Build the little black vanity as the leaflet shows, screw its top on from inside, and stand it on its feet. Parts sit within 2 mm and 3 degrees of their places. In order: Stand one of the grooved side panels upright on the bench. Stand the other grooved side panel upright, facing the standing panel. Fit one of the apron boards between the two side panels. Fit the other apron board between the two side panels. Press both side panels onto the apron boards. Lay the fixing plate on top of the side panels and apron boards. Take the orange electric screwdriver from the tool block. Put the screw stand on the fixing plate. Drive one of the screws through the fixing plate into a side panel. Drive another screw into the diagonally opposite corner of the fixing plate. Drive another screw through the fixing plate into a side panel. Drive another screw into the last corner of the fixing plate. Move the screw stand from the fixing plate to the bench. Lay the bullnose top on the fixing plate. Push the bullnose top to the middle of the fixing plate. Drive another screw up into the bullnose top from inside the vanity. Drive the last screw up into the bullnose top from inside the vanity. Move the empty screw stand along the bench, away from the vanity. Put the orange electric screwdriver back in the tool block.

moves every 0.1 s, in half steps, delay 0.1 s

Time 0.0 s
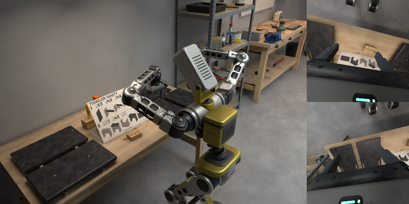C528 R570677658500600500431500428110e639635642 L497691609500600500430500428110e465646546

hold
B504500505
B513500517
B526501534
R494502503 B538502550
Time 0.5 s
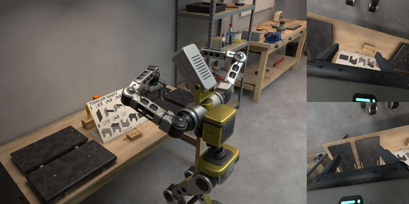C528 R564677660500600500433500426110e636635645 L493691609500600500433500426110e463646545

L496502501 B546502561
R496500501 L496502499 B550503566
B551503567
B548503563
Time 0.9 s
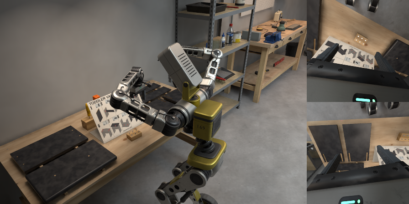C528 R527677670500600500447500415110e603635666 L466691606500600500447500415110e450646538

B541502555
B531502542
L504498499 B519501526
B505500511
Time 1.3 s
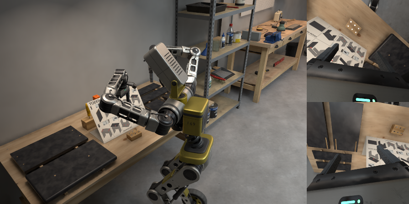C528 R497677672500600500460500408110e568635680 L446691600500600500460500408110e438646529

R506500501 L504498501 B494500507
B484500515
R502498498 B476499528
R499498496 B468499539
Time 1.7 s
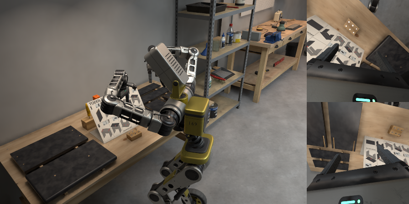C528 R495677669500600500464500407110e565635681 L447691595500600500464500407110e440646525

B460498549
L502498498 B453498557
R500500500 B447497565
B442496571
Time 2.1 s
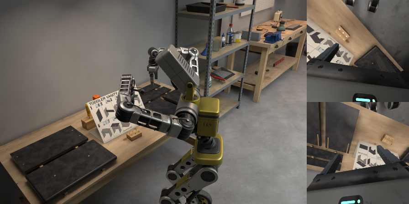C528 R496677657500600500477500403110e564635678 L458691577500600500477500403110e462646506

R500500500 B438495575
L500500500 B435495578
B434495580
R500500500 B434495581
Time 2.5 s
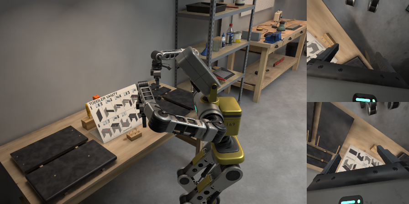C528 R503677635500600500502500400110e563635673 L486691549500600500502500400110e502646483

B435495579
R500500500 B438496576
B441496571
B446496566
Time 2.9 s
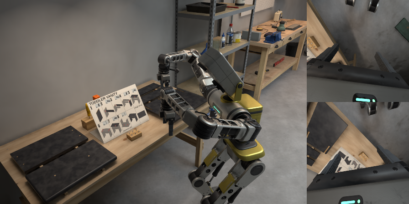C528 R514677617500600500525500403110e564635668 L517691529500600500525500403110e549646469

L500500502 B452497559
B459498550
B466499541
R498500502 B475499531
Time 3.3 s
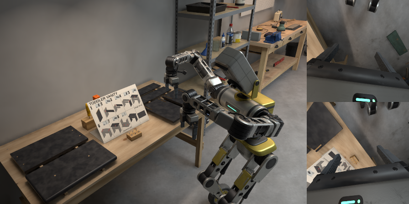C528 R524677606500600500541500409110e565635665 L542691520500600500541500409110e586646466

B484500520
R498502502 L496502501 B492500509
B494500497
L498500502 B488500484
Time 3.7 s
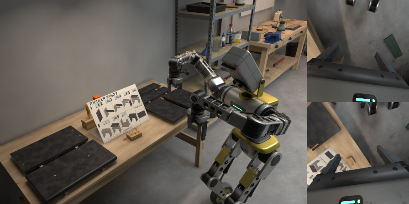C528 R528677604500600500545500411110e566635664 L550691519500600500545500411110e600646467

B477501471
R504498503 B466502459
L502498502 B456502449
L500500502 B448502439
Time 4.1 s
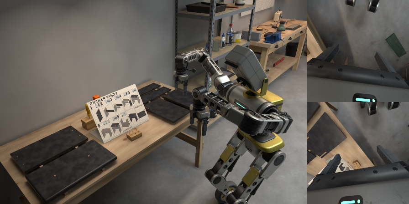C528 R542677619500600500537500407110e581635673 L556691532500600500536500407110e600646474

R502500504 B442503432
B439504427
B437505424
L500500500 B436505422
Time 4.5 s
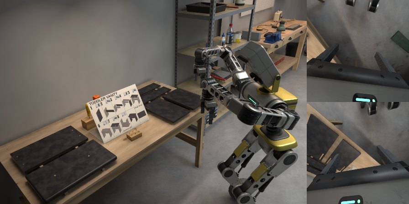C528 R572677644500600500519500402110e625635691 L571691556500600500519500402110e605646493

B437505424
B441504428
B446503435
B453503443
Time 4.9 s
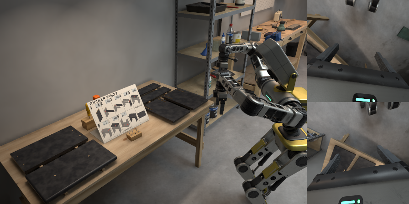C528 R622677668500600500494500400110e679636700 L598691583500600500494500400110e614646512

L500500498 B460502452
R496500499 B470501463
L498500498 B480500476
B492500489
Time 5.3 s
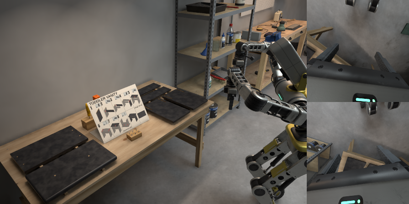C528 R650677675499600500481500402110e714635699 L615691594500600500481500402110e622646522

R496500499 L496502497 B503500492
B516500483
L498502502 B528499468
R498502502 B539498454
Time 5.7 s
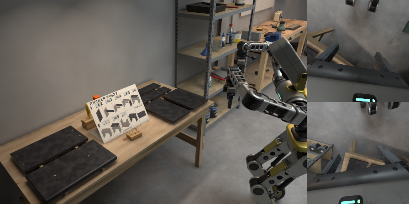C528 R651677678500600500477500403110e719635699 L613691598500600500477500403110e619646526

B548498442
R500500502 B555497433
B560496428
B561495426
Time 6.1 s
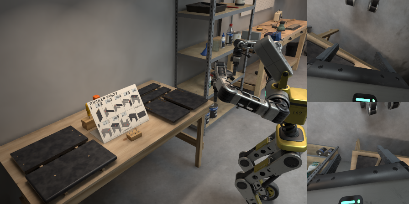C528 R649677692500600500463500407110e720635702 L600691619500600500462500407110e593646548

R502502502 L500500502 B560496427
B557496431
B551497439
R500500500 B542498449
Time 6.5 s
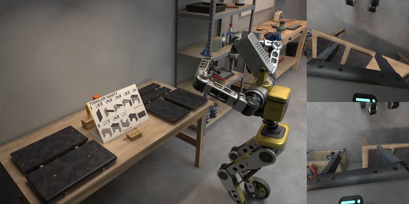C528 R651677714500600500441500419110e722636707 L585691655500600500441500419110e565646583

R500500498 B532499461
B520499475
R500498498 B508500490
R500498498 L499498496
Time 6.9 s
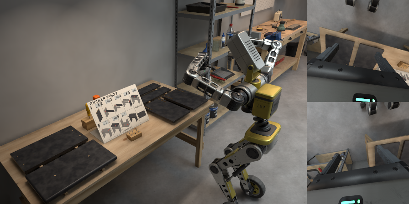C528 R653677723500600500433500425110e723635709 L582691671500600500433500425110e553646605

hold
hold
L500502502
hold
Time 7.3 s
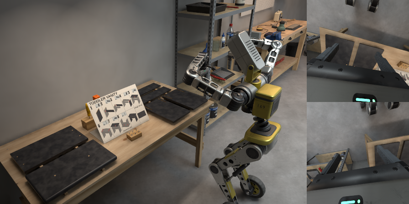C528 R653677722500600500434500425110e723635709 L582691670500600500434500425110e552646605

hold
R503508492490508499500 L500498502501490494500
R508518481480518499500 L503498506502478488500
R512528470467528498500 L505496509503462479500
R514532464459536497500 L506496513505452475500
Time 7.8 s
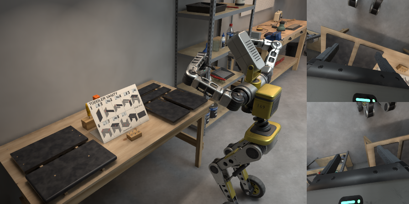C528 R654679720500600493429495430110e723636709 L582691671504600501440503420110e552647605

R513530460453542496500 L504492516504446471500
R509524461451546494500 L504490518504444467500
R506516465453546494500 L503488520504444467500
R502512469453548496500 L501486520502444467500
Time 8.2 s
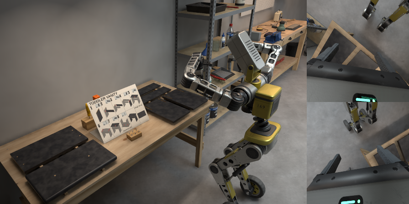C528 R656684713496594465414480454110e727645712 L583689673520598508471514405110e549650601

R501508474453548496500 L497484521500444466500e489508477
R497504478455548494500 L493480521497444464500
R492500485459544493500 L490480519498450466500
R489498491461540495500e500636512 L490482517498454470500
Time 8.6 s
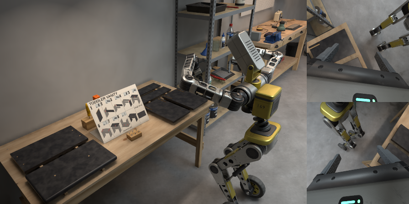C528 R656687707482577439404474496110e733660714 L583686678538590521516516402110e546653597

R469494496460538503500e489638507 L488480518496454468500
R437488500458538517500e484592502 L484476520493452465500
R407482502457538528500e484560500 L478472521495450460500
R390478504456538534500e480556501 L474470519495450460500
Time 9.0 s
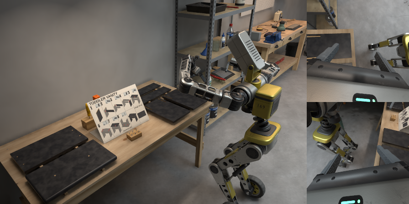C528 R649685705457552426410476536110e731685715 L580681682551579536556502417110e544655593

R382476507456536536500 L472470520493450459500
R382472511456536536500 L468470520492450457500
R383470517454538534500 L462470519492452455500
R386468521451538530500 L460468517492454455500
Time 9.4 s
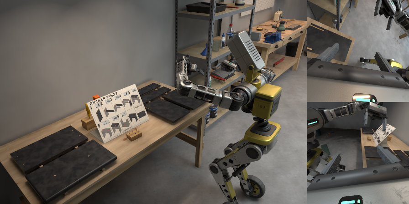C528 R628681706432519429427472563110e724699716 L575675686556566550577481440110e542657588

R388468520449538527500 L458468516494454454500
R388470520448538523500 L453468514494456452500
R387476518446538519500 L447468511494458450500
R389482514443536515500 L445468509494458450500
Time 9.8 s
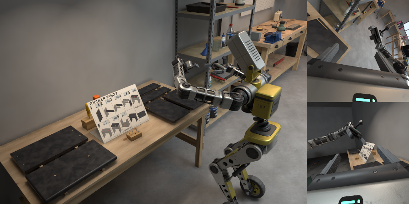C528 R601673711414476454455491589110e710715714 L565668690555548568580446473110e541659583

R392490504443534509500 L442470507494458450500
R394498493444532503500 L440470504495460448500
R398508479447530497500 L436472500497462448500
R404516462448526490500e415482515 L431472499497462446500e499498474
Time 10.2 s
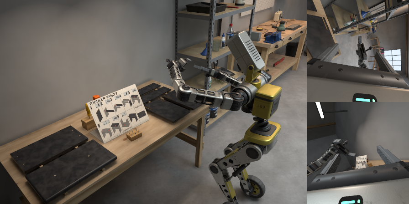C528 R577671712410457490477527594110e693724711 L553661692547532582558419499110e540661578

R416524446454524486500e407488502 L431474497497464448500
R427532433459522481500 L433474494500466452500
R441536421465520476500 L445482495499472458500
R454536411471516476500 L459486495500480468500
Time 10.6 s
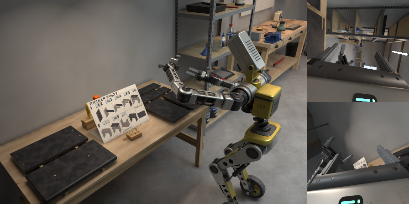C528 R559675702408467521496559581110e673722711 L538655691533518593522403511110e540661573

R470536405477516475500 L475492497500488482500
R481536402481516474500
R497534402487514473500 L498498500
R510534402490514473500
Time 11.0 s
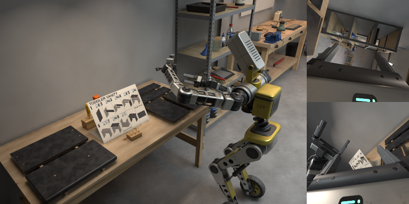C528 R552682684407486535515571569110e653725698 L532654691526514596505401513110e540660571

R515530413495514474500 L500500500500500500500
R513524430495510480500 L500500500
R509516457496506488500
R504508481
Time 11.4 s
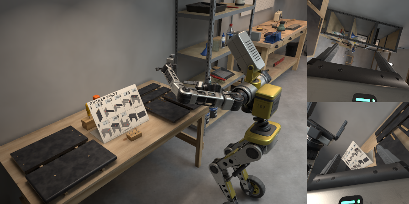C528 R554689663411507544536571561110e642727683 L532653691526514596505401513110e540660571

hold
hold
hold
R500504502 L500502500
R500512502e500512500 L500512500e500512498
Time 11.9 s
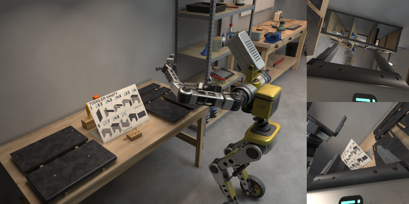C528 R554690660411509545538570560110e641727681 L532653691526514596505401513110e540660571

R500526500e498528498 L500528500e500528498
R500540500e498540498 L500542500e500542498
R500550500e502546500 L500550500e500548498
R500554500e504546501 L500552500e500548498
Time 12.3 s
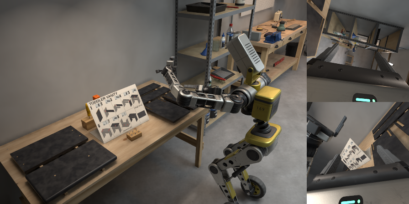C528 R554695661411509545538570560110e641732681 L532659691526514596505401513110e540666571

R500550500e502544500 L500550500e500546498
R500544500e500542498 L500544500e500544498
R500540500e498542498 L500540500e500542500
R500542500e498542498 L500542500e500542500
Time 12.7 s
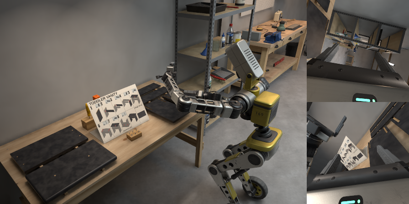C528 R554705661411509545538570560110e642742681 L532669691526514596505401513110e540676571

R500542500e498542498 L500544500e500544500
R500544500e500542498 L500544500e500544500
R500542500e498540498 L500540500e500542500
R500538500e496540499 L500538500e500540500
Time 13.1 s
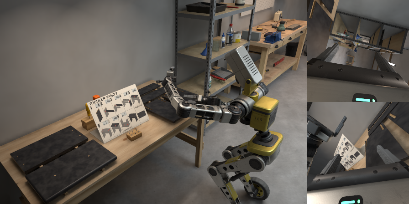C528 R554714661411509545538570560110e642751681 L532678691526514596505401513110e540685571

R500530500e492536497 L500530500e502536502
R500516500e494522497 L500518500
hold
R500500500
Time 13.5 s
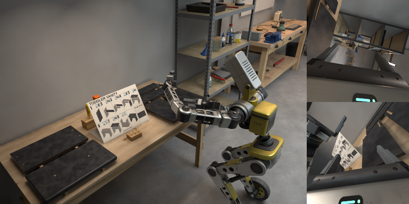C528 R554722661411509545538570560110e641759681 L532686691526514596505401513110e540692571

hold
hold
hold
R500512500489502505500 L500500500
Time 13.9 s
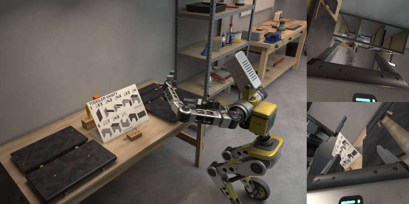C528 R554722660411509545538570560110e641759681 L532685691526514596505401513110e540692571

R502524500475504511500
R502538498458504519500
R502548498447504527500
R502556498439506530500
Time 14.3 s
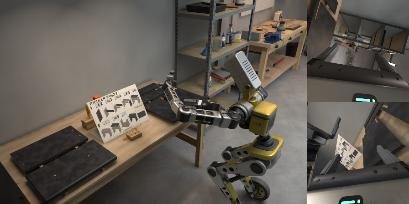C528 R554725660412509546534579550110e644763677 L532685691526514596505401513110e540692571

R500556500439506530500
R494546501449506527500
R487536506462504519500
R473522511479502511500
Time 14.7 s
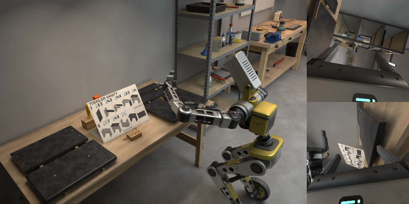C528 R554738660411509546513599506110e654771669 L532685691526514596505401513110e540692571

R458512521
R451506524498500500500
R451504524
R454504522
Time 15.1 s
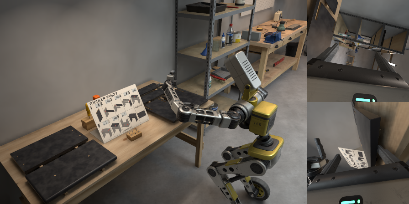C528 R546741664411509546508600497110e651770669 L532685691526514596505401513110e540692571

R460504521500500500460
R477502513500500500460
R492498503500500502460
R500498500500500500460
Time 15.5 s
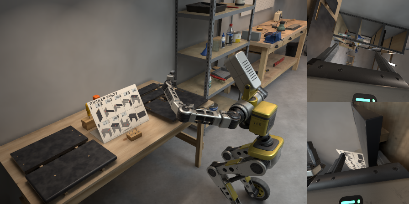C528 R538742668412509546508600496071e647767670 L532685691526514596505401513110e540692571

R500498500500500500460
R500496500500500500469
hold
R502490498
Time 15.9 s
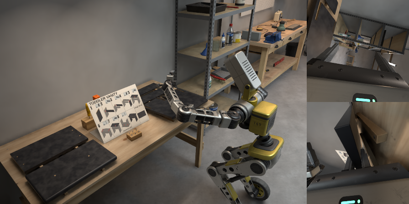C528 R538743669412511546510599495018e647767669 L532686691526514596505401513110e540692571

hold
hold
hold
hold
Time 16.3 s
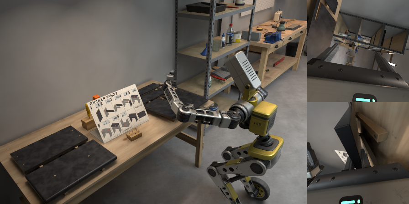C528 R538743668412513545511599494018e646767669 L532686691526514596505401513110e540692571

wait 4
R502472500505500505500
R504450501502500504500
R512438515501496506500
R522442533501492510500
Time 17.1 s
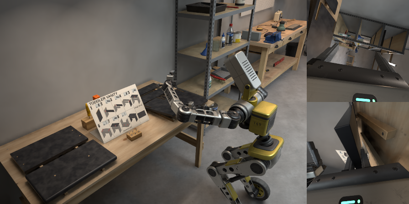C528 R539737668412516545514599492018e644765669 L532685691526514596505401513110e540692571

R540452559502490512500
R550458574502488516500e555508582
R555464582502486518500
R555462582502486518500
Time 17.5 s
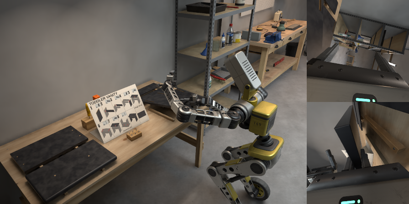C528 R547729681407513534511599491018e650765681 L532686691526514596505401513110e540692571

R557462579500486518500
R557460579500486518500 L502504500
R556462577500486518500 L503526508
R554462578500488518500 L506552517
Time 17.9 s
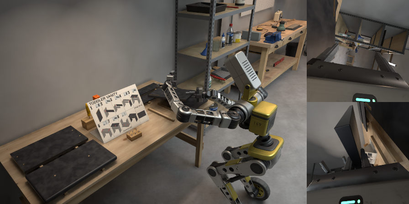C528 R559723698402508520506599489018e667761701 L532686691526514596505401513110e540692571

R554464578500488518500 L509580525
R552464576500488518500 L510594529
R544468561500490516500 L510584527
R532474544502496516500 L507562519
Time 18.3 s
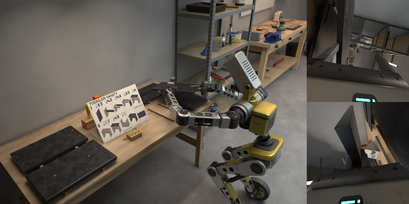C528 R571717714400502508501599487018e688749716 L533704697526514596505401513110e539701574

R517480522502498514500 L505532509
R505488507 L502510502
R500492500
R500492500503500510500
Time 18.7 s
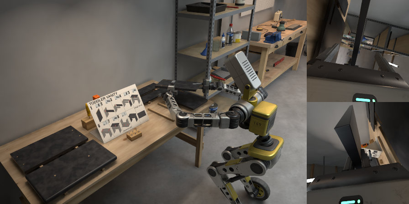C528 R574715718400499507498599487018e695743720 L534710699526514596505401513110e539706576

R500492500504500512500
hold
R500494500502500512500
hold
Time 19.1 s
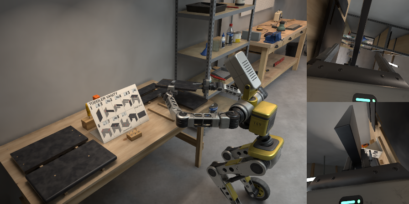C528 R574715718400498507497599488018e695744720 L534710699526514596505401513110e539706576

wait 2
R500492498
hold
L502498498
hold
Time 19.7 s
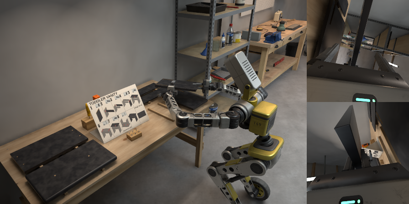C528 R574715718400497507496599487018e695744719 L534710699526514596505401513110e539706576

hold
R500492500
hold
L503500510502500502460
L507504525502500500460
L509508541500500500471
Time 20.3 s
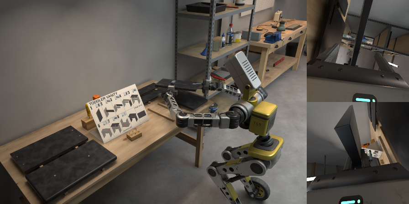C528 R574715718400497507496599487018e695744719 L534710699526514596505401513095e539706577

L510508547
L511510551
L511510551
L512508547
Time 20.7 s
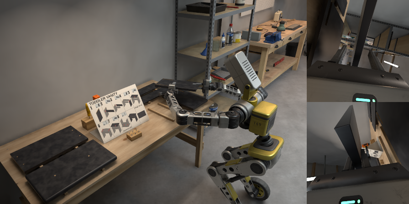C528 R574715718400497507496599487018e695744719 L536711707526514596505401513066e540707586

L509506541
L506504530
hold
hold
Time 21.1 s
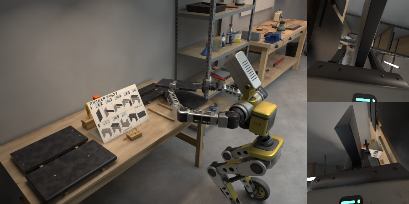C528 R574715718400497507496599487018e695744719 L538713718526514596505401513066e542708595

L502498498500500500460
L502498500500500500460
L500498500500500500460
L500500500500500500474
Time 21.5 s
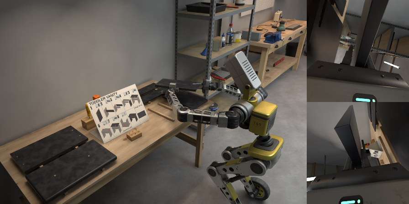C528 R574715718400497507496599487018e695744719 L539713718526514596505401513026e543708595

hold
L502500498
hold
hold
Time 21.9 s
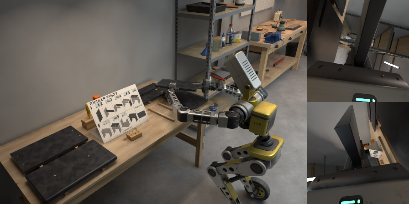C528 R574715718400497507496599487018e695744719 L538713718526513596504401513018e543708596

hold
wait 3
R500492500500500502540
R500492500500500502540
R500502500501500504536
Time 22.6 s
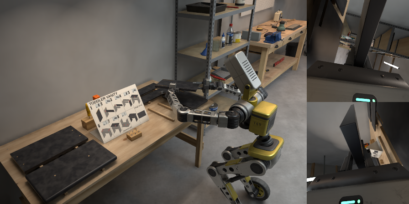C528 R574713718400498506497599488045e695743720 L539715718526515595504401514018e543708595

hold
hold
hold
L500492500
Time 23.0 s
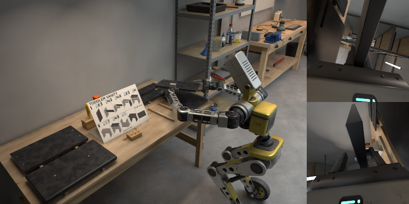C528 R574714718400496506495599488066e695744720 L539714718526516595506401515018e543707596

hold
R516500498
R542502497
R570500499502500502540
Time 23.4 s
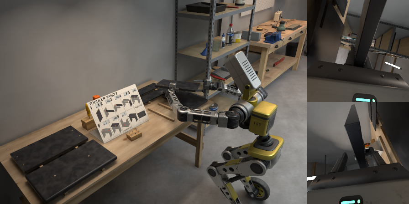C528 R576714718400496507495599488066e697744719 L538714718526515595506401514018e543707596

R590496507505500505540
R573488523516500516535 L500484498506496503500
R530474545534500530500 L498468498514492512500
R496484551548494532500 L494446497521488524500
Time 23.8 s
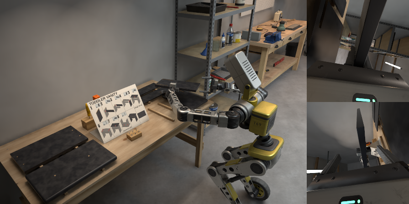C528 R591713720401490506490599493110e715738717 L538713718524515596507401514018e542707595

R488516536557484523500 L491424495530484532500
R493526525562478514500 L491410489534478542500
R496510529562476512500 L486412484532472546500
R495488543560474512500 L483418476526468549500
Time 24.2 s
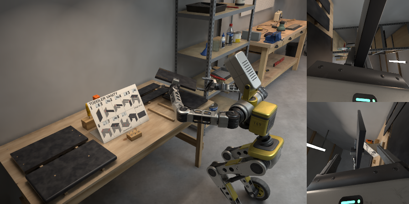C528 R589715729405474485470589535110e713731721 L536698717507499600535406497018e541705591

R499476559560472510500 L480428466518466548500
R505492570554472495500 L479442458512464549500
R509532573545476474500 L476456453508460549500
R512554565530482464500 L475474445502458548500
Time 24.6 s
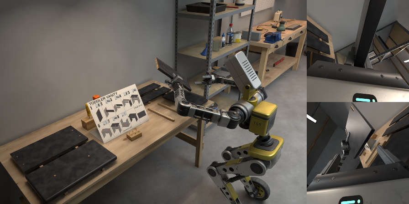C528 R590713743411485457459569560110e701724727 L531686709482487598567426502018e542690584

R512552547516488466500 L474488439494456545500
R510534527507494475500 L475506433487456544500
R505516511 L477522428481456543500e507478473
L478538424475458540500e496506468
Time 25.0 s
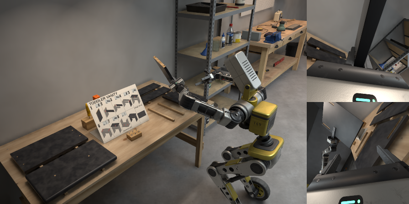C528 R592722751414508449468570564110e691718729 L526686698459484590582450528018e546675578

L482548420471460538500e490524467
L488556421468462534500e487534473
L491564427468466530500e483548478
L493564446477476523500e483552490
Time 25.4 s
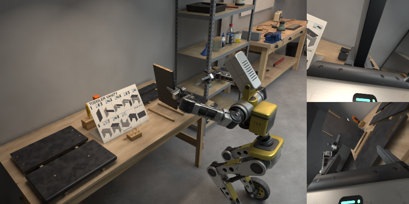C528 R592723751414509449469570565110e691718729 L522699678434491575575488565018e544678572

L495556474490490513500e486546502
L499534496
L500514502
hold
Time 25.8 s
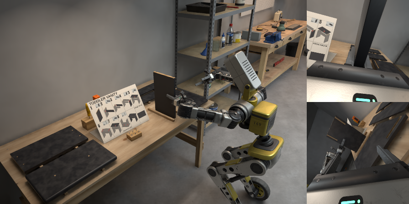C528 R592723752414509449469570565110e691718729 L521711673430493571571499571018e542686570

L502492500
hold
hold
hold
L500494500503498506500
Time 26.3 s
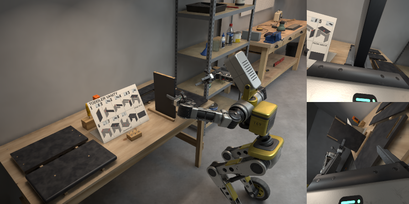C528 R592723751414509449469570565110e691718729 L521711673430493571571499571018e541687571

R500500498498500498500
R496510497489500493500
R491522493476502487500
R485536490461504477500 L500496500504500503500
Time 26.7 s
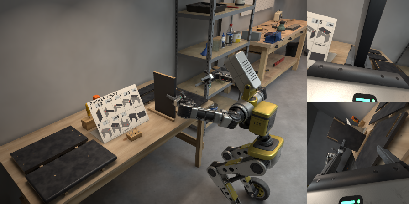C528 R591724751414509449472574561110e691718729 L521711673429492570570500571018e541687571

R480548486450506468500 L502494500
R478554485443506465500
R478554485443506465500
R480546486452504470500
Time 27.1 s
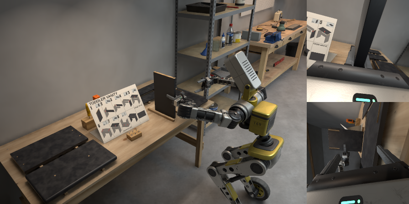C528 R587735748414509449493596528110e688721729 L521711673429492570570500571018e541687571

R480534486463504479500
R474520483478502489500
R465512478491502495500
R463504477
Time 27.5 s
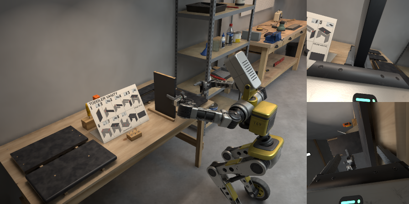C528 R581741745414508449507600505110e684724728 L521711673429492570570500571018e541687571

R467502480502500500460e482498498
R480502486502500500460e486496502
R493502495500500500460e496496501
R500492498500500502460 L500494500502500504500
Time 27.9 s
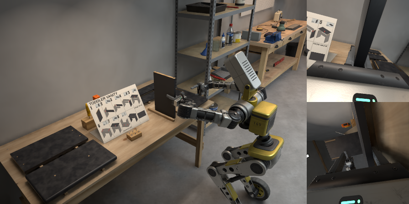C528 R576743742414510449508600505077e680724728 L521711673429492570570500571018e541687571

R500494500500500502460
R500496502500500500462
R502498502 L502494500
hold
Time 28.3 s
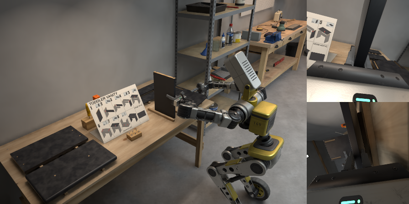C528 R575743742414510449509599505020e680724728 L521711673429492570570500571018e541687571

R502488498
hold
hold
hold
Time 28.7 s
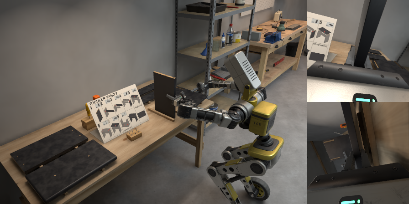C528 R576743742415512449510599506019e680723728 L521711673429492570570500571018e541687571

R504492501
R518496518495500511500
R537502536492500515500
R548512546490500515500
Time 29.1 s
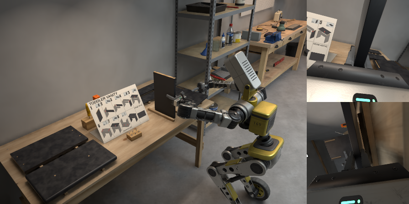C528 R578743744415510449508600506019e680724728 L521711673429492570570500571018e541687571

R548522544490500515500
R532532528
R511538511495502507510
R500524498497502504509
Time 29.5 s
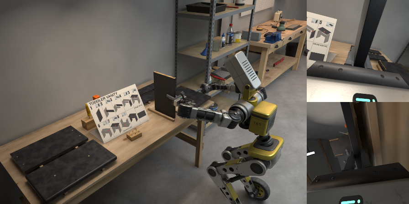C528 R586749752414502448502600502018e678728726 L521711674429492570570500571018e541687571

hold
hold
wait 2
R500504498
R489504491
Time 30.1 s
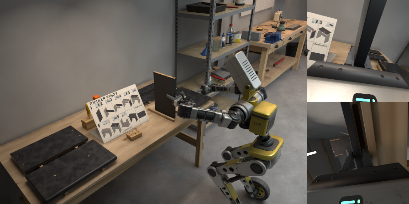C528 R586751752414500449500600501027e676730725 L521711673429491570570500571018e541687571

R474504483
R462504475
R458504471
R460504475
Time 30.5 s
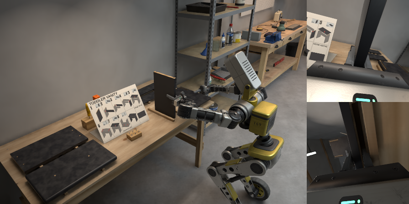C528 R583751750414500449500600501027e674731725 L521711673429491570570500571018e541687571

R469504480500500500473
R480504486
hold
hold
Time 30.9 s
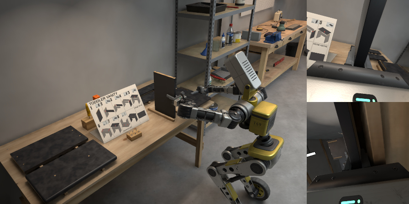C528 R576751746414500450500600500018e672731724 L521711673429491570570500571018e541687571

hold
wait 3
R493476493
R495446495
R494406501505504505500
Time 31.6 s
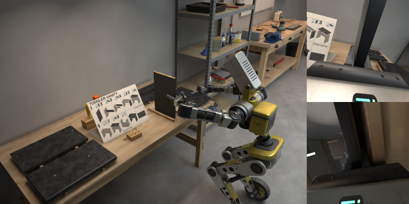C528 R576751746414500449500600500018e673731725 L521711673429491570570500571018e541687571

R491384509512512513500
R483402524527522519500
R481432539541530523500
R480442549548536526500
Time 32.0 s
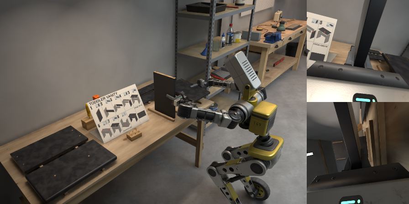C528 R574733749410503458497599513018e680723728 L521711673429491570570500571018e541687571

R486440550550538526500e523494503
R494432551550538526500e523494503
R503424552549538524500
R513418553549538522500
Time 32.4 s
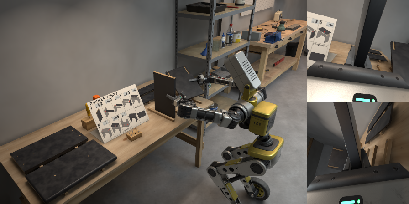C528 R570721760401499485492586551018e686721729 L521711673429492570570500571018e541687571

R521412552549540522500
R528406549549542522500
R531410540549542518500
R510438501547542504500
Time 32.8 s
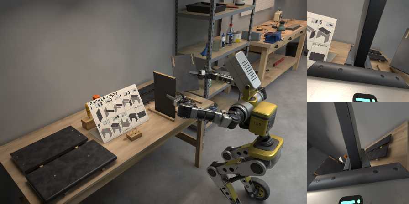C528 R574704771402486514503560580018e690722729 L521711674429492570570500571018e541687571

R486474457543544492500
R481502418543544486500e507470505
R502516407541546487500
R530526407534544486500
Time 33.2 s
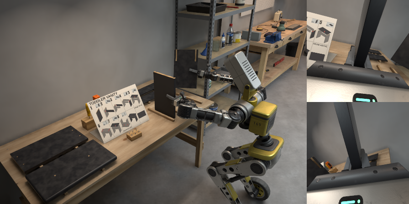C528 R574698765411481541535529589018e693717729 L521711673429492570570500571018e541687571

R552526417531540488500
R570528429527536490500
R571534441522532495500
R548540464514520498500
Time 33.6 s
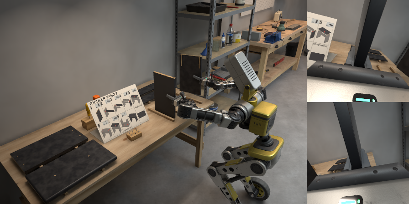C528 R581705749423481561561507579018e695718729 L521711673429492570570500571018e541687571

R518542486
R504526498
R502506500
R502492498505500505500
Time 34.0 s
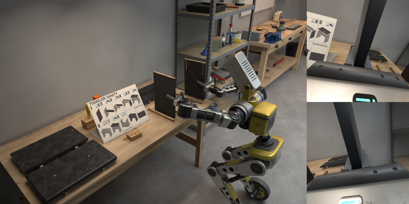C528 R590715742430479568570499572018e696723728 L521711673429492570570500571018e541687571

hold
hold
hold
hold
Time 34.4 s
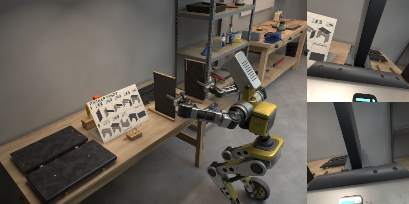C528 R590715742430478568570499572018e696723728 L521711673429492570570500571018e541687571

hold
R498500502505502505500 L502498498
R495506507505502509500 L504502498504498503500
R495510505505500507500 L502504498
R500508500502500504510 L502504500500500500510
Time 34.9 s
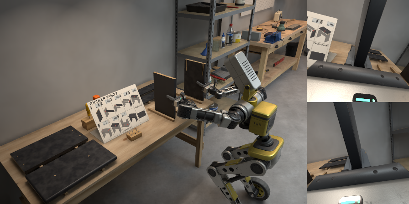C528 R589716743431476568571500571018e695724728 L521712673429491569570500572018e541688572

R502506498502500502508 L502504498500500500509
hold
L500508500
hold
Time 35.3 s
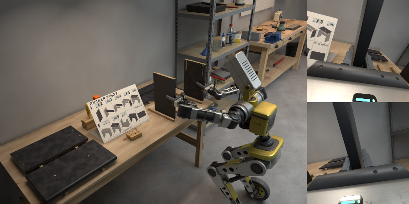C528 R589717743432474568570500571026e695725727 L521712673428491569569500572027e541688572

hold
R500500500500500500524 L500502500500500500523
L500500500
hold
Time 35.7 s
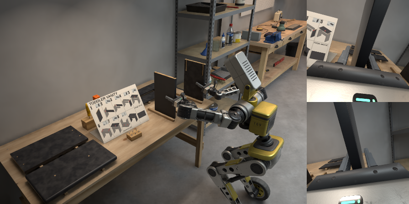C528 R589718743431473568570500571038e695725727 L522713673428491569570500572045e541688572

hold
R502496498 L502496500
R509476491 L507480493
R518450484500500498500 L514458486e508470483
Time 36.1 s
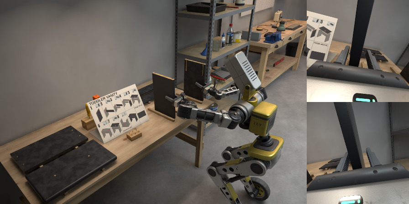C528 R589717743431473568570500571050e695725727 L522712673428491569570500572050e541688572

R525426477496500497500 L522432479498500498500e512460470
R527410476493500493500 L525418477496500497500e517456460
R522404479486500486500 L523410477493500493500e523450457
R516402484479500478500 L520410481488500487500e529444458
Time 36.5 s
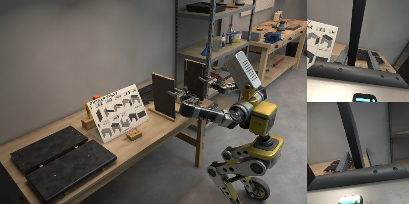C528 R594701738430479569570500571050e698718729 L526697668428494569570500572050e543681566

R514402486477500475500 L516410484484500482500
R514404486474500473500 L514410486481500480500
R514406486474500473500 L514412486481500480500
R512410484474498473500 L514416486484500482500
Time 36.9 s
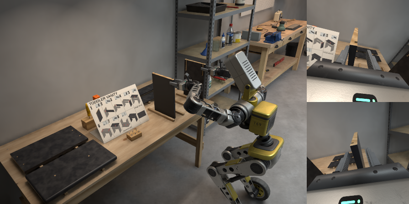C528 R597682736429501571571500571050e696704730 L529680665428508569569500572050e550669558

R510426485479498476500 L513432488486500484500
R509446489484500484500 L509452493490500487500
R503474496491500491500 L504476498
R500492498 L500494500498500498500
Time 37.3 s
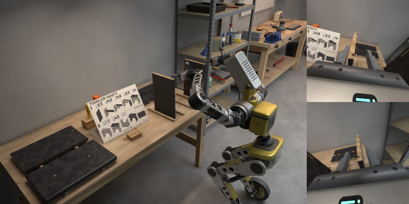C528 R600665732431523568570499571050e689691729 L532665663430523568570500572050e556661555

hold
R500500500
hold
hold
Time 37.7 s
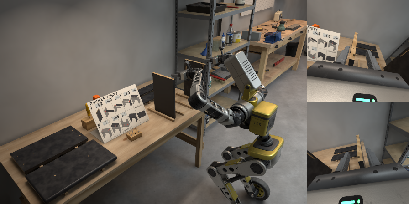C528 R600664732431525568570499571050e688690729 L532664663430524568570500572050e557661556

hold
hold
hold
hold
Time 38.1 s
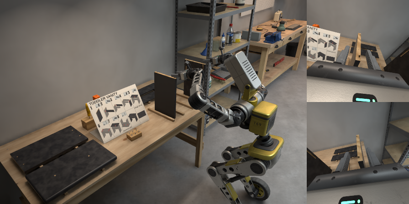C528 R600664732431525568570499571050e688690729 L532664663430524568570500572050e557661556

R500498500 Le504494498
R500490500e504484499 L500490500e504484498
R500474500e504470499 L500474500e502472500
R500460500e502458500 L500460500e500462500
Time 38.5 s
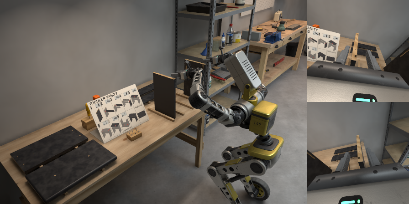C528 R600663732431525568570499571050e688689729 L532663663430524568570500572050e557659555

R500450500e498454498 L500450500e502456500
R500448500e496452499 L500446500e502456500
R500452500e498456500 L500452500e502458500
R500458500e500460500 L500460500e500460500
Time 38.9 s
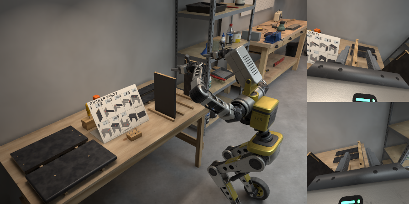C528 R600652732431525568570500571050e688679728 L532652663430524568570500572050e557651555

R500462500e500460500 L500462500e500460500
R500462500e500460500 L500462500e500460500
R500462500e500460500 L500460500e500460500
R500462500e500462500 L500462500e500460500
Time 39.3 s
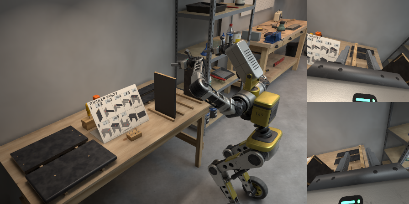C528 R600645732431525568570500571050e688670728 L532645663430524567570500572050e557642555

R500462500e500460500 L500462500e500460500
R500464500e502462500 L500464500e498462498
R500474500e504468501 L500474500e498466498
L500490500e498480498
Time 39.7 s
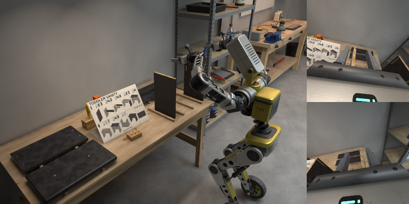C528 R600636732431525568570499571050e688662728 L532635663430524568570500572050e557633555

hold
hold
R500498500
hold
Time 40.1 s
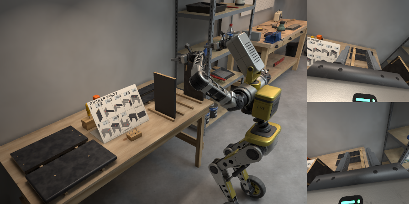C528 R600635732431525568570499571050e689660729 L532635663430524568570500572050e557631555

hold
L500498500
hold
B499500501
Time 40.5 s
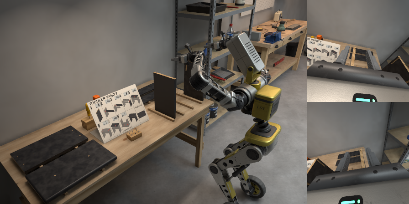C528 R600635732431525568570499571050e689660729 L532635663430524567570500572050e557631555

B493500508
B483500520
L501498496 B471499534
R501496496 B459498548
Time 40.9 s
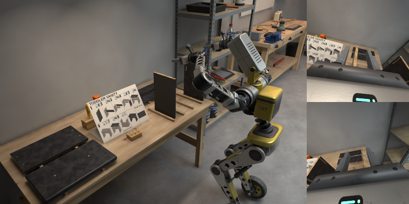C528 R598635727428525565567500574050e688660727 L533635655428525565567500575050e561631551

R499498496 L501498496 B450497559
B443497567
B439496572
L502500498 B437496575
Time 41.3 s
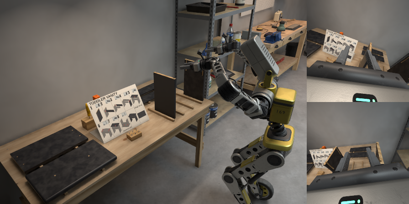C528 R595635700418525551553499585050e683660718 L544635618417524551552500585050e588631522

B437496574
B440496570
B446496564
L499500504 B455497555
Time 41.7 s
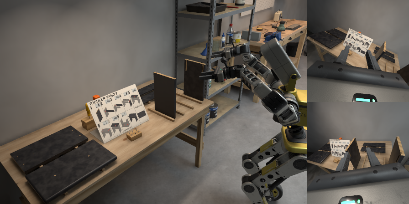C528 R598635669409525532533499594050e680660705 L566635576408524532533500594050e630631493

B464498543
B475499529
R498500502 L499500504 B488500515
R499502504 L497502506 B501500508
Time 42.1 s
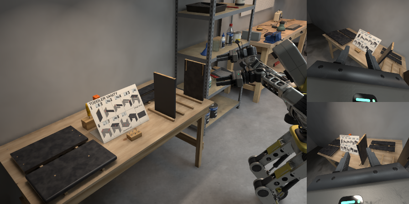C528 R602635653406525522523499597050e680660697 L581635558405524522522500598050e658631480

B514500515
L496502499 B526501529
B537502544
R496500497 B546503556
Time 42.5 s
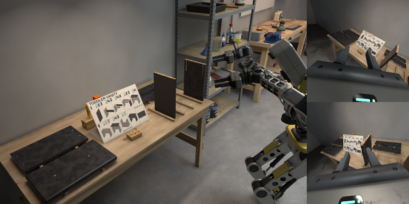C528 R591635647404525516516500599050e669660696 L576635551404524515515500599050e658631478

L498502498 B554503566
R498500498 B558504571
B560504573
R500500498 B559504572
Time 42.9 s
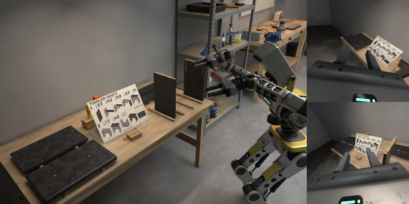C528 R560635625403525499499500600050e626660686 L562635528403524498498500600050e656631470

B555504567
B549503559
B540502548
B529501536
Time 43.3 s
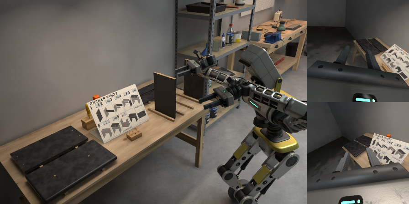C528 R527635590406525478477499597050e582660666 L550635496406525477477500597050e655631461

B516500521
R504498503 L502496504 B507500505
R505498505 B507500491
B515500479
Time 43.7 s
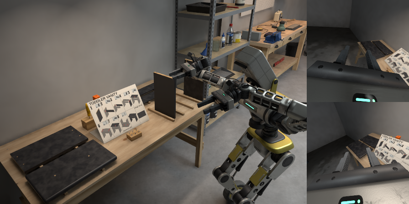C528 R521635582407525474473499596050e567660657 L548635489407524473472500596050e654631458

B526499469
R494502501 L494504501 B535499458
R496502502 B544498448
B551497439
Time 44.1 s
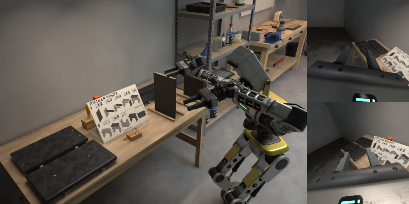C528 R511635593405525483483499598050e566660662 L529635498405524483482500598050e635631456

R498502502 L496500501 B556496432
L496500502 B560496427
B563496423
B565496421
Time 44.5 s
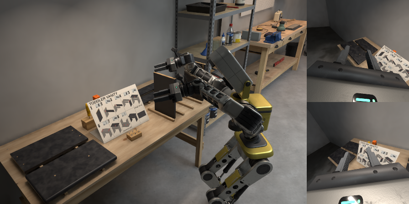C528 R497635615403525501500499600050e563660674 L497635518403524500500500600050e590631458

L500502502500502500500 B565495421
R500500502500502500500 L500500502 B564495422
B561495426
B556496431
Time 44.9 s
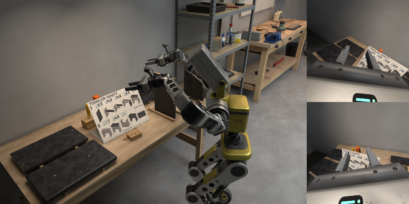C528 R483635650407525527527499596050e563660688 L457635557407525526527500596050e537631472

B550497438
B544498446
L504498498 B536499455
R500500498 B528499466
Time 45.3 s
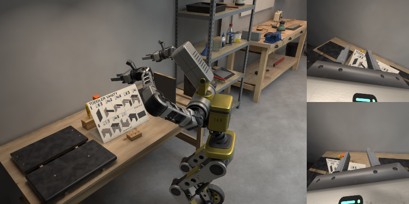C528 R480635673412525541542499591050e564660699 L439635585412525541542500591050e499631492

L503498496 B519499477
B509500489
R499498496500498500500 L501500496500498500500
L501498496
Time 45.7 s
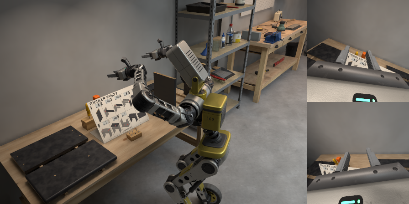C528 R479635684416525548549500587050e566660704 L432635599415525547549500587050e485631502

hold
hold
hold
hold
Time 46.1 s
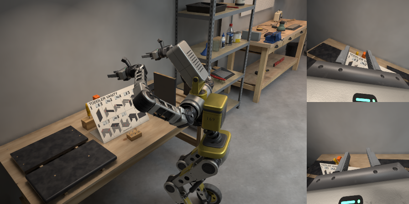C528 R479635683415525547548500588050e566660704 L432635598415525546548500588050e485631502

B502500500
B512500498
B527500496
B539500494
B540500494
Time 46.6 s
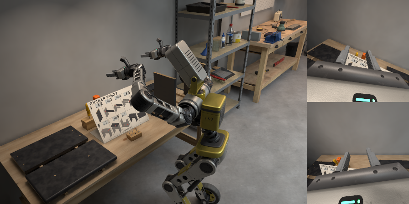C528 R476634686415524547549500587050e562660706 L429634601415524547548500588050e480631504

B530500495
hold
hold
hold
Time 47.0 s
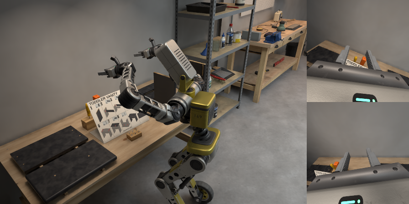C528 R464635693416525548550499587050e552660712 L416635609416525548549500587050e468631511

hold
hold
hold
R500496502500500502540 L502498498502500500540
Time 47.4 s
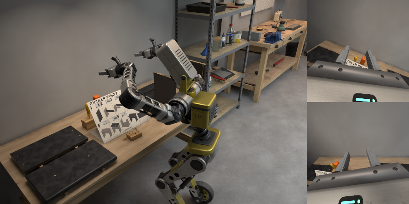C528 R466635693416525548550499587050e553660711 L417635609416525548549500587050e469631511

R498480512502498512540 L501488492512504498540
R493458527501496526540 L504474483526508497540
R491432543502492544520 L509458473542512497520
R491414558503492556500 L512444464554516495500
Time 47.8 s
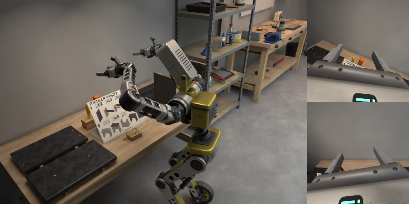C528 R465631695414516547549503587105e555661712 L418632607417521552552491585101e469633507

R502406566510492561500 L515436456562518494500
R517404570518494562500 L519434447564522494500
R538412574525498557500 L529434440564524496500
R552422574533502552500 L534436433562526496500
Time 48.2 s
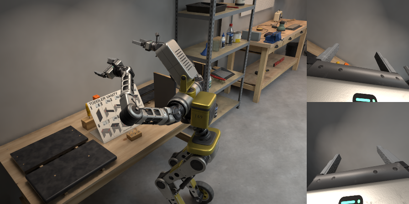C528 R465611709413476542539516591110e563669714 L421619597426498567561455566110e470647494

R565438568544504545500 L541440428558530497500
R572456559551506538500 L547446425556530499500
R566478542553508523500 L549454429550530500500
R552498528550508512500 L546466434542528501500
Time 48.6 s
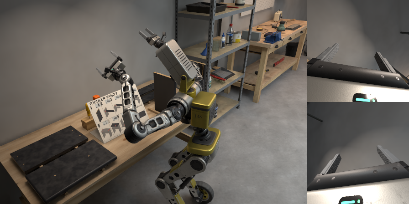C528 R479598723428437530538501593110e574677715 L429606582441468574569432526110e476663482

R542510517549508504500 L546472436538526501500
R532528514550510494500 L552476433537526503500
R528542513551512487500 L556480432535528506500
R524560513552510479500e488568485 L565484425535532506500
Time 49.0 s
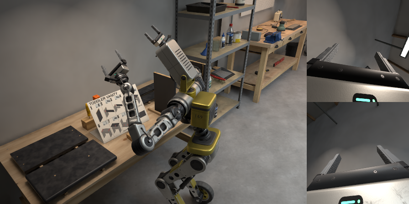C528 R487599727431428511542473586110e577689714 L438601569454448572571430495110e484675476

R520580516554510469500e508546487 L574492420535536508500
R518598518553510459500e535520489 L582500429528536515500
R516608518548508451500e554496493 L588510446517532524500
R517614524540506447500e560484494 L574514495496516533500
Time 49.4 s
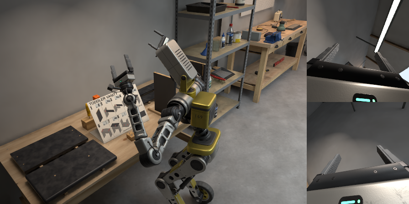C528 R493616731416447490537430561110e579699711 L455598551478427564569441457110e492692474

R522614527533506443500e556476495 L547516550475496540500
R528614533527506444500e552474493 L526518591459482546500
R535614536523506443500e543478492 L517524601456478548500
R537614536519508445500 L513534599456478548500
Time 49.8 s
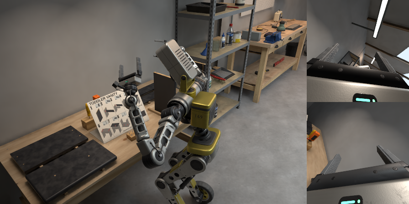C528 R497638736403483485510409541110e591696709 L466601556497431572579454460110e493689473

R534612532516508452500 L508542596456482550500
R527614525511510462500 L506548594458484550500
R516614516507510477500 L502552593458484550500
R507614509506510487500 L497558589458484552500
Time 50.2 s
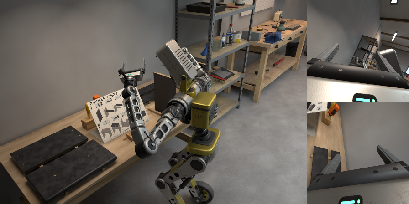C528 R504662743403521491477407529110e596697707 L469609577505458591596478484110e485676475

R501612506505512493500 L493562586458486554500
R501612504503512496500 L490564580459488556500
R500612502503512496500 L486562578461488555500
R500612502503512496500 L482560577465488557500
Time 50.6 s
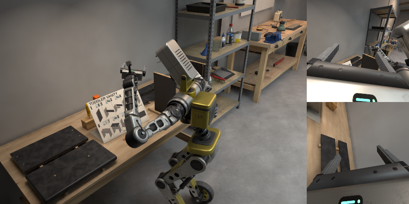C528 R506690745405530501471408528110e598713699 L468623598505494600598519496110e475665483

R500612502504510498500 L479558575467490559500
R501612504504510498500 L477552573469492560500e473436554
R501610504503512496500 L475546576474492562500
R500598502501510496500 L480534579478492565500
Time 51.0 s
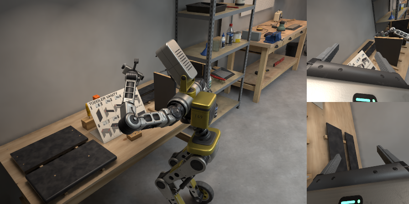C528 R506714746406532510471408527110e599725689 L464636615495518598581558493110e467653494

R500576500502508498500 L482526581484492567500
R500548502 L488512582490494566500
L497500583496496563500
R500502500 L503492572501498552500
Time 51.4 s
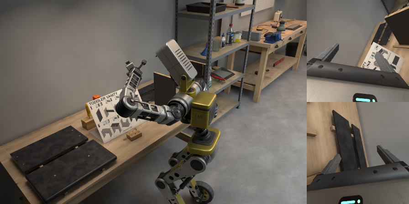C528 R506730746407534516471408528110e599731682 L461641632479524595545588487110e463639509

L505492552503498538500
L502494528503500522500
L501496510
hold
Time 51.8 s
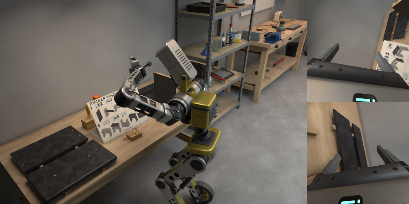C528 R506731746407534516471408528110e599731682 L461640644472516595518598488110e461634521

hold
L500500500
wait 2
R484522498
R467542496
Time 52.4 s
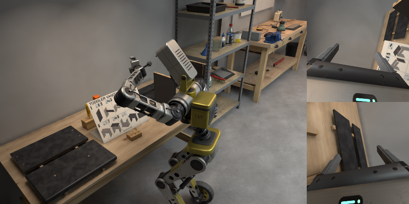C528 R506731746407534516471408528110e599731682 L462640644472516595517598489110e460635522

R459552495
R460550499
R465534509
R470518516
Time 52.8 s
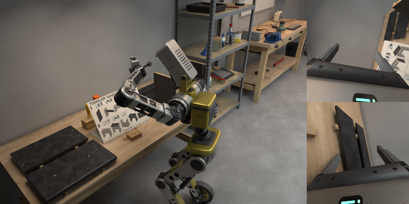C528 R498740746407534516471408528110e594734681 L462640644472516595517598489110e460635522

R474508519
R478504521
R488504514
R495504505
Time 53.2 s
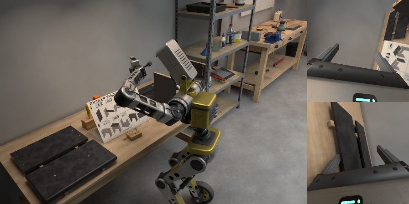C528 R493743750407534516471408528110e588733685 L462640644472516595517598489110e460634522

R498504500502500500500
R498504500502500500460
R498504502502502500460
R498500502500502502460
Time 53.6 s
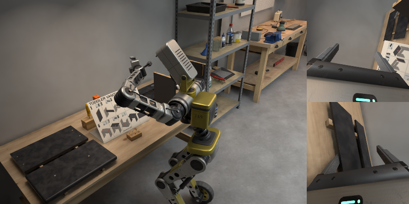C528 R492743750407534516471408528109e588733685 L462640644472516595517598489110e460635522

R500496500500500502460
R502498500500500500460
R502498500500500500460
hold
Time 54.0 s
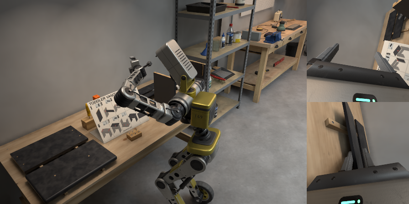C528 R492743750407534516471408528030e587733685 L461640644472516595517598489110e460635522

hold
hold
hold
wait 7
R500476500
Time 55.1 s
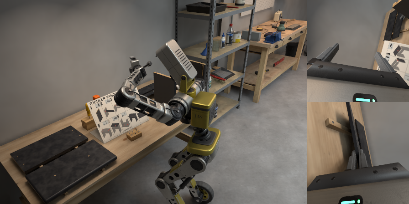C528 R492743750408534516471408528009e588733685 L462640644472516595517598489110e460635522

R500452498
R497432492
R492420483e510480519
R489406477502500500500e507476521
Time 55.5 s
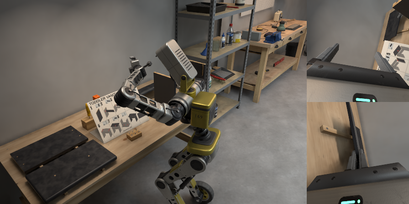C528 R492733749408534516471409528009e590731688 L462640644472516595517598489110e460635522

R489400473e505472526
R488398471e502468530
R486396472e498466533
R486396472e493460537
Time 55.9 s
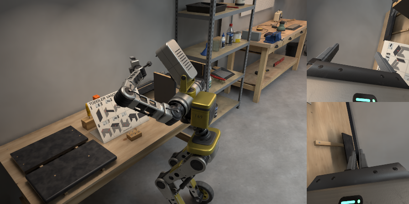C528 R489712743408535517470409528009e591725693 L462640644472516595517598489110e460634522

R488396471e491458537
R492398469501498504500
R497400464503498506500 L502500502
R513404456505494509500 L514506514e498492518
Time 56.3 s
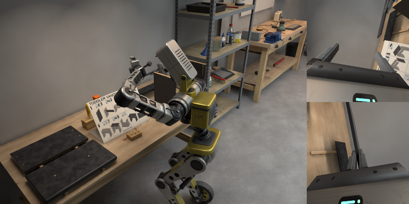C528 R487692738407534516471408527009e589716701 L461640644472516595517598489110e461635522

R525408446508492513500 L530514532e493490541
R530416436508488515500 L547522550e490488566
R527424428510486513500 L556526561e493488584
R524430420510486513500 L561528565e498490593
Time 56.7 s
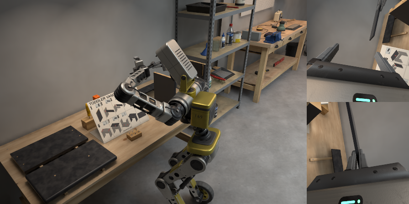C528 R492671724404525511478405521009e590711703 L469643652472516595517598489110e459633530

R522438417509484511500 L563528567e504492596
R515454428509486507500 L563528567e510494597
R512470448506490503500 L563528567e518496596
R507484473504494503500 L563528565
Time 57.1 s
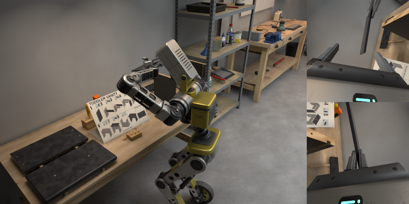C528 R496659708402519503481403512009e590709704 L482650666472516595517598489110e460631550

R503494490 L560526561
L547520550
R498500500500500500500 L533514536
L518506518
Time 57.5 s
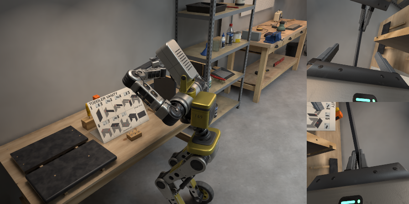C528 R496658706402518502482402511009e590709705 L494654678472516595517598489110e466632569

R500498500
hold
hold
hold
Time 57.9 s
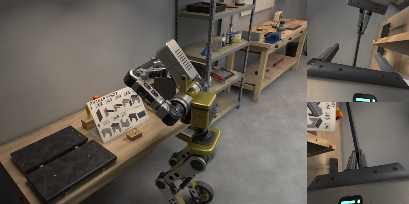C528 R496658706402519501482402511009e590708705 L495655680472516595517598489110e467632572

L493506521500500500460
L485510544500500498460e508510527
L481512557500500498460
L481510557500500500473
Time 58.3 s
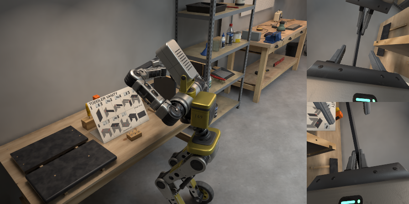C528 R496658706402519502482402511009e590708705 L494656684472516595518598489071e468633575

L483510555500500500500
L484510546
L491506525
L497502508
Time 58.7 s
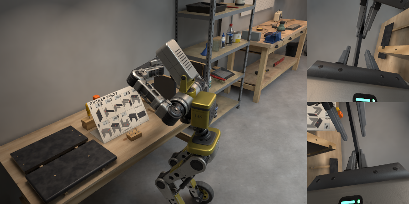C528 R496658706402519502482402511009e590708705 L490659697472516595518598488044e470637582

hold
L500500498500500498460
L500500498500500498460
L500498500500500500462
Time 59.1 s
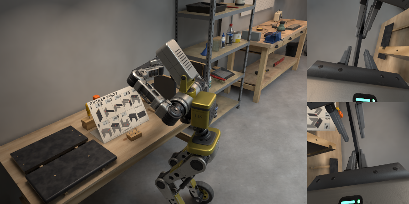C528 R496658706402519502482402511009e590708705 L490659697472517595519597488023e470638583

L502500500
hold
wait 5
R500500500500500500536
hold
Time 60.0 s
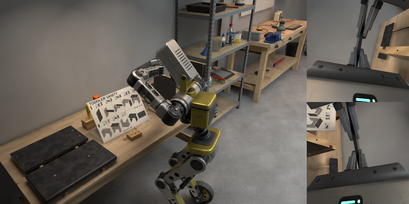C528 R496658706402519501482402511009e590708705 L490659697472516595519598489009e470638583

hold
hold
hold
R500500500
R514496500
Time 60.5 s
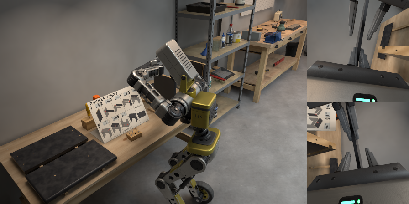C528 R496658706402519501482402511045e590708705 L490659697472517595519597488009e470638583

R538492499
R554490499
R556490499
R540492499 L496494488500502498500
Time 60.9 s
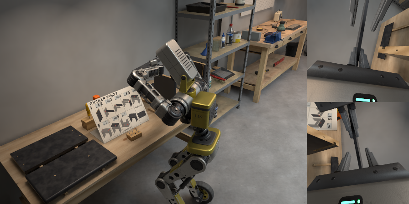C528 R505656706402518501482402511045e590711703 L490659697472517595519597488009e470638583

R518496500 L493488465497502492500
L488478437492502487500e480468436
L483472415488504483500e479460412
L480468404486506482500e479462396
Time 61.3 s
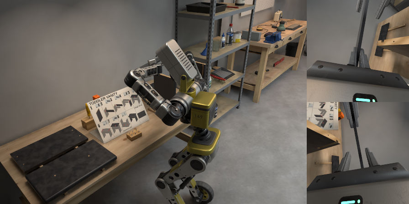C528 R508656706402519501482402511045e590712703 L488656688475524594525595482009e467634576

L479468400485506480500e484470391
L481466400485504478500
L483468401485504480500
R496504515498500500540 L481466402487504479500
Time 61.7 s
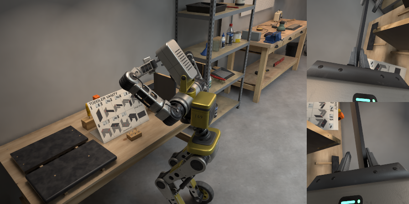C528 R508656706402518501482402511045e590712703 L484650666484539591537587469009e464627553

R487508540494500503540 L479464400487504477500
R476514568493500505540 L479466400487504477500
R469520587491500507526 L479468400485504480500
R466530597491500505500 L479468400485504480500
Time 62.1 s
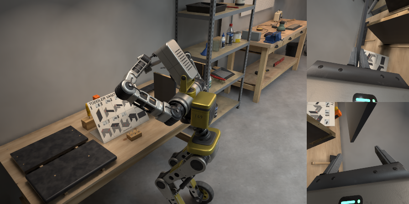C528 R505658716401516500484402515110e589713702 L480643645494551586548577458009e460631533

R464540597491502505500 L481468400485504480500
R464550595492504503500 L481468400485504478500e502526439
R465560591494506501500 L481468402485504478500e507520447
R467566585494508499500 L481466402485504480500e508518453
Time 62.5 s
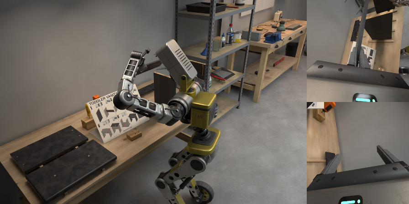C528 R497667737401513500487403521110e586714703 L475636623506561579557563448009e459637519

R468574579496508499500 L481466402485504480500e509516461
R469580575496508497500 L483470411488504481500e508514469
R473586570497508494500 L485478429490504485500e507508479
R476592564497508492500 L490486457493502491500
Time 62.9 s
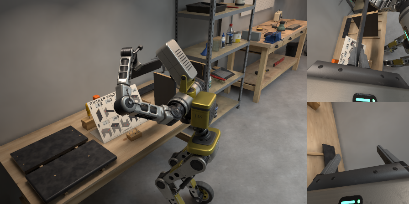C528 R491683754401515505487404526110e581716703 L472630603517567572563549439009e461641511

R477598557499508490500 L496492482
R481600555501508490500
R484604548500508488500
R487606542500508486500e473510495 L498500500
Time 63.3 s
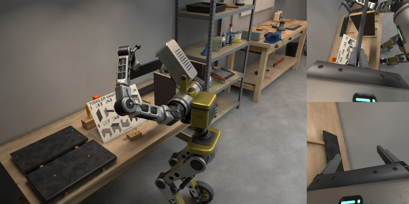C528 R486702765403521509482405527110e575717703 L471628599519569570563546438009e462641509

R493608537502508484500e471510494
R496598531502508486500
R497578523500506488500 L500500500502500498500
R500550514501504492500 L500500500
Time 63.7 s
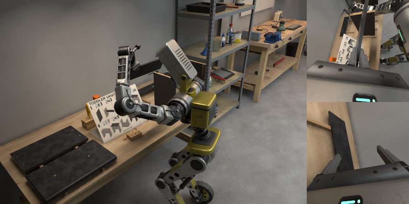C528 R485726773406532515473408527110e569719702 L471628600519569570564546438009e462641509

R499520506 L500498500
R500504502
hold
hold
hold
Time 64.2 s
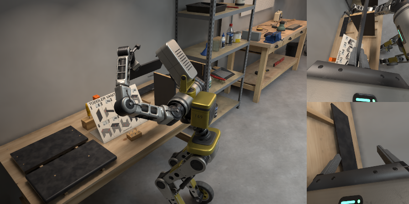C528 R484731775407534516471408527110e568719702 L471628600520568570564545438009e462641509

hold
hold
L500498502
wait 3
R488522498
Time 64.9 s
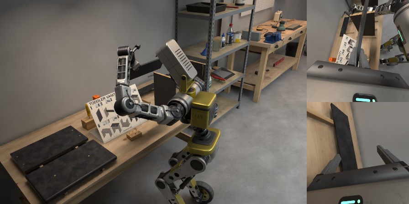C528 R484731775407534516471408527110e568719702 L471628600520568570564545438009e462641509

R475542495
R465554494
R466548498
R469534508
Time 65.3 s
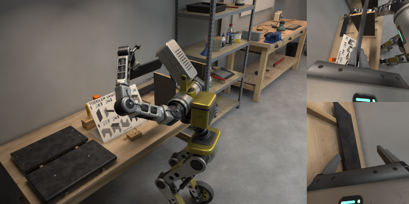C528 R479739774407534516471408527110e563720701 L471628600520568570564545438009e462641509

R472516516
R476506521
R480504519
R487504512
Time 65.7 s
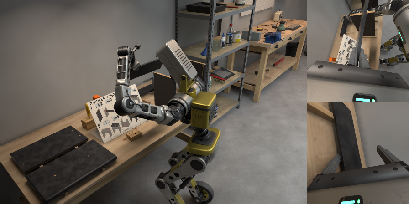C528 R474743777407534516471408527110e554715703 L471628600520568570564545438009e462641509

hold
R498504500
R498504500500500500460
R498504500500500500460
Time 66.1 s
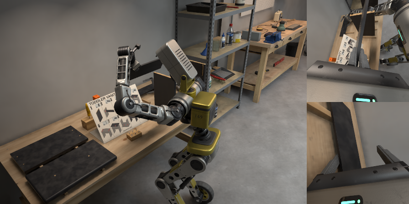C528 R473743778408534516471408528107e551710704 L471628600520568570564545438009e462641509

R498498500500500502460
R500496500500500502460
R500498500500500500460
R500500500500500500463
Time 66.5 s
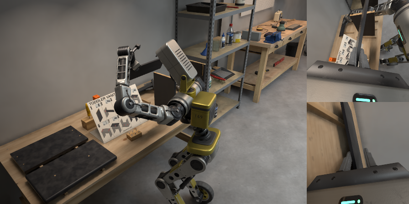C528 R472743778407534516471408528028e550710704 L471628600520568570564545438009e462641509

hold
hold
hold
hold
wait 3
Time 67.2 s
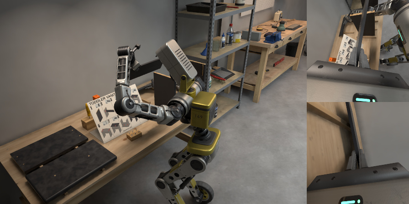C528 R472743778407534516471408528009e550710704 L471628600520568570564545438009e462641509

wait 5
R502496500
hold
hold
hold
R502474500
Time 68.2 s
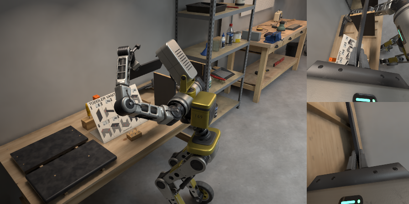C528 R472743778407534516471408528009e550710704 L471628600520568570564545438009e462641509

R504450498500500500500
R512434484
R518432467e561540488
R524426451e569538485
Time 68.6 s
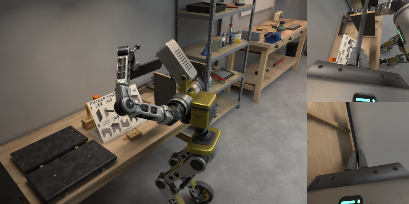C528 R473736778408535516470409528009e556714704 L471628600520568570564545438009e462641509

R529414442502500502500e575526488
R532410433e574514493
R532410431
R532410433
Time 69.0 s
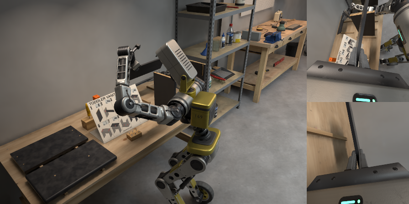C528 R478720767408535517470409527009e572720701 L471628600520568570564545438009e462641509

R532408435
R532410435
R532410435e533484504
R536410437501498504500e524490501
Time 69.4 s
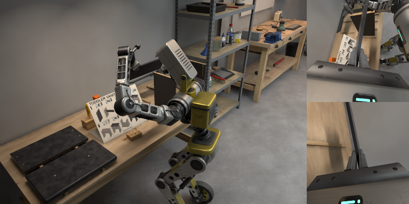C528 R486700751408535517470409527009e584717701 L471628600520568570564545438009e462641509

R541408440503496510500e520496497
R547408442508494517500e515506492
R551410441513492521500e510514487
R548414435515488520500
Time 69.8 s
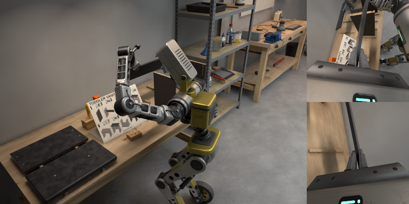C528 R493684739406531515473407525009e589716701 L471628600520568570564545438009e462641509

R545418430517486520500
R536432435516488516500
R525448446513490510500
R514468466509494507500
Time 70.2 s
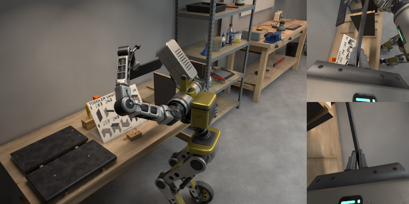C528 R504665723402516509485402512009e590718699 L471628600520568570564545438009e462641509

R506486487
R502496498
hold
hold
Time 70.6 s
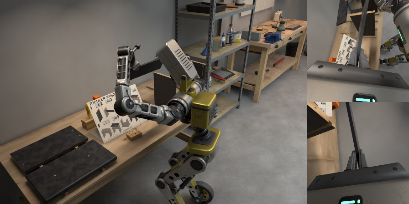C528 R505661718401513507487401508009e590718699 L471628600520568570564545438009e462641509

R500492500500500502500 L500492500
R500478500e496482501 L500476500e500480502
R500462500e498466500 L502462500e500462500
R502454500500500502500e498458498 L502456498e500456498
R502462500e499464496 L500462498e499460496
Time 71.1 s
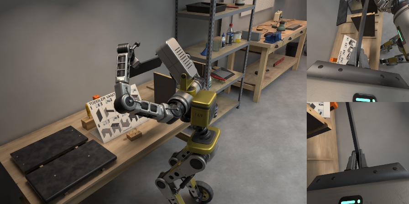C528 R505658719401513507488401508009e589714700 L471625600520568570564545438009e462637510

R500476500e499476496 L498474500e500474498
Re498492498 L500490500
R500498500
hold
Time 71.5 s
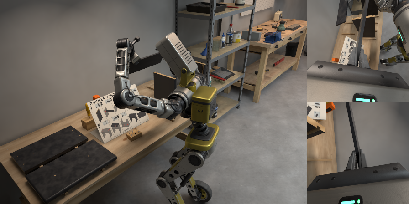C528 R505651719401513507488401508009e589708699 L471618600520568570564545438009e462631509

hold
hold
B498500502
B491500510
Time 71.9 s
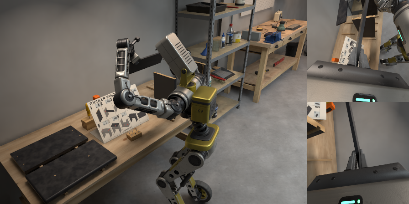C528 R505651719401513507488401508009e589709699 L471618600520568570564545438009e462631509

B482500521
R502496498 B471499533
L503498496 B462498544
R502498498 B454498554
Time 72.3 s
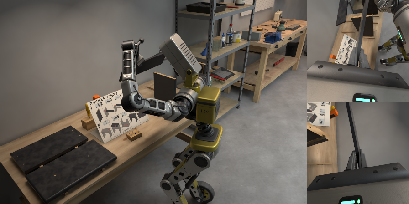C528 R503651711401513500487401507009e589708698 L478619590515568571568545443009e473631501

L504498498502498500500 B447497563
B441496569
R502498498 L504496498 B436496574
B434496578
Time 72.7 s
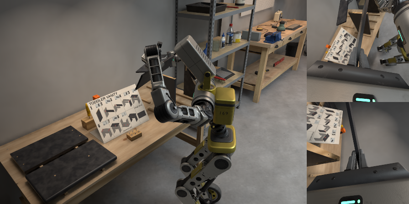C528 R502651690403513481486401504009e589708694 L501619566500568573578545458009e510631479

B433495579
B434495578
B435495576
L500500502500500500500 B439495572
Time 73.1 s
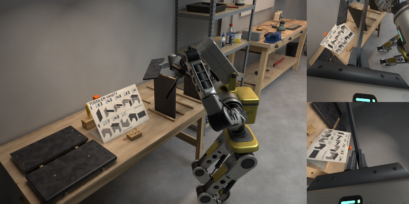C528 R506651664410513459486401501009e589708688 L534618543483568571586546477009e563631461

L498500500 B444496566
B451497559
R498500502 B458498550
B467499539
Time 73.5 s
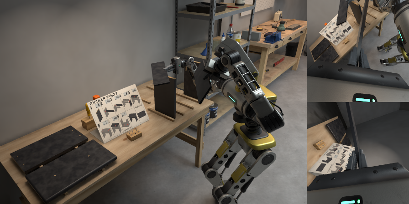C528 R514651645419513442486401498009e591708684 L564618532470568566589546494009e610631456

L498498502 B477500527
R498500502 B487500516
R498500502 B493500503
B490500488
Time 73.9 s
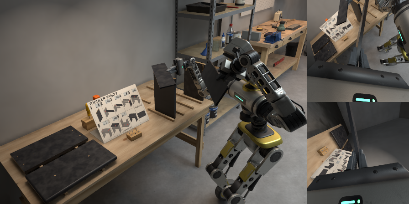C528 R518651638424513437486401497009e592708682 L576618529465568564589545500009e632631457

B479501472
R506496503 L504498503500502502500 B465501458
R509496505 L507496505 B453502445
B445503436
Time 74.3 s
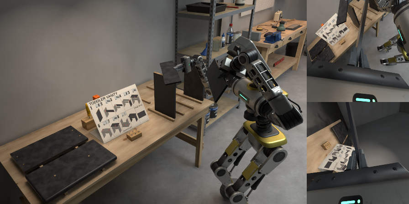C528 R534651653418513444486401499009e608708688 L581619538472568567589546491009e631631461

R502498502 L502498502 B441504430
B441504429
B444504432
B450503439
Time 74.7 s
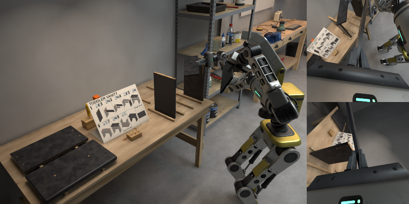C528 R572651677409513460486401501009e655709698 L597618556484568571585546475009e632631471

B459502449
B470501462
R496500499 B482501478
L496500497 B495500491
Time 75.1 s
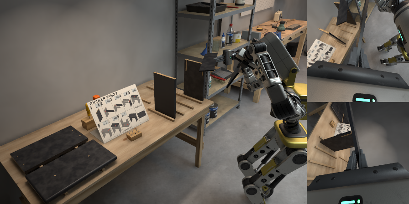C528 R609651692404512475486401504009e692709699 L614618568496569573580546461009e633631479

R494500497 B509500490
B521499479
R496500502 B531499464
R500500502 B540498452
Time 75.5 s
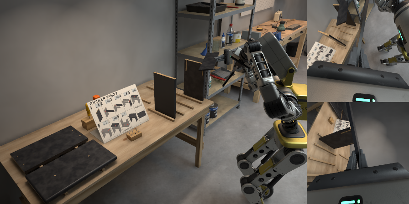C528 R609651695403513479486401504009e695709700 L610618571498568573579546459009e627631482

R502500502 B549498442
L498498502 B556497434
B561496428
B563495424
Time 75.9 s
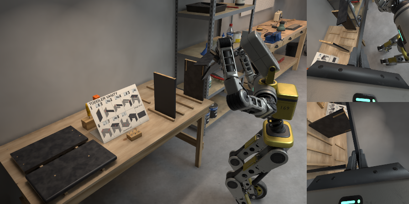C528 R610651715401513498487401507009e695709703 L587618594513568572569546444009e592631500

B564495423
B563495425
B560496430
B554497436
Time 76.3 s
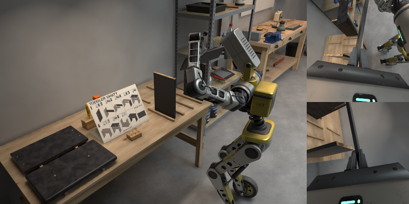C528 R616651739403513520489401509009e696709708 L566618626528568567555546430009e550631533

B546498445
B537498455
B527499467
B516499480
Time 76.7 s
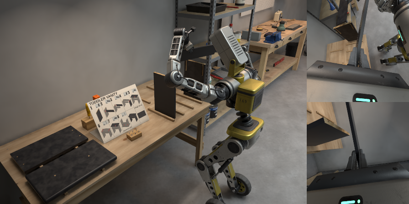C528 R622652754407513534490401511009e698709712 L557618649538569562545546423009e524631564

R499496496 L501498496
R499496496 L501498494
hold
hold
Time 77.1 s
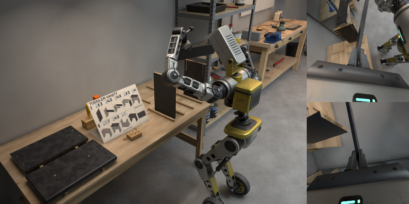C528 R625651756408513537491401511009e698709712 L556618654540568561542546422009e519631571

hold
hold
hold
R500494500 L500494500
R500480500e500482500 L500480500e500482500
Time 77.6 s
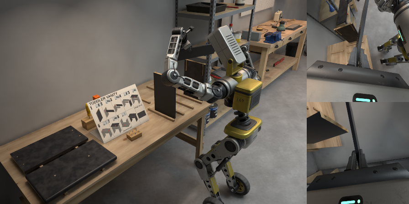C528 R625651757408513537491401511009e698709712 L556618654540568561542546422009e519631570

R500464500e500464500 L500464498e500464500
R502452498e500454502 L502452498e500454502
R500448498e501450506 L500448498e502454504
R500452500e501454504 L500450500e502456504
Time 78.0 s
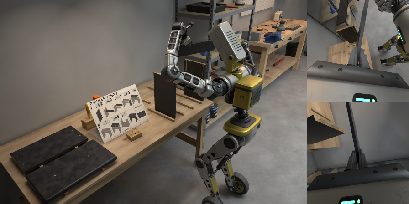C528 R625643756408513537491401511009e699702713 L556610654540568561542546422009e520625571

R500458500e500460500 L500458500e500460502
R502462500e498462498 L500462500e498462500
R500460500e498462498 L500462500e500460498
R500458500e498460500 L500460498e500460498
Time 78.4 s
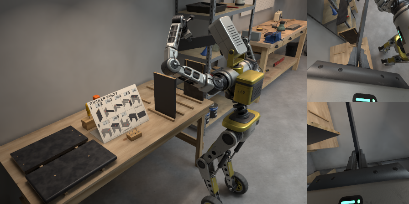C528 R625635757408513537491401511009e699692713 L556602654540569561542546421009e520616571

R500460500e498460500 L500460498e500460500
R502466500e498466496 L500466500e498464498
R500478498e495478493 L500478500e497472494
hold
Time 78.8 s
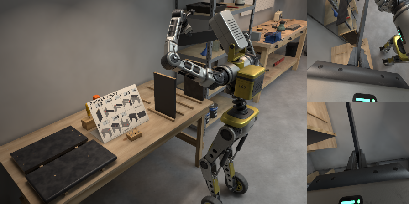C528 R625626757408513537491401511009e699684713 L556593654540568561542546422009e520607571

hold
hold
hold
R502498500
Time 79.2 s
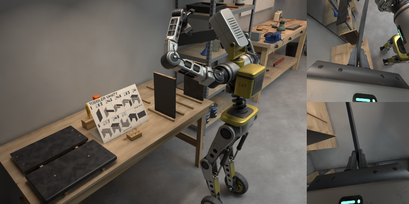C528 R624626757408513537491401511009e698683712 L555593654540569561542546421009e519606570

R490500497496496502500 L499506506500498500500
R463504495488490504500 L493524521498492500500
R432508491478482505500 L487544540496484501500
R409510483470474506500 L481562553496480501500
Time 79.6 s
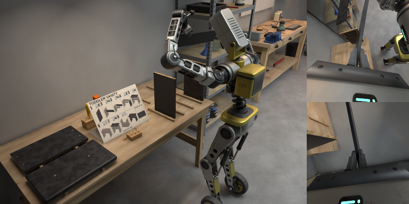C528 R619627756406513531492402517009e698682713 L555597657537570562545545423009e519606571

R398510475467472506500 L481576559496478501500
R395508469466472502500 L483582559496478501500
R396506463469472498500e455466544 L489584554496480502500e492508515
R398506457473474495500e435474543 L494586551498484502500e494506515
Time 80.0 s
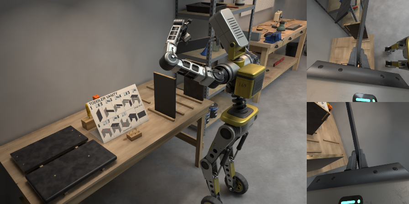C528 R597629751402517508488409538009e694675721 L551613670525572564557543430009e517609574

R399506450475476491500e420482538 L502588546502486502500
R402506446476476489500 L511588541504488499500
R406506441480478484500 L521588536504492499500
R408510439483480480500 L532588530506498497500
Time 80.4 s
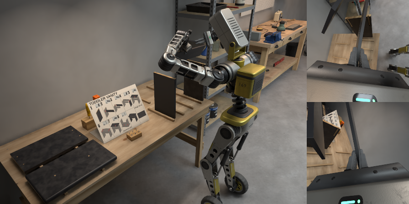C528 R576631741404524486473419551009e679670729 L552633679518572567563544436009e516611577

R409514437485482476500 L537578521508500497500
R413518435486486472500 L534558512505502495500
R415526438492492467500 L525536507504502498500
R418536446497498458500 L512514502504502498500
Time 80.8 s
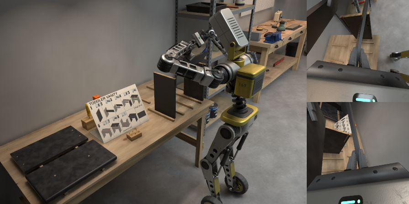C528 R557635728413540472451432555009e658664733 L559648684519569570564545438009e514614582

R427542465502506453500
R445542495508518453500 L498498498
R464536517511524458500 L500498500500500500500
R481524523510522470500
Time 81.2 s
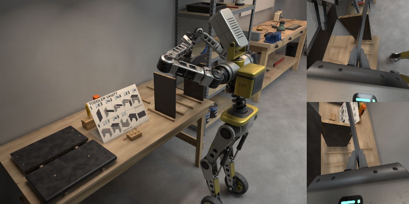C528 R543645723430569481436451559009e639653733 L560649684520568570564545438009e514615582

R492512517508514483500
R499504508
R500500502500502500500
hold
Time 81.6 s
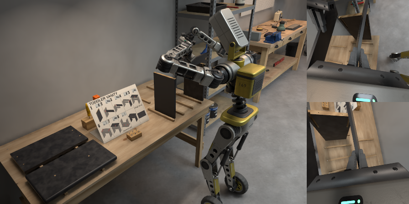C528 R541647726437577489435456562009e634647732 L560649684520569570564545438009e514615583

hold
hold
L500514500502500500500
L500528500504498498500e499506496
L500528498
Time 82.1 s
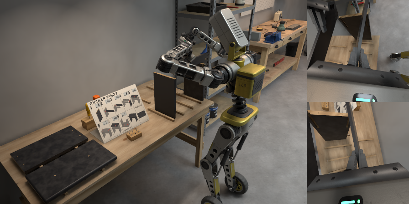C528 R541647726437577490436456563009e634647732 L560650684520568570564545438009e514616582

L502518498
L502514498
L502510498
L502506498
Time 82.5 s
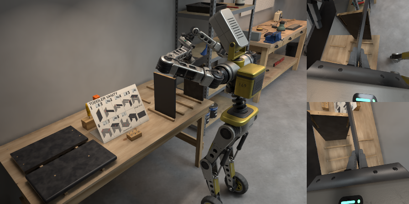C528 R541647726437577490436456563009e634648732 L560655684520567571565545439009e513617582

L502504498498500496500
L497502504489500489500
L489500509484500482500
L485500512481498478500
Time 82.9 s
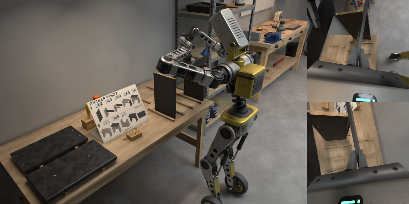C528 R541647726437577490436456563009e634648732 L560655684522569569566542437009e513617582

L486502514479498478500
L488502514479498478500
L487502512481500480500
L491502509486500484500
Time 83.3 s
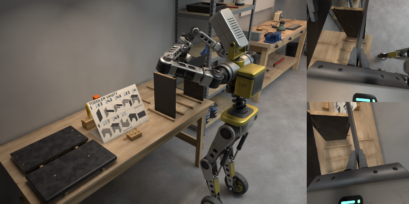C528 R541647726437577490436456563009e634648732 L557654686534574558571521432009e512619587

L495502509488500487500
L495500507491500489500
L495502507491500489500
L495506505493500491500
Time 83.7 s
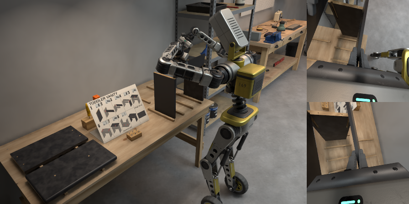C528 R541647726437577489436456563009e634648732 L555655688541576551572507431009e512621592

L495508505495500493500
L496506502
hold
hold
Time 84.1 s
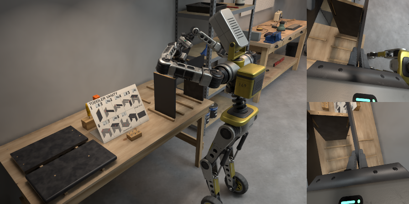C528 R541647726437577490436456563009e634648732 L554657689545576547572500431009e512623594

hold
hold
L500516500
L500536500
L500550500e496516499
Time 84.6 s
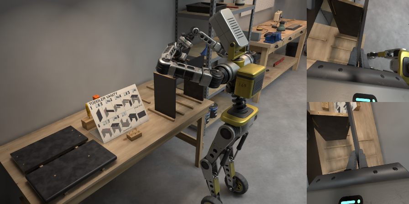C528 R541647726437577489436456563009e634648732 L554657689545576547572500431009e512624594

L500554500
L500554500
L500552500
L500542500
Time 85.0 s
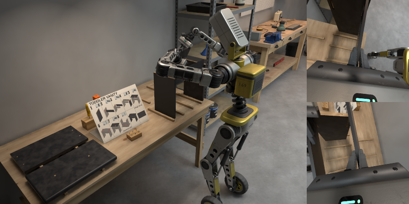C528 R541647726437577489436456563009e634647732 L554670690545576547572500431009e511628594

L498534500
L500522500
L500516500500498500524
L500508500
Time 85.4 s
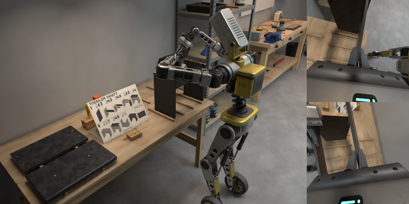C528 R541647726437577490436456563009e634647732 L554677690545576547572500431009e510631594

L498506498498500500500
hold
L500504500
hold
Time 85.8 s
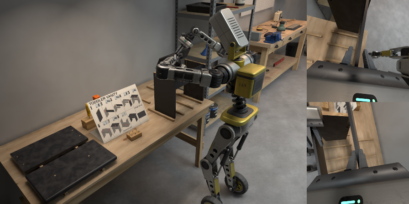C528 R541647726437577490436456563009e634647732 L554679690545576547572500431033e510632594

R502500500
R502512500
R502522500502500500500 L500498498
R502518500 L495484495
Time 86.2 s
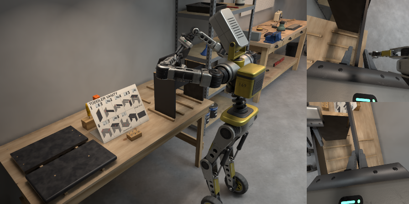C528 R541648726437577490436456563009e634648732 L554679690545576547572500431033e510632594

L488464487
L479444478
L477430477
L482424482e505466479
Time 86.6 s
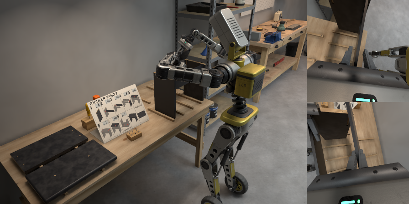C528 R541651726437577490436455562009e635649732 L552672687545576547572500431033e510630591

L491424489
L497438494
L498456498
L500478500
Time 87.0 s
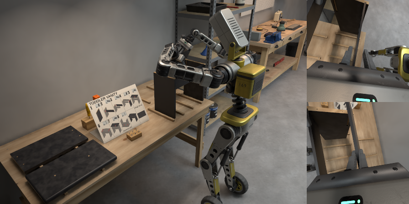C528 R541651726437577490436455562009e635650732 L549658684545576547572500431033e511623588

hold
hold
hold
hold
R500510500502500502500
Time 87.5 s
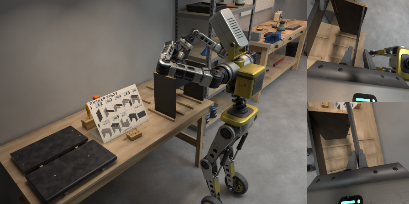C528 R541651726437577490436455562009e635650732 L549653684545576547572500431033e512622588

R502518498502498504500
R502520498
R502514500
R504508498
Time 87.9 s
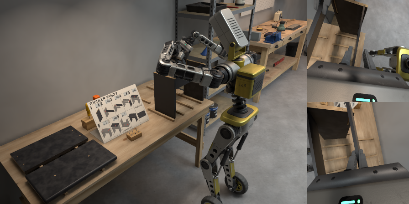C528 R541654726436576490436454561009e637652732 L549654684545576547572500431033e512622588

R504506498
R500504500496500497500
R497502504491500491500
R491500509486500484500
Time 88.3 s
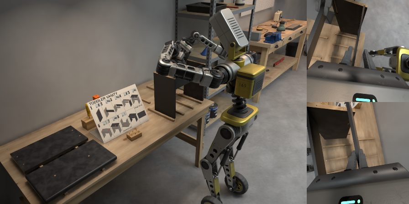C528 R542655726436576490436455562009e637653732 L549653684545576547572500431033e512622588

R487500512481500480500
R484500514479500478500
R484502514479500478500
R485502512481500480500
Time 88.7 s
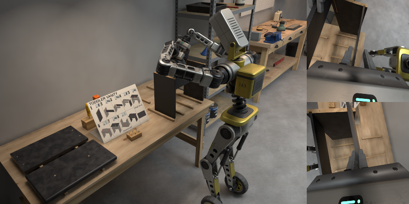C528 R539654728447582480431471566009e629647730 L549654684545576547572500431033e512622588

R489502511486502484500
R491502509488502487500
R493502507491500489500
R493500505493500491500
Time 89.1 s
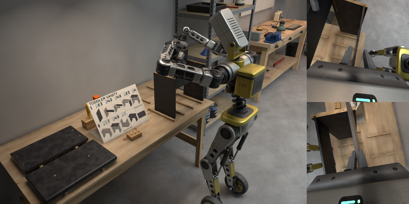C528 R537655731457585470428489569009e621640725 L549654684545576547572500431033e512622588

R493500505493500493500
R493504507493500493500
R493508507495502495500
hold
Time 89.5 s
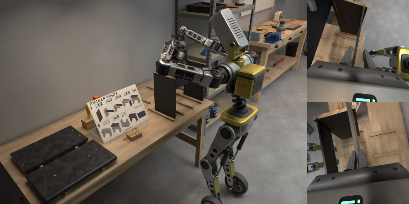C528 R535656732464586464428499569009e615635720 L549653684545576547572500431033e512622588

R498502502
hold
hold
hold
R498518502
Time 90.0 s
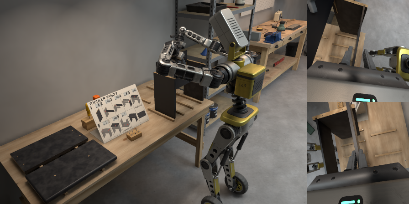C528 R535656732464586464428499569009e614635719 L549653684545576547572500431033e512622588

R498536502
R499550504
R498552502
R498556502
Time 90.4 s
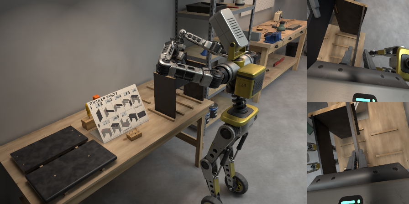C528 R535663732464586464428499569009e615639721 L549654684545576547572500431033e512622588

R500554502
R498546502
R498534502 L496498499500498500467
R498522502 L477490497500494502500
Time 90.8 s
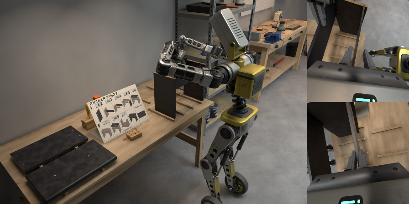C528 R535674732464586464428499569009e618647723 L549654684545576547572500431033e512622588

R500516502500500502525 L453482494498490502500
R498508502 L426480489497482504500
L407484486495478505500
L400498478493476505500
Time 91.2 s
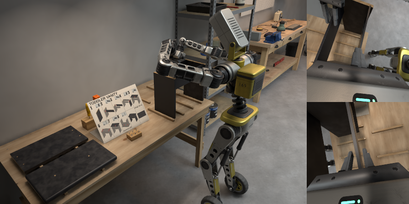C528 R535678733463585463428499569029e618649723 L542651683541577549576500435000e512622585

R502496500 L402516472491474505500
R509474507 L407534468491474505500e500504470
R516448516500500500467 L415546467491476505500
R526424529502502500500 L425558467491478505500
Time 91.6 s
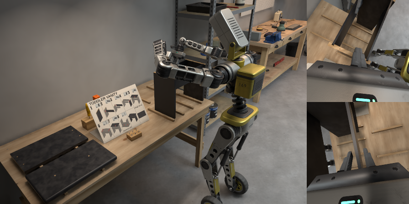C528 R536676733463586464428499569034e619648723 L519653678528582551588500452000e512622579

R536414542504506501500 L440572471492482503500
R550420556506510503500e529468521 L468584486496490502500
R561432565509514505500 L496590501498496500500
R571448568508516503500 L509576509
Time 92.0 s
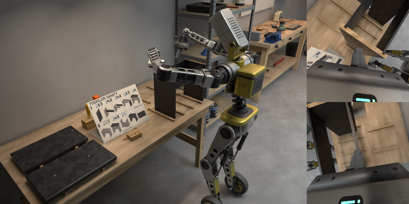C528 R542661740461586467430496572000e623639726 L506665672520585550593500463000e511627575

R581458562506516503500 L507556507
R591478553504518501500 L504528503
R599500546500518500500
R601524535496518499500
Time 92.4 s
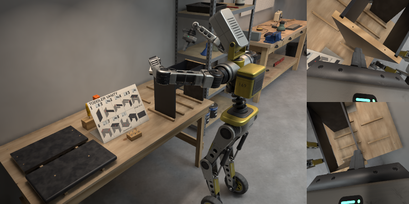C528 R560650755455587478441490580000e637639733 L507680674519585549593500464000e510632576

R600540522492518497500
R594556510489516495500
R583568502488514498500 L500500500
R552586493490510499500
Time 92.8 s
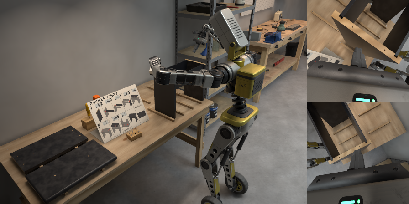C528 R579656760454586480451494587000e658648737 L507680674519585549593500464000e510632575

R519598490494504499500
R499588490
R495566493
R497534494
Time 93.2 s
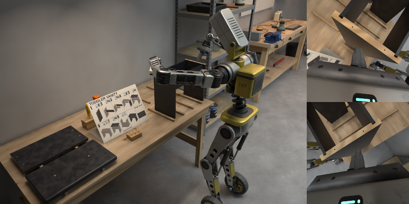C528 R589675758453586477456500590000e670658735 L507680674519585549593500464000e510632575

hold
hold
hold
hold
R496520499 L502522504
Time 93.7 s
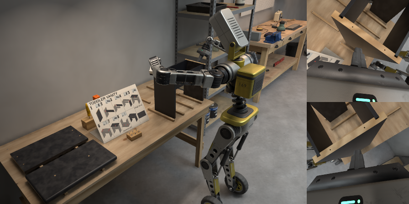C528 R588681757454586477456500590000e671660734 L507680674519585549593500464000e510632575

R491540495 L505544505
R489552493498502502500 L507560507e497514510
R491550491 L507558507500498502500
R491536489 L511538511
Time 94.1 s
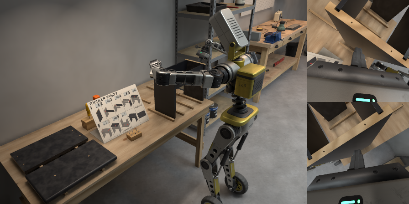C528 R586688756453585477456500590000e671663733 L508688675519585549593500464000e510634577

R488520487 L514516512
R487508490 L512504513
R491504491 L509500511
R491500491 L509500509
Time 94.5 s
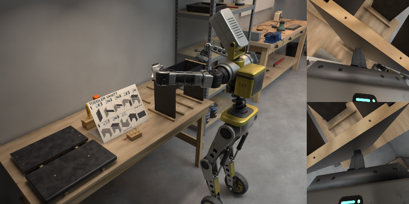C528 R584693754452585477457500590000e671665733 L511693677518585550594501465000e509635579

R493500491 L507500509
R491500489 L507500507
R491500489
hold
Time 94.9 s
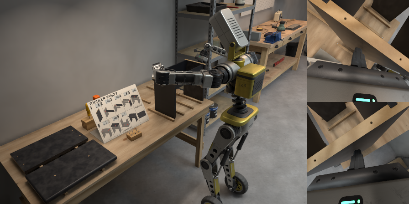C528 R583694753453585478457500590000e671665733 L511694678517585549594501465000e509635580

R493500491498498502500
R495500495 L500498500502502498500
R498498498 L493496491
R507494507 L486490486
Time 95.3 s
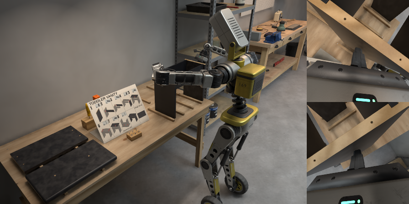C528 R583694753453585478457500590000e671665733 L511694677518585549593501464000e509635580

R516486516 L486478484
R519470520500500500500 L488458487
R516454514 L491444489
R513446510500500498500 L493446493
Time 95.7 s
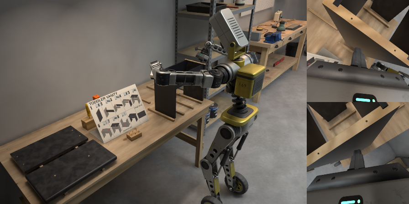C528 R586689756452585477456500590000e672664733 L508687675518585550593500464000e510634577

R511450509 L497458494
R505470505 L498478496
hold
hold
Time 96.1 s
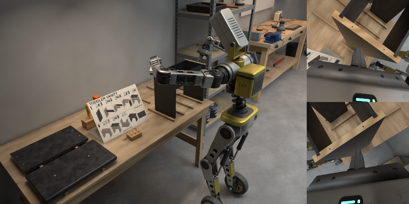C528 R588681757453585477456500590000e671660734 L508680673518585549593500464000e510631575

R500500500 L500500502
hold
R500500500502500500500
hold
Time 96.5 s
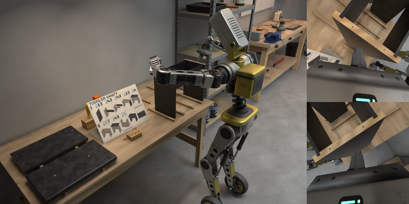C528 R588681757453585477456500590000e671660734 L508680673519585549593500464000e510631575

hold
R500500500
hold
hold
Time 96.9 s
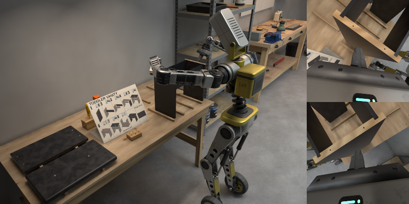C528 R588681757453586478456500590000e671660734 L508680674519585549593500464000e510631575

hold
hold
hold
R498476500 L500476500
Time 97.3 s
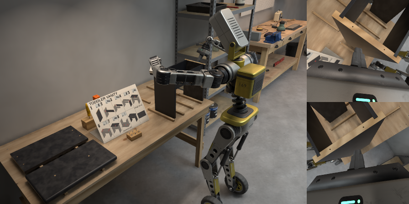C528 R588681757453586478456500590000e671660734 L508680674519585549593500464000e510631575

R498450500 L500448500e504476499
R500424498 L500422500e506464501
R500408498 L500408500
R498400500 L500400500
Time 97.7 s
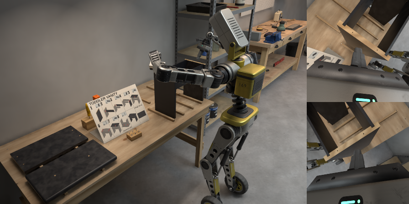C528 R588671757453586478456499590000e668656736 L508670673519585550593500464000e511627575

R498404500e471446508 L500402500
R498422500e480450505 L500420500
R500444500e486458504 L500444500
R500470498e496478501 L500472500
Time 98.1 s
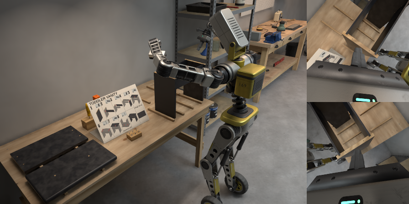C528 R587652757453586478456500590000e663645737 L508650673518585549593500464000e512620578

Re502492500
R500500500
hold
L500500500
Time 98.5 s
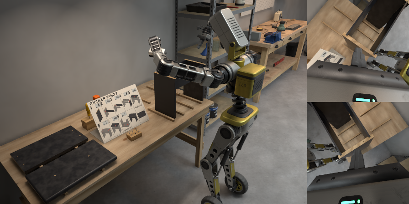C528 R587648757453586478456500590000e662642737 L508647673519585549593500464000e513619578

hold
B497500503
B491500511
B481500522
R499498496 B471499534
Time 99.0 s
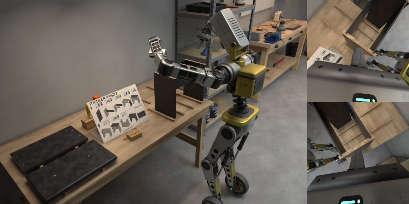C528 R586648755454586477454500589000e662642737 L508647669518585550594500466000e514619576

L501498494 B462498545
B454498555
B447497563
R500498498 B441496570
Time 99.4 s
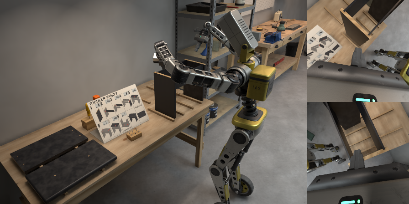C528 R579648736458586470442500582000e657642729 L514647640510585552598500480000e532619551

L502498498 B437496575
B435496578
B435495578
R500500500 L500500500 B436495578
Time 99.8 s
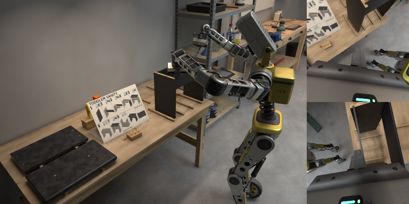C528 R574648703466586462425500567000e652642715 L533647595498585553600500503000e569619514

B437495575
B441496571
B446497564
B453497557
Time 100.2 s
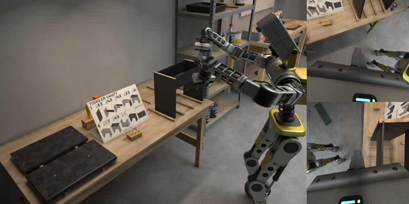C528 R577647672475586455413499549000e650642701 L561646557487585551597500525000e614619485

B461498547
R501502504 L499500504 B470499537
B479500525
L496502502 B489500514
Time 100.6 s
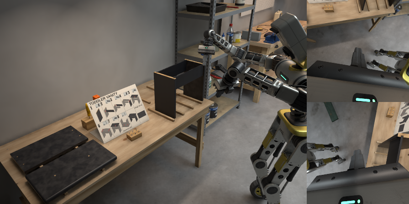C528 R582647654481586452407499537000e651642691 L581646539480585549593500537000e647619473

R499502504 L497502504 B498500506
B507500507
B514500515
B521500524
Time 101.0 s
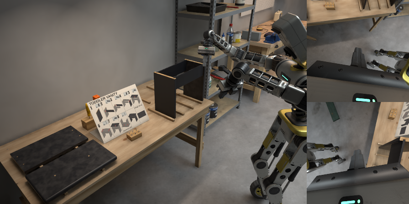C528 R580648652482586452406499534000e649642689 L582646536479585548592501540000e652619471

R497500494 L498502496 B528501533
B535502541
L498502496 B541502548
B546502554
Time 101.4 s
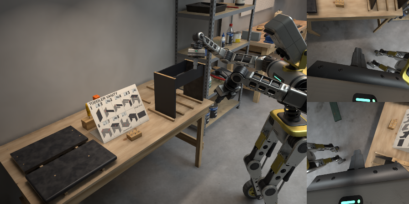C528 R564648639486586450403499526000e628642682 L575646524475585546588501548000e651619465

B552503561
R498500498 L500500500 B557503567
B561504571
L500500498 B564505575
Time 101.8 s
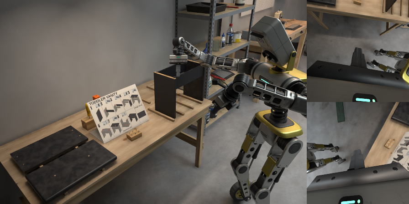C528 R529648605497586448400500505000e589642664 L564647495466585540576500564000e650619455

B567505579
B569505581
L500502498 B571505583
B572506584
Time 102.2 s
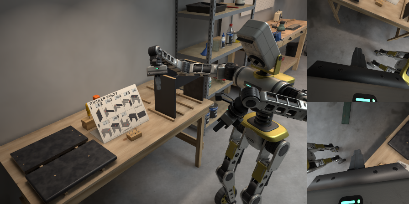C528 R499648558509586449402500482000e544642630 L560646460457585531559500581000e652619441

R502500498500498500500 B572506584
B570506582
R502500500500500500500 B569505580
B567505578
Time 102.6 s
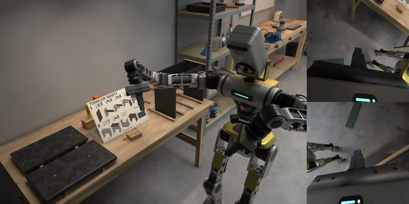C528 R481648503522586453410500457000e506642583 L564647422451585519537500593000e658619427

B564504575
B560504571
B555503565
B550503559
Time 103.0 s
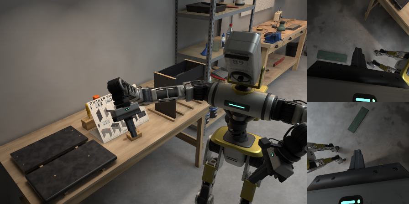C528 R476648451532586459421500439000e483642534 L575647391448585508516500599000e666619416

B545502553
R500498502 L500498502 B540502547
B534501539
L498498502 B527501531
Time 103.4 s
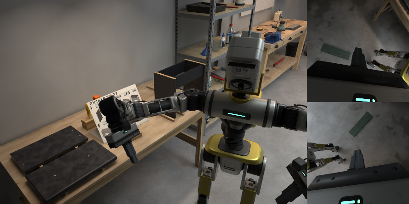C528 R480648419537586464430500428000e473642496 L585647373447585501502500600000e673619409

R499498504 B519500523
B512500515
R499498504 L498500502
B503500499
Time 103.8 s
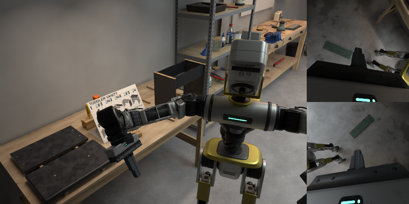C528 R483648402540586467436500423000e471642479 L592647364447585497495500600000e677619407

B504500493
B507500488
B510500482
R500502500 B513500477
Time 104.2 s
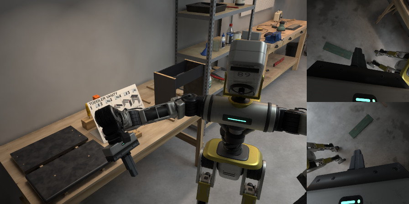C528 R480648403539586466434500424000e470642479 L589647362447585498497500600000e674619404

R498502502500502500500 B516499472
L498500500 B519499467
R498500500 B522499462
B524499458
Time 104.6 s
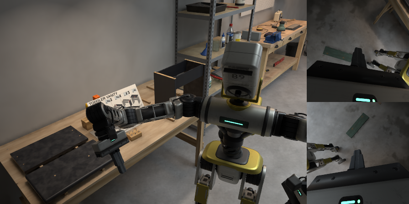C528 R468648408535586462427500432000e466642484 L572647357447585503506500600000e664619392

B527499453
B529499448
L498500498 B531499444
B533498440
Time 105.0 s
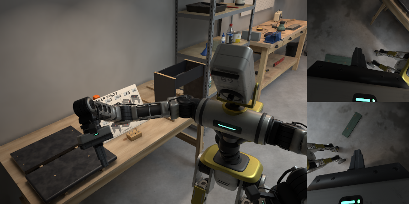C528 R451648416529586457418500443000e460642492 L546647351448585511521500598000e643619373

R498500502 B536498436
B538498433
B540497429
B542497426
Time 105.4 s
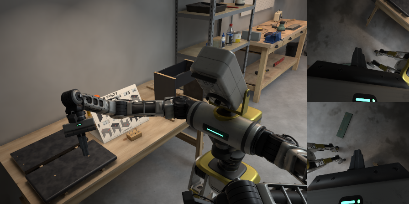C528 R431648432520586453408500460000e454642504 L511647349451585520539500592000e611619353

L498500502500502500500 B543497424
B544497421
B545496419
B547496417
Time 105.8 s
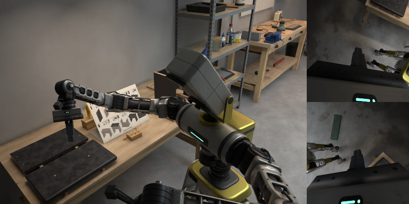C528 R411648455509586449402500482000e450642520 L470647356458585532560500580000e569619337

L498500502 B548496416
B548497414
B548496413
B549496413
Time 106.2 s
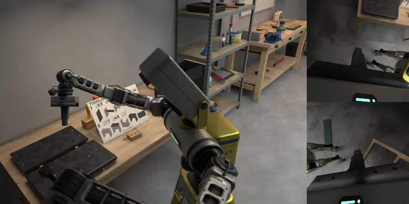C528 R395648485496586449400500508000e450642537 L427647374467585541578500562000e518619331

B549496413
B549496413
B549496413
B548496413
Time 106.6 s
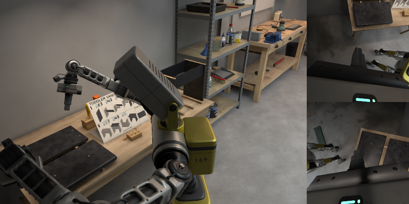C528 R388648515484586451405500530000e454642555 L394647399477585548590500543000e467619338

B547496414
B547496416
B546497418
B545497420
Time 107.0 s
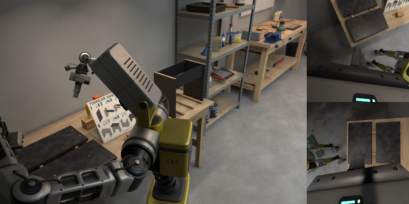C528 R390648553471586457417500556000e463642571 L363647441492585552599500515000e420619358

B544497423
B542497425
B540497428
B539498431
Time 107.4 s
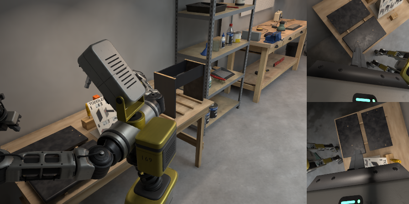C528 R398648582462586465432500574000e474642583 L346647479504585553600500492000e383619386

B537498434
L500500498 B535498438
B532498442
B530499446
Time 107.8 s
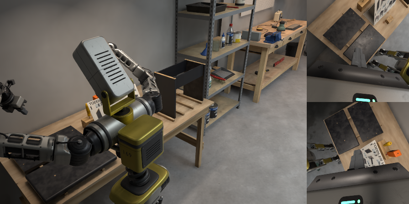C528 R409648602456586472446500584000e486642591 L340647510513585551597500475000e357619416

R500500498 B528499450
B526499455
B523499460
B520499464
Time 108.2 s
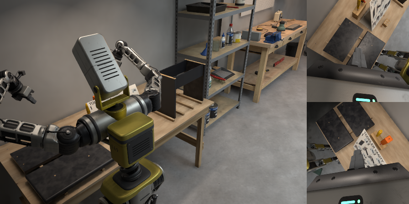C528 R423648620452586480461500592000e496642596 L339647540521585548591500459000e341619442

L500498498 B517499469
B514500475
R498500500 L500500498500498500500 B511500480
R498498498 B508500485
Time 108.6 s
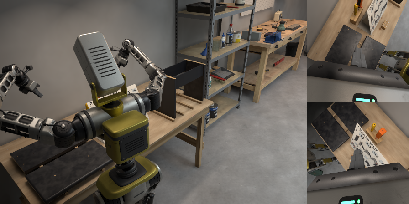C528 R431648628451586484469500595000e502642598 L341647555525585546588500452000e334619459

R498498498 L500500498 B506500490
hold
hold
hold
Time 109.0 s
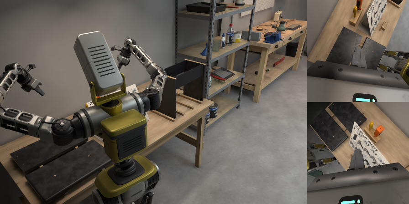C528 R433648630451586485471500596000e504642598 L342647560526585546587500450000e332619465

hold
L500500500
hold
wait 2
B501500507
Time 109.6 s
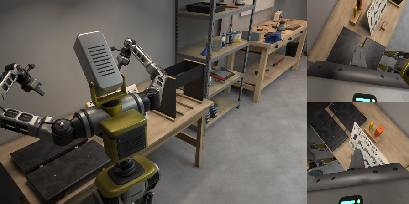C528 R433648630451586485471500596000e504642598 L342647559526585546587500450000e332619464

B502500520
B503500529
R496500499 B503500524
R500500500
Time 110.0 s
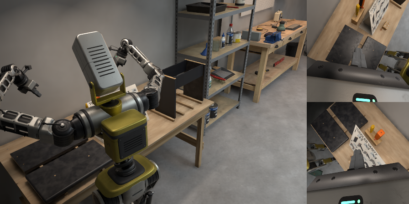C528 R425648629451586483466500594000e498642601 L338647554524585547589500455000e332619459

hold
hold
hold
hold
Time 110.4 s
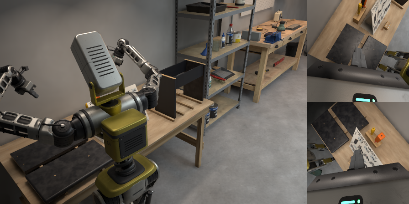C528 R423648629452586482465500594000e495642602 L336647552523585547590500456000e332619457

hold
hold
R500502500 L500502500
R500510500e500510500 L500512500e500510500
R500524500e500526500 L500526500e500526500
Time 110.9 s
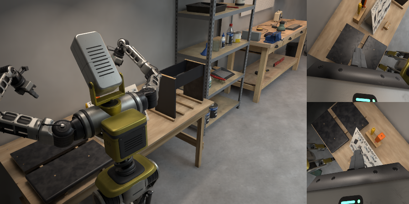C528 R423648629452586482465500594000e495642602 L336647552523585547590500456000e332619457

R500540500e500540500 L500538500e500540500
R500550500e502546500 L500548500e500546498
R500554500e504550499 L500554500e498548498
R500544500e502542500 L500546500e500542498
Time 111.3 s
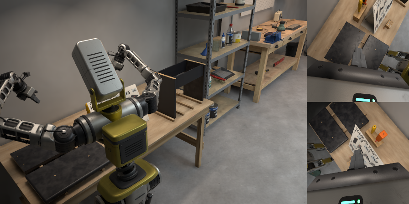C528 R423657629452586482465500594000e496650602 L336656552523585547590500456000e332626457

R500542500e500540500 L500542500e500542500
R500540500e500542500 L500540500e500542500
R500540500e498540500 L500540500e500540500
R500538500e498538500 L500538500e500538500
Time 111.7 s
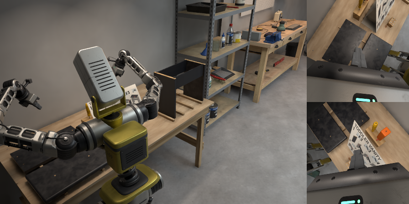C528 R423666629452586482465500594000e496659602 L336665552523585547590500456000e332636457

R500538500e500538500 L500538500e500538500
R498538500e500538500 L500538500e500538500
R500538500e500538500 L500538500e500538500
R500532500e498534500 L500532500e500536502
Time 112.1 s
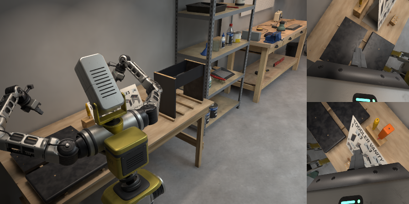C528 R423675629452586482465500594000e496668602 L336674552523585547590500456000e332644457

R500520500e494526501 L500520500e502528502
hold
hold
hold
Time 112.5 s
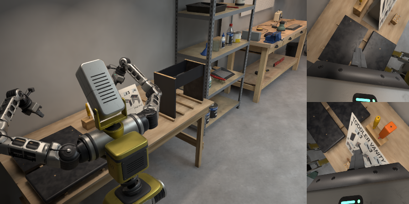C528 R422678629452586482465500594000e495673602 L336677552523585547590500456000e333650457

L500502500
hold
R501500496496502502540 L502498502501498496540
R502498486487506506540 L505488509506494485540
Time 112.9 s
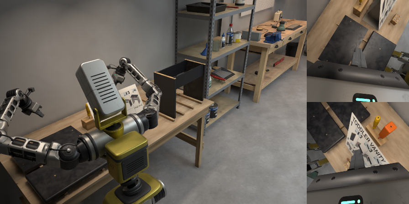C528 R423678629452586482465500594000e495673602 L336677552523585547590500456000e332649457

R502494471473510511540 L511474521513490472540
R503486459458514519540 L516460532517486458540
R506480453446518521540 L519450538521484447540
R510474450440520520530 L521444542525482440534
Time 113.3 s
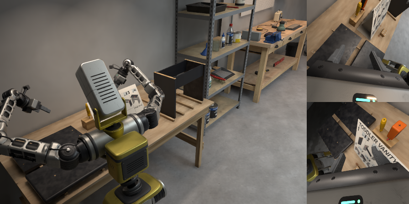C528 R423677623443577470471515595080e499677602 L338672556535575556591485462076e332651458

R512468450438522516500 L515442540524478438500
R515462456435520514500 L507442537524478438500
R518458463435518512500 L498444533522478439500
R519456471435518508500 L485446528520478437500
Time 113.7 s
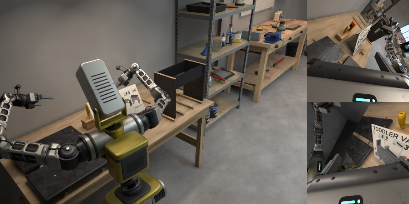C528 R425670613428550452481553583110e509683599 L342660565553544573582452470110e330657458

R519454477434518506500 L475446523518478437500
R522452485434516506500 L464450519518478437500e496526497
R523452491434514504500 L455452514516480435500
R522452499434514504500 L445456509514480436500
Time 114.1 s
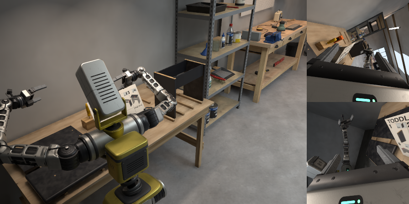C528 R430659608418515445486588546110e519686595 L336647571551504586552419473110e329664457

R521450507434514504500 L434460504512480436500
R518444516434512506500 L430466501510480436500
R509434525435512510500 L425474497510480434500
R499422538436514518500 L423484496510480434500
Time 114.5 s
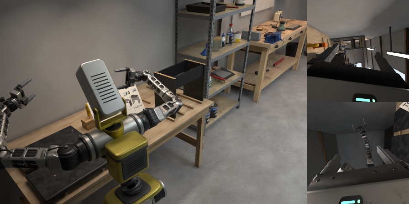C528 R434647610413486453484599500110e528686590 L321639571532476592513405471110e329670456

R494410547436514522500 L420494492508482434500
R491408554439514524500 L418504488508482434500
R489412556438512522500 L413514485508482434500
R491424558436510522500 L411524481506484433500
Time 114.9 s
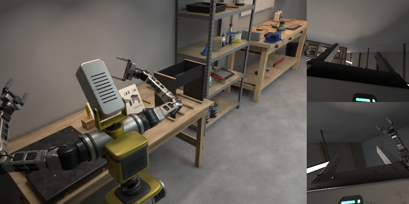C528 R433628620414455476467585459110e527687590 L304638570504462592471411464110e329676455

R495436559434508521500 L410530477506486433500
R498448561434506519500 L414538475506486435500
R497458559436502516500 L418546474506486433500
R497468559433500515500 L422554474506486433500
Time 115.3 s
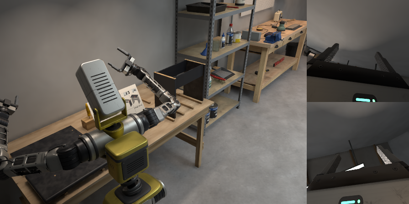C528 R432615633422438507454550427110e524688592 L285645565475464590436436457110e330683453

R497478555433498515500 L428560471506488433500
R492492549433496513500 L436568470506488433500
R487504544433494509500 L442574469506490433500
R487512538432492507500 L450582468506490433500
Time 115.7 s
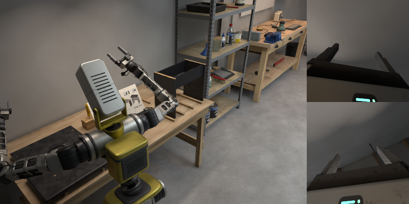C528 R431612643427439532453510412110e521687594 L271657559454477586419471449110e331688452

R484520532434492506500 L455584465506490433500
R479530523434490504500 L463588466506492433500
R473540511434488500500 L472588467506494433500
R474544501433488498500 L482588468507494433500
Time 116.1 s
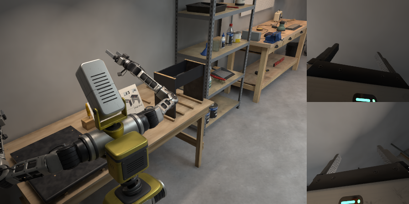C528 R427617650426461555461459418110e520681595 L261677552443503582420521443110e332691449

R470552490433488494500 L490586467507494433500
R469558478433486493500 L500582468507496433500
R472560467434486488500 L508580469507498433500
R476564455435488484500 L516576470507498433500
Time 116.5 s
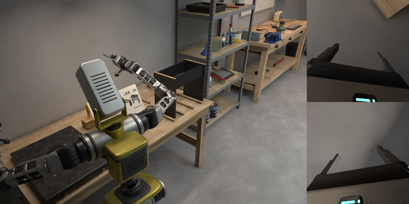C528 R421628647420493560465424444110e518678596 L260696545448527581443559443110e333691445

R479568442437488480500 L527572472509500432500
R483570430438486476500 L533568472509500432500
R494568420440486469500 L537562471511502432500
R507568410443488463500 L543552470511502432500
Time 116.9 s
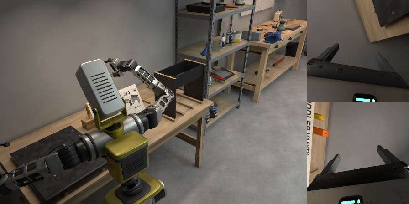C528 R416643634417531546456413480110e514675598 L265711538466544583480583448110e334693441

R518566405449488460500 L547542470513504432500
R526562404454488457500 L549528470516506433500
R529552414460490459500 L553518469516508433500
R526536434470492468500 L554508467518510435500
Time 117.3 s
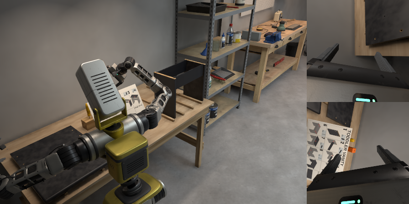C528 R421656614429567522433426506110e510672599 L275719532492546589522587457110e336696438

R517524460481494480500 L556500467518510435500
R508512483491498491500 L554496469518510439500
L547496472517508445500
R500500500 L535496477513506460500
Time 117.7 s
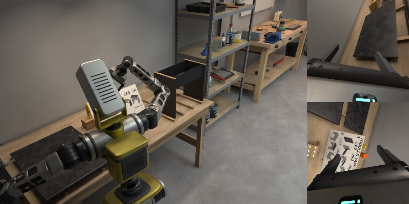C528 R424660606437577511424436512110e508670600 L286719525515534593554576464110e338699435

L522496485507506475500
L511498495502504488500
hold
hold
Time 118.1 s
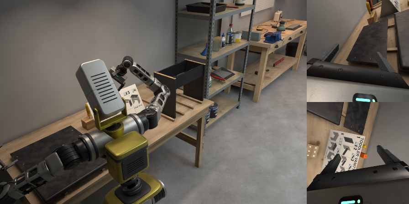C528 R424660606437577511424436512110e508670600 L291718522525524594569564466110e339700433

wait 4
R500498500 L500498500
Re494502501 Le497502494
Re488508502 Le497510492
Re484514502 Le497518492
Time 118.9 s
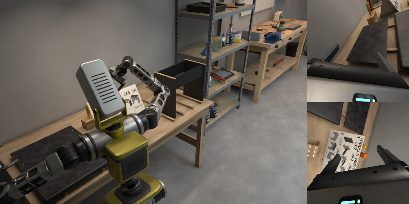C528 R424660606437577511424436512110e508670600 L291718522525524594568564466110e339700433

Re480514503 Le497520494
Re480516503 Le497520494
Re482514502 Le497520494
R500500500e486512502 L500500500e498518496
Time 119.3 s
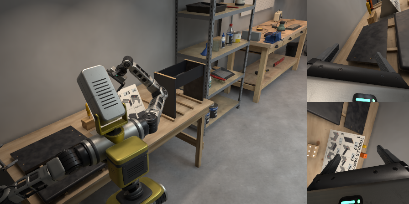C528 R424660606437577511424436512110e504673601 L291718522525524594568564466110e338704431

R500502500e490508501 Le498514498
hold
hold
hold
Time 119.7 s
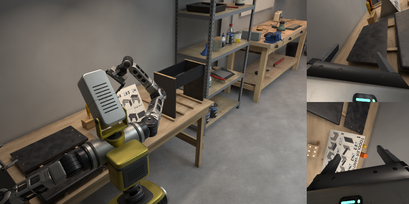C528 R424660606437577511424436512110e502675601 L291718522525524594568564466110e338707431

hold
L500514502507504509500
L501526504515508520500
L503538508520512534500
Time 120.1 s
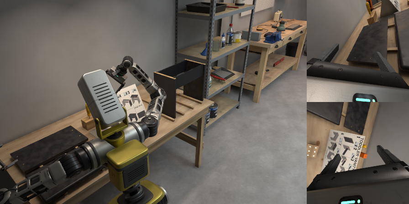C528 R424660606437577511424436512110e502675601 L291718522525524594568565466110e338708431

L505544509526516545500
L507552509531518551500
L507554509533520554500
L507552509531520554500
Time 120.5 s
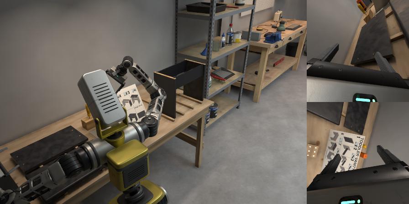C528 R424660606437577511424436512110e502675601 L292728524530513594539588475110e339716438

L507548511529518551500
L510538517523514537500
L515528524515510526500
L516516534
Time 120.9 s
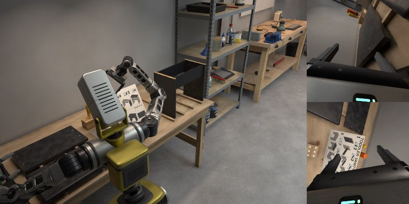C528 R424660606437577511424436512110e502675601 L294738526539505592504600493110e339720452

L520508544501502504500
L520502548
L520502548
L518502544
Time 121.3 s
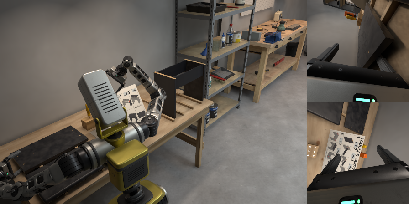C528 R424660606437577511424436512110e502675601 L298741535541505591498600496110e340723456

L517504538e503506506
L514502532
L511502525500500500460
L508502515500500500460
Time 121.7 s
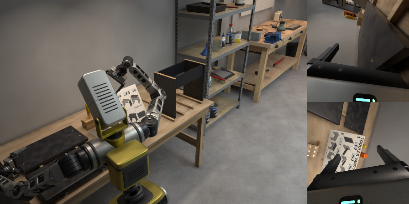C528 R424660606437577511424436512110e502675601 L301741543541505591498600496110e341724458

L502502504500500500460
L498494500502500502460
L498496500500500502460
L498496500500498500460
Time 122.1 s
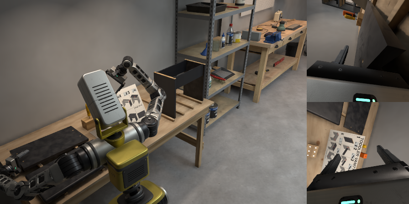C528 R424660606437577511424436512110e502675601 L302742545541505591498600496041e341725459

hold
hold
hold
L502488502506500497500
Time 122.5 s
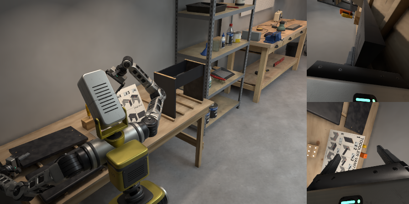C528 R423660606437577511424436512110e502675601 L302743545540510591495599491018e341724458

L504490501502500498500
L504496501500500498500
L502500502496500499500
L502502502
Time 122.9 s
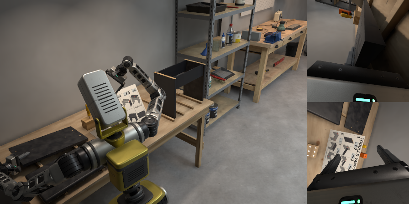C528 R424660606437577511424436512110e502675601 L302742545540512591493599490018e340724457

hold
R500500500
hold
hold
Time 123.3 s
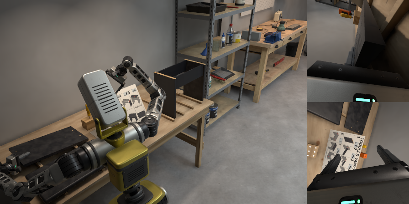C528 R423660606437577511424436512110e502675601 L302742545540512591493599490018e341724457

R494496517501498506500 L500488500
R489490538502496514500 L500476500498500498500
R488492562503498522500 L500470500
R490494576505500526500 L500466500504500498500
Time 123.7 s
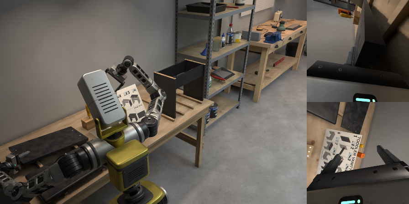C528 R422659611432573510428431510110e502676601 L303740546540515591492599488018e340723456

R494502579505500524500 L500458500508500497500
R500508577503502520500 L500446500
R504512560502504516500 L504434499
R507510541501504510500 L508420501
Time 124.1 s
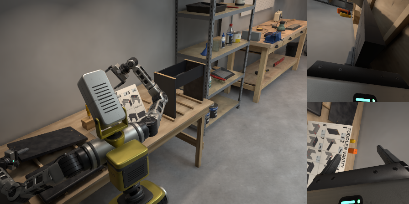C528 R420660626422562512439421509110e505682601 L302734545539519590490598484018e339721453

R505506520 L512410502515502492500e495488489
R503500506500502502500 L515400504517502492500e493482489
L519392504
L521384503515502492500
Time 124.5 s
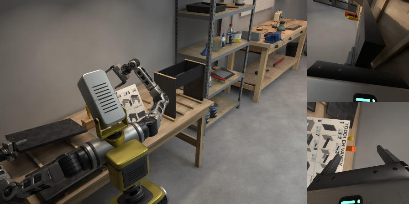C528 R421661632420558514443419509110e506684601 L304718546540518590490598485018e337716449

L529380506515504492500
L540384511517504490500
L554390513519504490500
L564398514519506490500e497492494
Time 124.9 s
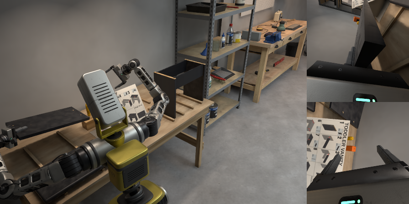C528 R421661632420558514443418510110e507684600 L311694548541515590491599487018e334710448

L577408516517508490500
L583416520517508488500
L583424522519508488500
L579432518519510488500
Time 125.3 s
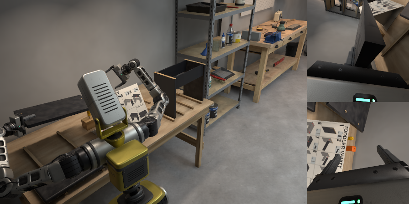C528 R421661632420558514443418510110e506684600 L328677551545511589494599491018e333706446

R500500498 L567444516517508490500
L554452513515504490500
L542460511515502490500
L529468506515502490500
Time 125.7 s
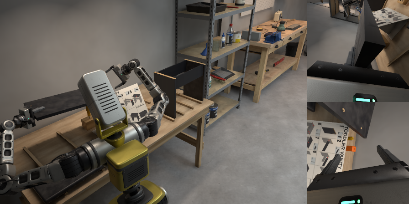C528 R421661632420558514443418510110e506684600 L341667554549507587496600494018e332704449

L515478504
hold
hold
L500490500515500490500
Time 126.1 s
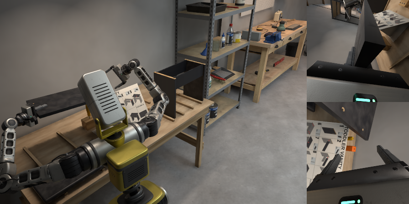C528 R421661632420558514443418510110e506684601 L344665555550506587496600496018e332704450

L502490500519502488500
L502488502519502488500
L502488502515500488500
hold
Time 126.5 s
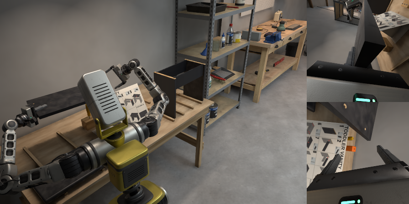C528 R421661632420558514443418510110e506684600 L344665555551501586498600499018e332706451

L502490500513500490500
L502490500
hold
hold
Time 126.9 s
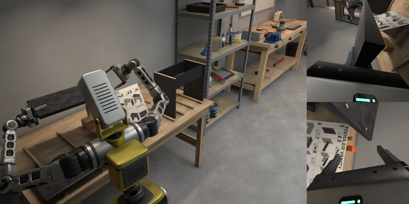C528 R421661632420558514443418510110e506684600 L344665555550501586499600500018e333706450

L502490500513500490500
hold
R502498498
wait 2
R502498500 L500488500513500492500
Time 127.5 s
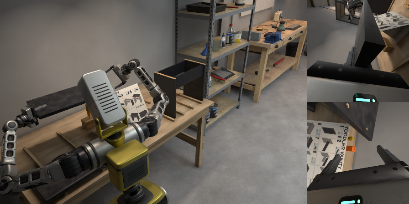C528 R421661632420558514443418510110e506684600 L344665555550500586500600500018e333706450

hold
R502494498e504492499 L502484502e498486500
R502480498e504478499 L502472502e498472500
R502464498e502464500 L502452498e501468508
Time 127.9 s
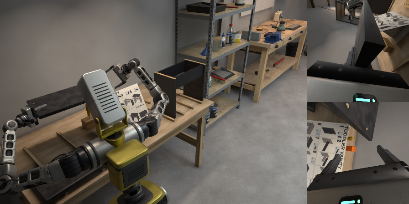C528 R421661632420558514443419510110e507683600 L344665555551500586500600501018e332705449

R502454500e500454500 L502442498e502466512
R500452500e498454500 L502442500e502466514
R500458500e502458500 L502450500e502470512
R500472498e502470500 L502464500e503482510
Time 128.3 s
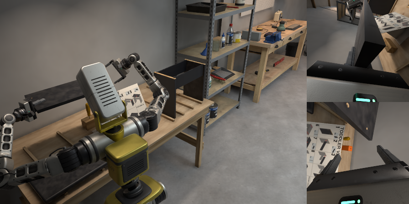C528 R421651632420558514443418510110e507675600 L344654555551500586500600500018e332695449

Le503502510
Le502512512
Le502514512
L502486500e502510512
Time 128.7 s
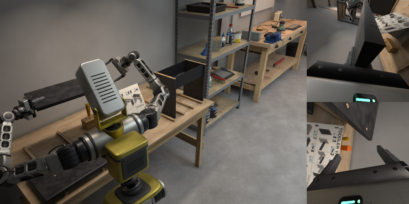C528 R421649632420558514443419510110e507671600 L344653555550500586500600500018e332691449

Le504512512
Le504512512
Le504512512
Le504512512
Le504512512 B498500504
Le504512512 B494500509
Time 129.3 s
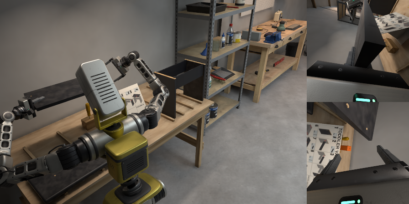C528 R421649632420558514443418510110e507671600 L344652555550500586500600500018e332691449

Le504512512 B491500515
Le504512512 B488500520
L502488498e503512510 B485500525
Le501512510 B481499530
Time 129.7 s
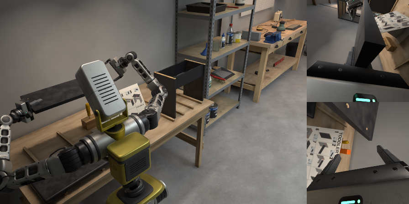C528 R416649627419558510442418507110e504671600 L343652546546500589500600500018e336691441

Le501512510 B478499536
R502498498 Le502514512 B476499541
Le502512512 B473499545
R500498498500498500500 L502488498513498492500e500510512 B470499550
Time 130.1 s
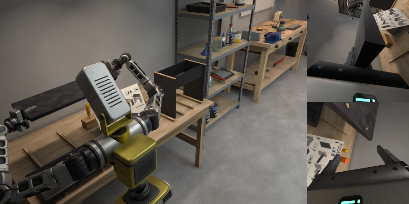C528 R407648615418558501442418500110e498671598 L343652526536500593500600500018e347691422

R502498498 L504488498e501512508 B467498554
Le500512512 B465498559
Le498512514 B463498562
Le498512514 B460498566
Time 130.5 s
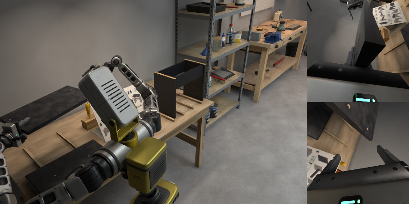C528 R396649595420558487443419490110e488671593 L348652497519500598500600500018e368691396

Le498512514 B458497569
Le496512515 B456497573
L502488502514500496500e496512513 B455497576
R502500498 Le496512513 B453497578
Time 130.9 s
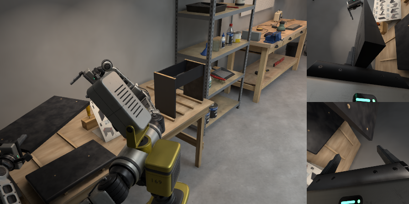C528 R387649567424558470446419479110e478671586 L360652461498500600500600500018e401691367

R502498498 Le496514513 B452496580
Le495514511 B451496583
L504490501516502500500e495514511 B450496585
L502490502516500498500e493512511 B448496585
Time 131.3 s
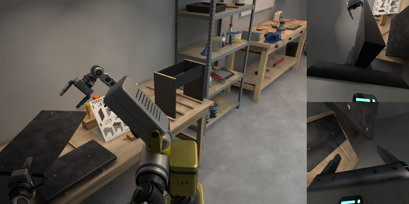C528 R384649534434558453453419466110e467671574 L383652425474500596500600500018e444691344

L502488502514500500500e491512511 B448496586
L504488503512500502500e493512509 B448496587
Le491514509 B448496588
L501490504514500502500e491514509 B447496587
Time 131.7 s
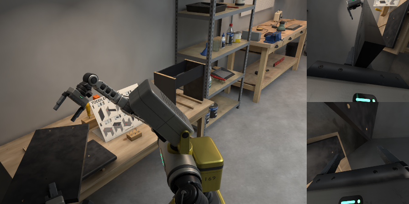C528 R388648503446558439462419456110e460671559 L413652397453501588502600500018e497691331

Le493514507 B448496587
Le491514507 B448496586
L500490502511502509500e491516507 B449496585
Le491514505 B450496584
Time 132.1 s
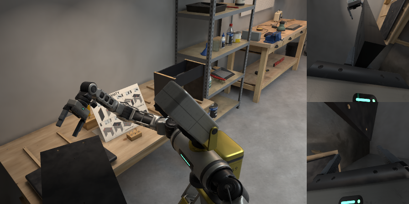C528 R402649470464558427474419448110e457671543 L453652374431501573503600501018e551691332

L501488504 B451496582
L499488504511500509500 B452496580
B453496578
L499490504507500511500 B455497575
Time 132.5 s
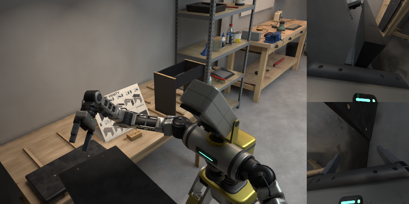C528 R422649443483558420488419443110e457671527 L495652363416502554503600502018e601691346

L498490502 B457497572
B459498569
L498488502507502511500 B461498566
B463498562
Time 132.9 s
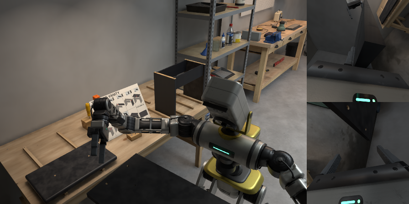C528 R448649422502558419502419442110e461671514 L538652362405502532503600502018e641691368

B465498558
R499500504 L496488502506500513500 B468498553
L496490502505500511500 B470499549
B473499544
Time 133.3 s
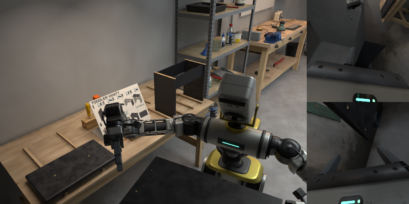C528 R468648412516558420512419443110e466671504 L568652367401503516503600503018e668691392

L498488502502500516500 B476499540
L498488502499500520500 B480499535
L496490501500500518500 B483500529
L496490501 B485500524
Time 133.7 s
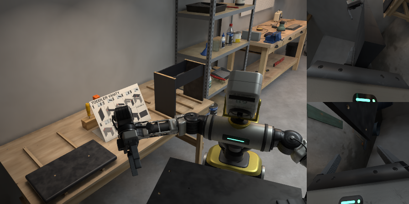C528 R483648407525558422518419445110e471671498 L587652374400501504501600501018e685691411

R498498502 L496488501502500514500 B488500519
L498488502500502516500 B492500514
R498500502 L496490501498502518500 B495500508
R498500502500502500500 L496492501500500516500
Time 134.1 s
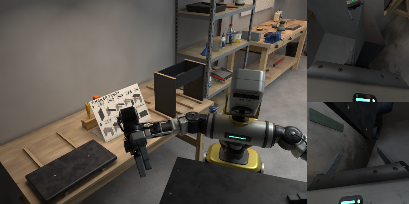C528 R490648406529558424521418446110e473671495 L595652378400501500501600501018e692692421

B496500496
R500498502 B490500487
L499488504500502516500 B482500479
R501498506 B475500471
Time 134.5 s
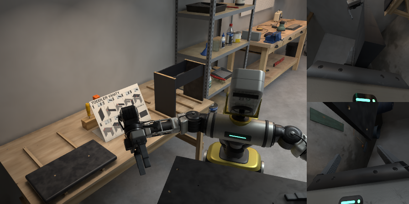C528 R488649411527558423519419445110e474671499 L593653380400500501500600501018e692692422

L497486504 B469501463
R499498504 B463502455
L499488504500500514500 B457502448
B452502442
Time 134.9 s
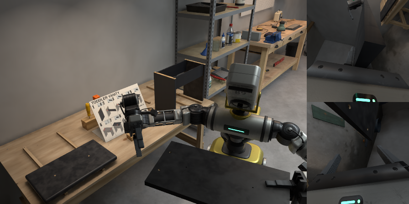C528 R483649438518558421513419443110e478671524 L583652395401500513500600500018e686692425

L499488504 B447503436
R501498504 L498488502502502514500 B443504430
R502498504 B439505426
B436505423
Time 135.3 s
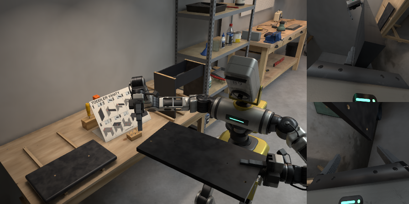C528 R480649484502558418501418442110e492671568 L571652422405500533500600499018e678692431

L501488504506500515500 B434505420
R502498502 B433505417
L500490502506500513500 B432505416
B431505416
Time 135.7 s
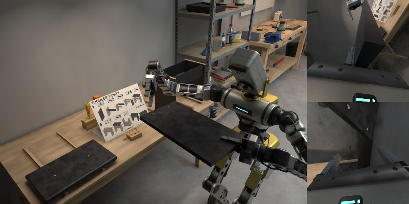C528 R490649540482558420487418444110e522671617 L563652459416500554499600499018e669693440

B431505417
L502488502508500513500 B433505419
B435505421
L502490500509500511500 B438505424
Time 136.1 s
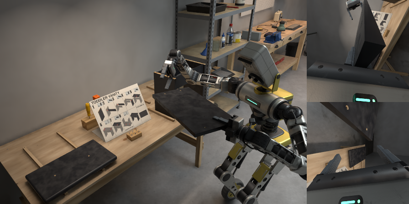C528 R514648593463558427474418448110e564671660 L565652496432500573497600497018e663692452

L502490500509500509500 B441504428
B445504433
B449503438
L500490498511500507500 B454502444
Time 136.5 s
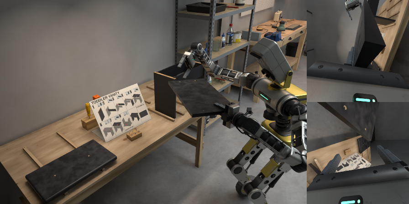C528 R545649631449558437464418455110e609671688 L574652526449501586496600497018e660692463

B460502451
R500500498 L500490500515500504500 B466501458
L500490498518498502500 B472501465
B478500473
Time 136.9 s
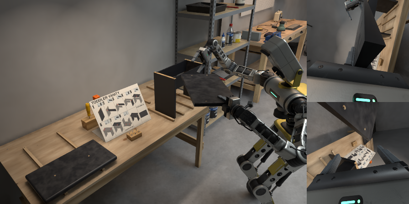C528 R569648653440558445458418460110e643671701 L583652545462501592496600497018e659692471

R500500498 L500490500516500502500 B485500482
R498500496 L500490498516500502500 B492500491
R498500496 L498490498 B500500495
B510500489
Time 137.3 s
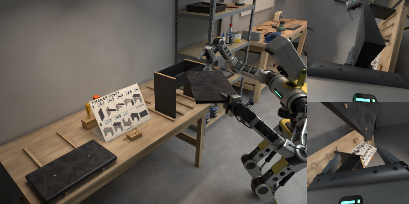C528 R577648660438558447456418463110e656671705 L587652551466500594498600499018e660692474

L498490502514500502500 B520500476
R501502504 L497490506 B530499462
B540498451
R501500504 L499488506515500504500 B548497442
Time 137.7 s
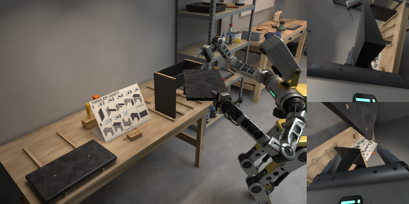C528 R575648668434558452454419465110e656671708 L577652559472500596499600499018e645692478

B554497434
L501490504 B558496428
R502500502 B561496424
B563495422
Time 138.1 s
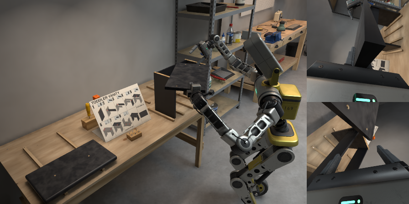C528 R570648699425558467447419476110e658671719 L548652592493500600498600500018e603692495

B562495423
B559496426
R504498499 L504488501 B555497432
B549497439
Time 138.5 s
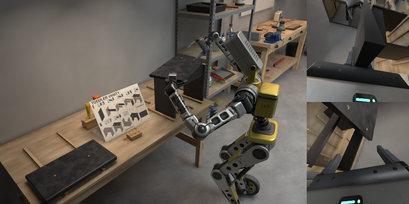C528 R572649732420558485443419489110e663671731 L527653633516500599499600500018e558692526

L502488500516500498500 B542498449
B533499459
R501496496 L503488496514500498500 B523499471
B513499484
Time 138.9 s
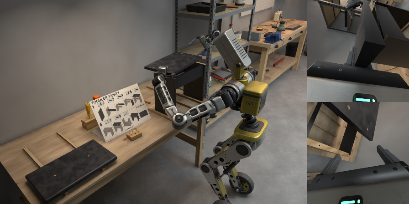C528 R577649752419558496442419497110e667671739 L518653661530500595498600501018e531693552

R501498496 L503488496
hold
hold
L502488500513500492500
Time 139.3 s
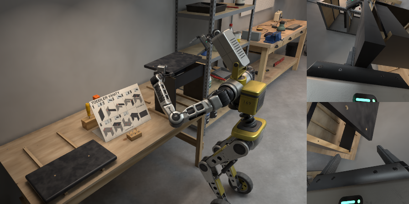C528 R578648754419558498442418498110e668671740 L517652663532500595497600501018e527692558

L502488502513500490500
hold
hold
L502490502513502492500
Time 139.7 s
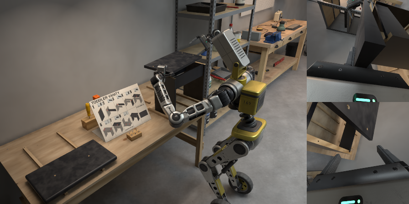C528 R578649754419558498442419498110e668671740 L517652663531500595498600501018e527692557

hold
L502488500513500492500
L500496498513500494500 B496500500
B485500501
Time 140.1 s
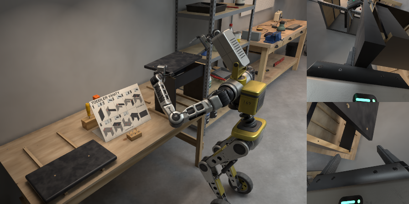C528 R578649754419558498442419498110e668671740 L517652663532500595499600500018e527693557

L504492499 B469500502
L508484497514500496500 B456500503
B451500503
B455500502
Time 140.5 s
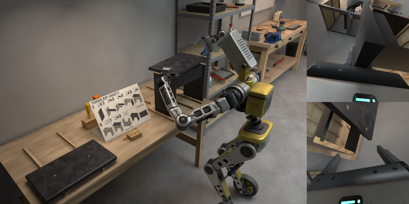C528 R588649745419558497442418498110e676671733 L528653653531500595499600501018e536693549

B468500502
B486500500
B506500490
B524499474
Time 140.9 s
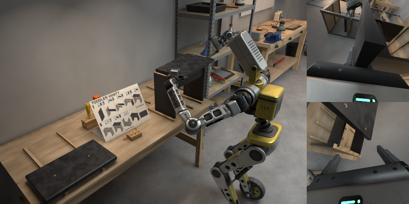C528 R597648737418558497442418498110e687671724 L537653646532500595498600501018e548693540

L499492508 B537498458
R502502504 B542498451
B537499455
B524500471
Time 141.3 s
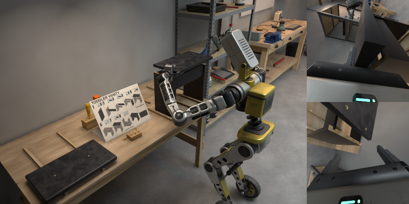C528 R603649755419558507442419505110e690671730 L532654672542500591499600500018e532693561

hold
R501496494 L503484492513500494500
L503486494
hold
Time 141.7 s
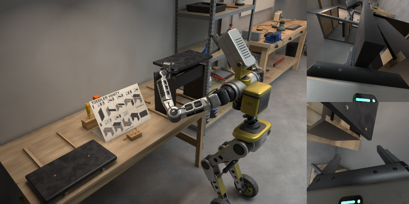C528 R605649759419558510442418507110e692671732 L531653678545500589498600501018e526693572

hold
L502488500513500490500
hold
hold
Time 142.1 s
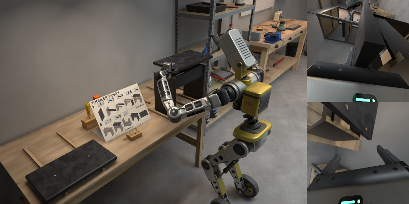C528 R605649758419558510442419507110e692671731 L532653677545500589499600501018e526693571

L502490502511500493500
hold
R494500503 L500500502
R479506513500498500500 L495510509513498490500
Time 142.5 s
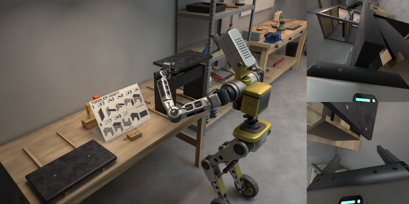C528 R605649759419558510442418507110e692671731 L532653677545500589499600500018e526693571

R461512523500496500500 L488518518511496491500
R444518533500494500500 L487516522511494491500
R440518536500494500500 L491516521511494491500
R449514529502494500500 L490512519
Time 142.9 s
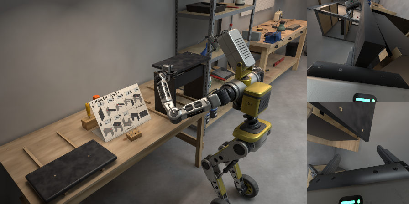C528 R596652765419558507442419505110e685671733 L529659681542500591500600500018e527695572

R466510518 L492508515513498492500
R485504508
R498498502500500502500 L502490502
hold
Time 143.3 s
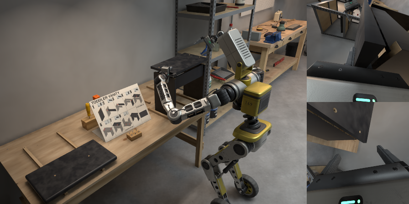C528 R589654768419558506442419503110e677670733 L527662684540500592501600500018e527697573

hold
hold
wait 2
L504486499
L504484499
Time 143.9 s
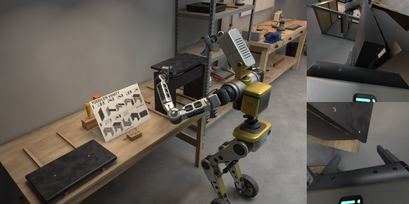C528 R589654768419558505442418503110e677670733 L528662683540500592501600500018e527697573

L504484499
hold
hold
R501506494500500512460
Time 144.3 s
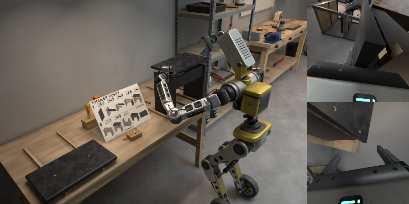C528 R589654768419558505442418503110e677670733 L528662683540500591501600500018e527697573

R503512490501500524460
R505518489502500532465
R504518485501500536500
R504518483501500536500 L502488502
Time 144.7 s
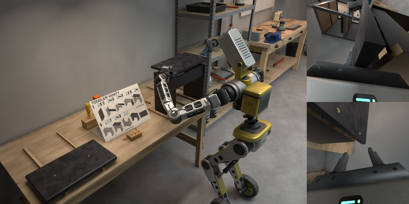C528 R590657766410542506458409502060e684678732 L528661683540500591501600500018e527697573

R506518483501498536500
R506518483503498538500e548554478
R504518483503500538489
R498514482502500532500
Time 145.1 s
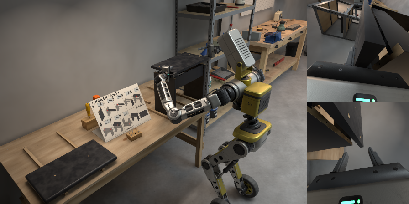C528 R590661763401516506484401501049e694691728 L528661684540500591501600500018e527697574

R489512479501500524500
R477506477500500514500
R468500474
R466498474
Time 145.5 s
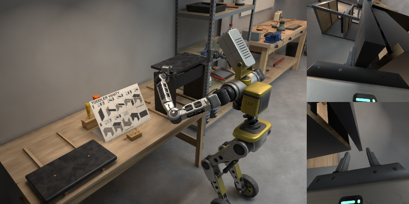C528 R587663759400501506499400500049e697699725 L528661684540500591501600500018e527697574

R471498478
R482500486
R495498493
hold
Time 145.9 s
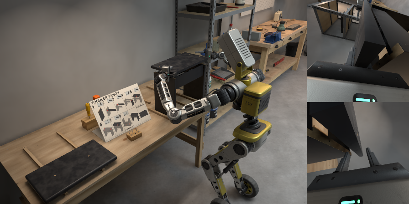C528 R581663755400501506499400500049e693699726 L528661684540500591501600500018e527697574

R502498500500500500460
R502498500500500500460
R502500498500500500469
hold
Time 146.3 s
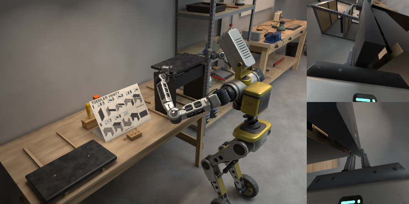C528 R582663755400501506499400500017e693699726 L528662684540500591500600499018e527697574

hold
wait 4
R500498500
hold
hold
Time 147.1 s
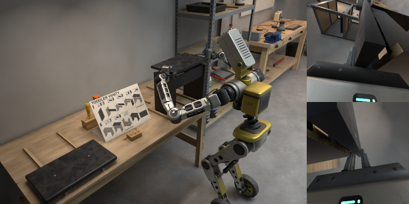C528 R582663755400501506499400501018e693699726 L528662684540501591500600499018e527696574

R502500498
L502490500502500500510
L502490500502500500505
hold
hold
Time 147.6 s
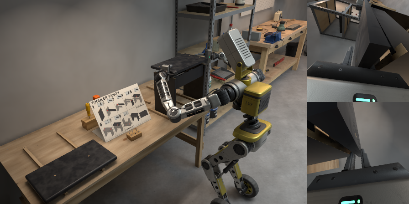C528 R581664755400501506499400502018e693699726 L528660683540503592499600497029e526695574

L500498498
L490496485
L478496473
L467496466
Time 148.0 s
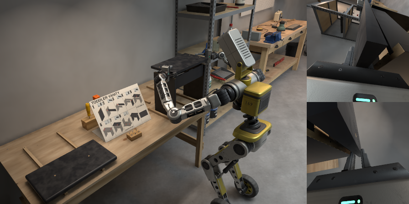C528 R581664755400502506498400501018e693699726 L527661683541500591501600499024e527696573

L467496464
L465496462500496502500
L467496462500492502500
L474500469500486500500
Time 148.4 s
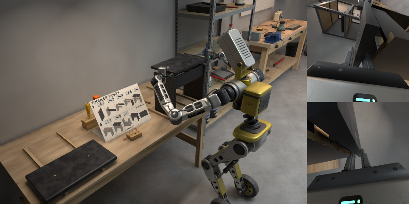C528 R581664754400501505499400501018e693699726 L521661676540500592501600500024e527696569

L483502478500480500500
L490500487
hold
hold
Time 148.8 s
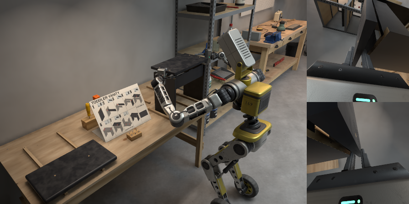C528 R581664754400502505498400501018e693699726 L518661672531501595501600499024e529695562

hold
hold
L497498494
L495498493
hold
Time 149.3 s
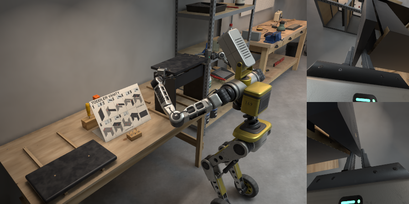C528 R581664754400502505498400501018e693699726 L517661672531500595501600499024e529695562

hold
L502498500500498502500
L506498503
hold
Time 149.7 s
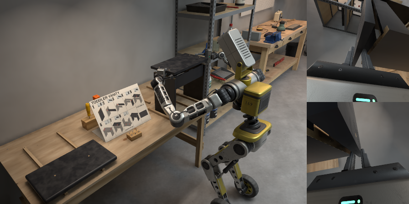C528 R582664755400502506498400501018e693699726 L517661671530501595500600499024e529695562

L502496502
L502496500502500500476
hold
hold
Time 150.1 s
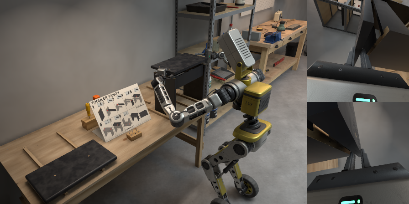C528 R582663755400501506499400501018e693699726 L517661672530501595500600499018e529695562

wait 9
L500500500
Le499496496
L500500498
hold
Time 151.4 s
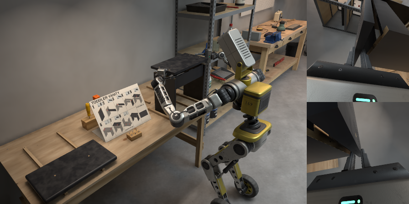C528 R582663755400502506498400500018e693699726 L517662672530501595501600499018e529695562

hold
R502504500 L502506500
R504514499502500502500 L504516499502500502500
R504518499502500504500 L504522499
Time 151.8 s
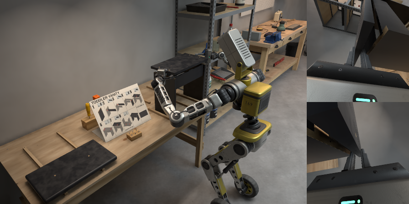C528 R582663755400502506498400500018e693699726 L517662672530501595501600499018e529695561

R504514499 L502518498502500502500
R504506498 L502508498
hold
R502496500
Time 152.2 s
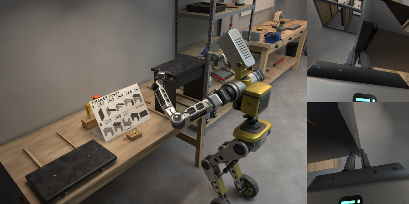C528 R582668755400501506499400499018e695702724 L517667672530500595500600500018e530697560

L500498498
hold
R502500500 L500502498
R502504500 L500506500
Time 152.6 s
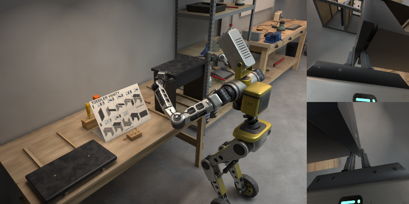C528 R582668755400501506499400499018e694702724 L517667672530500595500600500018e530697560

R502508500 L500510500
R502506498 L500508498
L500504498502500502500
L500498498
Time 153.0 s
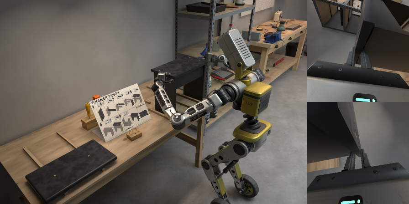C528 R582670755400501506499400499018e695703724 L517669672530500595500600500018e530698560

hold
hold
R502500498 L500500498
R502504498 L500502498
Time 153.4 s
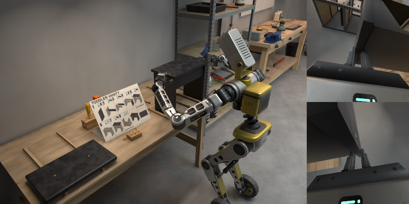C528 R582670755400501506499400499018e695703724 L517669672530500595500600501018e530698561

R502504498 L502504498500500500500
R502502498 L501502496
R502502498
hold
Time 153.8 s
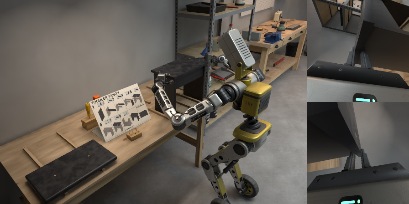C528 R582671755400501506499400499018e695703723 L517671672530499595500600501018e531699560

hold
R500502500500500502520 L500498498500500502520
hold
hold
hold
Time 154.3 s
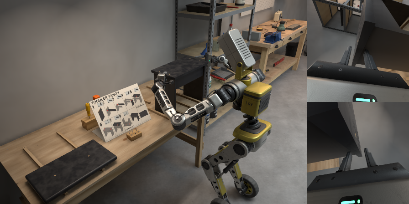C528 R582671755400500506500400499038e695704723 L517670672530499595499600501038e531699560

hold
hold
R507500505 L495500495
R516500516 L486500484
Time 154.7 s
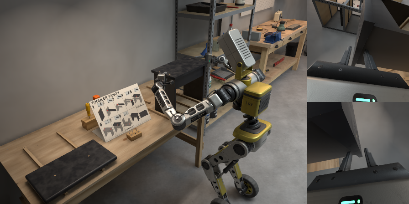C528 R582671755400500506500400499038e695704723 L517670671530500595499600501038e531699560

R523500525 L477500477
R523500525 L477500475
R516500518 L482500482
R509500509 L491500491
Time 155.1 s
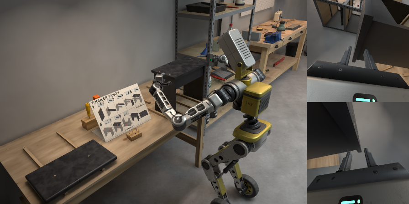C528 R586671759400500506500400499038e696704723 L513670667530500595499600501038e531699558

hold
R500500500
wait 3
R498500500 L500502502
hold
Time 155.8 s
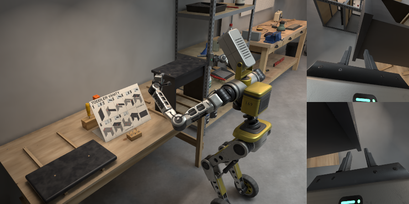C528 R587671760400500506500400499038e697704722 L512670666530500595499600501038e531698558

L498502500
hold
L500500500
R500496500 L500496500
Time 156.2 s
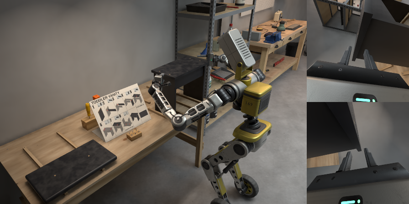C528 R587671760400500506500400499038e697704723 L512671666530500595499600501038e531699558

R500472500e499478510 L500472500
R500442500500500500537 L498444500500498500537
R498416496510500499500 L486424504499492506500
R491408491522498499500 L469424508498484514500
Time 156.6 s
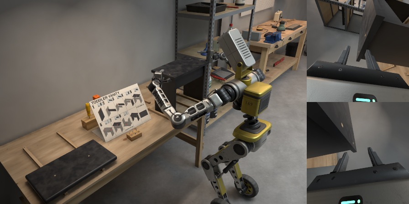C528 R587663760400500506500400498073e696701724 L512663667529500596498600501062e530696559

R484426484542498499500 L439456514498468529500
R477454477560500496500 L417492517497456539500
R472468473568500497500 L409504514498452547500
R474470471570498497500 L410498507498452551500
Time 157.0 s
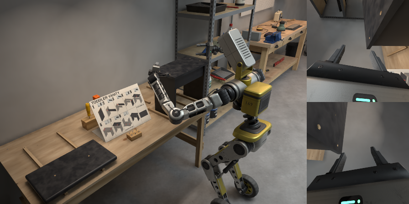C528 R583649756400500505498407464075e690694728 L498655670504506600476597495075e527689561

R474470471570498497500 L417488500499454555500
R476468473570500499500 L427476493501458558500
R476468471570500499500 L438468488502464562500e499488494
R478468471570500497500 L450464484502470562500e499490494
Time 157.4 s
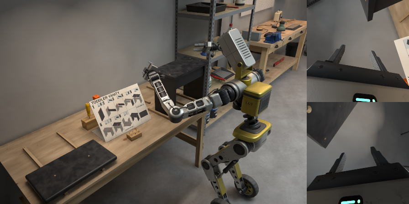C528 R578643750400500504497438422075e684691730 L481652670471500596442580483075e527686561

R480468470568500497500 L466458484502474564500
R480468470568500499500 L478456485502478566500
R480468470570500499500e482478504 L494456487500484566500
R482470470566500500500e484476504 L503462490498488565500
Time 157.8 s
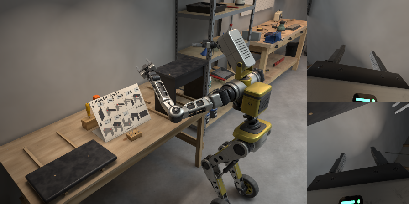C528 R574637745400499504496478402075e679687731 L475644667459483590418550473075e527685560

R489478477548502500500e490482503 L509474495498492549500
R492486487530502500500e494490503 L510486499498496531500e498472486
R495492491520500499500e496496502 L512492502497500521500e501448480
R497490492518500500500e496492501 L508492497498500518500e503446475
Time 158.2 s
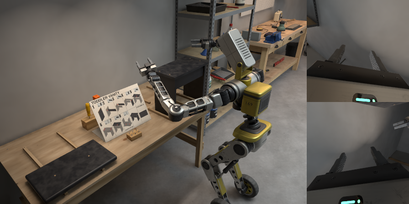C528 R571632740400499504495516401075e676683732 L476638666463469588407517467075e527681558

R497492490518500500500 L507496495498500516500e502462486
R495492493520500499500 L508496497496500517500
R493490491522500501500 L512494500497500521500
R492482483538502501500 L524496501493502537500
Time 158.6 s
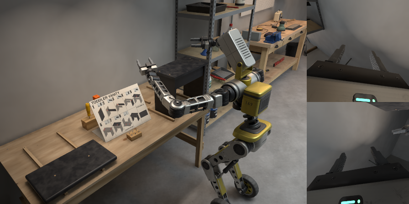C528 R570630738400499504496530405075e675682732 L478636665467466588406504466075e528672554

R486474472557502501500 L539502503487504556500
R486468466568502499500 L551508504484508565500
R488470467570502499500 L555518507482510567500
R488470467569504501500 L552516510482510567500
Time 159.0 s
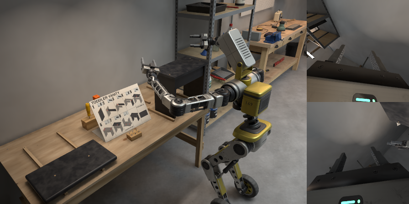C528 R567624732400497504495568427075e673678732 L487637666486464592412461472075e528669552

R487470465569504501500 L548508512484510567500
R487470463570504499500 L544500515487512568500
R487470463570504499500 L540496515487512568500
R478478452570502499500 L534498514484510567500
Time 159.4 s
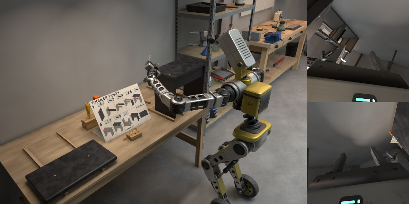C528 R564618725400495505494595471075e670672732 L497638668510473596441421484075e528666554

R466484442570500497500 L528506511484510567500
R457490433568500497500 L519516508480510567500
R455496429568500497500 L511524507478510565500e497466523
R459500429570500495500 L502530502474508562500e499464520
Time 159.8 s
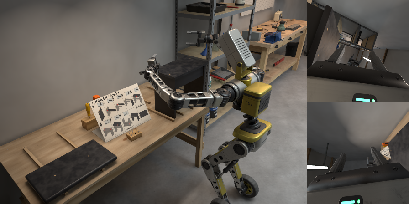C528 R556615712400495502496597522075e663665731 L502640670526495597486401498075e527662558

R461500430570500495500 L494534499470508562500
R463502432570500497500 L481538492465506561500
R466506436568500497500 L468540486463502559500
R470508439568500497500 L457538475461498555500
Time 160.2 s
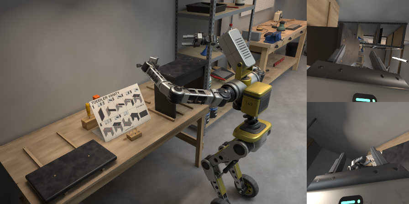C528 R548615697400498501499573568075e656656728 L500648669525529592531407520075e527655563

R472508441570500499500 L448534468456496554500
R473510445570502499500 L436530458454494552500
R475512449568502499500 L429522449452490549500
R476512453568502499500 L425512435449486545500e514452518
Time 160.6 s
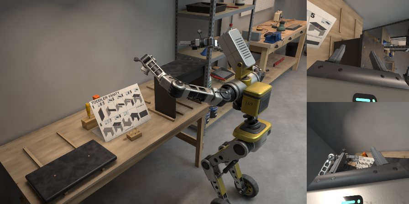C528 R541617685400500501501529596075e650648724 L488655661504563578562437547075e528648566

R478512456568502499500 L426500425447482541500
R483514462566502498500 L427488415448478537500
R484514466562502498500 L432480412452476532500
R487510475550500500500 L448480426461478525500
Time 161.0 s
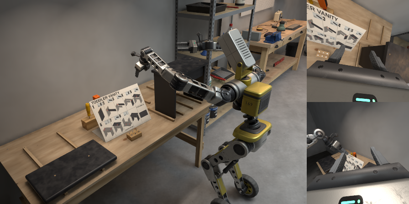C528 R537620676400500503503479598075e647640718 L472654645473584548566480572075e531638570

R492508483534500500500 L465484448472484518500
R497506492518502500500 L483492474485492508500
L495498491494496503500
hold
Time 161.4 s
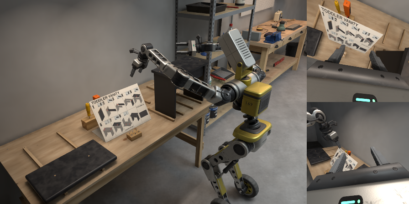C528 R535621673400500504503458591075e645636715 L465651635461587530560500580075e533634572

hold
hold
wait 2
B494500507
B483500520
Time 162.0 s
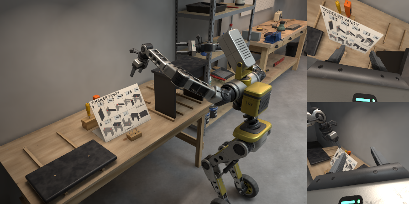C528 R535621673400500504503458591075e645636715 L465651635460587529560500580075e533634572

L501498496 B469499536
R503496492 L503496492 B457498550
R501498494500498500500 L501498494 B448497561
B442497568
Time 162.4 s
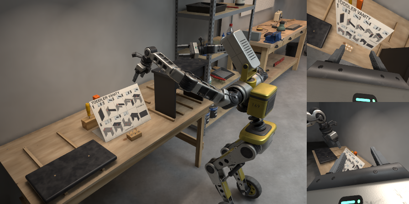C528 R538621654400500494494458591075e644636707 L472651610458587525552500586075e546634553

L502500498 B439496571
R502498500 B440496571
B443496567
B449497560
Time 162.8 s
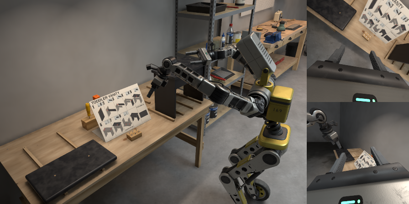C528 R549621619403500475477459588075e643636687 L492652563454587518535500594075e579634517

L498500502 B458498550
B470499537
R497502504 L497502504 B483499521
L495502507 B496499509
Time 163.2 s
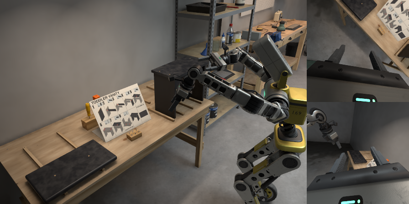C528 R566621586409500458462458583075e645636673 L520651521451587509518500598075e608634495

R497502506 L495502507 B508500510
L497502504 B520501522
R496502497 L498504496 B531501537
B540502550
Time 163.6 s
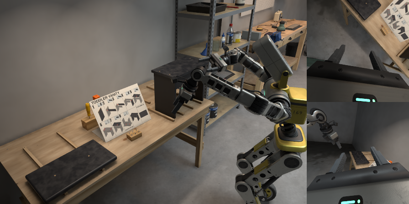C528 R564621583411500454458459581075e640636673 L520651516451587507514500599075e610634493

L500502498 B548503560
R500502498 L500500498 B554504568
B558504573
L500502498 B560504575
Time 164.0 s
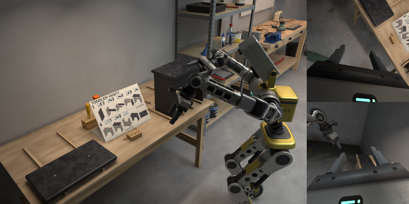C528 R546621565420500440445459573075e605636667 L515651492450587498496500600075e607634485

B560504575
B558504572
B553503566
B546503558
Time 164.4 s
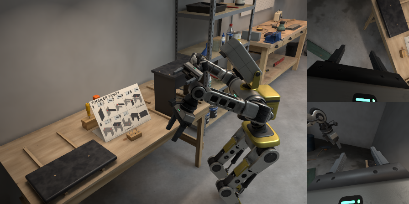C528 R527621539436500424430459559075e563636651 L514651460452587487474500597075e605634474

L500498502 B538502547
B528501535
R500498502 B517500522
L501496504 B507500508
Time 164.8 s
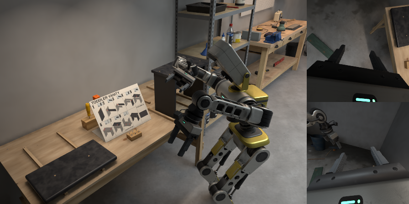C528 R519621519447500415422459548075e538636636 L516652439454587481461500592075e605634467

R502498504 L501496504 B502500496
B503500486
R498500502500502500500 B507500478
R496502501 L496502501 B511500469
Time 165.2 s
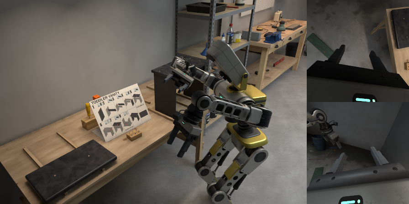C528 R517621519447500415423458548075e535636636 L514651440454587480461500592075e602634466

B514499461
R498500502 B516499454
L498500502500502500500 B518499447
L498500502 B521499440
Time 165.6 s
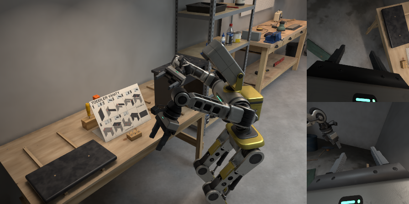C528 R505621531438500422429459557075e537636645 L493651452452587486471500596075e584634469

B523499434
B524499429
R498500502 L498500502 B525498424
R500500502 B526498421
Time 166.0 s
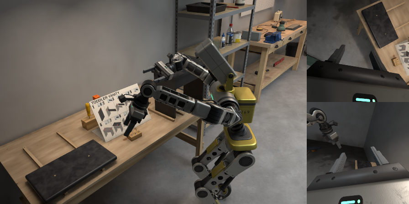C528 R489621551426500433439459568075e541636659 L465651475451587494488500599075e553634478

B527498419
B528498417
B528498416
B528498417
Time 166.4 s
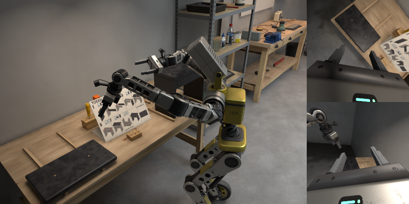C528 R473621587410500456460458581075e550636677 L429651521451587508515500599075e518634497

B528498418
B527498421
B525498424
B524498428
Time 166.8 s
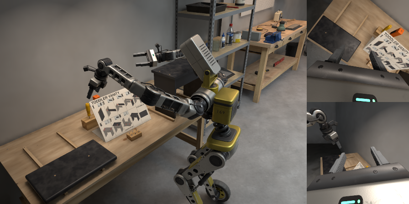C528 R466621623402500479481459589075e563636691 L407651570454587519539500592075e489634525

B523498432
L500500498 B521499438
B518499445
B516499452
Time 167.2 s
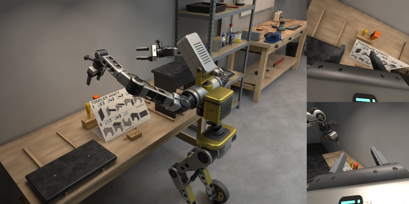C528 R468621654400500499499459591075e577636700 L399651613459587528557500582075e470634553

B514499460
R500500498 L500500498 B511500468
B508500476
B505500484
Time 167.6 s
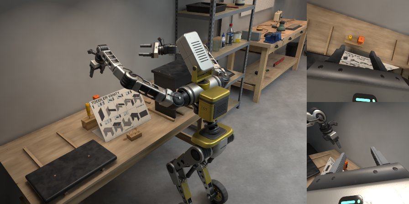C528 R472621672401500512511459590075e586636705 L399651640463587533567500575075e461634571

R500500498 L500498498
R498500498
L499500496
hold
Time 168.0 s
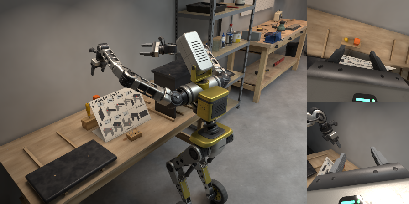C528 R473621675401500514513459590075e587636705 L399651646464587534569500573075e460634575

hold
hold
hold
L495520505
L487544512
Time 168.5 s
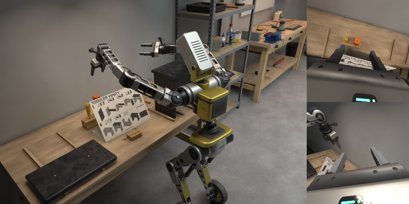C528 R473621675401500514513458590075e587636705 L399651645464587534569500573075e460634575

L480570519498500500500
L478582521
L480590521
L482592516500502500500
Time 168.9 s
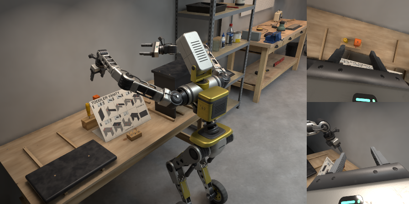C528 R473621675401500514513459590075e587636705 L396664649464587533569501573075e457639576

L486594514
L492588513
L495572509
L497552506500502500500
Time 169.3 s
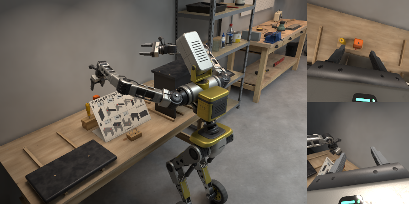C528 R473621675401500514513459590075e587636705 L393684652464587533569501572075e454646576

L498526502
hold
hold
L500500500
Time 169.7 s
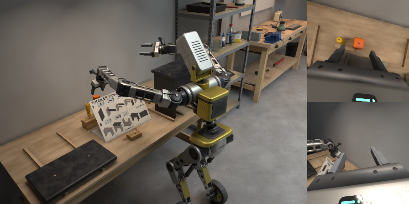C528 R473621675401500514513459590075e587636705 L392691653464587534570501571075e453649575

hold
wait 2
L491520509502500500500
L484540520
L479548525
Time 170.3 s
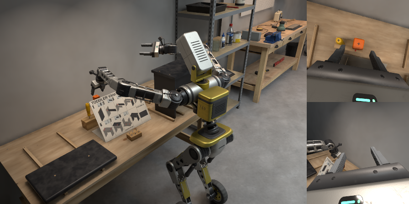C528 R473621675401500514513458590075e587636705 L391694654465587534570500572075e453649576

L481546525
L482544518
L482542518
L482538516
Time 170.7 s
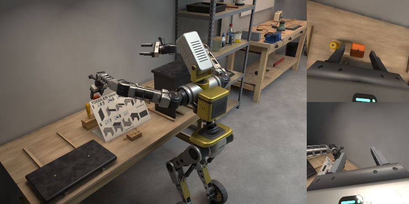C528 R473621675401500515513459590075e587636705 L387704659465587534570500571075e452654583

L486534514
L491520507
hold
L500500500
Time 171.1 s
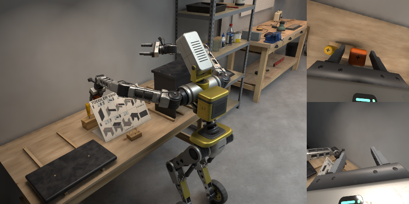C528 R473621675401500514513459590075e587636705 L384710661465587535570500571075e451657588

L502500500500500502460
L500500500500500502460
L500500500500500500460
L500500500500500500490
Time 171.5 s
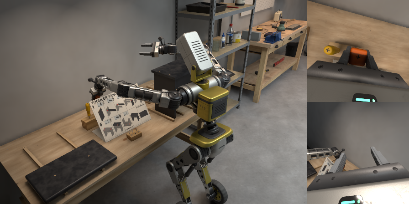C528 R473621675401500514513458590075e587636705 L385710661464587535570500571042e451657588

L500500500500500500490
L500500498500500500490
hold
hold
L500500500
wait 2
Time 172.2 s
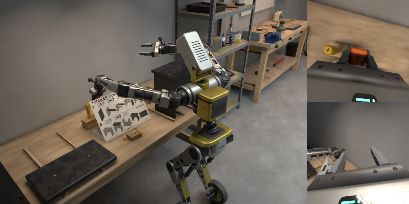C528 R473621675401500514513459590075e587636705 L385710661464587535570500571042e451657588

L500476500
L500450500
L500430500
L502426500
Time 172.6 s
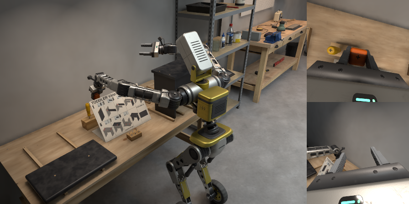C528 R473621675401500514513459590075e587636705 L385705661464587535570500571042e452656588

L500424500
L500418500
L502404502
L505394507504504501500
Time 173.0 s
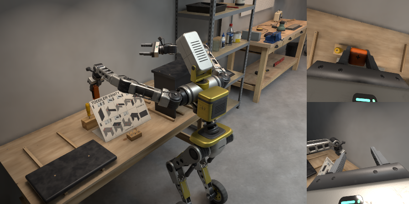C528 R473621675401500514513459590075e587636705 L385687661464587535570500571042e454650590

L520400534518514502500
L534410560533524504500
L541408567541528507500e505484473
L544400559544526511500e500484466
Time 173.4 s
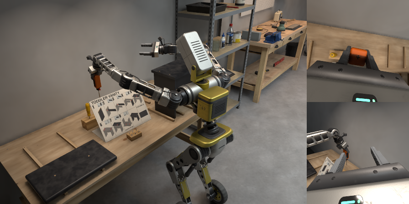C528 R473621675401500514513459590075e587636705 L390666670468579552578491561042e456645593

L548396544540524511500e499488464
L553398534536524510500e500490468
L570414529523526507500e503486479
L590434529509528505500e507482491
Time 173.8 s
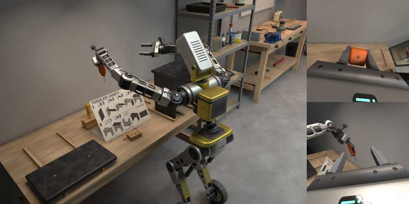C528 R473621675401500514513459590075e587636705 L400645679475559577589482542042e456642586

L602444525502530502500e510480497
L603444519501530504500
L604446511501530506500
L605446505499528508500
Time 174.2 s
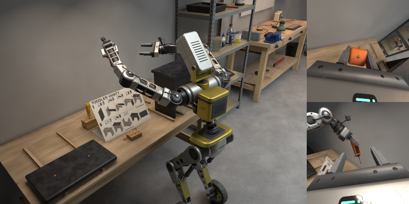C528 R473621675401500514513459590075e587636705 L419634683489557581596484524042e458638584

L602446497499528508500
L602446491499528510500
L601446483502528512500
L596448478502528514500
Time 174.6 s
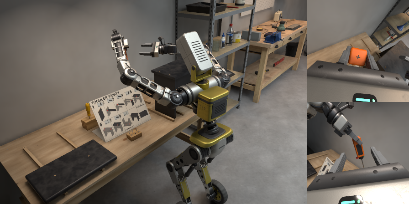C528 R473621675401500514513459590075e587636705 L444622683504558582600492501042e460633583

L578460476500522512500
L558472480499516510500
L531484490
L510494497502504502500
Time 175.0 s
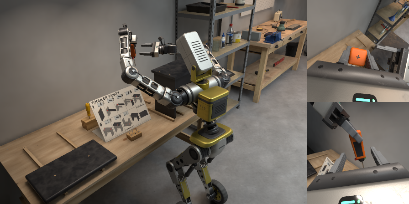C528 R473621675401500514513459590075e587636705 L459614678511558580599500486042e462630580

hold
hold
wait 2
B498500505
B495500514
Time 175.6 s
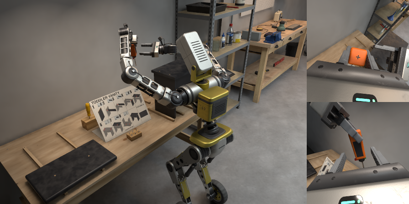C528 R473621675401500514513459590075e587636705 L460614678512558581599501485042e462630580

B492500524
R499500496 L499496494 B489500533
B486499542
R499500496 B483499551
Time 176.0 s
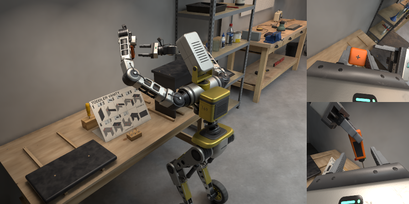C528 R470621666400500508507459591075e582636703 L457614668506558581600501492042e466630570

B480499559
B478499565
B476498570
L502498498500498500500 B474498575
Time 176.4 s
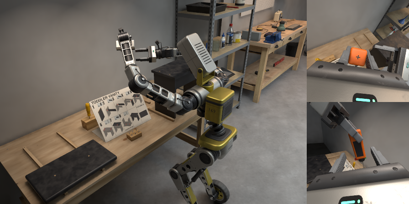C528 R467621645400500494494459591075e570636696 L453614644495558581600501506042e478630546

R502498500 B473498579
B473498581
B473498582
B473498582
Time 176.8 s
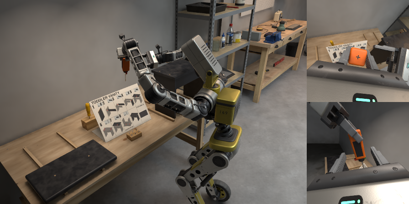C528 R468621606405500468471458586075e556636684 L455614602473558577595500532042e502630516

B473498580
B474498577
B475498573
B477499569
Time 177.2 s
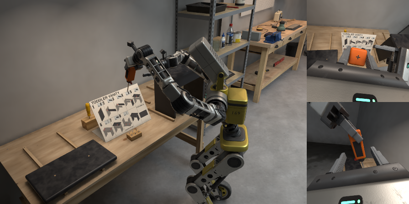C528 R478621572415500447451458577075e545636669 L466614565456558568584501554042e532630493

B479499563
B481499556
B484499547
L499498504 B487499539
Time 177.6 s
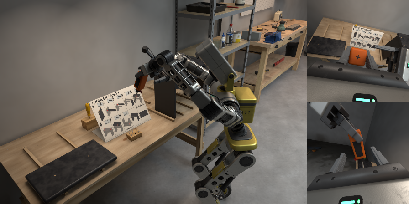C528 R490621549426500433439458567075e539636655 L480614540445558560574501568042e560630479

R498500502 B490500530
B493500520
R498500502 B497500510
L498498502500502500500 B496500498
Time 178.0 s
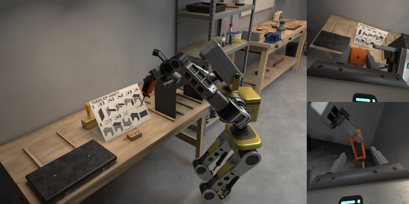C528 R500621536434500425432458560075e537636648 L490614526438558553566501575042e574630475

B487500484
R502500502 B474501469
R507496505 L509494505 B461502455
B451503443
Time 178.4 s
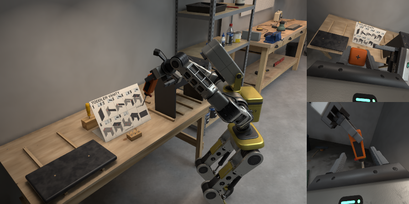C528 R503621541431500428434459563075e546636651 L493614531441558556569500572042e575630478

L502498502 B444503434
L502498502 B440503429
R502500502 B439504427
B440504430
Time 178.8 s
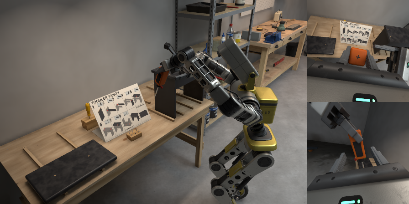C528 R521621563419500442447459574075e583636664 L509614556453558566581500558042e579630487

R500500498 B445504435
B453503444
L498498498 B463502456
R496502499 L496500497502500500500e505496495 B475501470
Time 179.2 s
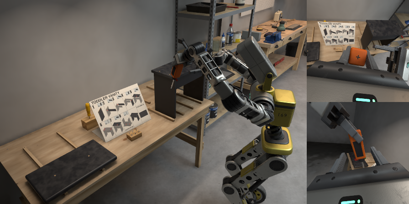C528 R544621582409500459462458583075e623636668 L531614577466558574591501541042e585630496

B488500485
R496502499 B502500491
R496502499 L496502499 B517500483
R496502502 L496502502 B531499466
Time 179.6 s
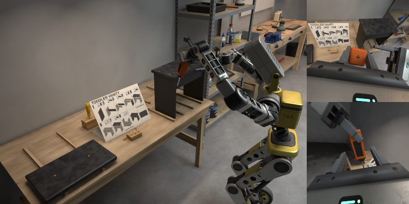C528 R550621587407500465468458585075e635636668 L537614582471558576594500535042e587629498

B543498450
L499500508 B552497439
R499500504 B557496433
B558496431
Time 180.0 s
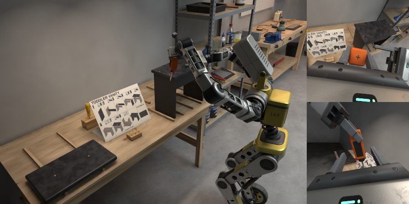C528 R538621611403500478480458589075e633636681 L524614609482558580597500522042e563629518

B556496433
B551497439
B542498450
B530499464
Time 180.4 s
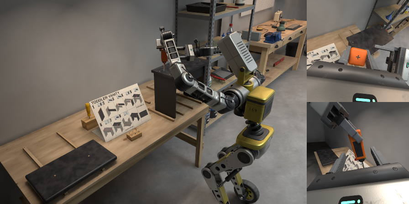C528 R527621650400500497497459591075e635636699 L513614651498558581600500503042e534629554

R503498494 B516499481
L501494492
R503498492
hold
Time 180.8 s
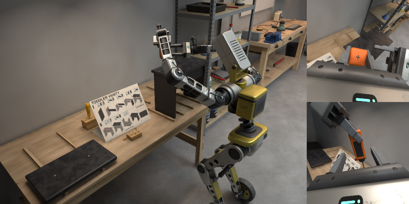C528 R525621665400500504504459591075e636636705 L512614666504558581600500496042e525629568

L500500500
hold
hold
hold
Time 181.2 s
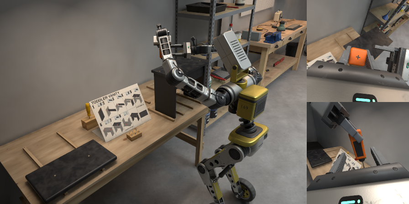C528 R526621663400500504503459591075e636636705 L512614665503558582600500496042e525629567

R480500501
R458500503502500502500
R448500503
R450498502502498502500
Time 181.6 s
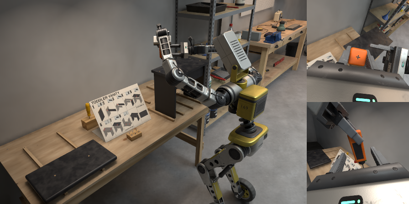C528 R520621664400500504504458591075e633636703 L512614665503558582600500496042e525629567

R452498500
R454500500
R458500499
R466500500
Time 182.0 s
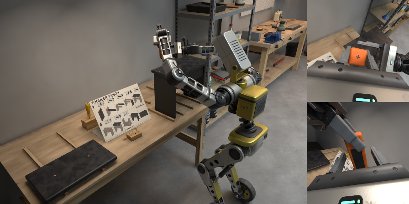C528 R510621664400499503503457590075e626637699 L512614665503558582600500496042e525629567

R480500501
hold
hold
R502500500500500500460
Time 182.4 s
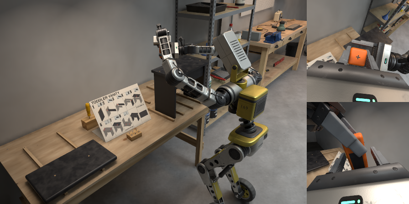C528 R505621664400499503503457590075e622637696 L512614665503558582600500496042e525629567

R502500502500500500460
R502500500500500500460
R500498500500500500460
R500498500500500500490
R500500500500500500490
R500500500500500500490
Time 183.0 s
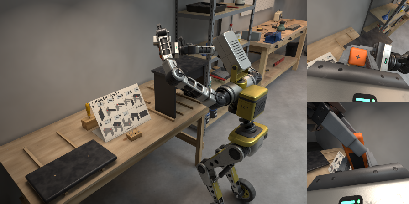C528 R506621664400499503503457590042e622637696 L512614665503558582600500496042e525629567

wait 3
L502500500500500500533
hold
hold
R502496500
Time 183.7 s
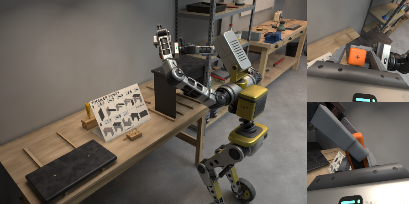C528 R505621664400499503503457590042e622637696 L512614665503558582600500496075e525629567

hold
hold
L498492488
L498478468
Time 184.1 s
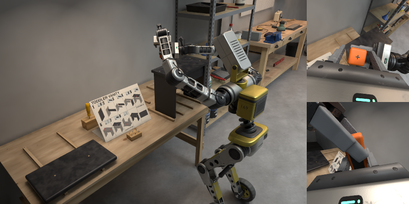C528 R506621664400499503503457590042e622637696 L512614664503558582600500496075e525629567

L493474448498498496525
L486484435493494489500
L475518443485488480500
L463560462478480471500
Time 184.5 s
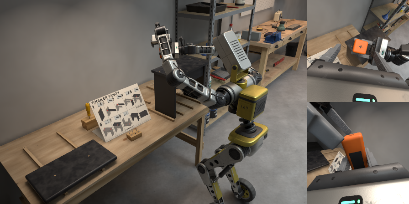C528 R506621664400499503503457590042e622637696 L509610653504560580600495499100e526629563

L457592477471476463500
L457602477469474462500
L460602473469472464500
L466600468469470466500e489516493
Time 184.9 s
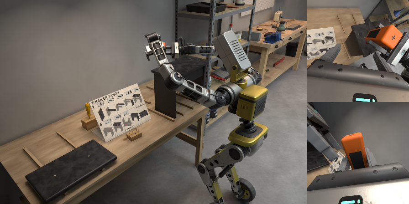C528 R506621664400499503503457590042e622637696 L500629648508574567593471521100e523633562

R511498509498502500500 L464600470468466470500
R527498525496506501500 L461600479467460476500
R550496546492512503500 L458602487468454484500
R566494562488516504500 L457600491468450490500
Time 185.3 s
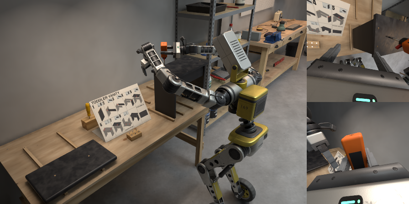C528 R508621666400499505505458591042e625637698 L493648642510585552579461548100e521637561

R576494571486516504500 L456600487469450494500
R580494572484516504500 L456600485469448496500
R580494572484518504500 L457600481470448500500e496504517
R580494570486518504500 L461600477470448502500
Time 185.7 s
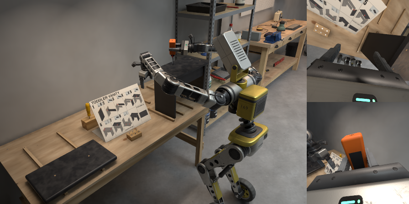C528 R526620682402497518518469593042e637640708 L482673640498595530548475584100e519640563

R580496572486518504500 L464598472472446506500
R580496572484518504500 L464598468473446510500e488524516
R580496572484518504500 L465598464473448513500e484536514
R580494572486516504500 L469598462476448517500e484538514
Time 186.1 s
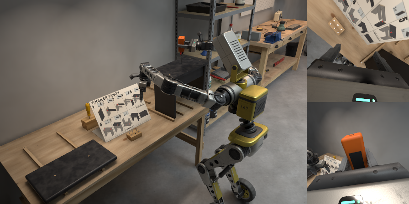C528 R543620698405497531531480593042e653642715 L474694633486599506512496599100e518643567

R580494572486516504500 L471596459478448521500e485538512
R580496572486518504500 L474594457479450525500e488538514
R580496570486518504500 L476594455481450529500e487544512
R577496569487518506500 L478594452484452534500e489546509
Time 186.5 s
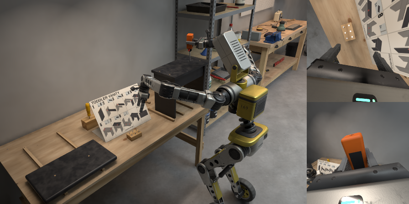C528 R559619711409498542542489590042e669646718 L469713626474595485478509597100e515651570

R570496562486516504500 L482590452489456538500e491548505
R554498547490512503500 L486586453491462539500e492550503
R534496530494508503500 L491574459495468537500
R514498512 L494556470498476529500
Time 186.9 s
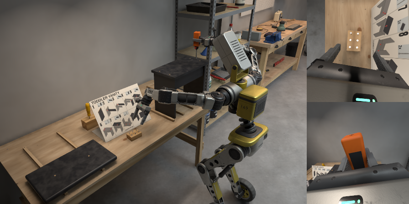C528 R574619725415500553553499585042e682649718 L464734614456582463443506582100e512662571

L496532484500486518500
L499512492e498514500
hold
hold
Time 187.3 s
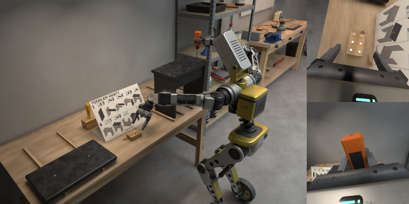C528 R575618726415500553553500585042e683650718 L464740611450577459436499577100e512667572

hold
hold
L490518487
L481536474498498498500
L476542469
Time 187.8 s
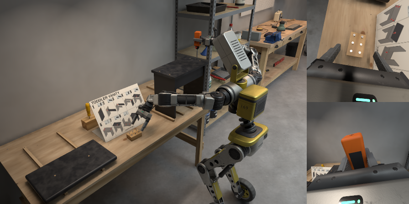C528 R575619726415500553553500585042e683650718 L463741611450577459436499577100e512667572

L479536476
L481534478
L479534480e501528494
L480532482e501528494
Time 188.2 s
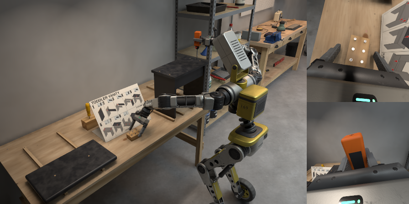C528 R575619726415500553553500585042e683650718 L458751604452577458435501576100e512672572

L482528484
R500498500 L489516491
hold
hold
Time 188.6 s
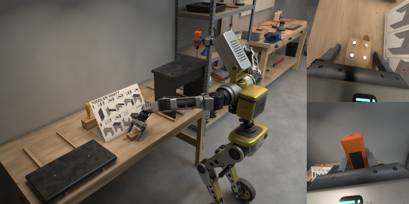C528 R575619726415500553553500585042e683650718 L454756602452577458435501576100e512676571

L500498500500500500460
L500498500500500500460
L500500498500500500460
L500500498500500500460
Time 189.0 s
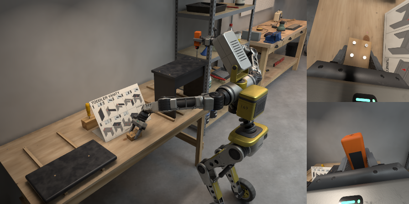C528 R575619726415500553553500585042e683650718 L454756602451577458435501576060e512676571

L500500498500500500490
L500500500500500500490
L500500500500500500490
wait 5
L500478500
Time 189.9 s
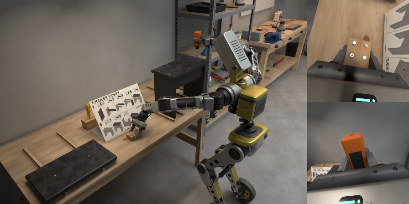C528 R575619726415500553553500585042e683650718 L454756602451577458435500576060e512676571

L500454500
L500436502
L503432508502504498500
L505432524501512492500
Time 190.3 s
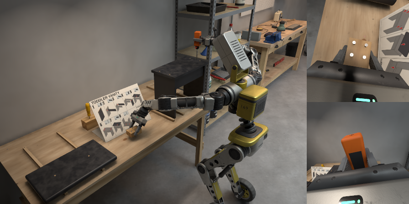C528 R575619726415500553553500585042e683650718 L455746602451577459436500576060e512673568

L508430543502522488500
L510426561502532484500
L513422569503540479500
L517418570504546481500
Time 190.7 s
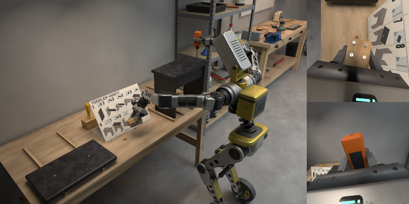C528 R575619726415500553553500585042e683650718 L456730612453582469451505587060e512666566

L521414568504548483500e504462501
L524412563504550485500e504464501
L526410561504552487500e506466499
L527410555503554492500e507468495
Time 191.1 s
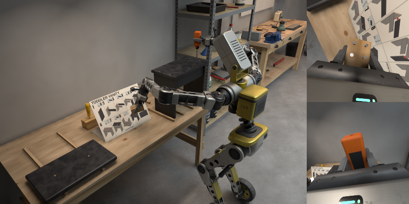C528 R575619726415500553553500585042e683650718 L461712626455589488486507599060e513659567

L529406551503554494500
L532406548503554496500
L536408548504554499500
L544416557506552501500
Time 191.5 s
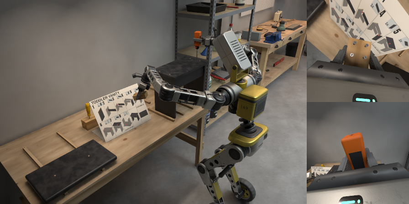C528 R575619726415500553553500585042e683650718 L467695636458591505522504598060e515653566

L547426569508548501500
L552436574508544503500
L556438576509542505500
L562438575509544505500e508474529
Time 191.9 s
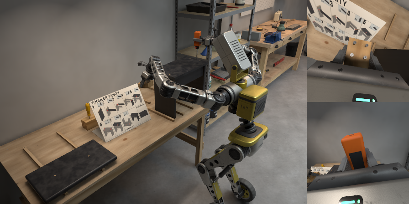C528 R575619726415500553553500585042e683650718 L479677652463589527558500581060e516648569

L566438572510544503500e510474527
L569440568511544505500
L573440563511542505500
L576440559511544507500
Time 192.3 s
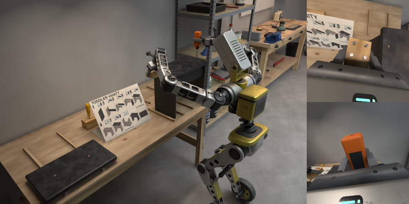C528 R575619726415500553553500585042e683650718 L493664667471585544581498558060e518643575

L578438555511544507500
L581440550511544507500
L581442546513542506500
L569452536511534507500
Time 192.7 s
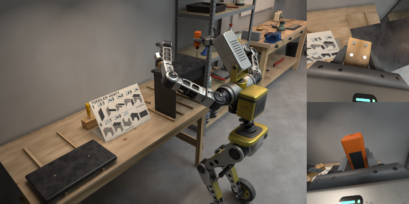C528 R575619726415500553553500585042e683650718 L508653677482581556595498533060e520639581

L549464524507524505500
L526480511504514501500
L508494503
hold
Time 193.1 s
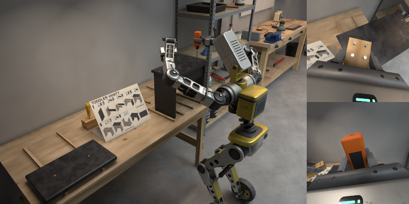C528 R575619726415500553553500585042e683650718 L519645683491577564599500513060e521638585

hold
hold
R500472500 L514512518500504500500
R500448500 L529524541498512500500
R500438500 L544536563498518500500
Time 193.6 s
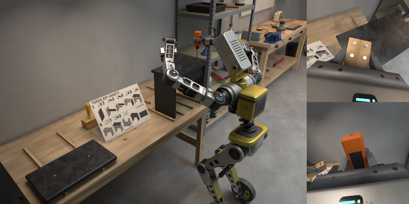C528 R575618726415500553553500585042e682649717 L519645683492577564599500513060e521638586

R500446500 L552544574500520500500e513506557
R502468498 L557548579500522500500e516512564
R502488498 L556546577498524500500e521518568
L551544570498522500500
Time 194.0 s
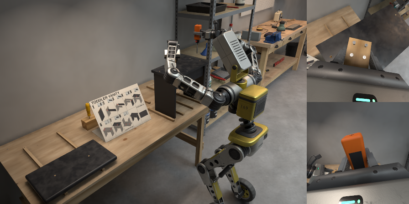C528 R575606725415500553553500585042e679644716 L531655699501578563600500498060e524640598

L542538557500516500500
L524528533502510500500
L510522513
L502518504
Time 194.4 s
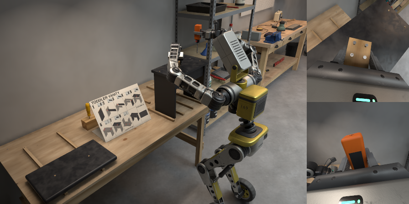C528 R575606726415500553553500585042e679644716 L539663711509578562599500485060e528644609

L502518500500500500540
L502512498498500500540
L500506498498500500532
hold
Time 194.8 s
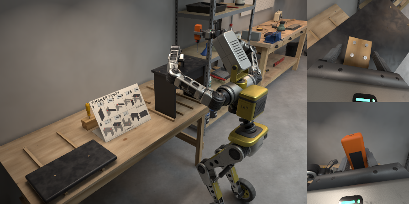C528 R575606726415500553553500585042e680644716 L540667712510578562599500484100e527646609

hold
hold
hold
hold
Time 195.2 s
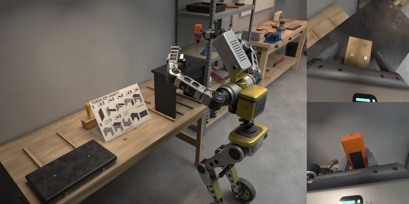C528 R575606726415500553553500585042e680644716 L540667712510578562599500484110e527646609

L500498500
L499480494
L500458484502500500500
L506446469512498498500
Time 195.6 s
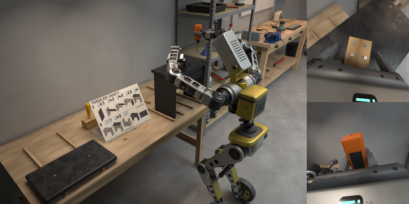C528 R575606726415500553553500585042e680644716 L540666711510578561599500484110e527645609

L515448460522494497500
L518460455528492498500
R496500497 L525474457532492498500
R480502488500498500500 L527480456534492498500
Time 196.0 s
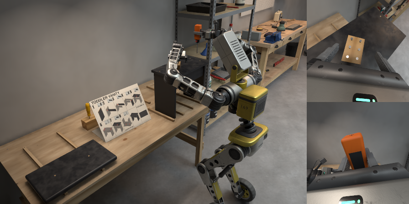C528 R575606726415500553553500585042e680644716 L542655704508569572599501488110e523643598

R459502475500496500500 L526478454532492496500
R436504460500492500500 L524478455532494496500
R423508449500490500500 L525480457532494498500
R416508446500490500500 L523484461528494498500
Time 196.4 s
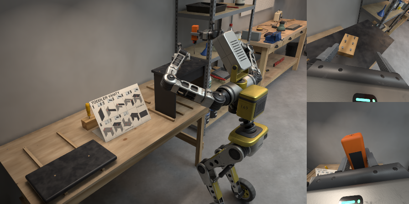C528 R567607721414500551551500586042e673642716 L548651694505549587600501494110e517645583

R416506446500490500500 L520486467522496497500e495506460
R416506446500490500500 L512492482
R419508448500490502500 L503498496504500499500
R430510455500492502500
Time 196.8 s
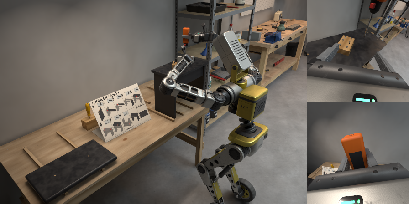C528 R549609709410500544544500590042e657639714 L551648687502535594600500497110e516647575

R445512463502494500500
R469520478502496500500
R489528491500498500500
R500520500 L502500500
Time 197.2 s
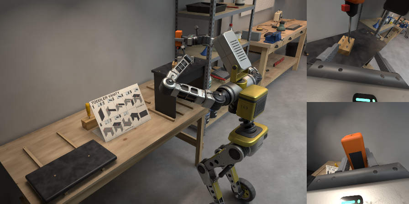C528 R537611702408500540540500592042e646639711 L551648687502534594600500497110e516647575

R502504500
hold
hold
hold
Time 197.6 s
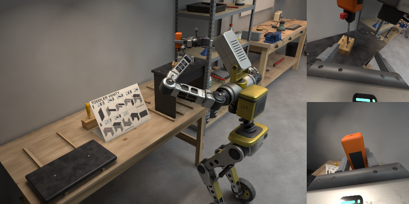C528 R536614702408500540540500592042e646641712 L552648687502534594600500497110e516647575

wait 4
L500500500
hold
hold
R500504498 L486500504500510500500
R498510498 L473502510498520500500
L459500513500528500500
L457498514500532500500
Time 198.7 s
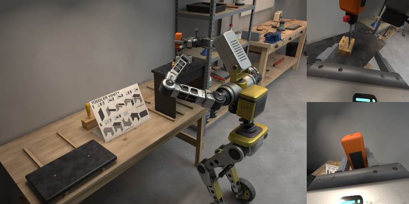C528 R536615701408500540540500592042e646641712 L549648688509535593600500490110e515649574

L455498514500532500500
L457500514502534500500
R500500500 L457500514502534500500
R500500500 L459500511500534502500
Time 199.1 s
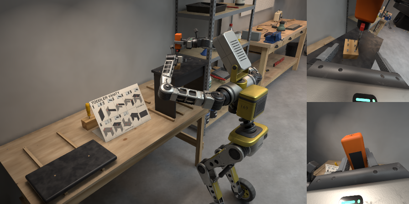C528 R536616701408500540540500592042e646641712 L539648691531535589594499467110e513657577

L465498509500530502500
L473500508502524500500
L484500504502512500500
hold
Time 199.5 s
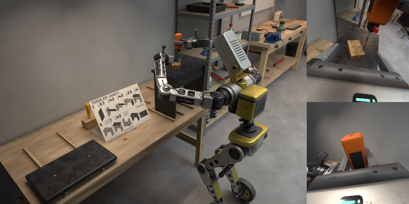C528 R536616702408500540540500592042e646641712 L531648694550534580585499447110e514662586

L500498500500500502500
hold
hold
hold
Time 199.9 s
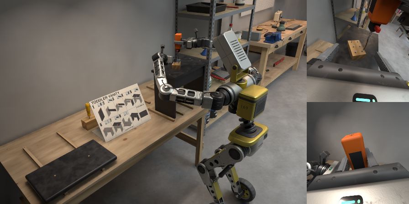C528 R536616701408500540540500592042e646641712 L531648694551534579584500446110e514663587

hold
hold
R500502502
R501506504498498500500
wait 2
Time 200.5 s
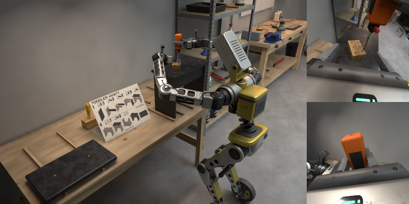C528 R536617702408500539539501592042e646642713 L531648694551534579584500446110e514663587

hold
R500500500502502500500
hold
R498500498
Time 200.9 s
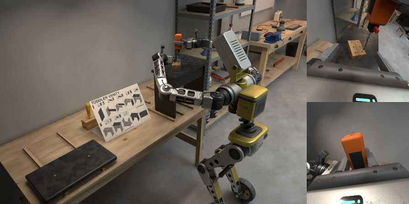C528 R536617702408500539539500592042e646642713 L531648694551534579584500446110e514662587

hold
R500498500
hold
hold
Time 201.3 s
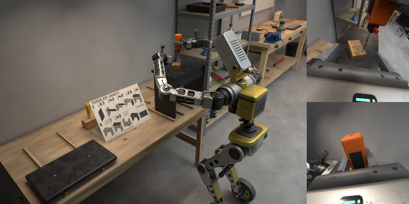C528 R536617702408500540540500592042e646642713 L531648694551534579584500446110e514663587

R500502500
R500506500
R500510500
R500514500500500500500
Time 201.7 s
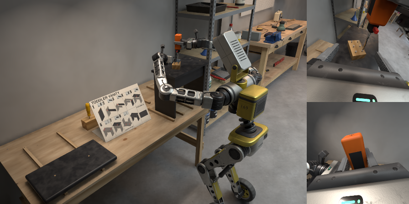C528 R536617702408499540540500592042e646642713 L531648694551534579584500446110e514662587

hold
hold
hold
hold
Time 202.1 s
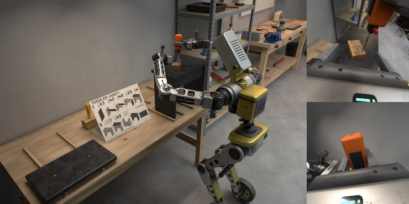C528 R536618702408498539539500592042e646643713 L531648694551534579584500446110e514663587

hold
hold
hold
hold
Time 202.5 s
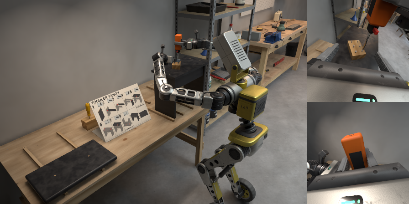C528 R536618702408498539539500592042e646643713 L531648694551534579584500446110e514663587

hold
hold
hold
hold
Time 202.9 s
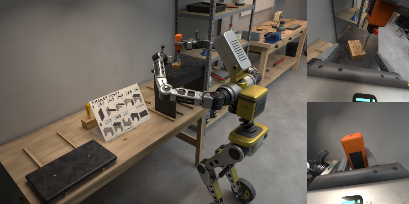C528 R536618702408498539539500592042e646643713 L531648694551534579584500446110e514663587

hold
hold
hold
hold
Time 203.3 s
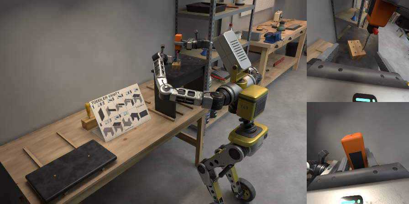C528 R536618702408498539539500592042e646643713 L531648694551534579584500446110e514663587

hold
hold
hold
hold
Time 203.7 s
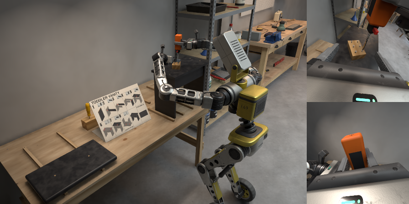C528 R536618702408498539539500592042e646643713 L531648694551534579584500446110e514663587

hold
hold
hold
hold
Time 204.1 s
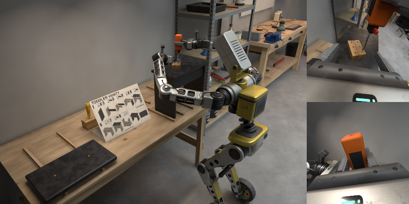C528 R536618702408498539539500592042e646643713 L531648694551534579584500446110e514663587

hold
hold
R498490502 L496500484498498500500
R498468502 L494500469498494500500
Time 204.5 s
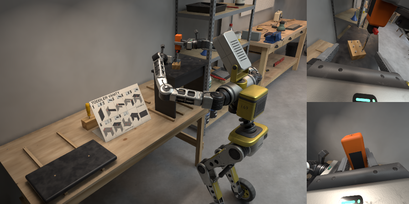C528 R536618702408499539539500592042e646643713 L531648693551535579584500446110e514663587

R500444498 L492500455498492500500
R499438490 L491500449496490502500
R482460466500496500500 L489502443494490503500
R462486436500494500500 L488502439494488503500
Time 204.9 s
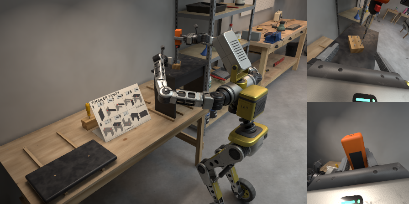C528 R535607701408500539539500592042e645638710 L529648684545537581588500452110e512663578

R447498416500492500500 L488502435496488502500
R446498412500490500500 L487502433496488502500
R449500416500490500500 L488508437494490503500e509498432
R456506423500492502500 L491516443494490503500
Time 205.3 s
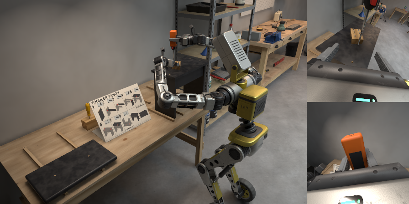C528 R526607686406500534534500594042e634634703 L526648672537540584591500459110e513663564

R469520446500494502500e471498476 L492522451496492501500
R482534470 L493524459496494501500
R495540491500498500500 L496526470496494501500
R500540498 L497524478
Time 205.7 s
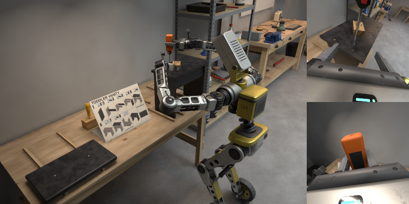C528 R518612674405499530530500595042e626634697 L524653660531543585594500466110e515664552

R500524502 L498516488
hold
hold
hold
hold
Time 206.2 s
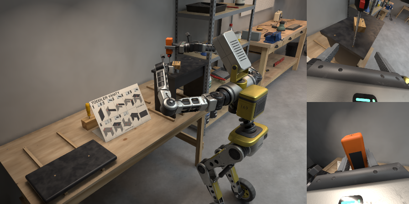C528 R518616674404500530530500596042e626636699 L524656658530544585594500467110e516665548

R502504498 L489500509502510500500
R502510498 L478500519502520500500
L467502528502528500500
R500502502 L466502531502532500500
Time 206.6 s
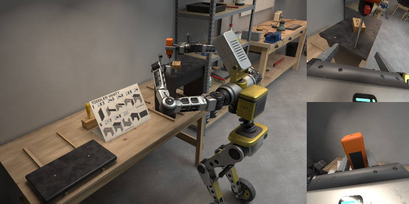C528 R518618673404500529529500596042e626637699 L521656660538543582591500458110e515666552

L466500531502534500500
L465500529502534500500
L469500526502528500500
L474502519502522500500
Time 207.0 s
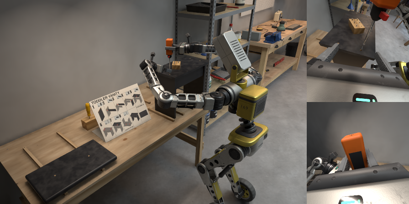C528 R518618674404500530530500596042e626637699 L514656666556542572579500438110e512666569

L487500510502512500500
hold
hold
hold
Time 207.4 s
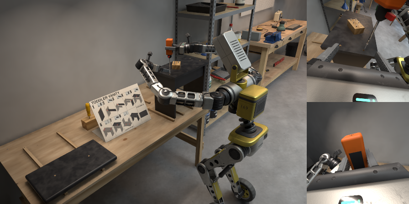C528 R518618674404500530530500596042e626637699 L511656669564541566572501430110e512665578

L498500500
hold
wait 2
R502504502
R502508502
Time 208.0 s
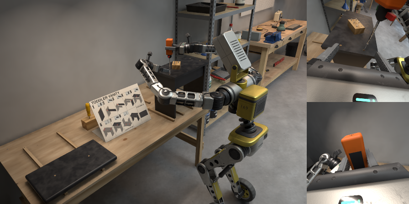C528 R518618674404500529530500596042e626637699 L511656669563541566572501431110e512665578

R500510502
R500510500
R500510500
R500508500
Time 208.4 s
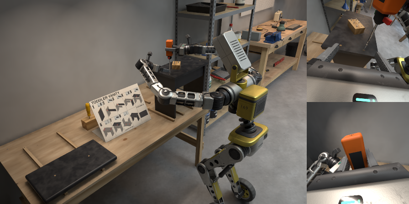C528 R518620674404500529529500596042e626638700 L511656669563541566572501431110e512665578

R500504500
hold
hold
R502506500
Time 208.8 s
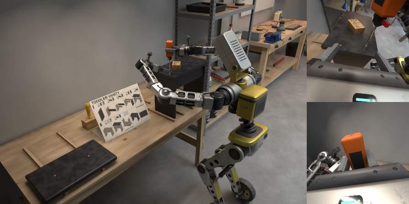C528 R518621674404500530530500596042e626639700 L511656669563541566572501431110e512665578

R502514502
R500514502
R500510500
R500508498
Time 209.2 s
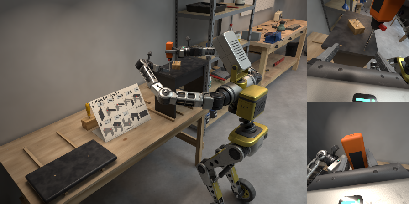C528 R518624674404500530530500596042e626640701 L511656669563541566572500431110e512665578

R500508500
hold
R498510500
hold
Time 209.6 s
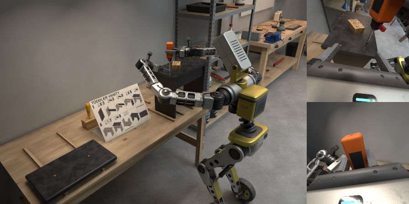C528 R519624674404499530530500596042e626641702 L511656669563541566572501431110e512665578

hold
hold
R494506503
R493504505
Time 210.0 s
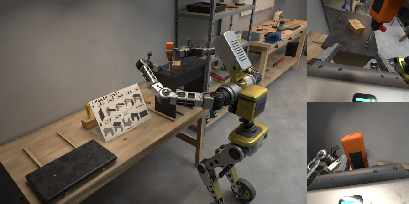C528 R519624674404498529529500596042e626641702 L511656669563541566572501431110e512665578

R494504503
R496502499
R498502496
R499502494
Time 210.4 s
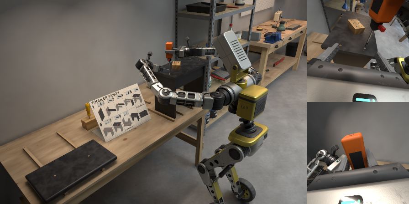C528 R518624674404500529529500596042e626640701 L511656669563541566572501431110e512665578

R503502496
R504502498
R504502499
R506504501
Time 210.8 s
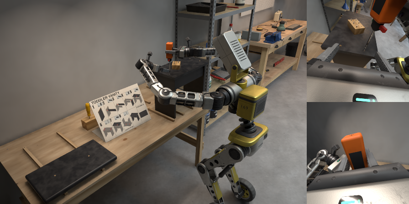C528 R518624673404499529529500596042e626640701 L511656669563541566572501431110e512665578

R504504503
R502504504
R501504506
R499504506
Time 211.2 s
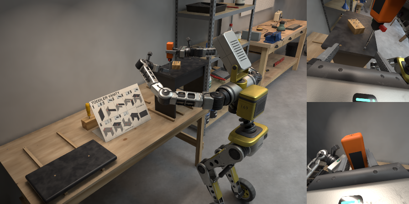C528 R519624674404498529529500596042e626641702 L511656669563541566572501431110e512665578

R497504504
R494504503
R494502501
R494502501
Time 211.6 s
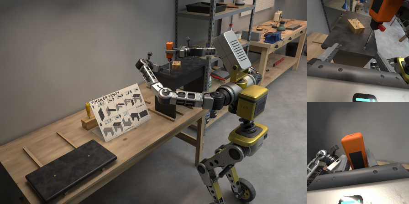C528 R519624674404499529529501596042e626641702 L511656669563541566572501431110e512665578

R498504500
R502504498
R502506500
R500508500
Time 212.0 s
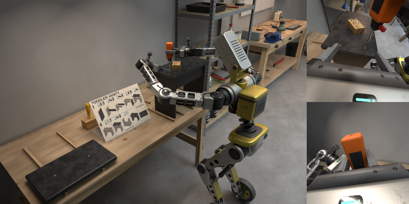C528 R518624674404499529529500596042e626641701 L511656669563541566572501431110e512665578

hold
hold
hold
R495506505
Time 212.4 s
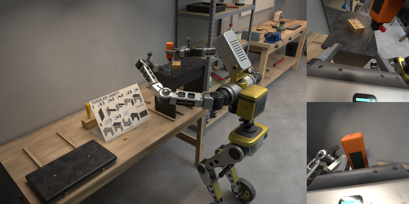C528 R519624674404499529529500596042e626641702 L511656669563541566572501431110e512665578

R493502507
R492502503
R494502499
R498502496
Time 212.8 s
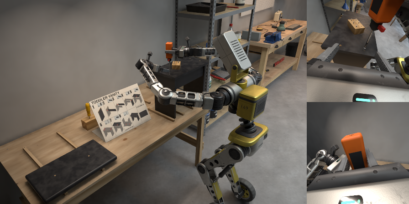C528 R518624674404500529529501596042e626641701 L511656669563541566572501431110e512665578

R499502496
R503502494
R505502495
R506502497
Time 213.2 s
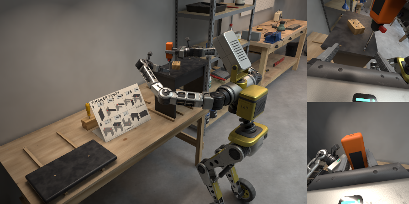C528 R518624673404499529529499596042e625640701 L511656669563541566572501431110e512665578

R506502501
R506502503
R505502505
R503502506
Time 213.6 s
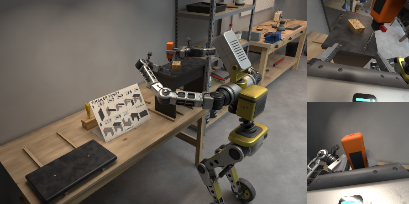C528 R519624674404498529529500596042e626641702 L511656669563541566572501431110e512665578

R499502506
R497502506
R495502505
R492502503
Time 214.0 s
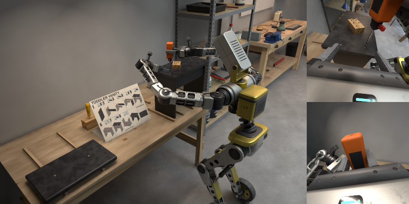C528 R519624675404499529529501596042e627641702 L511656669563541566572501431110e512665578

R492502499
R498502498502502500500
R504502498
R504506498
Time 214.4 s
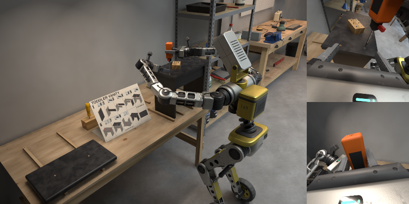C528 R518624674404500530530500596042e626641701 L511656669563541566572501431110e512665578

hold
R500508502
R498508502
hold
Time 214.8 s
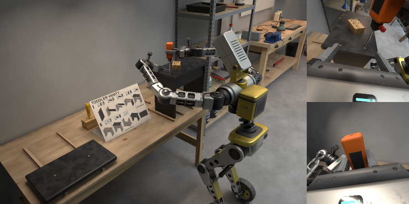C528 R519624674404499530530500596042e626641701 L511656669563541566572501431110e512665578

hold
hold
R498516500
R496524501
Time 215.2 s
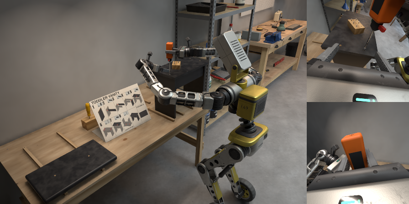C528 R519624674404499530530500596042e626641701 L511656669563541566572501431110e512665578

R496528501
R494530503
R492532503
hold
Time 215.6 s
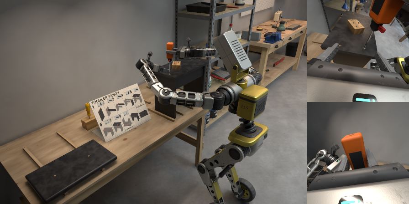C528 R519624674404497530530500596042e626641702 L511656669563541566572501431110e512665578

hold
R490532503
R490532503
R492532503
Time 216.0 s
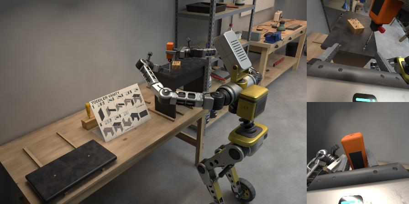C528 R519625674404497529529500596042e626642702 L511656668563541566572501431110e512665578

R492532503
R492532503
hold
R490532503
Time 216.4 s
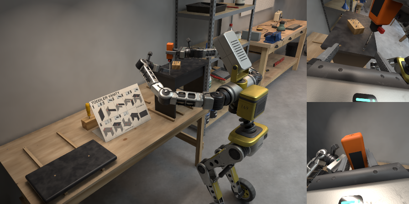C528 R519625674404497529529500596042e626642702 L511656668563541566572501431110e512665578

R490532503
R492532503
R492532503
R492532503
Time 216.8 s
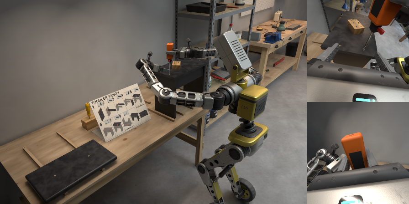C528 R519625674404497529529500596042e626642702 L511656669563541566572501431110e512665578

hold
hold
hold
hold
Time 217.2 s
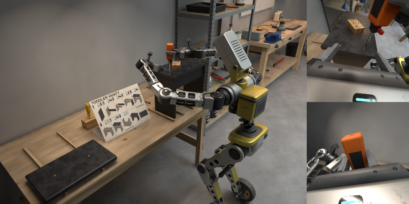C528 R519626674404497529529500596042e626642702 L511656669563541566572501431110e512665578

hold
R490528503
R489530505
hold
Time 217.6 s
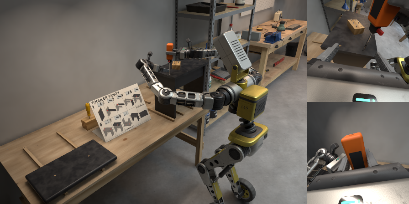C528 R519626674404498529529500596042e626642702 L511656669563541566572501431110e512665578

hold
hold
hold
hold
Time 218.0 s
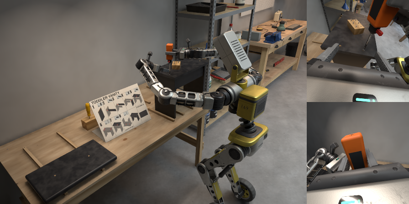C528 R518627674404498529529500596042e626642702 L511656669563541566572501431110e512665578

hold
R493526505
hold
R493526505
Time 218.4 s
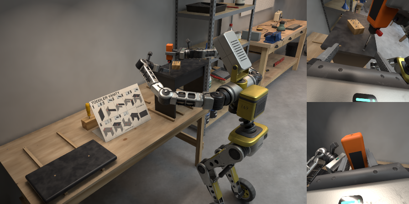C528 R518627674404498529529500596042e626643702 L511656669563541566572501431110e512665578

hold
R493526505
hold
R493526505
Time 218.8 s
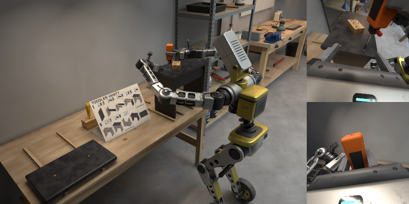C528 R518627674404498529529500596042e626643702 L511656669563541566572501431110e512665578

hold
hold
R493528505
hold
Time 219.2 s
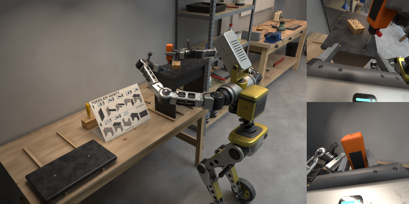C528 R518627674404498529529500596042e626643702 L511656669563541566572501431110e512665578

R493528505
R493530505
hold
hold
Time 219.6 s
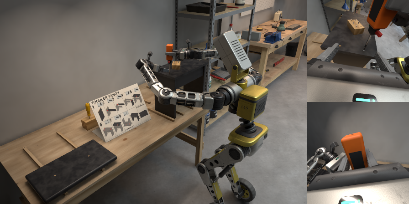C528 R519628674404498528528500596042e626643703 L511656669563541566572501431110e512665578

hold
R493530505
hold
hold
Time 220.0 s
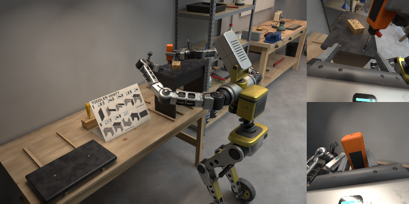C528 R519628674404498528528500596042e626643703 L511656669563541566572501431110e512665578

hold
hold
R493530505
hold
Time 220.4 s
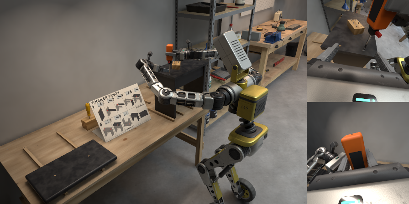C528 R519628674404498528528500596042e626643703 L511656669563541566572501431110e512665578

hold
hold
hold
R491530505
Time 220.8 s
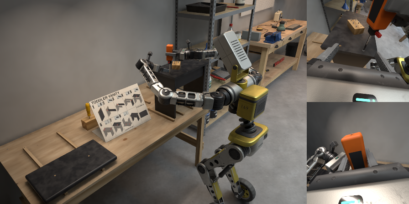C528 R519628674404498528528500596042e626643703 L511656669563541566572501431110e512665578

R491532505
hold
hold
R491532505
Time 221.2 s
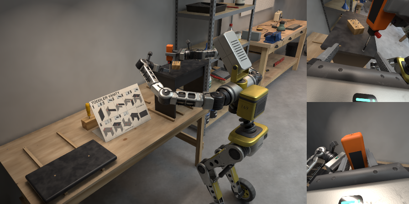C528 R519628674404498528528500596042e626644703 L511656669563541566572501431110e512665578

hold
hold
R491532505
hold
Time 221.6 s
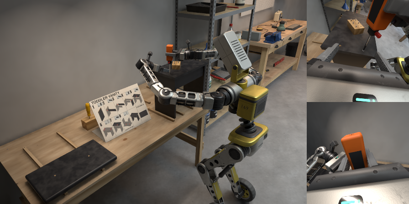C528 R519628674404498528528500596042e626644703 L511656669563541566572501431110e512665578

hold
hold
R491534505
hold
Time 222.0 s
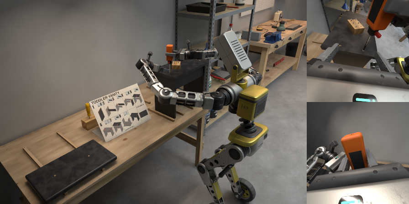C528 R519628674404498528528500596042e626644703 L511656668563541566572501431110e512665578

hold
hold
hold
hold
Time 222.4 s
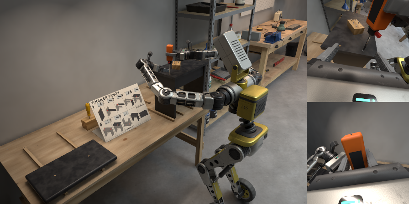C528 R519628674404498528528500596042e626644703 L511656668563541566572501431110e512665578

hold
R491536505
hold
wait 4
R489538505
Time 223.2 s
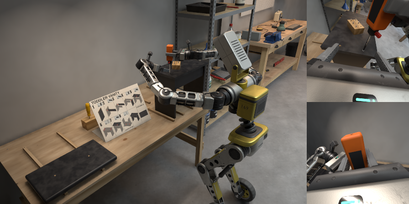C528 R519629674404497528528500596042e626644703 L511656668563541566572501431110e512665578

hold
hold
hold
hold
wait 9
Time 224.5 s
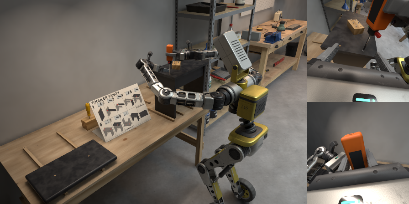C528 R519629674404497528528500596042e626644703 L511656668563541566572501431110e512665578

hold
hold
hold
hold
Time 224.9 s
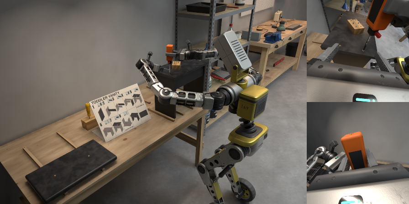C528 R519629674404497528528500596042e626644703 L511656668563541566572501431110e512665578

R489538505
hold
hold
hold
R491540505
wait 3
R487538506
hold
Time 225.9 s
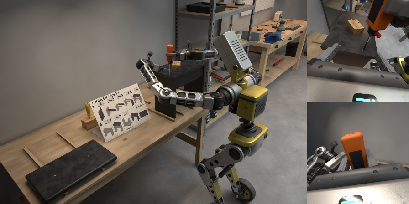C528 R519629674404497528528500596042e626644703 L511656668563541566572501431110e512665578

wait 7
R489538505
hold
R489540505
hold
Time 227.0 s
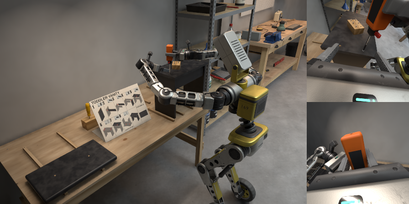C528 R519629674404497528528500596042e626644703 L511656668563541566572501431110e512665578

hold
R491538505
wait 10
R491540505
hold
hold
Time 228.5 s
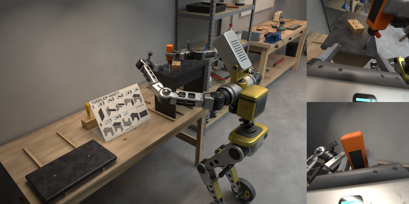C528 R519629674404497528528500596042e626644703 L511656668563541566572501431110e512665578

hold
hold
hold
R489538505
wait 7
R488538504
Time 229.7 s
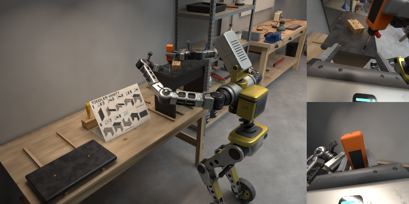C528 R519629674404497528528500596042e626644703 L511656668563541566572501431110e512665578

hold
hold
hold
hold
R491538505
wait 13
R492524503 L509484511500492498500
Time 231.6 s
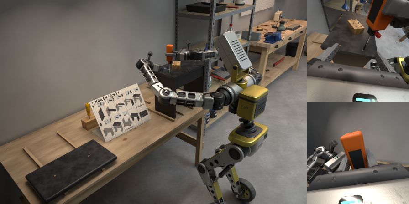C528 R519629674404497528528500596042e626644703 L511656668563541566572501431110e512665578

R494510503 L523466519502484498500
R498496502 L533464524502478500500
R502480500 L542472527502472500500
R504458498 L548482530502468500500
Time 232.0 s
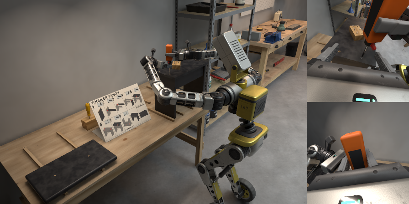C528 R518629674404500529529500596042e626643703 L516650673554540574580501440110e512663575

R508444503 L552490532504468499500e502482469
R513440527500502500500 L550496532504468498500
R519444554500506502500 L550498530504468498500
R528458579500508502500 L550500530502468498500
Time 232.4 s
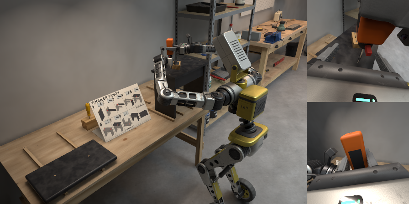C528 R520618678405500531531500595042e627638701 L527648679535538586592501462110e513660569

R534474592500508502500 L550500530502466498500
R535484596500510500500 L550500530502468498500
R532488589500510500500 L548500526504470499500
R520502562 L541500523504472499500
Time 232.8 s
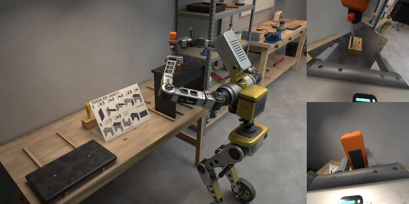C528 R526613694407500536536500593042e636638707 L537648685517537592598501482110e514653568

R513516535500504500500 L535500518502476498500
R504516512 L520500512502486498500
hold
hold
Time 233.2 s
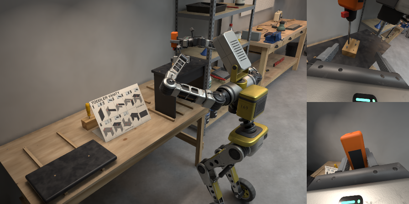C528 R529615704408500540540500592042e641640710 L544647689502534594600501498110e516646572

R500500498
hold
hold
R500506500 L486502504498510500500
R498512500502498502500 L473502510498520500500
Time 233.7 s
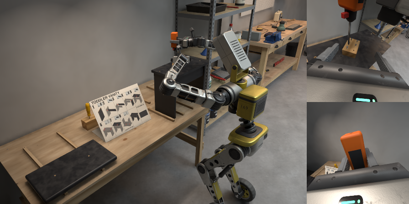C528 R529615703408500540540500592042e641640710 L544648689503535594600500497110e516646572

L461502513500528500500
R498502500500500500500 L457500514502532500500
R502498498 L457500512502534500500
L457500512500534500500
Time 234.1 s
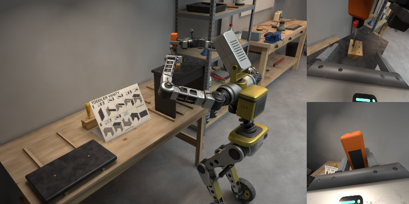C528 R529617704408499539539500592042e641642711 L537648691519535592598500480110e514652574

L457500514500534502500
L459500513502534502500
L465500511502530500500
L472500506502522500500
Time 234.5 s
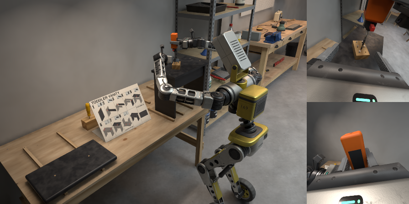C528 R529616703408500539539500592042e641641711 L526648694544534583588500453110e513660583

L484500504500512502500
hold
L500498500500500500500
hold
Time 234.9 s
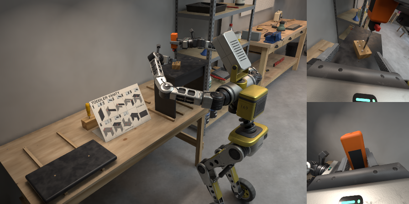C528 R529616703408499539539500592042e641641711 L524648695551534579584500446110e515661590

hold
hold
R498502502
R499506504
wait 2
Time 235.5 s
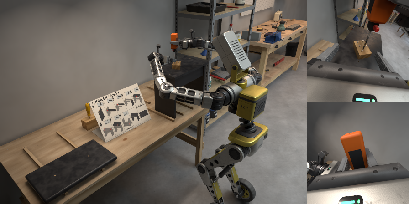C528 R528617704408499539539500592042e641642711 L524648695551534579584500446110e514661590

hold
hold
R502500498500502500500
hold
R500498498
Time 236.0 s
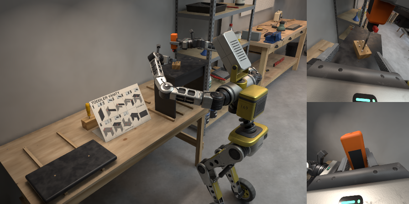C528 R529618704408500540540500592042e641642711 L524648695551534579584500446110e514661590

hold
hold
R500502498
R500506500
R500510500
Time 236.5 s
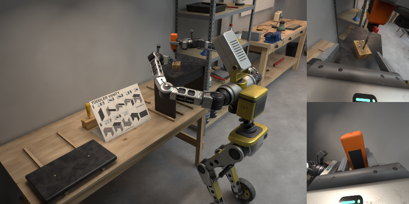C528 R529618704408500540540500592042e640642711 L524648695551534579584500446110e514661590

R500510500
R500510500
hold
hold
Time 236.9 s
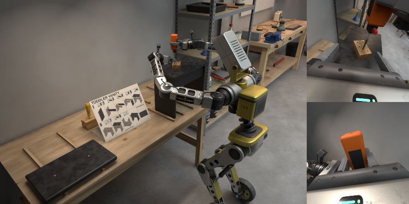C528 R529618704408499540540500592042e641643711 L524648695551534579584500446110e514661590

hold
hold
hold
R498484502 L514502514500496500500
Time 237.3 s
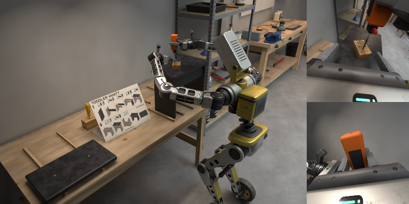C528 R529619704408499540540500592042e641643711 L524648695551534579584500446110e514661590

R498462502 L530502528498492500500
R504438499 L541500539498490500500
R509438507 L546496543498488502500
R525460535500502500500 L550500548496486502500e511472523
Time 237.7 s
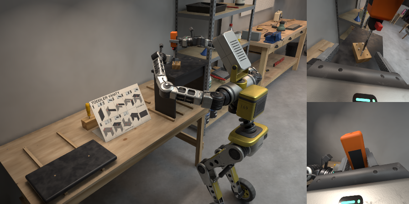C528 R528612704408500540540500592042e640639709 L529648700547535581587500450110e515660591

R545486567500504500500 L555502553496486501500e515466524
R558498587500506502500 L557502555498486500500e518466530
R560500589500506502500 L557500555498486500500e521470536
R558498587500506500500 L555498553498486500500
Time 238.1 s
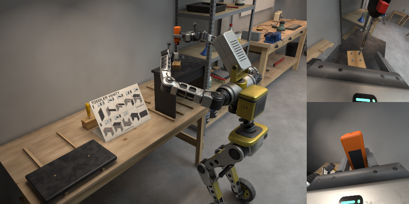C528 R537607716409500542542500591042e648639712 L540648711538537585591500459110e518654597

R560498587500506500500 L555500553496486501500
R560498589500506502500 L555502553496484502500
R560498589500506502500e554510509 L555500553498484502500
R558498587500508500500e549510506 L555500551498486500500
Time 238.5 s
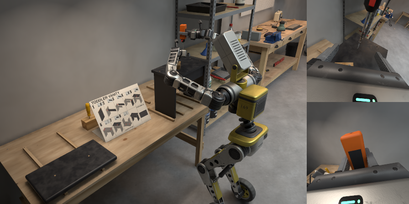C528 R549607735411499546546500589042e660643717 L552648723528540587595499469110e525646606

R559496585500508500500 L555502551496486501500
R557500583500506500500 L555508551496486501500
R553504580500504502500 L553516550498486500500
R537518556500504502500 L546522545498486500500
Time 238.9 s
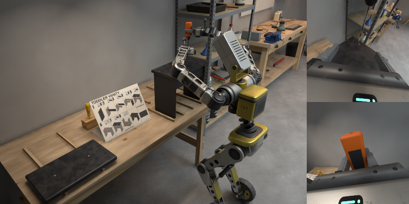C528 R562607753414499550550500586042e670646718 L564649734519542589598499480110e536639616

R520532530 L541524539498488500500
R507540511 L534522530498492500500
R502538504 L525522523500494500500
R500524498 L514514512500496500500
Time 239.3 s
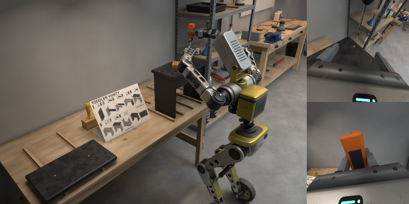C528 R568613762414498552552501586042e675651719 L574654742511544589599499488110e546636624

hold
R500498498
hold
L500500500
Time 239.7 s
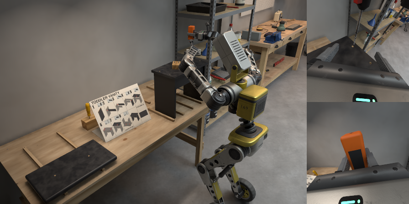C528 R568617762414498552552500586042e676653720 L575656744510544590599499490110e549636626

hold
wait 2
R498504500502500498500 L485500506500512502500
R496510501 L470502514502524502500
R494510501 L452502518504530499500
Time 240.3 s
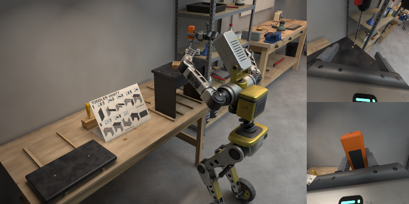C528 R568617762414499552552500586042e676653720 L573656745514544589599500484110e548638627

L450502518504534499500
L456500518504534499500
L468502514504528501500
L483502506502516502500
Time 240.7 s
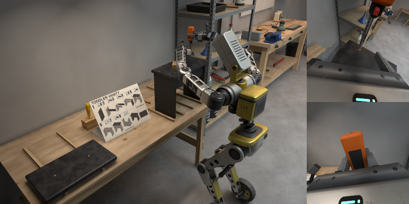C528 R567618762414499552552499586042e676653720 L565656749533542585593499464110e547653633

hold
hold
hold
L498500500
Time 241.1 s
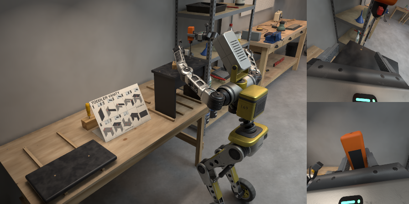C528 R567618762414499552552499586042e676653720 L563656749539541582590500457110e551655636

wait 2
R501502496500500502500
R501506494
R501508494
R499510496
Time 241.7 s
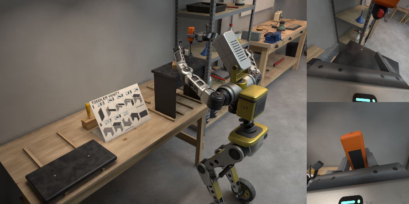C528 R567619761414498552552500586042e677654720 L562657750539541582590500457110e551655636

R500510498
R500510500
R500508500
hold
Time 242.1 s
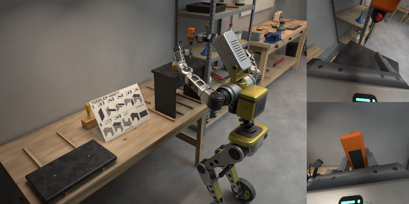C528 R567620761414498552552500586042e677655720 L562656749539541582590500457110e551655636

hold
hold
R498498502
R499490504
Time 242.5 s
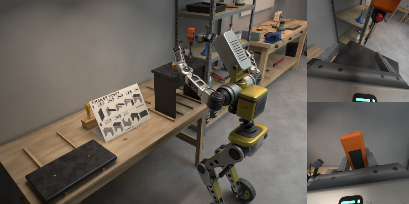C528 R567620760414497551551500586042e677655720 L562656749539541582590500457110e551655636

R498480500
R502474498
R502482498
hold
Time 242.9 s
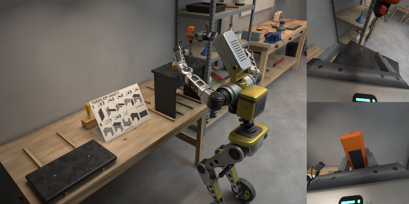C528 R567617761414498552552500586042e676653720 L562656749539541582590500457110e551655636

hold
hold
hold
R500504500 L516498496500488500500
R500508500 L531498490498476500500
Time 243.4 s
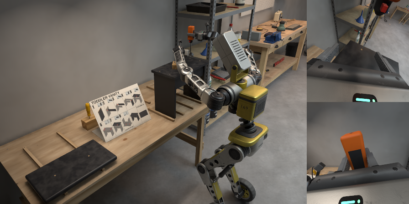C528 R567617761414498552552500586042e676653720 L562657750538541583591500458110e551655636

R502506500 L544498482498468500500
L548498482496466501500
L546500482496470499500
L536500485498474498500e530430484
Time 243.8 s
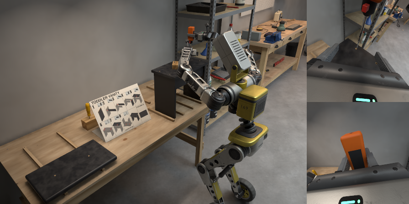C528 R567618761414498552552500586042e676653720 L572656746518543588598501480110e545645629

L519500492e525454491
L506500497500494498500e512482496
hold
hold
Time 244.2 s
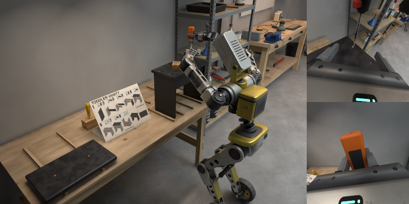C528 R567618761414498552552500586042e676653720 L575656745510543590599500489110e550635626

hold
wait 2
R498502498498500500500
R498508496
R498510496
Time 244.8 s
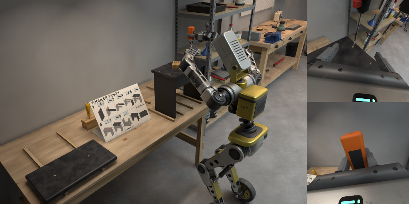C528 R567618761414499552552500586042e676653720 L575656745510543590599500489110e549636626

R500510500
R500508500
R500512500
L500500500
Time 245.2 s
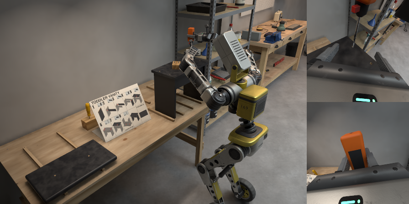C528 R567620760414498552552500586042e677654720 L575656745510543590599500489110e549636626

hold
hold
hold
R496502502
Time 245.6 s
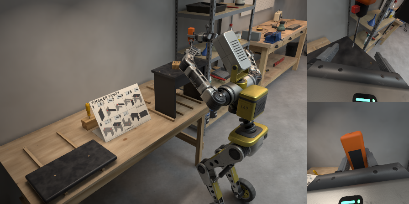C528 R567620760414497551551501586042e677655720 L575656745510543590599500489110e549635626

R496494502
R498484500
R502476500
R502480500
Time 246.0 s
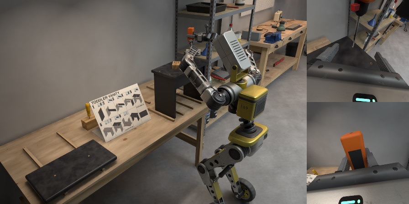C528 R567620761414499552552501586042e676654720 L575656745510543590599500489110e549636626

hold
hold
hold
hold
R502504502 L487500506500512500500
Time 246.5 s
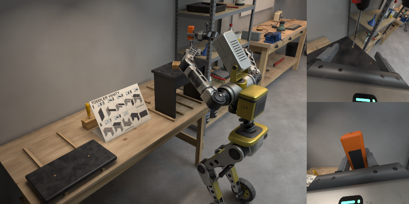C528 R567617761414499552552501586042e675653720 L575656745510543590599500489110e549635626

R502510504502500500500 L469500512502524500500
L452502516502532500500
R500504500 L450500517504534501500
L457500514504532501500
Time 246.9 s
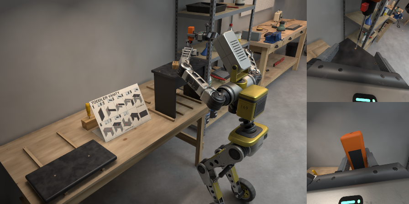C528 R567618761414499552552500586042e676653720 L569656747523543587597499475110e545646629

L467502510504526501500
R500498500 L483502506502516500500
hold
hold
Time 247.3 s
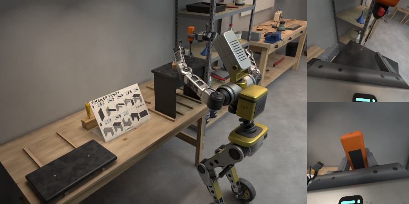C528 R567618761414499552552500586042e676654720 L562657749539541582590499457110e550654635

hold
hold
L498500498
hold
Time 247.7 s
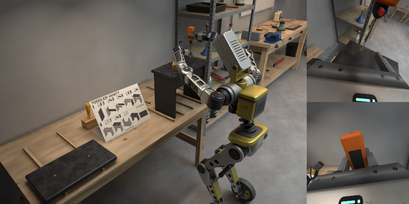C528 R567618761414499552552500586042e676653720 L562656749539541582590500457110e551654635

R500504500
R500512502
R500516502
R500514502
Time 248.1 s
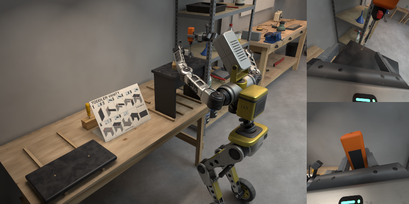C528 R567620761414499552552500586042e676654720 L562657749539541582590500457110e550654635

hold
hold
hold
R500506498e504500499
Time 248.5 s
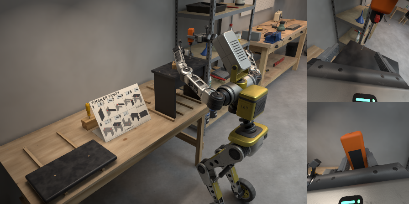C528 R567622762414499552552500586042e677655720 L562657749539541582590500457110e550654635

R499514496e508502499
R502514498
R502510500
R500508500
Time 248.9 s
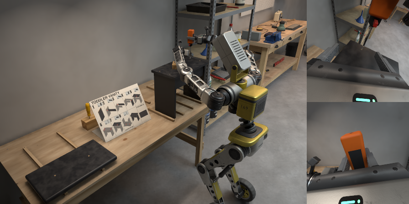C528 R567624761414498552552500586042e678656720 L562657749539541582590500457110e550655635

R500506500
hold
R500502500
hold
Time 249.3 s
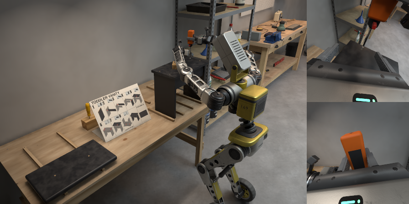C528 R567625761414498552552500586042e678656720 L562656749539541582590500457110e550654635

hold
R498512500
R498520500
R499526504
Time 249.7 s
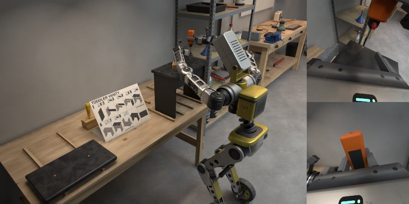C528 R567625761414497552552499586042e678657720 L562656749539541583590500457110e550654635

R497530506
L499502504
R495532509
hold
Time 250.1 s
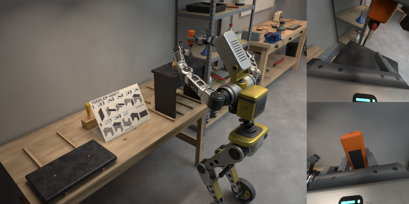C528 R568625760414496551551499586042e679658720 L562656749539541583590500457110e550654635

R495532509
hold
R493532509
R493532509
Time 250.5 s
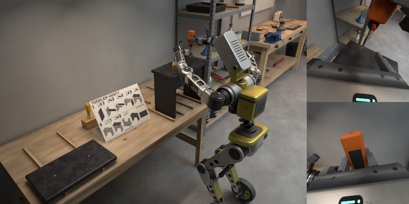C528 R568625760414495551551499586042e679658720 L562656749539541583590500457110e551654635

R495532509
R495532509
R495532509
R495532509
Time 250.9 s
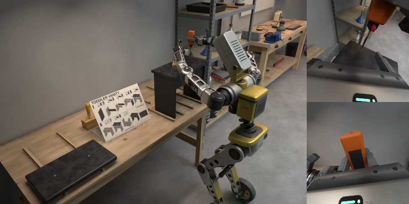C528 R568626760414496551551499586042e679658720 L562656749539541583590500457110e551654635

R495532509
R495532511
R495532511
hold
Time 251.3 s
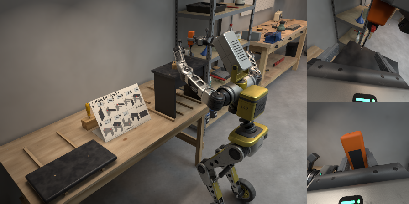C528 R568626760414496551551499586042e679658720 L562656749539541583590500457110e551654635

R495532509
hold
hold
hold
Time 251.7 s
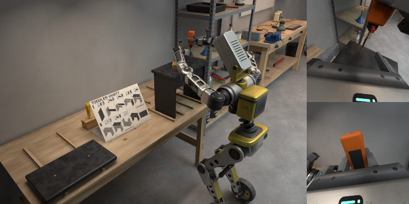C528 R568627760414496551551499586042e679658720 L562656749539541583590500457110e551654635

R494530513
R492532515
hold
hold
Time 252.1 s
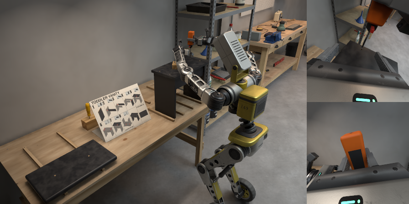C528 R567627761414497551551499586042e679658720 L562656749539541583590500457110e551654635

hold
R494530513
hold
R494530513
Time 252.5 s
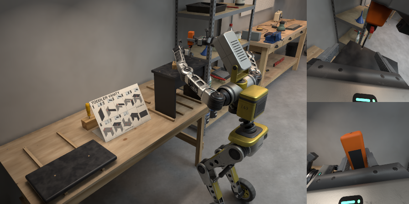C528 R567627761414497551551500586042e679658720 L562656749539541583590500457110e551654635

R494530513498504498500
hold
hold
R493530511
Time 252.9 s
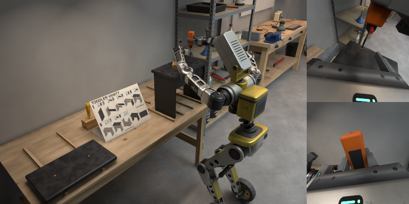C528 R567627761414497551551500586042e679658720 L562656749539541583590500457110e551654635

hold
hold
R494530513
hold
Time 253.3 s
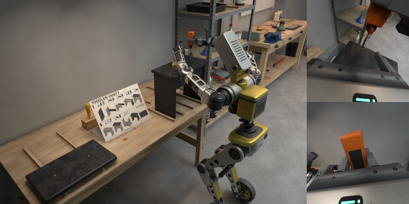C528 R567628761414497551551499586042e679658720 L562656749539541583590500457110e551654635

hold
R494532513
R494534515
hold
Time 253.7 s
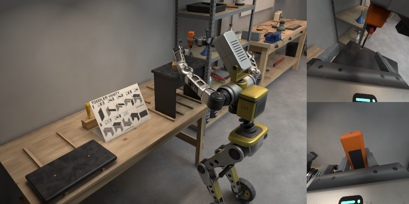C528 R567628761414497551551500586042e679658720 L562656749539541583590500457110e551654635

hold
R494534515
hold
hold
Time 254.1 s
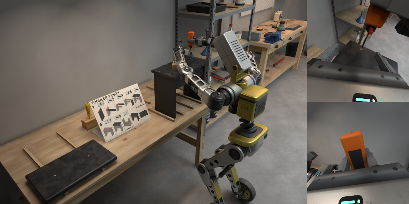C528 R567628761414497550551500586042e679659720 L562656749539541583590500457110e551654635

R494534515
hold
hold
hold
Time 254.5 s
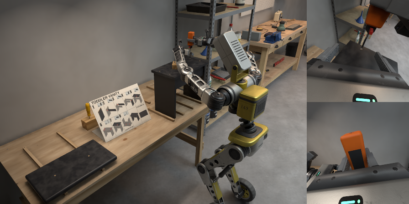C528 R567628761414497550550500586042e679659720 L562656749539541583590500457110e551654635

R494534513
hold
hold
R492534515
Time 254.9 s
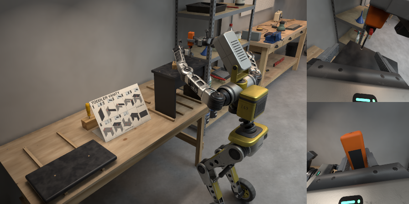C528 R567628761414496550551499586042e680659720 L562656749539541583590500457110e551654635

hold
hold
hold
R494536515
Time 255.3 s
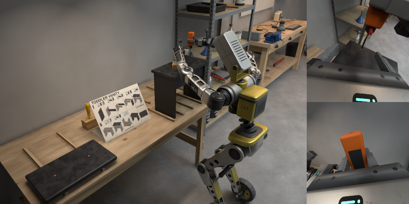C528 R567629761414497550550500586042e679659720 L562656749539541583590500457110e551654635

hold
R492538515
hold
hold
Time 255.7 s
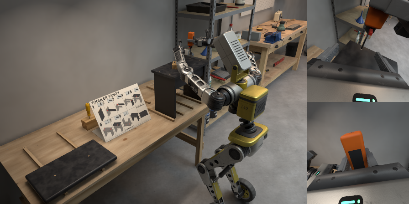C528 R567629761414496550550500586042e680659720 L562656749539541583590500457110e551654635

hold
hold
hold
hold
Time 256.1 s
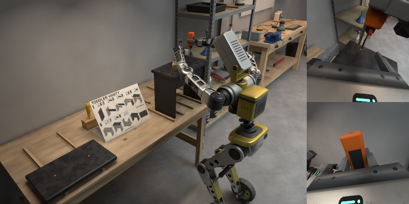C528 R567629761414497550550500586042e680659720 L562656749539541583590500457110e551654635

R494536515
R494536515
hold
R492536515
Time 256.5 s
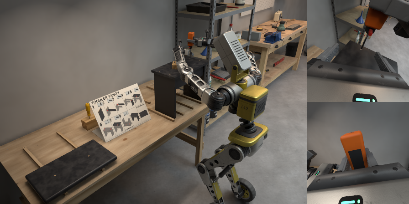C528 R567629761414496550550500586042e680659720 L562656749539541583590500457110e551654635

hold
hold
hold
R494536515
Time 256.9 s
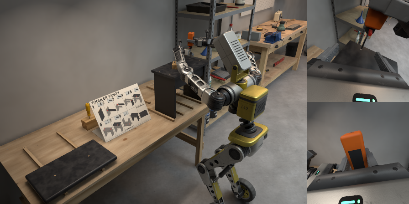C528 R567629761414496550550499586042e680659721 L562656749539541583590500457110e551654635

hold
hold
hold
hold
R492536515
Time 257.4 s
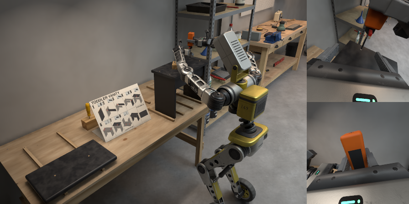C528 R567629761414496550550500587042e680659720 L562656749539541583590500457110e551654635

R492538515
hold
hold
hold
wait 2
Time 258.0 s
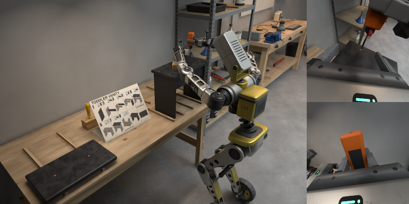C528 R567629761413496550550499587042e680659721 L562656749539541583590500457110e551654635

hold
R494524513 L495492493500498500500
R495510511 L493480479500494500500
R497494506 L490474467502492500500
R500476500 L492474457502490500500
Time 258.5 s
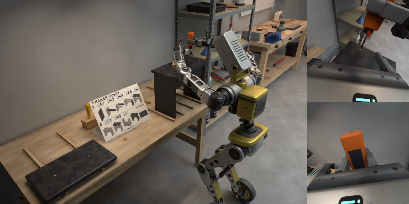C528 R567630761414498551551500586042e679659720 L562654747537541583591500459110e546653632

R504454498 L491476447502488500500
R501438490 L490478437502486500500
R484440466500498500500 L489488433502486500500
R466450438500496500500 L491498431502486500500
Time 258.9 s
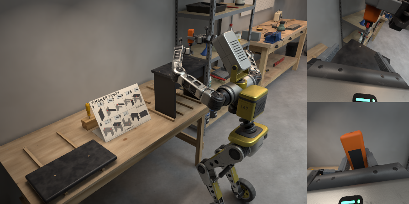C528 R567622761415498552552500585042e677655720 L559649736529539587595501468110e534647619

R453466415500494500500 L491502431502486498500
R450482406500492502500 L491500431502486498500
R447490402500492500500 L491500431502486498500
R445492402500492500500e455476492 L491502431502486500500
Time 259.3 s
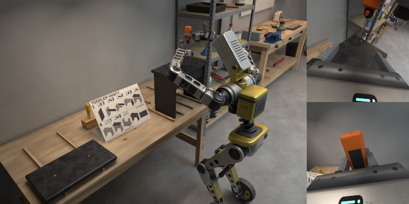C528 R558614745413498548548500587042e669650719 L557648721520537591598501478110e527639603

R445490400500490500500 L489502431502484500500
R447492402500492500500 L489500433502484498500
R448492406500492500500 L490500439502486498500
R450494412500492500500 L491500447502488500500e498492450
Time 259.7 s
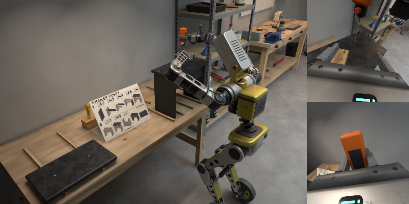C528 R547613727410499543543500590042e658645717 L555648708511535593599501488110e525632587

R466506436 L492500457500490500500e499494458
R481516464 L495500464500492500500e498498468
R493516489500498500500 L497500480
hold
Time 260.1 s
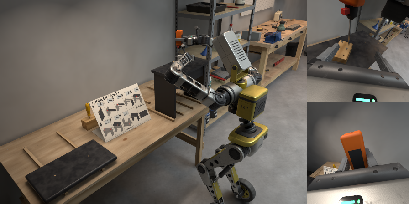C528 R538614710408499540540500592042e649642714 L553648696502534594600500497110e524631578

R500500500
hold
hold
hold
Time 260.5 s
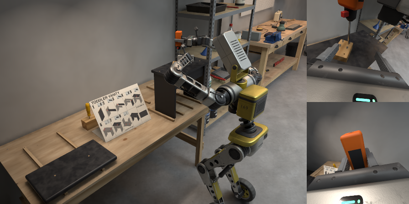C528 R537615710408499539539500592042e649643714 L552648696502534594600500498110e524631577

R499506496 L488502504498510500500
R497512492 L475502507498520500500
R495512495 L463500511500526500500
L461498511502530500500e463572513
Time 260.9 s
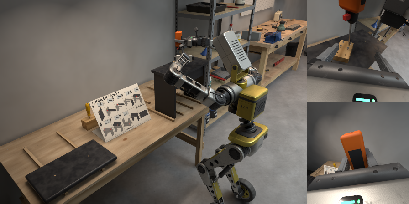C528 R537616709408499539539500592042e649644714 L550648696509535593600500491110e523633577

L459498511502532500500e463586523
L457500510500532500500
L457500510500534502500
L459498509502534502500
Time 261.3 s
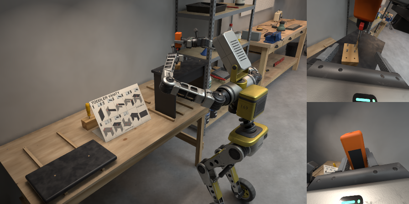C528 R537617709408499539539500592042e649644715 L541648699529535589595499469110e516649581

L465500507502530502500
L470500506500526502500
L482498504500516500500
hold
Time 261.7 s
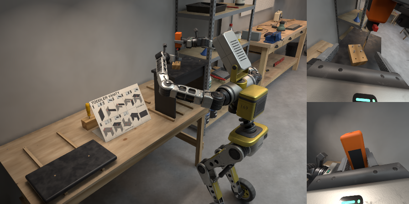C528 R537617709408499539539500592042e649644715 L533648700548534580586500448110e515657590

hold
hold
hold
R500502500
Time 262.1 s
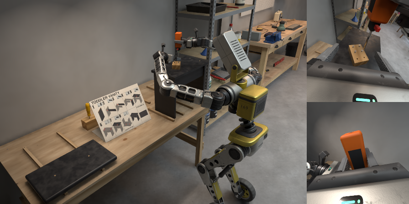C528 R537617709408499539539500592042e649644715 L532648701551534579584500446110e516657592

R500506502502502502500
hold
R500502502500500500500
hold
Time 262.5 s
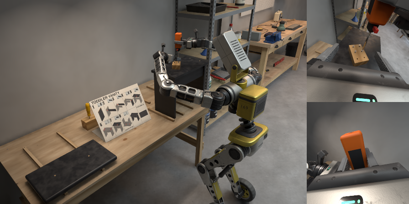C528 R537618709408498540540500592042e649645715 L532648701550534579584500446110e516657592

hold
R502496498
hold
hold
hold
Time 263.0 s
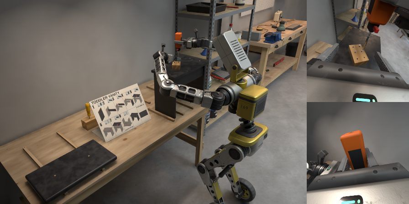C528 R537617709408498540540500592042e649644715 L532648701550534579584500446110e516657592

R500504500
R500508500
R500510500
R500510500
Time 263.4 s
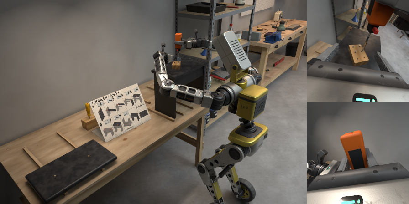C528 R537618709408498540540500592042e649645715 L532648701550534579584500446110e516657592

R498510500498500498500
hold
hold
R498510500
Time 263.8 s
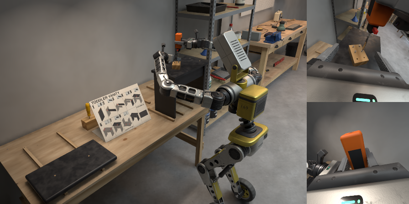C528 R537618709408498540540500592042e649645715 L532648701550534579584500446110e516657592

hold
hold
R498502500 L502500502
R498484500 L517500508500496500500
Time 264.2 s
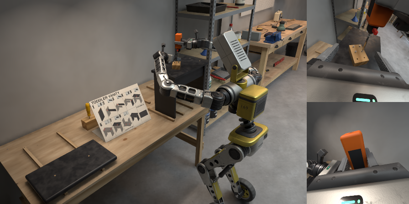C528 R537619709408498540540500592042e649645715 L532648701550534579584500446110e516657592

R500460500 L537502518498492502500
R504438499 L553500523498488502500
R511438505 L564498526498486500500
R538460525500502502500 L570500529496486501500
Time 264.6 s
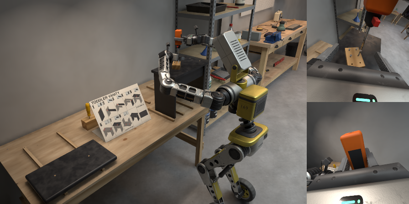C528 R537612709408499540540500592042e648641713 L539648704546535582587500451110e516655592

R567484548500506502500 L575502533496486501500
R585496564500508502500 L577500535496484502500
R587498564500506500500 L575500533496484501500e537430521
R587498562502506500500 L575500531496484501500e547422524
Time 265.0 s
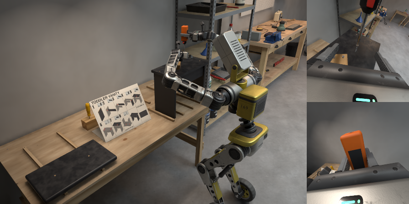C528 R551607720410498543543500590042e659642716 L557648712535538586593500462110e520646596

R587498564502508500500 L575502531496484501500e556424529
R587498564500508500500 L575500533496484501500
R587498564500508500500 L575502533496484501500
R585498562500508502500e574522495 L573506531496484501500
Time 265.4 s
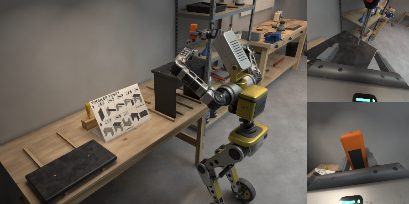C528 R568607731412498547547500588042e676647718 L571648718526541588596500472110e532629601

R578504557500506502500 L570514529496484501500
R555518539500504500500 L564520528498484500500
R531532522 L558524525498486500500
R511540511500502500500 L545526518498490500500
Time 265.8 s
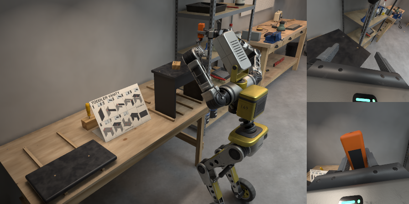C528 R585610743414498551551500586042e690652716 L587652725514543589599500484110e552616608

R502540504 L534524514498492500500
R498526498 L519516508
hold
hold
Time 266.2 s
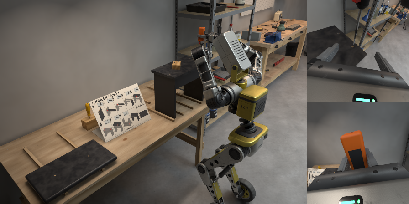C528 R586616744415497552552500585042e693656716 L593656727510544589599501489110e565613613

hold
hold
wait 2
R498506500 L487500506500510500500
R496512502 L475500513502522500500
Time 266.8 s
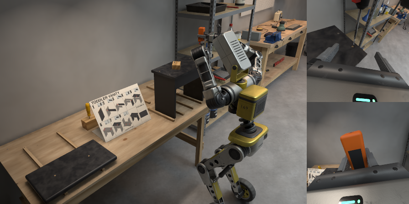C528 R585616744415498552552500586042e693656716 L593656727510544589599500489110e565613613

R494512503 L460502521502528498500
L456502522502532498500
L454502522504534499500
L454502520504534501500
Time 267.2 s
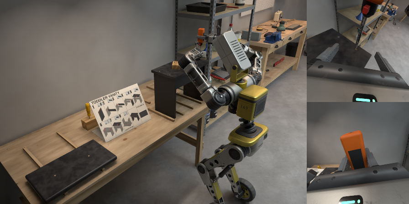C528 R585619744415498552552500585042e694657716 L587656731527543586596499471110e544630617

L462502517504530501500
L472500514504524501500
L485500508502514502500
hold
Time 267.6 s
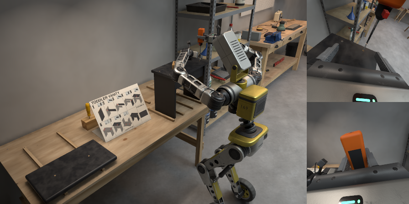C528 R585618744415498552552500585042e694657716 L578656735545541579587500451110e536650623

L502500500502500500500
hold
hold
hold
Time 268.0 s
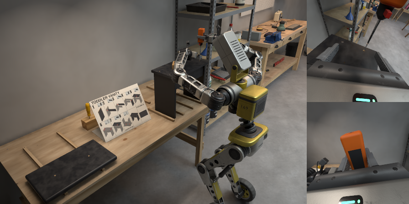C528 R585618744415497552552500586042e694657716 L578657735547541579586500449110e536651624

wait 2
R499502496502498500500
R499506494
R499508494
R499508496
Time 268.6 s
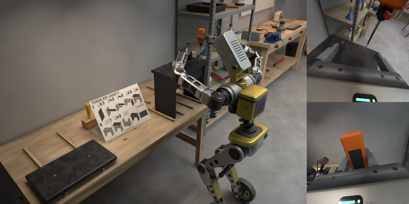C528 R585619744414497551551499586042e694657716 L578657735546541579586500449110e536651624

R500510498
R500510500
R500508500
hold
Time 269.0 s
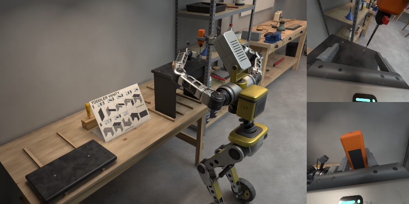C528 R585621743414496551551499586042e695658716 L578657735546541579586500449110e536651624

hold
hold
R498498502
R498490502
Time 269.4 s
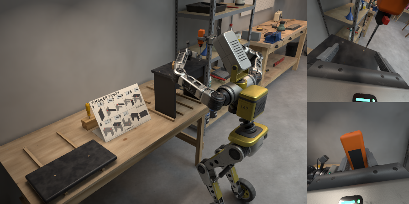C528 R585620743414496551551499586042e695658716 L578657735546541579586500449110e536651624

R500480500
R502474498 L500498498
R502482498
hold
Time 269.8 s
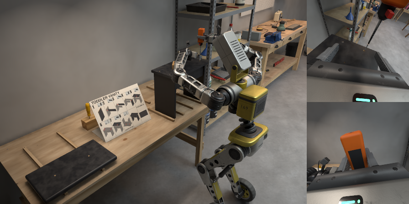C528 R585618743414497551551499586042e693657716 L578657735546541579586500449110e536651624

hold
hold
hold
R498506500498502502500 L513500494498490500500
R498512502 L529498488498478500500
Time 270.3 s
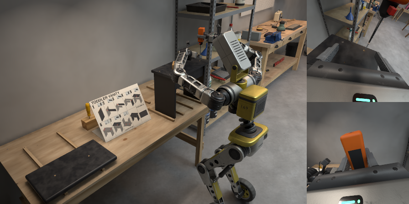C528 R585617743414497551551500586042e693656716 L578657735546541579587500450110e536651624

L540496483498472502500
L544498478496468502500
L546500478496466501500
L544500478496466499500
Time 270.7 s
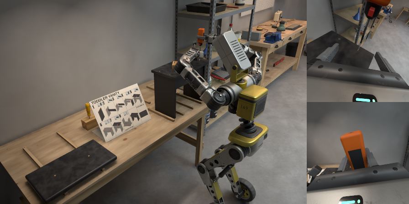C528 R584618743415497552552501586042e693657716 L586656731527543586595501469110e541634618

L534500480496470499500
L524498483498476500500
L513498490500486500500
L506500497500494498500
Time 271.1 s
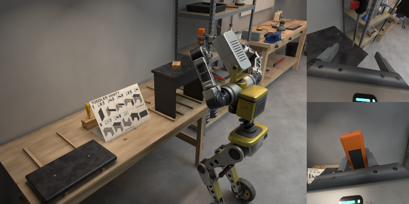C528 R584618743415497552552501586042e693657716 L593656728510544589599501488110e563614613

hold
hold
hold
hold
hold
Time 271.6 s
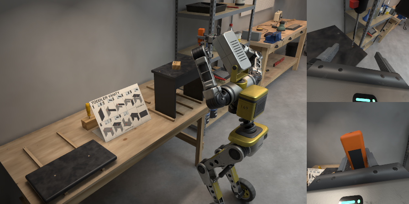C528 R584618743415497552552500586042e693657716 L593656727509544589599500489110e565613613

R502506500500500498500
R504512501
R502516502
R502514502
R500508500
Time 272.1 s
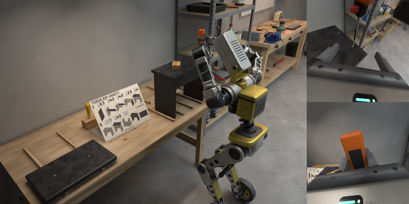C528 R585621743415498552552500586042e694658716 L593656728509544589599500489110e565613613

hold
hold
hold
hold
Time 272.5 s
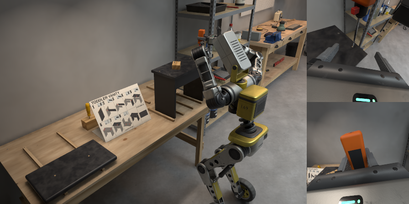C528 R585621743415497552552500586042e695658716 L593656727509544589599500489110e565613613

R498500502
R498490502
R498480500
R502474498
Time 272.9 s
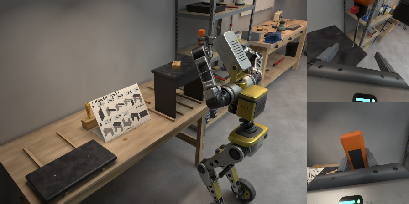C528 R585621744414498552552500586042e694658716 L593656727509544589599500489110e565613613

R502484498
hold
hold
hold
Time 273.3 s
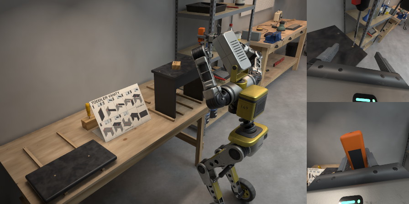C528 R585617744415498552552500585042e693657716 L593656728509544589599500489110e565613613

R500498498
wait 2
R500504502502500500500 L487500506500510500500
R501508504 L473500513502522500500
L460502521502528500500
R498502500 L458502521502532500500
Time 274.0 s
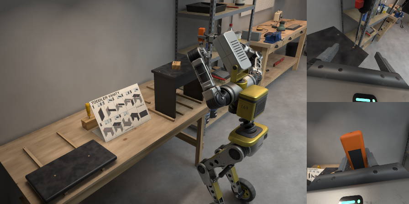C528 R585618744415497552552500585042e694657716 L592656728514544589599500484110e557618614

L456500522504534499500
L454502520504534499500
L460504517504530501500
L471502512504524501500
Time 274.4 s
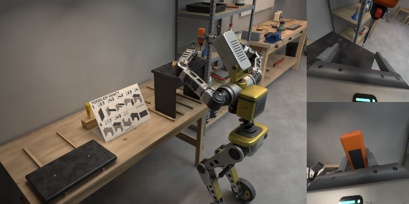C528 R585618744415498552552499585042e694657716 L581656734537542583591499459110e538642620

L487500506502514500500
L496500502502506500500
hold
hold
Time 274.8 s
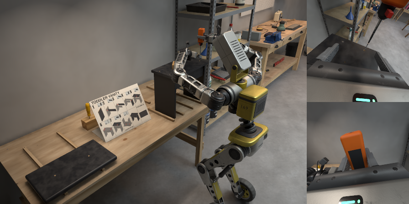C528 R585618744415498552552499585042e694657716 L577657735547541578586500449110e536651624

hold
R500502498
R501506494
R501510496
R502510498
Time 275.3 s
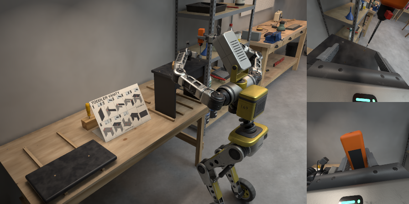C528 R585619743414498552552499586042e694657716 L577657735547541579586500449110e536651624

R500510500
R500510500
R500508500498500500500
hold
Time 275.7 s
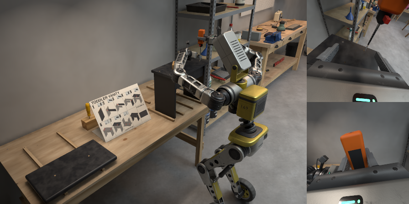C528 R585621743415497552552499586042e695658716 L577657735547541579586500449110e536651624

hold
hold
R498500502
R498490502
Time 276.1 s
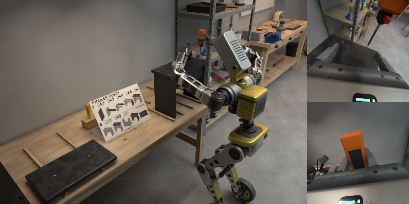C528 R585621743414496552552500586042e695659716 L577657735547541579586500449110e536651624

R498480500e496484499
R500474498
R500484498
R500494500
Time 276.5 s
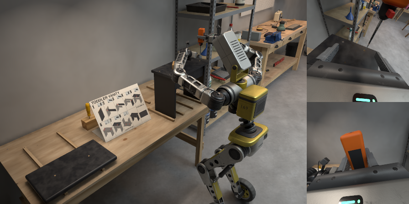C528 R585618743415498552552500585042e694656716 L577657735547541579586500449110e536651624

hold
hold
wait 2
R500504502
R499508504502498500500
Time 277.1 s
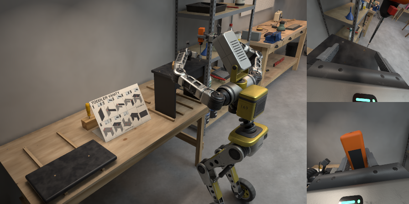C528 R585617743415498552552500585042e693656716 L577657735547541579586500449110e536651624

R499512504
R500510502
R500506500
hold
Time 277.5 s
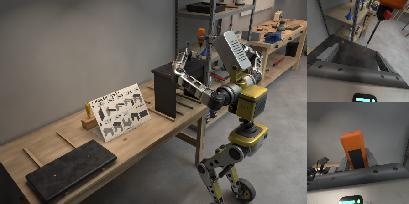C528 R585619744414497551551499586042e694657716 L577657735547541579586500449110e536651624

hold
hold
R500502500
R500506500498502502500
R500510500
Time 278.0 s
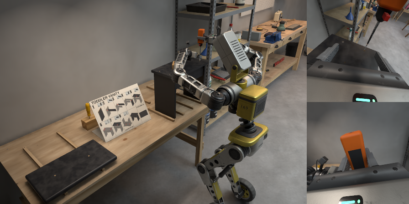C528 R585620744414497551551500586042e694657716 L577657735547541579586500449110e536651624

R500508500
R500508500
hold
hold
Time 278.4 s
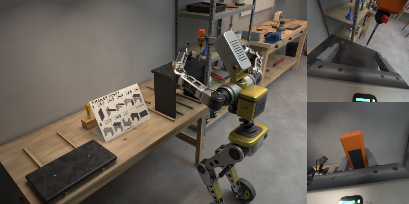C528 R585620744415496552552501586042e695658716 L577657735547541579586500449110e536651624

hold
hold
R498500502
R498494502
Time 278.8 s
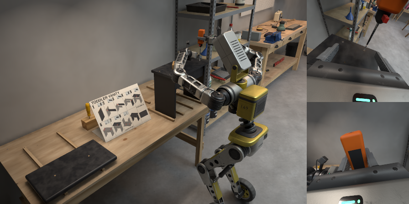C528 R585620744415496552552501586042e695658716 L577657735547541579586500449110e536651624

R500494502
R504498501
R504504499
R500510500
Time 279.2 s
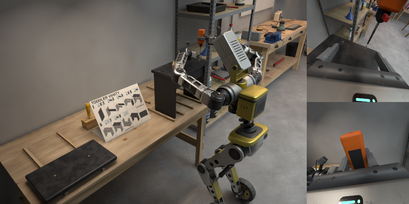C528 R585620744415497552552501585042e695658716 L577657735547541579586500449110e536651624

hold
R500502500
hold
hold
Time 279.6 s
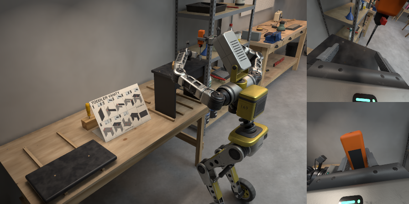C528 R585622745415497552552501585042e695658716 L577657735547541579586500449110e536651624

R500506498
R500512498
R500512498
R500510500
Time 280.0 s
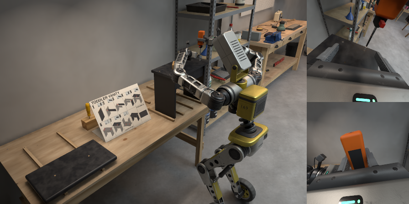C528 R585624744415497552552501585042e696659716 L577657735547541579586500449110e536651624

R500508500
R500506500
R500504498
hold
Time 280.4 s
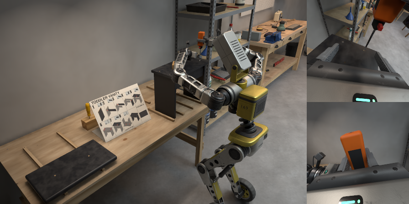C528 R585625744415497552552500585042e696660716 L577657735547541579586500449110e536651624

hold
hold
R498512502
R498520502
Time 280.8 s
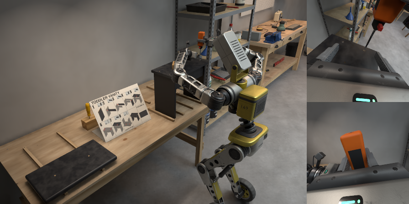C528 R585625744415496552552500585042e696660716 L577657735547541579586500449110e536651624

R498524502
R497528506
R495530509
hold
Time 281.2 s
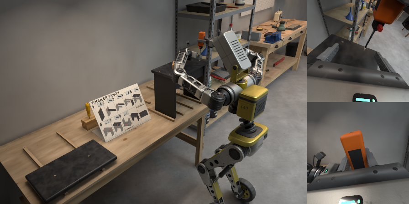C528 R586625743414494551551500586042e697661716 L578657735547541579586500449110e536651624

R493530509
hold
R493530509
R493530509
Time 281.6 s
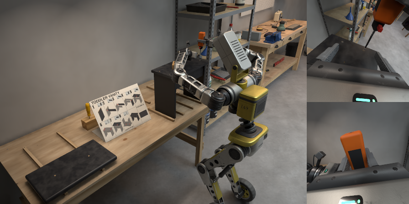C528 R586625743414495551551500586042e697661716 L578657735547541579586500449110e536651624

R493530509
R493530511
R493530511
R493530511
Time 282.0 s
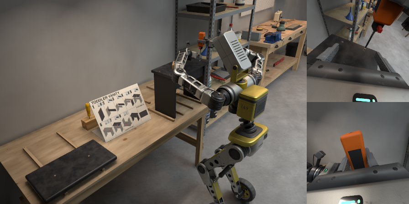C528 R586626743414495551551500586042e697661716 L578656735547541579586500449110e536651624

R493530509
R493530509
R493530511
R493530511
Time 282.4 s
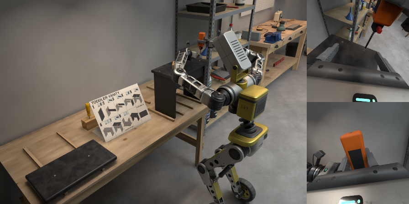C528 R586626743414495551551500586042e697661716 L578656735547541579586501449110e536651624

hold
hold
hold
hold
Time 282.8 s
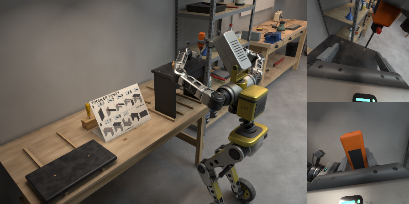C528 R586627743414495551551500586042e697661716 L578656735547541579586501449110e536651624

hold
R493528511
R492530513
hold
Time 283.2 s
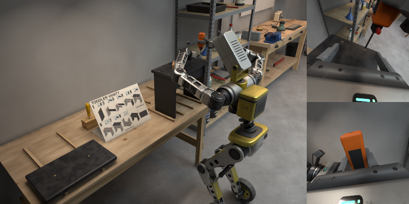C528 R586627743414495551551500586042e697661716 L578656735547541579586501449110e536651624

R492530513
hold
hold
R492528513
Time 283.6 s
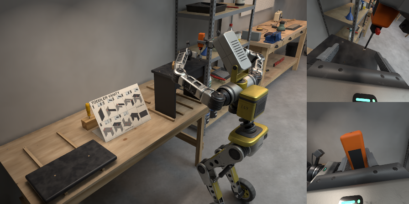C528 R585627744414496551551500586042e697661716 L578656735547541579586501449110e536651624

R492528513
hold
R494528513
hold
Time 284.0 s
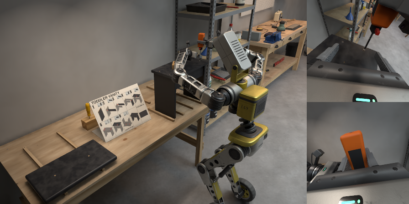C528 R585628744414496551551500586042e697661716 L578656735547541579586501449110e536651624

hold
R492528513
hold
hold
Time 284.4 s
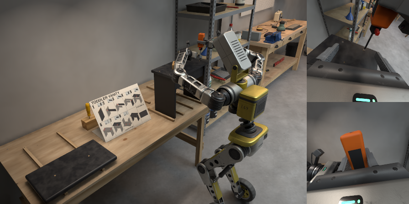C528 R585628744414496551551500586042e697661716 L578656735546541579586501449110e536651624

R494528513
hold
hold
hold
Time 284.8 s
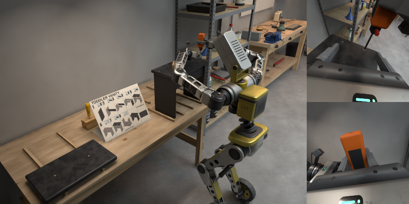C528 R585628744414496550551500586042e698661716 L578656735546541579586501449110e536651624

R492528513
R492530513
R492530515
hold
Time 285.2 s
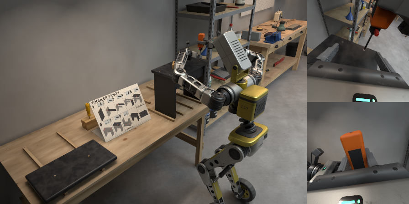C528 R585628744414496550550500586042e697662716 L578656735546541579586501449110e536651624

R492532515
hold
hold
hold
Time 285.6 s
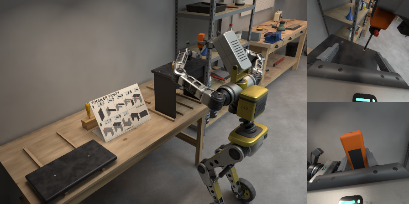C528 R585629744414496550550500586042e698662716 L578656735546541579586501449110e536651624

hold
hold
R494532515
hold
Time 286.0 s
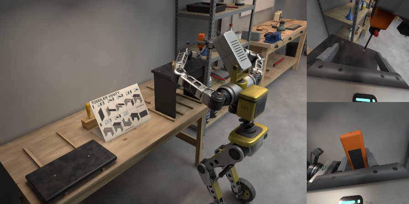C528 R585629744414496550550500586042e698662716 L578656735546541579586501449110e536651624

hold
hold
R492532513
hold
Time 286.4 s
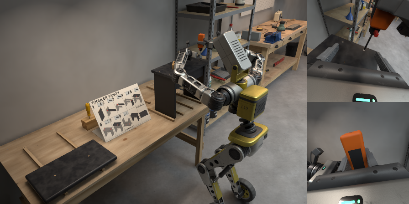C528 R585629744414496550550500586042e698662715 L578656735546541579586501449110e536651624

hold
R492532515
R492534515
hold
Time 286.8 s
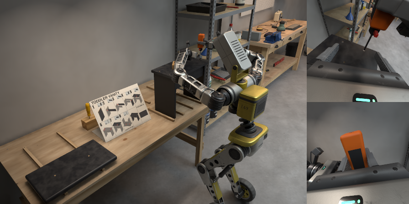C528 R585629744414496550550500586042e698662715 L578656735546541579586501449110e536651624

R492534515
hold
R492534515
R492534515
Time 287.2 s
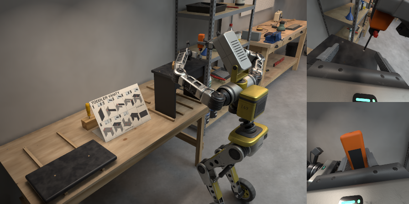C528 R585629744414496550550500587042e698662715 L578656735546541579586501449110e536651624

hold
hold
hold
hold
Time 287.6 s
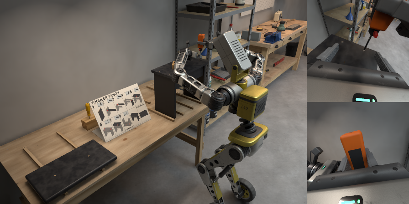C528 R585630744413496550550500587042e698662715 L578656735546541579586501449110e536651624

hold
hold
hold
R492534515
hold
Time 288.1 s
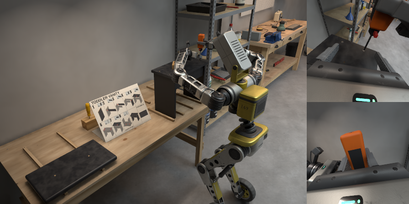C528 R585630744413496550550500587042e698662715 L578656735546541579586501449110e536651624

hold
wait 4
R494522513 L492492497500498500500
R495508511 L485482490500494500500
R499494506 L482478482500492500500
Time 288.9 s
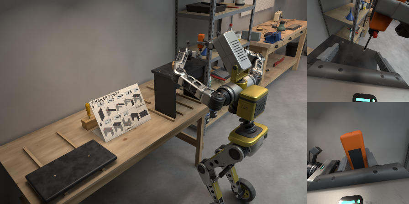C528 R585630744414496550550500586042e698662715 L577655734546540579587501450110e536651623

R500478500 L479478478500490500500
R502458498 L476476469502488500500
R499444494 L469478462502486500500
R477442481502498500500 L464484456502484500500
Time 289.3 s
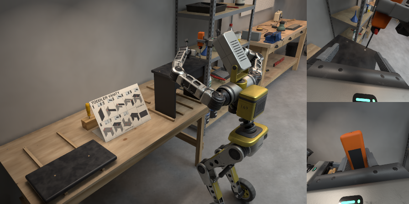C528 R585626745415497552552501585042e696660716 L573651730540540582590501456110e532645616

R452446468500496500500 L464492456502484500500
R430464457500494500500e433458509 L464496454502484500500
R417482448500494500500 L462498454502484498500
R414492444500494500500 L464500454502482500500
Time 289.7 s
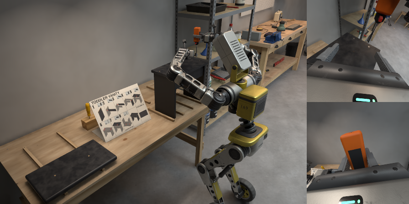C528 R573615737413498549549500587042e685653718 L564648719529538588595501469110e527639604

R412494443500494500500 L462502454502482500500
R412492445500494500500 L464500452502484500500e500466439
R412492445500494500500 L462500452502484500500e503468441
R414492444502492500500 L462498454502482500500
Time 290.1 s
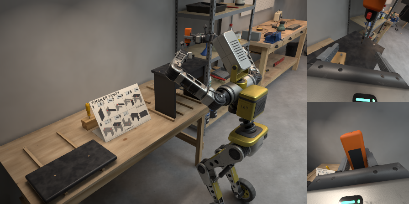C528 R554613726411498545545500589042e668647718 L555648709517536592598501481110e526632591

R414492444502492502500 L464500456502484500500
R416494446500494502500 L471500461502486500500
R421496450500494500500 L474502467502488500500
R447508464 L478500473500490500500
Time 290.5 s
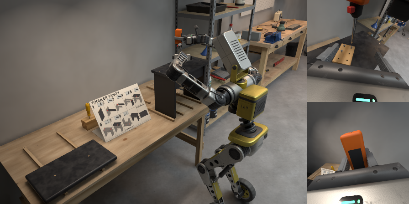C528 R535612714409497541541500591042e650643715 L548648700507534594600501492110e527628580

R473518481500498500500 L483500478500492500500
R491516495 L493500489500494500500
L498500496
L500500500500500500500
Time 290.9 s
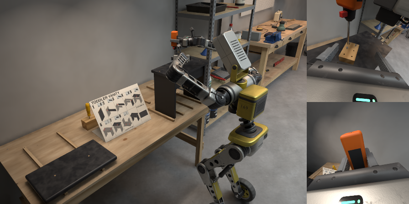C528 R530615711408498540540500592042e642644712 L545648697502534594600501498110e526627575

Le504496499
hold
hold
hold
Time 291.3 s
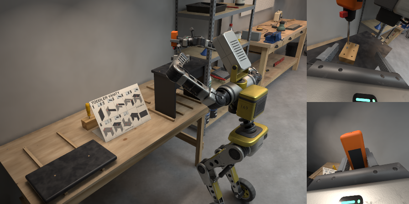C528 R530615711408498539539500592042e642644712 L545648697502534594600501498110e527627575

hold
R501506494 L486500504500510500500
R501512492500498502500 L473500508500520500500
R499512494 L461500511500528500500
R500504498500500500500 L459500511500532500500
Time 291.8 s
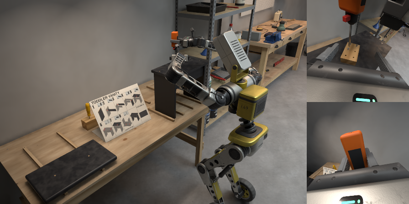C528 R530616710408497539539500592042e643644713 L542648698509534594600501491110e524631575

L457500510500534500500
L457500508500534500500
L459500509500534500500
L461498509502534500500
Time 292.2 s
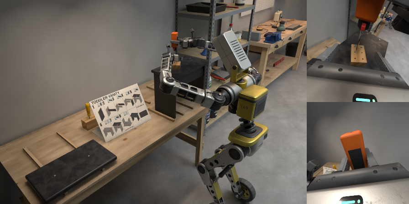C528 R530617709408497539539500592042e643645713 L533648700531535589595500467110e516649582

L465498509502530502500
L472500506500524502500
L486500502500512500500
L494500501
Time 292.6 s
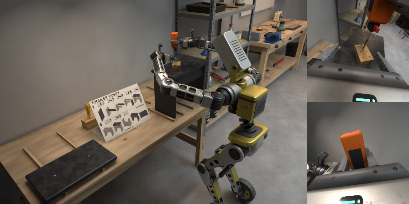C528 R530617709408497539539500592042e643645713 L526648702550534580585500447110e517655593

hold
hold
hold
R499504504
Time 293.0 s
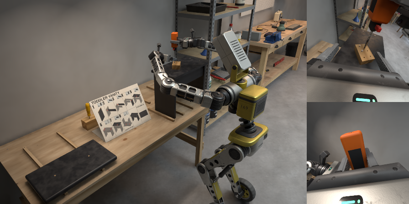C528 R530617709408497539539500592042e643645713 L525648702551534579584500446110e517656594

R497508506
hold
hold
hold
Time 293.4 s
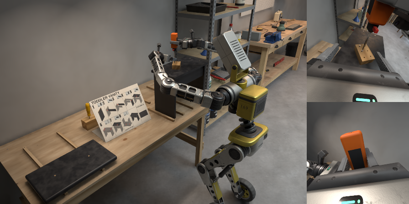C528 R529618710408497539539500592042e643646713 L525648702551534579584500446110e517656594

R502496498
R504496498500502500500
hold
hold
hold
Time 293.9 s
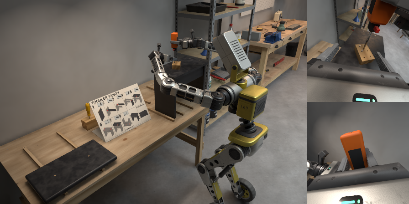C528 R530617710408497540540500592042e643645713 L525648702551534579584500446110e517656594

R498500500
R498500500500498498500
hold
hold
R500500500
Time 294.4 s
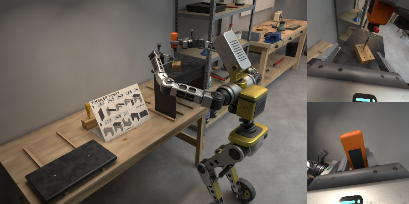C528 R529618710408498539539500592042e643645713 L525648702551534579584500446110e517656594

hold
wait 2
R500502500
R500506500
R500508500
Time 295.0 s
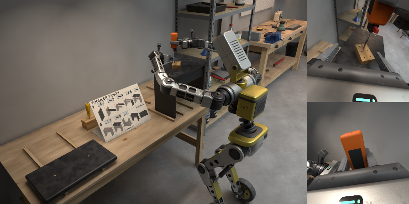C528 R529618710408498539539500592042e643645713 L525648702551534579584500446110e517656594

R500510500500500500500
hold
R498506500
hold
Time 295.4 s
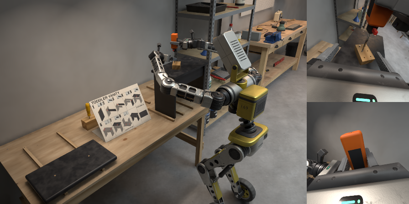C528 R530619710408497539539500592042e643646713 L525648702551534579584500446110e517656594

hold
hold
R498484500 L490500487498498500500
R498462500 L483500474498494502500
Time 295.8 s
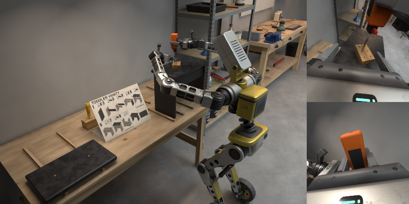C528 R529619710408497539539500592042e643646713 L525648702551534579584500446110e517656594

R502438498 L476500467498492502500
R497438492 L475498463496492502500
R467458478500496502500 L471500459494490503500
R434484456500494502500 L466502452494488503500
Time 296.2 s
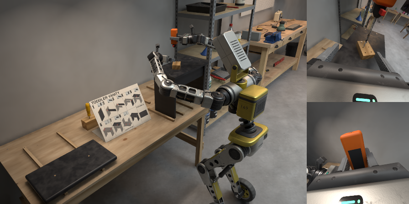C528 R529609710408498539539500592042e641640710 L520648695546536581587500451110e515655587

R416498442500492502500 L461506449496488501500
R414500440500492502500 L463508450496488502500
R418500444500492502500 L468510452494488503500
R425504447500492502500 L468512456494488503500
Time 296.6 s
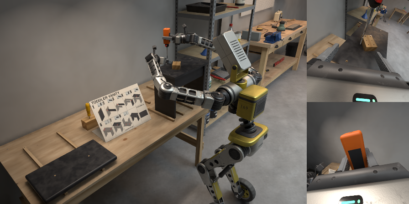C528 R513607699406497534534500594042e627638701 L512649685538540584591500459110e514656577

R445518461 L473520463496490502500
R469534478500496500500 L480524472498494500500
R489542493 L488526481498496500500
R498540500 L490524487498496500500
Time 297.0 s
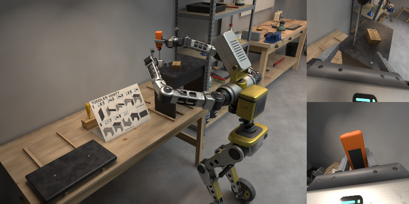C528 R500611691405497530530500595042e617640693 L506653677531543585594500466110e513657568

R500524502 L495514491
hold
R502498498 L502500500
hold
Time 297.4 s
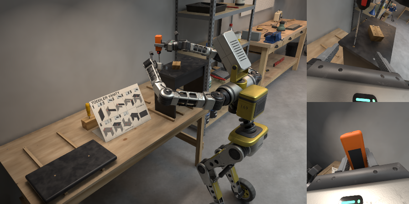C528 R500617691404497529529500596042e617643695 L505656675529543585595500467110e513659566

hold
hold
R502506502 L515500504500490500500
R502510502502500502500 L531500508500478500500
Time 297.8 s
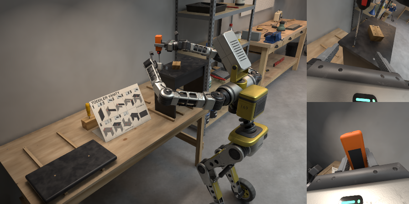C528 R500617691404497529529500596042e617643695 L505656675529543585595500468110e513659566

R502508502 L544498511502470502500
L550500510502468502500
L552500510502466500500
L550500510502466498500e513458490
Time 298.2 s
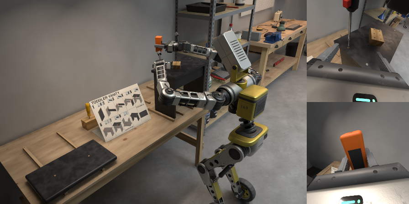C528 R500618691404496529529500596042e617645696 L515656677509543590599501489110e514656560

L544500511502472498500e512458498
L535500508502478500500
L519500504502486500500
hold
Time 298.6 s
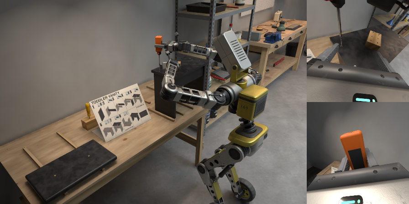C528 R500618691404496529529500596042e617644696 L524656679492541591600501509110e517648559

hold
hold
hold
R500504500
R500508500500502500500
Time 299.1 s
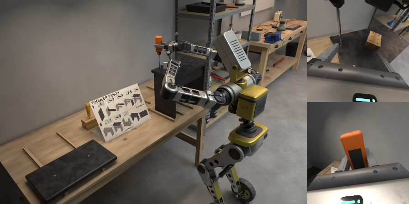C528 R500618691404496529529500596042e617645696 L524656679491541591600500510110e517647559

R500512500
R500510498
R502510500
R502508500
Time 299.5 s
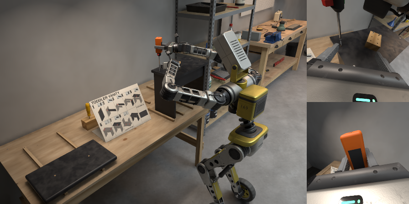C528 R500620691405496530530500595042e617646696 L523656679491541591600500510110e517647559

R500504500
R500500500
hold
hold
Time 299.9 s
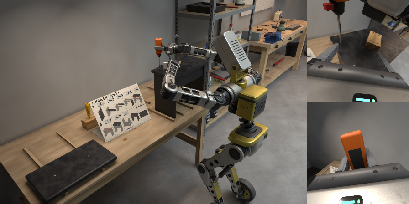C528 R500622691405496530530500595042e617646697 L523656679491541591600500510110e517647559

R502506500
R502512500
R500514500
R500510500
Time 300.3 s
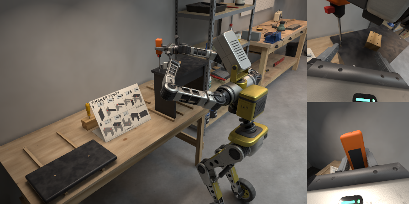C528 R500623691405496530530500595042e617647697 L523656679491541591600500510110e517647559

R500508498
R500508500
hold
R500504500498500498500
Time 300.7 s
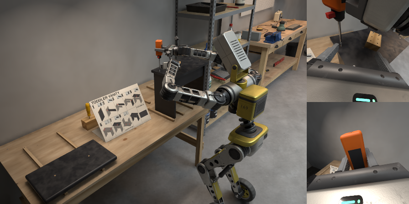C528 R500625691405496530530500595042e617649698 L523656679491541591600500510110e517647559

L500500500
hold
hold
R500512498
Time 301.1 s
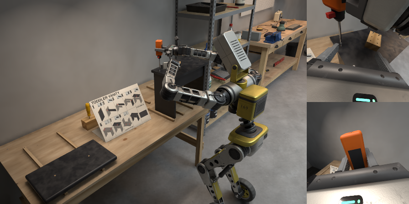C528 R500625691405496530530500595042e617649698 L524656679491541591600500510110e517647559

R498520496
R496526499
R494530499
hold
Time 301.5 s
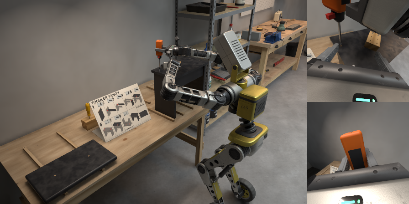C528 R501625691405494530530500595042e617649698 L524656679491541591600500510110e517647559

hold
R492532503
hold
R492532501
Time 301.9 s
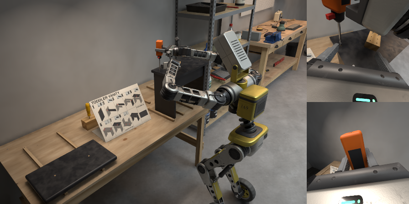C528 R501625691405494530530499595042e618650699 L524656679491541591600500510110e517647559

R492532501
R492532501
R492532501
R492532501
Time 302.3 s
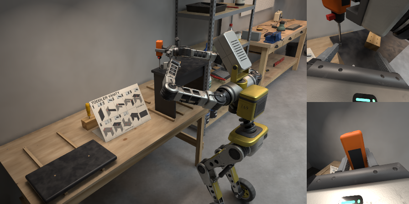C528 R501626691405494530530499595042e618650699 L524656679491541591600500510110e517647559

R492532501
R494532501
R494532501
R492532501
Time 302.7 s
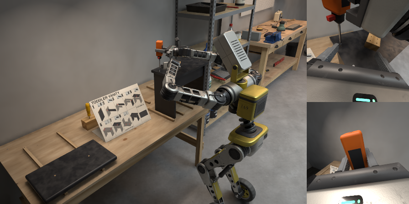C528 R501626691405494530530499595042e618650699 L524656679491541591600500510110e517647559

R492532501
R492532501
hold
hold
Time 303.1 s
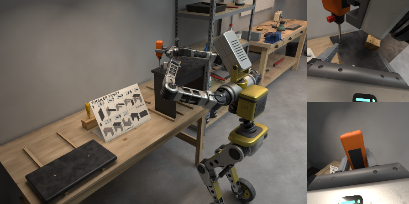C528 R501626690405494529530499596042e618650699 L524656679491541591600500510110e517647559

hold
hold
R492530503
R490530503
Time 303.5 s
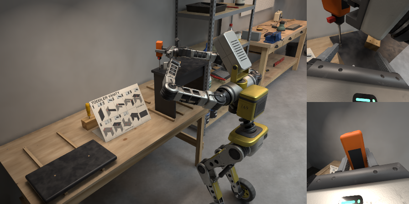C528 R501627690405494529530499596042e618651699 L524656679491541591600500510110e517647559

R491530505
R490530503
hold
hold
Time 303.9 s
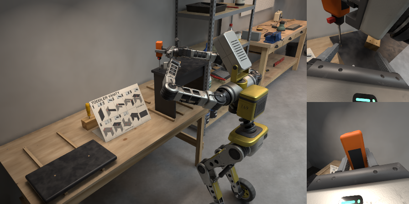C528 R501627691404495529529499596042e618651699 L524656679491541591600500510110e517647559

R492530503
hold
hold
hold
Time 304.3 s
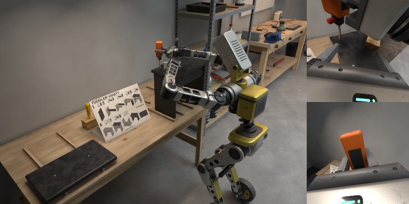C528 R501627691404495529529499596042e618651699 L524656679491541591600500510110e517647559

hold
R492528503
R492528503
hold
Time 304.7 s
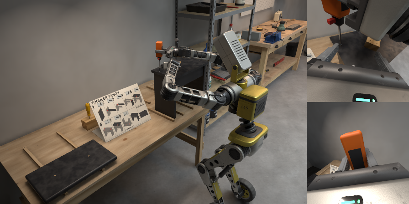C528 R501628691404495529529499596042e618651699 L524656679491541591600500510110e517647559

R492528503
hold
hold
R490530503
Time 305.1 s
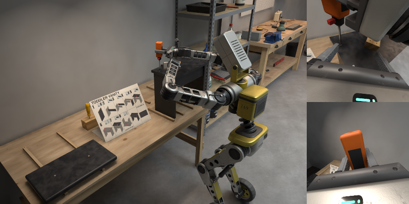C528 R501628691404495529529499596042e618651699 L524656679491541591600500510110e517647559

R490532503
hold
hold
hold
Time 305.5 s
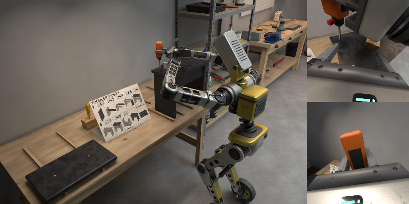C528 R501628691404495529529499596042e618651699 L524656679491541591600500510110e517647559

R491532505
hold
hold
R490532503
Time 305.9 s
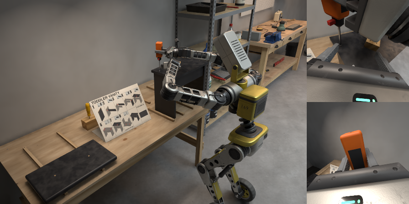C528 R500628691404495529529499596042e618651699 L524656679491541591600500510110e517647559

hold
hold
hold
R490532503
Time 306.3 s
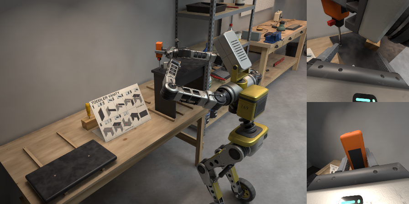C528 R500629691404495529529499596042e618651699 L524656679491541591600500510110e517647559

hold
hold
R491532505
hold
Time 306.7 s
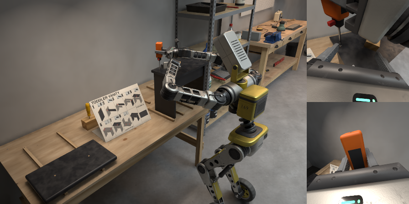C528 R500629691404495529529499596042e618651699 L524656679491541591600500510110e517647559

hold
R491534505
hold
R491534505
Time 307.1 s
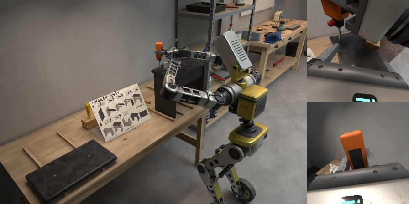C528 R500629691404495529529499596042e618652699 L524656679491541591600500510110e517647559

hold
R491534505
R491534505
hold
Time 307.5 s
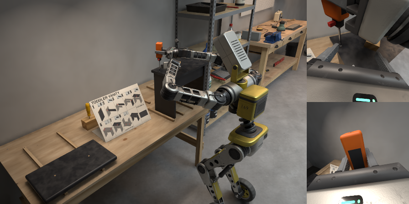C528 R501629691404495529529499596042e618652700 L524656679491541591600500510110e517647559

R491534505
hold
R491534505
hold
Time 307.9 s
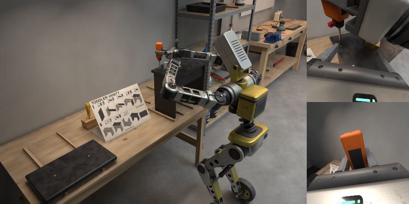C528 R501629691404495529529499596042e618652700 L524656679491541591600500510110e517647559

R491536505
hold
hold
hold
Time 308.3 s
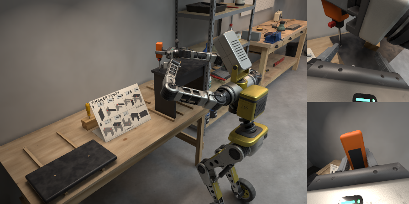C528 R501629690404494528528499596042e618652700 L524656679491541591600500510110e517647559

hold
hold
R489536505
hold
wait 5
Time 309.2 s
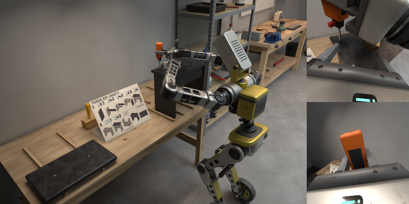C528 R501629690404494528528499596042e618652700 L524656679491541591600500510110e517647559

R491522505
R493506505
R496492502
R502472500
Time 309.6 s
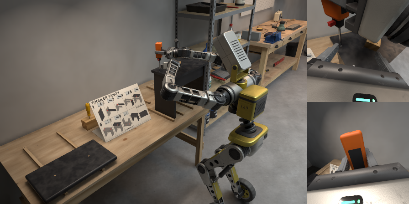C528 R500630691404497529529500596042e618651699 L523656679491541591600500510110e517647559

R506446499
R513432504 L504500503498500500490
R543446523500504500500 L513498521490506499500
R576468545500508500500e562478544 L523496541480510501500
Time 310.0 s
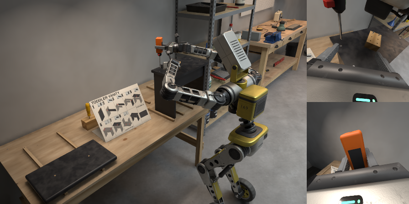C528 R502619692405497530530500595042e618646697 L524656680491542590600500509100e517647560

R594484559500508500500e578488557 L536494558470514502500
R598494560500510500500 L540492563468516500500
R598498556500510500500 L540492563466518500500
R596498556500510500500 L538492562468518500500
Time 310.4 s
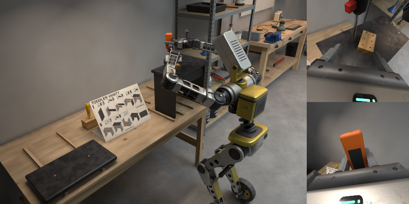C528 R519616702407497536536500593042e633643707 L530655690499558581600501500100e519640576

R598498558500510498500 L536498558472516500500
R598500558500510498500 L529508553476512501500
R598498558500510500500 L520520544484506502500
R598498558500510500500 L512528533494502501500
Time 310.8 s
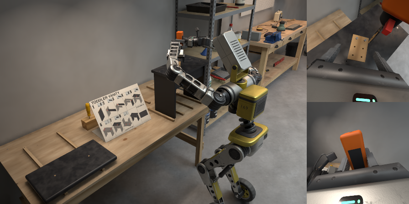C528 R542616715410498544544500590042e651644715 L539655704508576565599500487100e526635598

R598498556500510498500 L503536526
R598498556500510498500 L501538522500500500500
R598498558500510500500 L503536522
R598498558500510500500 L503532520500500500460
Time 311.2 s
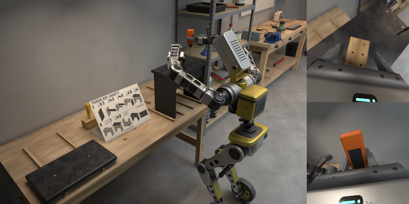C528 R561616726413499549549500587042e671648719 L540661709509577564599500486100e528638605

R596498556500510500500 L501520510500500500460
R596498554500510498500 L500508502500500500460
R596498556500510498500e582518479 L500500500502500500460
R594496555500510500500 L500500500500500500490
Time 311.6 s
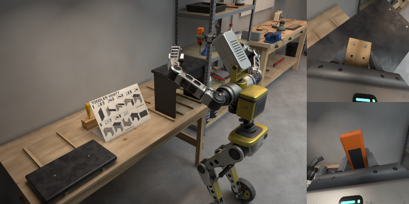C528 R585616739417500556556500583042e689653717 L540666712509577563599500486060e528640607

R576498545500508500500 L500502500500500500490
R555500533 L500500500500500500490
R528498517500502500500
R511498505
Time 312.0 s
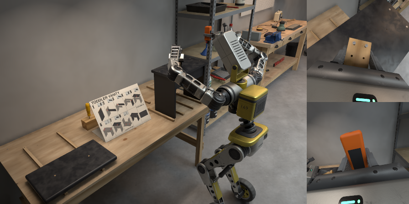C528 R600616748420500560560500580042e702658713 L540666712509577563599500486060e528640607

R500498498500502500500
hold
R498500500
hold
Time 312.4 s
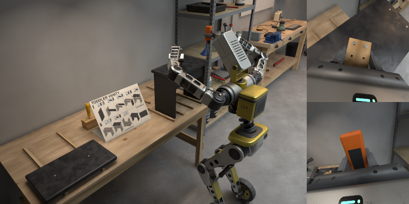C528 R600616748420500561561500580042e702658713 L540666712509577563599500486060e528640607

hold
hold
L500476498
L497454492
L489452465502494500500e498472468
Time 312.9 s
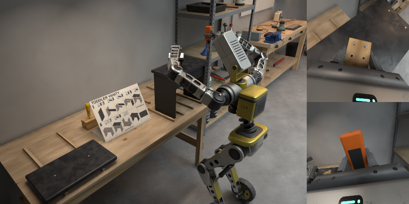C528 R600616748420500561561500580042e702658713 L540663711509577563599500486060e529639607

L477468434500490500500
L466484410500486500500
L463496398500484500500
L464500392500484500500
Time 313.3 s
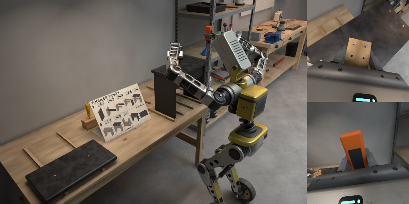C528 R600616748420500560560500580042e702658713 L534657697503576564600500494060e526635595

L464498390498484500500
L462500390498484500500
L462500392498484500500e493516400
L462500390498484498500e499520401
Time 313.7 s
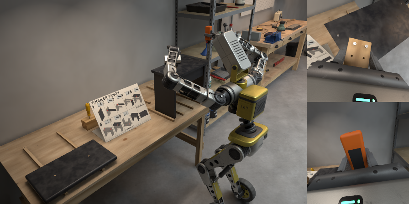C528 R600616748420500560560500580042e702658713 L526657674495576564600501506060e520637573

L462498390498484498500
L462502390498484500500
L462506394500484500500
L463526400500484500500
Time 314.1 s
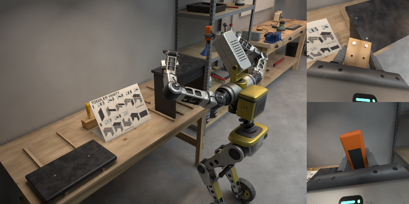C528 R600616748420500560560500580042e702658713 L519657653489577563599500517060e520643552

L468552411498486500500
L478580438498490500500
L487600465
L494610487
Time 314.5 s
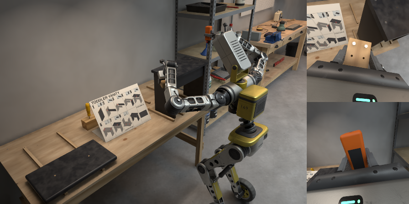C528 R600616748420500561561500580042e702658713 L512670634483577562596500527060e523657536

L499612496
L502612498
L500612498500498500500
L500612498
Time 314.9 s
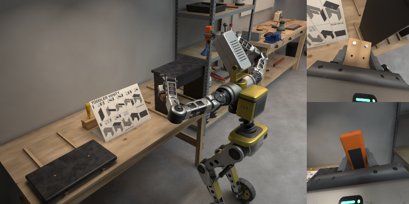C528 R600616748420500561561500580042e702658713 L512692634483577561596500527060e525667530

L502612500
L502612500
L500612498
L500610498
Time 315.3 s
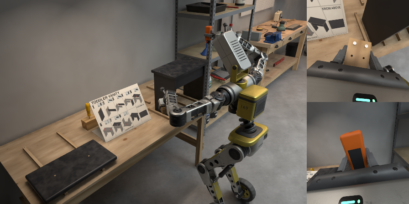C528 R600616748420500561561500580042e702658713 L512719634482577561596500528060e526671528

L500608498
L500598498
L500586498
L500570500
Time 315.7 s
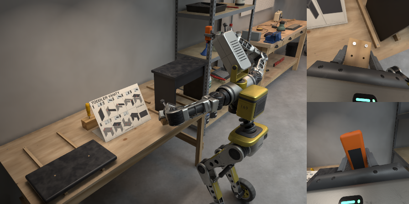C528 R600616748420500561561500580042e702658713 L512742633482577561596500528060e524673532

L500554500
L500530498
L500510498
hold
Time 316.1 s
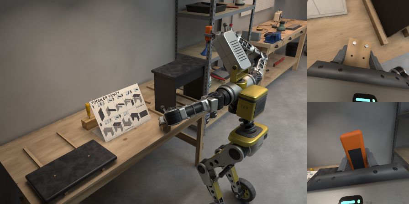C528 R600616748420500561561500580042e702658713 L512752633482577561596500528060e521675536

hold
L500506500
L502516500
L502520500
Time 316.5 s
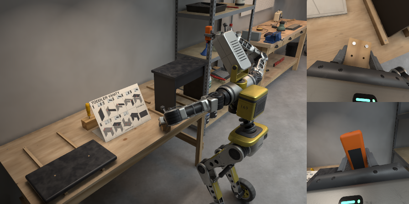C528 R600616748420500561561500580042e702658713 L512753633482577561596500528060e521675536

L502520500500502500540
hold
hold
hold
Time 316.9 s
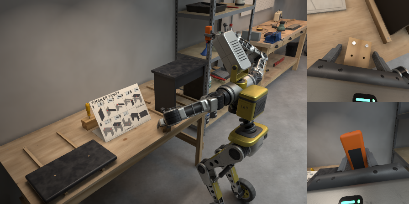C528 R600616748420500561561500580042e702658713 L512756633483577562596500527100e520676538

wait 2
L500496498
L503474492
L504446483500498500500
L507418475
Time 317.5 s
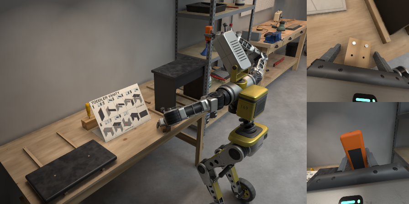C528 R600616748420500561561500580042e702658713 L512755633483577561596500527100e521676536

L509408473
L508440481
L503480494
hold
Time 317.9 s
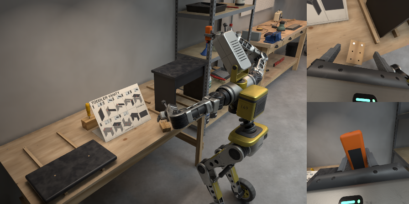C528 R600616748420500561561500580042e702658713 L514738628482577561596500528100e528674525

hold
L500500500
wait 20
Le500500500
Le500500500
Le500500500
Le513546490
L500500500500500500510e522576485
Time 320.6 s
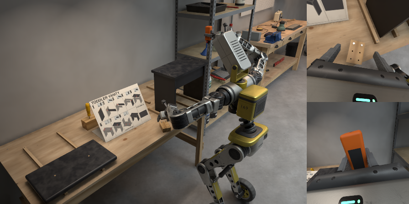C528 R600616748420500561561500580042e702658713 L513737628482577561596500528100e528674525

L508478503505502495500e505498493
L519442510513506490500e518494480
L531418518522508483500
L542412541533510474500
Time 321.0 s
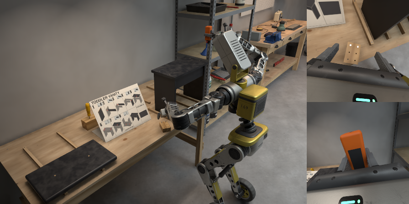C528 R600616748420500560560500580042e702658712 L516729629488574566597494525110e530673523

L546410561544512466500
L535400566552508465500
L516392559552498467500
L494386549553490469500
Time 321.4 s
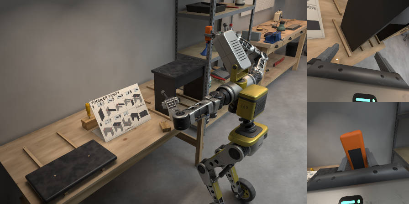C528 R600616748420500561561500580042e703657712 L524709641507549587593465512110e531673522

L475388540551482471500
L451392530545472472500
L434402521538464469500
L416420509530456466500
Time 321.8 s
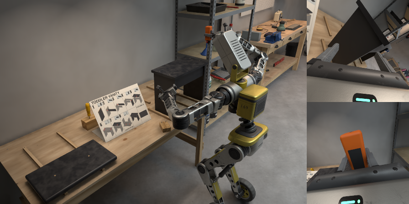C528 R600616748420500561561500580042e703657712 L517686649499515599581442510110e530672523

Re498502500 L407442498519452463500e495480507
L408474488501448460500e493498507
L403494482487444449500e490518513
Re500498498 L403498486473446445500e477506525
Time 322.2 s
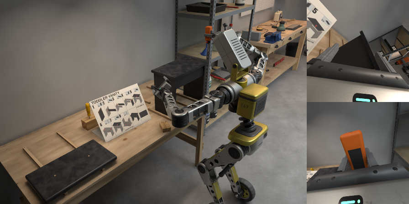C528 R600616748420500561561500580042e702658713 L502676649475503597565426519110e529670525

L425492495459458447500e467492543
L468472516453480462500e457482558
L509452537455504478500e451484573
L549430550461524495500e450494583
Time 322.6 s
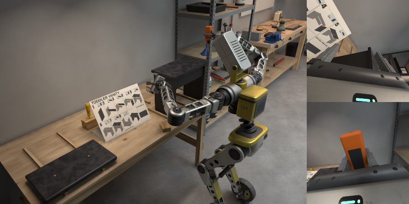C528 R600616748420500561561500580042e702658713 L490671650458527586541421545110e525670530

L566426546470534506500e455510588
Re500500500 L575426535477538511500e455560625
L586428529481542510500e462594678
L583438520485540508500e480584692
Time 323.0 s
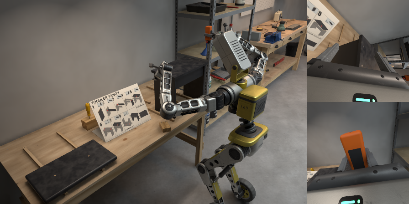C528 R600616748420500561561500580042e702658713 L504656659476544587555433549110e515673550

L572446511487534506500
L541470505492520503500
L514484498
hold
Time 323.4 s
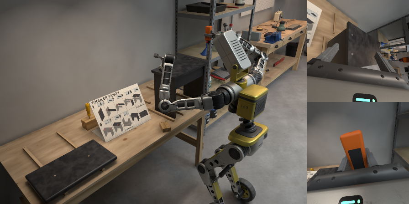C528 R600616748420500560560500580042e703657713 L516647662493551586567439541110e513681577

L500498500
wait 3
L500500498
hold
hold
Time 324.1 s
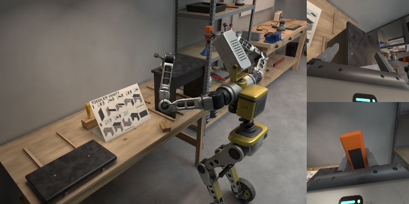C528 R600616748420500561561500580042e703657712 L516647662493550586567439541110e512681577

hold
B496500504
B489500512
B480500524
R501496496 L501498494 B470499535
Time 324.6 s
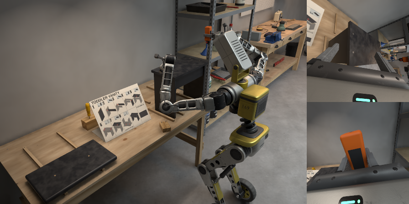C528 R598616745419500559559500581042e702657712 L517647657491550586566439543110e514681574

B461498545
R501496496 L501498496 B453497555
B446497563
R499498496 B441497569
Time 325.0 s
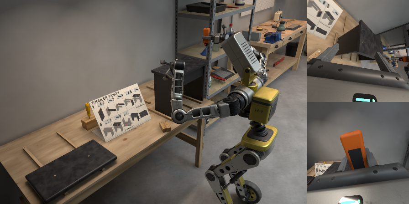C528 R591616726411500546546500589042e699657709 L523647627478550584559439552110e530681547

L502498498 B437496574
R500498498500498500500 L502498498 B434495578
B433495579
B433495579
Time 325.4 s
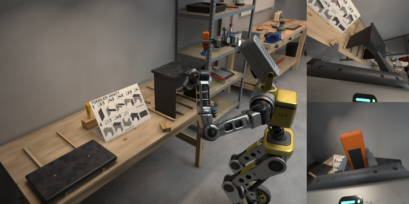C528 R584616695403500525525500597042e694657703 L541647583460550577546439564110e565681508

B434495578
B436495575
B441496570
R502500502 B447497563
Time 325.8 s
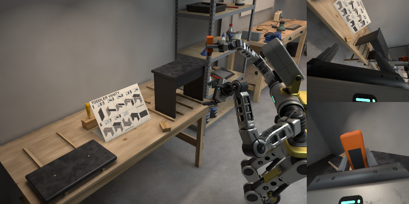C528 R586616662400500502502500600042e690657695 L569647543444550566531439573110e610681475

B453498555
L498502502 B461498546
R500500502 B469499536
L496502502 B479499526
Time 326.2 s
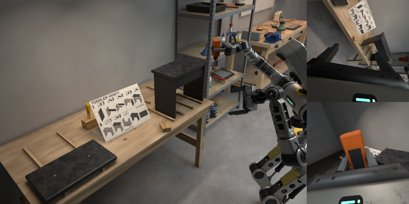C528 R592615641401500486486500599042e689657689 L593647520434550556519439577110e647681459

R498500502 L496500502 B488500514
R499500504500502500500 L497500504 B498500507
R499500504 B507500509
B517500518
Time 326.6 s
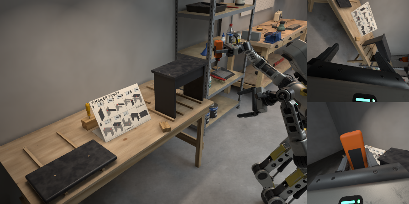C528 R593616636401500483483500599042e689658687 L599647516432550553515439577110e658681456

R498500496 L498502496 B525501530
B533502541
R498498496 L499502496 B541502550
B548502558
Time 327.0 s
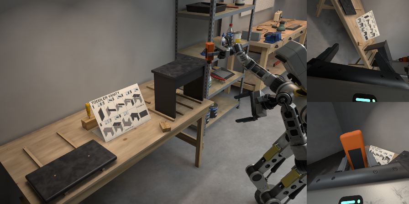C528 R578616625403500475475500597042e669657683 L593647506428550548509439578110e657681450

R496500499 L500500498 B553503566
R498500496500498500500 B558504572
B562505576
B564505579
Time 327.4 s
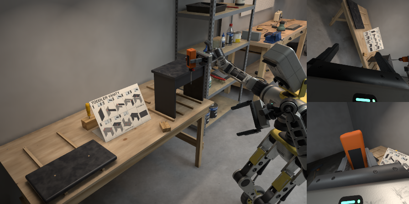C528 R545616594410500457457500590042e624657668 L584647479420550533494439579110e658681437

B565505580
L502500498 B565505580
B564505579
B562504576
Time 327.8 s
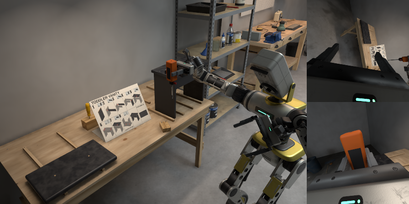C528 R512616541425500434434500575042e574657638 L580647441414550511473439574110e661681422

B558504571
B553503565
B547503558
B541502550
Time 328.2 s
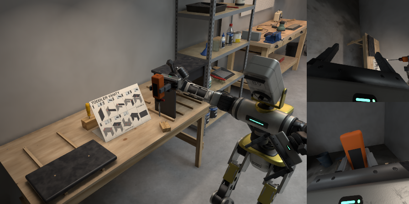C528 R497616495440500420420500560042e536657602 L584647411414550493459439567110e668681409

L500500502 B533501541
R502498504 B525500531
L501498504 B516500520
R501496506 L501498504 B508500509
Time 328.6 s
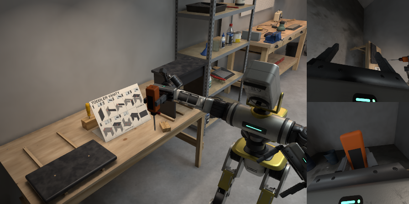C528 R493616469450500414414500550042e517657576 L588647395415550483451439562110e673681402

R501496506500502500500 L499498504 B504500498
B508500488
B517500479
R498502498 B526499470
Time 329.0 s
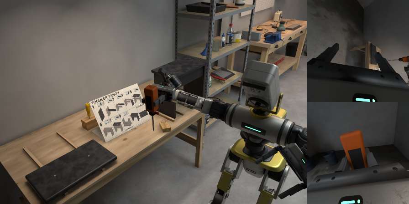C528 R491615469448500414414500552042e515657574 L586647395415550484452439562110e670681400

B534499461
L498500500 B540498452
R498500500 B546498444
B551497438
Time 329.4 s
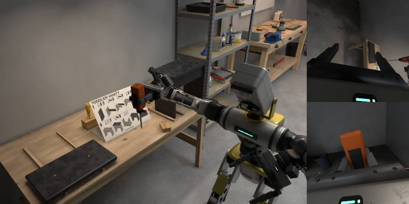C528 R475616477437500422422500563042e513658577 L559647390414550495460439568110e647681386

L498500500 B556497432
R498500502 B560496427
L498500502 B563495422
L498500502 B566495420
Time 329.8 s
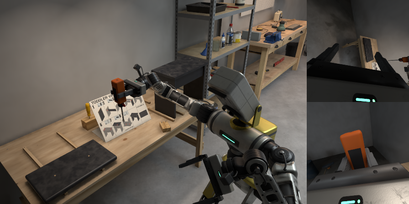C528 R451616494423500437437500577042e510658584 L515647392415550513475439575110e603681370

B567495418
R500498500 B567495418
B566495418
B565495420
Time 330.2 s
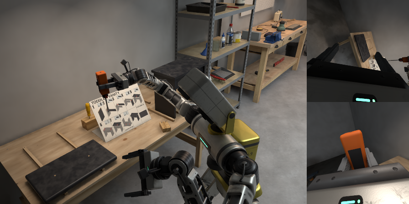C528 R429616519410500457457500590042e508658593 L466647405420550533494439579110e547681363

B563495423
B560496427
B555497432
B550497439
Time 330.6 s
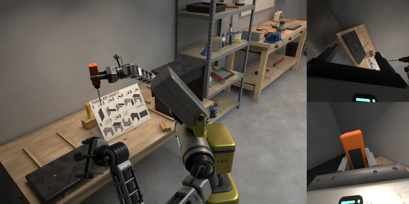C528 R416616544403500476476500597042e508658601 L429647425429550549510439578110e493681368

B545497446
R500498498 B539498453
R500498498 B532499461
L503498496 B524500470
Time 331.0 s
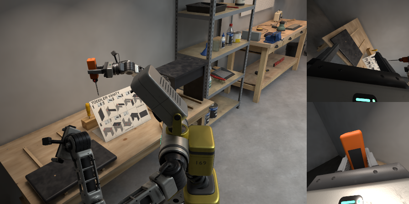C528 R408616567400500493493500600042e509658607 L402647447438550560523439576110e455681380

B516500479
B509500489
R501498496
L502500498
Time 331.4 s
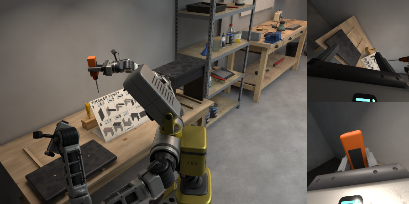C528 R407616576400500500500500600042e510658610 L393647456442550564528439574110e441681386

hold
hold
hold
R500498500
hold
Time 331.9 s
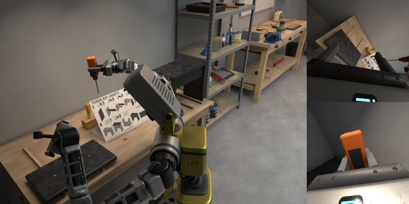C528 R407616575400500500500500600042e510658609 L393647456442550564528439574110e441681386

hold
B504500505
B516500519
R498500498 B530501537
L494504497 B538502547
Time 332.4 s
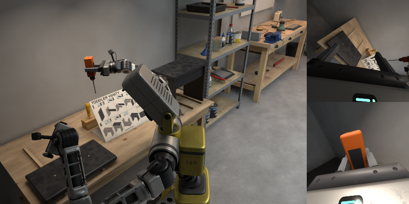C528 R403615573400500498498500600042e504658610 L392647453440550563527439574110e441681385

R493502495 B536502544
B524501529
B511500508
R509496505 L506496503 B512499485
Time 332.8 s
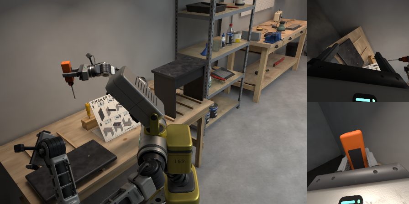C528 R376616558401501485485500599042e474657607 L380647438433550555517438577110e439681377

R507496505 B525499466
R495502505 L493504505 B537499455
R492504503 B537499456
B527499469
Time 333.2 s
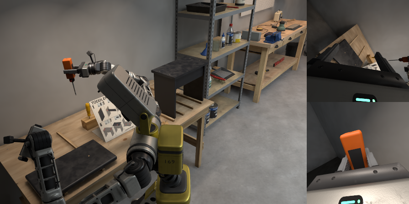C528 R374616573400500495495500600042e476658611 L365647453439550561525439575110e421681384

B509500486
R503494494 L505496495 B489500493
B471500488
B457500480
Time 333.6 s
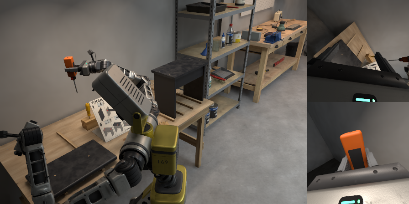C528 R377616578400501500500500600042e478658612 L362648459442550564528439574110e409681389

R508498503 B449501474
R506498501 B446501472
B450502473
B461501479
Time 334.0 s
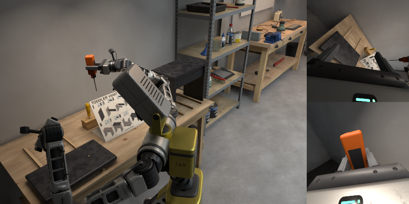C528 R407616583400500508508500600042e508658609 L383647465447550569534439571110e423681391

B476501486
R492502499
hold
R494500499
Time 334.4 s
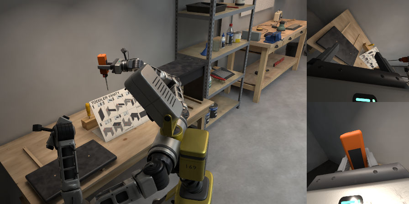C528 R419616584401500511511500599042e525658606 L391647467450550570537439570110e431681392

hold
hold
hold
hold
L482518500502490500500
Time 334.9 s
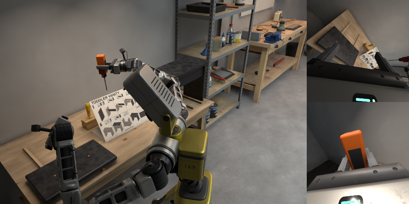C528 R418616584401500511511500599042e524658606 L390647467450550570537439570110e430681392

L460538503502478500500
L440558506502468498500
L430568507504460498500
L428578505506458501500
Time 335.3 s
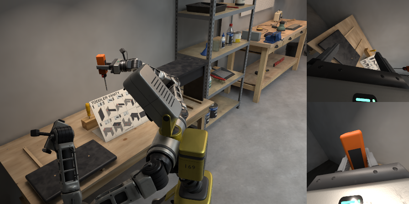C528 R418616584401500511511500599042e524658606 L383654468441550563526438574110e431684392

L432582505505460507500
L440584506505462511500
L451586510506466515500
L464590515507472519500
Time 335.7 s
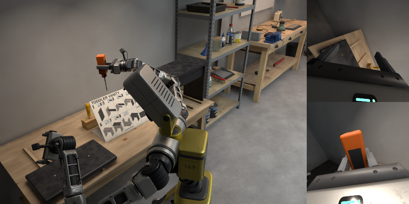C528 R418616584401500511511500599042e524658606 L370669469425546547508435576110e433694394

L478592521505480524500
L498588531505490526500e538578513
L515584538507500525500
L534580544507508523500
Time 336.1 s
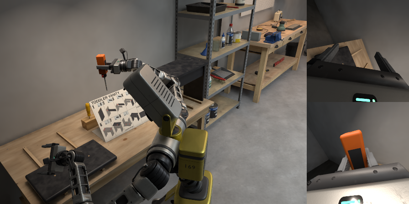C528 R418616584401500511511500599042e524658606 L363689473412532534504433574110e438708397

L547574548507514521500
L557568549506518517500
L565566550506522513500
L571560547505526509500
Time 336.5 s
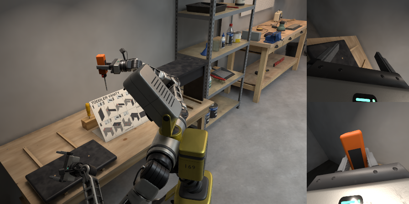C528 R418616584401500511511500599042e524658606 L371706483411516542520430569110e450722397

L577558547505526507500
L580556544505526505500
L578554540504526503500
L565542532502522502500
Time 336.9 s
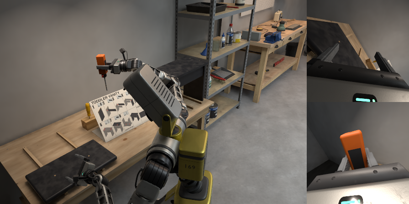C528 R418616584401500511511500599042e524658606 L387719493419508558537429561110e461729396

L547530522502516502500
L526516513502510502500
hold
hold
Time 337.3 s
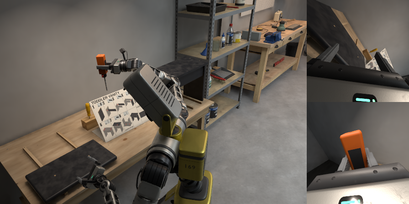C528 R418616584401500511511500599042e524658606 L400727500429505570547429553110e467733395

hold
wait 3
L498500500
hold
hold
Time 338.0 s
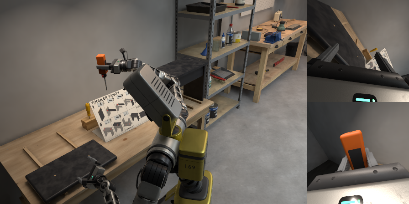C528 R418616584401500511511500599042e524658606 L400727500429505570547429552110e467732395

hold
Le490494497
Le472480487
Le460468483
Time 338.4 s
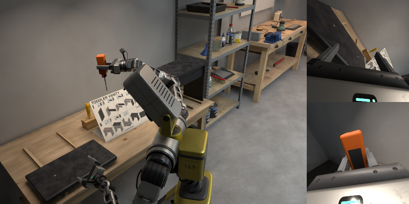C528 R418616584401500511511500599042e524658606 L399727500429505570547429552110e466732395

Le456462484
Le454460486
L498500500e452456488
Le453454492
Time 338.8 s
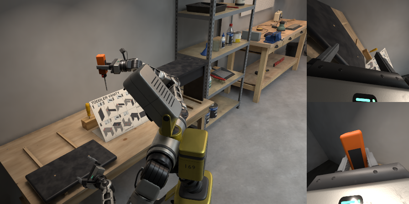C528 R418616584401500511511500599042e524658606 L399727500429505570547429552110e457725391

Le455454494
Le455454498
Le458454499
hold
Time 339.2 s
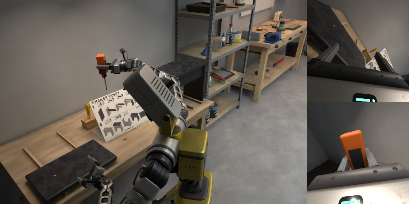C528 R418616584401500511511500599042e524658606 L399727500429505570547429552110e448715390

hold
L502500500
hold
hold
L498508502509500491500e500502502
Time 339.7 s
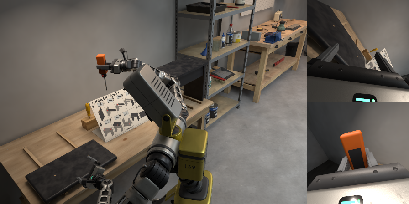C528 R418616584401500511511500599042e524658606 L399727500429505570547429552110e445712390

L496516502520498479500e505512505
L497526504532496468500e515524508
L495532507541496460500e524534511
L493536509549496455500e528540515
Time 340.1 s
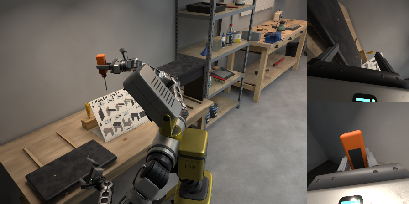C528 R418616584401500511511500599042e524658606 L398731500429506570532414539110e446714391

L493538509548496453500
L491532509541498458500
L486526514532498470500
L475520527520498481500
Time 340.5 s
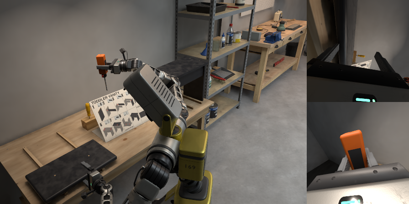C528 R418616584401500511511500599042e524658606 L397738502429505570502400509109e452722394

L465514539
L457502542502500500500
L462500537
L462500535
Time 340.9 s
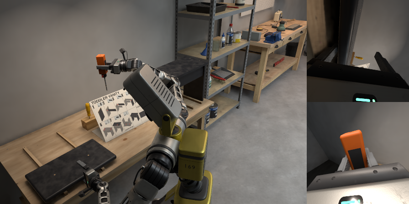C528 R418616584401500511511500599042e524658606 L389740510429505570496400503110e451725402

L466502533e479496539
L471502528
L480502521500500500460
L491502509500500500460
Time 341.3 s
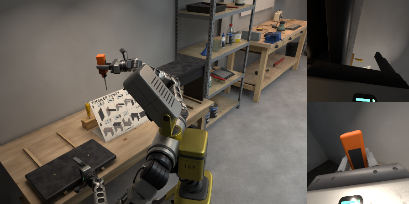C528 R418616584401500511511500599042e524658606 L383741517429505570496400503110e447725411

L496500502500500500460
L496486502500500500460
L498488502500500500460
L498482502502500502464
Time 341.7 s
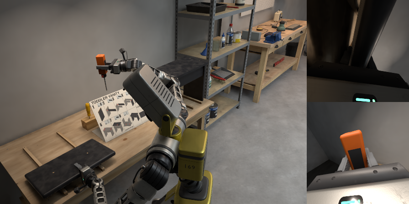C528 R418616584401500511511500599042e524658606 L382743517429507570495400504036e447726412

hold
hold
hold
L501474504505500505500
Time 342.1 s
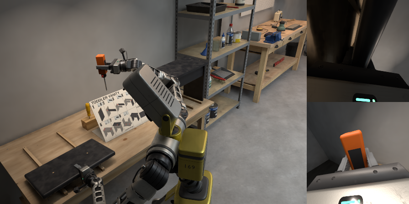C528 R418616584401500511511500599042e524658606 L382744517429511570492401507028e445724412

L499476504502500504500
L497482504502500502500
L497486504500502500500
L497488504498500496500
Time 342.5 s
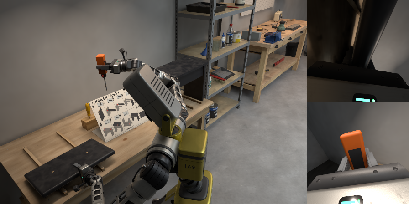C528 R418616584401500511511500599042e524658606 L381743518429514569490401510028e443722412

L499496504498500496500
L500494502
hold
L502494498498502498500
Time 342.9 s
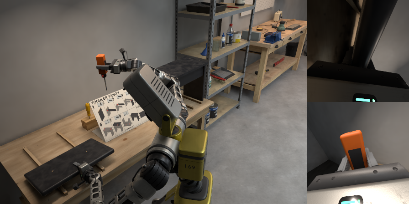C528 R418616584401500511511500599042e524658606 L381742518429516569488401511028e441720413

L502496498
hold
hold
L499484496
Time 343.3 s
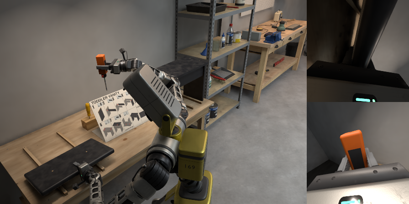C528 R418616584401500511511500599042e524658606 L381742518429517569488401512028e441719413

L497474494
L495466493
L493460491
L489446489
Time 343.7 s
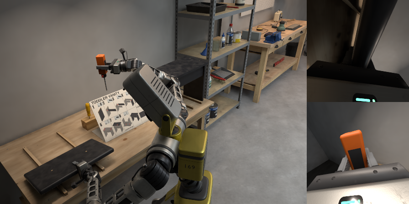C528 R418616584401500511511500599042e524658606 L380740517431522569484402515028e438715411

L487430490
L491410489
L500400486512500513500
L524410471507498507500
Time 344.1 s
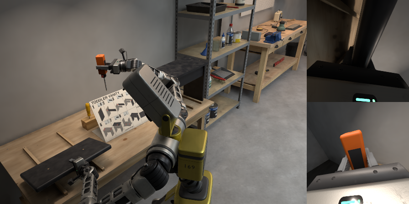C528 R417616584401500511511500599042e524658606 L378730514431526568481403518028e434708408

L549424457502496502500
L570432451497494494500
L580430447490496487500e500450456
L580434447482496482500e494438469
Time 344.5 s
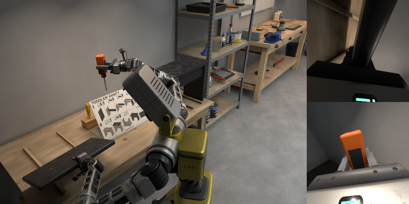C528 R417616584401500511511500599042e524658606 L390720503431540561470408526028e432698399

L576436450473500481500e490430481
L567438455468504484500e487430496
L561436460466510488500e490434497
L554438465465516492500e491436507
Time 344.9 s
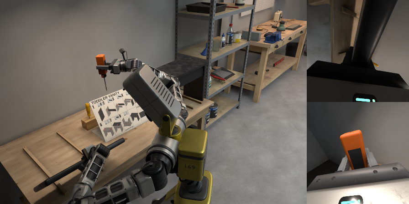C528 R418616584401500511511500599042e524658606 L407711492445570545452429552028e429682396

Re500500500 L547438470465522496500e493438509
L541436475466530498500e495446509
L535434477468534502500e499444506
L526440485473538508500e501452506
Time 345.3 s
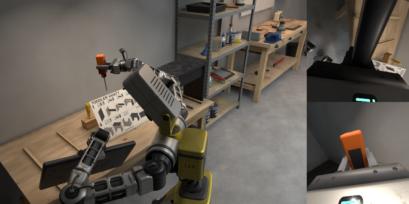C528 R418616584401500511511500599042e524657606 L418701485461587529461455580028e427669399

L517450490475540513500e501464508
L508458497480542519500e501472506
L504470498481544523500e500482502
L502478500480544521500e500486500
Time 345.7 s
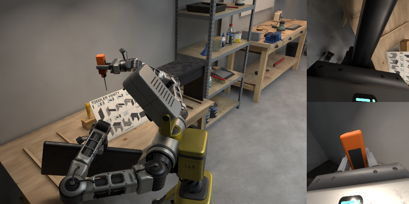C528 R418616584401500511511500599042e524657606 L421694483463590523493473596028e426661401

L500482500480544519500e502484500
L500484500482544516500e502490498
L502484498480546517500e502490498
L504482498480546517500e502488500
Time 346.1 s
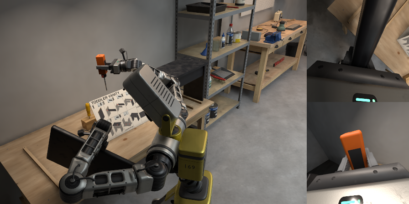C528 R418616584401500511511500599042e524658606 L421694483462590521530490595028e426659402

L504482499480544519500e502484500
L504480499480544519500e502484502
L504480499480546517500e502486502
L506478497478546515500e502484502
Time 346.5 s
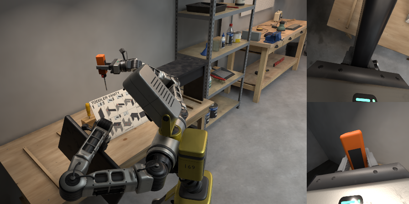C528 R418616584401500511511500599042e524658606 L421693483461590519562511578028e427657403

L504476498478546517500e502484502
L504474498478544517500e502482504
L506472499480544517500e504480501
L506466499478544519500e504476503
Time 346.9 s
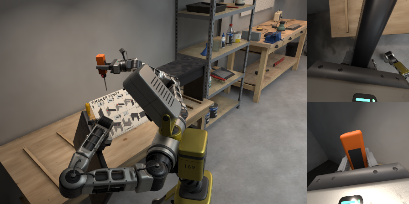C528 R418616584401500511511500599042e524658606 L422691482460590516583528547028e427655404

L504462499479544525500e504476503
L502458502482540533500e506470503
L501454504485534538500e506468503
L497446504486530546500e513456504
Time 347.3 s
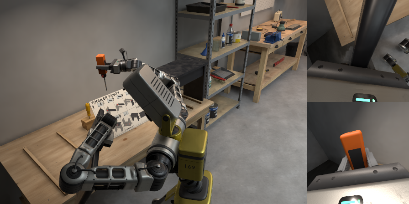C528 R418616584401500511511500599042e524658606 L422687482453587516588545516028e427651405

L491442507488524552500e521442505
L487434512491518556500e526434511
L484426516493512559500e531426518
L477414523498506563500e540416525
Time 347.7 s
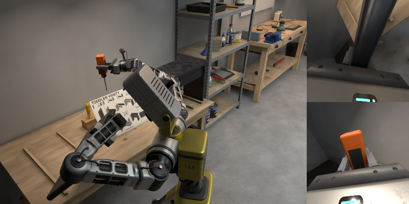C528 R418616584401500511511500599042e524658606 L419677484428567519567574491028e431641407

L468406530504500564500e547414534
L458396538510494565500e546422545
L451392543512492563500e547430552
L449396545513494557500e537450552
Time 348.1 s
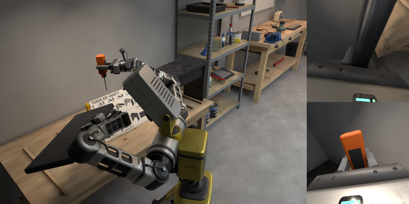C528 R418616584401500511511500599042e524658606 L411661492408534518533594492028e439625414

L453408542511494551500e520472548
L462424531509494541500e509488541
L475440521508496533500e506492530
L489458509e504496518
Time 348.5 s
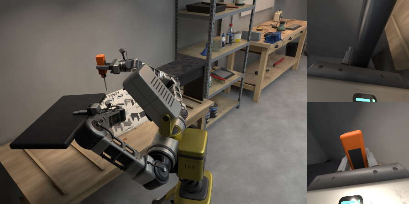C528 R417616584401501511511500599042e524658606 L402647500402510516510600498028e443619423

L498472500504498518500e503496510
Le503498506
hold
hold
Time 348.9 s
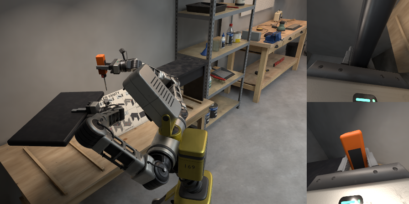C528 R418616584401500511511500599042e524657606 L401645501401507515507600499028e443618425

hold
B499500502
B495500507
B489500515
B481500523
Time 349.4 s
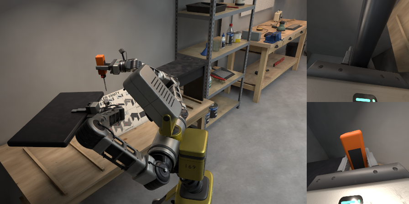C528 R417616583401501510510500599042e524658606 L401645499401507514507600499028e444618424

B475499531
R505496495 L506480497 B469499538
B464498545
B459498551
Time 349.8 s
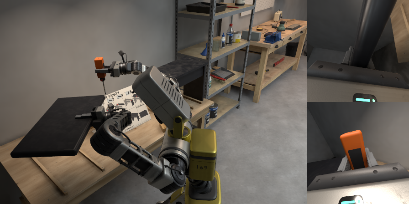C528 R418616569400501500500500600042e522657603 L411645484400507504507600500028e459618415

L506480497 B454498558
R506494499 B449497564
B445497569
B442496573
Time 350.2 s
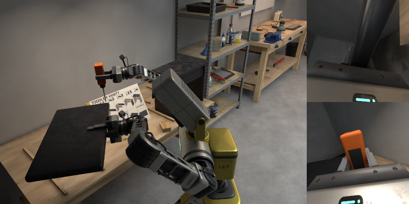C528 R423616544402501482482500598042e519657597 L431645459401507486507600501028e489618400

R506496501 B439496576
B436495579
B435495582
R506496501 B434495584
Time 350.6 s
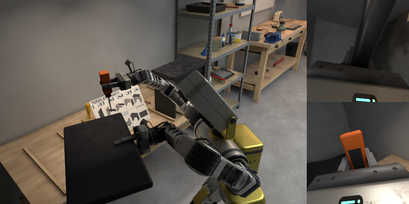C528 R437616514408501460460500592042e518657588 L464645434407507464507600503028e533618390

B433495584
B432495584
L504480503 B433494584
B435495582
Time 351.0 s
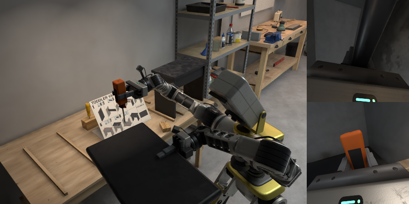C528 R459616487421500438438500579042e519657579 L505645416419507442506600504028e583618391

B437495580
B439496577
B441496573
B445496569
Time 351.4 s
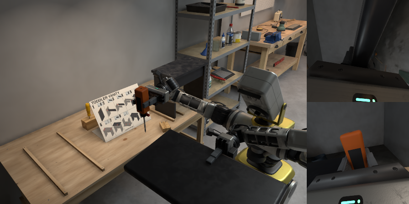C528 R485616466438500422422500562042e521657570 L547645408435507424505600505028e629618403

L499482506 B449497564
B454498559
R501498504 B458498552
B463498546
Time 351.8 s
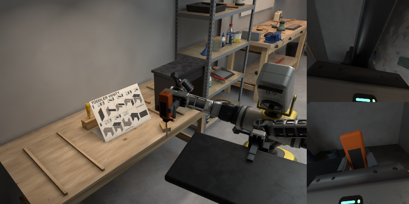C528 R505616456452500412412500548042e525657563 L576645410449507414504600506028e663618420

R499498506 B469499539
B475499531
R501498504 B481500524
L496482502 B487500516
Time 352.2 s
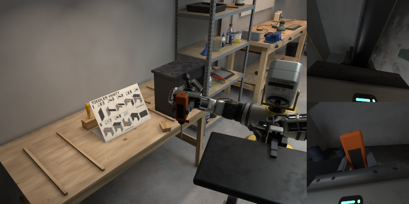C528 R521616452463500407407500537042e528657560 L597645414459507409503600506028e682618435

R501496506 L497482504 B494500508
B496500499
B492500490
B482500479
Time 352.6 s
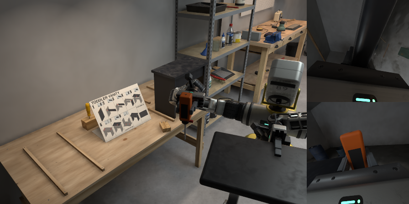C528 R525616452465501406406500535042e529658560 L602645416462507408503600507028e686618439

R503494510 B473501469
L501478510485502506500 B464502459
R503496508 B456502451
R503496508 L501482506 B449502443
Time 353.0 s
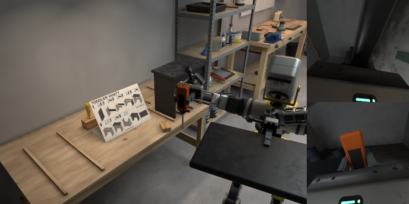C528 R524616472457500410410500543042e538658580 L598645429454507412503600506028e684618445

B444503435
L501480508 B439504429
B435505425
B433505422
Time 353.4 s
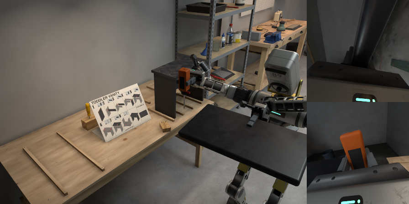C528 R531616524439500421421500561042e563658621 L593645466435507424505600505028e681618461

B431505420
R504496503 B430505419
B431505420
B433505422
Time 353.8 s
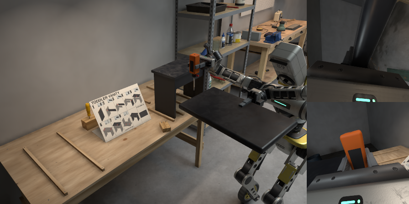C528 R551616578422500438438500578042e605658664 L598645507419507442506600504028e682618480

B436505426
B440504430
L504482499494500513500 B446504436
B452503444
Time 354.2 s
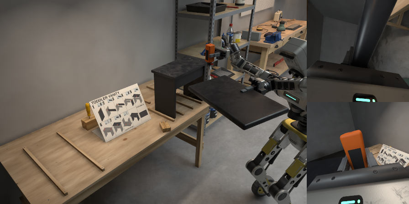C528 R581616621410500456456500590042e653658694 L611645542408507461506600503028e687618498

R501498496 B459502453
B467501461
L500482498 B475500470
R500498498 L500484498 B483500481
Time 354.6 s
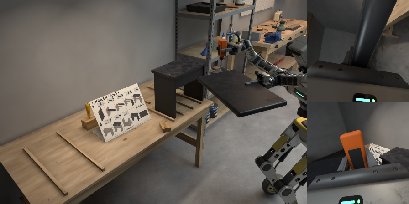C528 R603616644405500469469500595042e688658707 L623645561404507473507600502028e692618508

B493500491
R501496496 L501484496 B503500493
B514500484
R500498502 B526499470
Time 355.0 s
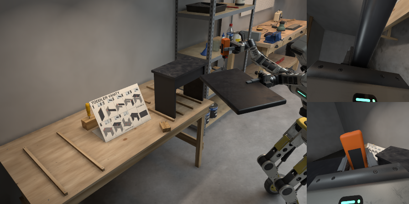C528 R607616648404500472472500596042e696658710 L623645565403507476507600502028e693618511

L499482508 B536498456
R501500506 B545498444
L501482506 B552497435
L502482504 B557496429
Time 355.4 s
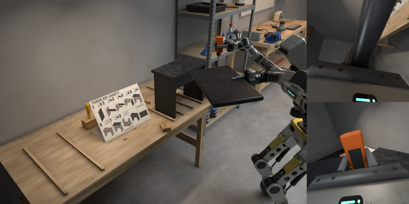C528 R600616667401500486486500599042e697658714 L604645582401507490507600501028e670618517

B560496426
B561496425
B559496427
B555496432
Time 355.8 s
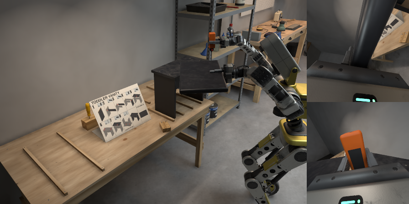C528 R594616697400501508508500600042e700658722 L580645613401507513507600499028e630618536

B548497440
B540498450
B531499462
R505494495 B520499475
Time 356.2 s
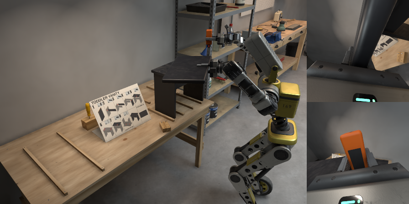C528 R595616721403501525525500597042e703658728 L567645641405507530507600498028e601618557

L505480493 B509500489
R505494493
hold
hold
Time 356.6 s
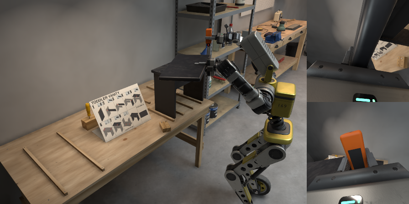C528 R595616725404500528528500596042e704658729 L565645646406507532507600498028e594618563

hold
hold
hold
L504490498500500500500 B499500501
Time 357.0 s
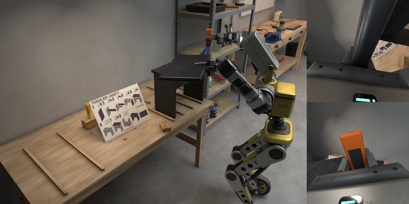C528 R595616725404500528528500596042e704658729 L565645646406507532507600498028e594618563

B492500510
B479499526
R505494493 B465499543
L509478489 B457498553
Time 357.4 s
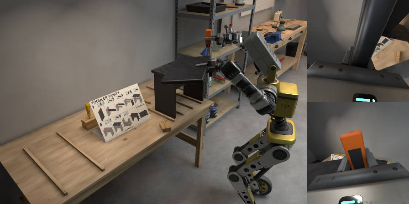C528 R594617719403501523523500597042e703658728 L567646638405514528513599496028e599619558

R507494493 B457498553
L504482499 B465499543
B480500525
B490499503
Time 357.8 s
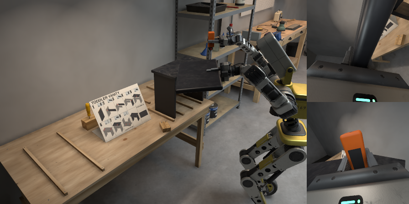C528 R594616697400500509509500600042e700657723 L580646613402513512513599498028e622618539

R501500506 L499486508 B485500480
L503484510 B472501461
L515478506 B460502450
R516490498 B459501451
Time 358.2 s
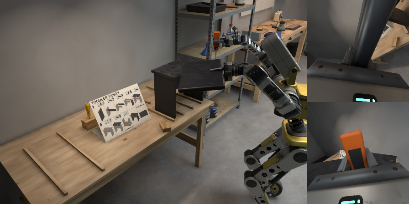C528 R605617702401501514514500599042e713658721 L586647619403514518514599497028e627619541

B468501462
R498500498 L498484498 B484501480
B503501492
R494500497 L491484495 B521500491
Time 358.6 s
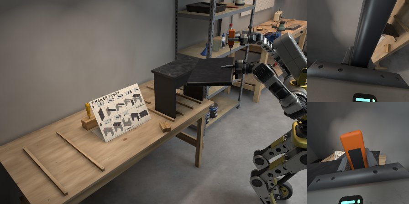C528 R633616708403500525525500597042e741658715 L605646629406513530513599496028e635619546

B537499483
B548499474
L503484506 B555498470
B557498468
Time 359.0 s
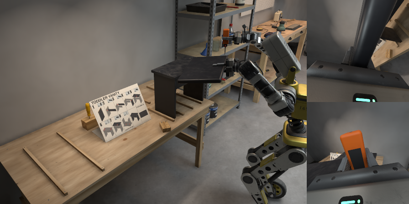C528 R626616718404500530530500596042e734658720 L594646639407514533513599495028e621619556

B553498471
B544499475
B531500482
R507494493 L507480493 B515500491
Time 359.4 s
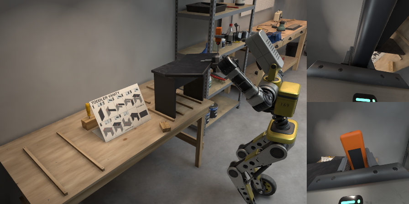C528 R616617738408501538538500592042e726658728 L577646663411514543512599494028e598619575

hold
hold
hold
hold
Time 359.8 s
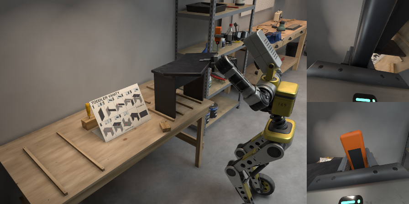C528 R616616739408500539539500592042e724658730 L577646664411513543512599494028e595619578

hold
hold
hold
R504514516502506504500 L504494512502504502500
R505534538505512507500 L501498524502510504500
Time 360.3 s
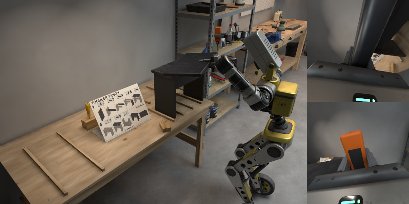C528 R616616739408500539539500592042e724658730 L576646664411514543512599494028e595619578

R504556560507516511500 L500498532505512511500
R505566568508518515500 L498488533510510519500
R507572570508520515500 L499490536512510519500
R508574565508518513500 L499494542512516517500
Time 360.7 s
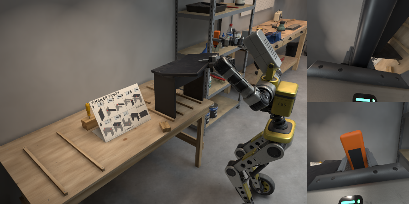C528 R616625749412493547548499588042e729664730 L576649669414517549515599492028e593621580

R511578557508512513500 L498494547512518517500
R516584548508506513500 L498492545512516519500
R522588533507498509500 L499492542512512519500
R525590521505492507500 L501494540512512517500
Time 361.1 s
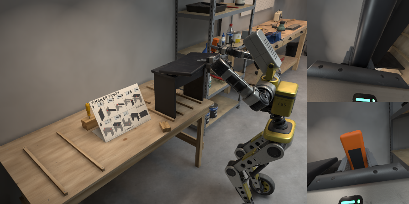C528 R618645764419480556557500582042e733670728 L575652680421511560510599495028e591624583

R527588507503486506500 L501494536512512515500
R526588497502480504500 L498490533514512516500
R527586492502478502500 L501492520
R529584492500478502500 L503496506
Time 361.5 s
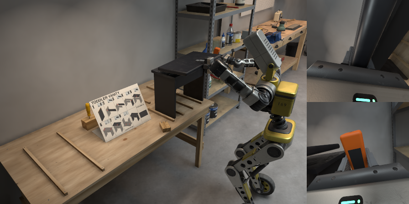C528 R622663766416476549551500586042e740672725 L574654688426508567507600496028e589628587

R527572489501480504500 L504500499509500511500
R521556489502484504500 L504500499
R511534493502488502500 L504496499
R505512495500494500500
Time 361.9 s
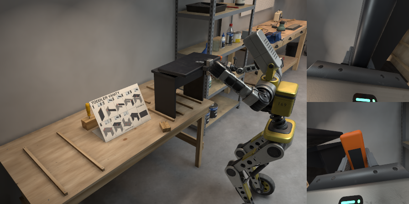C528 R628682765410474535536499593042e743673724 L574658690428506569506600498028e589630589

hold
hold
hold
hold
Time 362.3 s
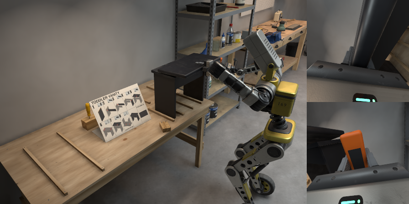C528 R628684764409475532533499594042e743673724 L574659690428506569506600498028e589630589

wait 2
R503494496
hold
R503494496
hold
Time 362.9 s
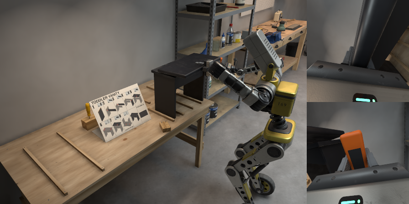C528 R628684764409475532533499594042e743673724 L574659690428506569506600498028e589630589

hold
L499488504510500515500
L493496509512502519500
L489504511512502519500
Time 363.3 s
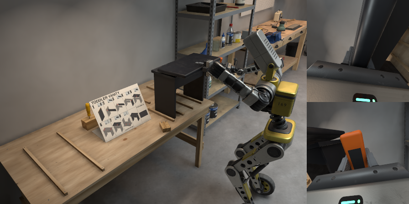C528 R629684764409475532533499594042e743673724 L573660691428504569504600498028e588631590

L491502509512502517500
L497496504
L502492502
L504492499510500513500
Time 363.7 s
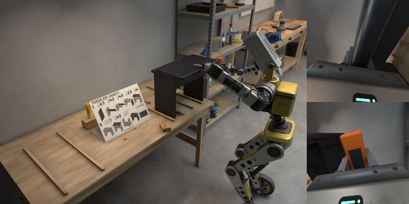C528 R628684764409475532533499594042e743673724 L571664693428500570501600500028e587634592

L504498498510500513528
L504496498
L504498498507500507500
hold
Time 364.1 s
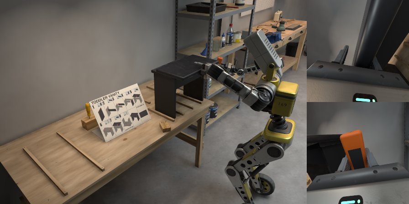C528 R629683764409474532533499594042e743673724 L572663692428495570496600504056e587635593

hold
hold
hold
L500502500
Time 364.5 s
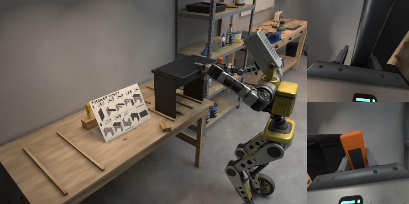C528 R629684764409474532533499594042e743673724 L572664692428493570495600504056e587636594

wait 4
L502500500
hold
L502500498
hold
hold
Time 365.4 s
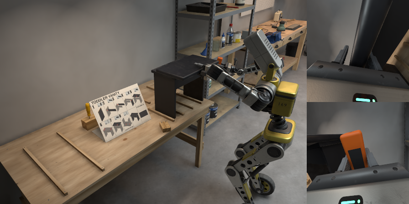C528 R629684764409474532533499594042e743673724 L572665692429494570495600504056e587636594

L520500479
L543502458
L563504440
L570504433505500495540
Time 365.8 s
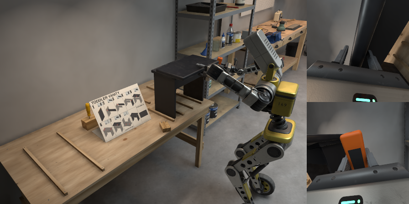C528 R629684764409474532533499594042e743673724 L576665688429494570495600504056e587635593

L550502451520500479540
L521500475537500461533
L503500492552502447500
L501500494561502440500
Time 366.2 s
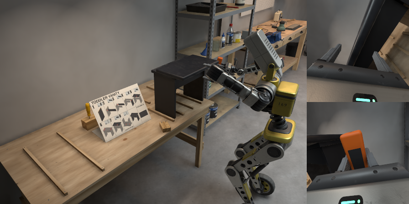C528 R629683764409474532533499594042e743673724 L587666678428495569510598518102e585636590

L503498494566502435500
L501500494566502435500
L501500494564502435500
L501498494563502438500
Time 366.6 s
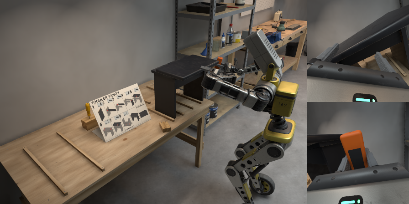C528 R629684764409474532533499594042e743673724 L587666677427497569551565557110e578650588

L503498496555502445500
L502500498545502454500
L496500502530502470500
L491500507518502484500
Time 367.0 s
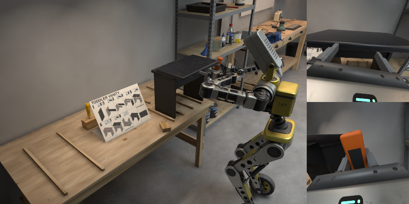C528 R629683764409474532533499594042e743673724 L587666676428500569568517571110e575662587

L493500507509500493500
hold
hold
hold
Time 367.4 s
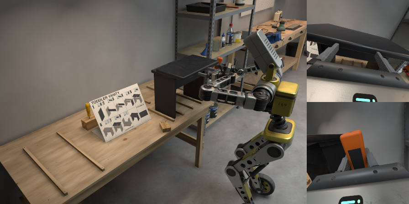C528 R629683764409474532533499594042e743673724 L586666677428500569569500572110e575665587

hold
L493498511500502500500
L484496520
L481496523500502500500
L478498521
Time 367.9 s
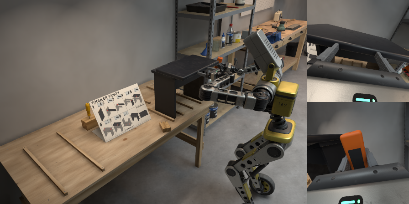C528 R629683764409474532533499594042e743673724 L585665679429500570570500571110e575665587

L475498523
L473500526
L473500524
L475502521e503496506
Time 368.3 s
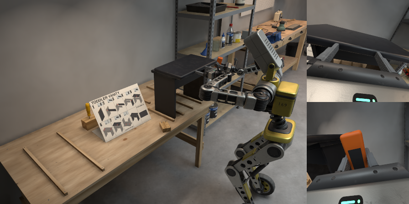C528 R629683764409474532533499594042e743673724 L581665683429500570570500571110e575665588

L480502515e502492504
Le500498500
hold
hold
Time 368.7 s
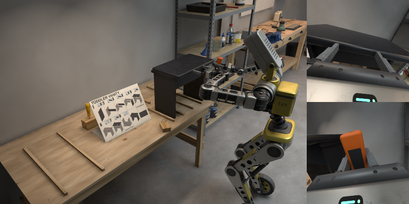C528 R629683764409474532533499594042e743673724 L578665686429500570570500571110e575665588

hold
L491502505500498500500
L483502512500496500500
L478502517
L478500517500496500500
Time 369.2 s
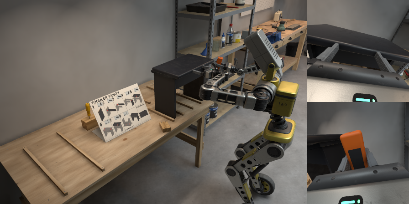C528 R629683764409474532533499594042e743673724 L578665686429500570570500571110e576665589

L481500510
L489500505
hold
hold
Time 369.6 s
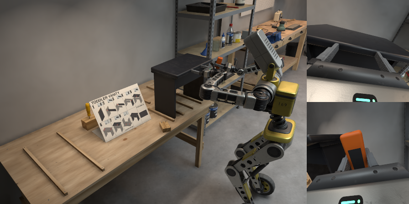C528 R629683764409474532533499594042e743673724 L575665689428500569569500572110e576665590

L490502503
L485502506
L483502508
L483500508
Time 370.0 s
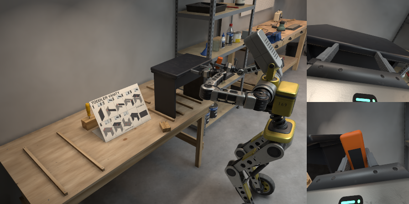C528 R629683764409474532533499594042e743673724 L574665690428500569569500572110e576665590

L485502506
L488502504500496500500
L492502501
hold
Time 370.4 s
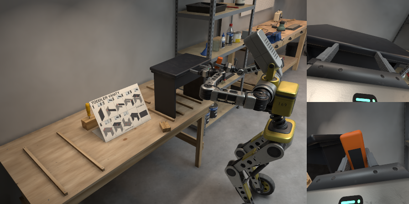C528 R629683764409474532533499594042e743673724 L573665690428500569569500572110e576665590

hold
L490502499
L486502502
hold
L488502500
hold
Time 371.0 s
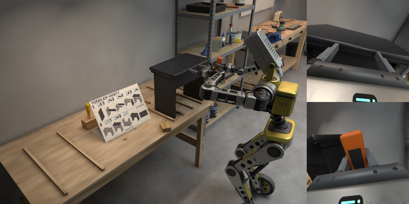C528 R629683764409474532533499594042e743673724 L572665691428500569569500572110e576665590

hold
L490502499
L486502502
hold
hold
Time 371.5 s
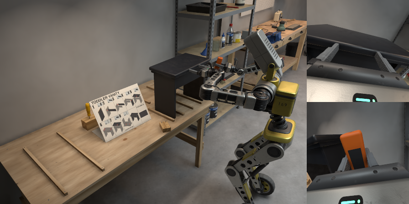C528 R629683764409474532533499594042e743673724 L571665691428500569569500572110e576665590

hold
hold
L492502501
hold
hold
L494500501
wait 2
L508502487
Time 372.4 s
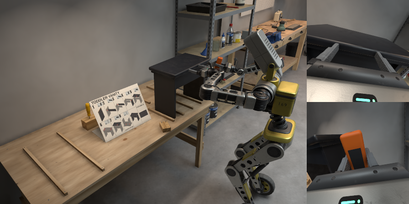C528 R629683764409474532533499594042e743673724 L571665691428500569569500572110e576665590

L521504471500498500460
L515518460499502496460
R499500494 L494536452499506494460
R490512473502494500500 L471556443497512492460
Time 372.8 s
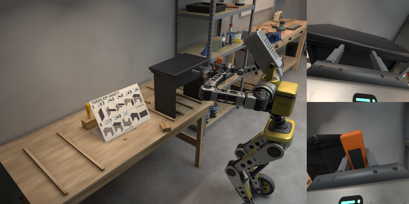C528 R629683764409474532533499594042e743673724 L573666686428501569569499572070e575666587

R483526448506488497500 L464568436497516490460
R476538420507482495500 L465572430499518490470
R473546403507478493500 L467574434499522492500
R476548392507476493500 L459574449501530496500
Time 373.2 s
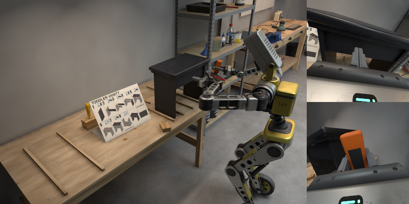C528 R626687756407475526528496596042e742674724 L567678675434506575575496566000e572673566

R482544389507476495500 L451576462503538496500
R488540389508474497500 L454580457500538498500
R491536386506474499500 L467582446494536501500
R499530383504474501500 L480584436488532504500
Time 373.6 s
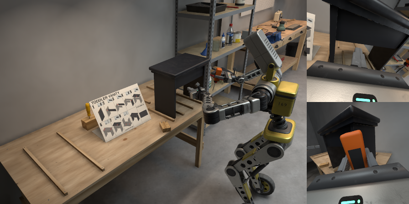C528 R622698733403478508511491599042e739677726 L558694664454507588588493547000e576681543

R505526384504474503500e481510508 L489582431484530504500
R511516396502478504500 L500574434484526502500
R510508406503480506500 L502566437484522500500
R516508407501480506500 L506562435482520500500
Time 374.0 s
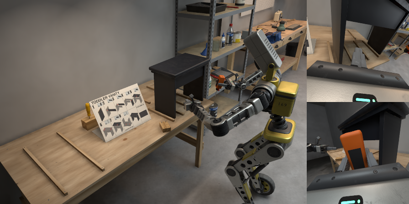C528 R622704706404477488491487599042e735680727 L554713649476516596597498524000e585690528

R523502398499478508500 L511566426480522501500
R526496390497476510500 L514564424482524498500
R524492386498476512500 L514552436486520498500
R500496407497484510500 L511534456490512499500
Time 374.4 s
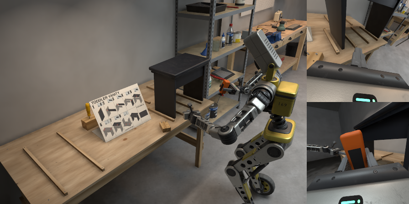C528 R626705685408471473476486596042e732684728 L555727633492529595600500508000e593695519

R452510456497498504500 L506516481494506501500
R407522496498508498500 L501506496
R389526514499514494500e409544500
R387522514499516494500
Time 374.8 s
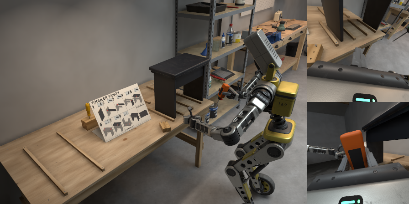C528 R618707673411467470473487595042e719694728 L557732628498534594600501502000e595694517

R384516509499514494500
R383510503499514492500
R385504497499512490500
R386500488497512490500e406518472
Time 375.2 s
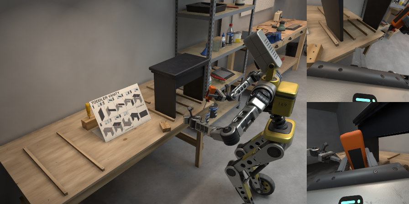C528 R593711675407471479482489598042e699703726 L557732628498534594600500502000e595694517

R387494480497510490500
R389490470499508490500
R394484463498508488500
R399478454496506488500
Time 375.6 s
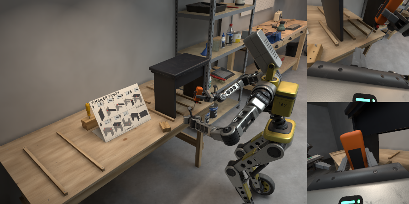C528 R572711671404476486487492599042e679706718 L557732628497534594600500503000e595694517

R404474446496504488500e407478447
R411470437496502488500e410468443
R418468428498502488500e415462438
R427466421496500486500
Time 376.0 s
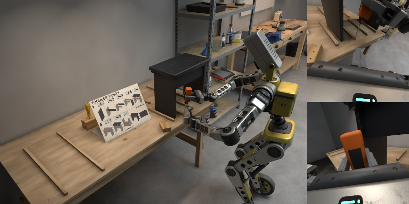C528 R549706659402485490491495599042e660703707 L557732628497534594600500503000e595694517

R435464416496498486500
R445464418496498488500
R459470433497498490500
R472480453499498494500
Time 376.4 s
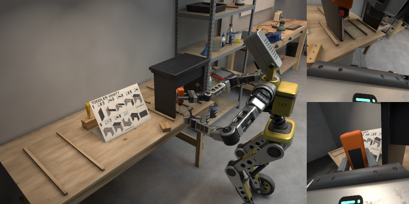C528 R534699641401493489490498599042e644695692 L557732628497534594600500503000e595694517

R485488480
hold
hold
hold
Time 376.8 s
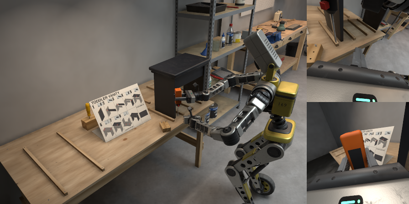C528 R531696635401496489489499599042e641692687 L557732628498534594600500502000e595694517

hold
hold
R498500502
R499502504
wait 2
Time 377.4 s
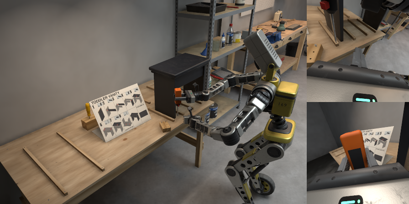C528 R530697635401496489489499599042e641692687 L557732628498534594600500503000e595694517

hold
B501500501
B510500505
B526500511
B541501516
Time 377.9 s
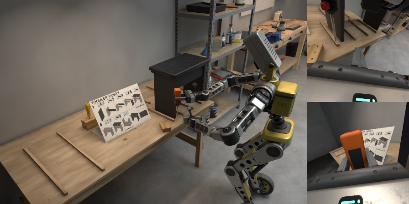C528 R528696635401496488488499599042e639692687 L555731628496534594600501503000e594694517

R494502503498500498500 B548501519
B546501518
R502496498500500500500 B535500514
B518500508
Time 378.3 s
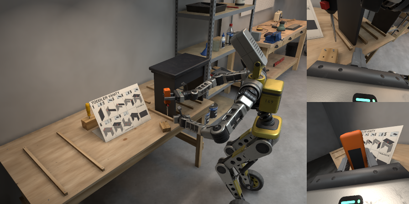C528 R510697637402497483483500598042e619692694 L537732631492534594600500509000e583694522

L502496500500500500500
L504496498
hold
hold
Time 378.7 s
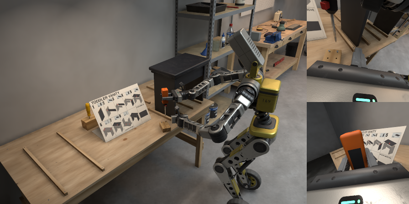C528 R508697637402496482482500598042e614692696 L534732631491534594600500509000e580694523

hold
R504516498500490500500 L502512498
R505534493500480502500 L504524498
R505542495500476502500 L504528498
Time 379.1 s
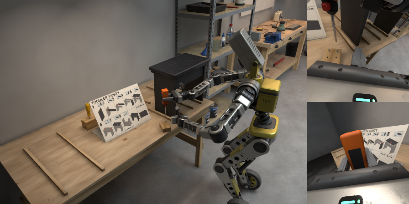C528 R508699636403496477477500597042e615693696 L535734631491534594600500510000e581695523

R505538495500480500500 L504522498
R506522497502488500500 L504512498500498502500
hold
R500498500 L500500500500500500500
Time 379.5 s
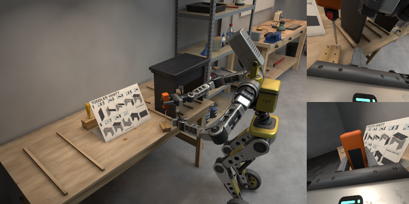C528 R509706635406496465465499594042e618699698 L535737630490534594599501510000e581697523

hold
hold
hold
R499500496498500500500 L474500499
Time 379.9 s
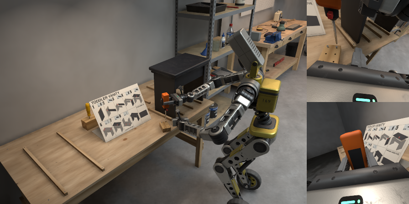C528 R509706635406496465465499594042e618699698 L535737630490534594599501510000e581697523

R499502494496498499500 L445500499500502500500
R499504496 L419498498500504500500
L403498498500504500500
L395498499500504500500
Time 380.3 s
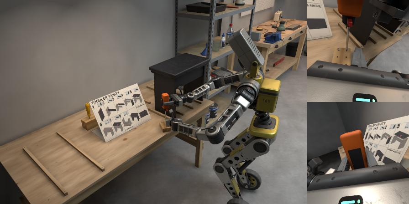C528 R509706635407496465465501594042e618700697 L522737630492534594600501508000e578700528

L399500499500504502500
L415500497
L439500496498500500500
L467500498
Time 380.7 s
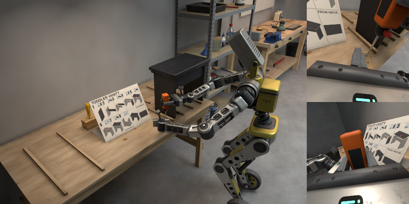C528 R509706635407496465465501594042e618700697 L503737630495533594600501505000e569704544

L488500500
hold
hold
hold
R500502500500502500500
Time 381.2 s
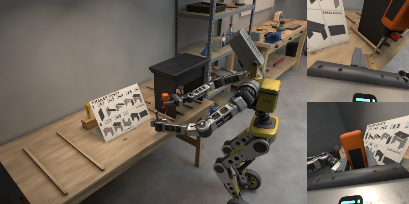C528 R509706635407496465465501594042e618700697 L500737630495534594600501505000e567704548

R500506502502502500500
hold
hold
hold
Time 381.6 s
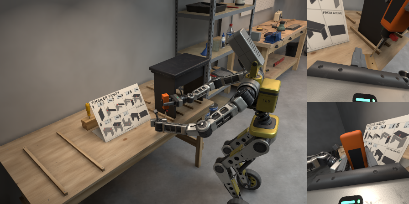C528 R509707635406497466465500594042e618700697 L500737630494534594600501506000e567704548

R500500498500500502500
hold
hold
hold
R502496500
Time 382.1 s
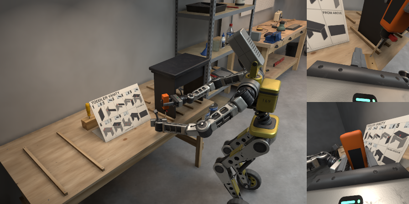C528 R509708635406496465465499594042e618701696 L500737630494534594600501506000e567704548

R502496500498498498500
hold
R500498502500500500500
hold
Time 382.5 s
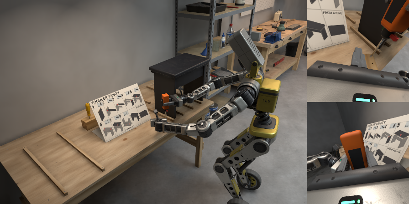C528 R509707635406496465465501594042e618701697 L500737630494534594600501506000e567704548

R500498500
hold
R500502500
R498508500
R498510500
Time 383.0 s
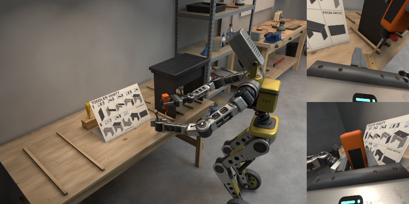C528 R509708635406496465465500594042e618701697 L500737630494534594600501506000e567704548

R500512500
hold
hold
hold
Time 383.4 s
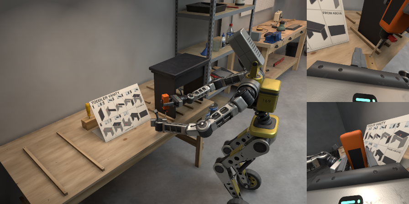C528 R509708635406495465465500594042e618702696 L500737630494534594600501506000e567704548

hold
hold
hold
R500492500
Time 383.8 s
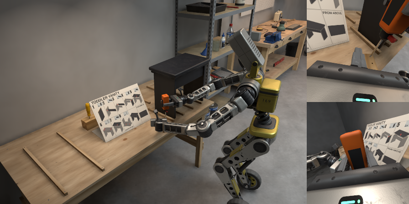C528 R509708635406496465465500594042e618702696 L500737630494534594600501506000e567704548

R500474500
R500456500
R502450500
R502454500
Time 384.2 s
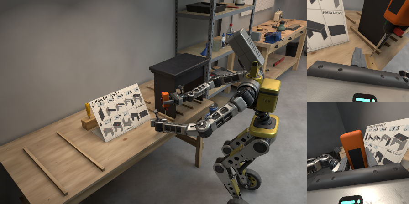C528 R509703635406496465465500594042e617698698 L500737630494534594600501506000e567704548

R500462502
R500478500502500500500
R500492500
hold
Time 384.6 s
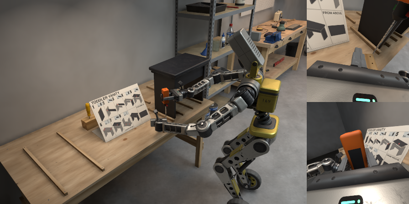C528 R509696635406497465465500594042e615691700 L500737630494534594600501506000e567704548

hold
hold
R525498493
R555498487498500500500
R580500498490506497500
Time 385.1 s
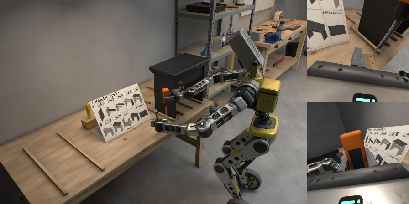C528 R509696635406497465465500594042e616691701 L500737630494534594600501506000e567704548

R589502519477512495500
R587506547465520492500
R580508572454526490500
R575510585448528488500e562556544
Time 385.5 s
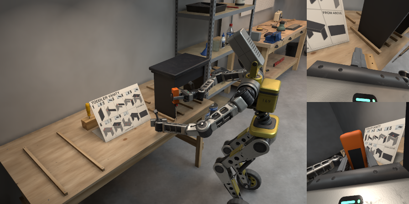C528 R526697636404496471471511595042e623696711 L500737630494534594600501506000e567704548

R574512587446528489500e564550540
R571516586441528493500
R567524584435528498500 L502496500
R561532581430526505500 L512476498500502500500
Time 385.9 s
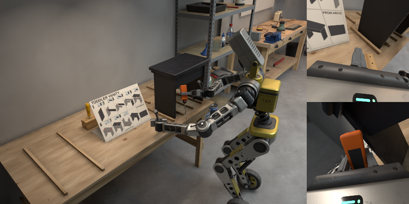C528 R545700656400497495494553585042e637708720 L500737630494534594600501506000e567704548

R556540577425524514500 L524450497500504500500
R554544576423526516500e587566489 L534424496498504500500
R554546576423526516500e581552488 L542408497498504500500
R554544576424524518500 L546400496498506500500
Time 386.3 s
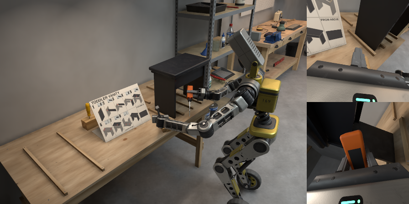C528 R556707670401493513501585552042e656723719 L503730630496534594600501504000e568700541

R552548576426524518500 L546400496498506500500
R546546573429524515500 L544400496498506500500
R532542575437522514500 L542400499498506498500
R496530581455518512500e521498507 L539398505496504499500
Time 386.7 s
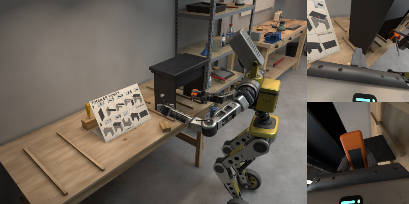C528 R568719688407495537492599493042e672731716 L514706629500536593600502500000e570690532

R461518588473512508500 L534398514492502499500
R439508588484510504500 L529400524490500499500
R432506585490508503500 L522402531488498500500e477462523
R427502578489506505500 L519404536488498500500e468456536
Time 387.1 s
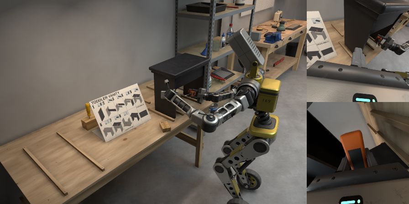C528 R564723704411499546484595472042e672729718 L521687630501541591600501498000e569681531

R424502566483502506500 L517404540486498500500
R427502526463494511500e454492490 L516406544486496500500
R433500482446484517500e459496479 L517408550486494500500
R439500451434480521500e464506470 L516424564486494500500
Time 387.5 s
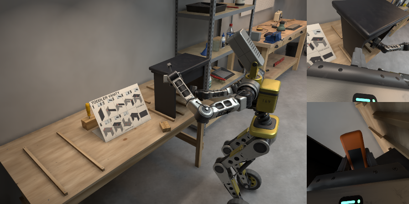C528 R547725719413502548478587457042e663728718 L525664640499551586600501500000e562671541

R440500441428478521500 L517446583488492500500
R440498437424476524500 L514470597492492499500
R442496439426476524500 L515490603494490501500
R448496442434478521500 L514504607494490501500
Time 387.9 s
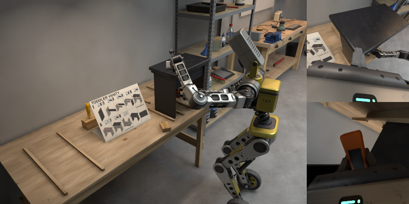C528 R536725710406507534475556421042e655730710 L529652654496558581600501505000e556661558

R455496449442482520500 L514508607496490501500
R467496460455486514500 L514508607496490501500
R478496473471490510500 L513508605496490501500
R490494487487496506500 L512508597496490501500
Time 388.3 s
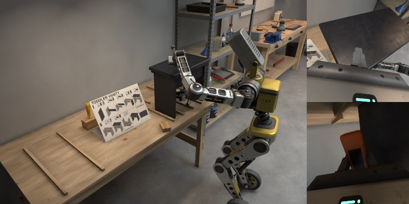C528 R524725699401504516484507402042e649732701 L532653679489562578599501513000e555655577

L511510583498492500500
R500498498 L505520552500494500500
L503528522
L501520504
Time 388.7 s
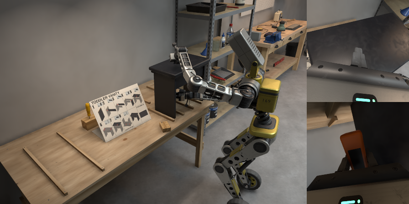C528 R523724697401503515485501401042e648732698 L534656697485564575598501519000e558653592

hold
hold
hold
hold
R500494498 L498506498500500498500
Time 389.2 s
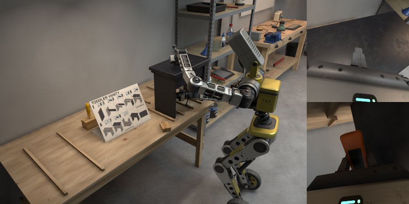C528 R523724697401503515486501401042e648732698 L534658697485564576598501519000e558654592

R499490494 L498512498
R497490494500500498500 L496514499500502498500
R497490494 L498512498
R500494498 L498514500498500498500
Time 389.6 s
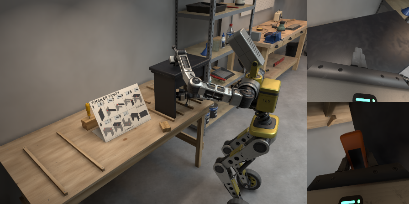C528 R522723696401504515485501401042e647732699 L534660697486563576598500518000e557655592

L498514500
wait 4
R498500500
hold
R498500500
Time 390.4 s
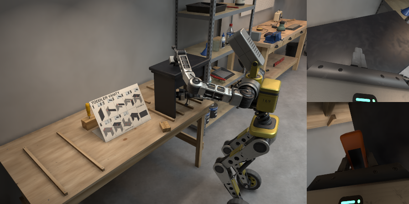C528 R523722696401504515485501401042e647731699 L534660697486563576598500518000e557655592

hold
hold
R500496500
R500492502e500494512
R500492502
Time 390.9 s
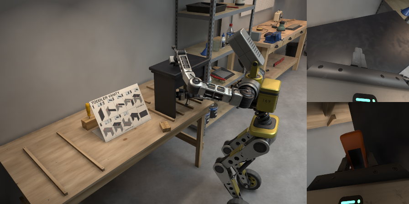C528 R522722696401504515486501401042e647731699 L534660697486563576598500518000e557655592

hold
hold
hold
R498496500
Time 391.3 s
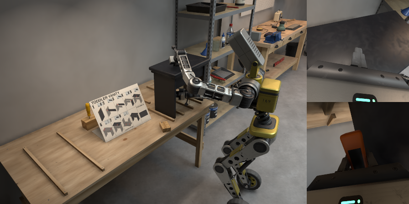C528 R523721696401504515485501401042e647731701 L534660697486563576598500518000e557655592

R498494500
hold
hold
hold
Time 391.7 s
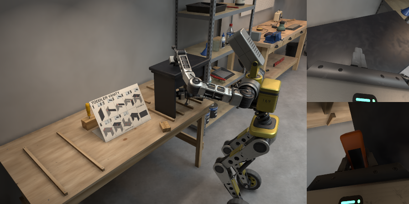C528 R522721696401504515485501401042e647730701 L534660697486563576598500518000e557655592

R500490500
R502484500
R500482500
R500488500
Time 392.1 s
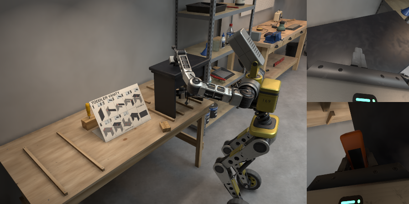C528 R523718696401504515485501401042e646730702 L534660697486563576598500518000e557655592

R500488500
R500490500
R498492500
hold
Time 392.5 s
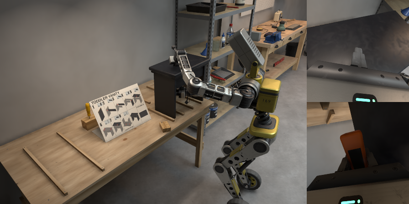C528 R523717696401504515485501401042e646729703 L534660697486563576598500518000e557655592

hold
hold
R498496502
R497498504
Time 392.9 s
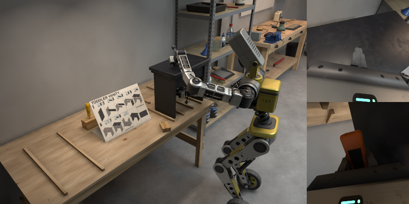C528 R523717696401504515485501401042e646729703 L534660697486563576598500518000e557655592

R499498504
R502498504
R504498501
R506500499
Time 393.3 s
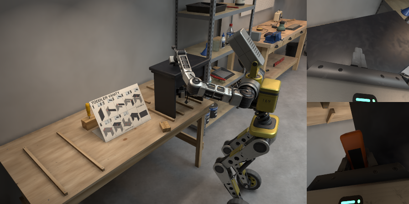C528 R522717697401504515485501401042e646729703 L534660697486563576598500518000e557655592

R506498497
R503498496
R501498494
R499498492
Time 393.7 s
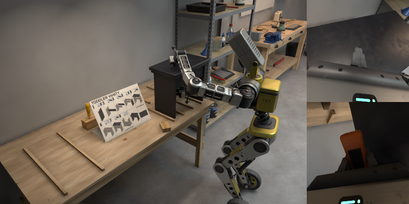C528 R523717696401505515485501401042e647729704 L534660697486563576598500518000e557655592

R497498494
R496498497
R496498499
R494498501
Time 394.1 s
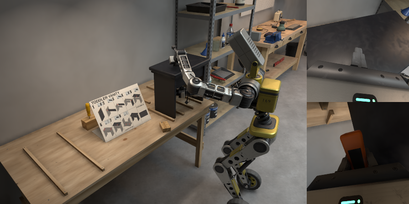C528 R523717695401504515485500401042e646729702 L534660697486563576598500518000e557655592

hold
R496500502
R499500504
R501500506
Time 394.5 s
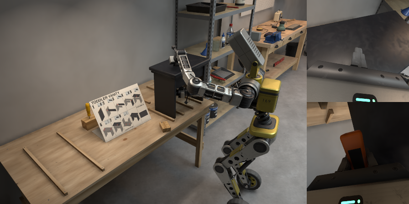C528 R522717696401503515485500401042e646729702 L534660697486563576598500518000e557655592

R502498504
R504498499
R502496498
R502494498
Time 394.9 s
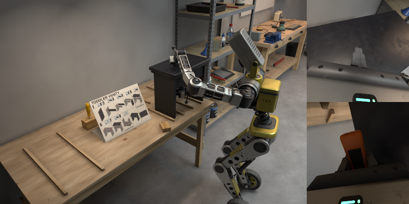C528 R523717696401504515485501401042e646729703 L534660697486563576598500518000e557655592

R500492500
hold
hold
hold
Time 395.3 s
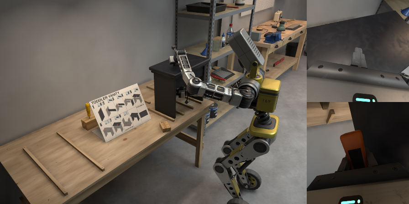C528 R523717696401505515485501401042e646729703 L534660697486563576598500518000e557655592

R496484499501498504500 L498526502
R492476499501498508500 L499534504
R490472499 L498536502
R492468497499500506500
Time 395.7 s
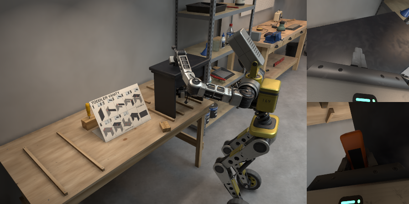C528 R522717696401503515485501401042e646729702 L534660698486562577598500518000e557656591

R496468497
hold
R498468496501498504500
R498466496
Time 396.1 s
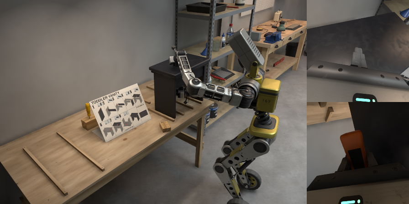C528 R521716696401501516484500401042e645730700 L534660698485561578598500518000e557656591

hold
hold
R498466496
hold
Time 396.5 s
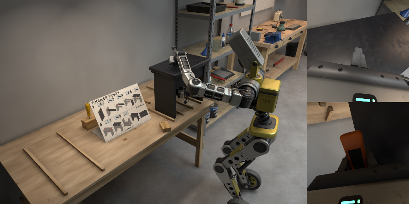C528 R521716696401501516484500401042e645730700 L534660698485561578598500518000e557656591

hold
hold
R498466496
hold
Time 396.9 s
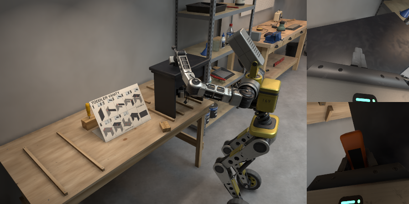C528 R521716696401501516484500401042e645730700 L534660698485561578598500518000e557656591

hold
hold
R498468496
hold
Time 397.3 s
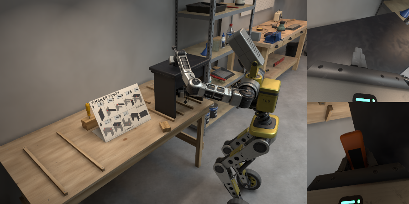C528 R521715696401501516484500401042e645730700 L534660698485561578598500518000e557656591

hold
hold
hold
R498470496
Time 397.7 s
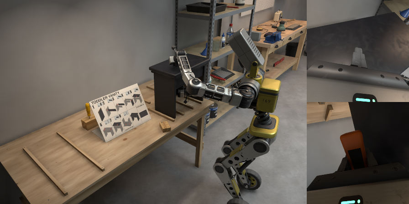C528 R521715696401501516484500401042e645730700 L534660698485561578598500518000e557656591

hold
R496470497
hold
hold
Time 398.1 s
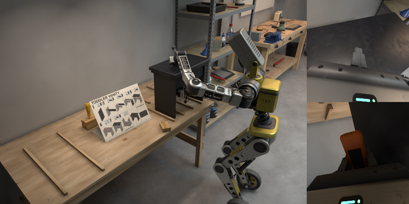C528 R521714696401501516484501401042e645730700 L534660698485561578598500518000e557656591

R498472496
hold
hold
hold
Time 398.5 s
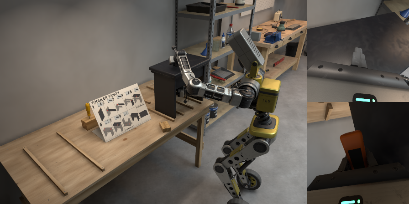C528 R521714696401501516484501401042e645729700 L534660698485561578598500518000e557656591

R498474496
R498474496
R498474496
R498474496
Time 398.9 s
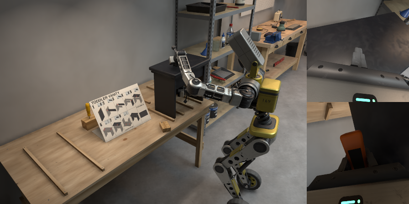C528 R521714696401501516484501401042e645729700 L534660698485561578598500518000e557656591

hold
hold
hold
R498476496
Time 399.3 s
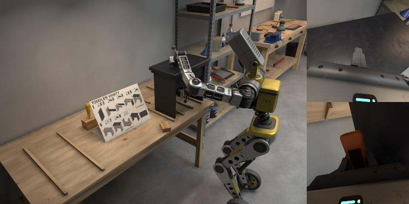C528 R521713696401501516484501401042e644729701 L534660698485561578598500518000e557656591

R498476496
hold
hold
R498474496
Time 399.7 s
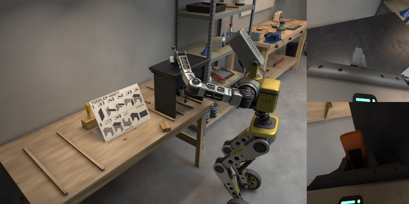C528 R521713696401501516484501401042e644729701 L534660698485561578598500518000e557656591

R497472494
R497470494
hold
hold
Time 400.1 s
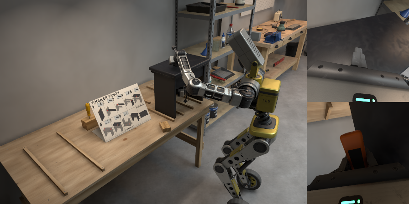C528 R521713696401501517483501401042e644729701 L534660698485561578598500518000e557656591

hold
hold
R497470494
hold
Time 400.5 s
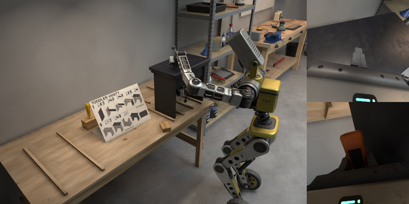C528 R521713696401501517483500401042e644729701 L534660698485561578598500518000e557656591

hold
hold
hold
R498472496
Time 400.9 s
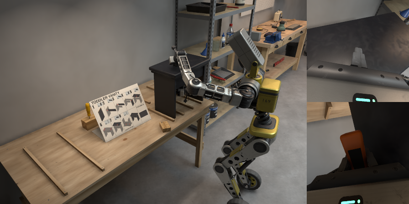C528 R521712696401501517483500401042e644729701 L534660698485561578598500518000e557656591

R497470494
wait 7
R497468494 L500538500
L500540502
hold
hold
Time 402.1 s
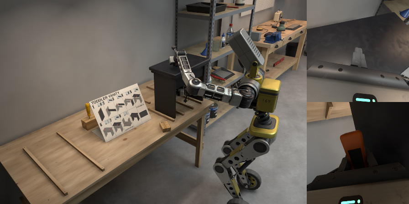C528 R521712696402501518482501402042e644729700 L534660698485561578598500518000e557656591

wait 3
R497482494
R498498496e500492518
R499514496e506498513
R504532501502496500500e512508500 L498538500
R511562507507500495500 L498528500
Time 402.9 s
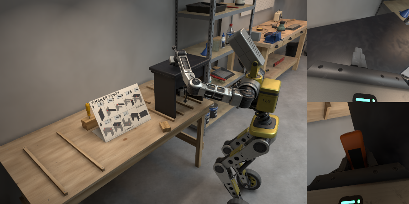C528 R521712696401500516484500401042e644728702 L534660698485561578598500518000e557656591

R520584516515504490500 L498514500
R532562530532510484500 L498494496
R544526547552518479500 L500470486496502501500
R553504556568520477500 L502446469
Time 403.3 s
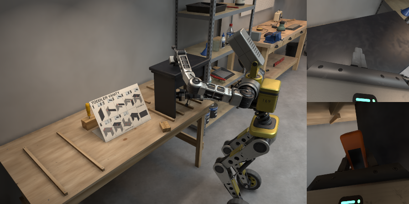C528 R525725699402504518482513402042e649732701 L534660697486564576598500518000e557655592

R558498559574522476500 L504444449502504502500
R560500561576524476500 L501468431502506500500
R562500559576524476500e534484544 L497490416504508499500
R563498552574522476500 L497500410504508499500
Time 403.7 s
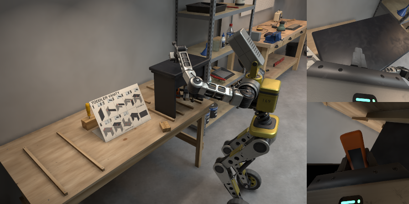C528 R537725711407506537475563427042e657730711 L534650687488563577599501515000e557652585

R565496536566518477500 L499500409504508501500
R571498491546510484500 L500500409504508501500
R578496446527502490500 L500500409504508499500
R578496419514496496500e544514494 L499502409504508499500
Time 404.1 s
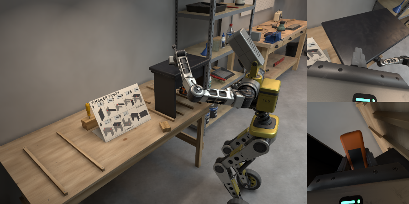C528 R549724718413501549480591463042e666728718 L533650670491560579599501511000e555657567

R574496414510494497500e537514491 L499504411504508499500
R563490409514490496500e527514487 L497512414504508499500
R546482405523488493500e510514485 L497522416504506499500
R509472410543484488500e479502493 L495540426508504501500
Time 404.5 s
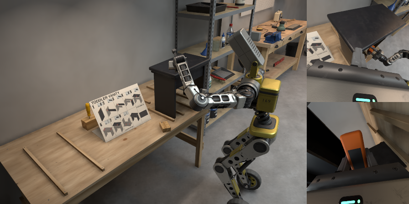C528 R567722699411498545485596475042e674731717 L533651649496557582600501504000e558663551

R471460419561480486500e450488502 L492556439510504501500
R450452424573476485500e431476511 L489570449510504501500
R446452422577474484500e423466514 L490576457510502501500
R446452422578474482500e419456514 L491578463510500499500
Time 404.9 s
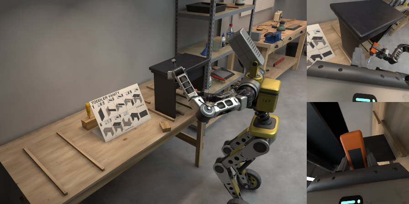C528 R565716683406493533495600507042e665729717 L531660636498552585600501502000e565671535

R446450422578476482500e415444513 L492580467510500499500
R444452423577476484500e410434509 L492582469512500500500
R441458421575476486500e409426501 L492582469512500500500
R435470420568480493500e413432483 L492584473510500501500
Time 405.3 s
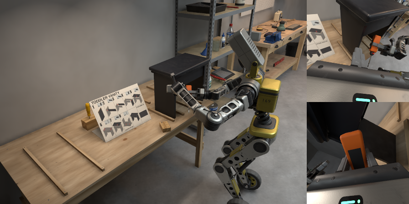C528 R551705665400494508501575566042e647717719 L529679627498544590600501501000e574677525

R429480418560484498500 L493584479508500501500
R425490417553486503500 L494588487506498501500
R423492415549488506500 L495588495506496499500
R421494415547488508500 L499590504504496499500
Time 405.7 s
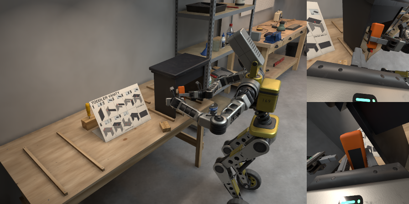C528 R538700650400497494494542591042e629705713 L528695623498538592600501502000e579679520

R417496422545488508500 L499590510504496501500
R408500445537490507500 L500588514502496502500
R402502474527494505500 L500586516502494500500
R404504504512498502500 L502586518
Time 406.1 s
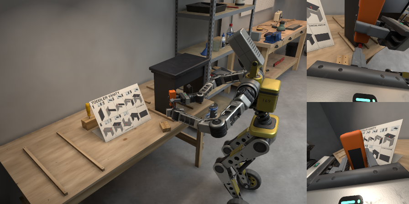C528 R518699632401496483483504598042e616696698 L527717624494535594600501506000e579685521

R418514525 L502578516502496500500
R451528524500500500500 L502564512
R479538513 L501548510500496500500e498524512
R497530504 L501526506e497508506
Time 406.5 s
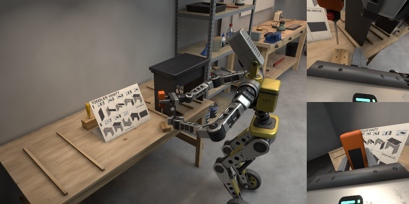C528 R502701634402496482482498598042e612694687 L527732627492534594600500508000e578694525

L500508502
hold
hold
hold
R501502496498500500500 L474500499
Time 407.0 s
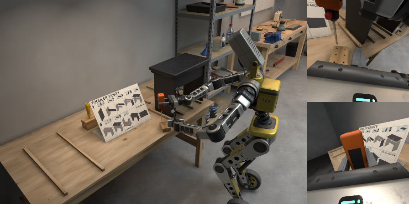C528 R501706635402496482482498598042e613696686 L527737628491534594600500510000e578695526

R503504492496500499500 L445500497500502500500
L419498496500504500500
R500500498 L407498498500504500500
L401500499500504502500
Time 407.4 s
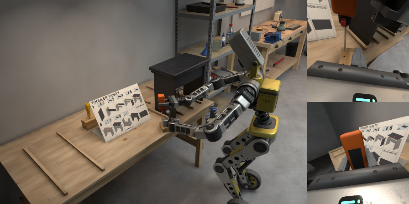C528 R501706633402496482482500598042e613697685 L517737628492534594600500508000e574698531

L403502496500504502500
L417500495500502500500
L437500496
L466502498498500500500
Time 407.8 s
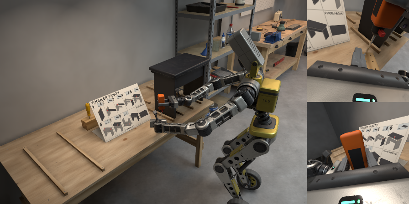C528 R501706633402496482482500598042e613697685 L499737628495533594600501505000e565701549

hold
L498500498
hold
hold
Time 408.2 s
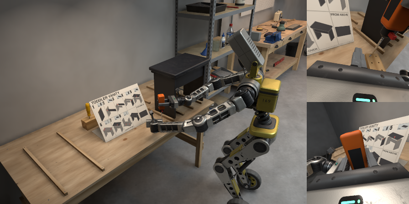C528 R501706633402496482482500598042e613697685 L493737628496534594600501504000e562700556

R500502500500500502500
R502504500 L500500498
R502504500
hold
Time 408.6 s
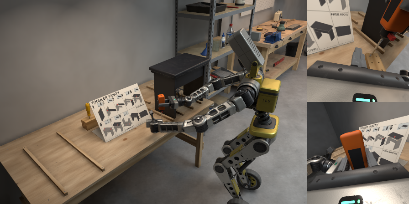C528 R501707633402495482482500598042e613697685 L493737627496534594600501504000e562700556

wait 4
R500496500
hold
hold
hold
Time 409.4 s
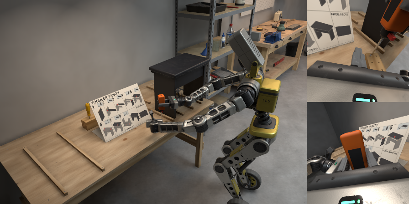C528 R501707633402495482482500598042e613697685 L493737627495534594600501505000e562700555

R500500500502500500500
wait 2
R502502500
R502508500
R500510500
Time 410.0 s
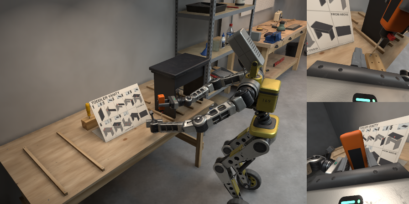C528 R501707633402496482482499598042e613697685 L493737627495534594600501505000e562700555

R500512500
hold
R500508500
hold
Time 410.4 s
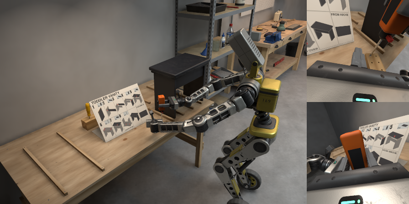C528 R501708633402495482482499598042e613698684 L493737627495534594600501505000e562700556

hold
hold
R500492500
R500474500
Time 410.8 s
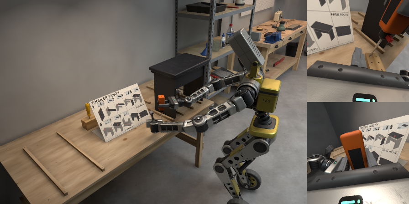C528 R501708633402495482482499598042e613698684 L493737627495534594600501505000e562700556

R500454498
R502450500
R502454500
R500464500
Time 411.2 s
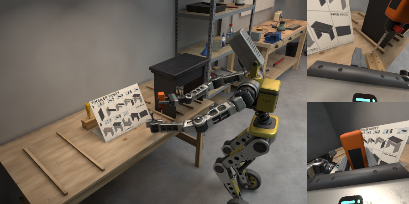C528 R501702633402496482482499598042e612694687 L493737627495534594600501504000e562700555

R500478500 L500500500
hold
hold
R500498500
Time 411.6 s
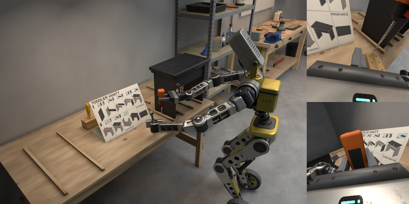C528 R501696633402496482482499598042e612691688 L493737627495534594600501505000e562700556

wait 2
R527498489e502496516
R556500481498500500500e508500533
R583502485492502499500
R597504502483504496500
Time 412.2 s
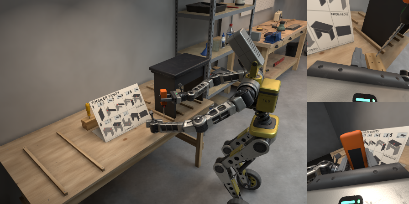C528 R507696631402496482482500598042e612691691 L493737627495534594600501504000e562700556

R597506534471508496500
R587506565461510493500
R581508580455512494500
R579508585453512494500
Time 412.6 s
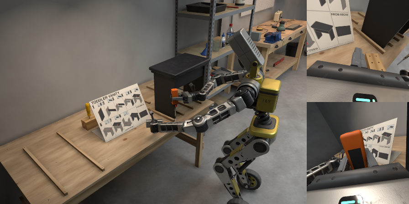C528 R527698637401497487487519597042e621699705 L493737627495534594600501504000e562700556

R577510585451512494500
R575514585447514497500e577546553 L502496500
R571524584438518502500 L514476500
R565532582431520509500 L530450500500502500500
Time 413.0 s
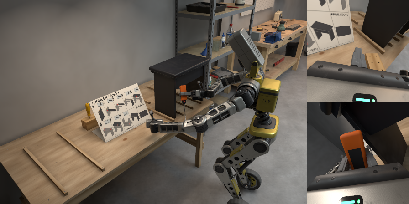C528 R544701655400498497497553585042e636709718 L493737627496534594600501504000e563700555

R559540579425524516500 L544424500498504500500
R556544577422526518500 L555408501498506500500
R556548577420526518500e585556485 L559402501498506500500e518448433
R556550577421524516500e579540488 L561402500498506500500
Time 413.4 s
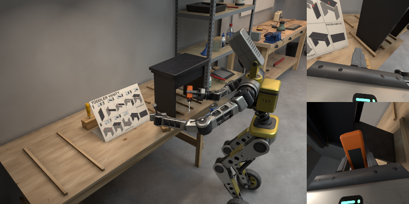C528 R557709671402492517500589546042e656724718 L502722627498535594600501502000e566694541

R554550578421524516500e577532486 L559402503498506500500
R548546577425524516500e569526487 L557400505498506500500
R521538582441522514500e544512496 L552400510496504499500
R485528589457518512500e515498506 L544400516494502499500
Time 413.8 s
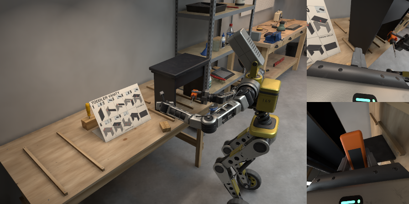C528 R568719688407496538492599491042e672731715 L514701628501537593600501499000e570684531

R453518591475514507500e487488512 L536398526492502499500
R437508589486510504500e470484514 L528398531488500500500
R431504588492508503500e463484513 L521400538486498500500
R435502587491508507500e463486509 L517400542486496500500
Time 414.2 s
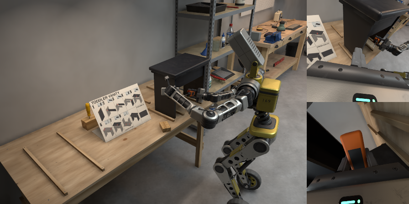C528 R561724707412499548483594471042e671730717 L522679632501543590600501498000e568676531

R456502578474508517500 L518402546486496500500
R482500567457510528500 L521408552486498500500
R509498553444512537500 L529424567486498500500
R526498545437514544500 L537444582488498500500
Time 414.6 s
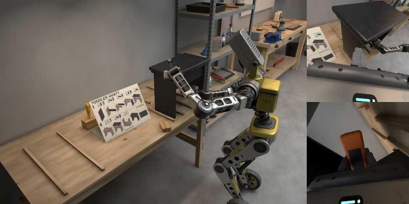C528 R552724724416498554469584456042e666729717 L526659642499553585600501500000e561666543

R534498542433514547500e523522475 L542470593
R533498540433514547500e519518477 L545490599496502501500
R529498537439514544500e517516478 L545500601
R526500533447512539500 L545502603498502500500
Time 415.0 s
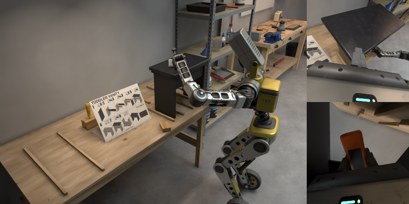C528 R558724734423499564441540430042e671733712 L535651661499558581600501500000e557657559

R519498524459508529500 L545506603498502500500
R514500516472506520500 L545506603498502500500
L547504603498502500500
R502498502496500502500 L547504603496502501500
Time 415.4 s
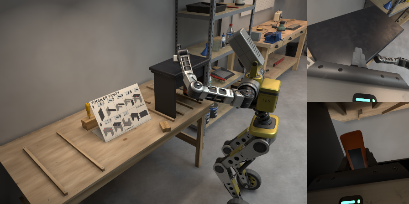C528 R562724739427503569431503427042e673736708 L545652684501560580600501499000e556653577

L547504603
R500498500 L545504601498502500500
L545504601498502500500
L545504601
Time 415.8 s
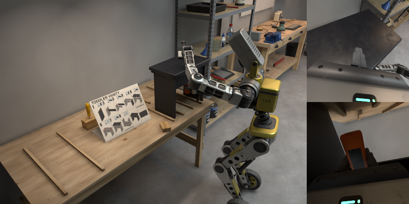C528 R563724740427503569431501427042e673736708 L555653706502562578600501497000e561649597

L544504595498500500500
L537506582498500500500
L523518552
L509528523
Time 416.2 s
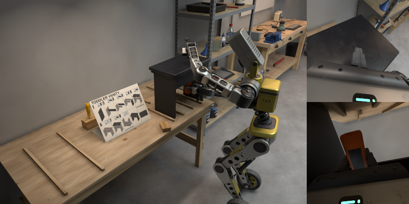C528 R563724740427503569431501427042e673736708 L565654726502564577600501496000e572647617

L501522504
hold
hold
hold
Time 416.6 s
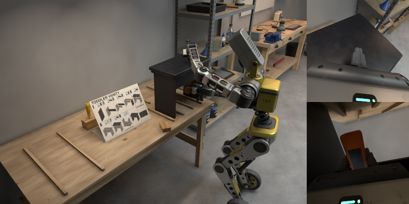C528 R563724739427503569431501427042e673736708 L566658729502564577600501496000e572649619

hold
R500494498 L500506502498502500500
R500490498 L500510502
R501488496 L500512502500500498500
R502490498498500498500 L498512502500500498500
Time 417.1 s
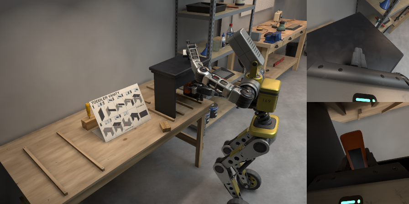C528 R562723739427503569431501427042e673736708 L566660729503564577600501495000e573649620

hold
R500498500500500500500 L500512502
hold
hold
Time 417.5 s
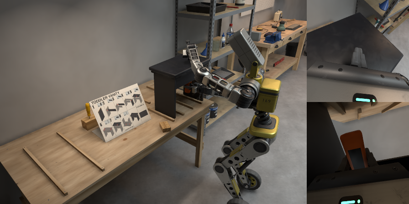C528 R563722739427504569431501427042e673736708 L566660730503563577600500495000e573650620

hold
hold
R498500502
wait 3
R500494500
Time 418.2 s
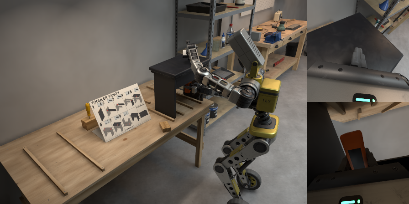C528 R563722739427504569431501427042e673736708 L566660729503563577600500495000e572650620

R500490502
hold
hold
hold
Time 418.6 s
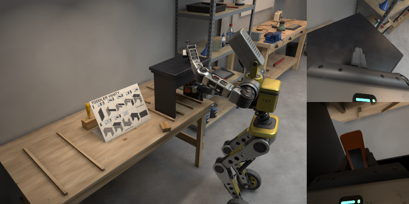C528 R563721739427504569431501427042e673736709 L566660730503563577600500495000e572650620

R500496500
R500494500
R500492500
hold
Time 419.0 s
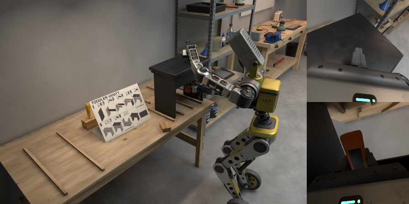C528 R563721739427505569431501427042e673736709 L566660730503563577600500495000e572650620

hold
R498500500
R498508498
hold
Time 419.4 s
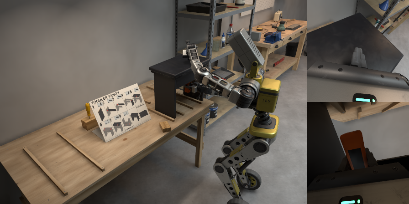C528 R562721739427504569431501427042e672736708 L566660730503563577600500495000e572650620

hold
R499504504
R497504504
R497500504
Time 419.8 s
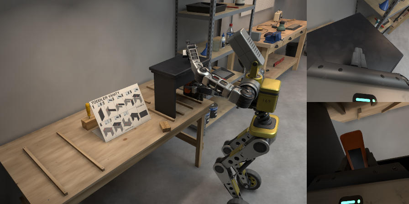C528 R562722739427504569431501427042e673736708 L566660729503563577600500495000e572650620

hold
R500496500
R500492500
R500492502
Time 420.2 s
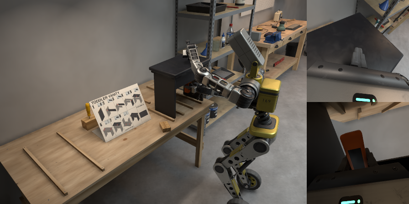C528 R562722739427504568431501427042e672736708 L566660729503563577600500495000e572650620

hold
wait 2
R500498500
R500494500
hold
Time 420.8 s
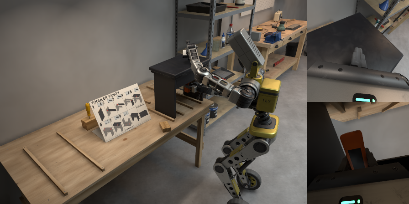C528 R562721740427504569431501427042e672736708 L566660729503563577600500495000e572650620

R498498500
hold
hold
R500490500
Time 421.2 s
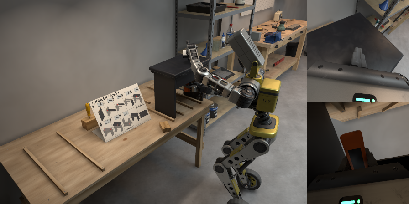C528 R562721740427504569431501427042e672735709 L566660729503563577600500495000e572650620

R500484500e498494512
R500482500
R500486500
R500488500
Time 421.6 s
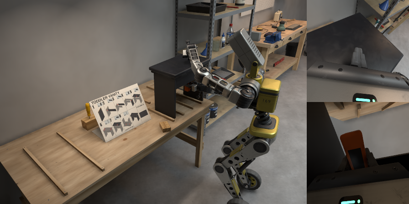C528 R562718739427504569431501427042e671735710 L566660729503563577600500495000e573650620

R500490500
hold
hold
R495484505502500504500 L500522502
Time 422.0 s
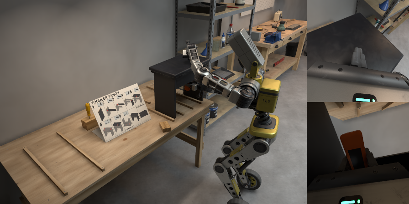C528 R562717739427505569431501427042e671734710 L566660730503563577600500495000e573650620

R491478509505498505500 L501532504
R491472509505498505500 L498534502
R493468507505500505500
R495468505
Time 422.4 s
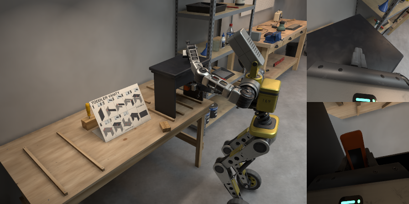C528 R561717740427502568432501427042e671734710 L566660730503562579600500495000e572650619

R496468502
R498468502
R498466500
hold
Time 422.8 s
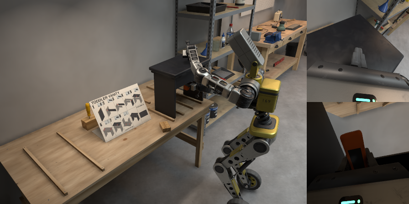C528 R561716741427500569431501427042e670735710 L565660730503561579600500495000e572650619

hold
R498466502
hold
R498466502
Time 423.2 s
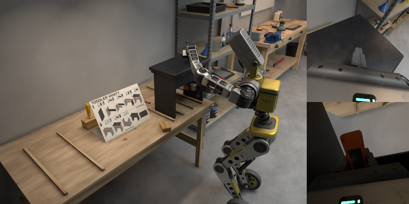C528 R561716741427500569431501427042e670735710 L565660730503561579600500495000e572650619

hold
R498466500
hold
R498466500
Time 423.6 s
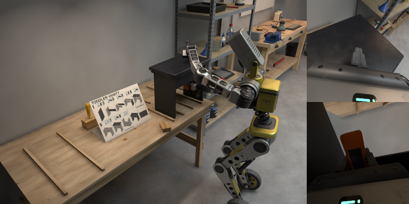C528 R561715741427500569431501427042e670734710 L565660730503561579600500495000e572650619

hold
hold
hold
hold
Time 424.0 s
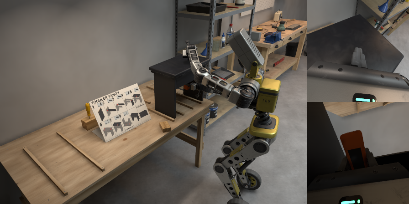C528 R561715741428500569431501428042e670734710 L565660730503561579600500495000e572650619

hold
hold
R498468500 L502536500
R498468500
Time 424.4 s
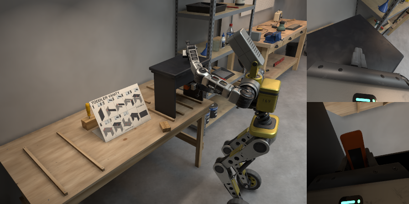C528 R561715741428500569431501428042e670734710 L565660730503561579600500496000e572650619

R498468500
R496468501
R496468501
R498468500
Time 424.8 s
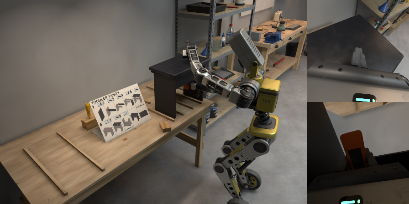C528 R561714741428500569431501428042e670734710 L566660730503561579600500495000e572650619

R498468500
hold
hold
R498468500
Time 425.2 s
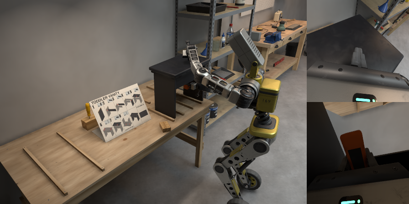C528 R561714741428500569431501428042e670734710 L566660730503561579600500495000e572650619

hold
R498458500
hold
hold
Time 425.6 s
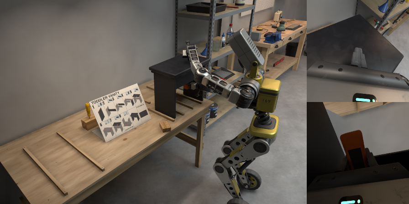C528 R561714741428500569431501428042e669734710 L566660730503561579600500495000e572650619

R502488498500500500500 L502498498500500500500
hold
hold
hold
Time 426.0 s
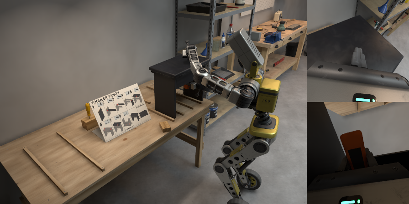C528 R561713741429501570430501429042e669734710 L565659730504560580600500495000e571650619

hold
L502496498
L502494498
hold
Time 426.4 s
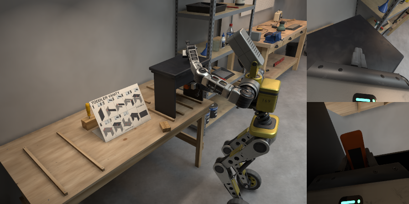C528 R561713741429501570430502429042e669734710 L565660730503561579600500496000e572650619

hold
L502496498
hold
hold
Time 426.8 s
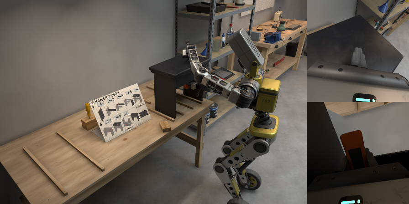C528 R561713741429501570430501429042e669734710 L565659730503561579600500495000e572650619

L504508498498500500500
R500488498 L503520496494500501500
R500480498 L503526496492500499500
R500472498 L502534498492500499500
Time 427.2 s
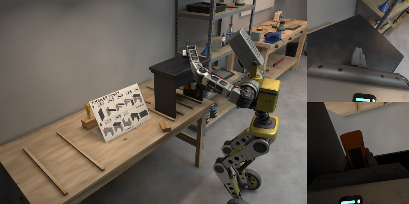C528 R561713741429501570430501429042e669734710 L566660730503562578600500495000e572650620

R500466498 L500536500492500499500
R498462500
R498460500 L500536498
hold
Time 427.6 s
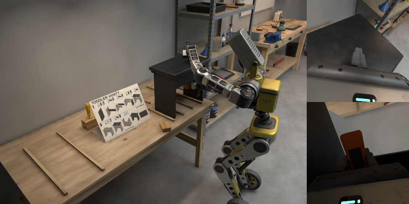C528 R562713741429502570430502429042e669734710 L566660730504562578600500496000e572650619

R498460498
R498458498
hold
hold
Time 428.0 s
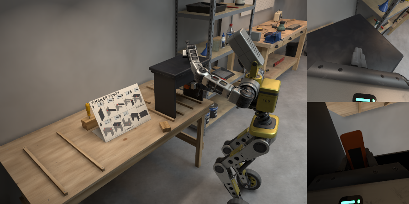C528 R562713741429502570430502429042e669734710 L566660730504562578600500496000e572650619

R496458499
hold
R498458498
hold
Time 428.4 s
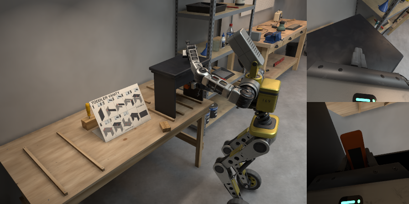C528 R561713741429502570430502429042e669734710 L566660730504562578600500496000e572650619

hold
hold
hold
hold
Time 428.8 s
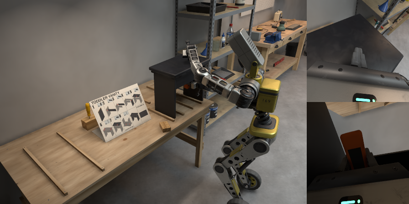C528 R562712741429502570430502429042e668734710 L566660730504562578600500496000e572650619

hold
hold
hold
R498462498
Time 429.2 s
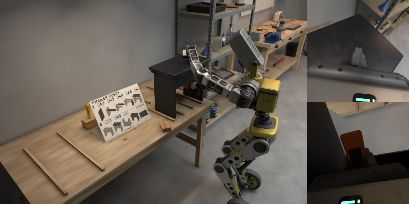C528 R562712741429502571429502429042e668734710 L566660730504562578600500496000e572650619

R498462498
R498460498 L502538500
R498456496
hold
hold
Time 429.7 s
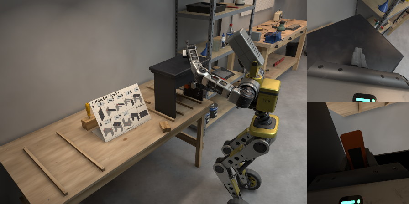C528 R562712741429503571429502429042e668734710 L566660730504562579600500496000e572650619

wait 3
R496470499
R496484499 L502534498
R498500496 L502510498
R501520494500494502500e518504500 L499482496
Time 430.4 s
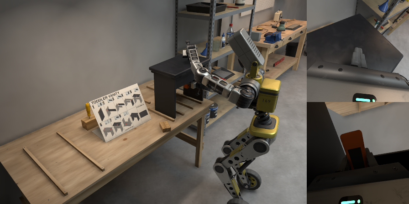C528 R561712741429502571429502429042e668734710 L566660730504562578600500496000e572650619

R506550485500492498500e530510496 L494444485494498501500
R511574476503494492500e535512491 L487420461
R498560470522492479500e520504499 L471444433496496501500
R482536468542490468500e500492514 L452480411494494501500
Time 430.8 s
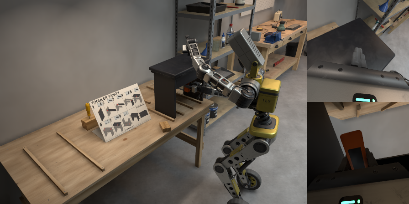C528 R562722738426502567433506426042e672736709 L564648724503565576600500497000e575644620

R471516463555488461500e487484524 L447498400494494501500
R471504459563488456500e481480527 L449502398494494499500
R471498459565486455500e479478527 L451502399494494499500
R471498459565486455500e477476527 L449500400494494499500
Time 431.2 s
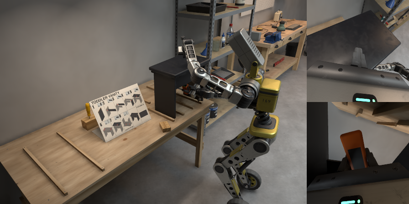C528 R556724730420498560449555434042e670733713 L552648703499568573600500502000e565643603

R472498457563486458500e477476525 L449500400494494499500
R482498454558488462500e482480520 L449502400494494499500
R512498440543488472500e504490514 L449502400494494499500
R544494422526490483500e523502505 L449500400492496499500
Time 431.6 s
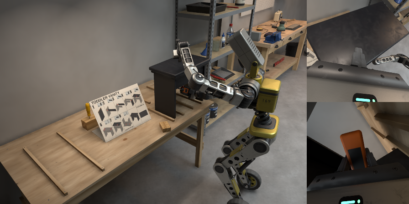C528 R551724720414499551476590463042e666728718 L541648682496571570600500506000e559645585

R564494415515492490500e534510498 L451500399492494501500
R568492417510492497500e537514491 L449502400494494501500
R568490415510492499500e535516487 L449510402492494499500
R562484415514492498500 L451522403490494497540
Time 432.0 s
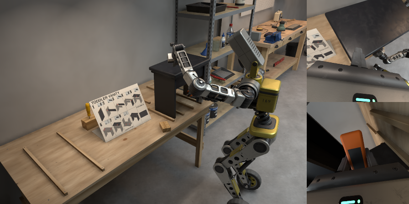C528 R565723702411499545485595472042e672729718 L530649660493575566599500511000e558647571

R536472423532490496500 L459548415488494498540
R507458433550490496500 L465574428484494498540
R486448441560488496500 L473594449481494496540
R477446446562488496500 L483606464481494496540
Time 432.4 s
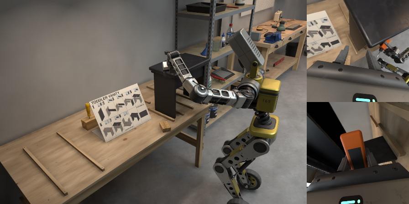C528 R570717687407492537490600498042e674731716 L521661643491581558599500515068e558652559

R473446449564488496500e449476515 L490610473481494496520
R473448449566488494500e448470519 L491612477481494496500
R473450449566488494500e450466518 L491612477481494496500
R473450447566488494500e450464518 L491612477481496496500
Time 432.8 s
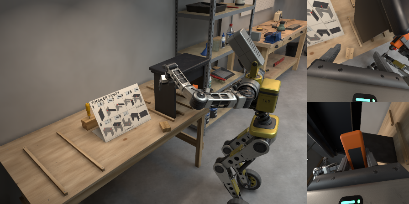C528 R565706676404482522493590544042e664727719 L519684638491588546598499519100e557660554

R475448449566488496500e448456519 L493610477481496496500
R478444450564486496500e448448523 L493610477481494496500
R480434454564484498500e449434529 L491610477481494496500
R484424458564482500500e450416537 L491610477481496496500
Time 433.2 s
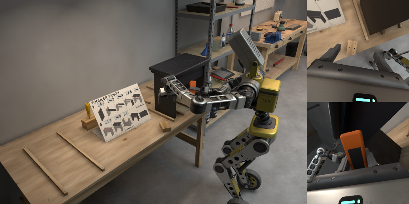C528 R560696666402480505491564576042e653718723 L517705633492594535597500523100e557667553

R493412463563480500500 L491610477481496494500
R498402468559480501500 L493604477483494496500
R503394473553478503500 L493586481486496498500
R507392479549476504500 L496562486490498497500
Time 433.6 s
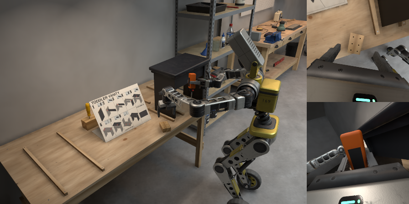C528 R557676657403484480477519595042e643697731 L515731628495598520596500527100e556674555

R510394483547476504500 L497532492494498499500
R508398485543478505500 L500510498
R506416487535482504500
R507438491527486503500
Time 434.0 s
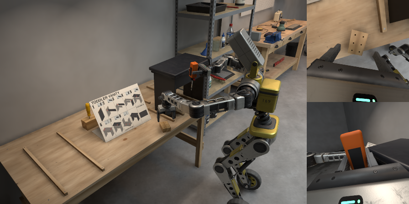C528 R559654653409492460461487591042e645667737 L514738626495599516596500528100e556677557

R503466496
hold
hold
hold
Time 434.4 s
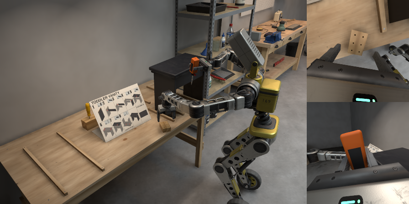C528 R560648652411496455457479588042e648655737 L515738626495599516596500528100e556677557

hold
L496522502
L493544507500502500500
L495554509e498516516
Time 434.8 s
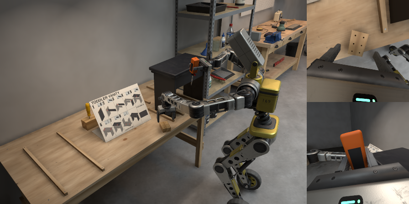C528 R560648652411495455457479588042e648656737 L514741627495599516596500527100e556678558

L495550509502502500500
L497544508
L499540506
L499536506
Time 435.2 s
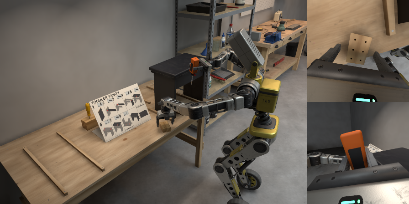C528 R560648652411495455457479588042e648656737 L513751629496598517597500526100e556682561

L499532506
L499520504
hold
hold
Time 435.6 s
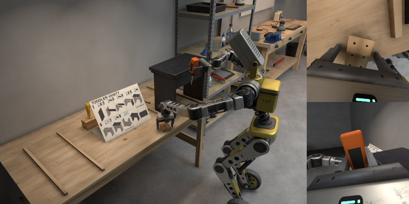C528 R560648652411495455457479588042e648656737 L513756630496598517597500526100e556685563

L500498500500500500460
L500498500500500500460
L500500500500500500460
L500500500500500500460
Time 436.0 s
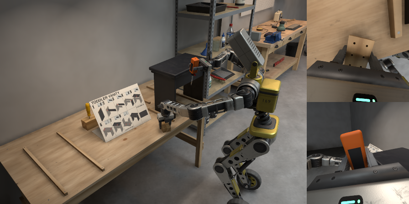C528 R560648652411495455457479588042e648656737 L513756630496598517597500526060e556685563

L500500500500500500490
L500500500500500500490
L500500500500500500490
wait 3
R500494500 L500496500
R500484500e502480500 L500486500e500484500
R500470500e502464500 L500468500e500466500
R502456500e502454500 L500454500e500456498
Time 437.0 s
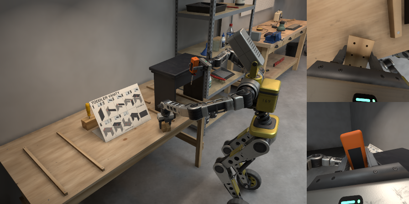C528 R559647652411495455457479588042e648654737 L513755630496599517597500526060e556684563

R502448500e504450499 L500450500e500456498
R500452500e502454500 L500454500e500460498
R500458500e500460500 L500458500e500460498
R502464500e500466500 L502464500e500462500
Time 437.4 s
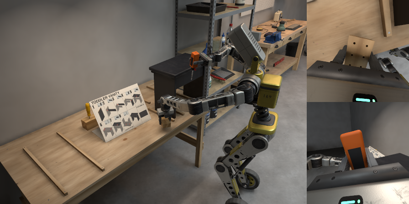C528 R560637652411495455457479588042e649644737 L513745630496598517597500526060e556674563

R502464500e500466500 L500464500e500464500
R500464500e500464500 L500462500e500464500
R500464500e500464500 L500462500e500464500
R500464500e500464500 L500464500e500464500
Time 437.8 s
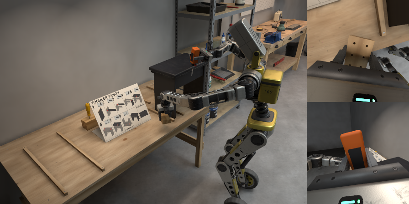C528 R560629652411495455457479588042e649636737 L513737630496598517597500526060e556666563

R502464500e500466500 L500466500e500466500
R500466500e498468500 L500468500e500468500
R500476500e496476502 L502476500e500470502
hold
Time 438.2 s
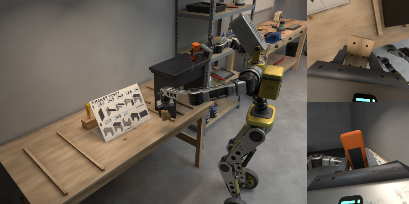C528 R560622652411495455457479588042e649629737 L513730630496598517597500526060e556659563

hold
hold
hold
hold
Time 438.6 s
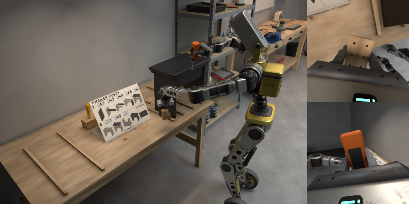C528 R559621652411495455457479588042e648628737 L513729630496598517597500526060e556657563

B500500501
B500500506
B500500515
B500500525
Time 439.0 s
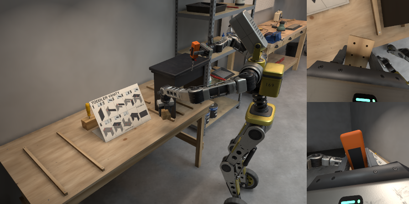C528 R559621652411495455456479588042e648627737 L513729629496598517596500527060e556657563

B499500535
R502498498 L500498498 B499500544
R501498496 B499500552
L500498498 B500500559
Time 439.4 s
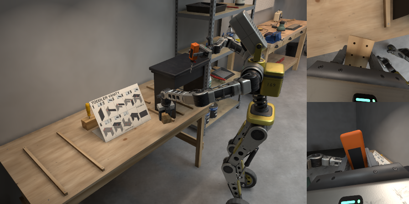C528 R557621643415495448450479584042e636627734 L513729616494598516594500534060e562657552

L500500498 B500500565
B499500570
B499500575
B499500579
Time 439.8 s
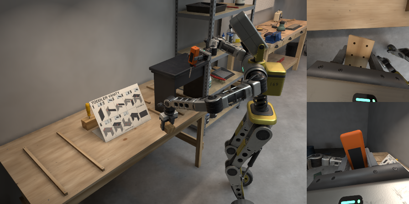C528 R554621620428495431433479572042e615627726 L516729584491598515585500553060e577657533

B499500581
B499500582
R502498500500498502500 L502498500 B499500582
B499500580
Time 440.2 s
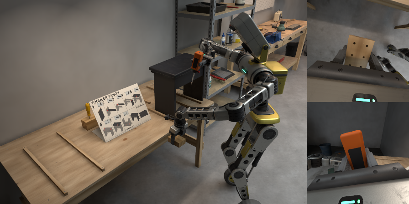C528 R557621596444495418420479556042e591627711 L527729553488598513572500570060e600657514

R500498500500500500500 B499500577
B499500574
B499500570
B499500564
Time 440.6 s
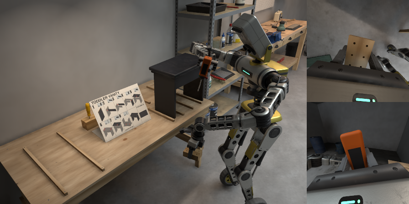C528 R565621570465495406409479535042e571627691 L547729522485598510553500585060e627657501

B499500557
L498498502 B499500549
R501498504 B500500540
B500500532
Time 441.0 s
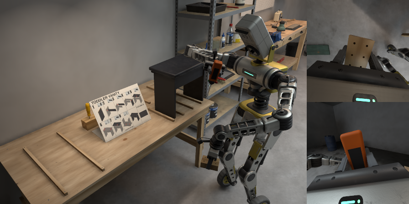C528 R578621551485495401404479516042e561627673 L569729500484598507535500594060e648657496

B500500523
B500500513
R498498502 L498498502 B501500502
B507500491
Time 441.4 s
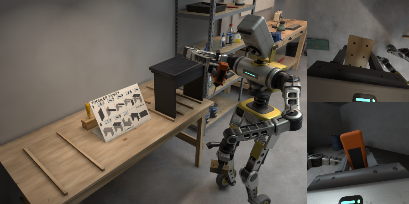C528 R583621545492495400403479509042e557627665 L577729493483598505528500596060e657657495

B517499478
L496500501 B528499466
R494502501500502500500 B538498454
B546498444
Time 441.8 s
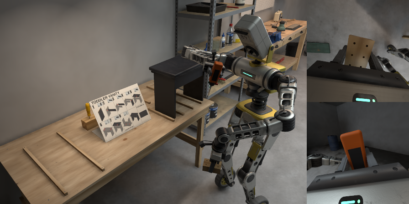C528 R573620547486495401403479515042e554627669 L565729496484598506534500594060e643657493

L498500500 B552497435
B557497429
L498500502 B560496425
R498498502 B562495423
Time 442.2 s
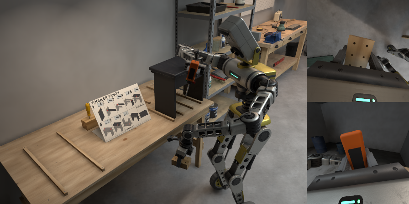C528 R546621556470495405407478530042e546627680 L529729506485598509548500588060e601657491

B562495423
B560496425
B556496429
B551497436
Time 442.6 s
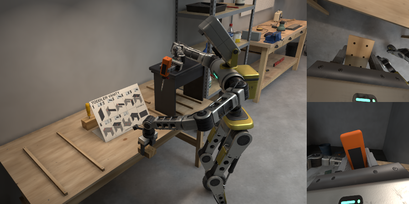C528 R510621575449495414417479551042e539627696 L483729531488599512567499574060e549657500

B544498445
B536498455
R504498498 L504498498500500502500 B527499467
R504498498 B517500479
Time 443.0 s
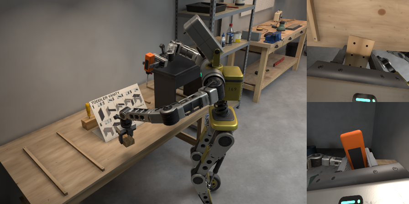C528 R484621598433495426428479566042e536627709 L448729559490599514580499560060e513657514

L503498496
hold
hold
L500498500
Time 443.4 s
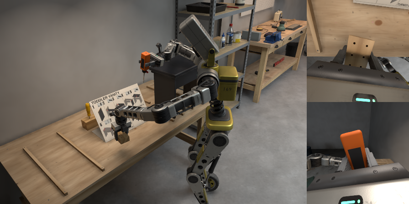C528 R480621602430495428431478569042e536627711 L443729565490598514582500557060e506657516

hold
hold
hold
L503502510500488500500
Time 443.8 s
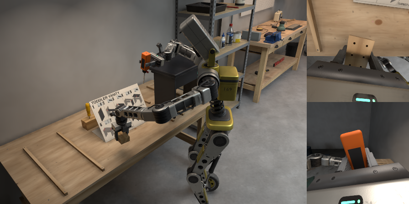C528 R480621602430495428431478569042e536627711 L443729565490598514582500557060e506657516

L507508521500472500500
L513514537500456500500
L516516548500442500500
L519520556500430500500
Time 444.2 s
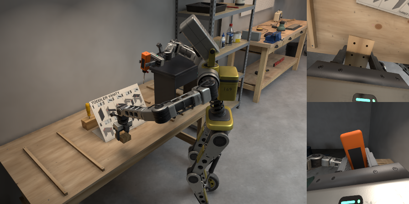C528 R480621602430495428431478569042e536627711 L444731569488598512570500571060e505658518

L520522562500422500500
L522524564500420500500
L522524564500418500500
L524524561500418500500
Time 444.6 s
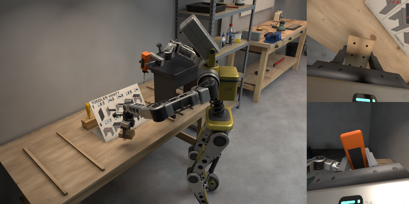C528 R480621602430495428431478569042e536627711 L448735580483598505530500595060e502661526

L524522561502418500500
L524522561502422500500
L523520557500428500500
L520522546500442500500
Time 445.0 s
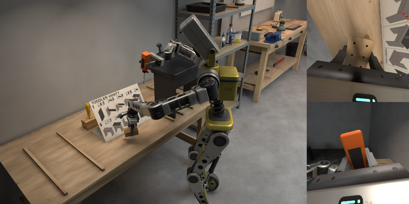C528 R480621602430495428431479569042e536627711 L453740593483599495471500596060e500666540

L514526532500456500500
L506538517500474500500
L503546508500490500500
L500542502
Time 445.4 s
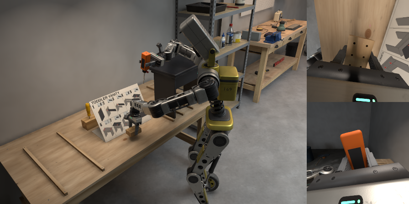C528 R480621602430495428431478569042e536627711 L457747602487598489436500577060e500670550

L500534500
L500526500
L502522500500500500522
L500512500
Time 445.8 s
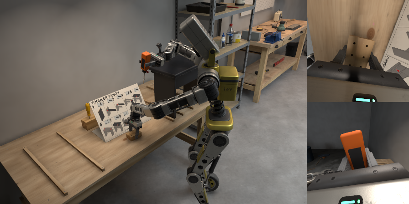C528 R480621602430495428431478569042e536627711 L457755603487599489435500576060e502674553

hold
hold
hold
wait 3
L504470503
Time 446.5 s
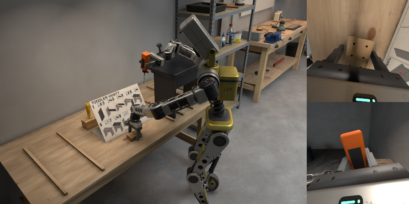C528 R480621602430495428431478569042e536627711 L457757603487599489435500576082e502675554

L505440505500500500493
L495412505
L484400502502504502500e481444476
L464396499502508502500
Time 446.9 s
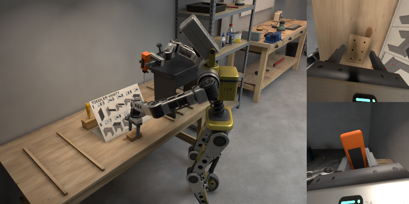C528 R480621602430495428431478569042e536627711 L457746603487598489435500576075e500670551

L446402491502512502500
L440404490504512501500
L440402490504514503500
L444400489504514503500
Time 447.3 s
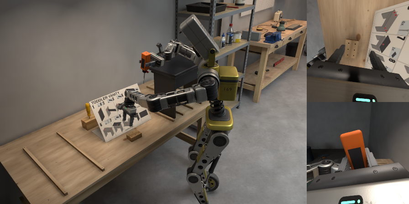C528 R480621602430495428431479569042e536627711 L447724602484598493441497581075e497658548

L450398488504516503500
L456398489506516503500
L460396489508518503500
L464392488508518503500
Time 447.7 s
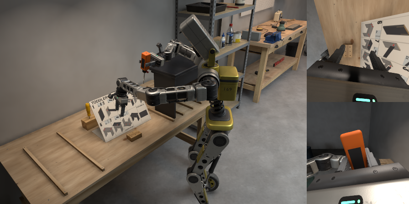C528 R480621602430495428431478569042e536627711 L436702600482598498451492587075e496648548

L470390488508520503500
L476390489511522505500
L482390488513524506500
L488388487513524506500
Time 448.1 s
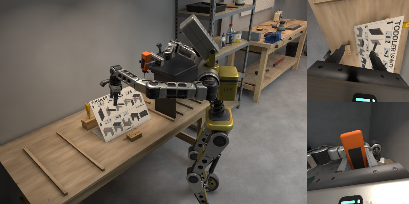C528 R480621602430495428431478569042e536627711 L430679597480598509465485593075e496638548

L492388487513526506500
L498388488513528506500
L505388489515528508500
L511386489515530510500
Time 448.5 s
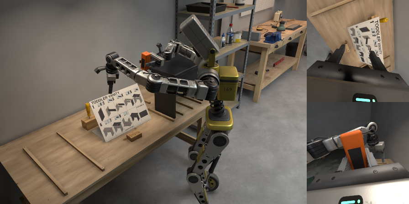C528 R480621602430495428431478569042e536627711 L428658595478595521482475595075e498627547

L514388486516532512500
L521388487516534514500
L527390489516536516500
L533390488516536518500
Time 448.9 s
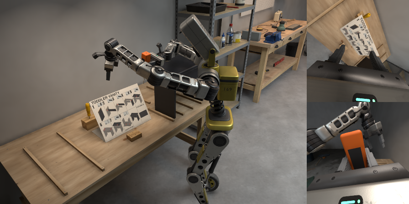C528 R480621602430495428431478569042e536627711 L431630592478589539510463592075e501617546

L537392489516536518500
L544394496511532521500
L553400507505526526500
L565414518498518531500
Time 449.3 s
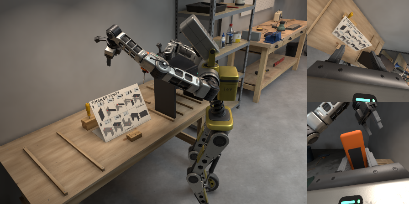C528 R480621602430495428431478569042e536627711 L438610590478582553535456583075e505607545

L578428524492514531500
L590448527490512532500
L598466528490512530500
L606488523489512526500
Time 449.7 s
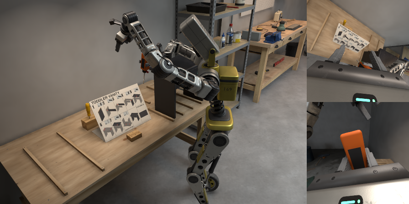C528 R480621602430495428431479569042e536627711 L455591595466577554557471577075e509604535

L607506519487512524500
L605524515486510520500
L600536509486510516500
L581540506489508511500
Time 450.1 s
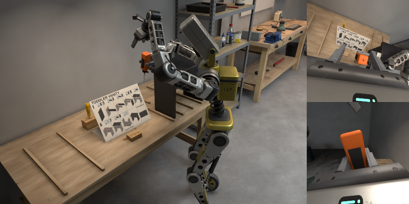C528 R480621602430495428431478569042e536627711 L475591598456574551566488574075e512606525

L559534503491506507500
L530520500494504503500
hold
hold
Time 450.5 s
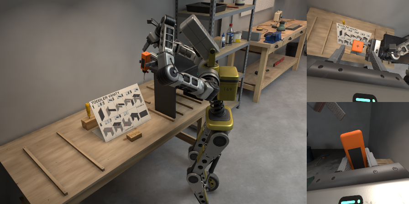C528 R480621602430495428431478569042e536627711 L491598599452574547570500571075e513607521

hold
L500500502
hold
hold
hold
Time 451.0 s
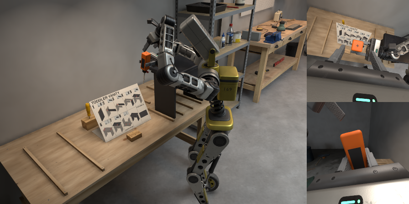C528 R480621602430495428431478569042e536627711 L491598599453574547570499571075e513607521

L487518512502500498500
L475538523
L469546528502502498500
L473540526
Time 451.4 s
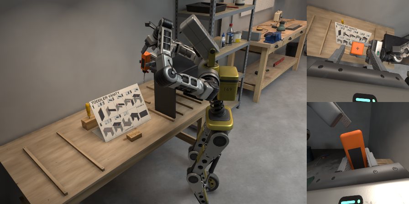C528 R480621602430495428431479569042e536627711 L487603602454575548570498571075e512609521

L477538523500500500500
L480534521
L488520514
hold
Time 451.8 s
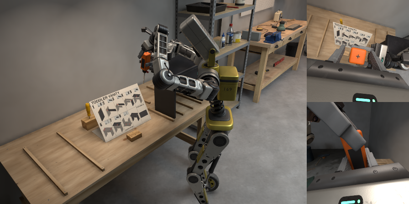C528 R480621602430495428431479569042e536627711 L483611607454575548571498571075e508613523

hold
L502498500500500500460
L500500500500500500460
L500500500500500500460
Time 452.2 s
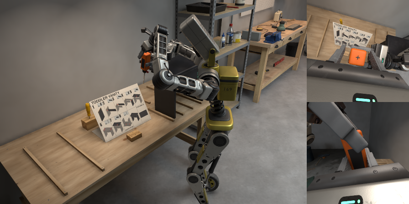C528 R480621602430495428431478569042e536627711 L482611607454575548571498571057e508614523

L500500500500500500460
L500500500500500500490
L500500500500500500490
L500500500500500500490
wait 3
R502500500500500500533
hold
hold
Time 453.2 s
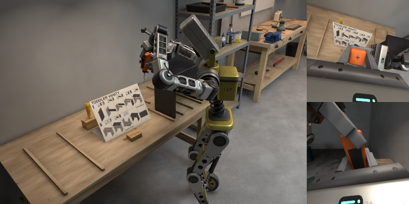C528 R480621602430495428431479569051e536627711 L482611607455575548571497571042e508614523

hold
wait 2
R505500505
R512500515
R519502520 L491496489
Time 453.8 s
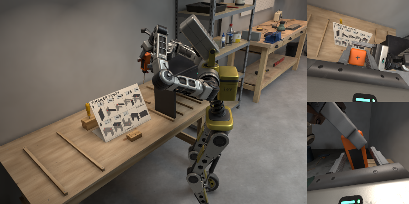C528 R480621602430495428431479569075e536627711 L482612607455575548571497571042e508614523

R521502520 L472496467
R516500514 L450496444500498500500
L436498424500496498500
L430504412500490498500
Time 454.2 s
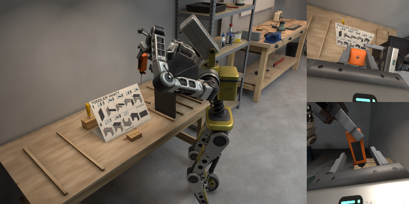C528 R484621606430495428431479569075e540628715 L478611603454575548571498571042e509616520

L433512406498480496500
R500500500 L437520403497472494500
L441524401497468492500
L443526398495466493500
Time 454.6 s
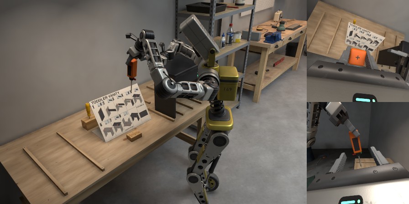C528 R484621606430495428431479569075e540628715 L462614582451577541561496579042e512621512

L445526398495466493500
L447526400495466493500
L447526400497466492500
L445526400497464492500
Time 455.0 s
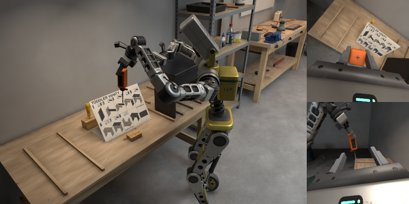C528 R484621606430495428431479569075e540628715 L449620560447581525539496592042e514623506

L445526400495464493500
L447526400495466493500
L447526400495466493500
L452524411495470495500
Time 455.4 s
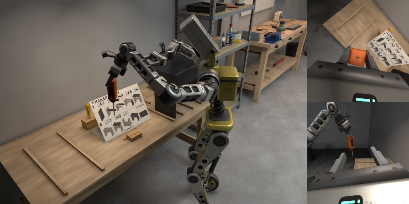C528 R484621606430495428431479569075e540628715 L437626538448585509514497599042e515625505

L463516432498476496500
L478508456498484496500
L490500483
hold
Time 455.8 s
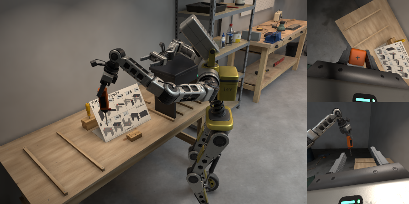C528 R484621606430495428431479569075e540628715 L429630522451587498495500600042e513624508

hold
L502498502
hold
hold
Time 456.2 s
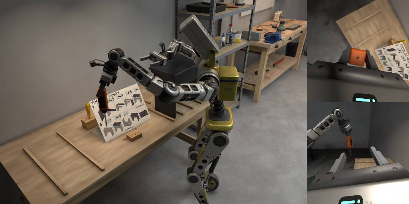C528 R484621606430495428431479569075e540628715 L429630522451587497495500600042e513624508

hold
hold
L500496502
hold
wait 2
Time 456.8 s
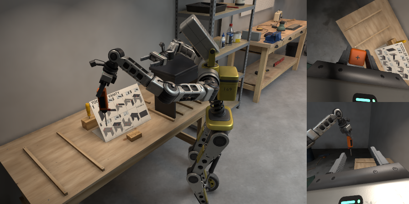C528 R484621606430495428431479569075e540628715 L429630523451587497495500600042e513624508

B500500498
B500500490
B501500479
L501496504 B503500467
R501500504 B504500457
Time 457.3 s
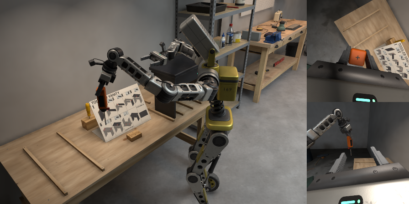C528 R484621608429495430432479570075e543628717 L427630525451587498497500600042e510624511

B504500448
L500498502 B505500440
B505499433
R500500502 L501498504 B506499427
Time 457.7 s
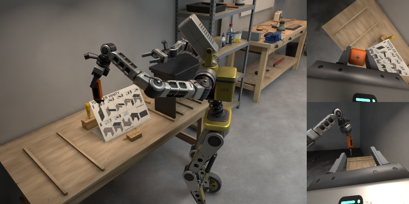C528 R484621626419495442444479580075e559628723 L415630553451587506513500599042e495624525

B506500423
B506500421
B506499420
B506499421
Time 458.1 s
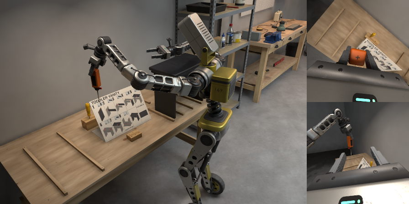C528 R489621647409495459461479590075e584628729 L406630590454587516532500595042e477623549

B506500424
B506500428
B506500433
B505500440
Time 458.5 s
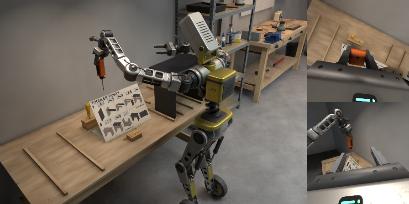C528 R500621673401495484485479597075e610628728 L406630639459587527555500583042e465623578

B504500449
B503499458
R500500498 L499498496 B502500469
L499498496 B502500479
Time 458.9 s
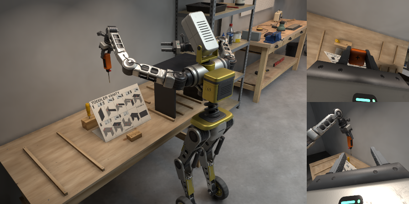C528 R511621687400495500501479598075e628628724 L412630669464587533568500574042e461623599

B501500490
R498500496 L499498494
hold
hold
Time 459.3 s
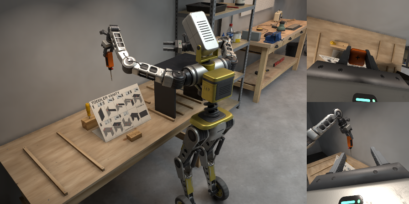C528 R513621691400495504504479598075e632628722 L414630675465587534570500571042e460624603

hold
L500498502
hold
hold
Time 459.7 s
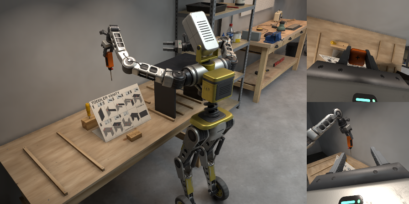C528 R513621690400495504504479598075e632628722 L414630675465587535570500571042e460624603

L492524503
L485550506
L475576507
L471586510
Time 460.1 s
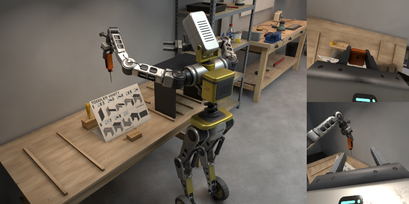C528 R513621690400495504504479598075e632628722 L413634676465587535570500571042e459626603

L475590509
L483586506
L490580503500498500500
L496574502
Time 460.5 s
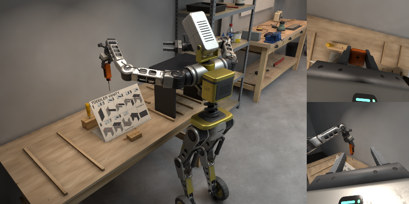C528 R513621690400495504504479598075e632628722 L407655678465587535570500571042e457635600

L498572500
L500572498
L502564498
L502550500
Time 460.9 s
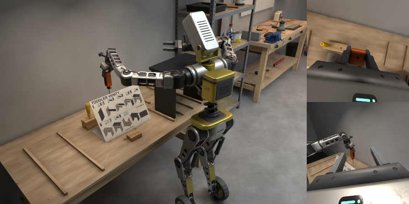C528 R513621690400495504504479598075e632628722 L406671678465587534570500572042e456642597

L502526500
hold
hold
hold
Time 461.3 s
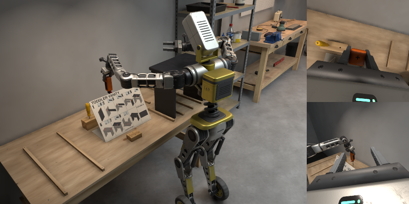C528 R513621690400495504504479598075e632628722 L406678678465587534570500572042e456645595

hold
L484504486
L466512472
L448520454
L439524447
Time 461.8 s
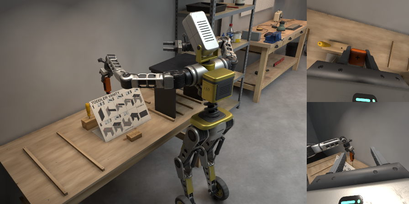C528 R513621690400495504504479598075e632628722 L403680675465587534570500572042e456645594

L432524444
L437524446
L453524460
L473524475
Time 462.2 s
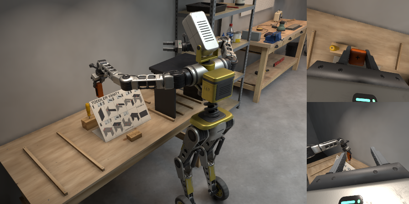C528 R513621690400495504504479598075e632628722 L389685664465587534570500571042e456647592

L489524489
L496522497
L500514498
L502504500
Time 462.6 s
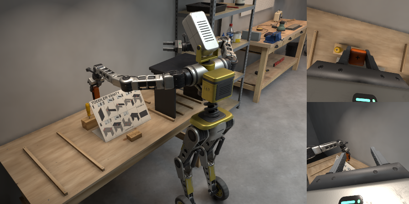C528 R513621690400495504504479598075e632628722 L385691661465587534570500571042e456649592

hold
hold
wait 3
L498498502
L497500504
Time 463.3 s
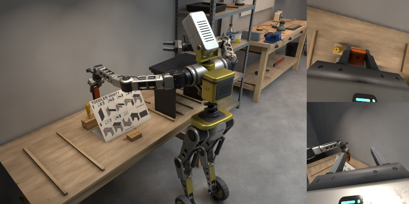C528 R513621690400495504504479598075e632628722 L385692661465587534570500572042e456649592

L497506504
L498510500
L502514500
L502512500
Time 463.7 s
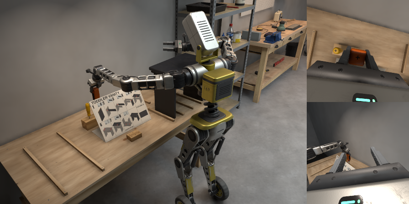C528 R513621690400495504504479598075e632628722 L384693662465587534570500571042e456650594

hold
hold
L500498500
hold
L502502500
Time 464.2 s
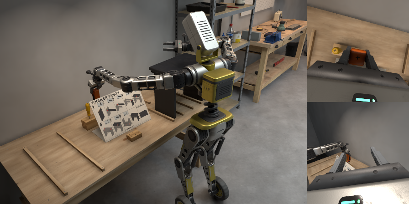C528 R513621690400495504504479598075e632628722 L384695662465587534570500572042e456650593

L502514500
L500528498
L500538498
L502540500
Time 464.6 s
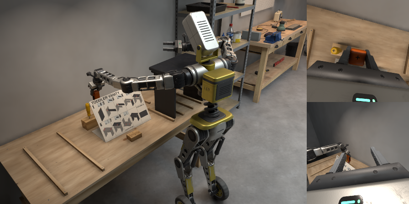C528 R513621690400495504504479598075e632628722 L384698662465587534570500571042e456652593

L502536500
L500528500
L500520498
L502514500500502500526
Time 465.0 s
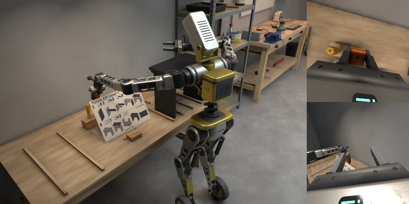C528 R513621690400495504504479598075e632628722 L384707662465587534570500571042e457655594

hold
hold
L500502498
hold
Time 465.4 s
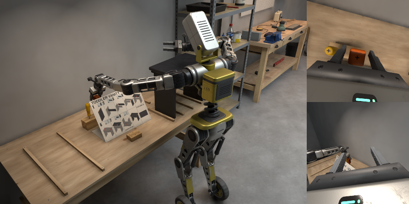C528 R513621690400495504504479598075e632628722 L384708662465587535571500571068e457655594

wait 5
L498502500
hold
hold
hold
L507476493
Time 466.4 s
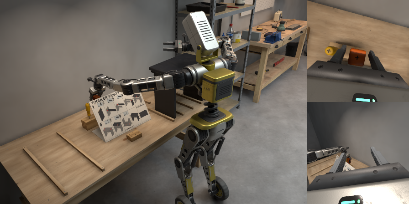C528 R513621690400495504504479598075e632628722 L384709661465587535570500571068e457655594

L514452486
L518434482
L522428481
L522416481
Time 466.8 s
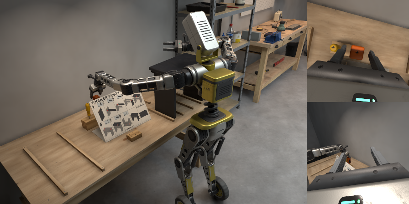C528 R513621690400495503504479598075e632628722 L387700659465587535571500571068e456652588

L522408479
L520402479
L520402481e500466482
L516418486
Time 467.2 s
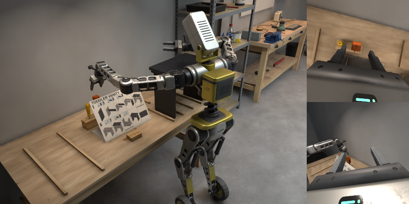C528 R513621690400495503504479598075e632628722 L391681654465587535570500571068e456646581

L513440488
L505470493
hold
hold
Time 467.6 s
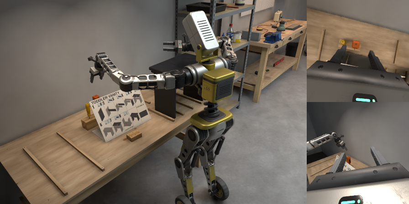C528 R513621690400495504504479598075e632628722 L394667652465587535570500571068e457642580

hold
hold
hold
hold
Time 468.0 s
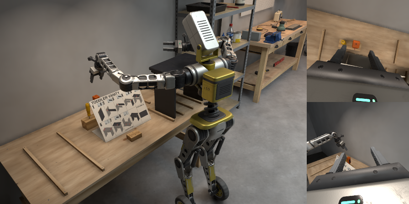C528 R513621690400495504504479598075e632628722 L394667652465587535570500571068e457642580

hold
hold
hold
hold
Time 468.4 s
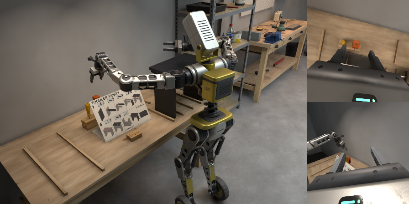C528 R513621690400495504504479598075e632628722 L394668652465587535570500571068e457642580

done
